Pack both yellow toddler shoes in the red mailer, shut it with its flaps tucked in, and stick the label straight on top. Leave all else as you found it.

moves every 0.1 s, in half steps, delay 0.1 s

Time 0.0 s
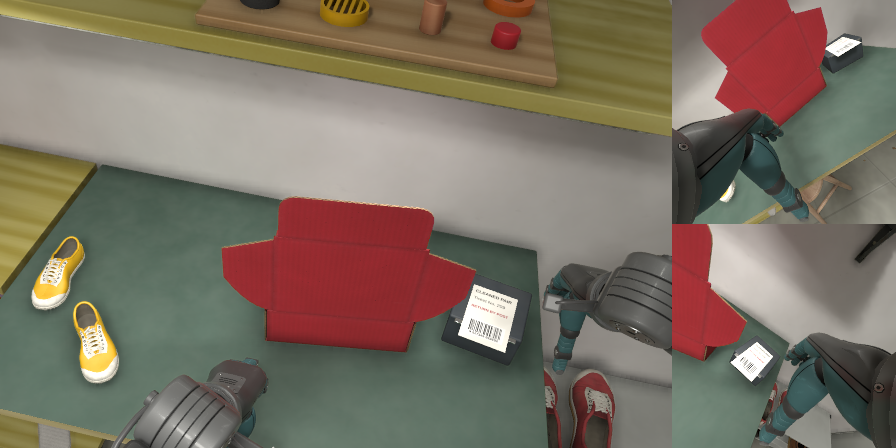C545 R593656369500600500520500598096t515488623i521606624m504606625r487607622e668632306 L495679341501600500480500402096t515512623i521394624m504394625r487393622e443640239

hold
B505500500
B518500500
B534500500
B544501500
B545501500
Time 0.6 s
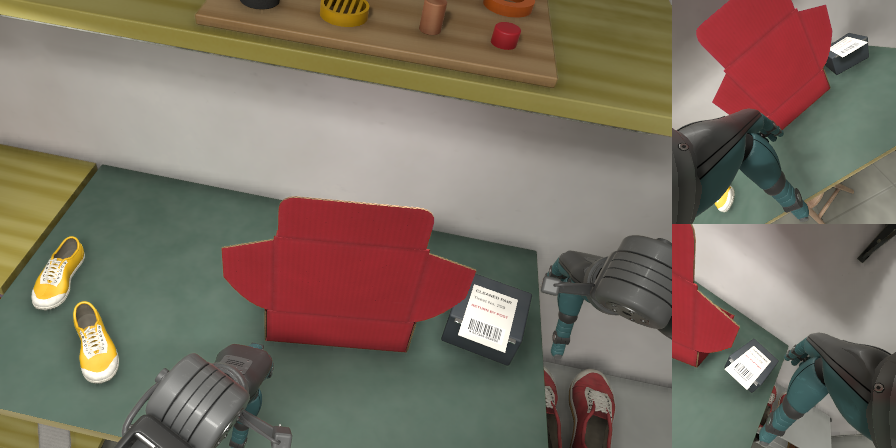C545 R595656381500600500520500598096t515488623i521606624m504606625r487607622e670632317 L497679353501600500480500402096t515512623i521394624m504394625r487393622e446640251

B536500500
B519500500
hold
hold
hold
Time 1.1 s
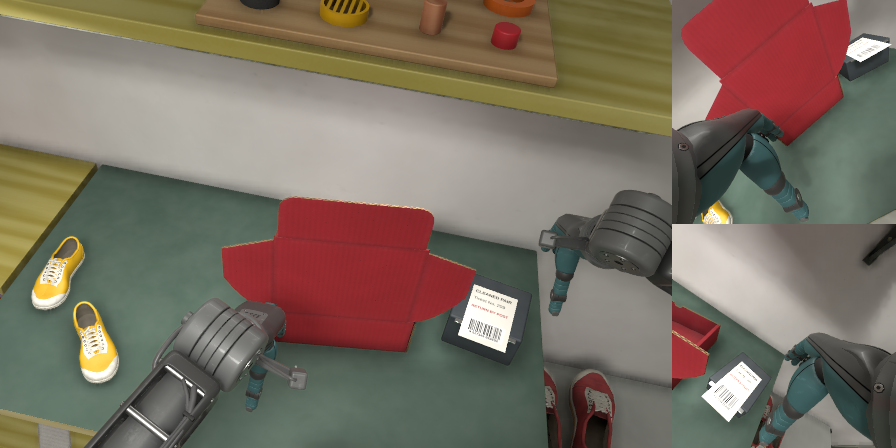C545 R597656390500600500520500598096t515488623i521606624m504606625r487607622e672632327 L498679363501600500480500402096t515512623i521394624m504394625r487393622e448640261

hold
hold
hold
hold
hold
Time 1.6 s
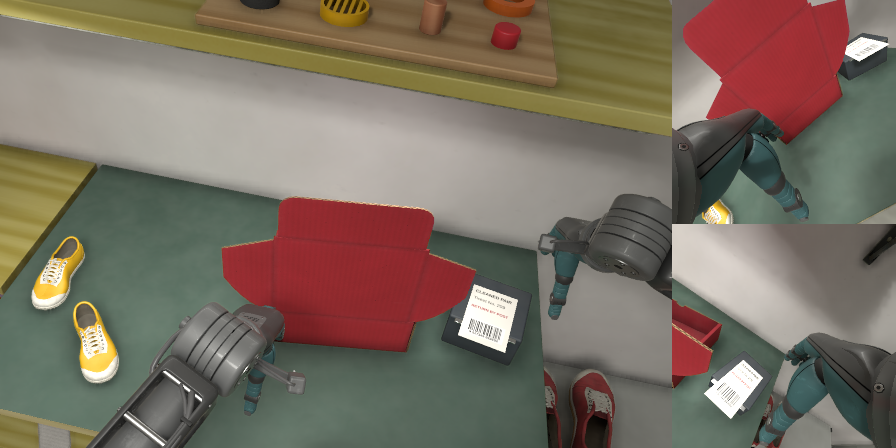C545 R597656390500600500520500598096t515488623i521606624m504606625r487607622e672632327 L499679363501600500480500402096t515512623i521394624m504394625r487393622e448640260

R502494522503498510500t500502501i500498501m500498500r500498500 L471504512498510499500t500498501i500502501m500502500r500502500e510516497
R502488544507496520500t500512501i500488501m500488500r500488500 L439508525498520499500t500489501i500512501m500512500r500512500e512520498
R504482562511496528500t500511501 L415508535497528497500r500512500e510524508
R505480571513494533500t500513500i500488500m500488500r500489500 L403508539497532497500t500487500i500512500m500512500r500512500e499510523
R504480577514494536500t500511500i500489500m500488500r500488500 L397508543497534497500t500488500i500511500m500512500r500512500e487494538
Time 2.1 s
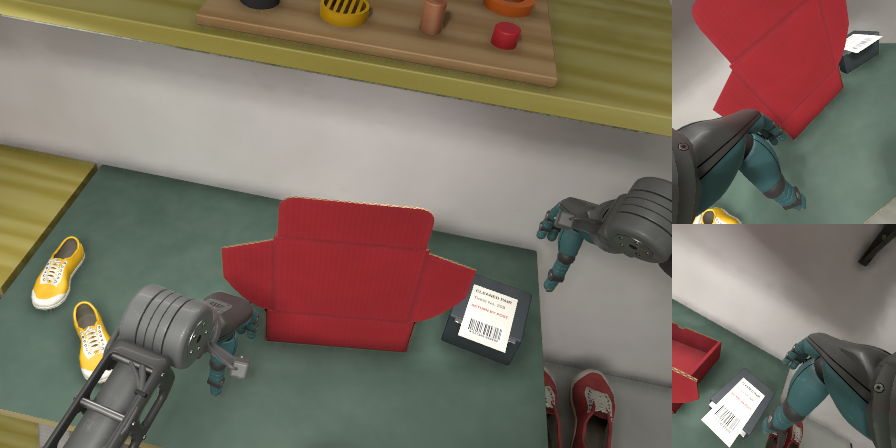C545 R597652405478597507516497599076t515502624i521592625m504593625r488594622e674634325 L479682371503600497459498409076t515499624i521408625m504407625r488407622e449644262

R504480577514494536500t500513500i500488500m500488500r500488500 L398510546497536497500t500487500i500512500m500512500r500512500e478480551
R504480577514494536500t500514500i500488500m500488500r500488500 L397510548499536497500t500486500i500512500m500512500r500512500
R504480577514494536500t500512500i500489500m500488500r500488500 L403512550498534499500t500498500i500502500m500504500r500506500
R504480577514494536500t500501500i500497500m500496500r500494500 L419512563496534499500t500492500i500503500m500502500r500505500
R503482574515494534500t500506499i500495499m500498499r500494500 L438510575497534497500t500498500i500504500m500505500r500504500
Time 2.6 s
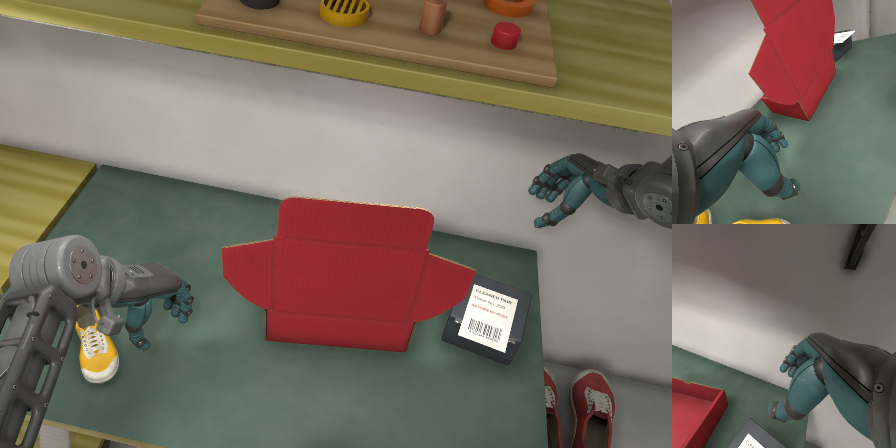C545 R596646424450585515513490599045t515517624i521576626m504577625r488577622e673637324 L457685383504600493435497424053t515487624i521419626m504419625r488420622e443637281

R503484563512496529500t500502500i500496500m500495500r500496500 L474504567499530497500m500505500r500504500
R502488550508496523500m500495500 L509502549498524499500t500499500i500501500m500501500
R504492540508498518500t500503500 L530504538498520499500t501487498i500507499m500503499
R502492537508498518500t500510499i500495499m500499499 L534502535498520499500t500498500i500502500m500501500
R501492535507498516500t500502500i500498500m500499500 L541500533498522499500t500492499i500506499m500505499e512492552
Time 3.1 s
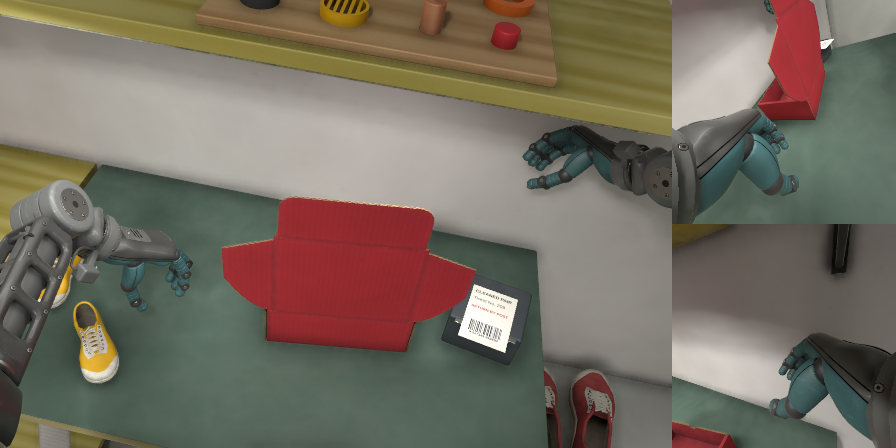C545 R596642438432571519512485598036t515522624i521572625m504573625r488573622e667638326 L457685396503599490419497441036t516477624i521427625m504424625r488424622e442626302

R500492532506498513500t501508499i500495499m500496500 L548500530498524499500t499506501i500497501m500500501e520514549
R501494526504498512500t500496501i500502501m500500501 L557498529499526497500i500497500
R501498513 L569498531497532497500
L580498538497536497500t500502500i500499500
Rt500498500 L585496540497538497500
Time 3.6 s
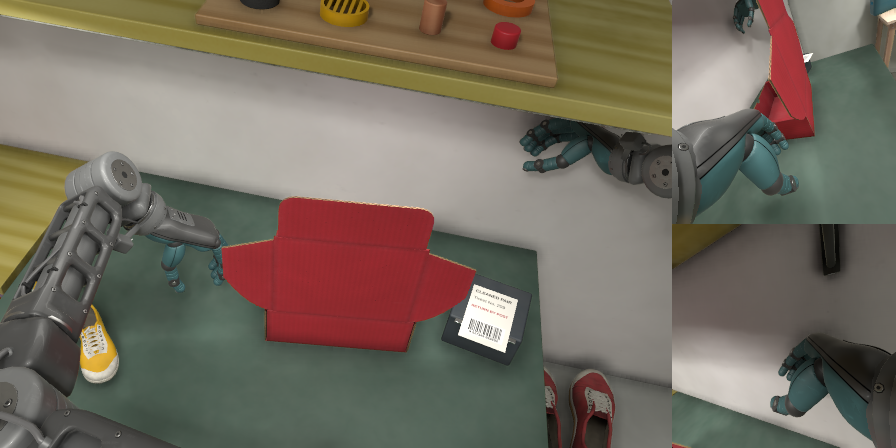C545 R596641443426565520511483598036t515521625i521572626m504572626r488573622e664637328 L476685406502599487405498469043t515482624i521424625m504424626r488424622e451635318

L585494540497538497500
L583494539496538499500
L580496536496538499500
L569498531497532497500
L551498522497522497500
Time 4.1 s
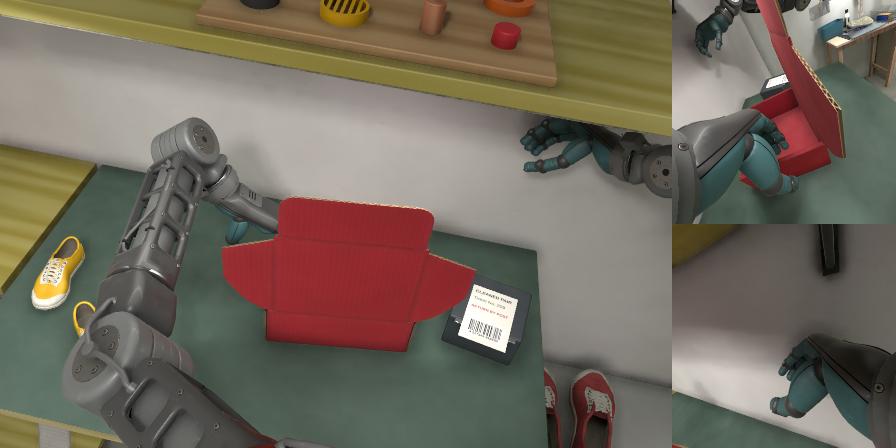C545 R596641443426565520511483598036t515521624i521572626m504572626r488573622e664637328 L495683415500599483400500499043t515482624i521424626m504424626r488424622e469639338

L526498510498512499500
L506500502
hold
hold
L499516497t500495500i500506500m500506500r500505500
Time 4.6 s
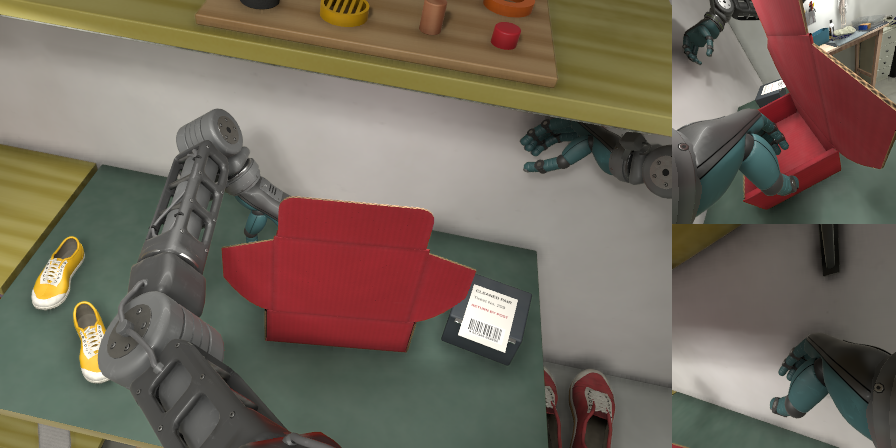C545 R596641443426565520511483598036t515521624i521572626m504572626r488573622e664637328 L498683416499598482400500504043t515482624i521424626m504424626r488424622e473638341

L498532495
R500500500 L498542493t500495500i500506500m500506499r500505500
L498542493t500496500i500506500m500506499r500505500
L498540493t500496500i500506500m500506500r500505500
L498534495t500496500i500506500r500505500
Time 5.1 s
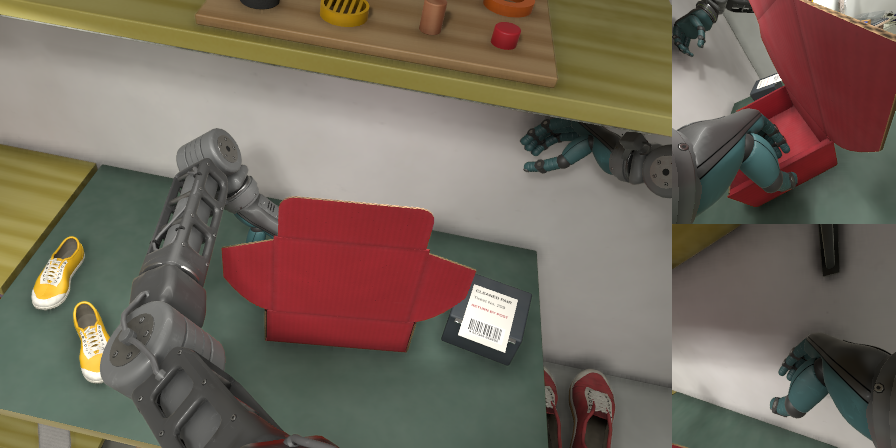C545 R596641443426565520511483598036t515521624i521572626m504572626r488573622e664637328 L497694414499598482400500504025t515475624i521435626m504434625r488432622e473641340

L499520497t500496500i500506500m500505500r500505500
L500508500t500496500i500506500m500506500r500505500
Lt500495500i500506500m500506500r500505500
L500500500t500495500i500506500m500505500r500505500
Lt500495500i500506500m500506500r500505500
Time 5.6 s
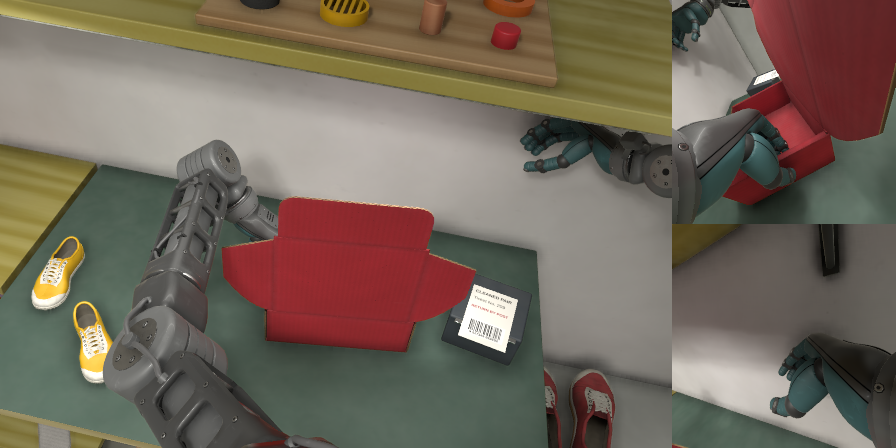C545 R596641443426565520511483598036t515521624i521572626m504572626r488573622e664637328 L497696414499598482400500504011t515469624i521443626m504442626r488440622e474642339

Lt500495500i500507500m500506500r500505500
Lt500495500i500502500m500506500r500505500
Lt500494498i500505498m500502499r500509500
Lt501484494i499511495m500504497r500508500
Lt503474489i499515493m500506496
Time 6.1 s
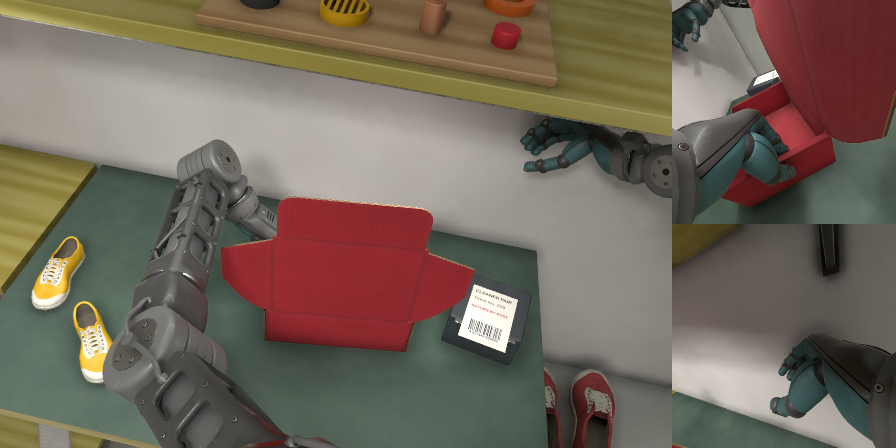C545 R596641443426565520511483598036t515521624i521572626m504572626r488573622e664637328 L497696414499598482400500504005t515468625i521448626m504447625r487448623e474642339

L499500497500496500500t504469487i499514493r501505498
L492500486500486500500t504467487i498515493m501506498r501505497
L489500472500474500500r501506497
L489500463500466500500t503469487i498517492m501507497r501506497
L491500462500462500500t503471487i503520491r501503498e436502428
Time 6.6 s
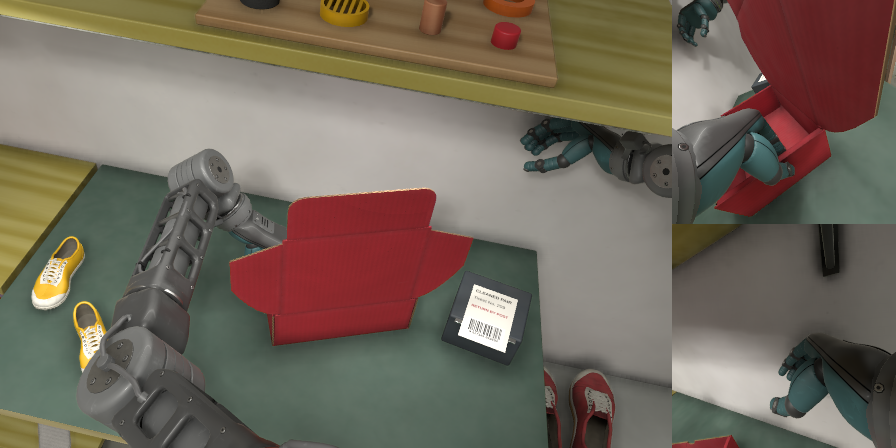C545 R596641443426565520511483598036t515521624i521572626m504572626r488573622e664637328 L496696409502598483401500488003t517465624i518445626m505448625r488452621e465645330

L498500463500462500500
L502498462500462500500t499471487r499500500
L508498464500460500500
L513500466500460500500
L517500468500462500500r501504499
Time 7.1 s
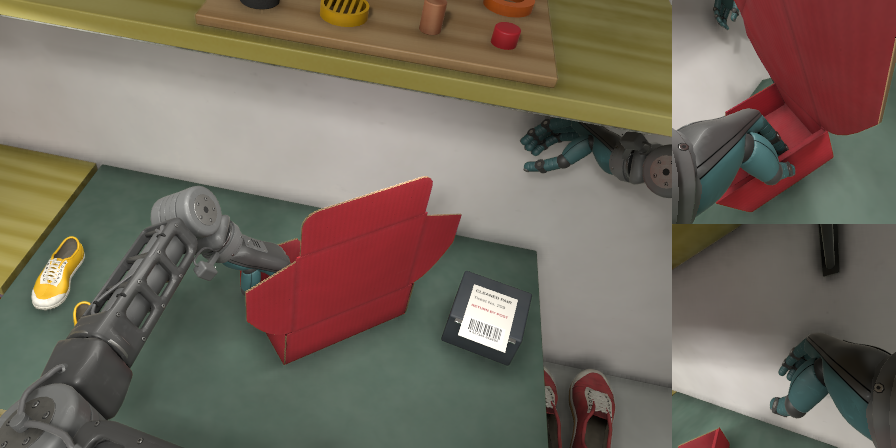C545 R596641443426565520511483598036t515521624i521572626m504572626r488573622e664637328 L497696399507599485412500453003t516465625i520446626m505447625r486449622e451641312

L518500471500462500500
L522500472498460499500
L527500474499460497500
L531500476500462500500
L532500478500462500500t501471487r501505498e479446488
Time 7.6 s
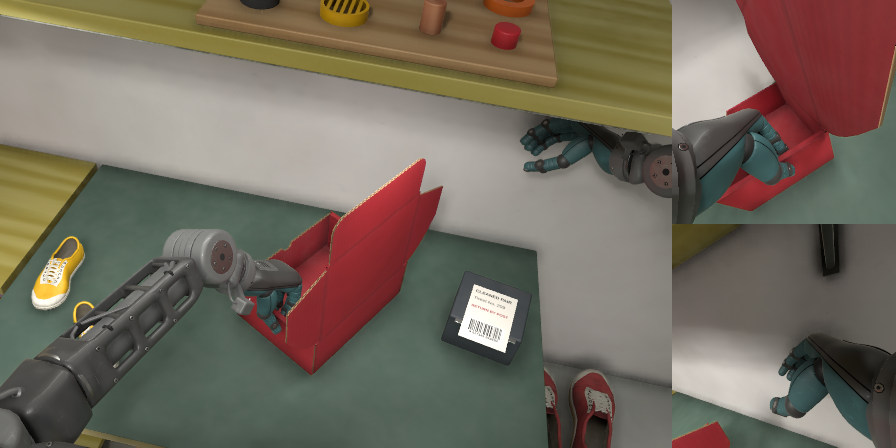C545 R596641443426565520511483598036t515521624i521572626m504572626r488573622e664637328 L505696391512599489436500423003t516465625i520446626m505447625r487450622e443630302

L533500481500460500500e485454494
L534500483498460499500
L538500485499460497500
L539500487501460498500
L538500491500460500500
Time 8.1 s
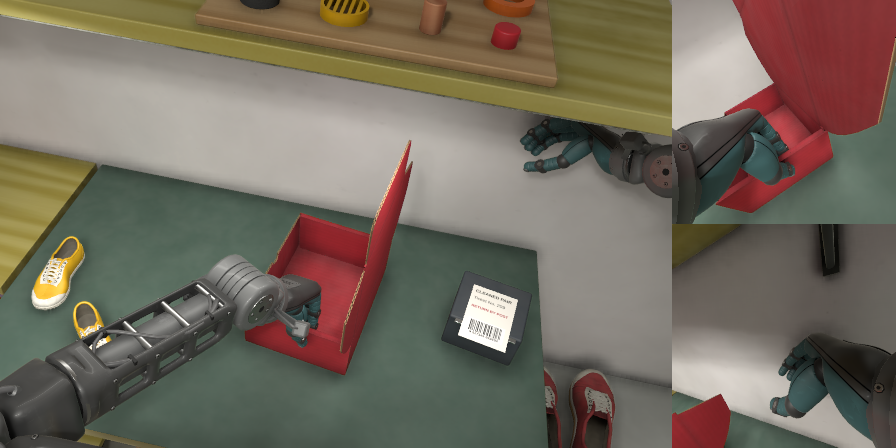C545 R596641443426565520511483598036t515521624i521572626m504572626r488573622e664637328 L515696387516599495467500406003t516466625i520447626m505447625r487449622e441627299

L539500494500460500500
L539500498500460500500t500471487m500506497
L540500501500460500500
L540500503500460500500
L542500503501460498500
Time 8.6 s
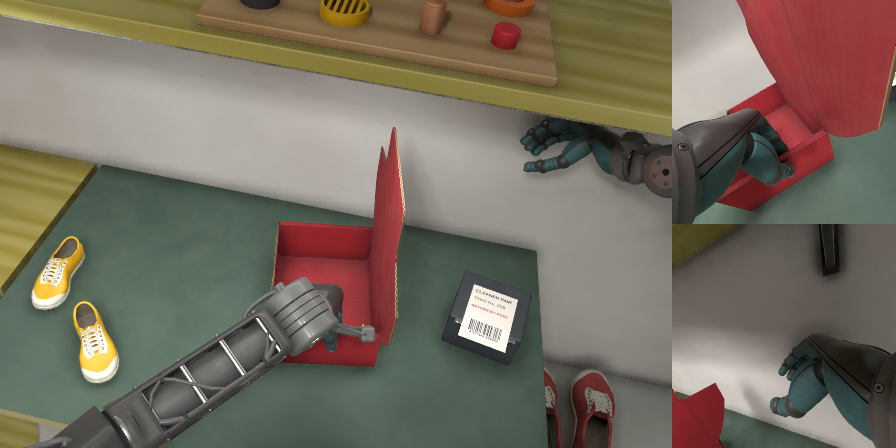C545 R596641443426565520511483598036t515521624i521572626m504572626r488573622e664637328 L526696387517599501503500400003t516466624i520447626m504447625r487450622e451649298

L540500507499460497500
L539502509498460499500
L538502513500460500500
L540502513500462500500
L539502515500462500500t499471487r502506497
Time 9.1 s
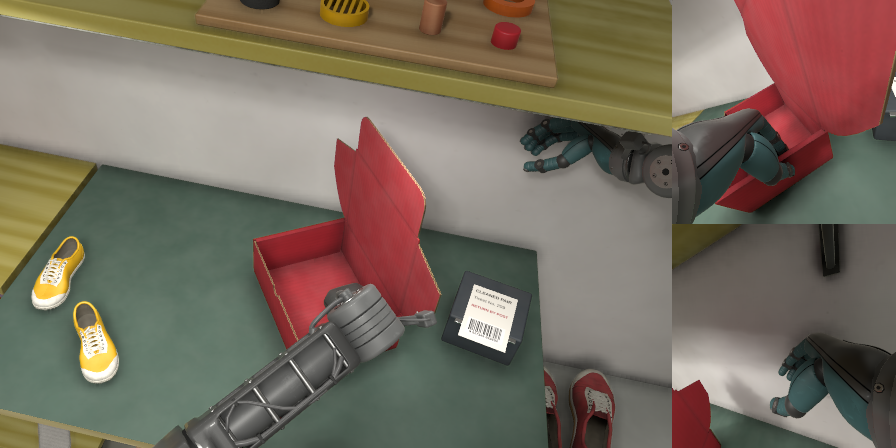C545 R596641443426565520511483598036t515521624i521572626m504572626r488573622e664637328 L537696391516598507538500407003t515466624i520447626m504447625r487449622e469666304

L538502519500462500500
L536502523498462499500
L535502525498462499500r501504498
L533502526500460500500
L532502528500460500500
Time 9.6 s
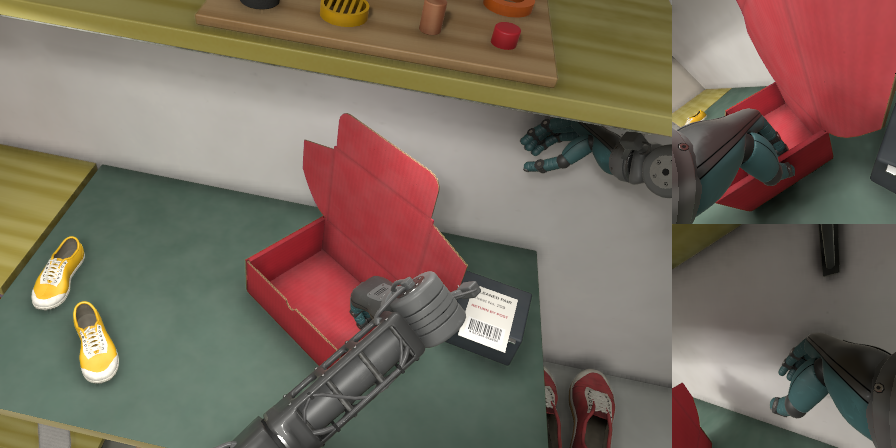C545 R596641443426565520511483598036t515521624i521572626m504572626r488573622e664637328 L545696397513598512565500424003t515466624i520447626m504447625r488449622e490675313

L531502530500462500500
L529502531500462500500
L528502532500462500500
L527504534500462500500
L525504535500460500500
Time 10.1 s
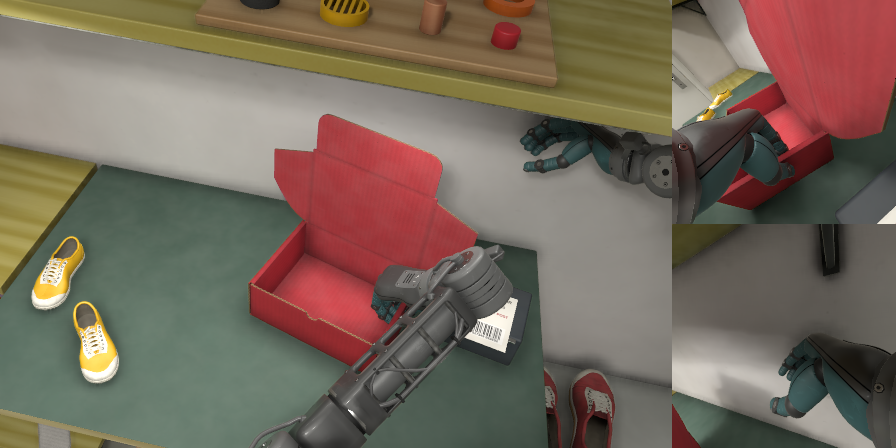C545 R596641443426565520511483598036t515521624i521572626m504572626r488573622e664637328 L553696406508598516588500452003t515466624i520447626m504447625r488449622e510675323

L524504537498460499500
L523504539498462499500i499518492m500505498
L523504539500462500500
L521504540500462500500
L523506541500462500500i495515493r501506497
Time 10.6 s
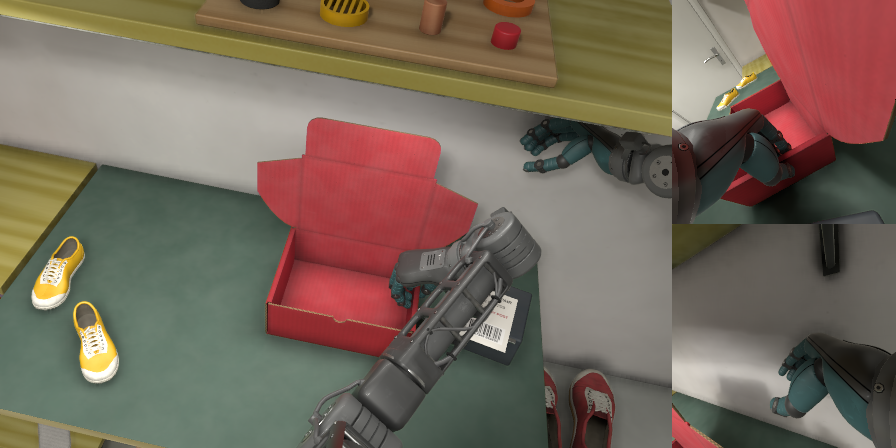C545 R596641443426565520511483598036t515521624i521572626m504572626r488573622e664637328 L558695416502599517599500486004t515467625i526449626m504447625r488448622e529667333

L523506539500464500500
L519506533500470500500
L510506519500482500500
Lt502470488i498517493
hold
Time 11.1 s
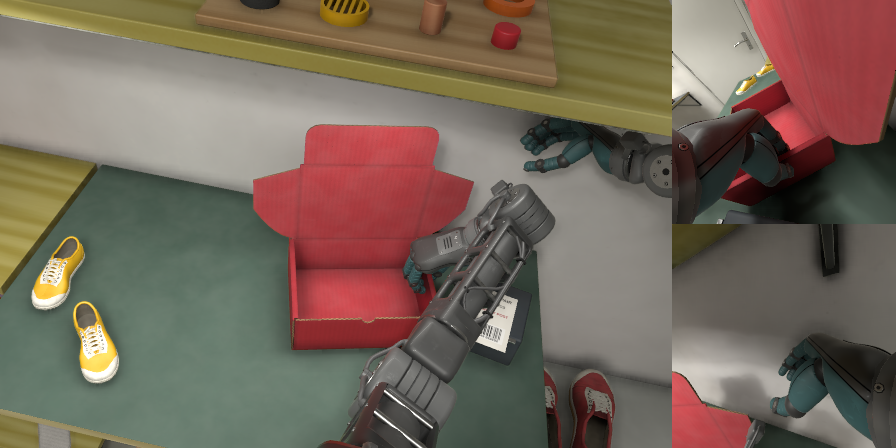C545 R596641443426565520511483598036t515521624i521572626m504572626r488573622e664637328 L562695423498599517600501508004t514466624i521447626m504447626r488447622e540657340

hold
L498504499t502477492i502515494m500504498r501505498
Lt501492498i502505498m500502499r500502499
L496502499t501501500i501499500m500499500r500499500
L498496499501500498500t500503500i499496500m500497500r500497500e505506493
L498472495t500504499i499495500m500495500r500496500e535510475
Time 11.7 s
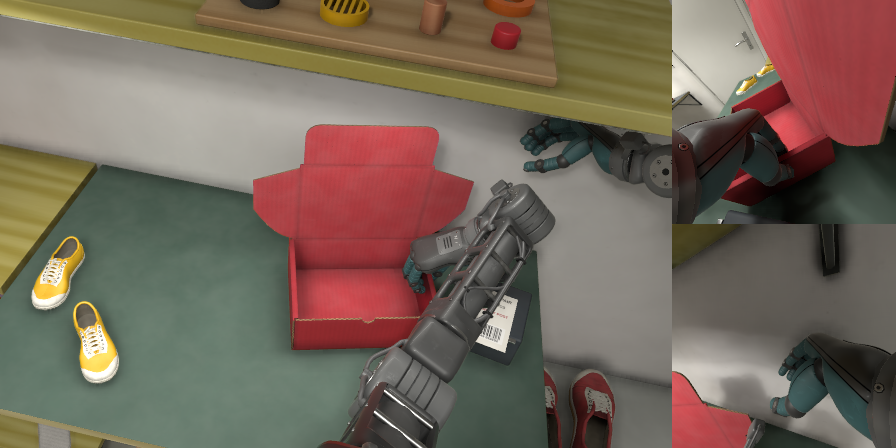C545 R596641443426565520511483598036t515521624i521572626m504572626r488573622e664637328 L562695423499598517600500508008t514469625i518446626m504445626r487446622e540658340

L491446490t501514499i500483500m501487499r500482499e556510462
L460440487500502500500t501525499i501474500m501477500r500471499e541516460
L424446485499504502500t501530500i502467499m500466500r500466499e511526466
L398458486t501520500i502475499e480532475
L390470489499502502500i502486499r500487500e458532486
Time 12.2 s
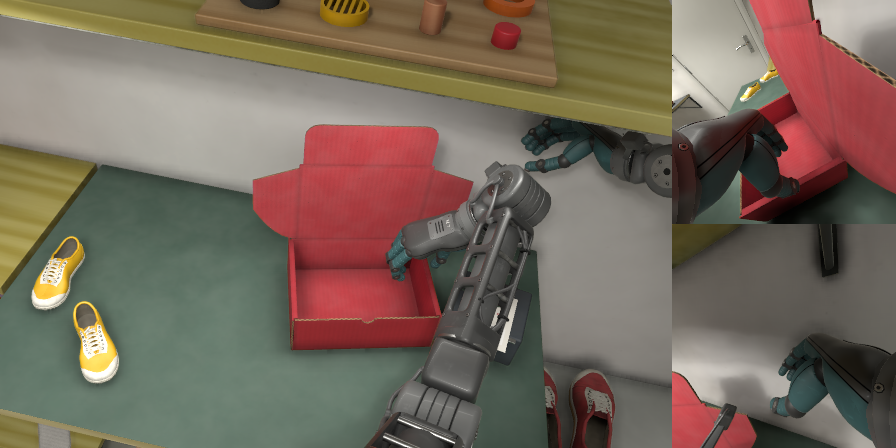C545 R596641443426565520511483598036t515521624i521572626m504572626r488573622e664637328 L548681419499598517600500506071t515498625i519411626m504412626r487410622e546663331

L390478491500504500500t500502500r500496500e448528490
L391480492500504500500i501499500e441526492
L391482492502504501500e435522496
L391484494502504501500e434518498
L393486494500504500500e439514497
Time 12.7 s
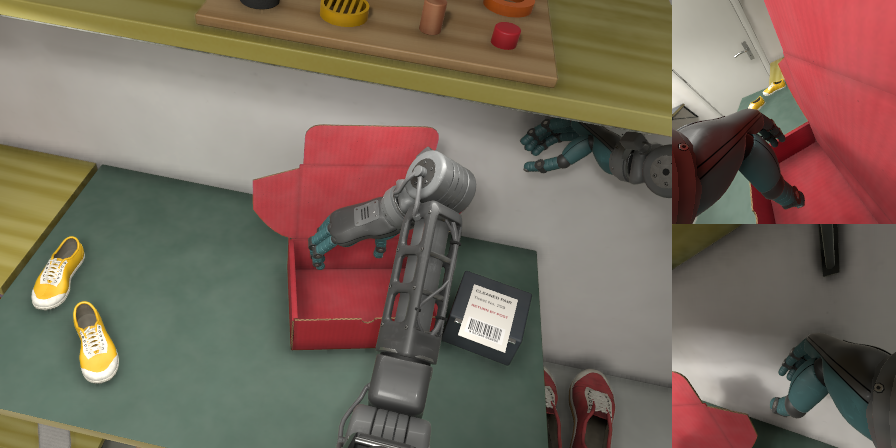C545 R596641443426565520511483598036t515521624i521572626m504572626r488573622e664637328 L522676417500598518600500502078t515500624i521406625m504407625r487406622e531670329

L392490496499504502500e439510497
L391494498499504502500e431508496
L389498499500504500500e431504496
L389502499
L390504500502504501500
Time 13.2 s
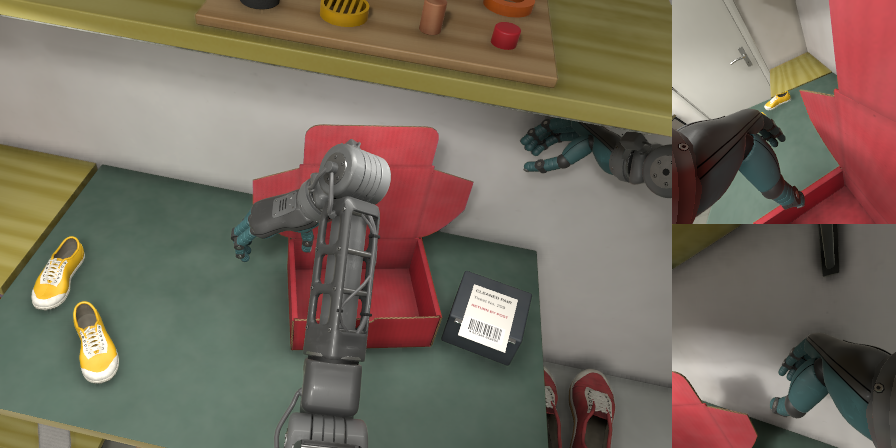C545 R596641443426565520511483598036t515521624i521572626m504572626r488573622e664637328 L489674417501599517600500499078t515500624i521406625m504407625r487406622e514672328

L393508503502504501500
L391512504500504500500
L391512504500504500500
L391514504
L392516507502504501500
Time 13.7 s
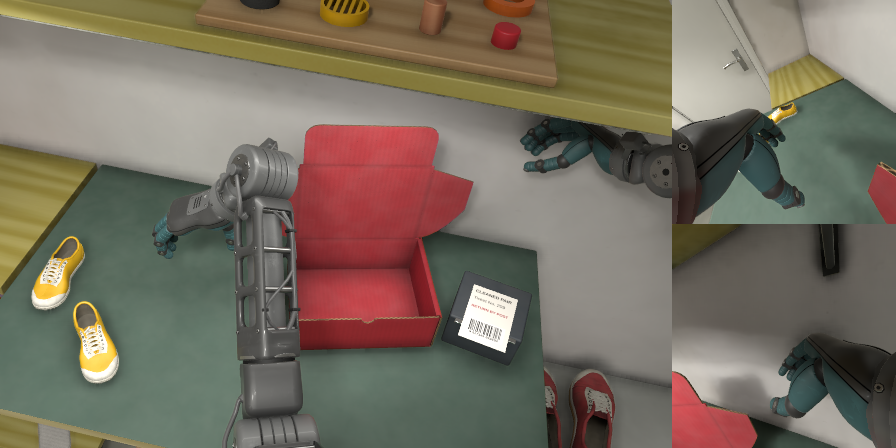C545 R596641443426565520511483598036t515521624i521572626m504572626r488573622e664637328 L460677418501599517600500495078t515500624i521406625m504407625r487406622e501670327

L394518508502504501500
L394518508502504501500
L393520510500504500500
L393522510500504500500
L395522510501504503500
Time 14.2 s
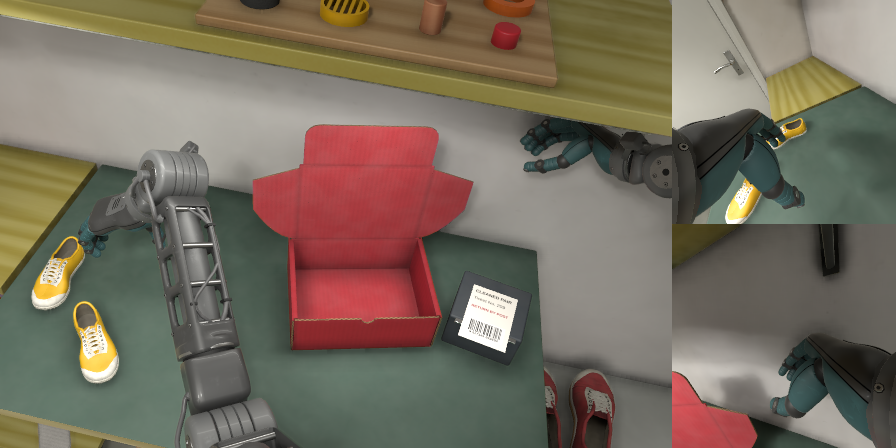C545 R596641443426565520511483598036t515521624i521572626m504572626r488573622e664637328 L434682420502599517600499491078t515500624i521406625m504407625r487406622e488664329

L395524510501504503500
L397526511502504501500
L410522510
L430518509502502501500
L459512505
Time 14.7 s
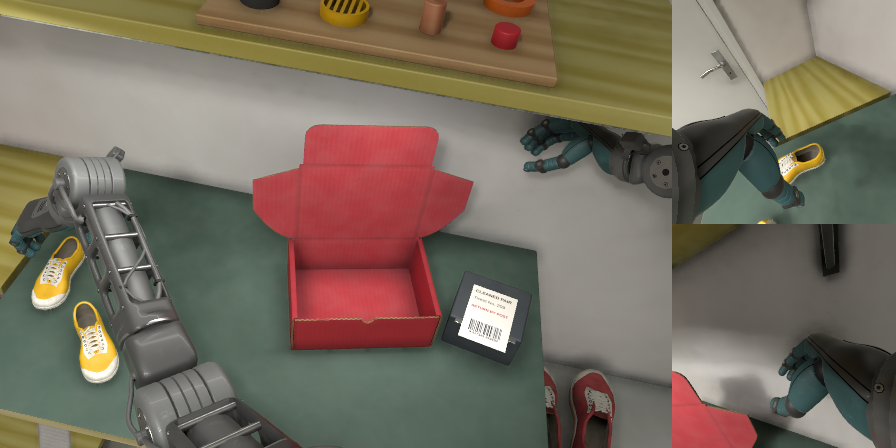C545 R596641443426565520511483598036t515521624i521572626m504572626r488573622e664637328 L408688422503598517599500488078t515500625i521406625m504407625r487406622e477653333

hold
hold
hold
hold
hold
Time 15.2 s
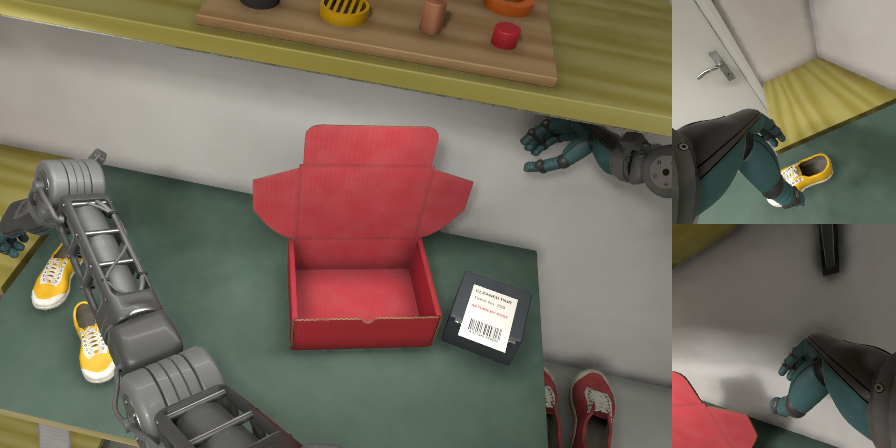C545 R596641443426565520511483598036t515521624i521572626m504572626r488573622e664637328 L404689423502598518599500488078t515500625i521406625m504407625r487406622e476652334

L500522500500506500500t500490500i500511500m500511500r500510500
L502544501500512500500t500489500i500512500m500512500r500512500
L502558501t500489500i500512500m500512500r500512500
L502558501500504500500t500490500i500512500m500512500r500512500
L501554503t500490500i500512500m500512500r500512500
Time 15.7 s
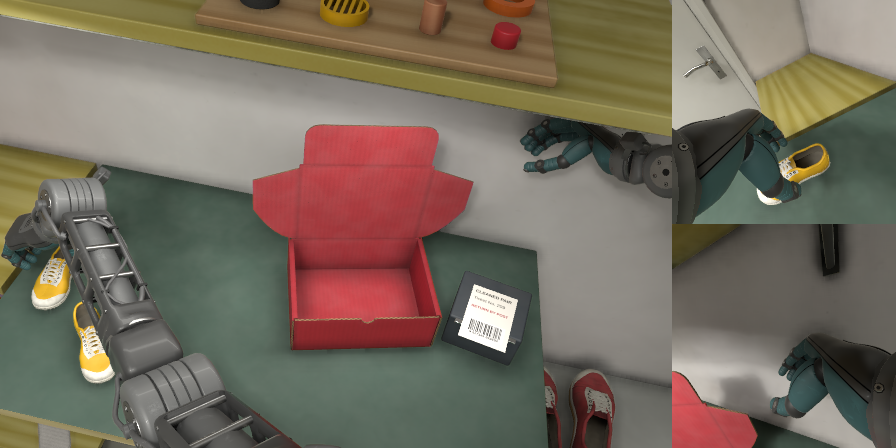C545 R596641443426565520511483598036t515521624i521572626m504572626r488573622e664637328 L404700423503598517598500482052t515488625i521421625m504421626r487420622e477653333

L500546500t500490500i500511500m500511500r500511500
L501530498t500490500i500501500m501500500r500502500
Lt500500499i500500499m500499500r500501500
Lt501493498i500502499m500500499r500501500
Lt501488497i500508498m500505498
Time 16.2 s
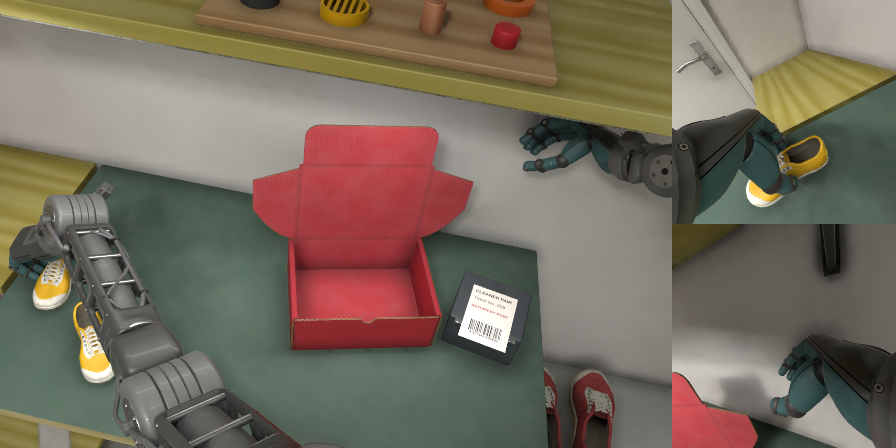C545 R596641443426565520511483598036t515521624i521572626m504572626r488573622e664637328 L403704424502598518598501482039t515482624i521428625m504427625r487428621e477653333

Lt501486498i500509499r500502500
Lt501484497i500509498m500506499
Lt500484497
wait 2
L513486494i499508499
L524458492499498497500
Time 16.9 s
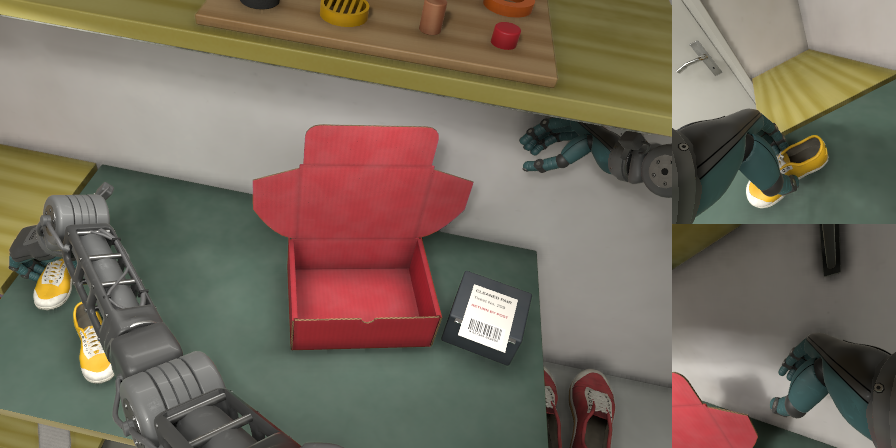C545 R596641443426565520511483598036t515521624i521572626m504572626r488573622e664637328 L404703423503598517598500482037t515481624i521429625m504428625r487428621e477654333

L549444489500496500500
L575446484500494500500t500484497i500510498m500507499r500502500
L594460479500492500500
L602470476498492499500
R500500500 L604476476498494499500
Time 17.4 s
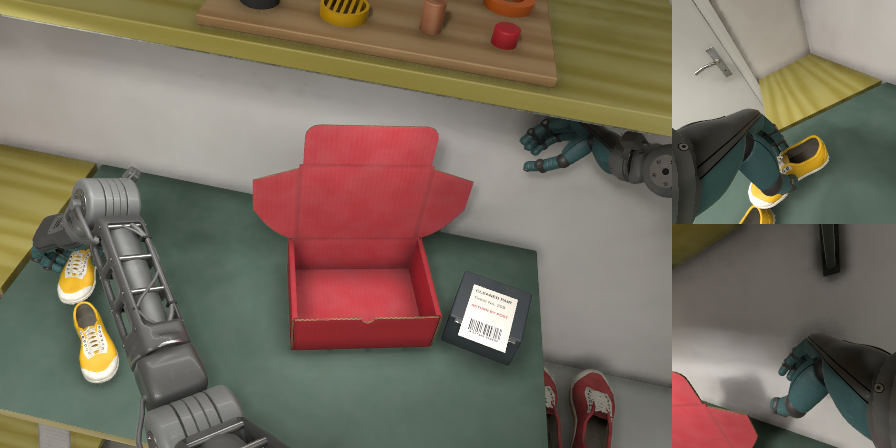C545 R596641443426565520511483598036t515521624i521572626m504572626r488573622e664637328 L425692419502598517599501487036t515481624i521430625m504429626r487429622e487666326

L603476478500494500500
L605476479500492500500r500502499
L605476479498492499500e543524484
L604476481499494497500
L604476481498494499500
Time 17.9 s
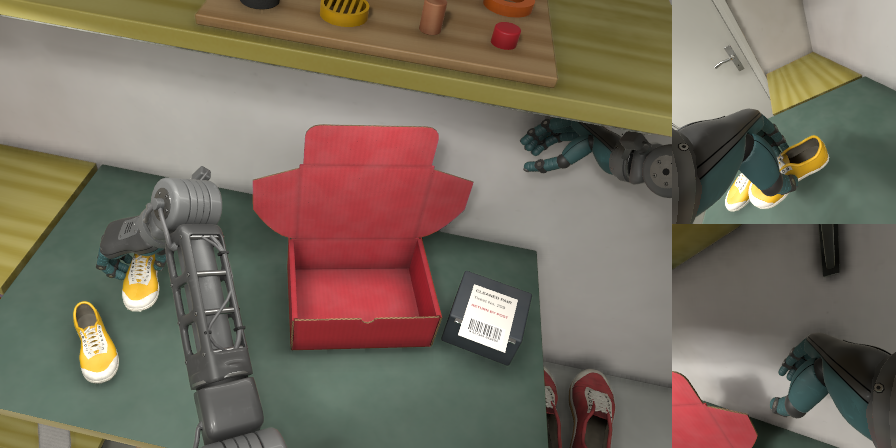C545 R596641443426565520511483598036t515521624i521572626m504572626r488573622e664637328 L450686413501598518600501493036t515481624i521430625m504429626r487429621e499674321

L607478484498492499500
L608480487498492499500
L608480489500494500500
L606482492500494500500e546504503
L608486497498494499500e546498507
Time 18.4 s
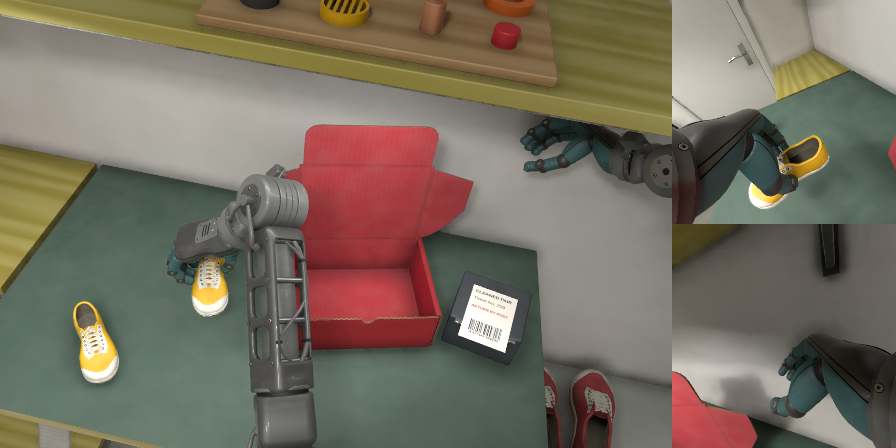C545 R596641443426565520511483598036t515521624i521572626m504572626r488573622e664637328 L481680409500598518600501499036t515481624i521430625m504429626r487430621e513677320

L608486504498494499500e551494513
L609490508498494499500e554490517
L607494512498492499500e555486519
L606498520500492500500e556482522
L600502529500494500500
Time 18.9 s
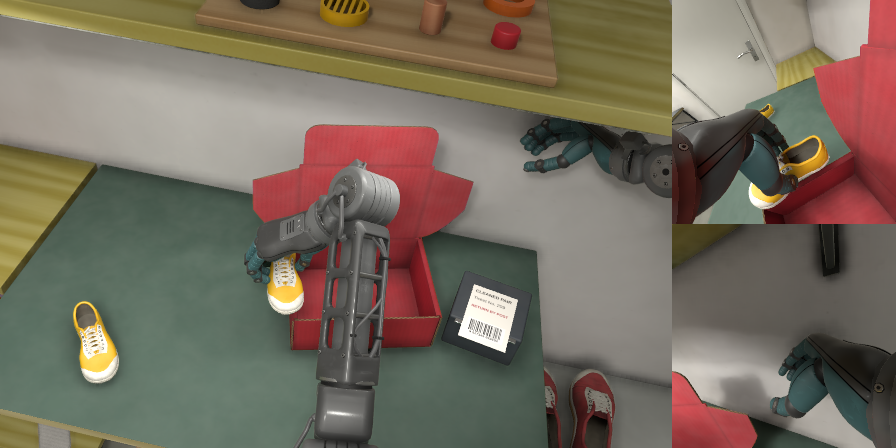C545 R596641443426565520511483598036t515521624i521572626m504572626r488573622e664637328 L510678411498598517600501506036t515481624i521430625m504429626r487430621e527674324

L585504529501496498500
L565504526501496498500
L535504516
L512502507
hold
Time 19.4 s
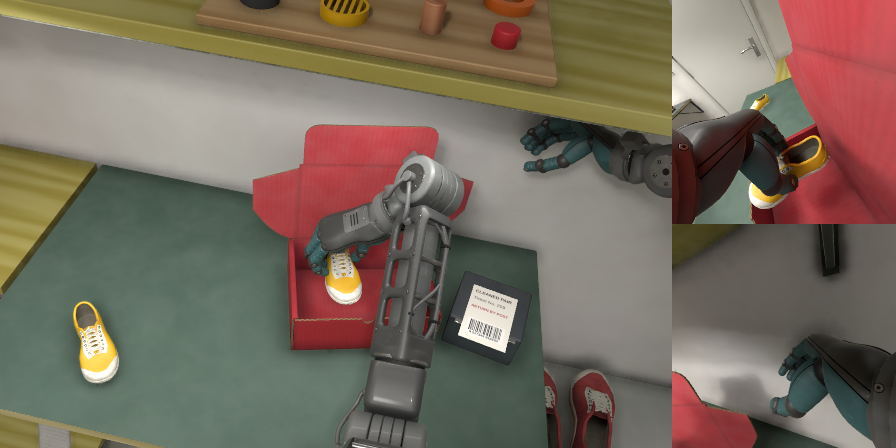C545 R596641443426565520511483598036t515521624i521572626m504572626r488573622e664637328 L524679417498598518600500509036t515481624i521430625m504429626r487430621e535669328

hold
hold
hold
L498500499
L496500499
hold
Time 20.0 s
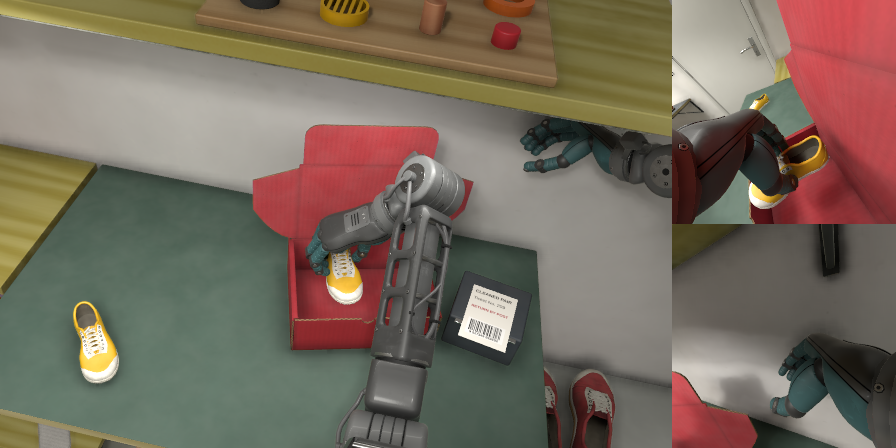C545 R596641443426565520511483598036t515521624i521572626m504572626r488573622e664637328 L524679417499598518600500509036t515481624i521430625m504429626r487430621e535670328

hold
hold
L500520500e486506497
L502544501e473512492
L501566498e464516488
L501574498e472516485
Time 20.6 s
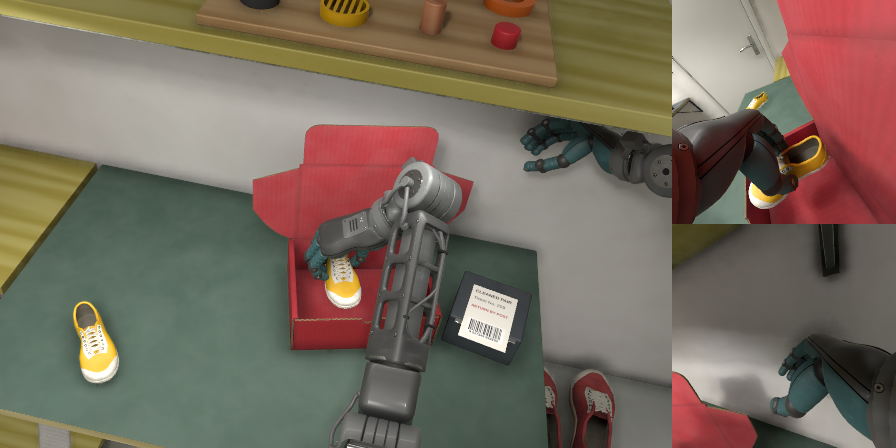C545 R596641443426565520511483598036t515521624i521572626m504572626r488573622e664637328 L524685417498598518600500509036t515481624i521430625m504429626r487430621e530672327

L501576498e486514482
L501570498500500500500
L500554500
L500536500
L500518500
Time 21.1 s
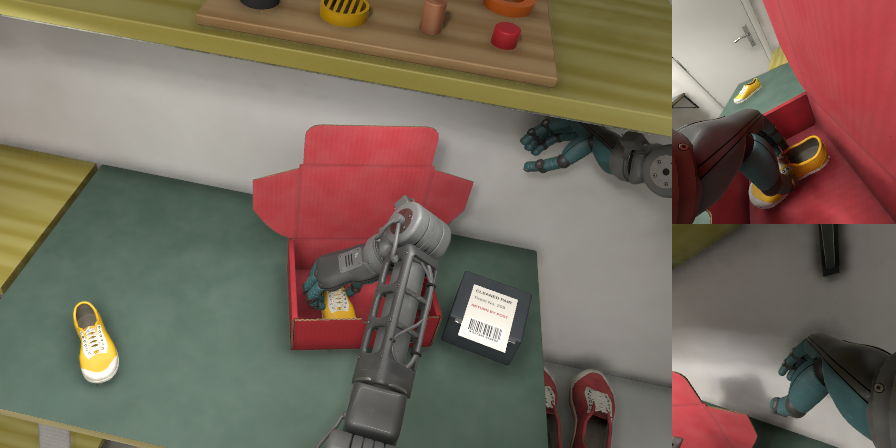C545 R596641443426565520511483598036t515521624i521572626m504572626r488573622e664637328 L524703416498598518600500509036t515481624i521430625m504429625r487430621e529674323

Lt500483497m501506498r500500501
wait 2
L501510498t500487498i500506499m500504499
L501508498t500495500i500502500m500501500
Lt500501500i500499500m500499500r500499500
L501500498t500503500i500497500m500497500r500497500
L501474498t500505500i500495500m500495500r500495500
L500442500500502500500t500516500i500479500m500486501r500482500
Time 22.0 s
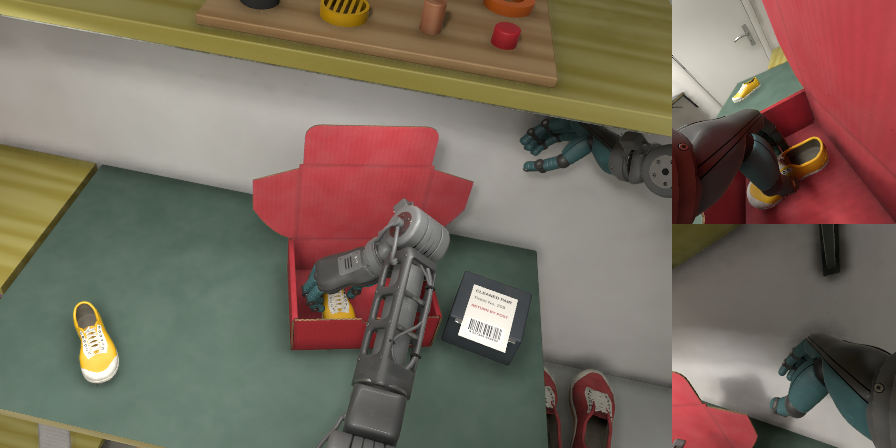C545 R596641443426565520511483598036t515521624i521572626m504572626r488573622e664637328 L524703416498598517600500509040t515484624i521429625m504428625r487428621e529674323

L502420501499510502500t500516500i500478500m500481501r500483501
L504416500499520504500t500512500i500483500m500483501r500484500
L510426497498530506500t500504500m500490500r500492500
L515438495497536507500
L520444493496538509500
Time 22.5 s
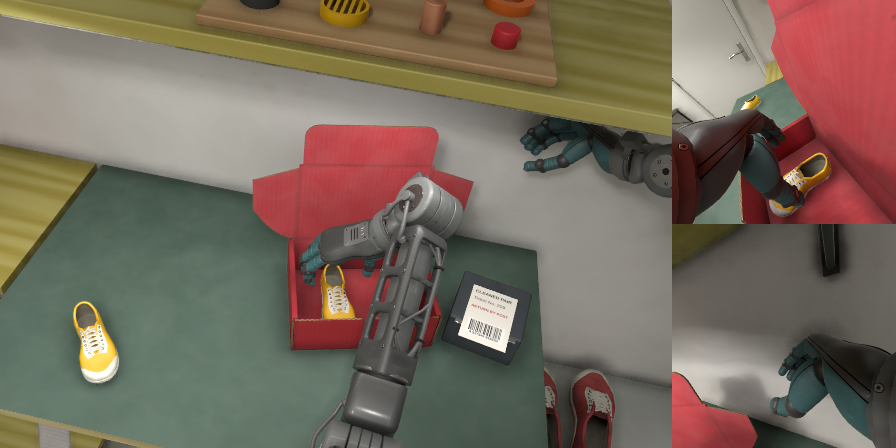C545 R596641443426565520511483598036t515521624i521572626m504572626r488573622e664637328 L525683416498599517600504492078t515500625i521407625m504407626r487407622e526673326

L521448491499536508500e476502501
L506456485499536508500
L482468480497538507500
L461482478497538507500
L448494480497536507500
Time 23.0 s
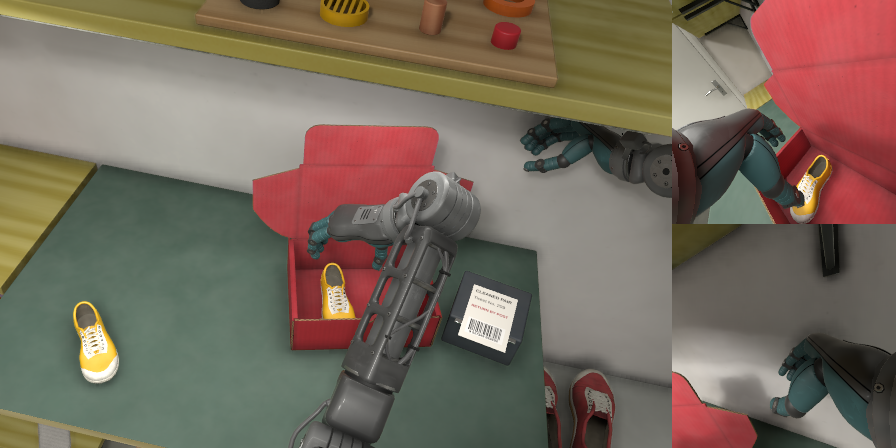C545 R596641443426565520511483598036t515521624i521572626m504572626r488573622e664637328 L525671411495599516589512455078t515500625i521406625m504406626r487407622e516675322

L443502482497536507500
L442504484499536508500
L439506485499536508500
L439508485497536507500e427502452
L442508484497538507500e427498450
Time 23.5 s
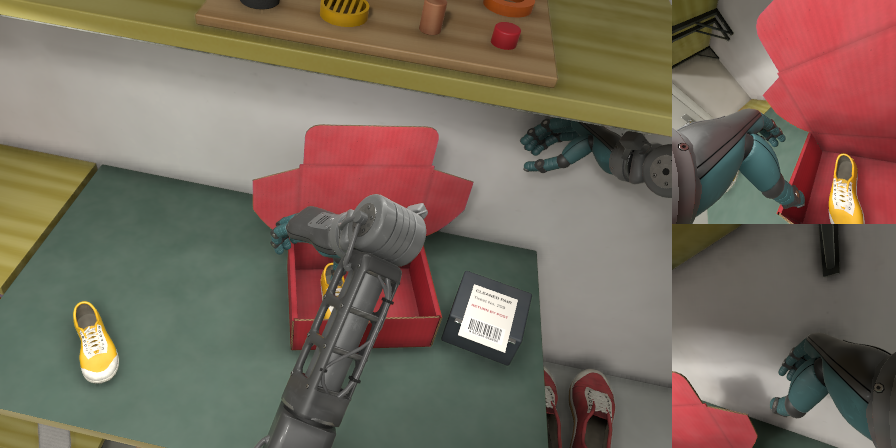C545 R596641443426565520511483598036t515521624i521572626m504572626r488573622e664637328 L509673407493599515567516428078t515500625i521406625m504406626r487407622e498678311

L442508484499538508500e432496448
L442510484499536508500e435494447
L441510486499536508500
L441508486499536508500
L441510486496536509500
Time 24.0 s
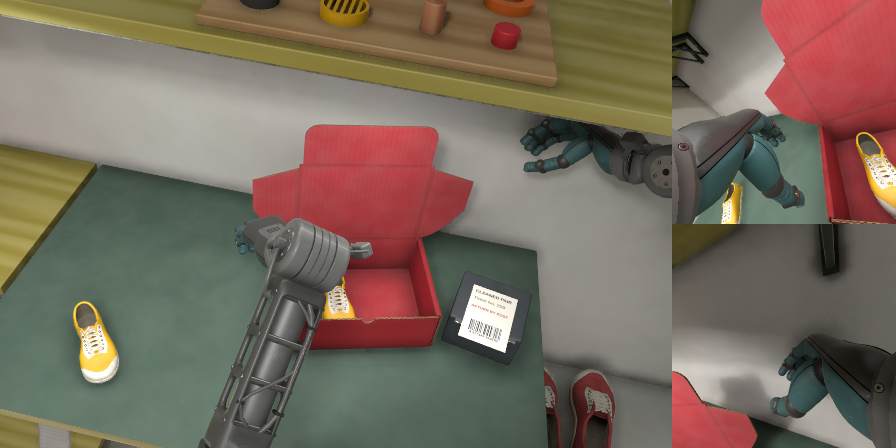C545 R596641443426565520511483598036t515521624i521572626m504572626r488573622e664637328 L495675403491598516540518410078t515500625i521406625m504406626r487407622e481676296

L442512484496536509500
L441510486499538508500
L441510486499538508500
L441512486497536507500
L444512484497536507500
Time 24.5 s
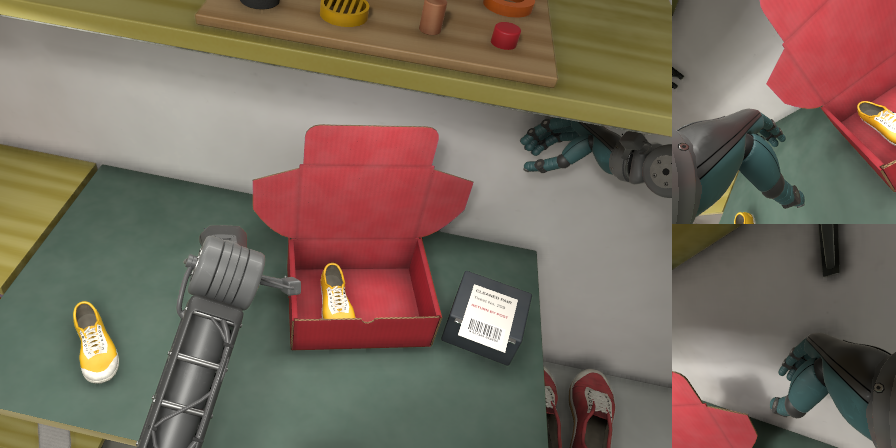C545 R596641443426565520511483598036t515521624i521572626m504572626r488573622e664637328 L478678399488598517503518402078t515500625i521406625m504406626r487407622e467669284

L444510484497536507500
L443512486497536507500
L443512486497538507500
L443512486499538508500
L444512484499536508500
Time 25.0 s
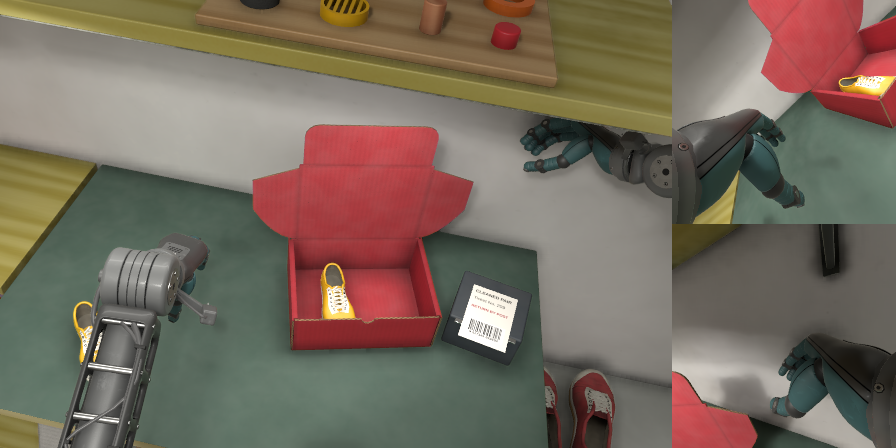C545 R596641443426565520511483598036t515521624i521572626m504572626r488573622e664637328 L462681395487597520468515406078t515500625i521406625m504406626r487407622e458660277

L444512484496536509500
L443512486496538509500
L443512486499538508500
L443512486499538508500
L443512486496538509500
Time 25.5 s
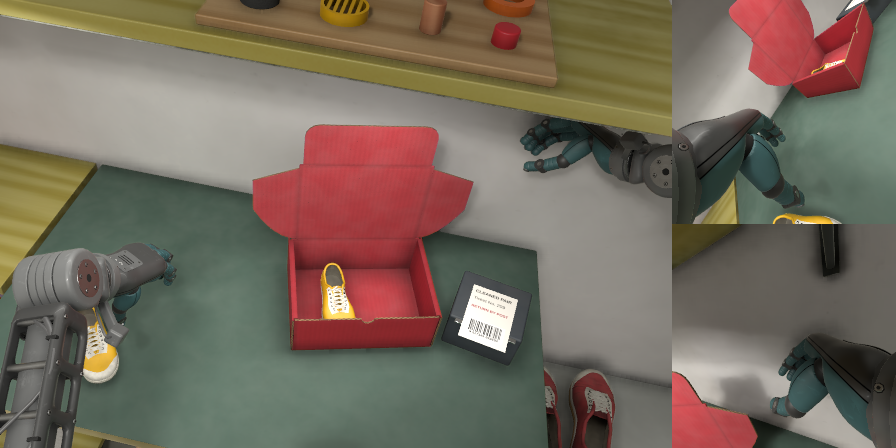C545 R596641443426565520511483598036t515521624i521572626m504572626r488573622e664637328 L447685391487597522437509423078t515500625i521406625m504406626r487407622e453653277

L443512486496538509500
L443512486499536508500
L445514487499536508500
L451512487497532507500
L459508490497526507500
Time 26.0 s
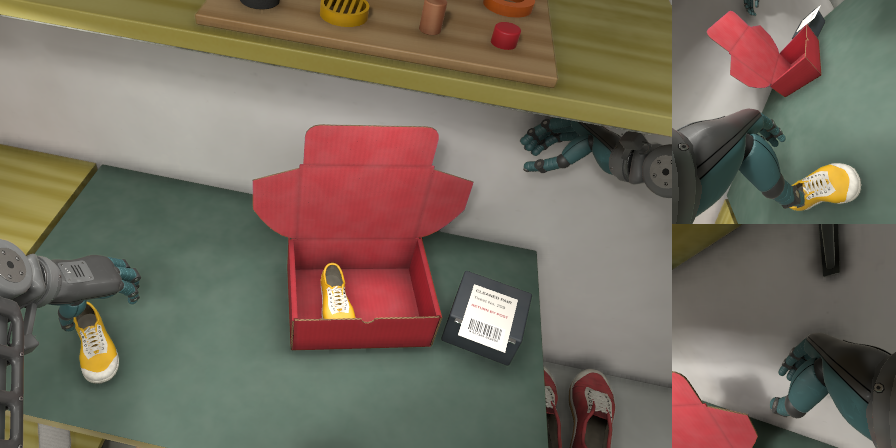C545 R596641443426565520511483598036t515521624i521572626m504572626r488573622e664637328 L433688388487596524417503445078t515500625i521406625m504406626r487407622e448648284

L476504495498516506500
L493502497
L500502500500500500500
hold
L502504501t500496500i500506500m500506500r500505500
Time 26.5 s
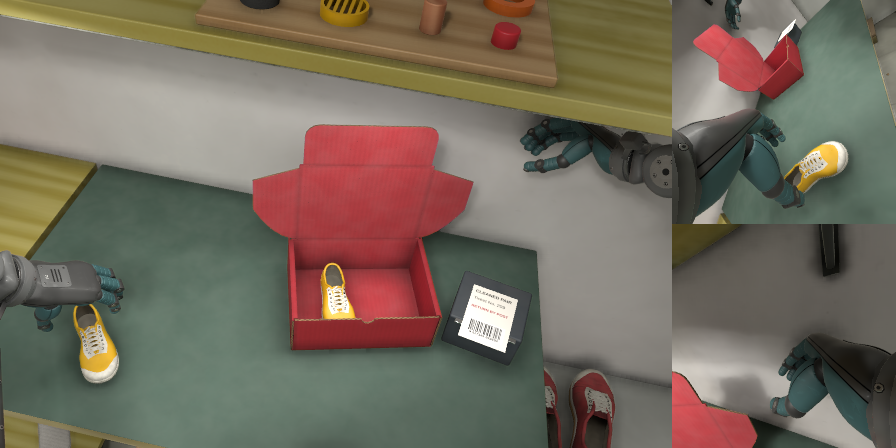C545 R596641443426565520511483598036t515521624i521572626m504572626r488573622e664637328 L428689387487596525412500453078t515500625i521406625m504406626r487407622e448646286

L504522500t500490500i500512500m500512500r500511500
L506546500500502500500t500490500i500512500m500512500r500511500
L506560500t500490500i500511500m500512500r500511500
L506562500t500491500i500512500m500512500r500512500
L504558500t500491500i500512500m500512500r500512500e509512506
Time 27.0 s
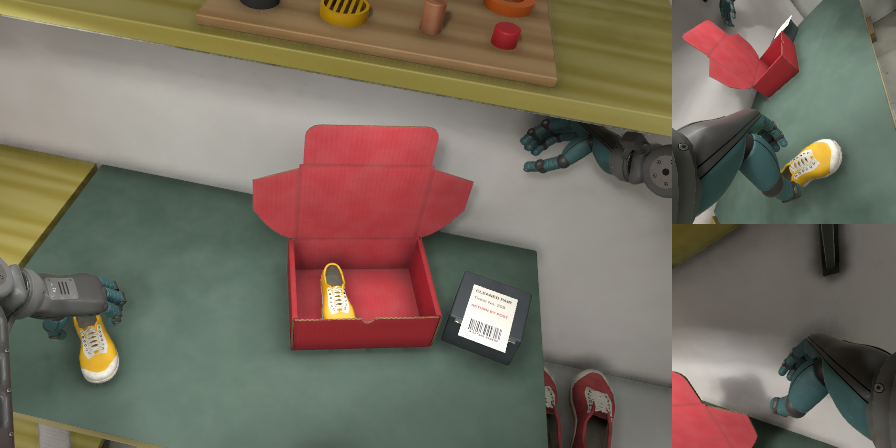C545 R596641443426565520511483598036t515521624i521572626m504572626r488573622e664637328 L430698387488596525411500454052t515489625i521421626m504421626r487420622e450650287

L502550501t500491500i500505500m500506500r500506500e506508507
L500530500t500490500m500504500r500505500
Lt501498499i500504499m500501499r500505500
Lt501492498i500509498m500503498
Lt502487497i500514497m500506498
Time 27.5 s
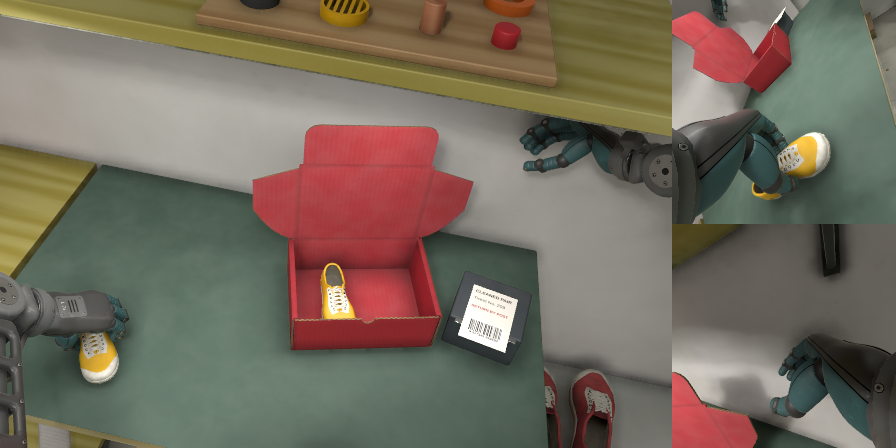C545 R596641443426565520511483598036t515521624i521572626m504572626r488573622e664637328 L430706388488596526411501454039t514482624i521427625m504429625r487432622e451651287

L500510496t502485497r501503499
Li500512498m500504499
Lr500503499
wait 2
L504480495
L513452499497502501500
L539432509499506502500
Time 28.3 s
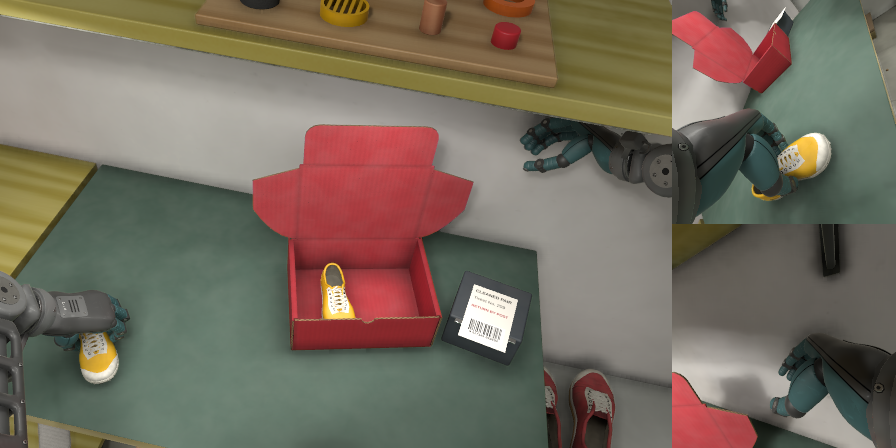C545 R596641443426565520511483598036t515521624i521572626m504572626r488573622e664637328 L432701387487596525411500454038t515482624i521428625m504430625r487434622e450649286

L565432519500508500500
L587440524500510500500
L594450522500510500500
L596456523500510500500
L596458525501510498500e493488519
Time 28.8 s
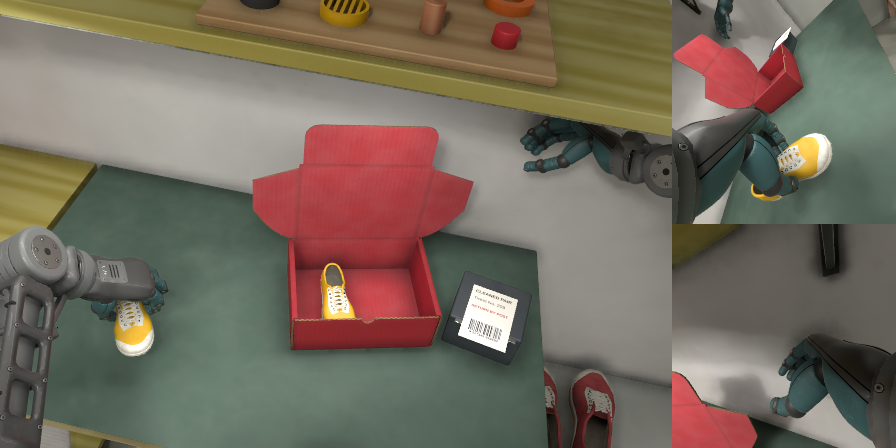C545 R596641443426565520511483598036t515521624i521572626m504572626r488573622e664637328 L451688392489596526408499461038t515482624i521428625m504430625r487434622e449648287

L597462525501510498500
L597466525500510500500
L601472527500510500500
L601478527501510498500
L603482528501510498500
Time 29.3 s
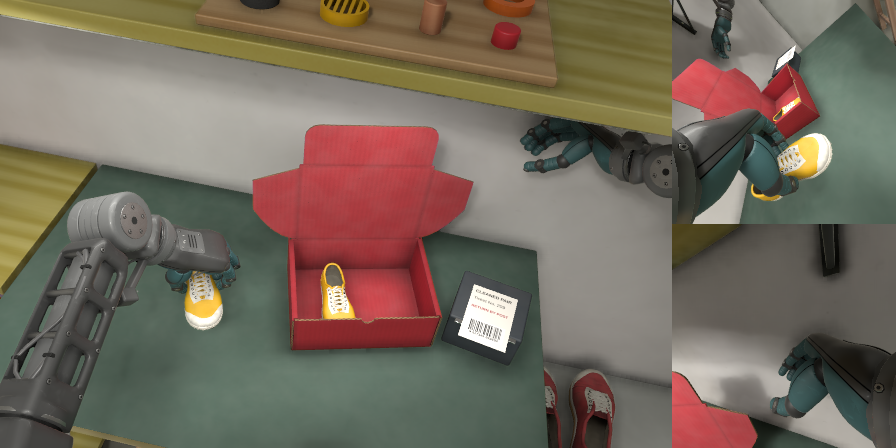C545 R596641443426565520511483598036t515521624i521572626m504572626r488573622e664637328 L478679399491596526405499470038t515482624i521428625m504430625r487434622e448644296

L604488526501510498500
L604492526501510498500
L606496526501510498500
L606500526500510500500
L604502526500510500500
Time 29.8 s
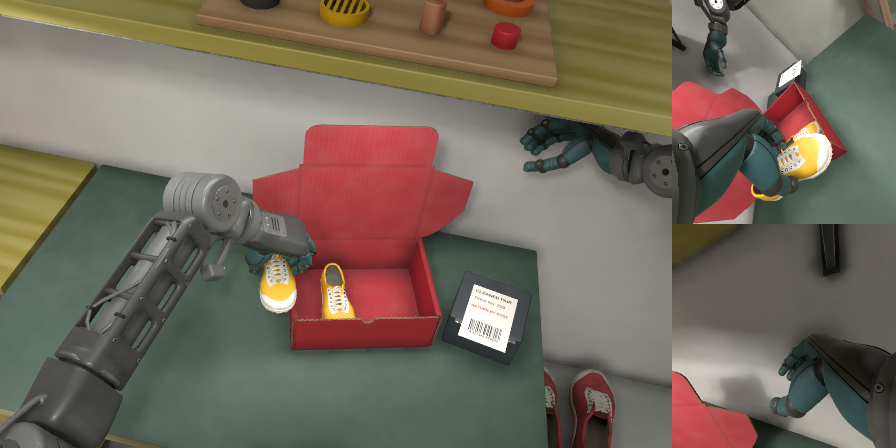C545 R596641443426565520511483598036t515521624i521572626m504572626r488573622e664637328 L509676406494596527402499479038t515482624i521428625m504430625r487434622e453645311

L604506526501510498500
L604508526501510498500
L604510526500510500500
L601510527500508500500
L586510521501508498500
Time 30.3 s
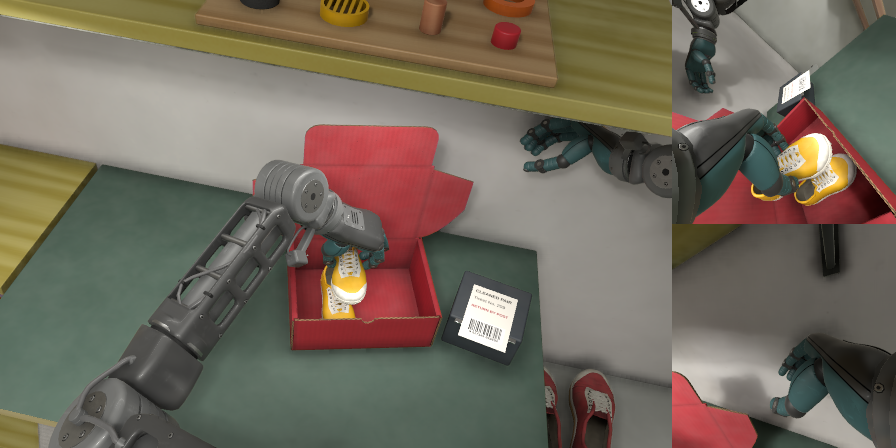C545 R596641443426565520511483598036t515521624i521572626m504572626r488573622e664637328 L534678413496596527401499488038t515482624i521428625m504430625r487434622e469653327

L567508516501506498500
L535504509
L512502503
hold
hold
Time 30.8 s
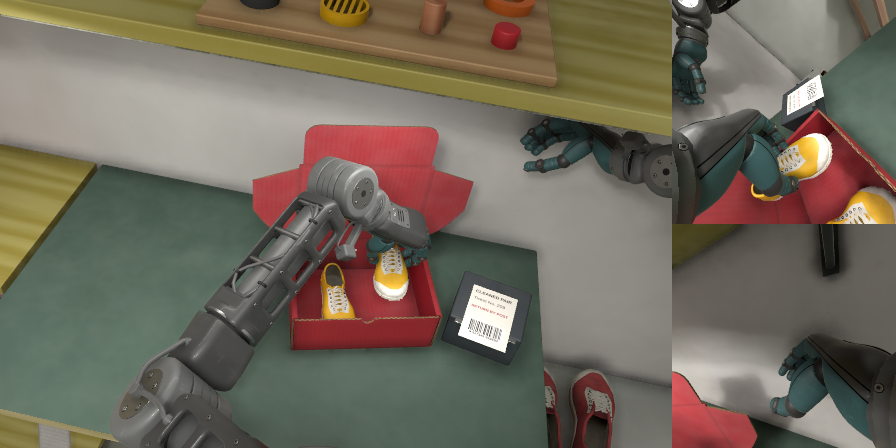C545 R596641443426565520511483598036t515521624i521572626m504572626r488573622e664637328 L546680416498596528400500491038t515482624i521428625m504430625r487434622e476655331

L497520501
L497544501
L498566499m500502500
L501576498
L500576500
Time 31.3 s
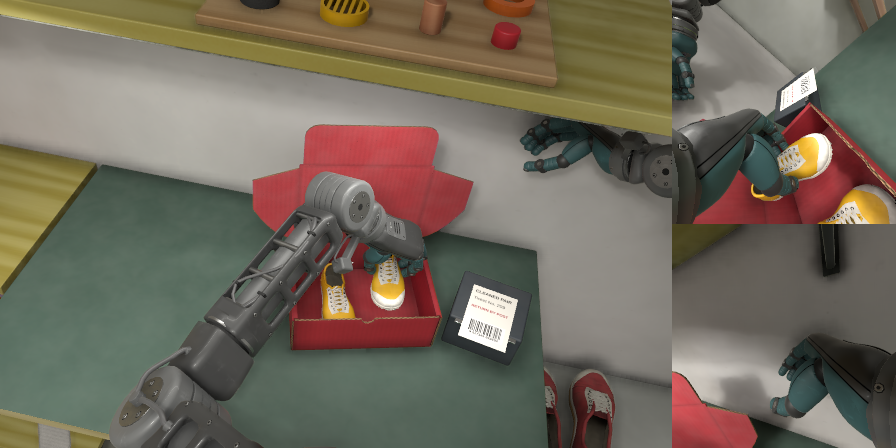C545 R596641443426565520511483598036t515521624i521572626m504572626r488573622e664637328 L546693416498596528400500491038t515482624i521428625m504430625r487434622e476658328

L500570500
L500554500
L500538500
L499518502
hold
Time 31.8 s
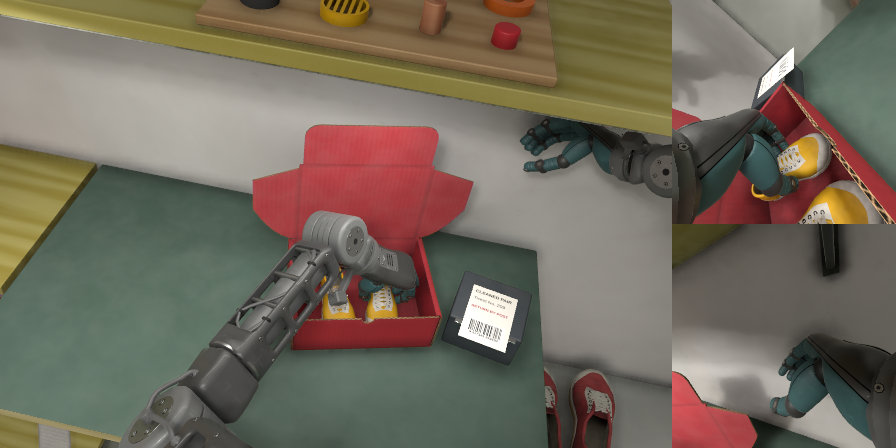C545 R596641443426565520511483598036t515521624i521572626m504572626r488573622e664637328 L545705416498596528400500491038t515483624i521428625m504430625r487434621e478661326

L500504500
hold
R498502499 Lt501487498i499510498r500501500
R484514498 Lt501490499i499508499m500501500
R467528498 L500502500t501492499i500507499r501500500
R450542496500498500500 L498500499t501494499i500506499m501500500r500499500
R444550495e472514500 L498494499t501495499i500505499m500499500
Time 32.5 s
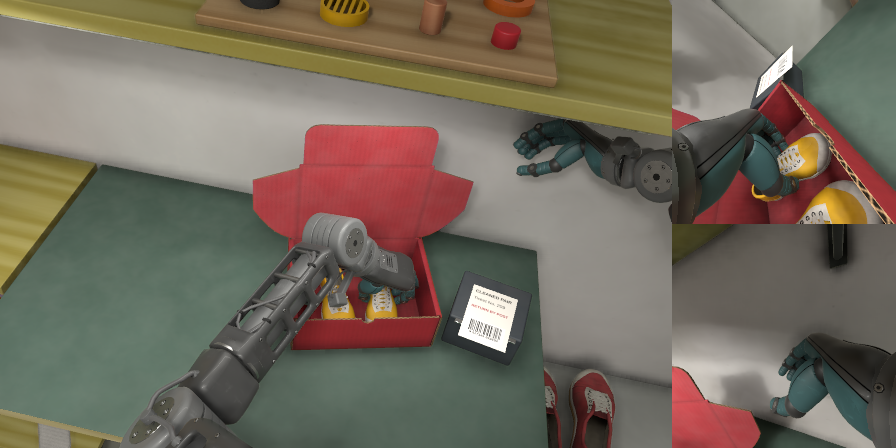C545 R590646442426565519511483598036t515521624i521572626m504572626r488573622e661640328 L546705416498596528400500491039t515483624i521428625m504430625r488434622e478661326

R448546495 L500468500t501496500i500504499r500501500e500496504
R461532495 L500438500m500501499r500501500
R479516498 L496418500498492495500t500494499
R496506500 L487414499494484489500t500492499i500505499
L479422498491478484500t500490499i500507499m500503500r500501500
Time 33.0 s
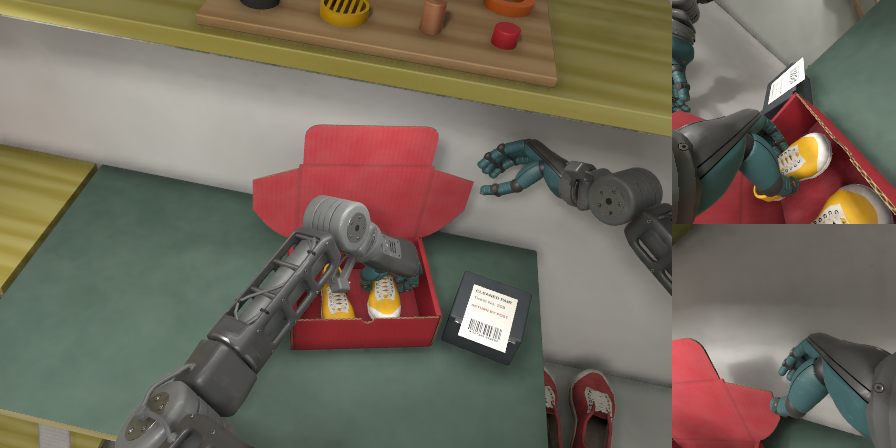C545 R581653442426565519511483598036t515521624i521572626m504572626r488573622e656642328 L544689415500597526401504485039t515483624i521428625m504430625r487435622e476658327

L472432495490472481500i500508499
L462440494490470481500t501490499
L455444493491470479500t501492499i499507499r500501500
L451450494491470479500t501494500i499506499m500501500
L447452492491470479500t501495500i499505499
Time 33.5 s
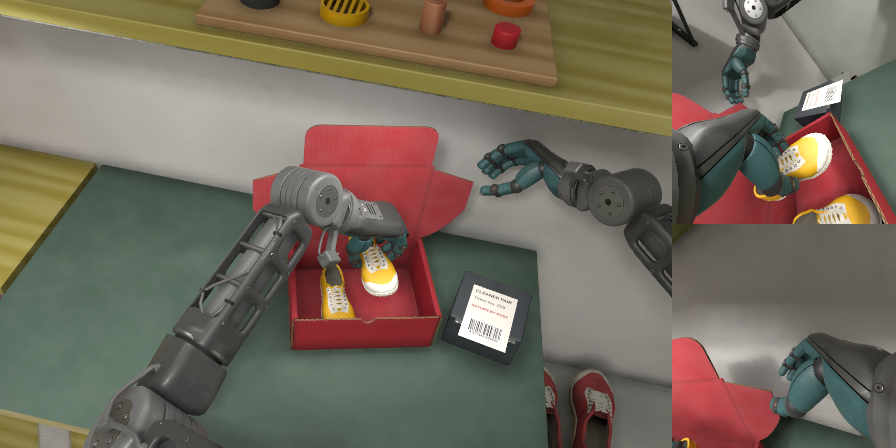C545 R581654442426565519511483598036t515521624i521572626m504572626r488573622e656642328 L535673414512597519411519458038t515484624i521429626m504431625r487435622e467656321

L448452490491470479500t500496500i500504500
L448452490491470479500t500497500i500503500
L447454492490472481500
L447454492491472479500t500497499
L447452492491470479500t500497499i500502499m500500499
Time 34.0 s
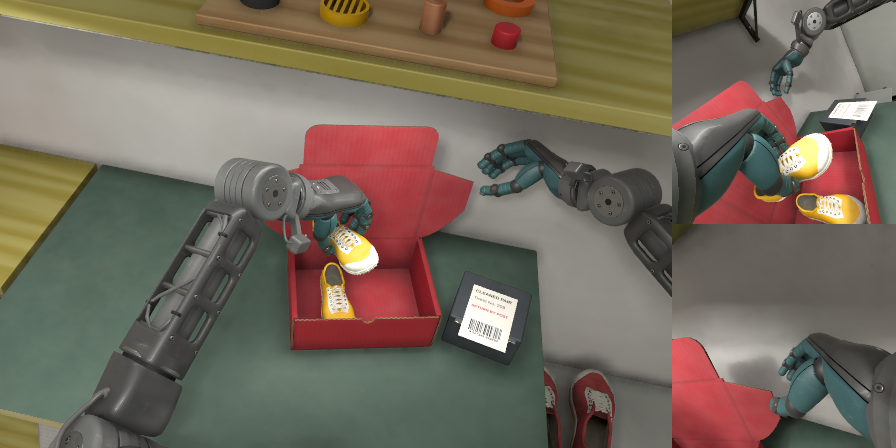C545 R581654442426565519511483598036t515521624i521572626m504572626r488573622e656642328 L521660411526595516431530434040t515485625i521429626m504431625r487436622e460654312

L446454490491470479500t500498499
L445454493490470481500t500498500
L444456495490470481500t500494500i500503500
L442460501491470479500t501489499i500505499m500501500r500501500
L442464505491470479500t501488499m500502500
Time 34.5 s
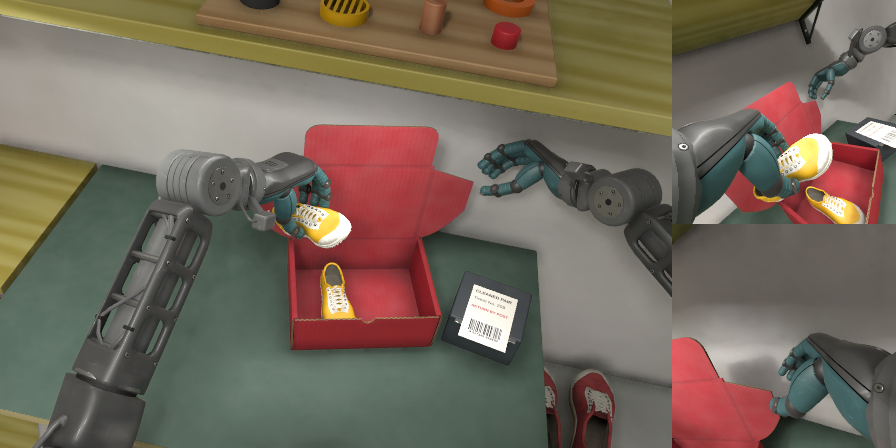C545 R581654442426565519511483598036t515521624i521572626m504572626r488573622e656642328 L507648410539590517458534416039t515484624i521429626m504431624r487436622e456653304

L439470513491470479500t501491499i500506499
L438478521491472479500t500493499
L441490530491472479500t500495499i500505499
L448502540490470481500t500496499i500504499m500501500
L456516547490470481500t500496500
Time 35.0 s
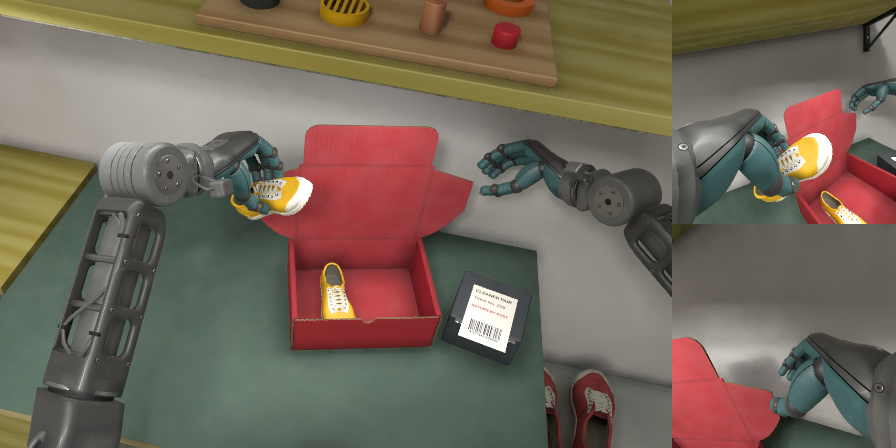C545 R581654442426565519511483598036t515521624i521572626m504572626r488573622e656642328 L492643417551583522489531406039t515485624i521429625m504432625r487436622e456653304

L463526550491470479500i500503500
L471534551491470479500t501494500
L478540550490470481500
L485536544493474484500t501495499
L489528534494480487500
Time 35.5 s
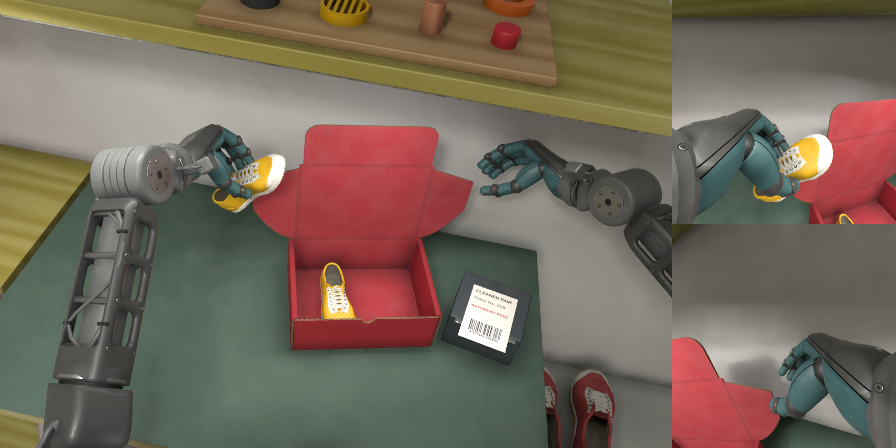C545 R581654442426565519511483598036t515521624i521572626m504572626r488573622e656642328 L484651430558576530520522405039t515485625i521429626m504432625r487436622e460656309

L495520519497488492500t500496500i500503499
Lt500497500
hold
hold
R487510499t500505500i500493500m500494500r500495500 L514516501t501492499i500504500m500501500
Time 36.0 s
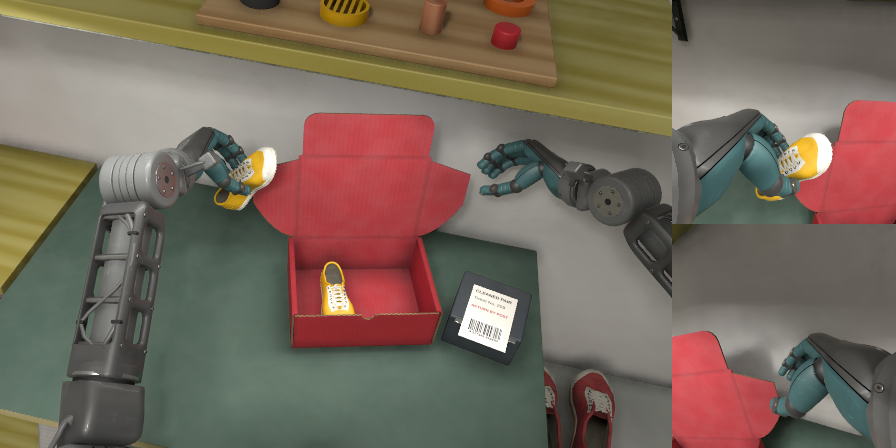C545 R581654442426565519511483598036t515521624i521572626m504572626r488573622e656642328 L483653433559574532526520406039t515485625i521429625m504432625r487436622e461657310

R477522499 L524528505t501483497i500508498m500503499r500502499
R469528496t500505500i500492499r500495500 L530534505t502473494i499514497m500506498r500503499
R468528498t500504500i500493499m500494499r500495500 L528530506t503469492i499518495m500508497r500504499
R470526499t500504500i500493500m500494500r500495500 L525528508500502500500m500508497
R475522499t500504500r500495500 L521524506t503470492i500519495m500509497
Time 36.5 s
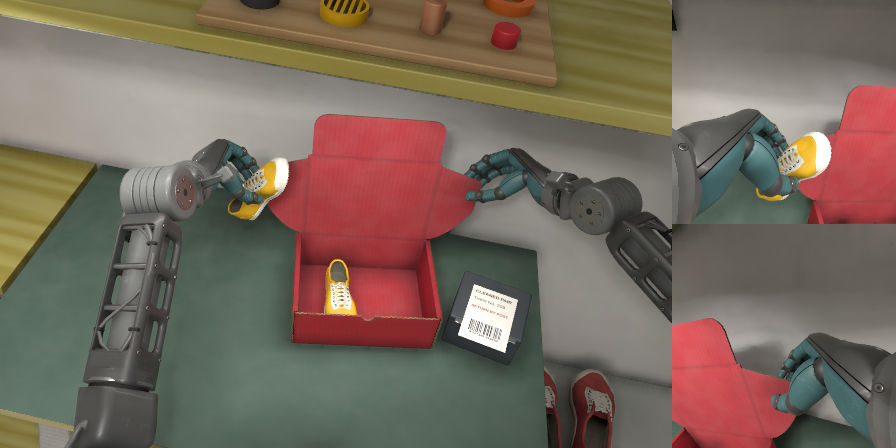C545 R574659441426565519511483598021t515527624i521562625m504565625r488566622e650644328 L490661434559574531525520405036t515482624i521429626m504432625r487437621e465660310

R485514500t500504500i500495500m500495500r500494500 L512516503
Rt500504500i500494500m500494500r500495500 L504506501
Rt500505500i500494500m500494500r500494500
Rt500505500i500494500m500495500r500494500
Rt500505500m500494500r500494500
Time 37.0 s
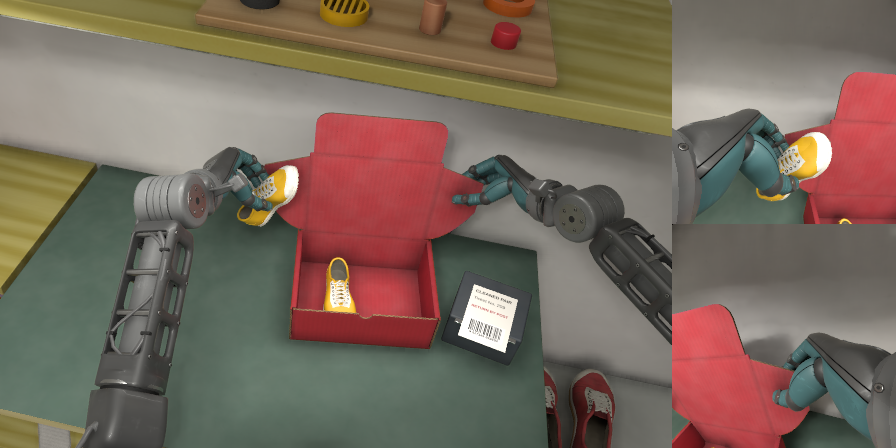C545 R572662441426565519511483598005t515534625i521553626m504555626r488557622e649644328 L492663435560574531524520405036t515482624i521430626m504433625r487438621e466661310

Rt500503499i500497499m500499499r500491500
Rt501511496i499493497m500498498
Rt502521491i499487494m500496497
Rt503526488i498484492m500494497
Rr501495497
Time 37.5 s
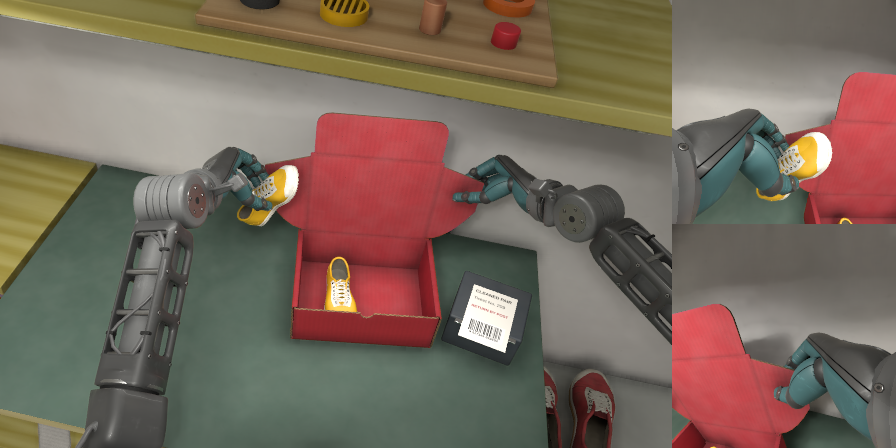C545 R572662441426565519511483598000t516538623i522551625m504551624r487549622e649644328 L492663435560574531525520405036t515482624i521430626m504433625r487438621e466661310

Rt502524489i496483492m501495498r501494497
hold
L502500501
Ri495483492
hold
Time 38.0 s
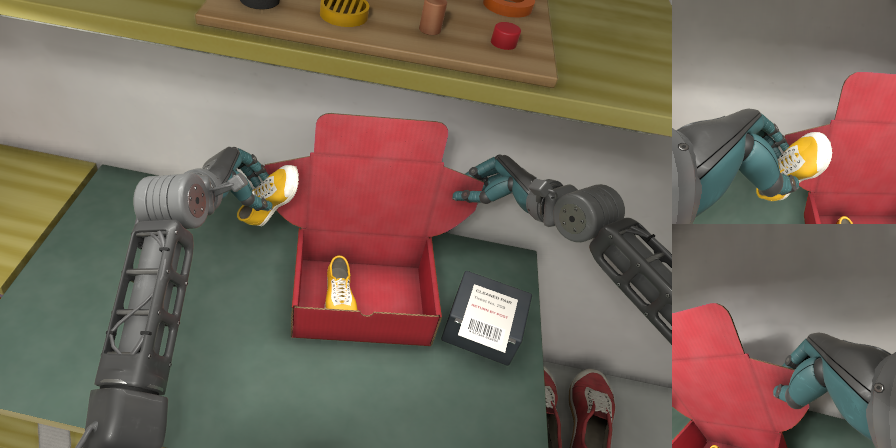C545 R572662441426565519511483598000t517538623i524550625m505550624r487548622e649644328 L492663435560574531525520405036t515482624i521430626m504433625r487438621e466661310

L500498500
hold
hold
R499500491498508499500 L500500494497492501500
R500500485499516497500 L503500486495484502500
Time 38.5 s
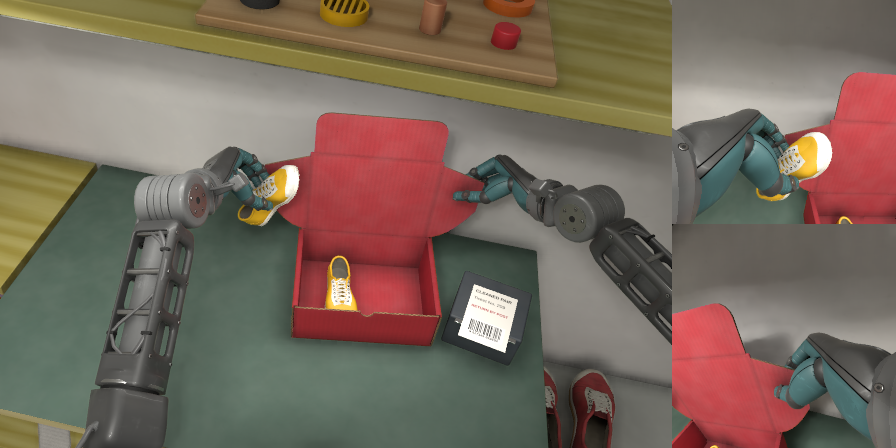C545 R572662440427565522514483598000t516538623i521551625m505550624r487548622e649645328 L492663434558575532528519406036t515482624i521430626m504433625r487438621e466661309

R497500480497520497500 L505500481495480502500
R495500479496522499500t501524490r502494497e498524484 L508500480493476502500
R492498477496524499500e491526484 L510500480491474501500
R491500475494526498500e483528483 L512498479491472501500
R485500473494530500500e472528483 L513500477491470501500
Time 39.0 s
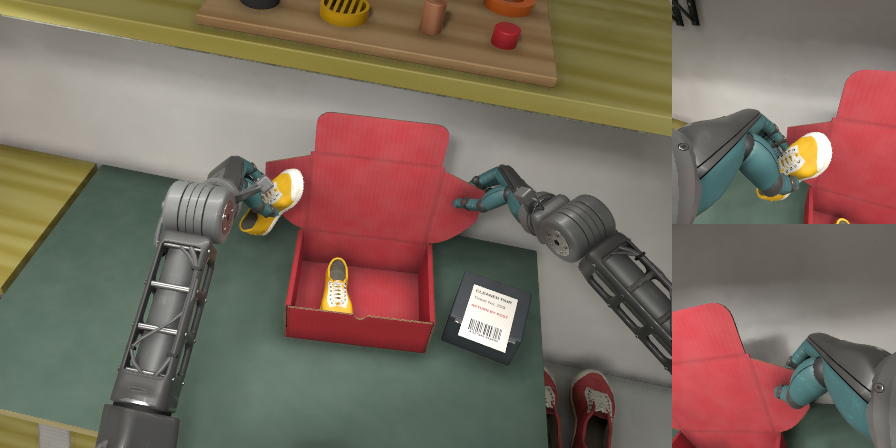C545 R571662435434567533533486594000t516538623i521550625m505550624r488549622e648652323 L494663429550577539547514413036t515482624i521430626m504433625r487438621e468665305

R484500474496532500500e469522486 L516500476491470501500
R481500477496532500500e472512493 L519500479490468498500
R478500479495532502500e476500501 L522500483491468496500
R478498480495532502500e476492508 L526498484491468494500t502470492m501509496r501503499
R477498482495532502500e472486511 L525498486492468493500
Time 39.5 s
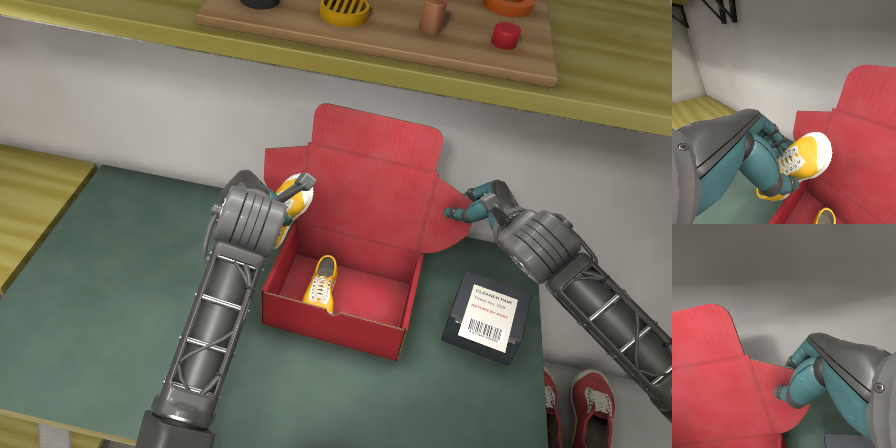C545 R566662429446568549561491579000t516538624i521550625m505550624r488549622e641655322 L500663423538580546573505431036t515482624i521430626m504433625r487438621e476670306

R474500483496532505500e469482514 L526500489494468493500e547520518
R474500485498530506500e466476515 L527500491494468493500e548518519
R474500490499530504500e464472516 L528500494497470492500
R475500492499528504500e461472517 L527500498497470492500
R474498494500526506500t502524490i498484493m500495497r501493496e462470515 L524500499498472493500
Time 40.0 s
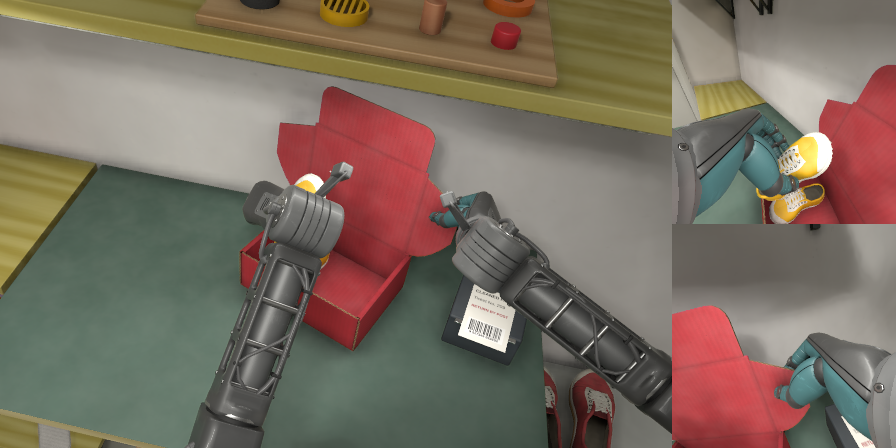C545 R560662426458567562580495560000t515538624i521550625m505550624r488549622e632649326 L506663422529579553589497455036t515483624i522430626m505433624r488438621e487674312

R477500498500524506500e461468513 L521500502498476493500
R481500499500522504500e459470512 L519502501498478493500
R484502498501518503500e465478508 L517502500500482494500
R492506488503512503500e492490503 L510508491506490496500
R498512478507504503500e517498505 L504512478509496499500
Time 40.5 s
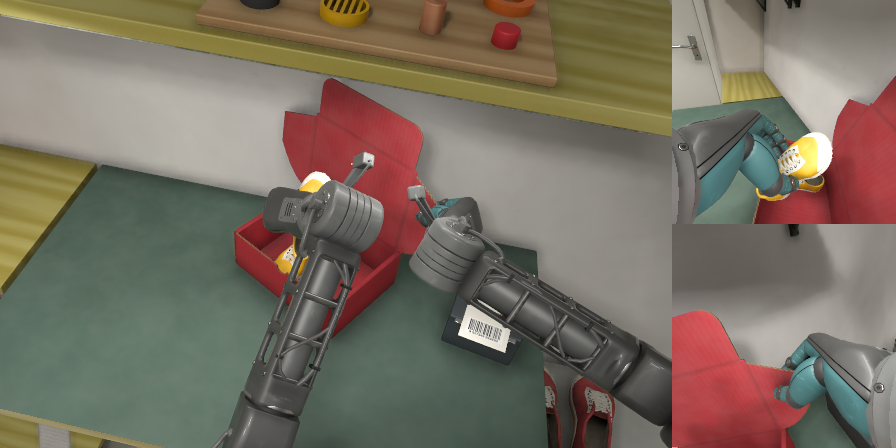C545 R556662425466564569588497547000t516536624i524548625m505550624r487550622e625643328 L510663422525577559595493469036t515483624i522430626m505433624r488438621e495676314

R504520469510500502500e533506502 L500520468511500500500
R506530464510498502500e536508501 L501524464513502501500
R506540462511498500500e535510499 L499530463514504503500
R506552462512498498500e528518494 L499536463513504505500
R508562464510498495500t501526488i495486493m500496498r501496498 L498540463512504507500
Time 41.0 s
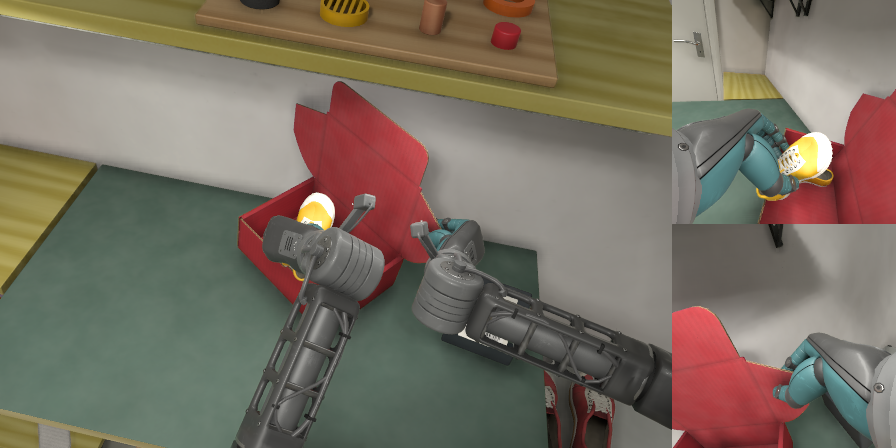C545 R557665417464554576588492547000t519537624i525549625m505550623r488549622e634644329 L510670413525570567594498467036t515483624i522430626m505433624r488438621e491680298

R507570466509498493500 L497538464514504508500
R510568469511500489500 L496552466511504511500
R512570468509500488500e500536478 L498566467506504513500t497470492m499506499
R515564472507502488500e498540473 L499568470504502512500
R515556474506502490500e496538473 L497566475502500512500
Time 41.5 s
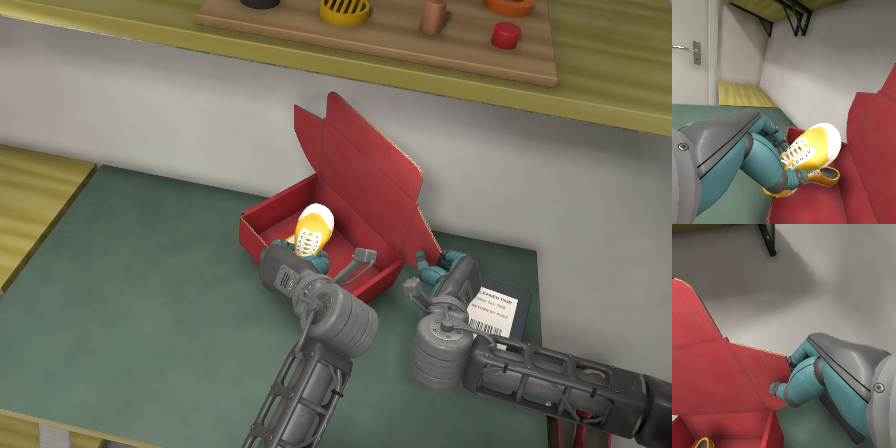C545 R558676412467547582586479547000t524540623i523552626m504552624r488546620e635651324 L509675408522562576592511464031t530479623i523430626m504436624r488441620e487680282

R512542479503502493500e497526481 L498554482
Rt495521491i496480491 L503546486492500503500t487476494r500499500
Rt496517492i495475489
hold
Lr500501500
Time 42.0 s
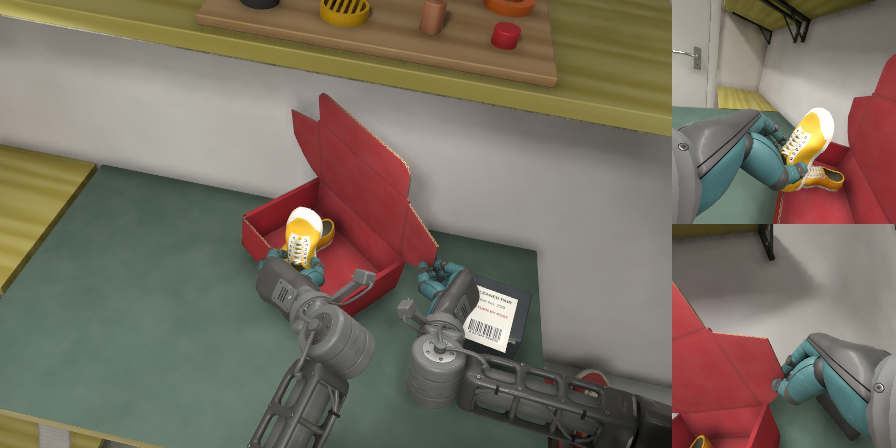C545 R558678411468545584586475545000t523544622i524555627m505546621r488545620e634654322 L509678407521560577592515464028t534473622i523425626m504434625r488440620e487680279

L504538489
hold
hold
Lr500499501
hold
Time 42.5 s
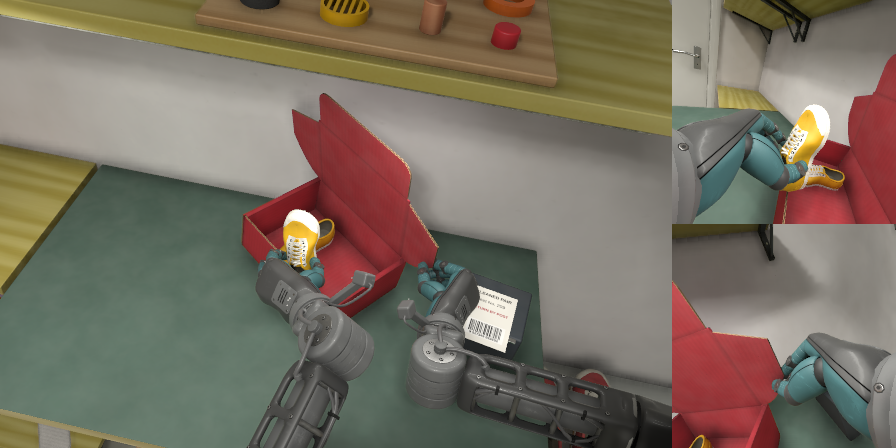C545 R558678411468545584586476545000t523544622i524555627m505546621r488545620e634654322 L509678407521560577592515463027t535472621i522424626m503435625r488441621e487680279

hold
R508518490494500498500 L503524493493498502500r499498500
R507514494493500495500 L502510494
R503510499493500495500 L501496496495500502500e495498513
R499506504493500495500 L499486497t485481495r500501499e490496513
R493502506493500495500t497517493i495474488 L494476500499498502500e492496514
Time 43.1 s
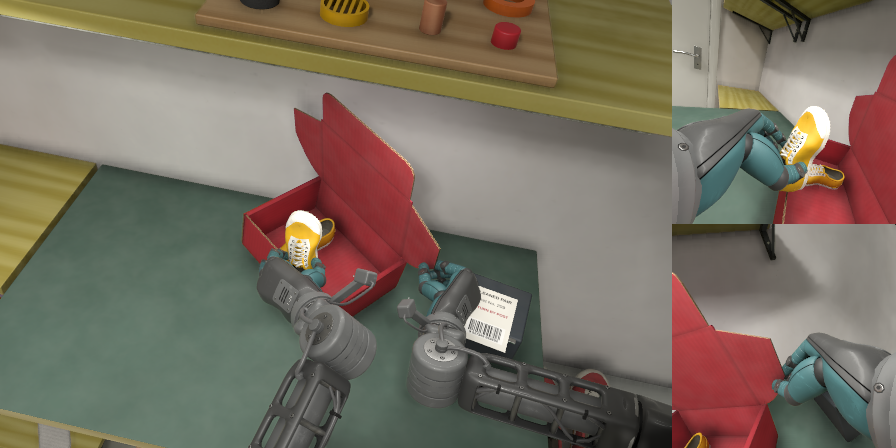C545 R559678411469547583585475546000t523544622i523555627m505546621r488545620e633653323 L509676406521561576592514463029t530475623i522426626m503435625r487438621e486680281

R493500508 L493466502t493476493i498520495r501503499
R493500508495500496500 L495462502502500501500t499474492i498518495r501501500
R493500508495500496500 L497464503t502474491
R493498508495500496500 L497478501
R493496508495498496500t499518492 L500490500503500499500t502474492
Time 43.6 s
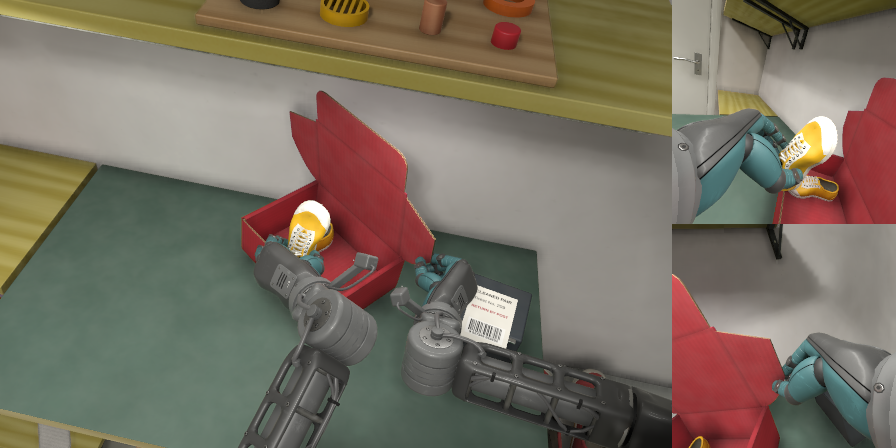C545 R557677413471551581585474546000t522543622i523555627m505546621r488545620e631651324 L508668407520561577592515464031t526477624i521427626m503433625r488441620e485679284

R494498504
R497502501 L501502498500500500500
R498502499498500499500
hold
Rt500516492i496478490 Lt498476492i499520495m501505499
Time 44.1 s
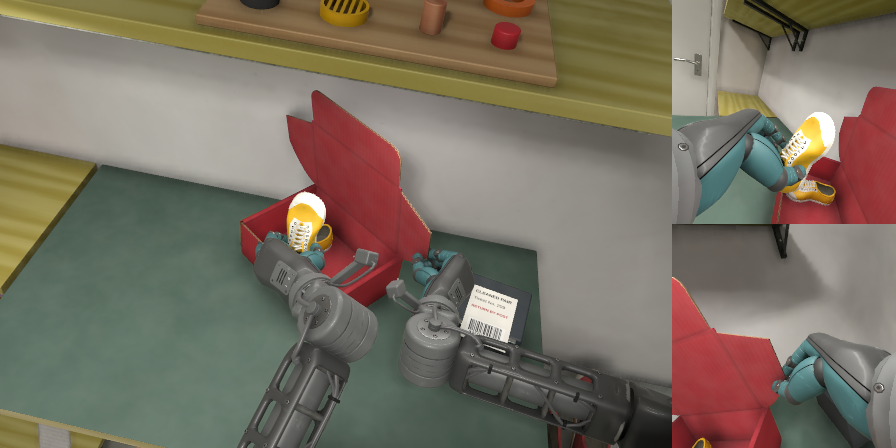C545 R556676414472553580584473547000t522543623i523555627m505546621r488545620e630651324 L508667406520560577592515464029t530475623i521427626m503435624r488441620e485679284

Rt500508497i498489496 L493500497495508502500
R499502497t500499500i500501500 L483500495488520504500
R499500497t499498500i500503500m500503500r500503500 L477498493483526506500e435466496
R500500496t499495500i500506500m500505500r500505500 L477498493480530507500t498476493m501504499
R507490483501498498500t497484501i499514498m500512501r500519502 L479498494479530509500
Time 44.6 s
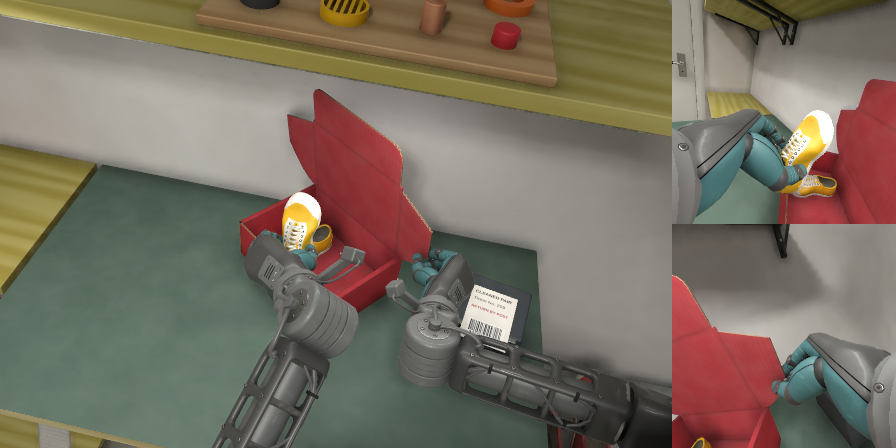C545 R556676413472553580584474547000t522541622i523558627m505548621r489548620e630651324 L504667405530569565584514447028t532475623i520427626m503435624r488441620e473673284

R512478464500496496500t495476502i499524498m500523503r500523502 L481498495480532512500
R515476461496488488500t495481501i498517497m500519503r499524501 L483498495482532512500
R511482468495480481500t496489501i499507500m500515503e552488510 L482498497482532512500e442446505
R508488475494474476500i499499500m499509501 L481498499484532513500e445444509
R505492476494472476500 L482498502484532513500
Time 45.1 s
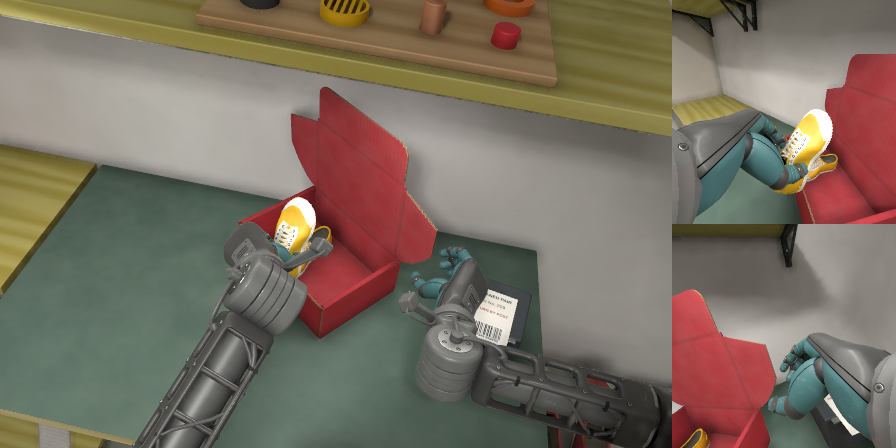C545 R559672405469558575575466557041t517519624i521578625m505571625r488575621e642650325 L500668403537582545565512425027t534474623i520427626m503436624r488441620e458660285

R506494474492472476500t499500500i500498500r500501500 L486500499484530513500
R507494472492474476500i500499500 L486498499485530516500
R506494474492474476500t499500500 L487498501487532516500
R503494475492472477500e542472508 L488498502489532517500
R502494473492472477500e539468509 L488498502491532518500
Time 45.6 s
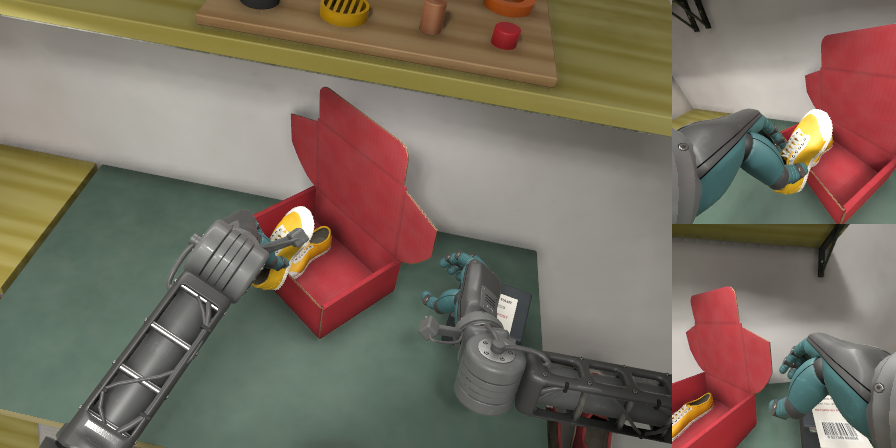C545 R560670397466572561546456577043t515518624i521576625m504576625r487576621e654644327 L495668402533592521536508407027t534474623i520427626m503436624r488441620e449647289

R502496473494472476500 L491500501491532518500
R499498476494472476500 L491500501491532518500
R494500476492474476500 L493500502493532519500
R488500482492474476500 L495500502495532517500m500502500
R480504490492472476500 L495500502495532517500
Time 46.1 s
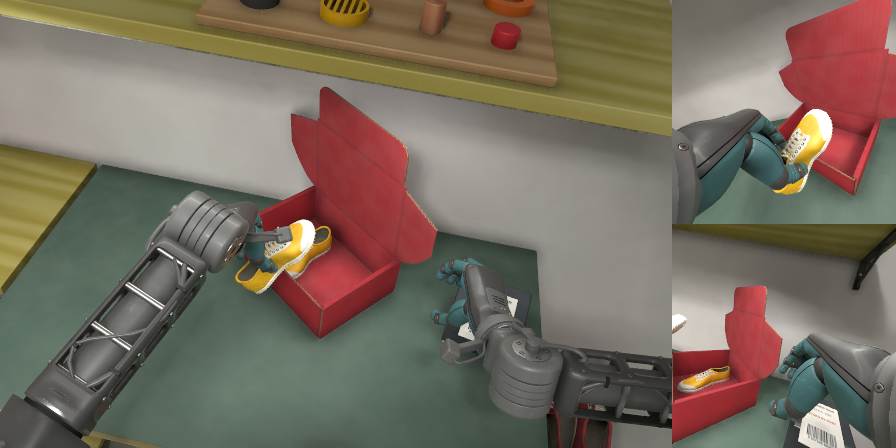C545 R559670390470582548515454588043t515518625i521576625m504576625r487576621e661637329 L492668402521598506506505400027t534474623i520427626m503436624r488441620e444636293

R475506499492472476500e493464517 L497500501495534517500
R471506504492474476500e486462518 L497498501497534518500
R471508508492474477500e482462519 L497498501499532519500
R470508510492472477500e481466516 L500500500500532517500
R473508513492472476500e479466515 L500500500502534518500
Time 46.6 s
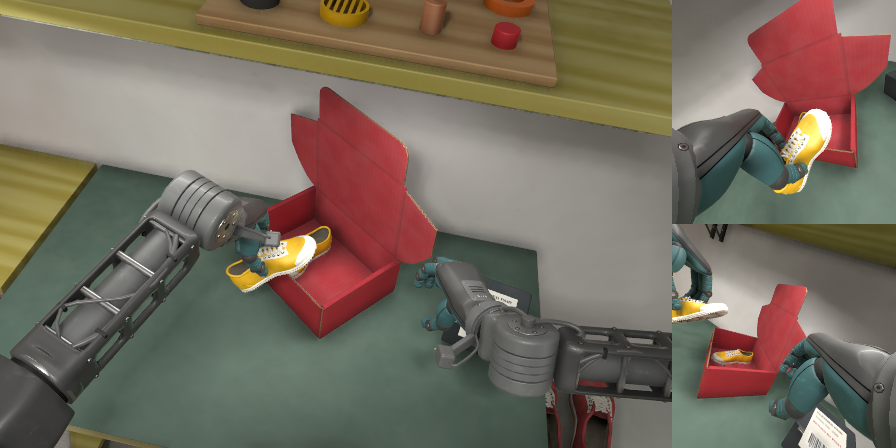C545 R552673390479591535482461590043t515518625i521576625m504576625r487576621e657628334 L491668402504600500475501403027t534474623i520426626m503436625r488441620e441627298

R473508515492472476500e473464515 L500500500503534519500
R473508515494474476500 L501500498504534517500
R473506515494474476500 L503500499503534514500
R473508515492472476500 L503502497505534515500
R474506516492472476500 L503500499507534516500
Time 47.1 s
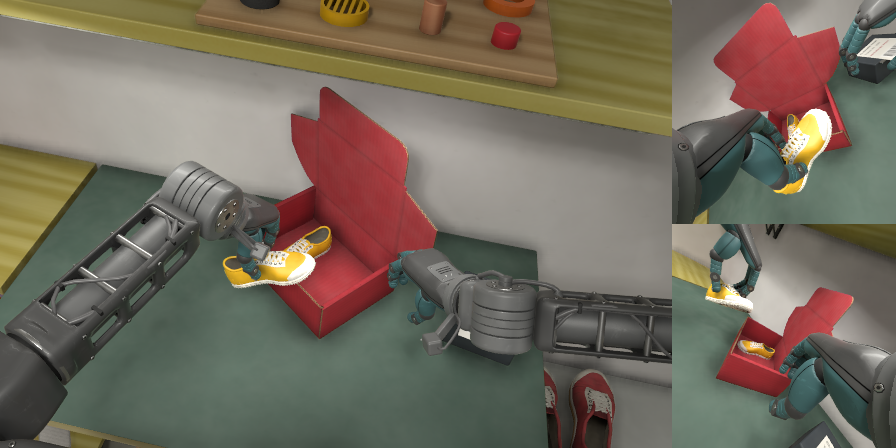C545 R545675394493596525452474584043t515518625i521576625m504576625r487576621e648619337 L491668401489599504446498416027t534474623i520426626m503436625r488441620e440622300

R474506516494474476500e462492504 L503500497507534516500
R472508517494474478500e457510500 L504500495506534513500e497490501
R455514527496480483500e438534495 L502502494508534512500
R433522545499490491500e407548485 L502500494508534512500
R430528546e398540481 L502500494509536510500
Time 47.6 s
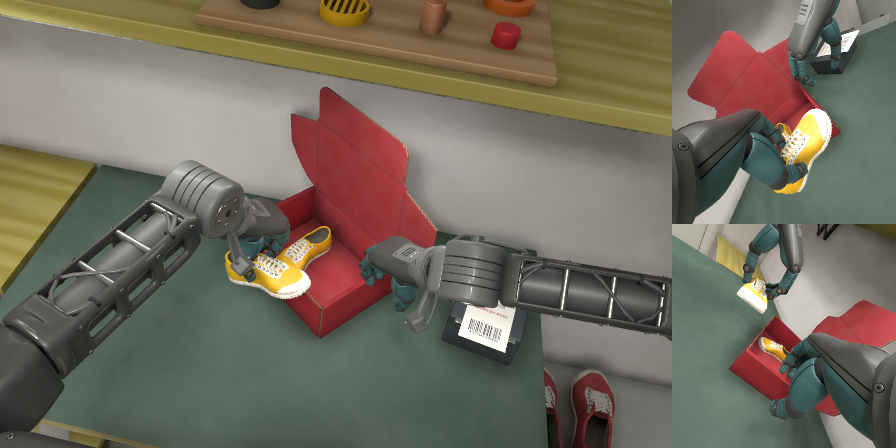C545 R535679401505598521434488574043t515518625i521576625m504576625r487576621e632623337 L491669401480597516423495437027t534474623i520426626m503436625r488441620e440621300

R441522541500500500500e407518481 L502500494509536510500
R466514527e439506487 L505502493510536508500
Re476500495 L505500493510536508500
L504500495510536506500
R500500500 L504502495509536506500
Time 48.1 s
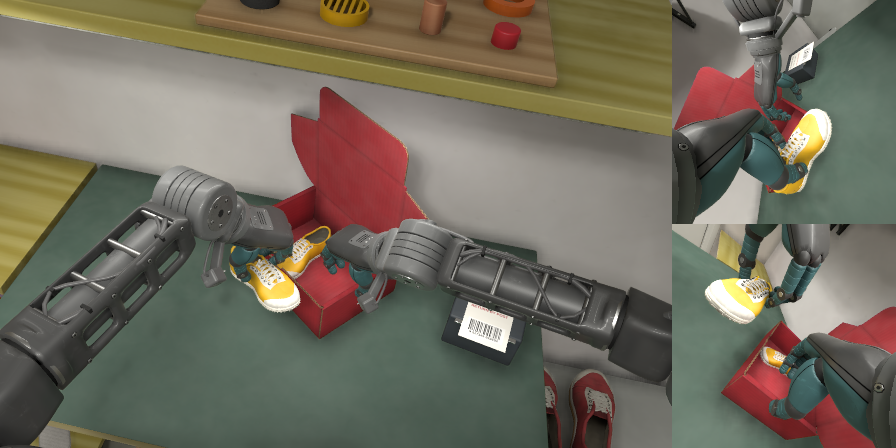C545 R526682406505598520433488574043t515518625i521576625m504576625r487576621e619625334 L492669400480593531408492462027t534474623i520426626m503436625r488441620e440624298

L502500494509536506500
L500500494509536504500t495477492i501520495m500501500
L502500494507536503500
L504500495507536503500
L501498498506534502500
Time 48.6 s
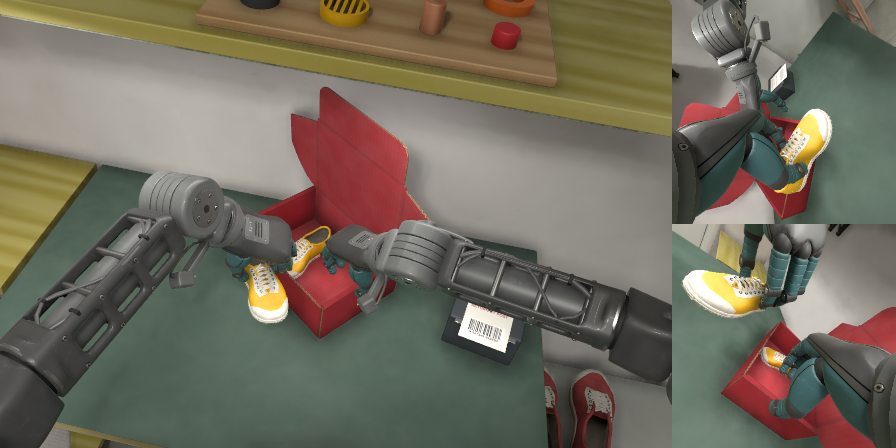C545 R526682406505598520434488574043t515518625i521576625m504576625r487576621e619625334 L493669399490589544400490498027t534473622i521426626m502435625r488441620e441627297

L501500498504532500500e499492508
L501500498502522501500
hold
hold
hold
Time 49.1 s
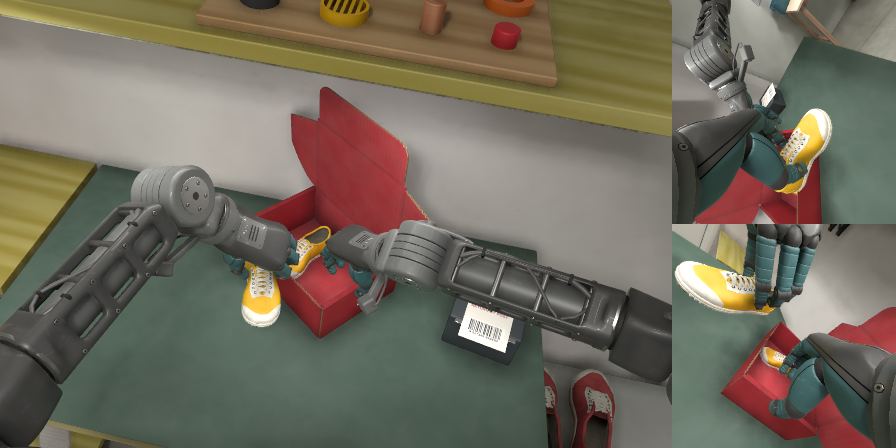C545 R526682406505598520434488574043t515518625i521576625m504576625r487576621e619625334 L494669398497588547401490513027t534473622i521426626m502435625r488441620e441626299

R498516499t500505500i500495500m500496500r500495500
R497534497
R497544492t500505500i500495500m500496500e487536489
R497544492500502500500t500505500i500495500m500496500r500495500
R496542494t500504500i500495500m500496501
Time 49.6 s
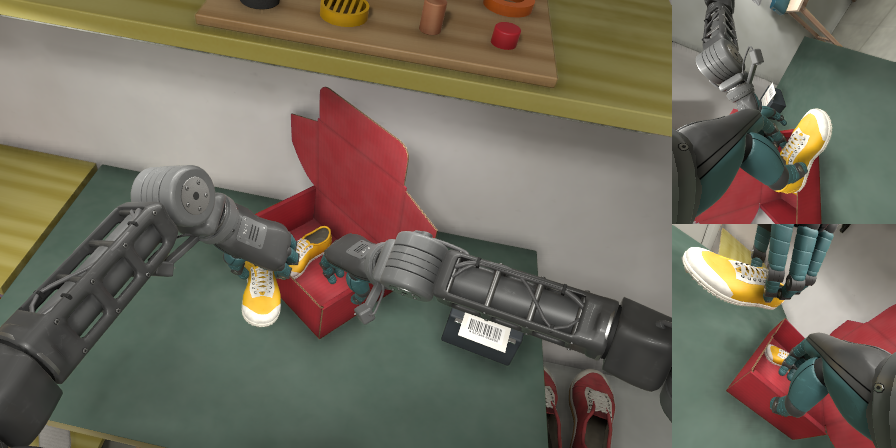C545 R525690405505598520434488574032t515523625i521570625m504571625r488571621e617631331 L494669398497588547401490513027t534473622i521426626m502435625r488441620e441626299

R495534496t500504500i500495500m500496501r500496500
R497522497t500505500i500495500m500495500r500496500
Rt500505500i500495500m500494500r500496500
Rt500505500i500495500m500494500r500496500
Rt500505500i500495500m500495500r500496500
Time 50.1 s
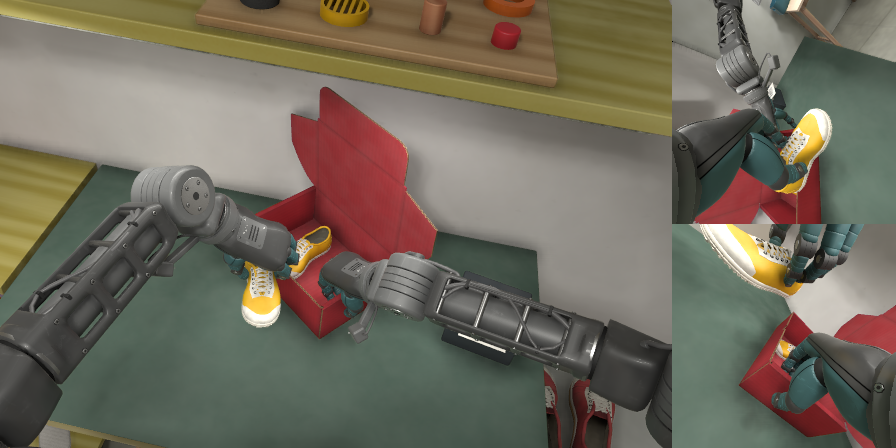C545 R525695404505598520434488574019t515530625i521563625m504564626r488565621e615633330 L494669398497588547401490513027t534473622i521426626m502435625r488441620e441626299

Rt500505500i500495500m500494500r500496500
Rt500505500i500495500m500494500r500496500
Rt500505500i500494500m500494500r500496500
Rt500501500i500494500m500494500r500496500
Rt501511496i500494498m501497498r500492500
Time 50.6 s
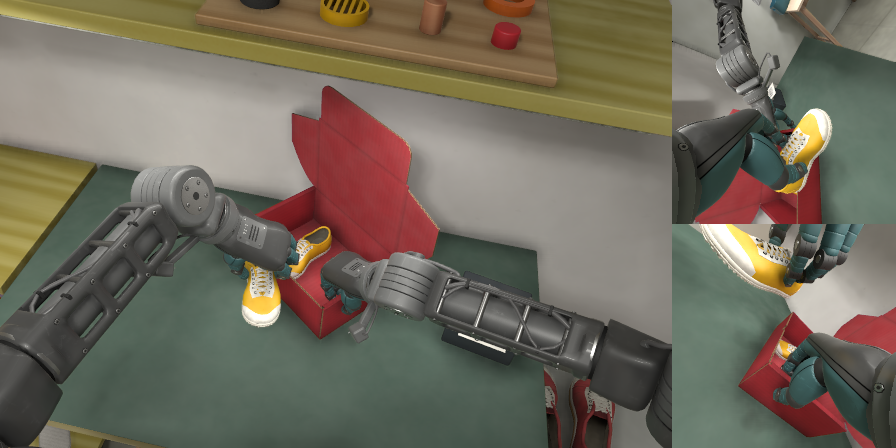C545 R525695405505598520434488574007t515534625i521556626m504556627r488558621e615633330 L494669398497588547401490513027t534473622i521426626m502435625r488441620e441626299

Rt502522491i499490495m501495496
R503502497t503530486i499486492m501493495r501496499
R514500491500492500500t503529487i499486493r501494498
R529500481500482500500i499485494r501493497
R542500476500472500500m500492496r501494497
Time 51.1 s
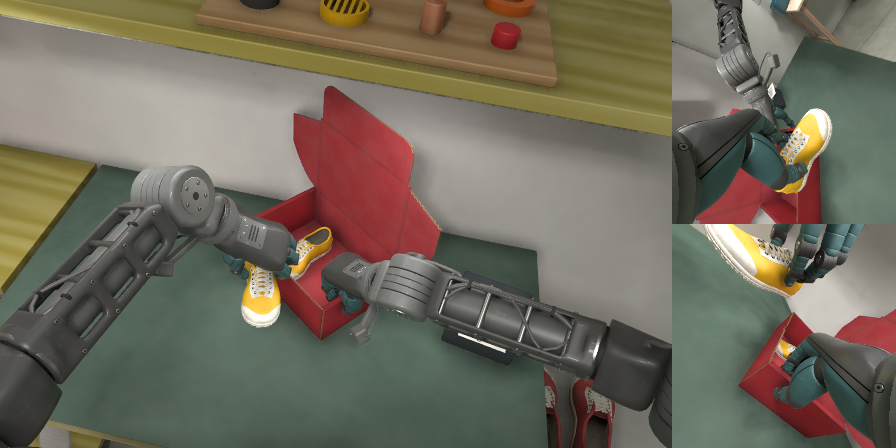C545 R527695403504598521431488571004t516537624i522556625m504556625r488556622e621634331 L494669398497588547401490513027t534473622i521426626m502435625r488441620e441626299

R549500474500468500500t502527488i497484493
R549498478500466500500
R550498483498464499500
R550500492498464499500i500482493r500497499
R550500498499466502500
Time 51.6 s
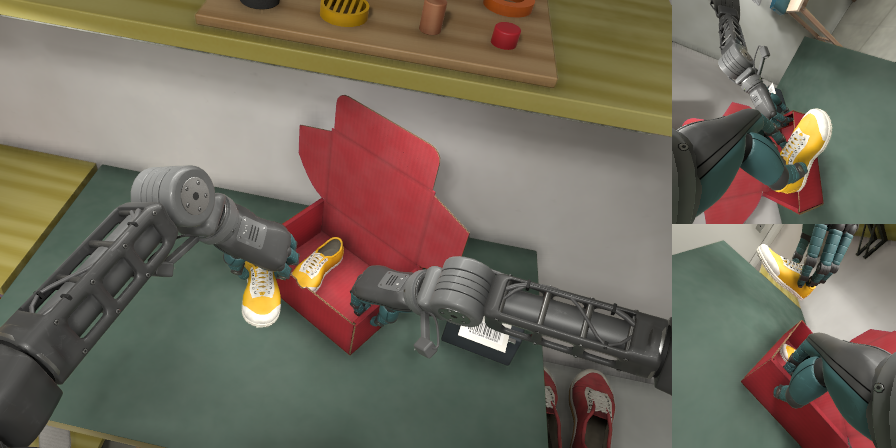C545 R539695398499598521412489547003t517538624i519557626m504555625r488553621e641634334 L494669398497588547401490513027t534473622i521426626m502435625r488441620e441626299

R548500504499466502500
R548498510500464500500t500525489i500480491m501493497
R547498518501464498500
R545500522501464498500
R543502528500464500500
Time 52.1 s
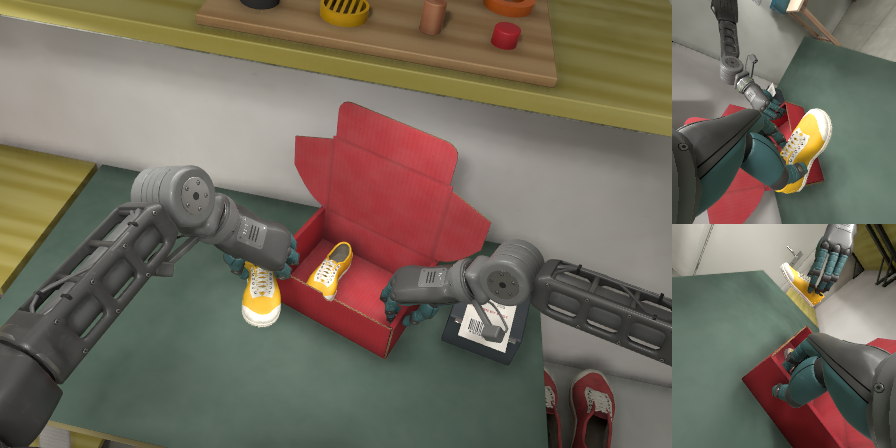C545 R553695401491598519402488514003t519537624i525556626m504554625r488553621e648635333 L494669398497588547401490513027t534473622i521426626m502435625r488441620e441626299

R540502531500466500500t497527488i495483492m500495498r500497499
R533502530500470500500e468494505
R525502525500476500500e467484508
R515500517501486498500
hold
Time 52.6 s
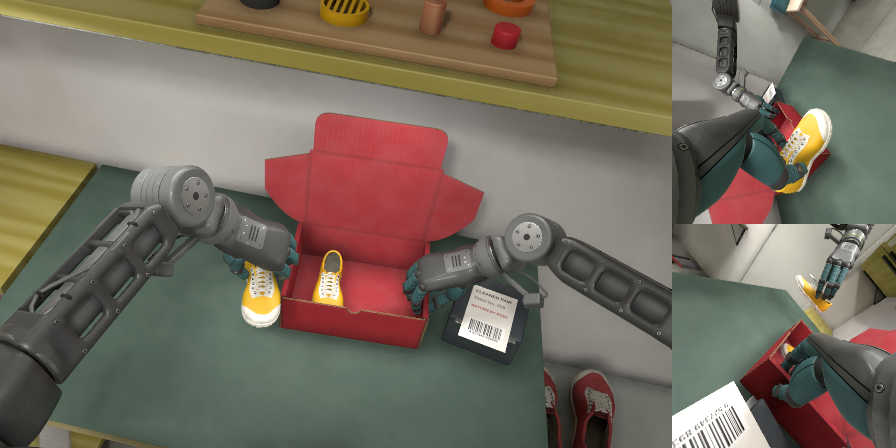C545 R560695407486598516401488491004t519537624i524557626m504555625r487553621e642634334 L494669398497588547401490513027t534473622i521426626m502435625r488441620e441626299

Rt496526488i495482492r501496498
hold
R500500500
hold
R499500497499496502500
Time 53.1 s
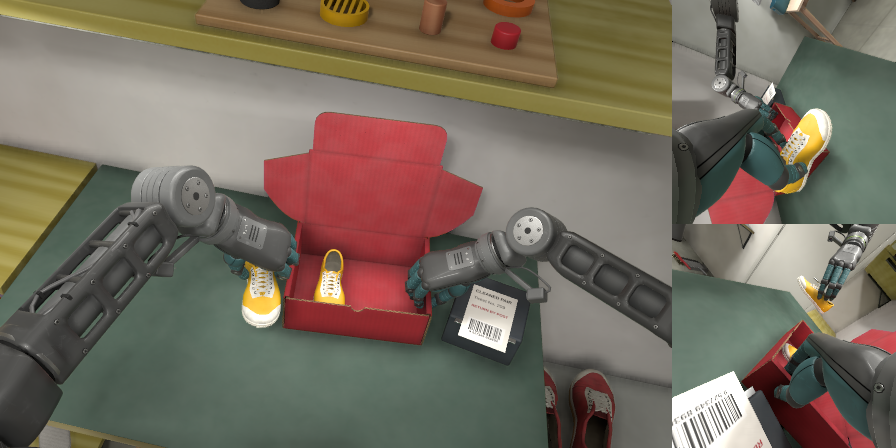C545 R561695407487598516401489490004t515538624i517557625m504555625r488553621e641634334 L494669398497588547401490513027t534473622i521426626m502435625r488441620e441626299

R498500493499488502500
R500498489500484500500
R500498489500482500500
R499498491500486500500
Rt499524489i503480491
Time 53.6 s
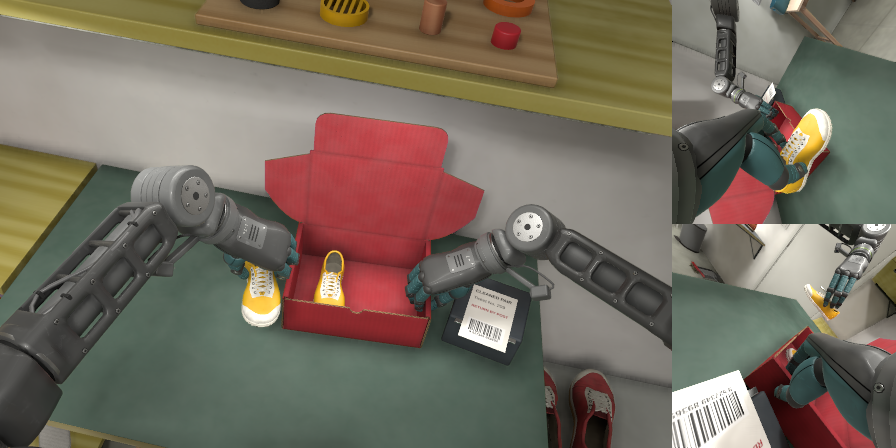C545 R560695405484598514403488477003t515538624i516558626m504555625r488551620e638634334 L494669398497588547401490513027t534473622i521426626m502435625r488441620e441626299

hold
hold
Rt499513496i503488496m500497499r500499500 L518502509501502498500
R500498500t500501500i500500501m500499500r500500501 L535504516501506498500
R501496503t500498500i499502500m500502500r500502500 L539504520501506498500
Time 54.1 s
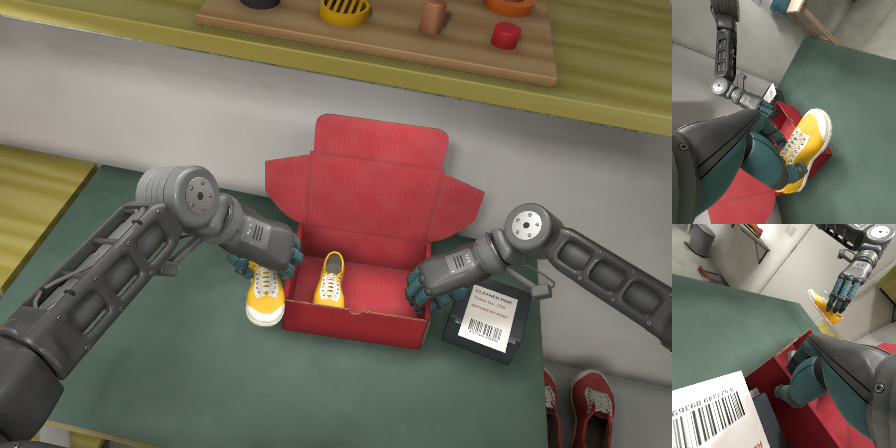C545 R560695405485598514403488477005t516537624i517559626m504555626r488551621e638634334 L497669400499588547402491515027t534473622i521426626m502435625r488441620e441623302

R501490503t500496500i499504500m500504500r500504500 L537506521501504498500
R502468501t499490500i499512500m500511500r500512500e516478508 L540506520503504497500
R504446501499504504500t499483500i501512500m500516501r500515501e532466511 L542506519503506497500
R509444506493516508500t499487500i503510500m500512500e542480503 L541506521501506498500
R515458506489526513500t500493500i503504499m501507499r500510501 L539506520501506498500
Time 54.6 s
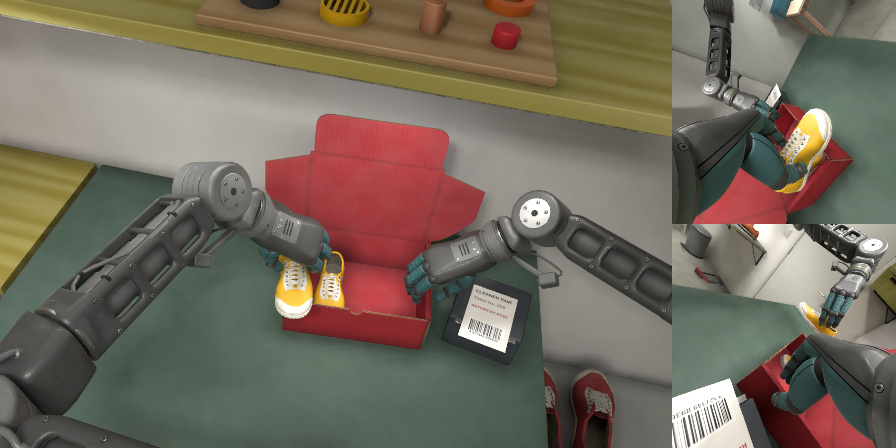C545 R561685405483598513403485482034t515522624i517571626m503570626r488566621e644629335 L508671406502587548402492519027t534473622i521426626m502435625r488441620e445630310

R519466507487532516500t500499500i504501499r500507500 L538506517501506498500
R520470508486532518500 L538506517501504498500
R522470511485532518500 L539506520501504498500
R523472511485532518500 L539506520503506499500
R525474512487532516500 L540506520503506499500
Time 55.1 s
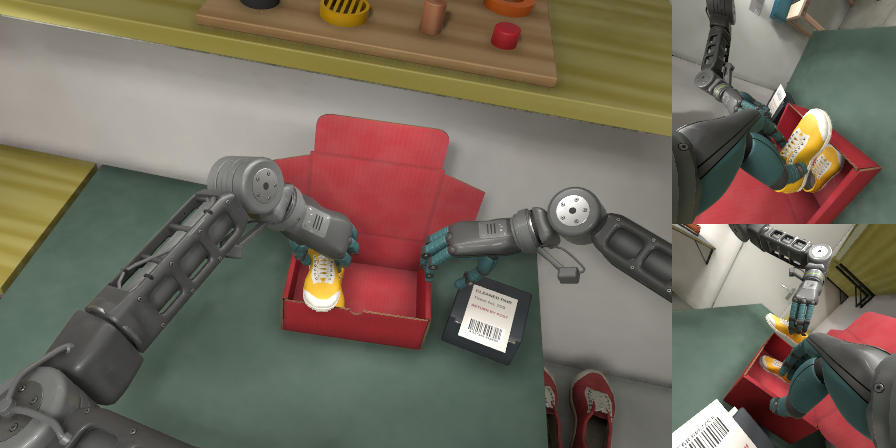C545 R566676408471595507406470514036t515521624i521572625m504572625r488573621e657631333 L519673411506587549403493524027t534473622i521426626m502435625r488441620e453639318

R525476512487532516500 L540506518501504498500
R525476512487530516500 L538506519501504498500
R527476513487530516500 L538506519501506498500
R528478511487532516500e544490487 L540506520503506499500
R528478511486532518500 L540506518503504499500
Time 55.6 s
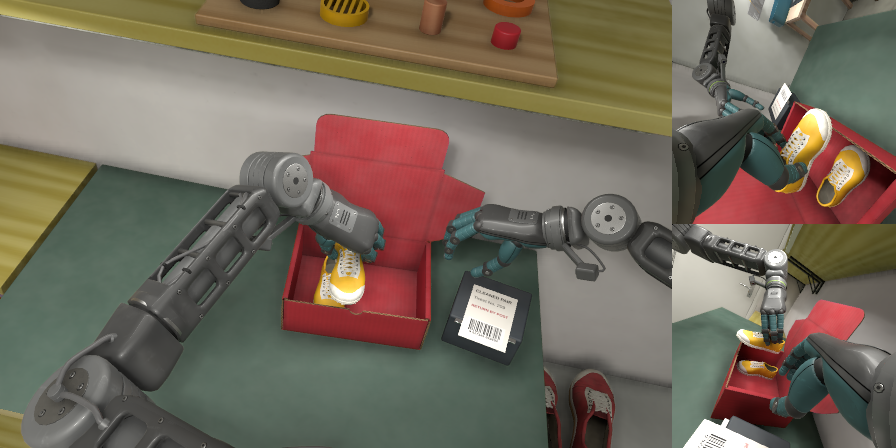C545 R573670411459591506419460544036t515521624i521572625m504572625r488573621e669630329 L529674416510586550404494529027t534473622i521426626m502435625r488441620e461644325

R528476511486532518500 L538506519501504498500
R525478512487532516500 L538506519501506496500
R525476512487532516500 L540506520
R526476515487532516500 L540506518501504498500
R526478515485530516500 L539506520501506498500
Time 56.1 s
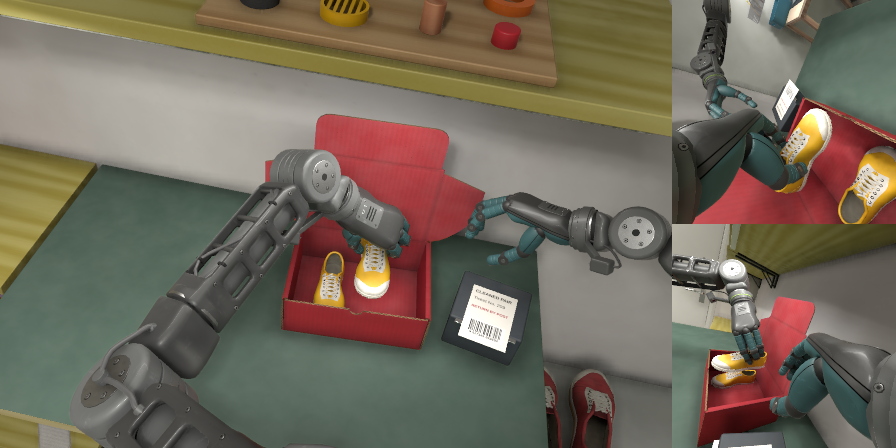C545 R579664414447584509443457570036t515521624i521572625m504572625r488573621e678626326 L540676421514585550406496533027t534473622i521426626m502435625r488441620e469648331

R524478516485530518500 L534506518503506499500
R519478516487530516500e514432508 L522504511
R517480517488528515500e503396514
R509482514488524515500e477366521 Le500504500
R509486514489520513500
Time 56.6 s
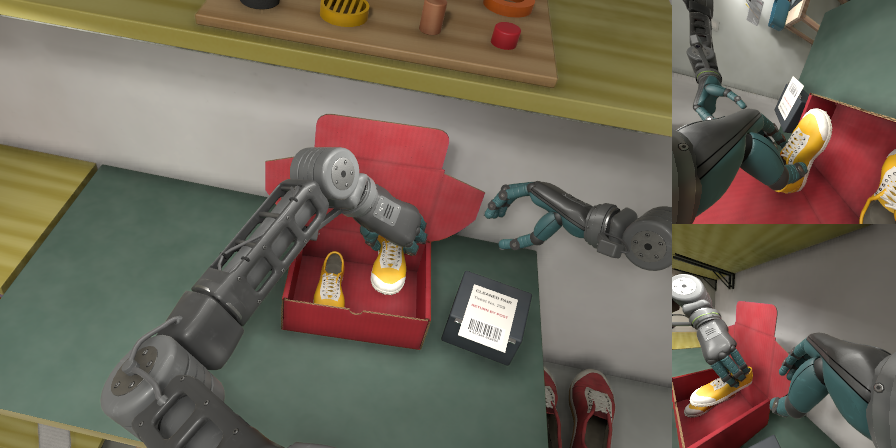C545 R584658419438577514470460587036t515521624i521572625m504572625r488573621e680604328 L545677423515585551407496535027t534473622i521426626m502435625r488441620e473649334

R515490517492520510500
R513494516493520508500
R510490523489524511500
R510488530486530514500e453454510
R506490535486532514500e450460508
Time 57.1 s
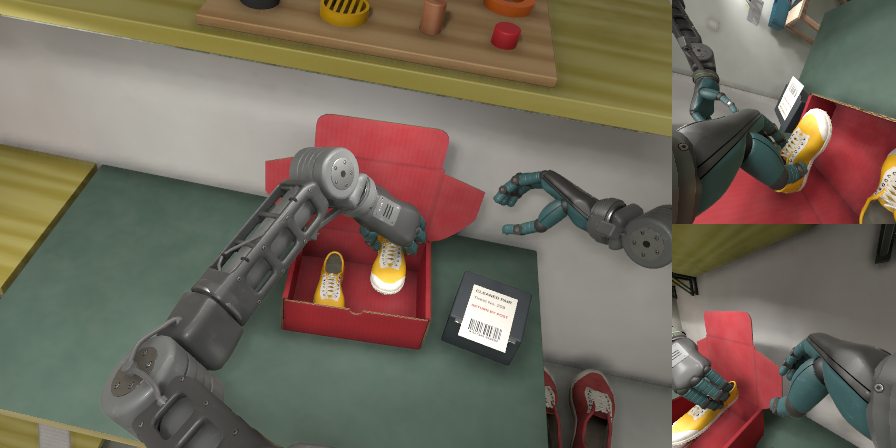C545 R587655425434572521494467594036t515521624i521572625m504572625r488573621e668584331 L545677423515585551406496535027t534473622i521426626m502435625r488441620e473649334

R501494535486532514500
R496498533485532516500
R494498532487532516500
R493502529488526515500
R494502526491516512500e461498506
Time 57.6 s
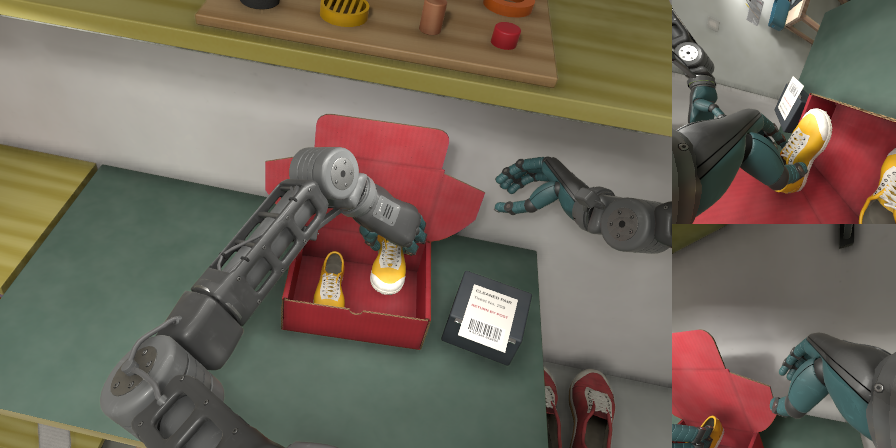C545 R586654435431565531525481595036t515521624i521572625m504572625r488573621e653578333 L545677423515585551406496535027t534473622i521426626m502435625r488441620e473649334

R499502514495508507500
hold
hold
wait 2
L500502500
L497520497
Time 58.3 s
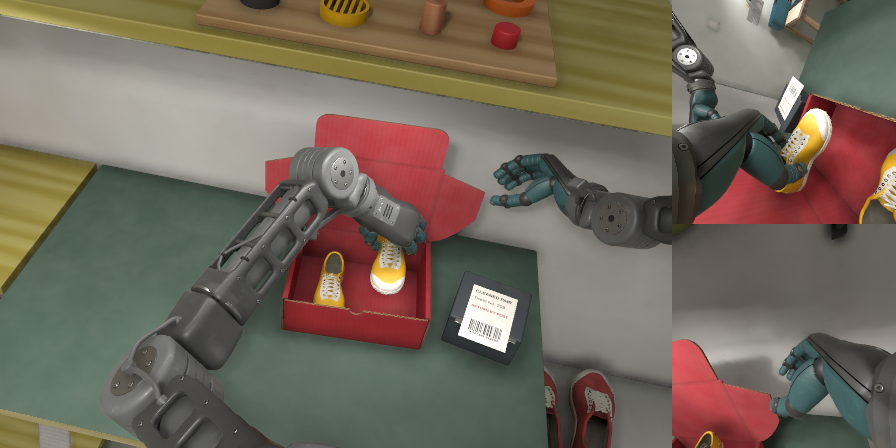C545 R586654436430564532528483595036t515521624i521572625m504572625r488573621e650578334 L545677423515585551406496535027t534473622i521426626m502435625r488441620e473649334

L496544494
L496566494
L499578497
L500578500
L500572500
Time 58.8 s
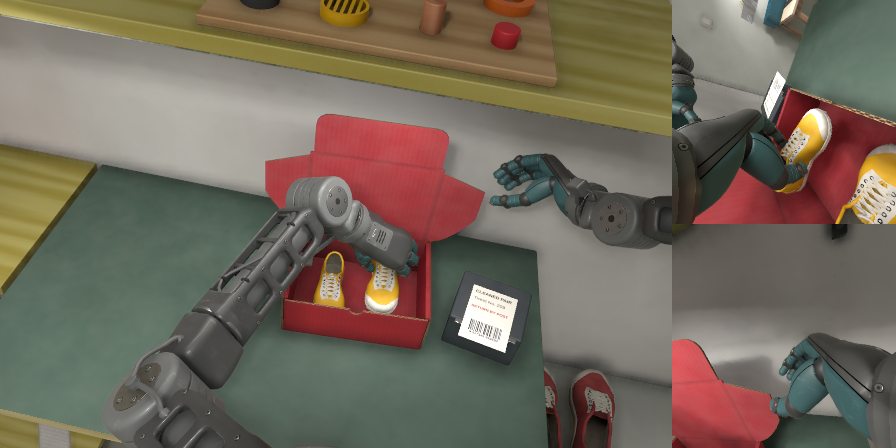C545 R586654436430564532528483595036t515521624i521572625m504572625r488573621e650578334 L544694423516585551407496535027t534473622i521426626m502435625r488441620e475654331

L500556500
L500538500
L499518502
L500506500
hold
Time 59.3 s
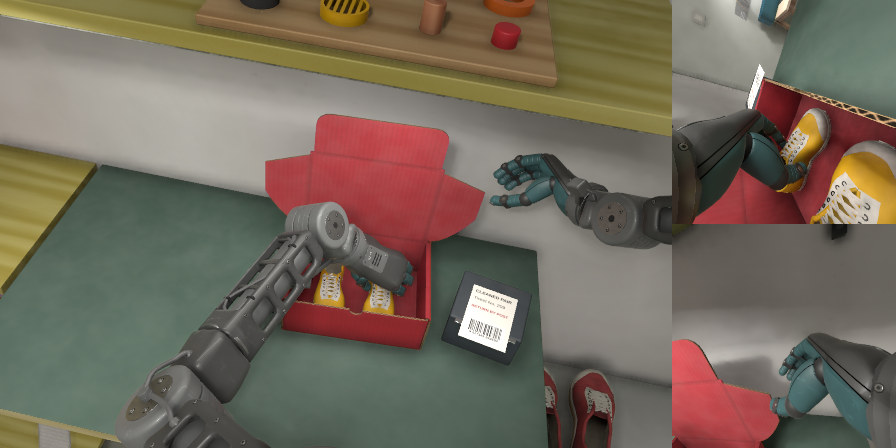C545 R586654436430564532528483595036t515521624i521572625m504572625r488573621e650578334 L544703423516585551407496535027t533473622i521426626m502435625r488441620e477657330

L500500500498500499500
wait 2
Lt496483495i500516497
Lt498494499i500505500m500501500
Lt500501500i500499500m500499500r500499500
Lt500503500i500497500m500497500r500496500
Lt500505500i500495499m500495500r500494500
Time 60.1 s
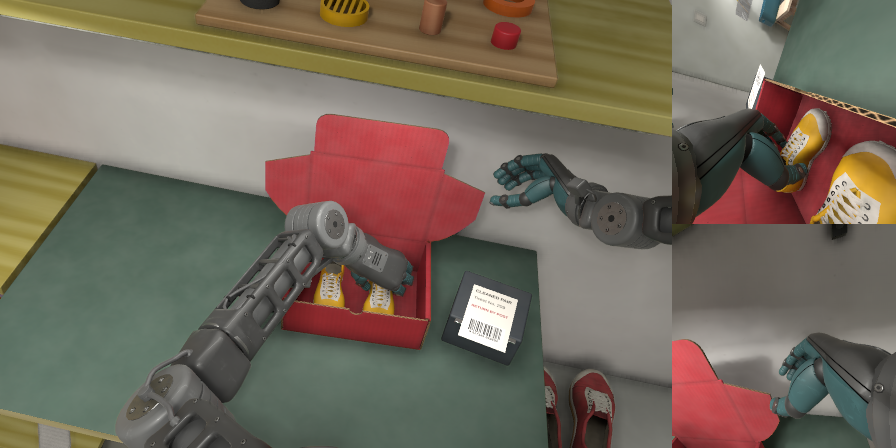C545 R586654436430564532528483595036t515521624i521572625m504572625r488573621e650578334 L544703423516585550407496535031t534475623i521423627m502434625r488439620e477657330

Lt492517501i500486498m500479499r500478501
Lt486516502i500490499m501484500
Lt486511502i500496500m502488500
Lt490503501i500502500r499493500
Lt494500500i500503500
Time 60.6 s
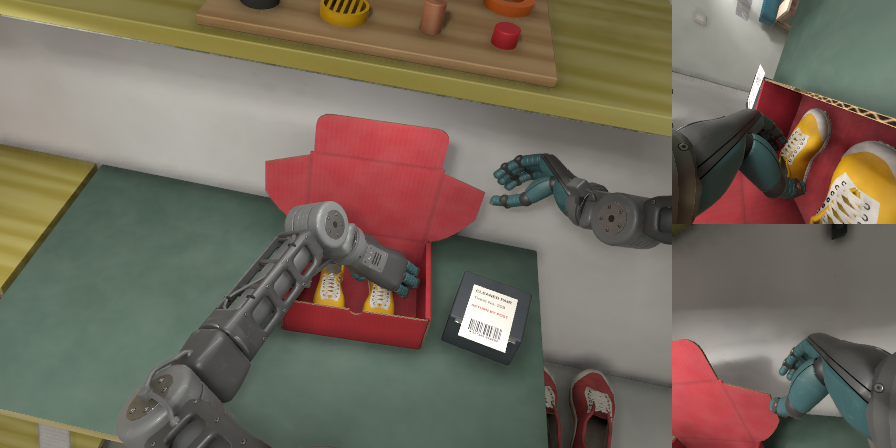C545 R586654436430564532528483595036t515521624i521572625m504572625r488573621e650578334 L544703423516585550407496535061t519491625i521414626m504416625r488417621e477657330

hold
Lr500499500
Lt499500500
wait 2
R501498492500500506500 L500470500
R504498484501496513500 L498440499
R512500481502490522500 L496424500497494497500
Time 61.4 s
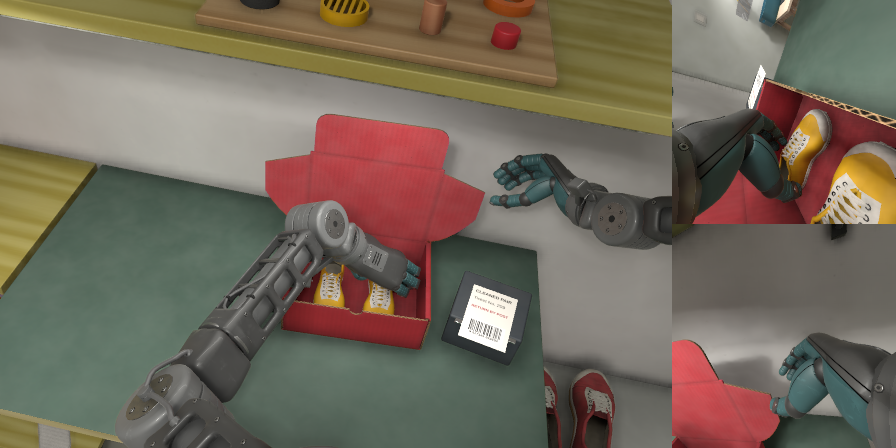C545 R586653434427561532527484595036t515521624i521572625m504572625r488573621e655579333 L544696423516585550406496535060t515491624i521415626m504416625r487415622e476655330

R517500479504484527500 L494426500491486490500
R520498476504482527500 L487436501486480486500
R518498475507480526500 L480450501484478485500
R512498481509480516500 L481464499486480486500
R514500491509486504500 L484476498489484489500
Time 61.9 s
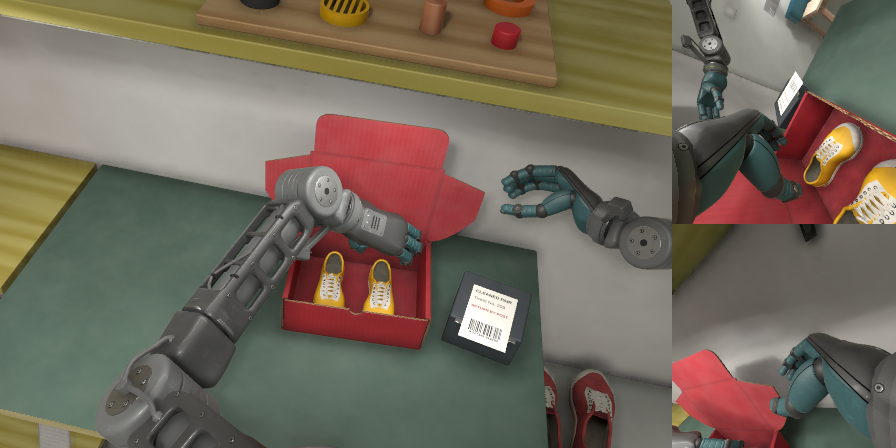C545 R589652428412542520515484598036t515521624i521572625m504572625r488573621e680607328 L541681422518588544402510519060t515491624i521415626m504416625r487415622e471652330

R502498494508488497500 L485482500492488493500
R493500495509488495500 L485482500494490493500
R508502497509490495500 L481482499493488491500
R514500497513488488500 L473476498488482487500e477488487
R507496498517486479500 L464468499485476483500
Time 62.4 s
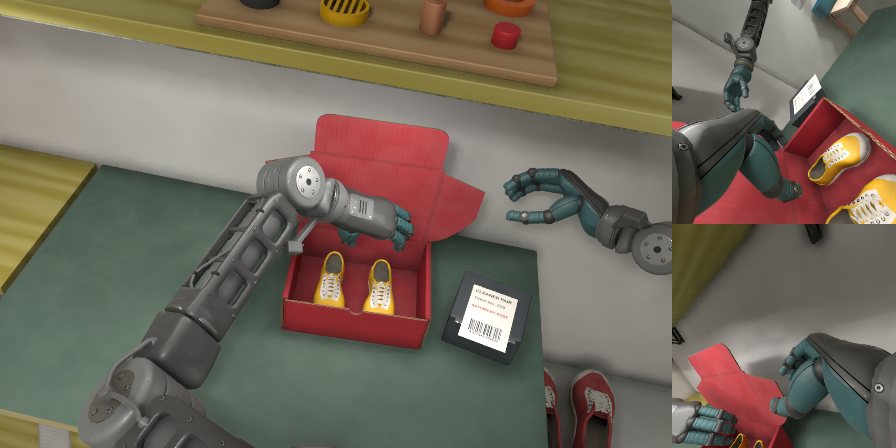C545 R590653427412545515505477597036t515521624i521572625m504572625r488573621e683633321 L537677422520590539402518507060t515491624i521415626m504416625r487415622e467650327

R495496502519486473500 L457464500483472483500
R490500505515488472500 L455468500481472482500
R488502508511498472500 L458470498481474482500
R487502512505508476500e497436525 L458472498483476483500
R486500514499516487500e494462515 L461472500484476485500
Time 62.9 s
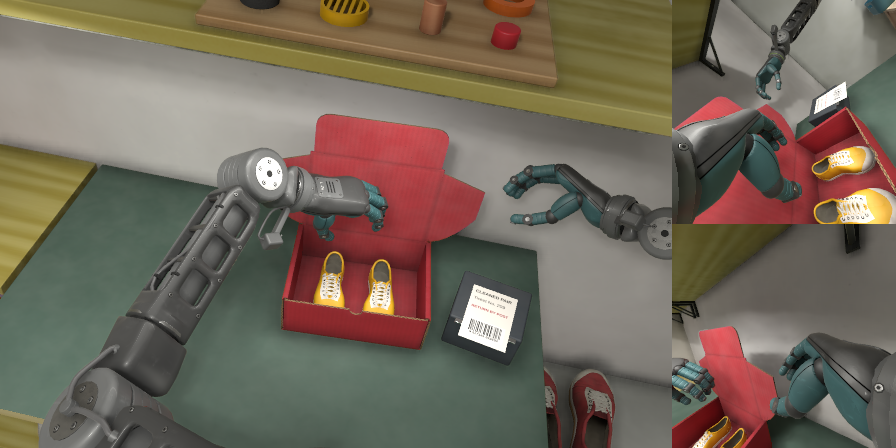C545 R589654428425564516490465593036t515521624i521572625m504572625r488573621e681625324 L526668421526592530408533479060t515491624i521415626m504416625r487415622e460647321

R485504511493520497500e484508507 L462474498486478486500
R489506513488526502500e478540500 L463476496486478486500
R492504514487530506500e476550495 L460472497485476483500
R492502516486532509500 L457472500483474483500
R492502516487530510500 L454470501481474482500
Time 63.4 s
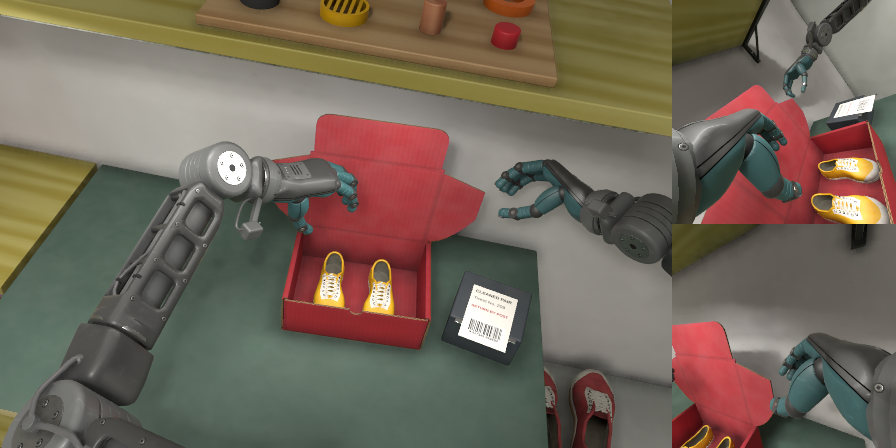C545 R587655432430566526511474596036t515521624i521572625m504573625r488573621e675633325 L516661421533591524421541455060t515491624i521415626m504416625r487415622e454643316

R493502512488526508500 L454470503481472482500
R496502509491518505500 L452470507481472482500
R498500506497512503500 L453474510481472482500
R499500504 L454478514481472482500
R500502500500502500500 L454480519483474483500
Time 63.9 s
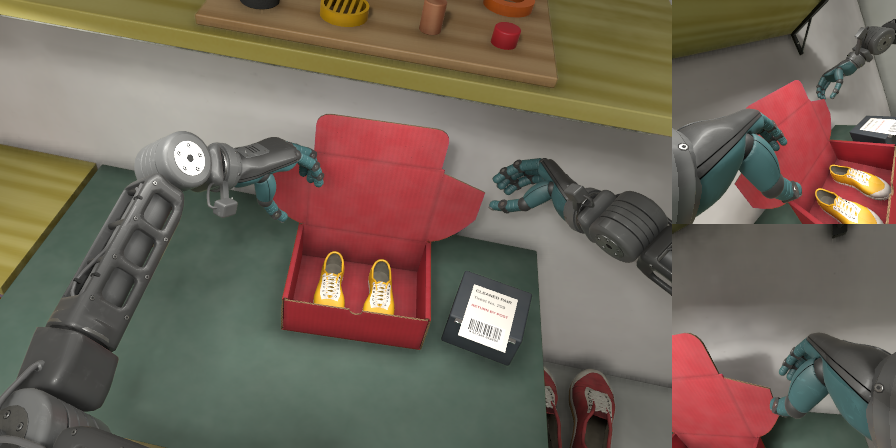C545 R585655435431564534530482594036t515521624i521572625m504572625r488573621e670638325 L503653422543588518443542429060t515491624i521415626m504416625r487415622e450638312

L456482526484474481500
R500500500 L459488533482472480500
L463494539481472482500
L468500543483472483500
L475506546483472483500
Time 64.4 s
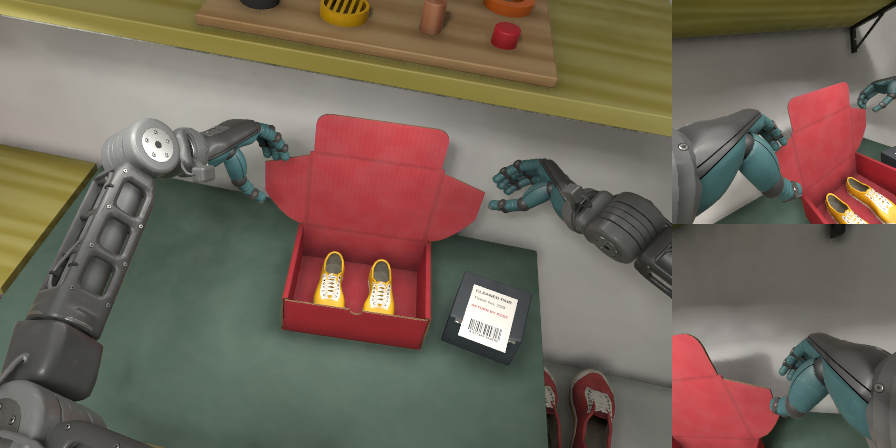C545 R585655435432564534530482594036t515521624i521572625m504572625r488573621e670638325 L493649430554583516471536412060t515491624i521415626m504416625r487415622e451637315

L479512548481472482500
L485516550481472482500
L490516548483474483500
L493516540486478486500
L495514530489482489500
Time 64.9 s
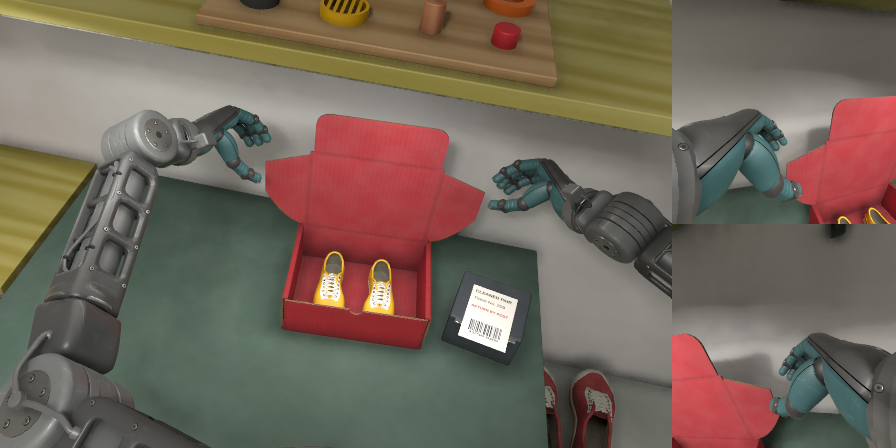C545 R585655435432564534530482594036t515521624i521572625m504572625r488573621e670638325 L488652443563575518499524403060t515491624i521415626m504416625r487415622e456638323

L498508516
L500502506
hold
hold
hold
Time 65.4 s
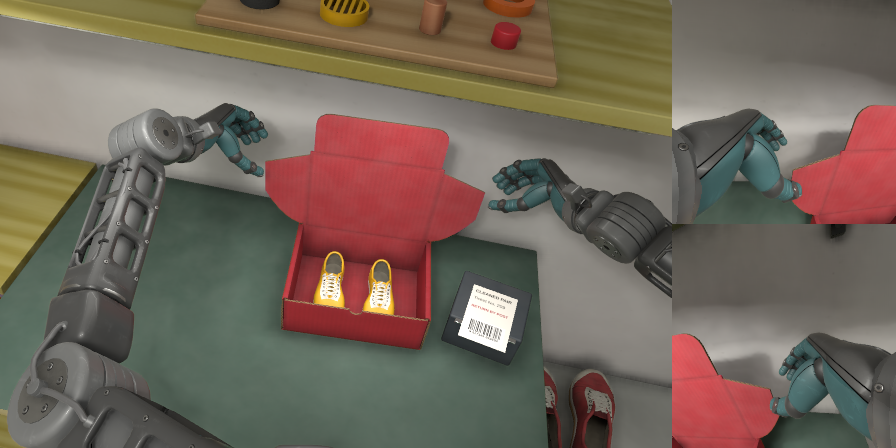C545 R585655435432564534530482594036t515521624i521572625m504572625r488573621e670638325 L488654446565574519505520402060t515491624i521415626m504416625r487415622e457638325

Le506510500
Le516524504
L501502498e524532505
Le528534507
L498502499
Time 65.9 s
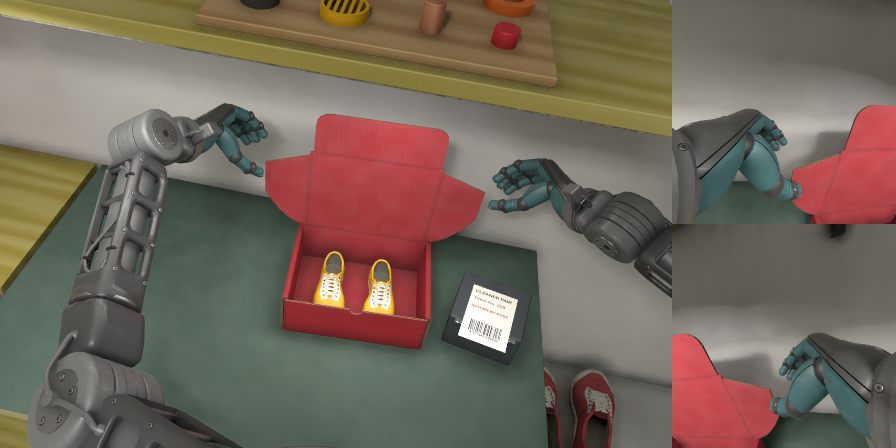C545 R585655435432564534530482594036t515521624i521572625m504572625r488573621e670638325 L488654446565574519505520402060t515491624i521415626m504416625r487415622e461644326

Le509510504
hold
hold
hold
R480514503t500506500i500496500m500496500r500496500 L511512500498498499500t500495500i500504500m500505500r500505500
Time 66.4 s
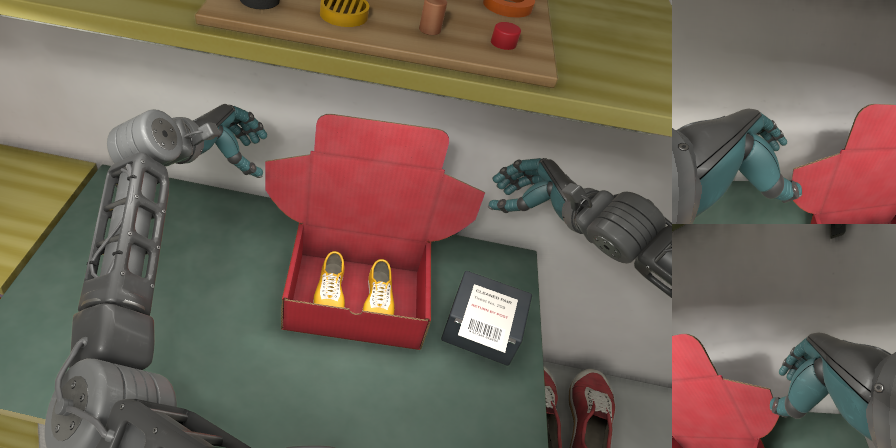C545 R585655435432564534530482594036t515521624i521572625m504572625r488573621e670638325 L488654446565574519505520402060t515491624i521415626m504416625r487415622e463645326

R462528504 L520524497
R451534504t500506500i500496500m500496500r500496500 L525534497i500504500m500505500r500505500
R459530505t500505500i500496500m500496500r500496500 L525534497t500496500i500505500m500505500r500505500
R475518503t500504500i500496500m500496500r500496500 L525532497t500496500i500505500m500505500r500505500
Rt500504500i500496500m500496500r500496500 L522526498i500505500m500505500r500505500
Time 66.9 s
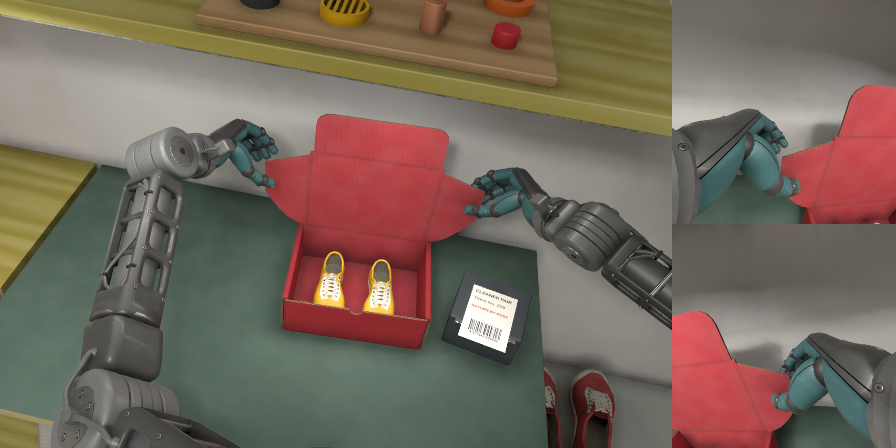C545 R576662436432564534530482594022t515529624i521566625m504566625r488567621e661642327 L494662446565574519506519402046t516484625i521422626m504424625r488423622e464649324

Rt500504500i500496500m500496500r500496500 L513516499t499496500i500506500m500505500r500505500
Rt500504500i500496500m500496500r500496500 Lt499496500i500506500m500505500r500505500
R500500500t500504500i500496500m500496500r500496500 L500500500t500496500i500506500m500505500r500505500
Rt500504500i500496500m500495500r500496500 Lt500495500i500506500m500505500r500505500
Rt500504500i500496500m500496500r500496500 Lt500495500i500506500m500505500r500505500
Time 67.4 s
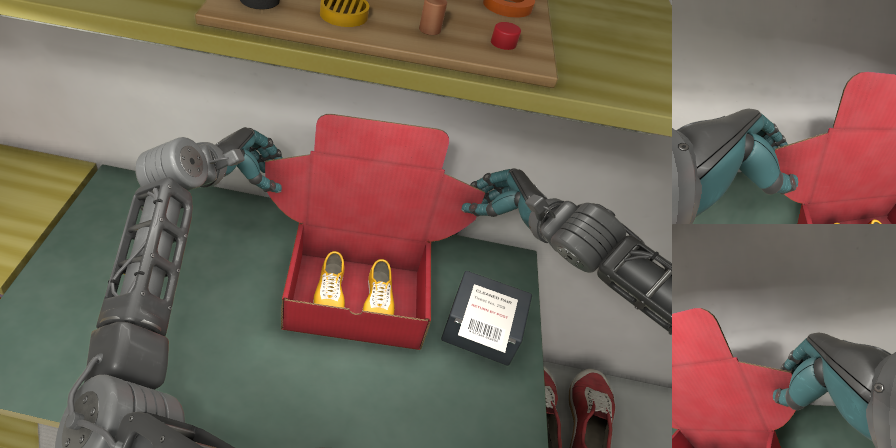C545 R576662436432564534530482594009t515535624i521559625m504559625r488560621e661642327 L496664445565574519506520402031t515478625i521432626m504432625r488431622e465650324

Rt500505500i500496500m500495500r500496500 Lt500495500i500506500m500505500r500505500
Rt500505500i500496500m500495500r500496500 Lt500495500i500506500m500505500r500505500
Rt500505500i500495500m500495500r500496500 Lt500495500i500506500m500505500r500505500
Ri500495500m500495500r500496500 Lt500495500i500506500m500505500r500505500
Rt500500499i500495500m499500500r500495500 Lt500495500i500506500m500505500r500505500
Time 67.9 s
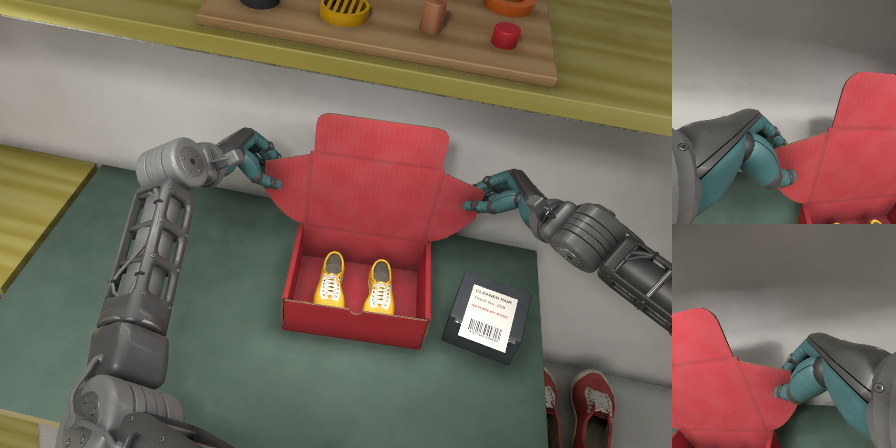C545 R576662436432564534530482594001t515538625i521554626m504554626r488555622e661642327 L496664445565574519506520402015t515471625i521441626m504439625r488439622e465650324

Rt501512496i500495498m500497498r500497500 Lt500495500i500506500m500505500r500505500
Rt502524490i499491495m500495497r500498499 Lt500495500i500507500m500505500r500505500
Rt503532485i499487493m501492496r500496498 Lt500494500i500506500m500505500r500505500
Rt503530486i499486493 Lt500494500i500505499m500506500r500505500
Rt503528487 Lt500494500i500503499r500505500
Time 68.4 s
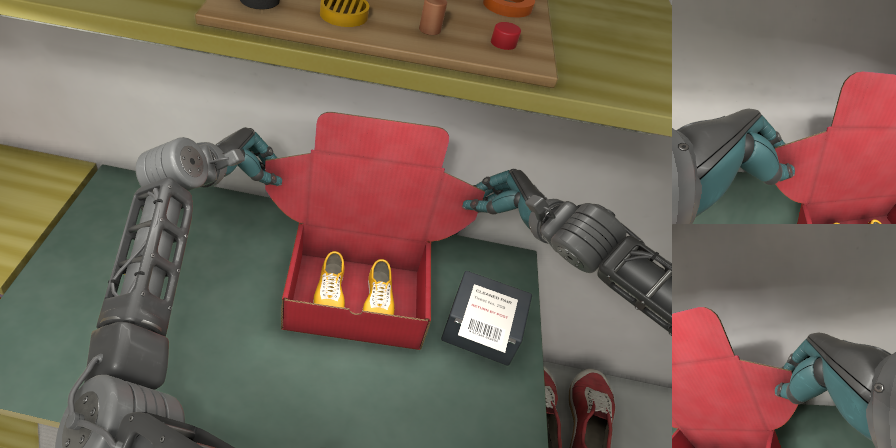C545 R576662436432565534530482594000t515541624i520554625m504554625r487554622e661642327 L496664445565574519506520402002t515464625i521447626m504446626r488446622e465650324

Lt500498500i500504499m500501500r500506500
Rm500492496 Lt501489496i499509497m500502498r500506500
Lt502479490i498516493m500505496r501503498
Lt503471486i498519491m500507495r501505498
Lm501506497
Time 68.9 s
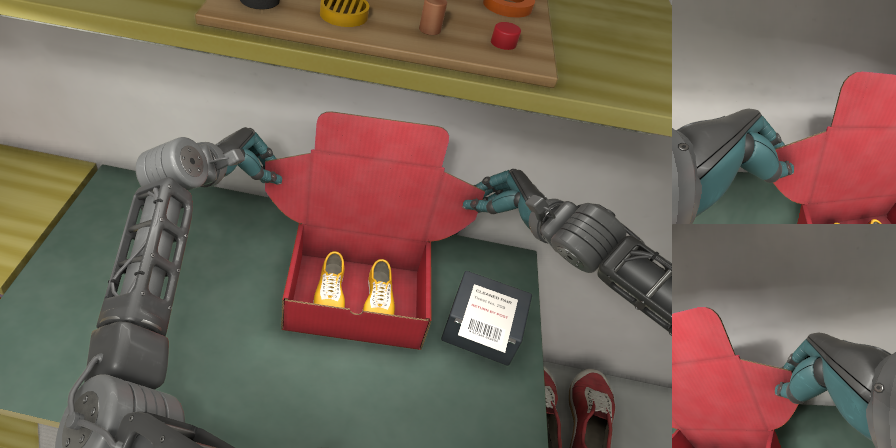C545 R576662436432565534530482594000t515541624i520554625m504554625r487554622e661642327 L496664445565574519506519402000t515462624i520449626m504449624r488450622e465650324

R499500502498498499500 L496500494500496500500r500503498
R498500506498492499500 L492500482500492500500r501504498
R493500508500488500500e502474512 L488500470500488500500
R492500510499484502500 L486500460500484500500i499519492r501503499
R492500510499484502500 L486498458500482500500
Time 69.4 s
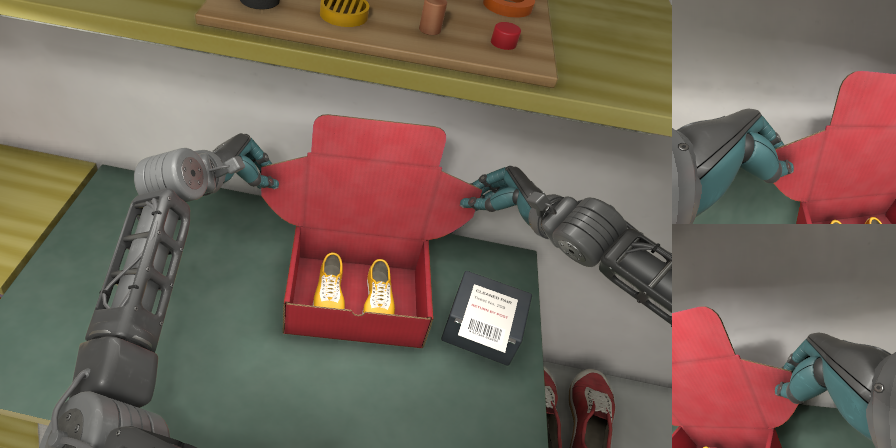C545 R574662437428565526520483596000t515541624i520554625m504554625r487553622e661637329 L493664439562574525516519403000t516462624i521449626m505449624r488451622e460651316

R493500508500486500500 L490498464500486500500
R495500507500492500500t503527487r501495498 L494498476500490500500
L497498490
R499498502500500500500
R500498500
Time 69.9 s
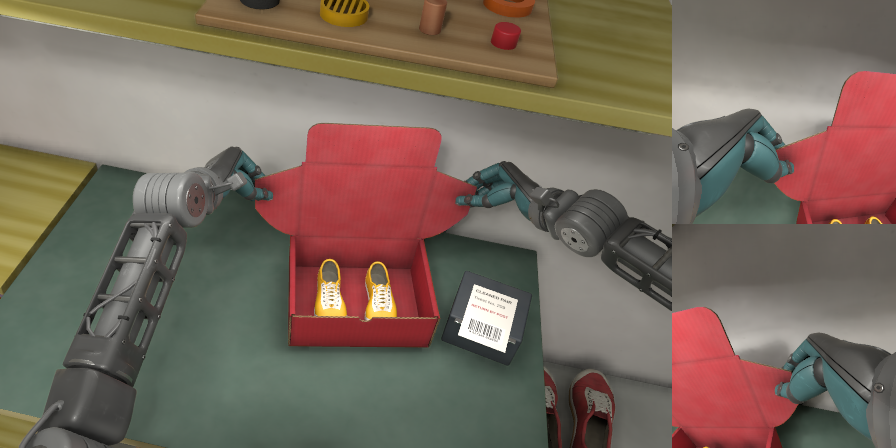C545 R573662438427565523515482597000t515541624i520554625m504554625r487553622e660633331 L492664435561574529522519404000t516462624i522450626m505450624r488451622e456650309

hold
R501500498498504499500 L501500498499496502500
R500502496498510499500 L501498496497488501500
R497502490496518499500 L506500491495482502500
R496500483496522499500 L507500483494478504500
R494500478496524499500 L509500478492474503500
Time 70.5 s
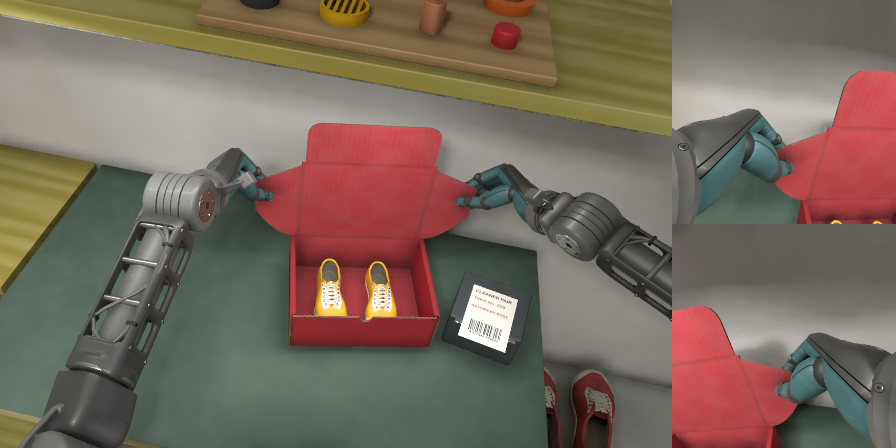C545 R573662436432566531527484595000t515541624i520554625m504554625r487554622e659638329 L493663432555577534534516407000t516462624i522450626m505449624r488450622e455651307

R491500475496526500500r501494497 L511500477493472502500i497517492r501505498
R485500473494528500500e483522493 L515500478493472502500
R481498473494530500500e475516497 L518502477492470499500
R476500473496530500500e468516498 L521500478491468496500
R472500474495530502500 L525500480491468496500
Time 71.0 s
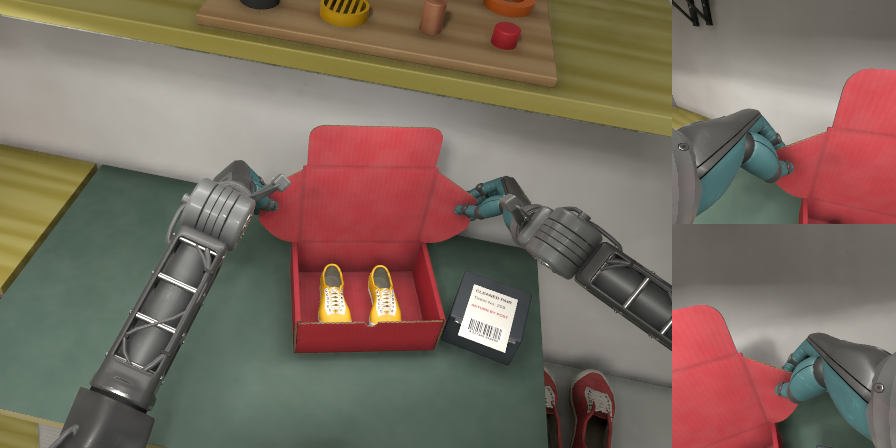C545 R571662431441568544550488586000t516542624i520555625m504553625r488551621e655644327 L496663427546579541556510418000t515462624i521450626m505449625r488450622e459656304

R468502477494530504500t502526488i499483493r501497499 L529502481491468496500
R468502479496530505500 L533502483491466494500
R467504481496530505500e447500505 L534502485492466493500
R468504483496530505500i503481492m500494497r500501500e448486512 L535502488493468491500
R466504487497530503500e448474516 L533504492493470491500i498520491m499504498
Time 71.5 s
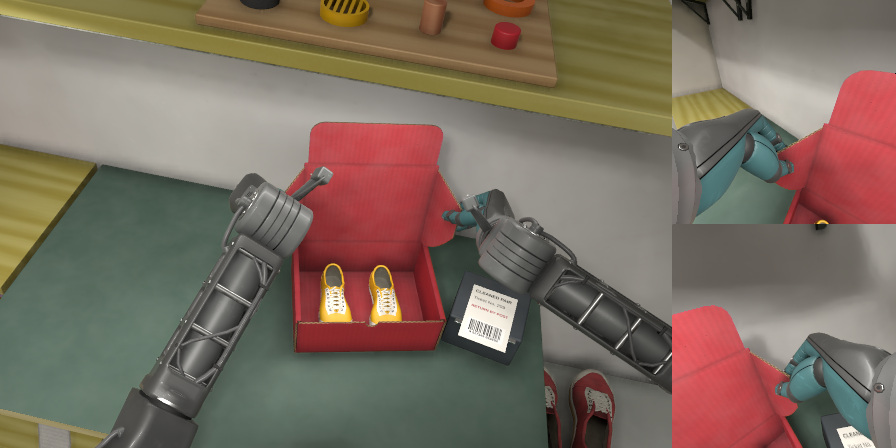C545 R565662426453567557573493568000t516542624i517555625m504552624r489549620e643645328 L502663423536580549579502439000t516461624i521448626m505450624r488453621e468663309

R466504489499528504500e448472516 L535504494495472491500
R465502491500524506500t499525488i500483493m501496499e449470514 L531504497497474492500
R466502493500522506500e450468513 L530504499497476492500i499520491m500503499r499500500
R465502495500520504500e450470508 L528504500497480492500
R467500498500516504500t496525488i497482492e451476504 L527504502498482493500t501473488m501502500
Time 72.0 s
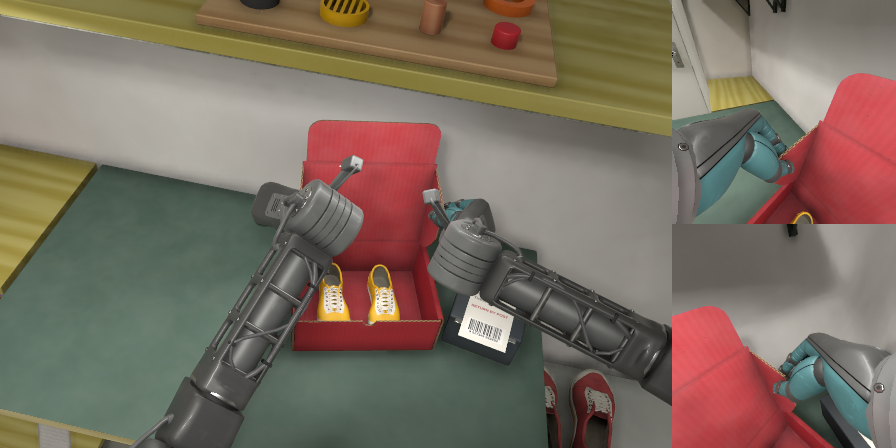C545 R560662425468566568589496545000t520542624i523557626m504552625r488550620e630638331 L507663423527578556593495463000t517461624i521446627m504450624r488455620e477667315

R471504491502508505500e471482504 L525508497500488494500t500474488m501502499r500501500
R480508479505500504500e500490504 L519514484504498495500
R486518469509496504500t495524489m500494497e518502503 L515520474508504497500
R489524461512494503500 L511526466510506497500
R491532458511492500500 L510534463511508500500
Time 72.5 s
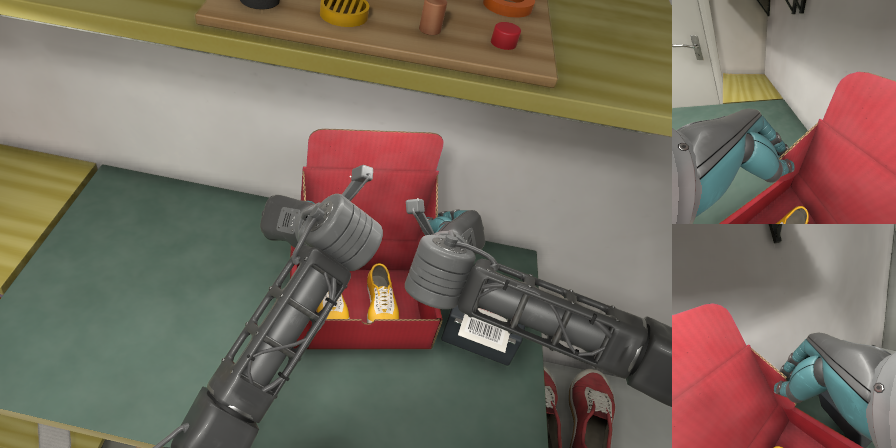C545 R559665420470559575591494541000t517543624i520558626m503554625r488550620e630637332 L509666417525573564595496468000t517460624i521445627m504449625r488456620e478670310

R492540456511490500500 L509542461510510502500t499475489m500504498r500501500
R493546458512490498500 L508548462511510504500e474504434
R496550462512492496500e512540479 L507550466511510504500e475500437
R495550468512492492500t496522489m501493496e506548474 L505552470510510506500e480498441
R496550473511494489500e501548470 L506552474509508510500e486498449
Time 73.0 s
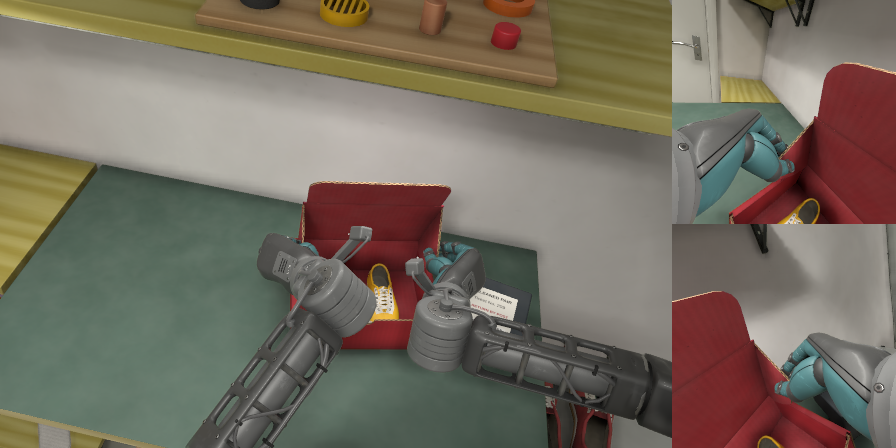C545 R559673411470550581590486542000t517543624i520559626m503553625r488550620e634646327 L509674409525566571593505464000t517461624i521446627m504450625r488457620e472672293

R496548477509494488500e496542473 L505548481506508511500
R496542483506496490500e496538473 L503544486506508511500
R497530490506496491500t496523489i499479491m501496498e495528479 L503532493503506508500t498475488
R496518494 L504520495
Ri501477490
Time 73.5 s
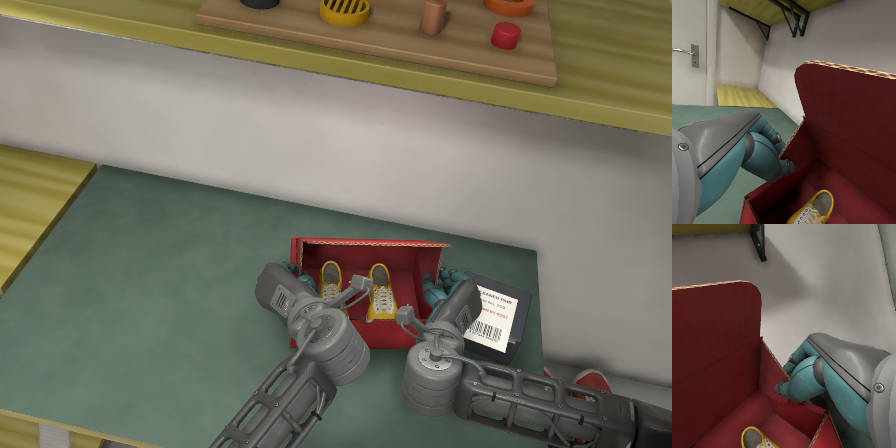C545 R560681408473545585588476541000t516543624i516557625m504553624r488550620e633654322 L508682406522562575591514462000t517461624i521446627m504451624r488457620e471671285

L504508500497502501500
Lt498474488m500501499
hold
hold
R495504502 L505508504 B499500500
R496504509t495523489 L505508510 B496500500
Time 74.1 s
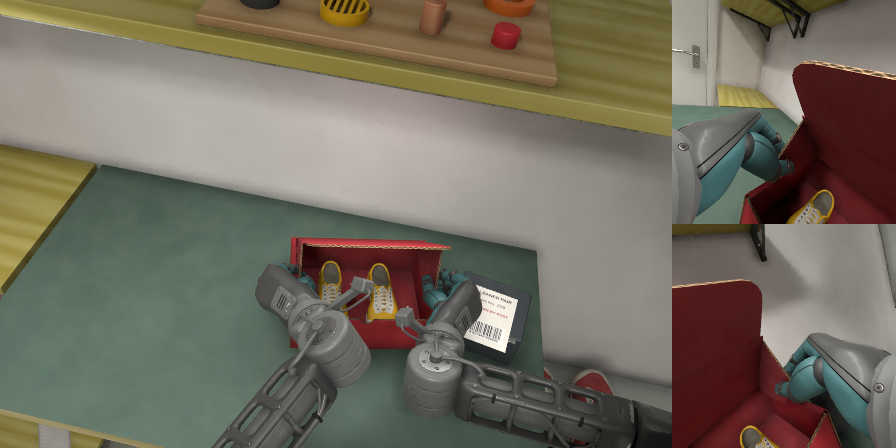C545 R560681408473546585588476541000t516543624i518557626m504553624r488550620e633654322 L508682406521562575591515462000t516461624i521446627m504450624r488457620e471671285

R498504516 L507508516 B492500500
R499504519 L508508518 B489500500
R498504521 L509508521 B489500500
R499504519 L507508520 B490499500
R497504514 L507508516 B492499500
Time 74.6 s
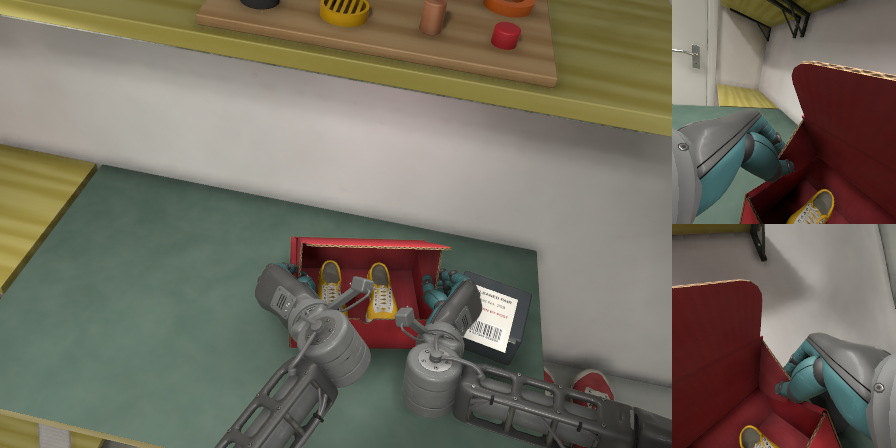C545 R560681408473546585588476541000t516543624i518557626m504553624r488550620e631653317 L508682406521562575591515462000t516461624i521446627m504450624r488457620e473672285

R497504507t494522489i501477489 B495500500
L506506502t497475488i497523490m500501500
Ri501479491
Rt492523489i498481492m500497499
Ri499479490
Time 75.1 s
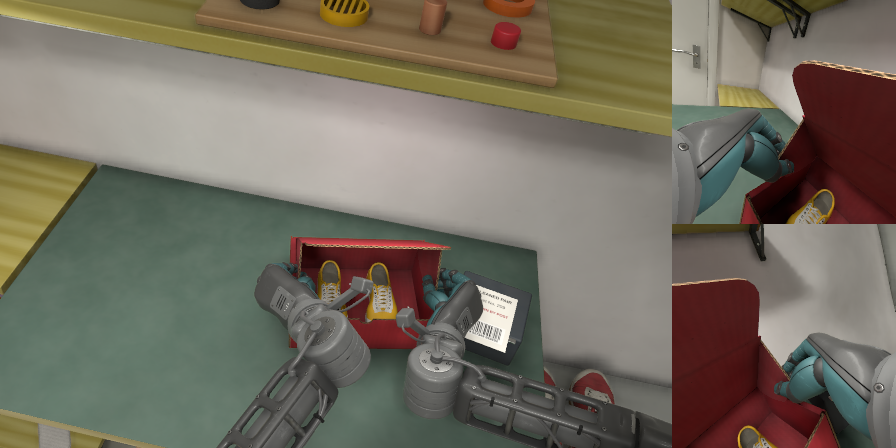C545 R560681408473546585588476541000t515543624i519558626m504553625r488550620e630653316 L508682406521562575592515462000t517461624i523446627m504450624r488457620e473673284

Ri502476489
Rt494522489i500479491
hold
hold
Rt491523489i497480492
Lt498476490i496521491
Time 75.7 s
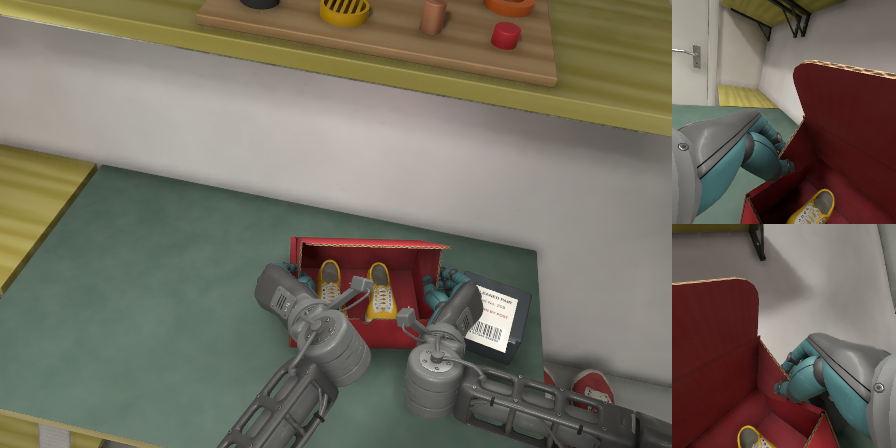C545 R561681408473546585588476541000t518542624i523558626m504552624r488550620e631653316 L508682406521562575592515463000t517461624i523446627m504450624r488457620e473673284

L507508498t498488496i498511496m501500500
Rt492521489i500476488 L506508496t500501500i500499500m500499500
Lt500502500i500498500m500497500r500497500
Ri501478490 L504506495t499504500i500496500m499496500r500495500
Rt492523489i499480491 L497504490494508500500t498512500i500489499m500489500r498481501
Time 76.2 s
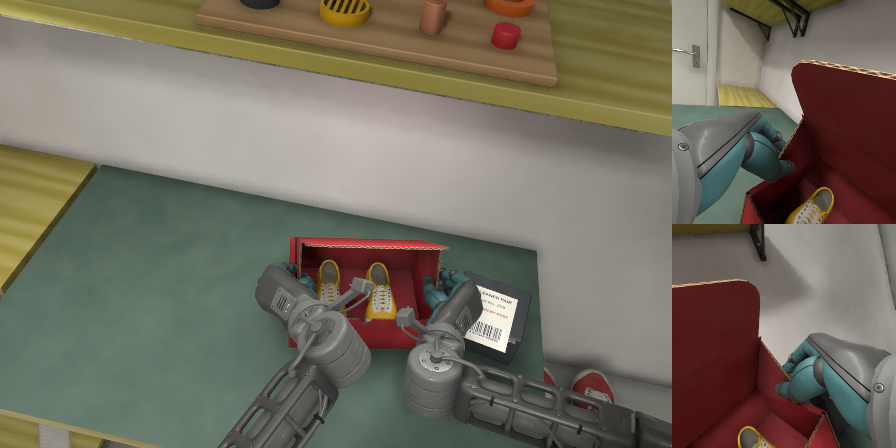C545 R560681408473546585588476541000t516542624i521557625m504552624r488550620e630653316 L509682405522563575591514462004t517463624i523441628m504448624r488454620e473673284

L490502481491514496500t498523500i499478497m500477501r499471503
Ri501477489 L475498475488520493500t499531500i499469496m500467501r498462501
L456496474486526492500t499530500i498468498m500466501r500468501e422436469
L444490489484530492500i499481500r501480500e411418480
Ri499480491m500498499 L438480506482530491500m500488499r502487499e418408496
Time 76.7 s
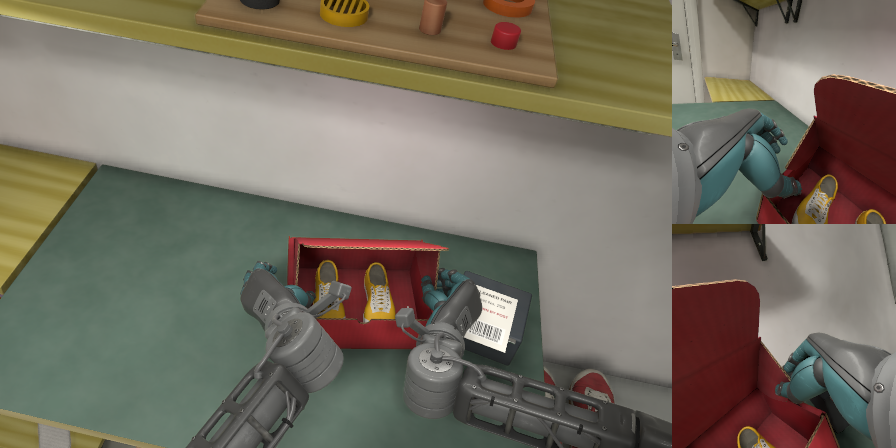C545 R560681408472546584588476542000t517542624i522557626m504552624r488550620e630653316 L501682400539569561582504444079t515500625i521403625m504408626r486410623e457660278

L449458521482528491500r501493499e430406515
Ri499478490 L466430527487524490500e442408533
Ri503476489m501497499 L484410530488520491500i500501500e455414544
L496402531488518493500e466420549
Ri500478490 L505400532488518493500e475422553
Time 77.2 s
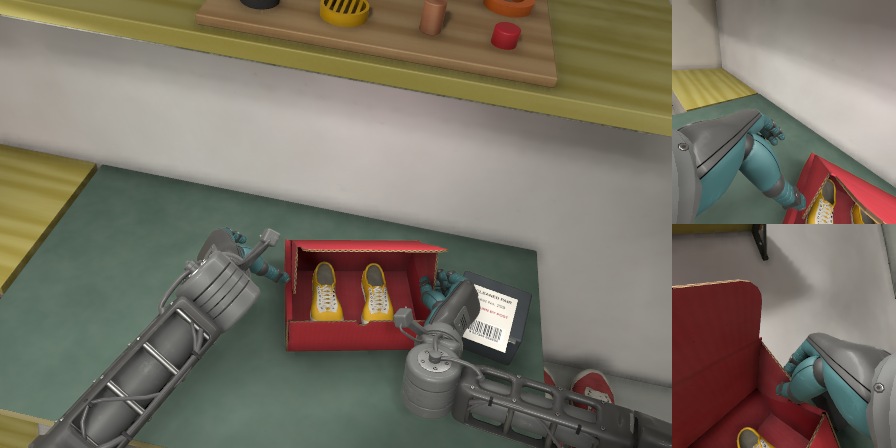C545 R559681408472546584588476542000t516542624i521556626m504552625r488550620e630653316 L493663406555572542569490428084t515503625i521403625m504403625r487403622e442636286

Ri499481491 L510402530490518494500e480418550
L524426520491514494500
Ri499479491 L540464507495508496500
Ri498481492 L550490498497504497500
Ri498479491 L553498495498504499500e498454523
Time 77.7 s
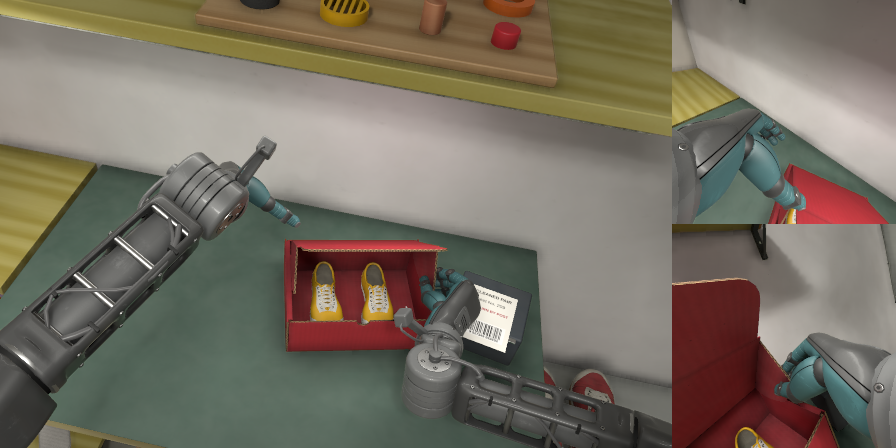C545 R559681408472546584588476542000t516542624i520556626m504552625r488550620e630653316 L501648410562572531560482422084t515503625i521403625m504403625r487403622e439618297

L544520481498504499500e502496507
Ri497481491 L534550462
L521578457496504499500
Ri499478490 L510584469496504499500
Ri503477489 L503576486496504499500
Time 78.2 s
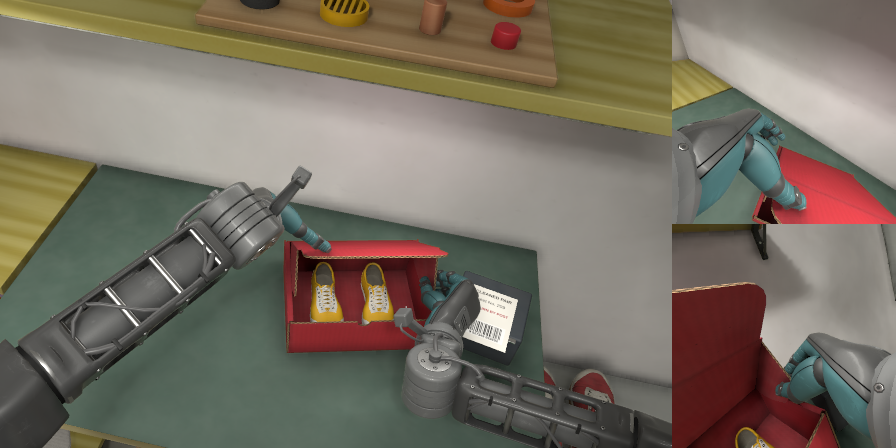C545 R559682408472547584588476542000t513542624i516556625m504553625r488550620e630653316 L509659403563572528558480421085t518504625i521403625m504403625r487403622e440625294

L501564498t495499499e503516497
Rt496525488i499481491 L505534509496508499500t491495500e501494513
L509498516493514497500t490490502e502480529
Rt498528487i498483492m499500500r499501501 L510476530491518496500t488489502e511502537
Ri496486493m500496497r499502501 L513472539489520496500t487489501e527544545
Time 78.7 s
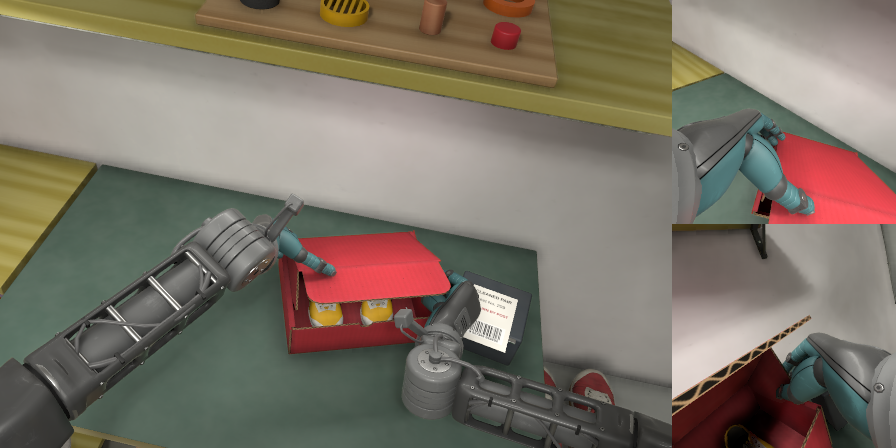C545 R560681408472546584588476542000t514538625i525554625m504550624r489549619e630653316 L510665404568571519550473418090t520509623i521403625m504403625r487403622e441625298

L519476544488522493500t490491500e540560557
L522488549486526492500t499499500e551560567
Rt495526488i495482492r500499500 L521502556484528492500t504503500
L523514556485530490500t505505500
Rt497525488i497480491r500499500 L524524554485528490500
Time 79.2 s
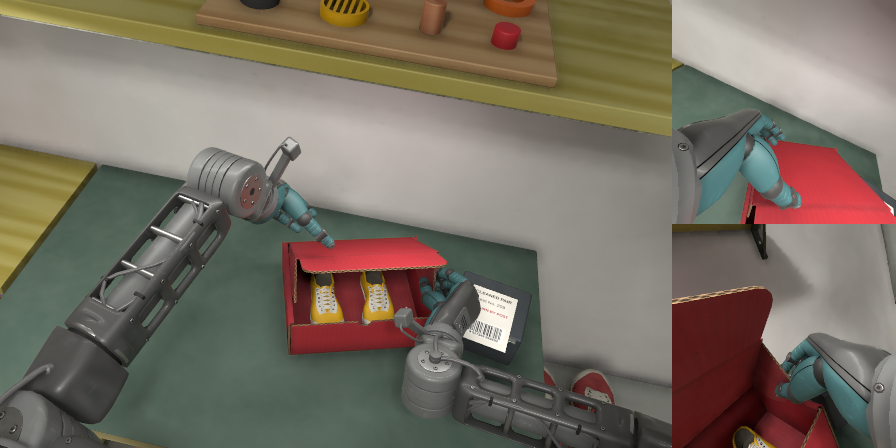C545 R559681408472547584588476542000t513541624i520556625m504551623r488551620e630653316 L515662416575566492528459413082t513501624i521403625m504403625r487403622e456640316

Rt499524489i501478490m501494498r500499500 L523536550483528489500
L525544546483528489500
Rt498525489i497480491m500495498 L526548543483528489500t501500500
L523548539484526492500
L520542531488522493500
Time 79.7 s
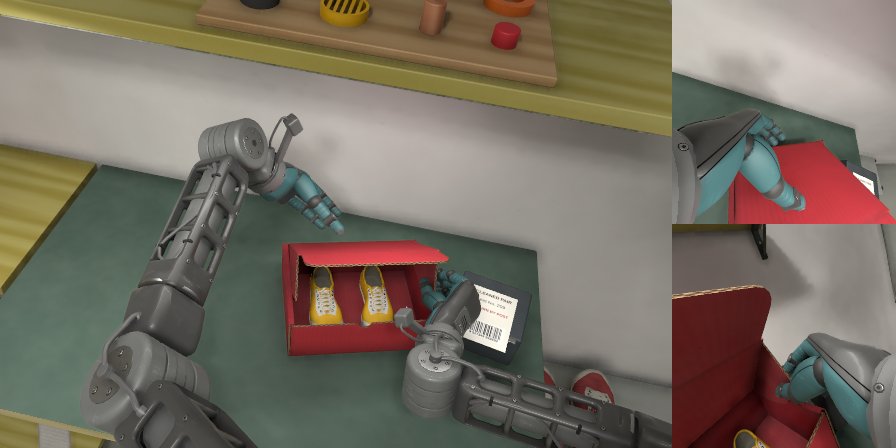C545 R560681408472547584588476542000t518539625i529555625m504549623r488549620e630653316 L523673429574553460497442418084t515503624i521403625m504403625r487403622e478641338

Rt494527487i491485493m500499499r500499500 L515534523490518494500
L506520511
Rt494528487i492483492 L503508503
Rt498525489i498479490m501496498r500499500
Rt500524489i500478489
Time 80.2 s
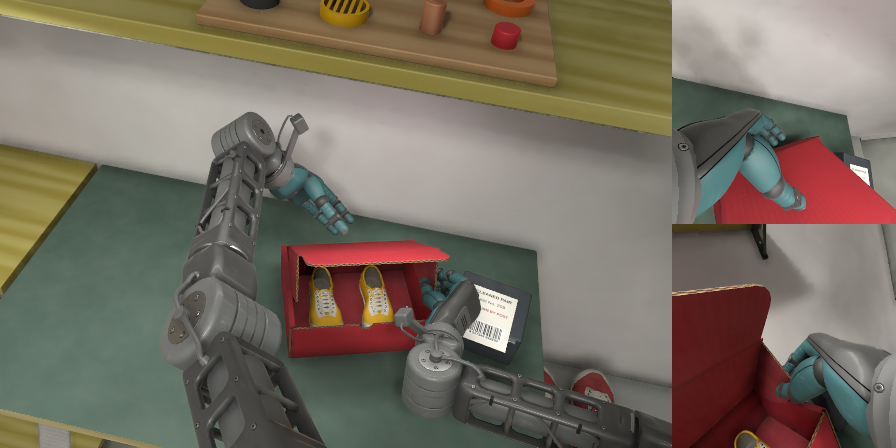C545 R559681408472546584588476542000t513541624i518556626m504552624r488548620e630653316 L525677432572549452489439422084t515503624i521403625m504403625r487403622e488636345

hold
Ri498479490r500499500
L491502496500496500500
L484508487502490501500
L478516480504488501500
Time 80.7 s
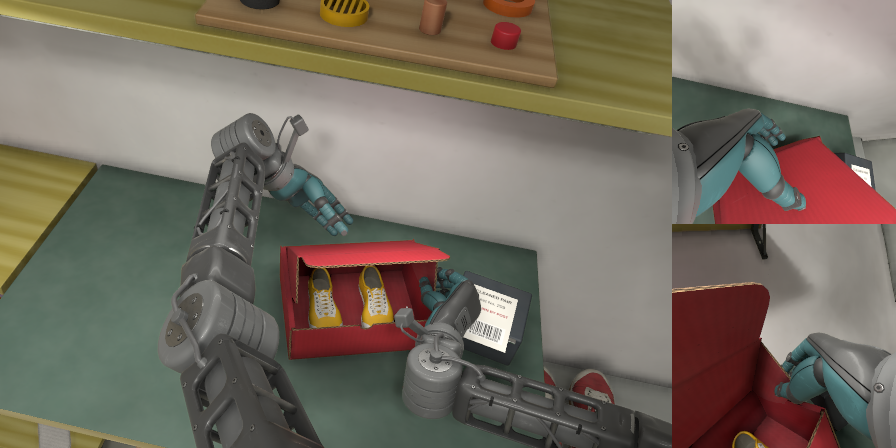C545 R560681408472547584588476542000t515541625i522556625m504551623r488547620e630653316 L523678431574550454492439421084t515503624i521403625m504403625r487403622e484639342

L478522480504488501500
L482526486503492499500
L490532492
L496528494
Lt494497500
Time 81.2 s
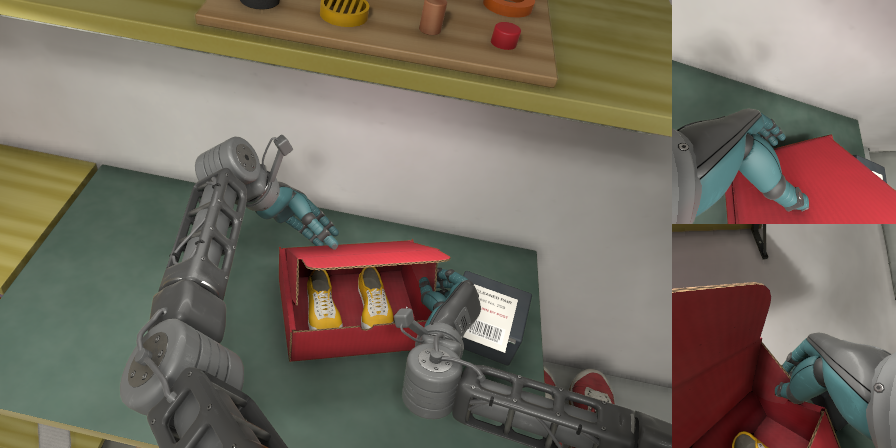C545 R559681408472547584588476542000t515540625i522556625m504551623r488547620e630653316 L519684428576550460497441420089t522508623i521403625m504403625r487403622e479644336

L502512494t491494501
Lt489493501
Lt487492501
Rt499513495i498489496m500498499 Lt486491501
R501498496t500501500i500500501m500499500 Lt485490501
Rt500498500i500502500m500502500r500502500 Lt484489501
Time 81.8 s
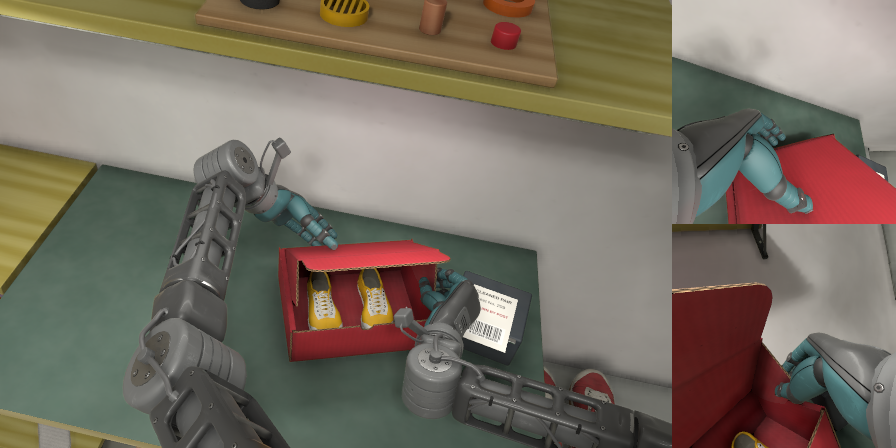C545 R559681408472547584587476542000t515539625i522556626m504551624r488547620e630653316 L519684428577550459497440420089t521508623i521403625m504403625r487403622e479643337

R501500496t500497500i501504500m500505500r500505500 Lt484488501
R500500494t501490499i500511499m500507499r500512500 Lt486489500
Rt501481498i500517499m500514500r500522502 Lt490492500
R499500480t500484499i499512499m500514501r500518501
R500498455t500492500i499506500m500513502r500513501 L501504498502500501500t495496500
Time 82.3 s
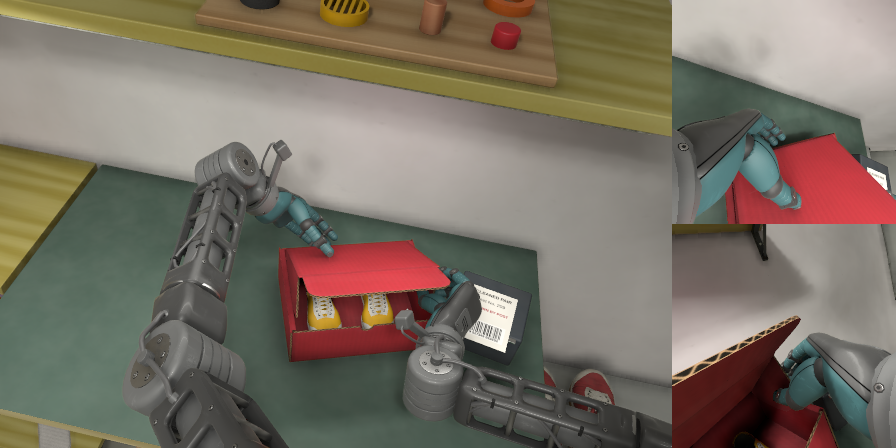C545 R559681406472546584587476542030t515523624i522571625m504564623r488567622e631654316 L519684428576550460497440420080t509499625i521403625m504403625r487403622e479644336

R500494435495496496500 Lt497497500
R498492433491488490500m500504501r500503500 Lt499498500
R495490442487482484500e540512490 Lt500499500
R495488453484478481500e538510491 Lt501500500
R493486457482476480500e535500499 L501504498t501501500
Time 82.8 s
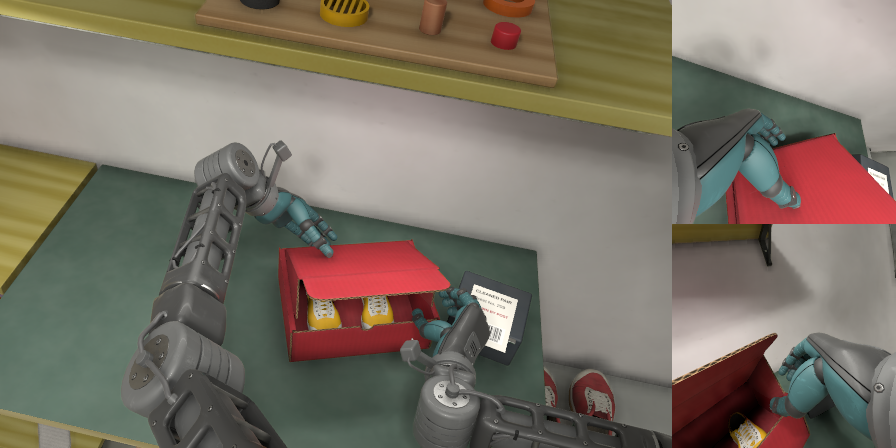C545 R558679390468557576579472555035t515521624i521572625m504572625r488572621e641657313 L519685427576551460497441420080t510499625i521403625m504403625r487403622e479644336

R493486458480476479500e532490506 Lt502502500
R490486460480476479500e527486508 Lt502502500
R489486461482476480500e522484509 Lt502502500
R487484463481476482500e517482511 Lt502502500
R484482464479476481500e512480513 Lt502502499
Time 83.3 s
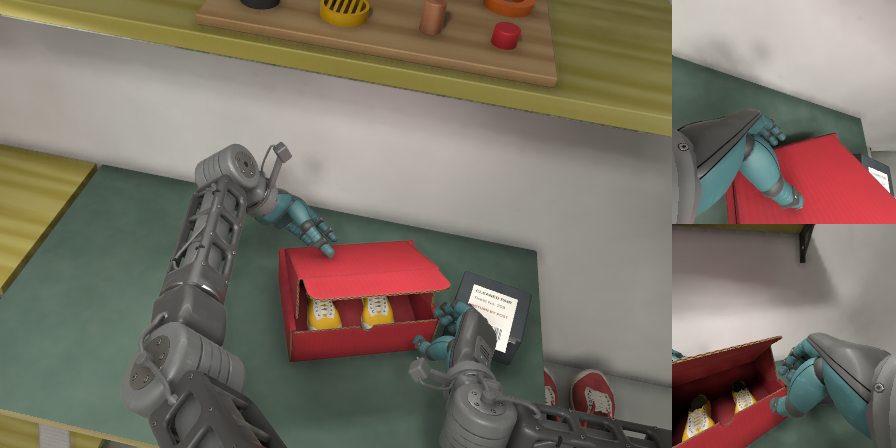C545 R556676379465573559560470574035t515521624i521572625m504572625r488572621e648654315 L519685427576551460497441420083t513501625i521403625m504403625r487403622e479644336

R482480465480474479500 Lt502502499
R478478470482474480500
R472474474482476480500e489468523
R466468478480476479500e479456531
R461466485480476479500e472450532
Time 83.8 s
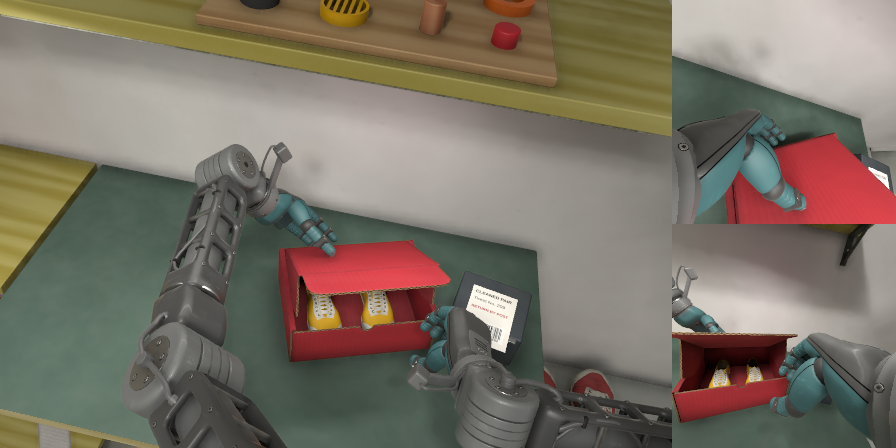C545 R550671370470588537536475590035t515521624i521572625m504572625r488572621e646646321 L519685427576551460497441419085t516503624i521403625m504403625r487403622e479644336

R459466490482476480500e469438535
R457464494482476480500e467430534
R458462497480476479500e462426530 Lt499500501
R458462498479476481500e460426525
R457464500481474482500e458426520
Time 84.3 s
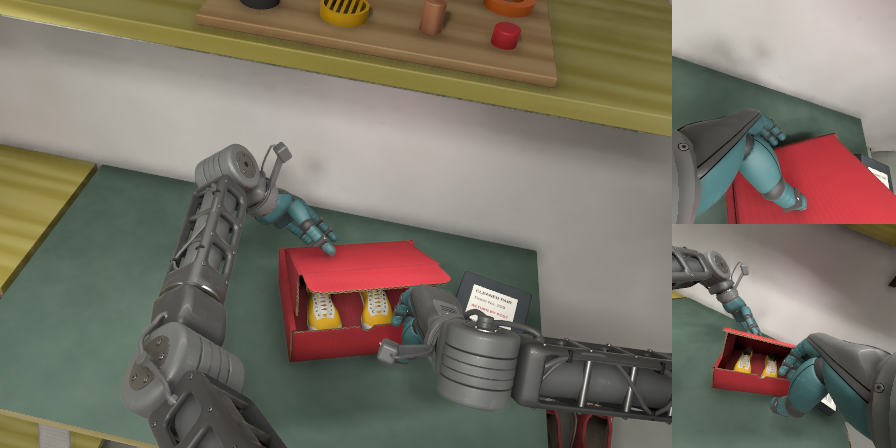C545 R538661367483598512508489599035t515521624i521572625m504572625r488572621e636628329 L519685427576551460497441419085t516504625i521403625m504403625r487403622e479644336

R457464500482474480500e454428514 Lt499499500
R458464498480476479500e450430508
R458466497481478482500e447432503
R467472498486482486500e460438499 Lt498499499
R477482498490488492500e473456498
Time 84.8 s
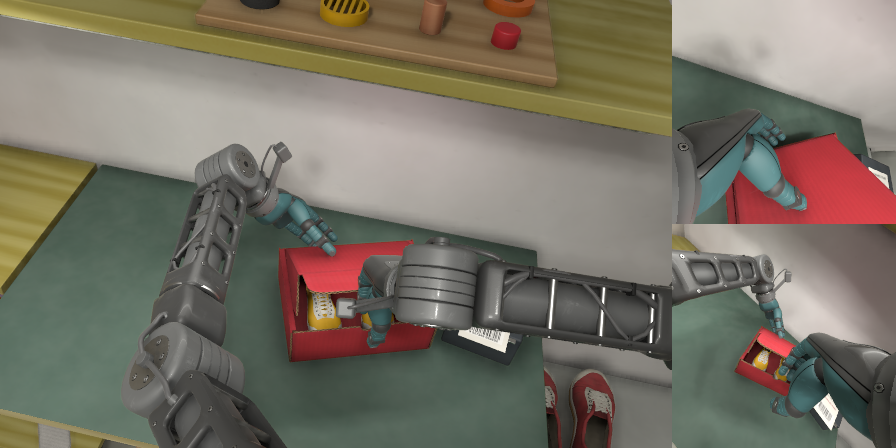C545 R529653365499600495488505599035t515521624i521572625m504572625r488572621e623609331 L519685427576551460497441419085t516503625i521403625m504403625r487403622e479644336

R492492499495494496500e486482499
Lt498499500
R500500500
Lt499500501
hold
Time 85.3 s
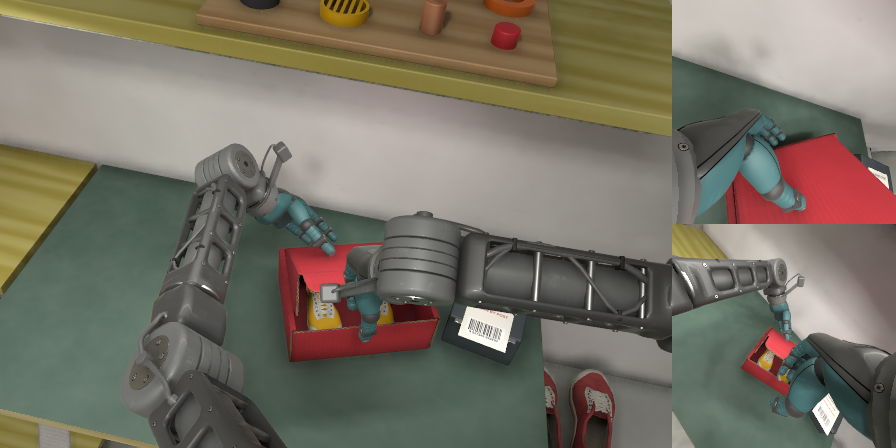C545 R527651365502600492484508598035t515521624i521572625m504572625r488572621e622607331 L519685427576551460497441419085t515503624i521403625m504403625r487403622e479644336

R500504500 Lt499502500i500498500m500498500r500498500
R503518510500498500500 Lt499502500
R503534519502494501500 Lr500498500
R505544521504494501500 Lt499502500
R502548516506498500500
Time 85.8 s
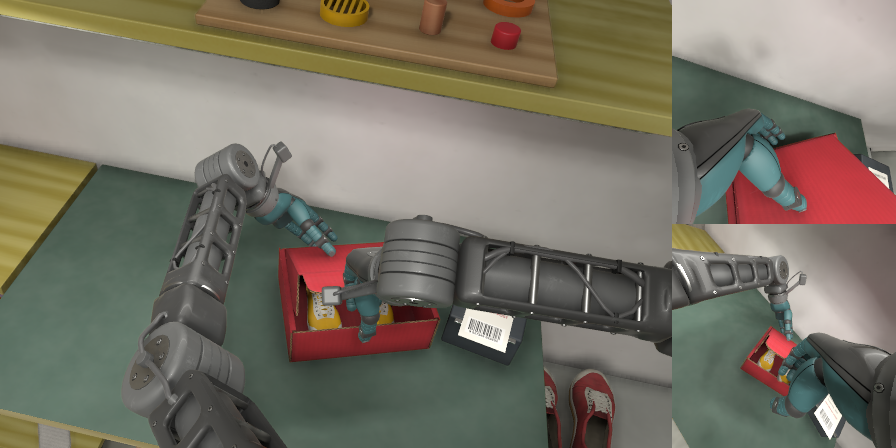C545 R528657368502600493481507598035t515521624i521572625m504571625r488572621e623610331 L519685427576551460497441419088t515505625i521401625m504402625r487401622e479644336

R502548507512500503500
R501550503516500504500 Lt498501500
R504552501516500502500m499507502 Lt499500500
R504554501518500503500m499508502e509546495 Lt500499500r499504501
R502556507520500504500m499510502e508562490 Lt501499500r499506501
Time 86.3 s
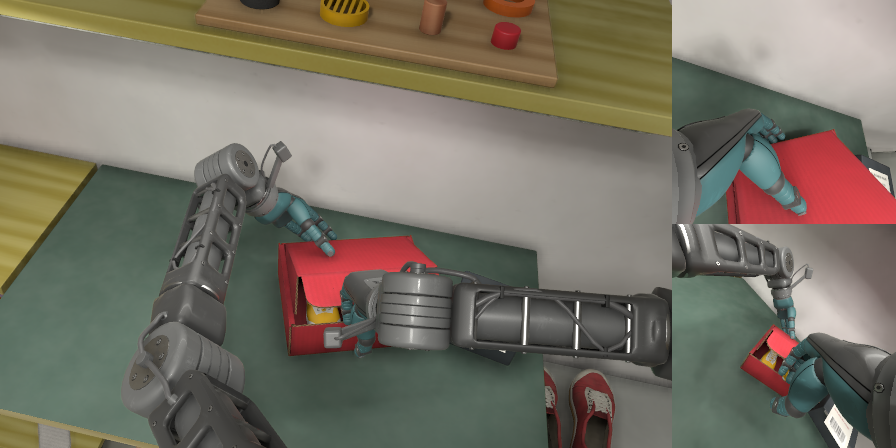C545 R527668369500600506481494598032t515521624i521572625m504565624r488570621e625617330 L519685428576551460497442419091t514506625i521401625m504399625r488396621e479644336

R502556512522500504500m499512503r500503501e507564488 Lm500504501r499508502
R502552518522500504500m499513503e503558486 Lm500505501r499509502
R500548522524500505500m500514503r500503501e502556484 Lm500505501r499510502
R497542529526500506500m500514502e501554481 Lm500506501r499510502
R495536535526500506500m500514502e497552480 Lt497498500r499510502
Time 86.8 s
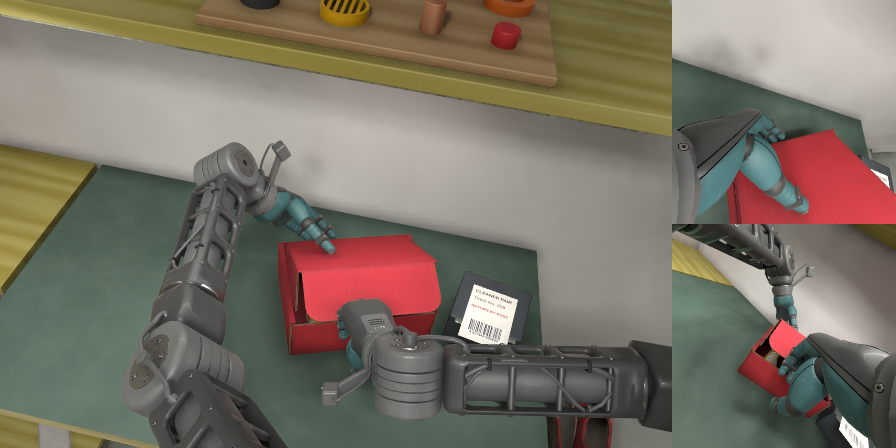C545 R527681373496596527481473594034t515521624i521572625m504568625r488573622e625633326 L519685428576551460497442419092t518507624i521401625m504399625r488397621e479644336

R493526540526500506500r500499500e493546480 Lt496497500r499510501
R492520542528500505500m500512501e489542479 Lt494495500m499503500r500509501
R493516540526500504500e489538479 Lt493494501
R496516533520498504500m500505500e491534479 Lt494494501
R498508521512498503500m500503501e496520488 Lt494493501m500501500
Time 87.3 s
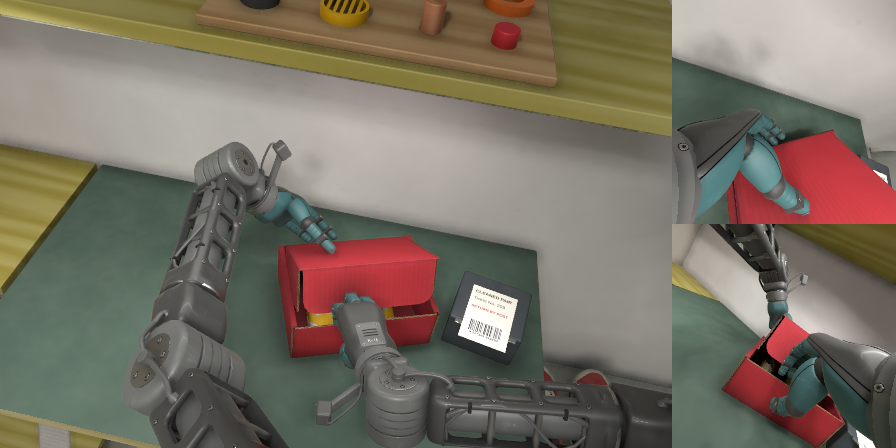C545 R525687384492587548483451585039t515521624i521572625m504578626r488573622e623644321 L519685428576551460497441419091t518508624i521401625m504403626r487401622e479644336

Rm500502501 Lt493493501m501500500
Rm500501501 Lt493493501r501507501
Rm501500500 Lt493492501m500499500
Rm501500500 L502506494502500501500t493492501m500498500
R503494503m500499500 L499504491510494502500r501506501
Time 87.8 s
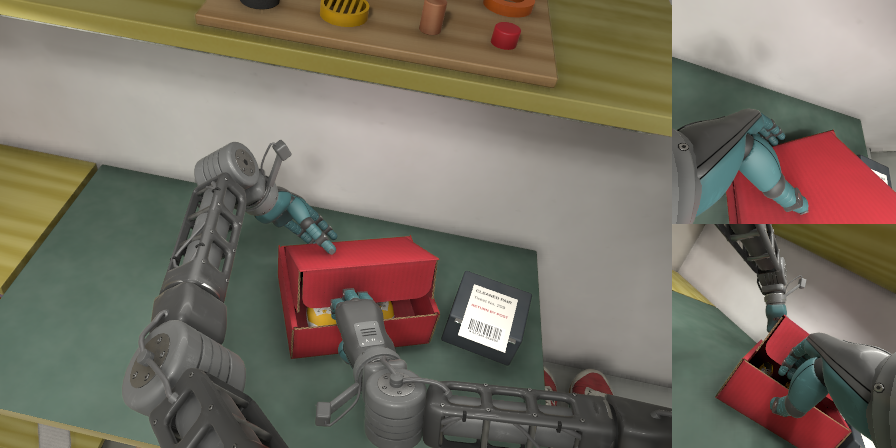C545 R525688386491585552483448583037t515521624i521572625m504575626r488573622e623645320 L519685428576551460497441419089t516506624i521401625m504403626r487402622e479644336

R505488504500498500500e510506497 L497504486518490503500t493493501
R504496500502498501500e509516493 L498508482522494504500
R503506497m500503500e504520489 L502512484522498504500t493494500r500504500
R501508498504500501500e501520487 L504514484522498504500
R499506497506500502500e501518487 L501516486520498504500r500503500
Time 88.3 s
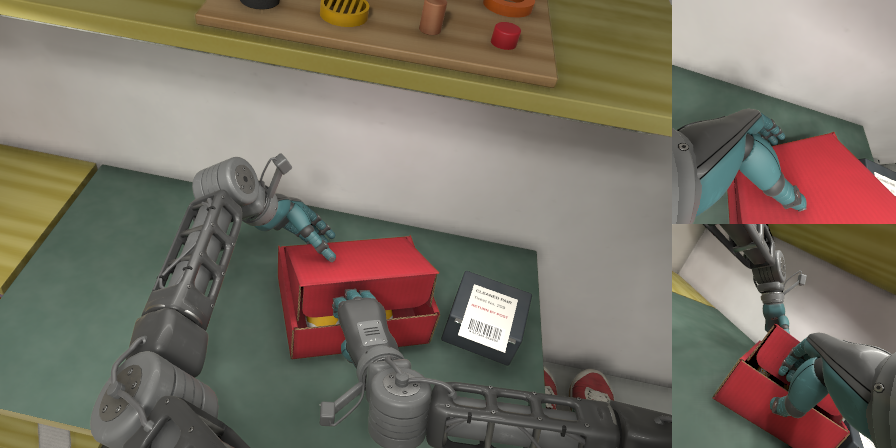C545 R525687386490584552482447583034t515521624i521572625m504569625r488573622e624649318 L519685426576558472502455411087t515503625i521401625m504402626r488403622e471649326

R500504494m500507501e503518488 L503518486520500504500t493496500
R504500491504500500500e504516489 L503518486520500504500t493497500r499502500
R504496484506500500500m499509502e507518488 L504520484521500506500t493498500
R506492479m499510502e511520487 L504524484523500507500r499501500
R507490471504500501500m499510502e515524484 L504524484526500506500t492500499
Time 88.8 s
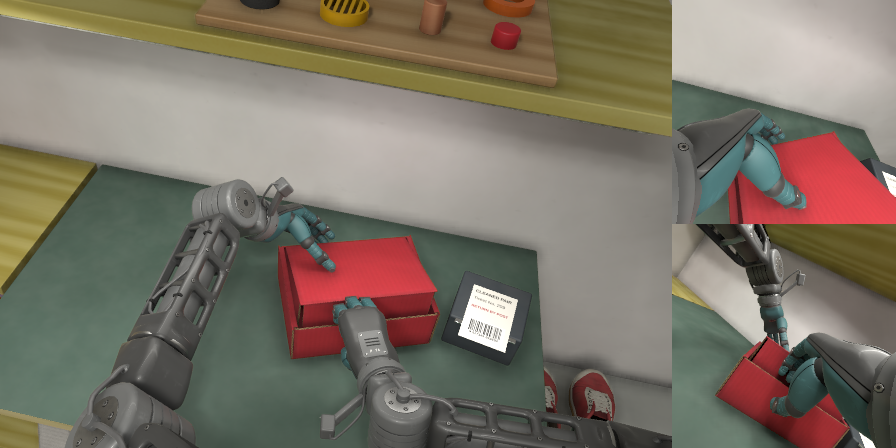C545 R526687383489582557483442580036t515521624i521572625m504573626r488573622e626654315 L519688424574565484503473404085t515502625i521401625m504401626r488403621e466652319

R508488462504500501500m500503500e515524484 L503522486526498504500r499501501
R507488460504500501500m500497499e514526480 L500520489526498504500t495501499
R506488464504500500500m501495499e511528477 L499518491525500503500t496503499r500500501
R504492474504500500500e507520483 L500516494518500503500
R504496484504500501500 L503520493514500503500t494503499r500498499
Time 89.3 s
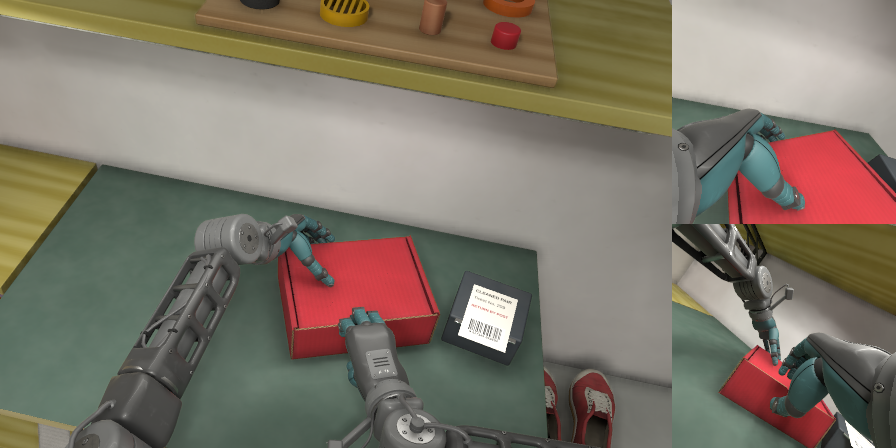C545 R527684375488579560483439577036t515521624i521572625m504574625r488573622e629660310 L519690423572569498504493400087t516503625i521401625m504401626r487403622e464656311

R504500491m500499500
hold
Lt489501499
R501500496
Lt488501499
Lt487501499
R502502494
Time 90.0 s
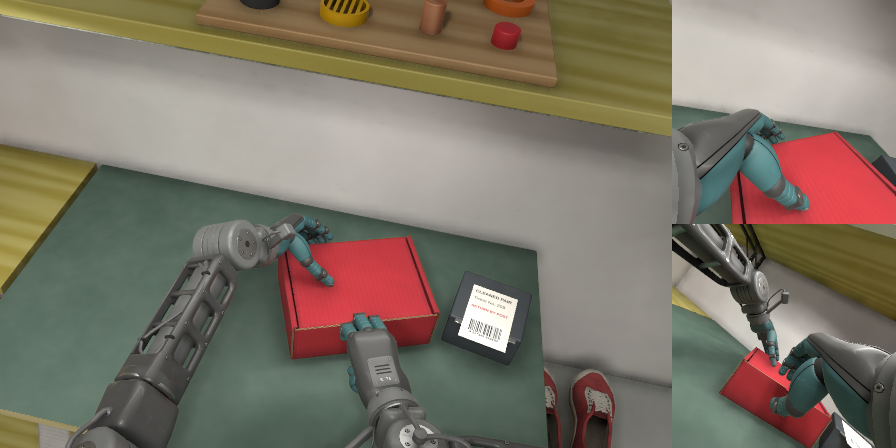C545 R528684374488578561484438577036t515521624i521572625m504572625r488573622e629661309 L519690424572569500504496400088t518505625i521401625m504401626r487401621e464656310

R505502493 Lt486501499
Lt486501498
R502502494 Lt485501498
hold
Lt485501498
R519504497503506499500t500498500i500502500m500502500r500502499 Lt484503497i500498500m500498500r500498500
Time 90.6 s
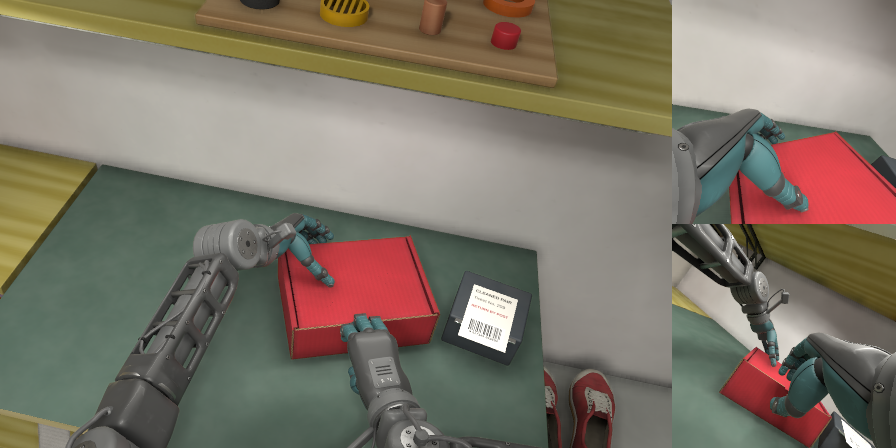C545 R528684373488578561484438577036t515521624i521572625m504572625r488573622e630661309 L519690424572569500504496400089t517505625i521401625m504401626r487401621e464656310

R543506500507514498500 Lt484504497
R570510502509524499500 L506518490
R592514506509532499500r500501500e532514489 Lt483504497
R601516505511536498500e535512488 L504506489503502503500
R603514506514536497500e533512487 L503488488505506504500
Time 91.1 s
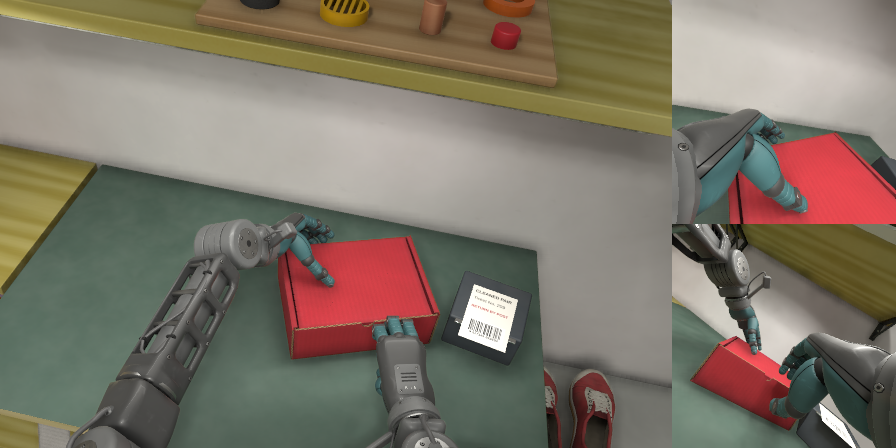C545 R545686375501574567498433574039t515520624i521574625m504574625r488575621e637664307 L519690424572569500504496400092t516506624i522399625m504399626r487399621e464656310

R602514508513536499500e531512486 L498474493508512507500t486503497
R601514512511538498500e529512488 L492470499513520510500t493501498
R592512512512534498500e522508487 L488472502515526512500t506499501
R575510510510528497500e519506490 L484480498512528513500t513498503
R549506506507518498500 L482482497512530513500t513498503
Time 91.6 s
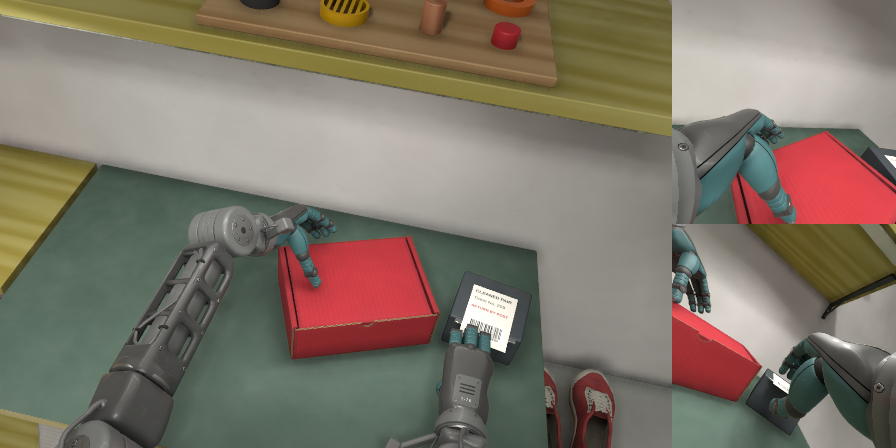C545 R572689378524566571520425563039t515520624i521574625m504574625r488575621e644667303 L518684422566575495488504401095t504509622i522399625m504399626r487399621e462652313

R521504502 L480484496512530513500
R504500501500502500500 L477484498512530513500
L477488498512528513500
L480488496512528513500
L480488496512528513500
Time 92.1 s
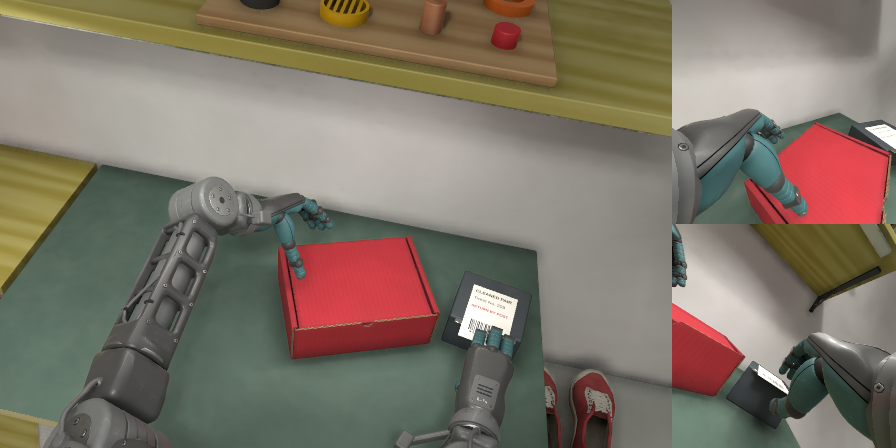C545 R576689379528565571523424560039t515520624i521574625m504574625r488575621e645667303 L512680421553584488461511409093t515507624i522399625m504399626r487399621e463649317

L482490497510526513500
L486490497509520510500
L491494496506514507500
R501502498
hold
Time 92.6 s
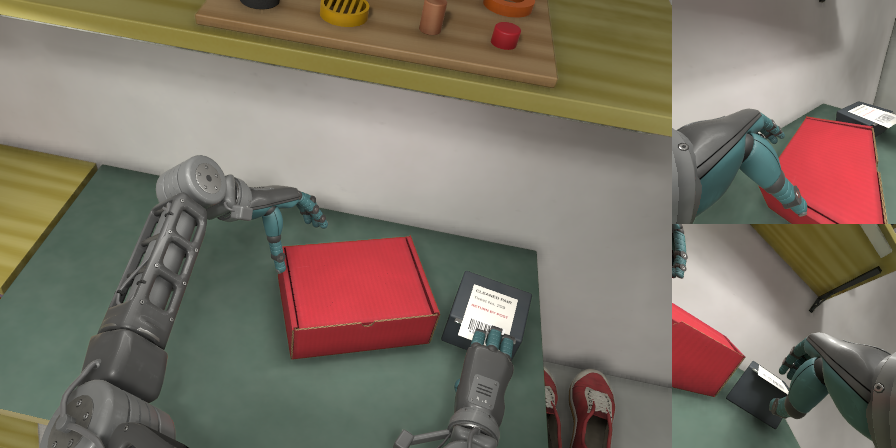C545 R576689378528565571523424560039t515520624i521574625m504574625r488575621e645667303 L507678420543589485443514419093t515507624i522399625m504399626r487399621e463647320

hold
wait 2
R499500502
R499500504
hold
hold
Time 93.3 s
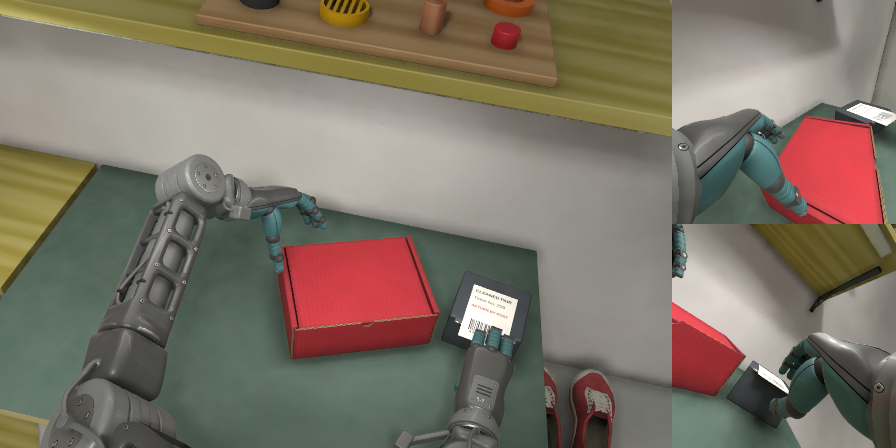C545 R576690379528565571523424560039t515520624i521574625m504574625r488575621e645667303 L507678420543589485444514419093t515507624i522399625m504399626r487399621e463647320

hold
R507502520t500505500i500495500m500495500r500495500 L498500499502510505500t500490500i499511500m500510500r500511500
R516504543 L496500499507520509500t500489500i499513500m500511500r500513500
R518504552t500505500i500495500 L496500500511526511500t500490500i500512500m500511500r500512500
R517504545t500504500i500495500m500495500r500496500 L494502500512530513500t500491500i500511500m500512500r500512500
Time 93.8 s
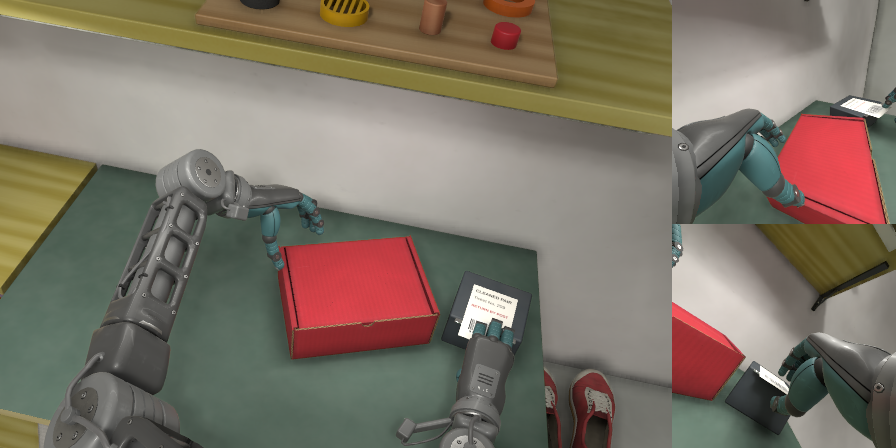C545 R579690387528565571523424560029t515525624i521569625m504569625r488570621e645666304 L506679420535593485431514429069t515496625i521412625m504411626r487412621e465646323

R511502526t500504500i500495500m500495500r500496500 L493502497513532516500t500490500i500512500m500512500r500512500
Rt500504500i500495500m500495500r500496500 L493502497513532516500t500490500i500512500m500512500r500512500
Rt500504500i500495500m500495500r500496500 L495502496513532516500t500491500i500506500m500511500r500505500
Rt500504500i500495500m500495500r500496500 L495502496513532516500t500491500i500505500m500506500r500505500
Rt500504500i500495500m500495500r500496500 L494502498513532516500t500500499i500502500m500501500
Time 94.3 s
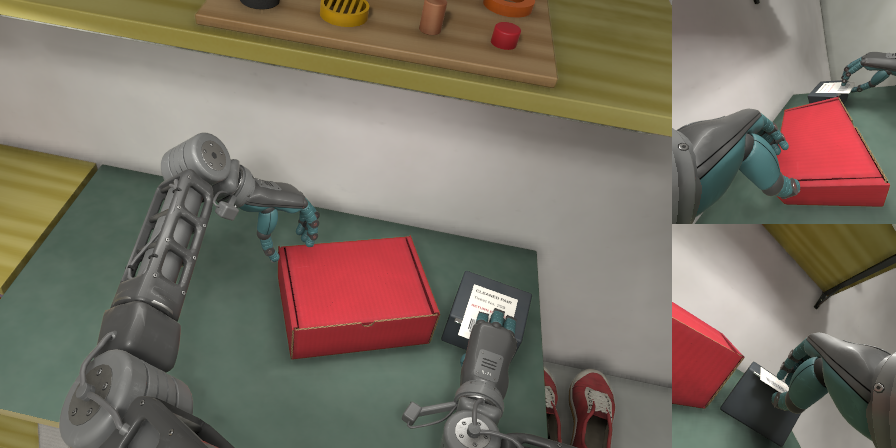C545 R580690389528565571523424560016t515530624i521561625m504561625r488564621e645665305 L504679419516598489412509454041t515482625i521426625m504427626r487425622e467643328

Rt500504500i500495500m500495500r500496500 L493502497513532516500t501494499i500508499m500503499
Rt500505500i500495500m500495500r500496500 L493502495514532514500t500498500i500501500m500502500
Rt500505500i500495500m500495500r500496500 L493502495512530513500t501489499i500505499m500504499
Rt500505500i500495500m500495500r500496500 L494504498510526513500t500498500i500498500m499500500
Rt500505500i500494500m500495500r500496500 L496502499509520510500m500499500
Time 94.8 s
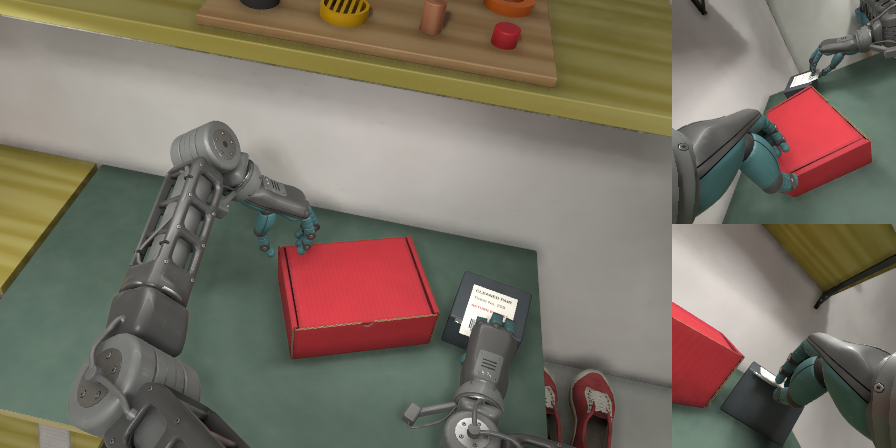C545 R580690389528565571523424560003t515536625i521554626m504554626r488558621e645665305 L501680419502600497402501480031t515476624i521430625m504429625r487427622e469641331

Rt500505500i500498500m500496500r500495500 L496500499504512506500
Ri500500499m500500499r500495500
Rt500510496i499493497m500497498r500491500 L500500500
Rt502518493i499490496m500495497
Rt502524490i499487494m500493497
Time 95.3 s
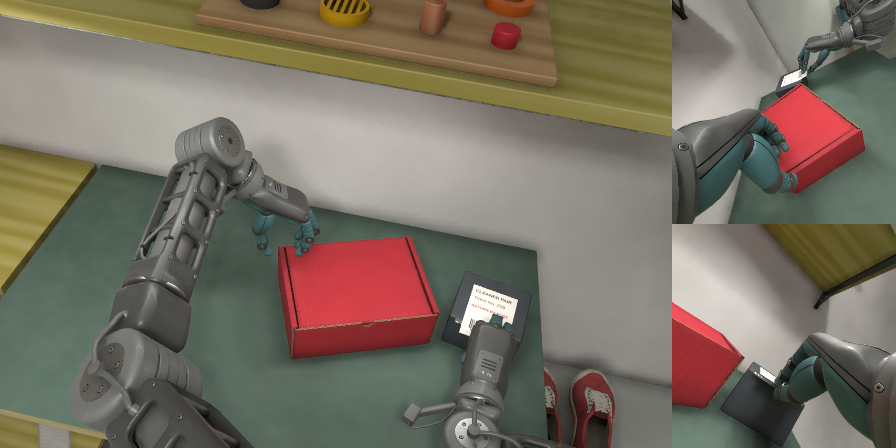C545 R580690389528564571523423560000t515538625i521551626m504552625r487549622e645665305 L501680418500600498401500484035t515478624i521428625m504428625r487427622e469640331

R500504500r501497498
R499494497t502522491r501496498e502494507
R497476497m501496498
R496452494i498489495r501497498
R495430491i498490495
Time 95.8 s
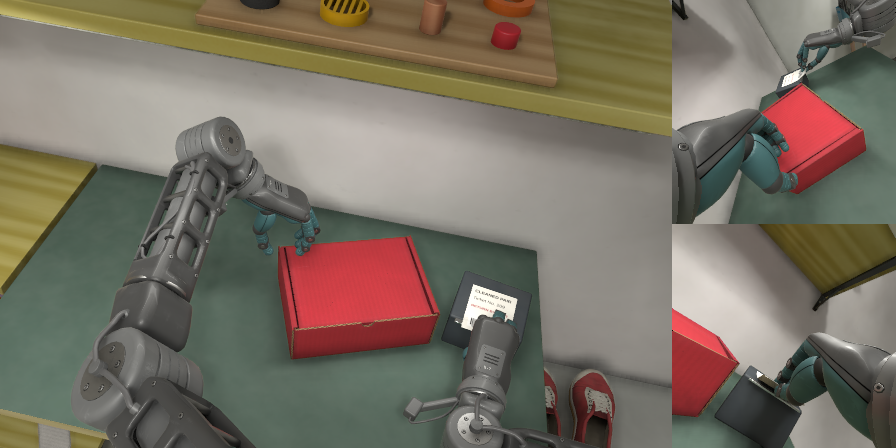C545 R580683389528565571523424560000t515540624i522549625m504552625r488546620e647664307 L501680418500600498401500484035t515478624i521428625m504428625r487427622e469640331

R493414495e505480519
R489404500i498492496m500494497r500501500e499474525
R470412510500494500500e487472527
R446438524498482499500e476472527
R425464537496472499500e473474526
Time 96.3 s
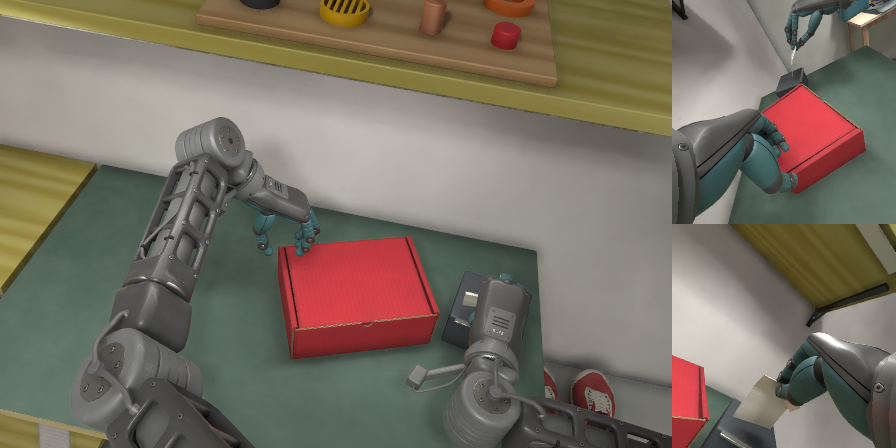C545 R573663390524565572519424562000t514540624i521549625m504552625r488547620e645657313 L501680418500600498401500484035t515478624i521428625m504428625r487427622e469640331

R418482545494466500500e473472526
R415494548494464500500e477452536
R415498548494464500500e480432546
R416498551494464500500t504520492i499491496r500501500e474440539
R416498551493464502500e467458524
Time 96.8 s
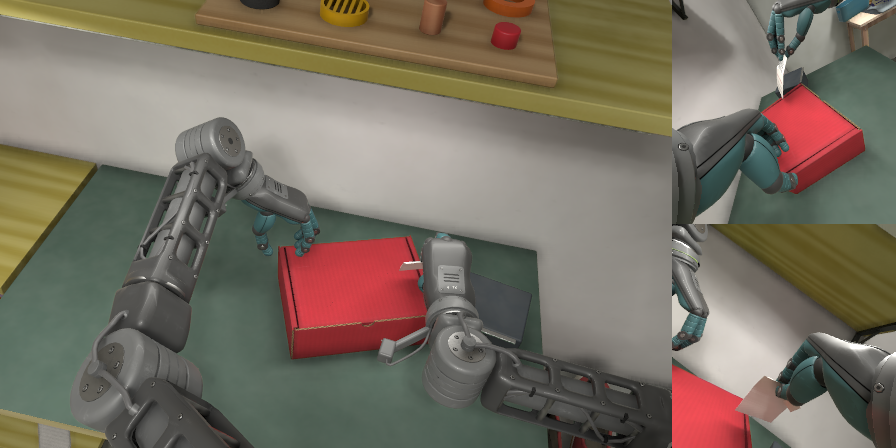C545 R549661403502569572497428569000t514540624i520549625m504552625r488547620e637645322 L501680418500600498401500483035t515478624i521428625m504428625r487427622e469640331

R415502546493464502500e460470514
R415508546494464500500e453474510
R432532531494472500500e457490500
R464560505497486501500e472512489
R489578479499494502500e492538477
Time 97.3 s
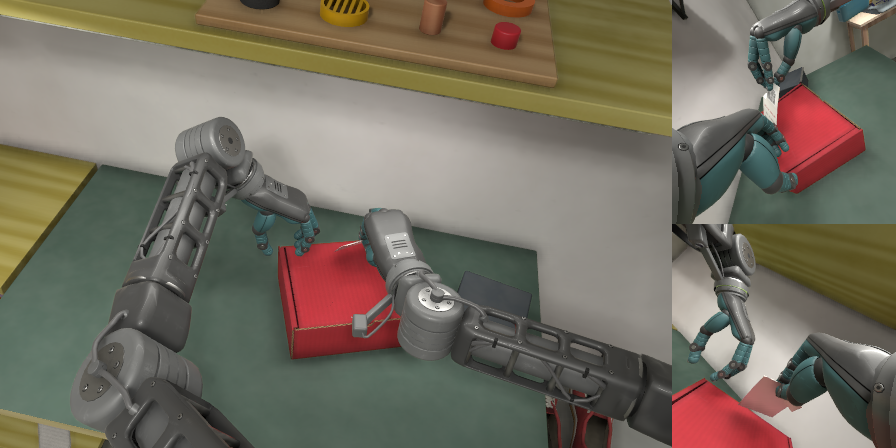C545 R530669411484572567479431569000t514540624i520549625m504552625r488548620e627641323 L501680418500600498401500484035t515478624i521428625m504428625r487427622e469640331

R502570467500498500500e505544476
R509554467
R506540474
R505526483
hold
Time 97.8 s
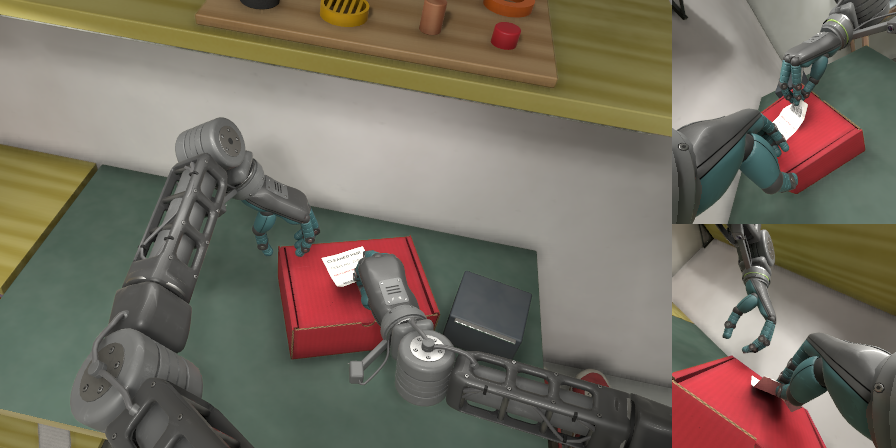C545 R531681404484572567479431569000t514540624i520549625m504552625r488548620e628649319 L501680418500600498401500484035t515478624i521428625m504428625r487427622e469640331

hold
R499500502
hold
R500500500499502502500
R501500503498506506500
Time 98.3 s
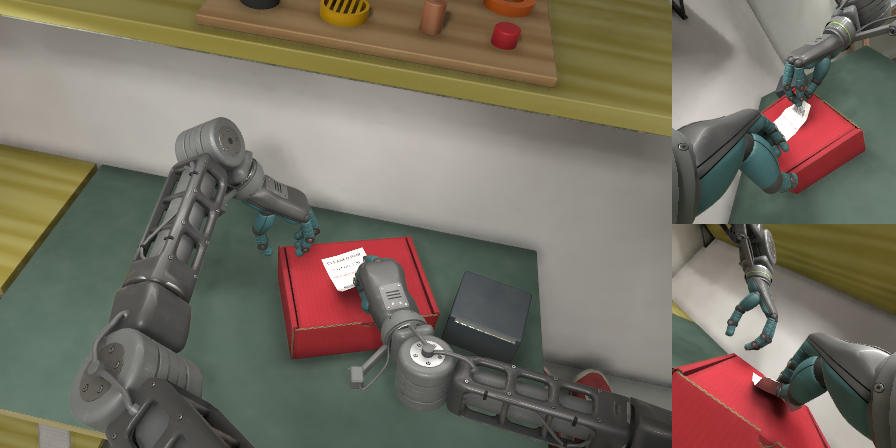C545 R531681404484572567480431570000t514540624i520549625m504552625r488548620e628649318 L501680418500600498401500484035t515478624i521428625m504428625r487427622e469640331

R502500505496512509500
R502500505497514514500
R502500505497514514500
R503500503498512510500
R501500503498510506500
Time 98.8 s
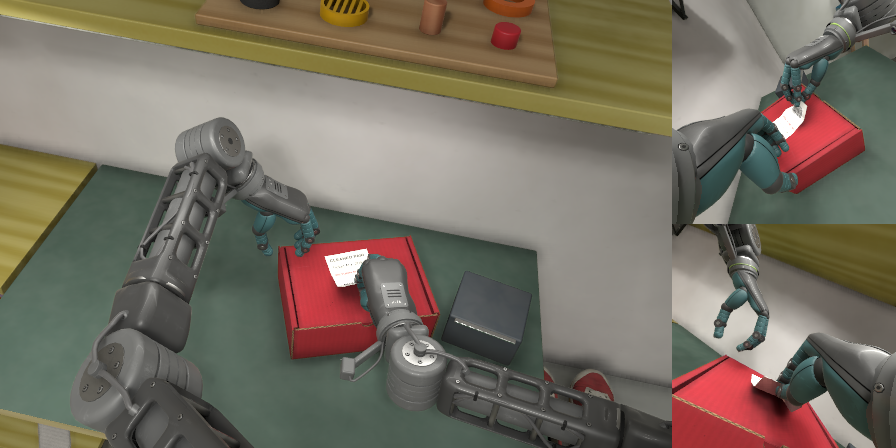C545 R532681405484573567496432573000t514540624i520549625m504552625r488548620e624651317 L501680418500600498401500484035t515478624i521428625m504428625r487427622e469640331

hold
Rt505520492i500492496m500493497r500501500
R502500501
hold
R500500500501502503500
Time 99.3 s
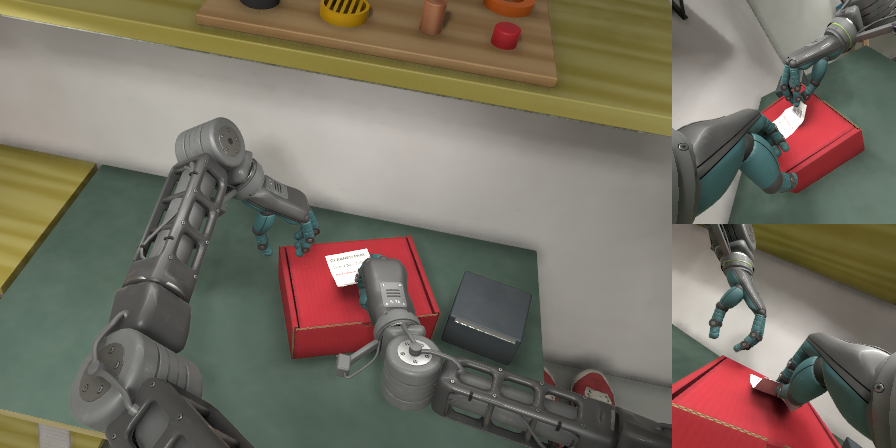C545 R532681405485573567497432574000t514540624i520549625m503553625r488549620e623651316 L501680418500600498401500484035t515478624i521428625m504428625r487427622e469640331

R500500500501504503500
R500500500499508504500
R500498500499512504500
R498500499499512504500
R498500499499510504500t506520492i500493497m501492496r500501500
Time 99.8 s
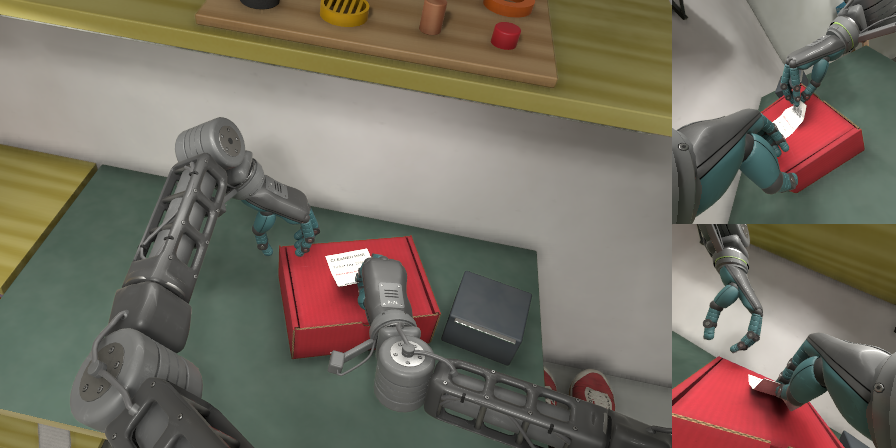C545 R532681405488573567505433574000t514540624i520548625m503553626r488549620e620652315 L501680418500600498401500484035t515478624i521428625m504428625r487427622e469640331

R500500500
hold
hold
R496500499500506500500 L520502504
R494500500500512500500 L545504507
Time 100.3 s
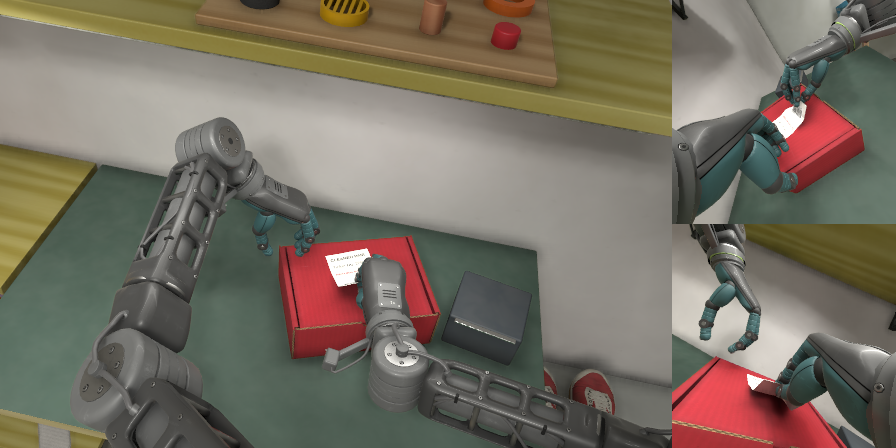C545 R532681405490573568509433574000t514540624i520548625m503554626r488550620e618652314 L504680419500600498401500483035t515478624i521428625m504428625r487427622e469641331

R492500499500512500500i500495497m501491495e468486498 L567508511e522506515
R494500498500510500500e475484503 L579508512
R496500499502506501500e485490500 L589510513
Re493496502 L592514512
R500500500499502502500 L579522512
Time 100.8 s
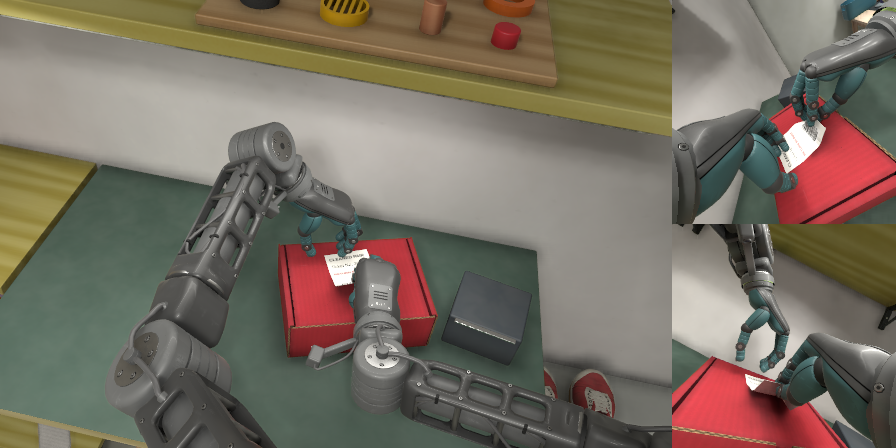C545 R531681405494573569513433573000t514540624i521548625m503554626r488550620e613649314 L526683422500600498401499484035t515478624i521428625m504428625r487427622e478643336

L559532508
L531536504
Rt507520491m501489494 L511534500
L500520500
L497520497
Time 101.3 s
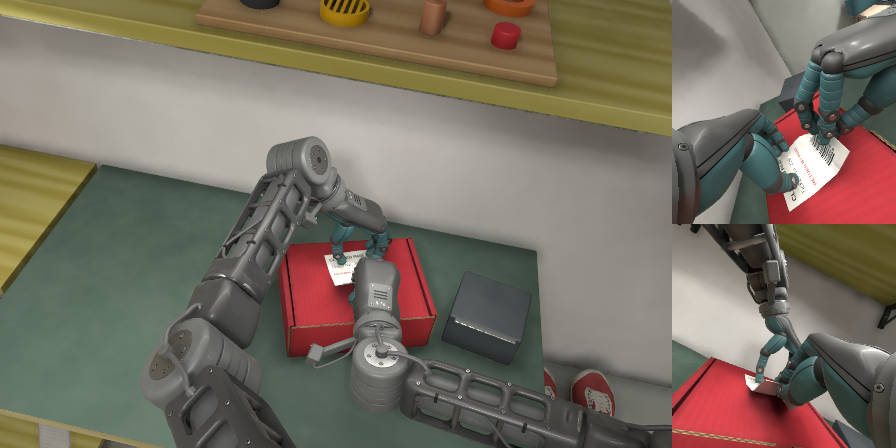C545 R531680405494573568514433573000t514540624i521548625m503554626r488550620e613649314 L532688424500600499401500484035t517479624i521428625m505429625r487427622e483645338

Lt499497500i500501500m499500500
Lt499493499i500503500m500501500
Lt499491499i500504500m500502500
hold
Rt504510497i500498499m501495497 L498520493
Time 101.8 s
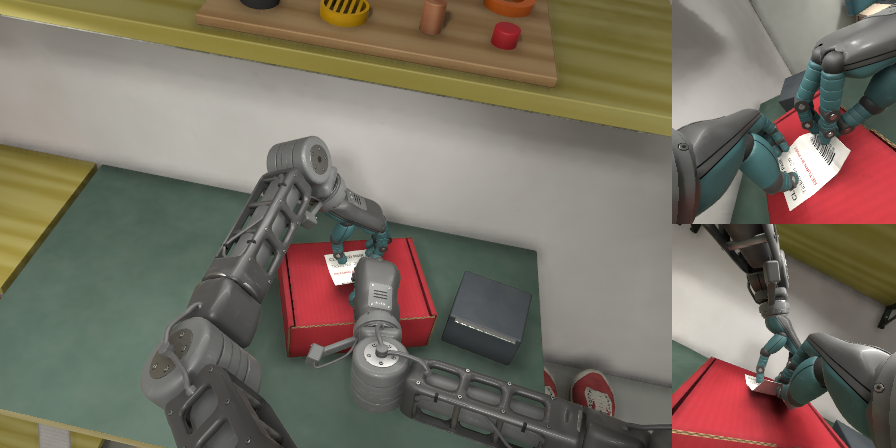C545 R531680405494573568514433573000t514540623i521548625m503554626r488550620e613649314 L532688424500600499401500484032t517476624i521429625m504430624r487427622e483645338

Rt499500500i500501500m500499500 Lt499495499
Rt500498500i500502501m500502500r500502500 Lt499498500i500502500m500499501
Rt500496500i500505502m500504500r500505500 Lt499499500i500501500
Rt501489500i500515501m500512500r500511501 Lt499500501
Rt502481500i500521501m500515500r500515501 Lt499501501
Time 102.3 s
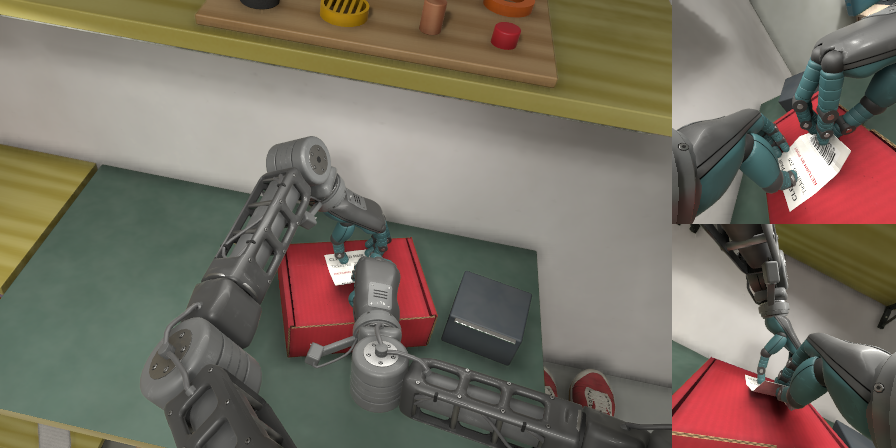C545 R531680406494573568514433573011t512533624i521555626m503561626r488557621e613649314 L532688424500600499401500483030t516475624i521429625m504430625r487427622e483645338

Rt503480500i500517501m500511500 Li500499500
Rt505483500i500510500r499509501 Lt499502500
R498500495t504489500i500503499 Li500499500m499498501
Rr499503500
R502498479t501496500
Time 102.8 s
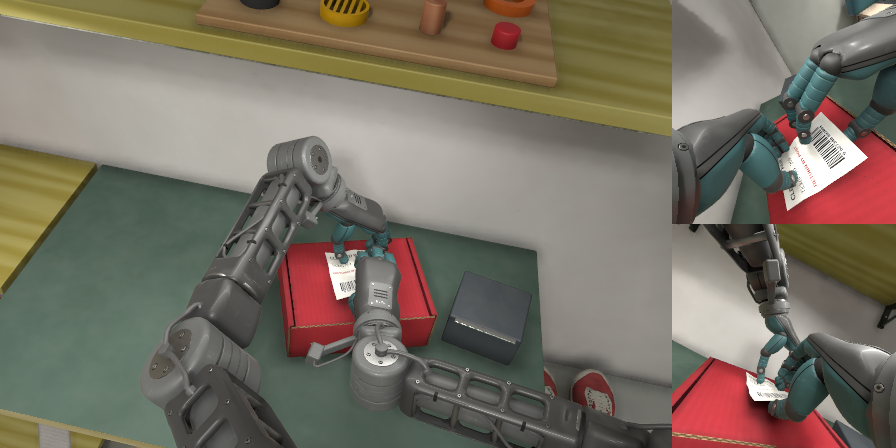C545 R531680406494573568514433573038t517516624i521569626m503569626r487569622e612649314 L532688424500600499401500484031t516476624i521429625m504430624r487427622e483645338

R507494455t500498500r500501500 Lm500498501
R511488427t499501500 Lt498501501
R518482415t498509501
R518478417t498510501 L498516493
R516478431e533512498 L500506494
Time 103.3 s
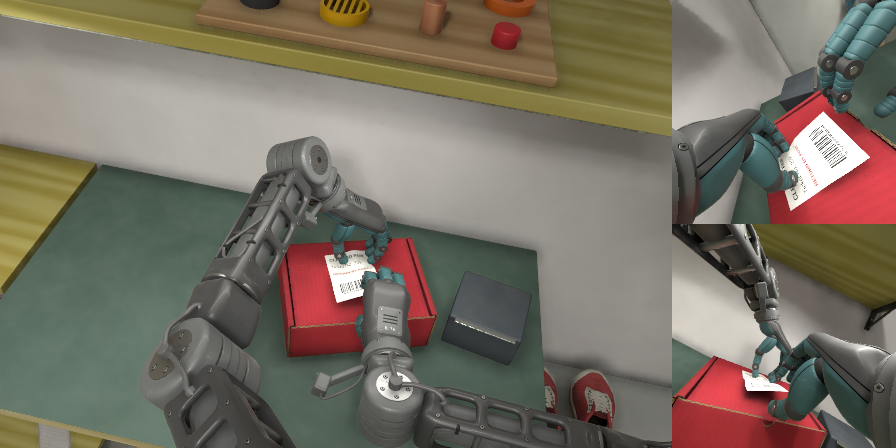C545 R534676387494573568514433573032t515522625i521569625m503569626r487570622e623656313 L532688423500600499401500483032t516476624i521429625m504429625r487427622e483645338

R510482457 L503498486
R505490483 L505492472
L505494461t500501500
L504502457t500501500i500499500
L505512465
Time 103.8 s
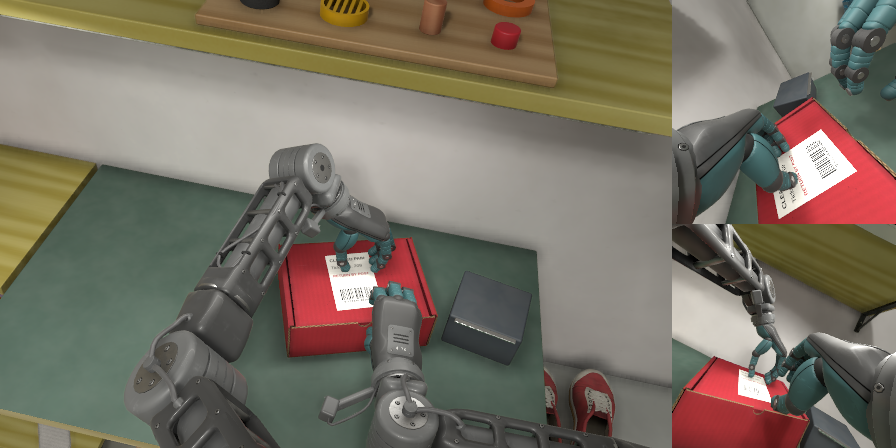C545 R535674383494573568514433573030t515524625i521569625m503569626r487570622e625656313 L533688416500600499401499484034t515477625i521429625m504428625r487427622e478648333

L502512484
hold
hold
Lt500501500
L501500498m500499500
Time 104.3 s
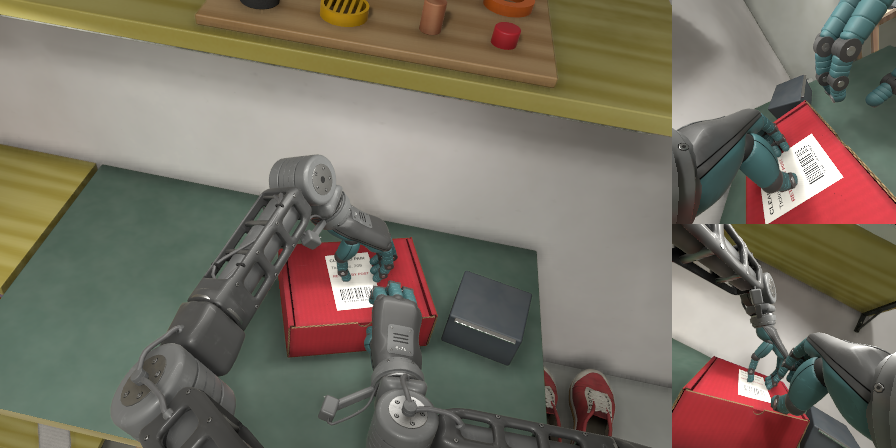C545 R535674383494573568514433573030t515524625i521569625m503569626r487570622e625656313 L534688414500600499401500484034t515478624i521428625m504429625r487427622e477648331

hold
hold
hold
hold
L487500501503500499500
L478502502504502500500
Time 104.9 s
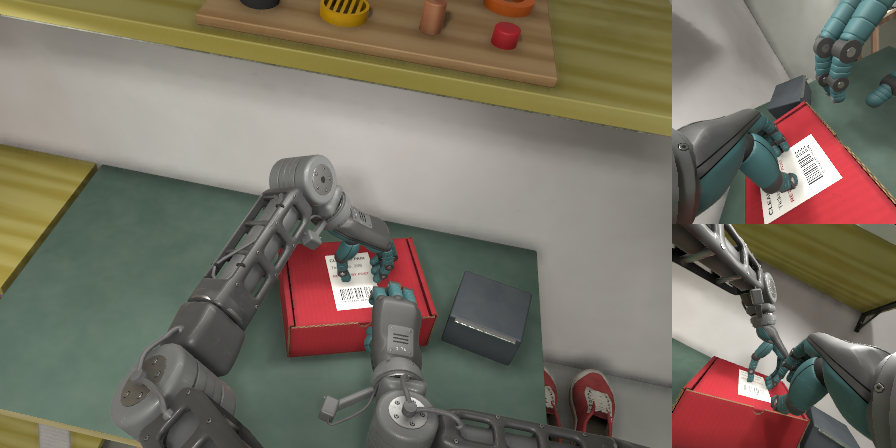C545 R535674383494573568514433573030t515524625i521569625m503569626r487570622e625656313 L532688414500600500401500484035t515478624i521428625m504428625r487427622e476648331

L482508502
L494512500
hold
L499510497
L499500497
L500490494t498502500m500501500
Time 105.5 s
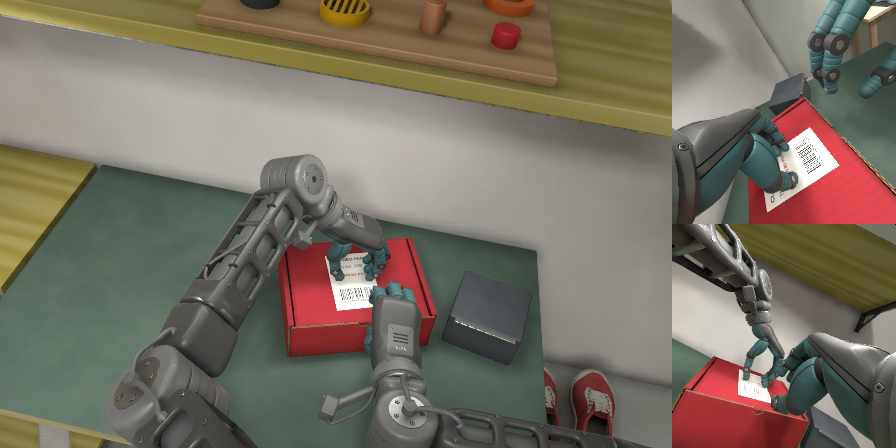C545 R535674383494573568514433573030t515524625i521569625m503569626r487570622e625656313 L531688414500600501401500484034t516477624i521428625m504428625r487427622e475648331

L504484480t498502500
L505486465t500501500
L506498457t501500500
L508510458t501499500
L504518474
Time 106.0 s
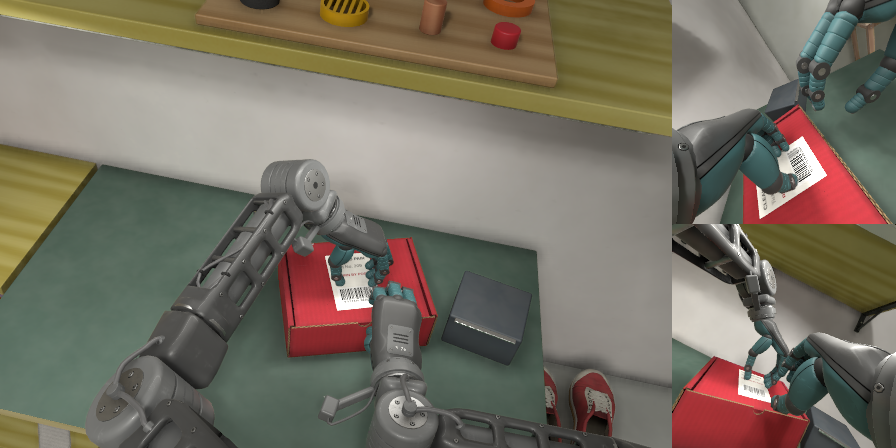C545 R535674383494573568514433573030t515524625i521569625m503569626r487570622e625656313 L532687406500600500401500485035t515479624i521428625m504429625r487427622e470649325

L501522492
L499514502
Lt499500500
hold
Lt497500500m500499500
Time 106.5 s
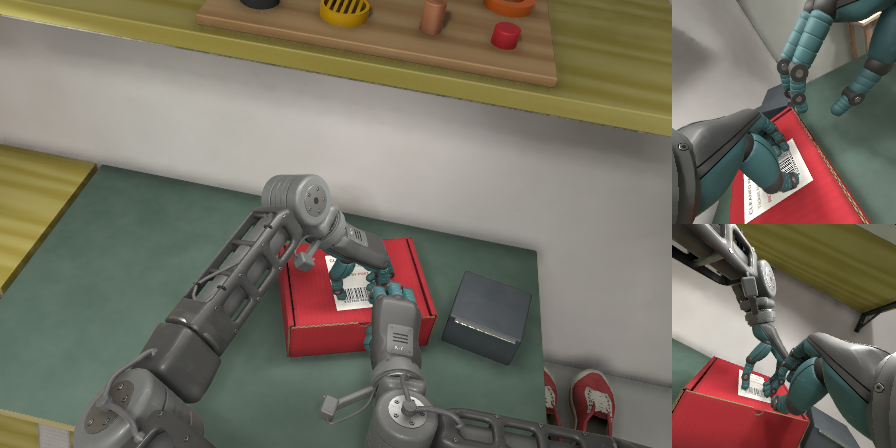C545 R535674383494573568514433573030t515524625i521569625m503569626r487570622e625656313 L532689405500600500401500484035t517478624i521428625m504429625r487427622e470650324

R503498499t500495500i500505500m501505500r500505500 L501504498t497507500i500494500m500492500r500494500
R517486496t500483500i500517500m501515500r500516500 L501482498t496520500i500482500m500479500r500486501
R531474493t500481500i500519500m500516500 L494454500t497524499m500478499r500486500
R544462492m500515500r500514500 L466436504t500514500i500489500m500488500r500489500
R549456489 L435436502t501503500m500499500
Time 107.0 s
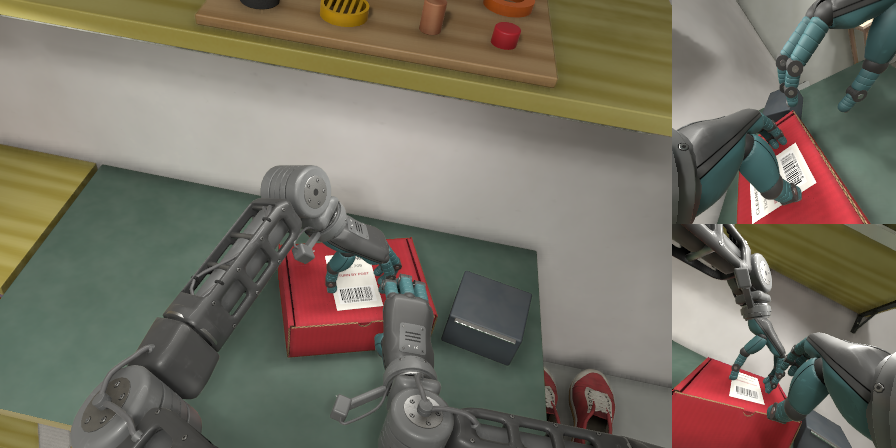C545 R541669382494573568514433573065t515507625i521588626m504586626r487586622e631656314 L529681405500600500401500485075t514499624i521411625m504407625r487413622e468647325

R545462490r500504500 L416446501t501497501
R533472492e534492507 L412456500t501497500
R519484497 L425466501
L442474501
L468488500
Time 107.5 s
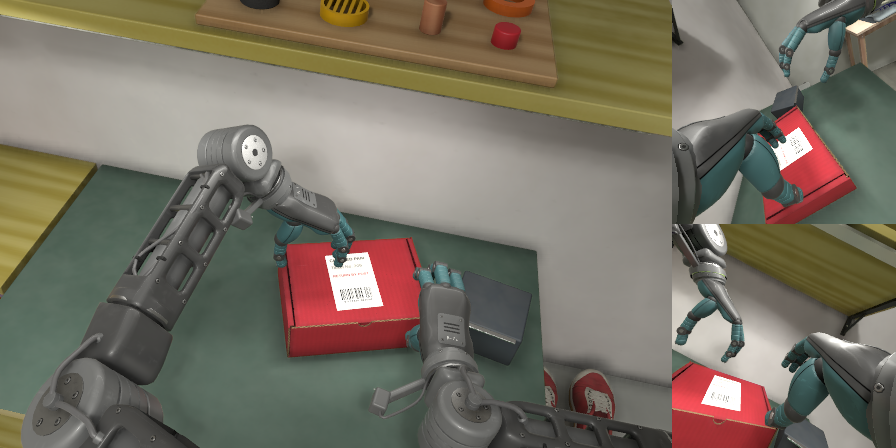C545 R549663380494573568514433573070t515504625i521589625m504590626r487589622e639655315 L509669405501600500401501484070t515496624i521410626m504410625r487411622e460640321

hold
hold
L502500501
hold
hold
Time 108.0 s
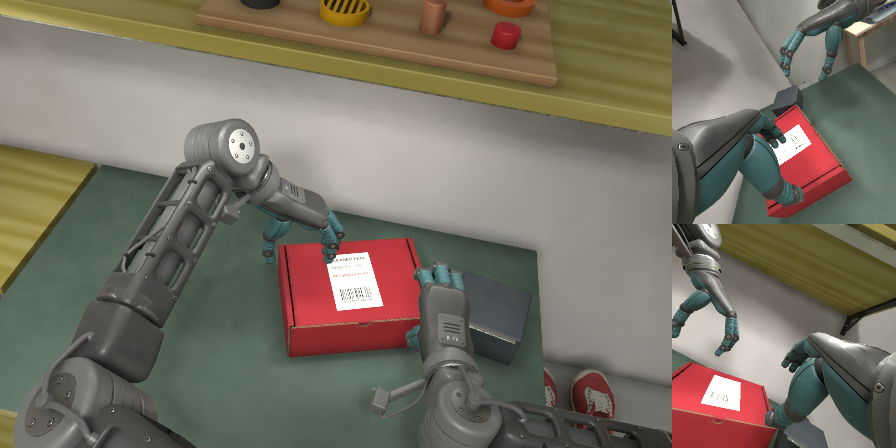C545 R549663380494573568514433573070t515504625i521589625m504590626r487589622e639655315 L508669405500600500401500484070t515496624i521410626m504410625r487411622e459639321

hold
hold
hold
hold
hold
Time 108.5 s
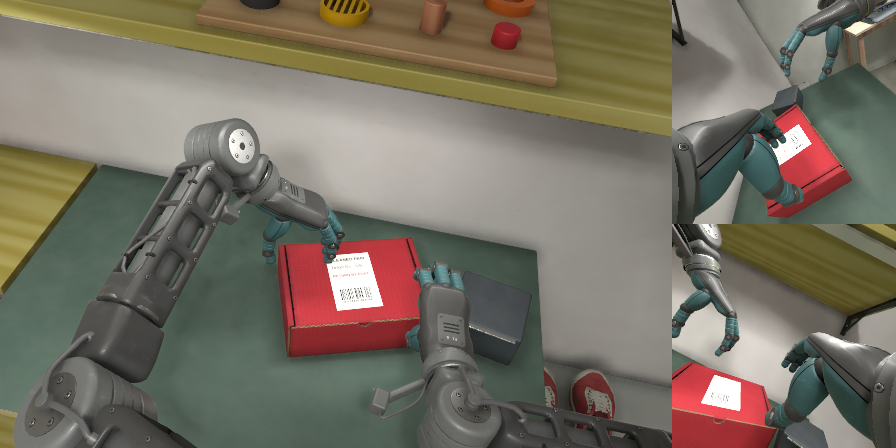C545 R549663380494573568514433573070t515504625i521589625m504590626r487589622e639655315 L508669405500600500401500484070t515496624i521410626m504410625r487411622e459639321

done
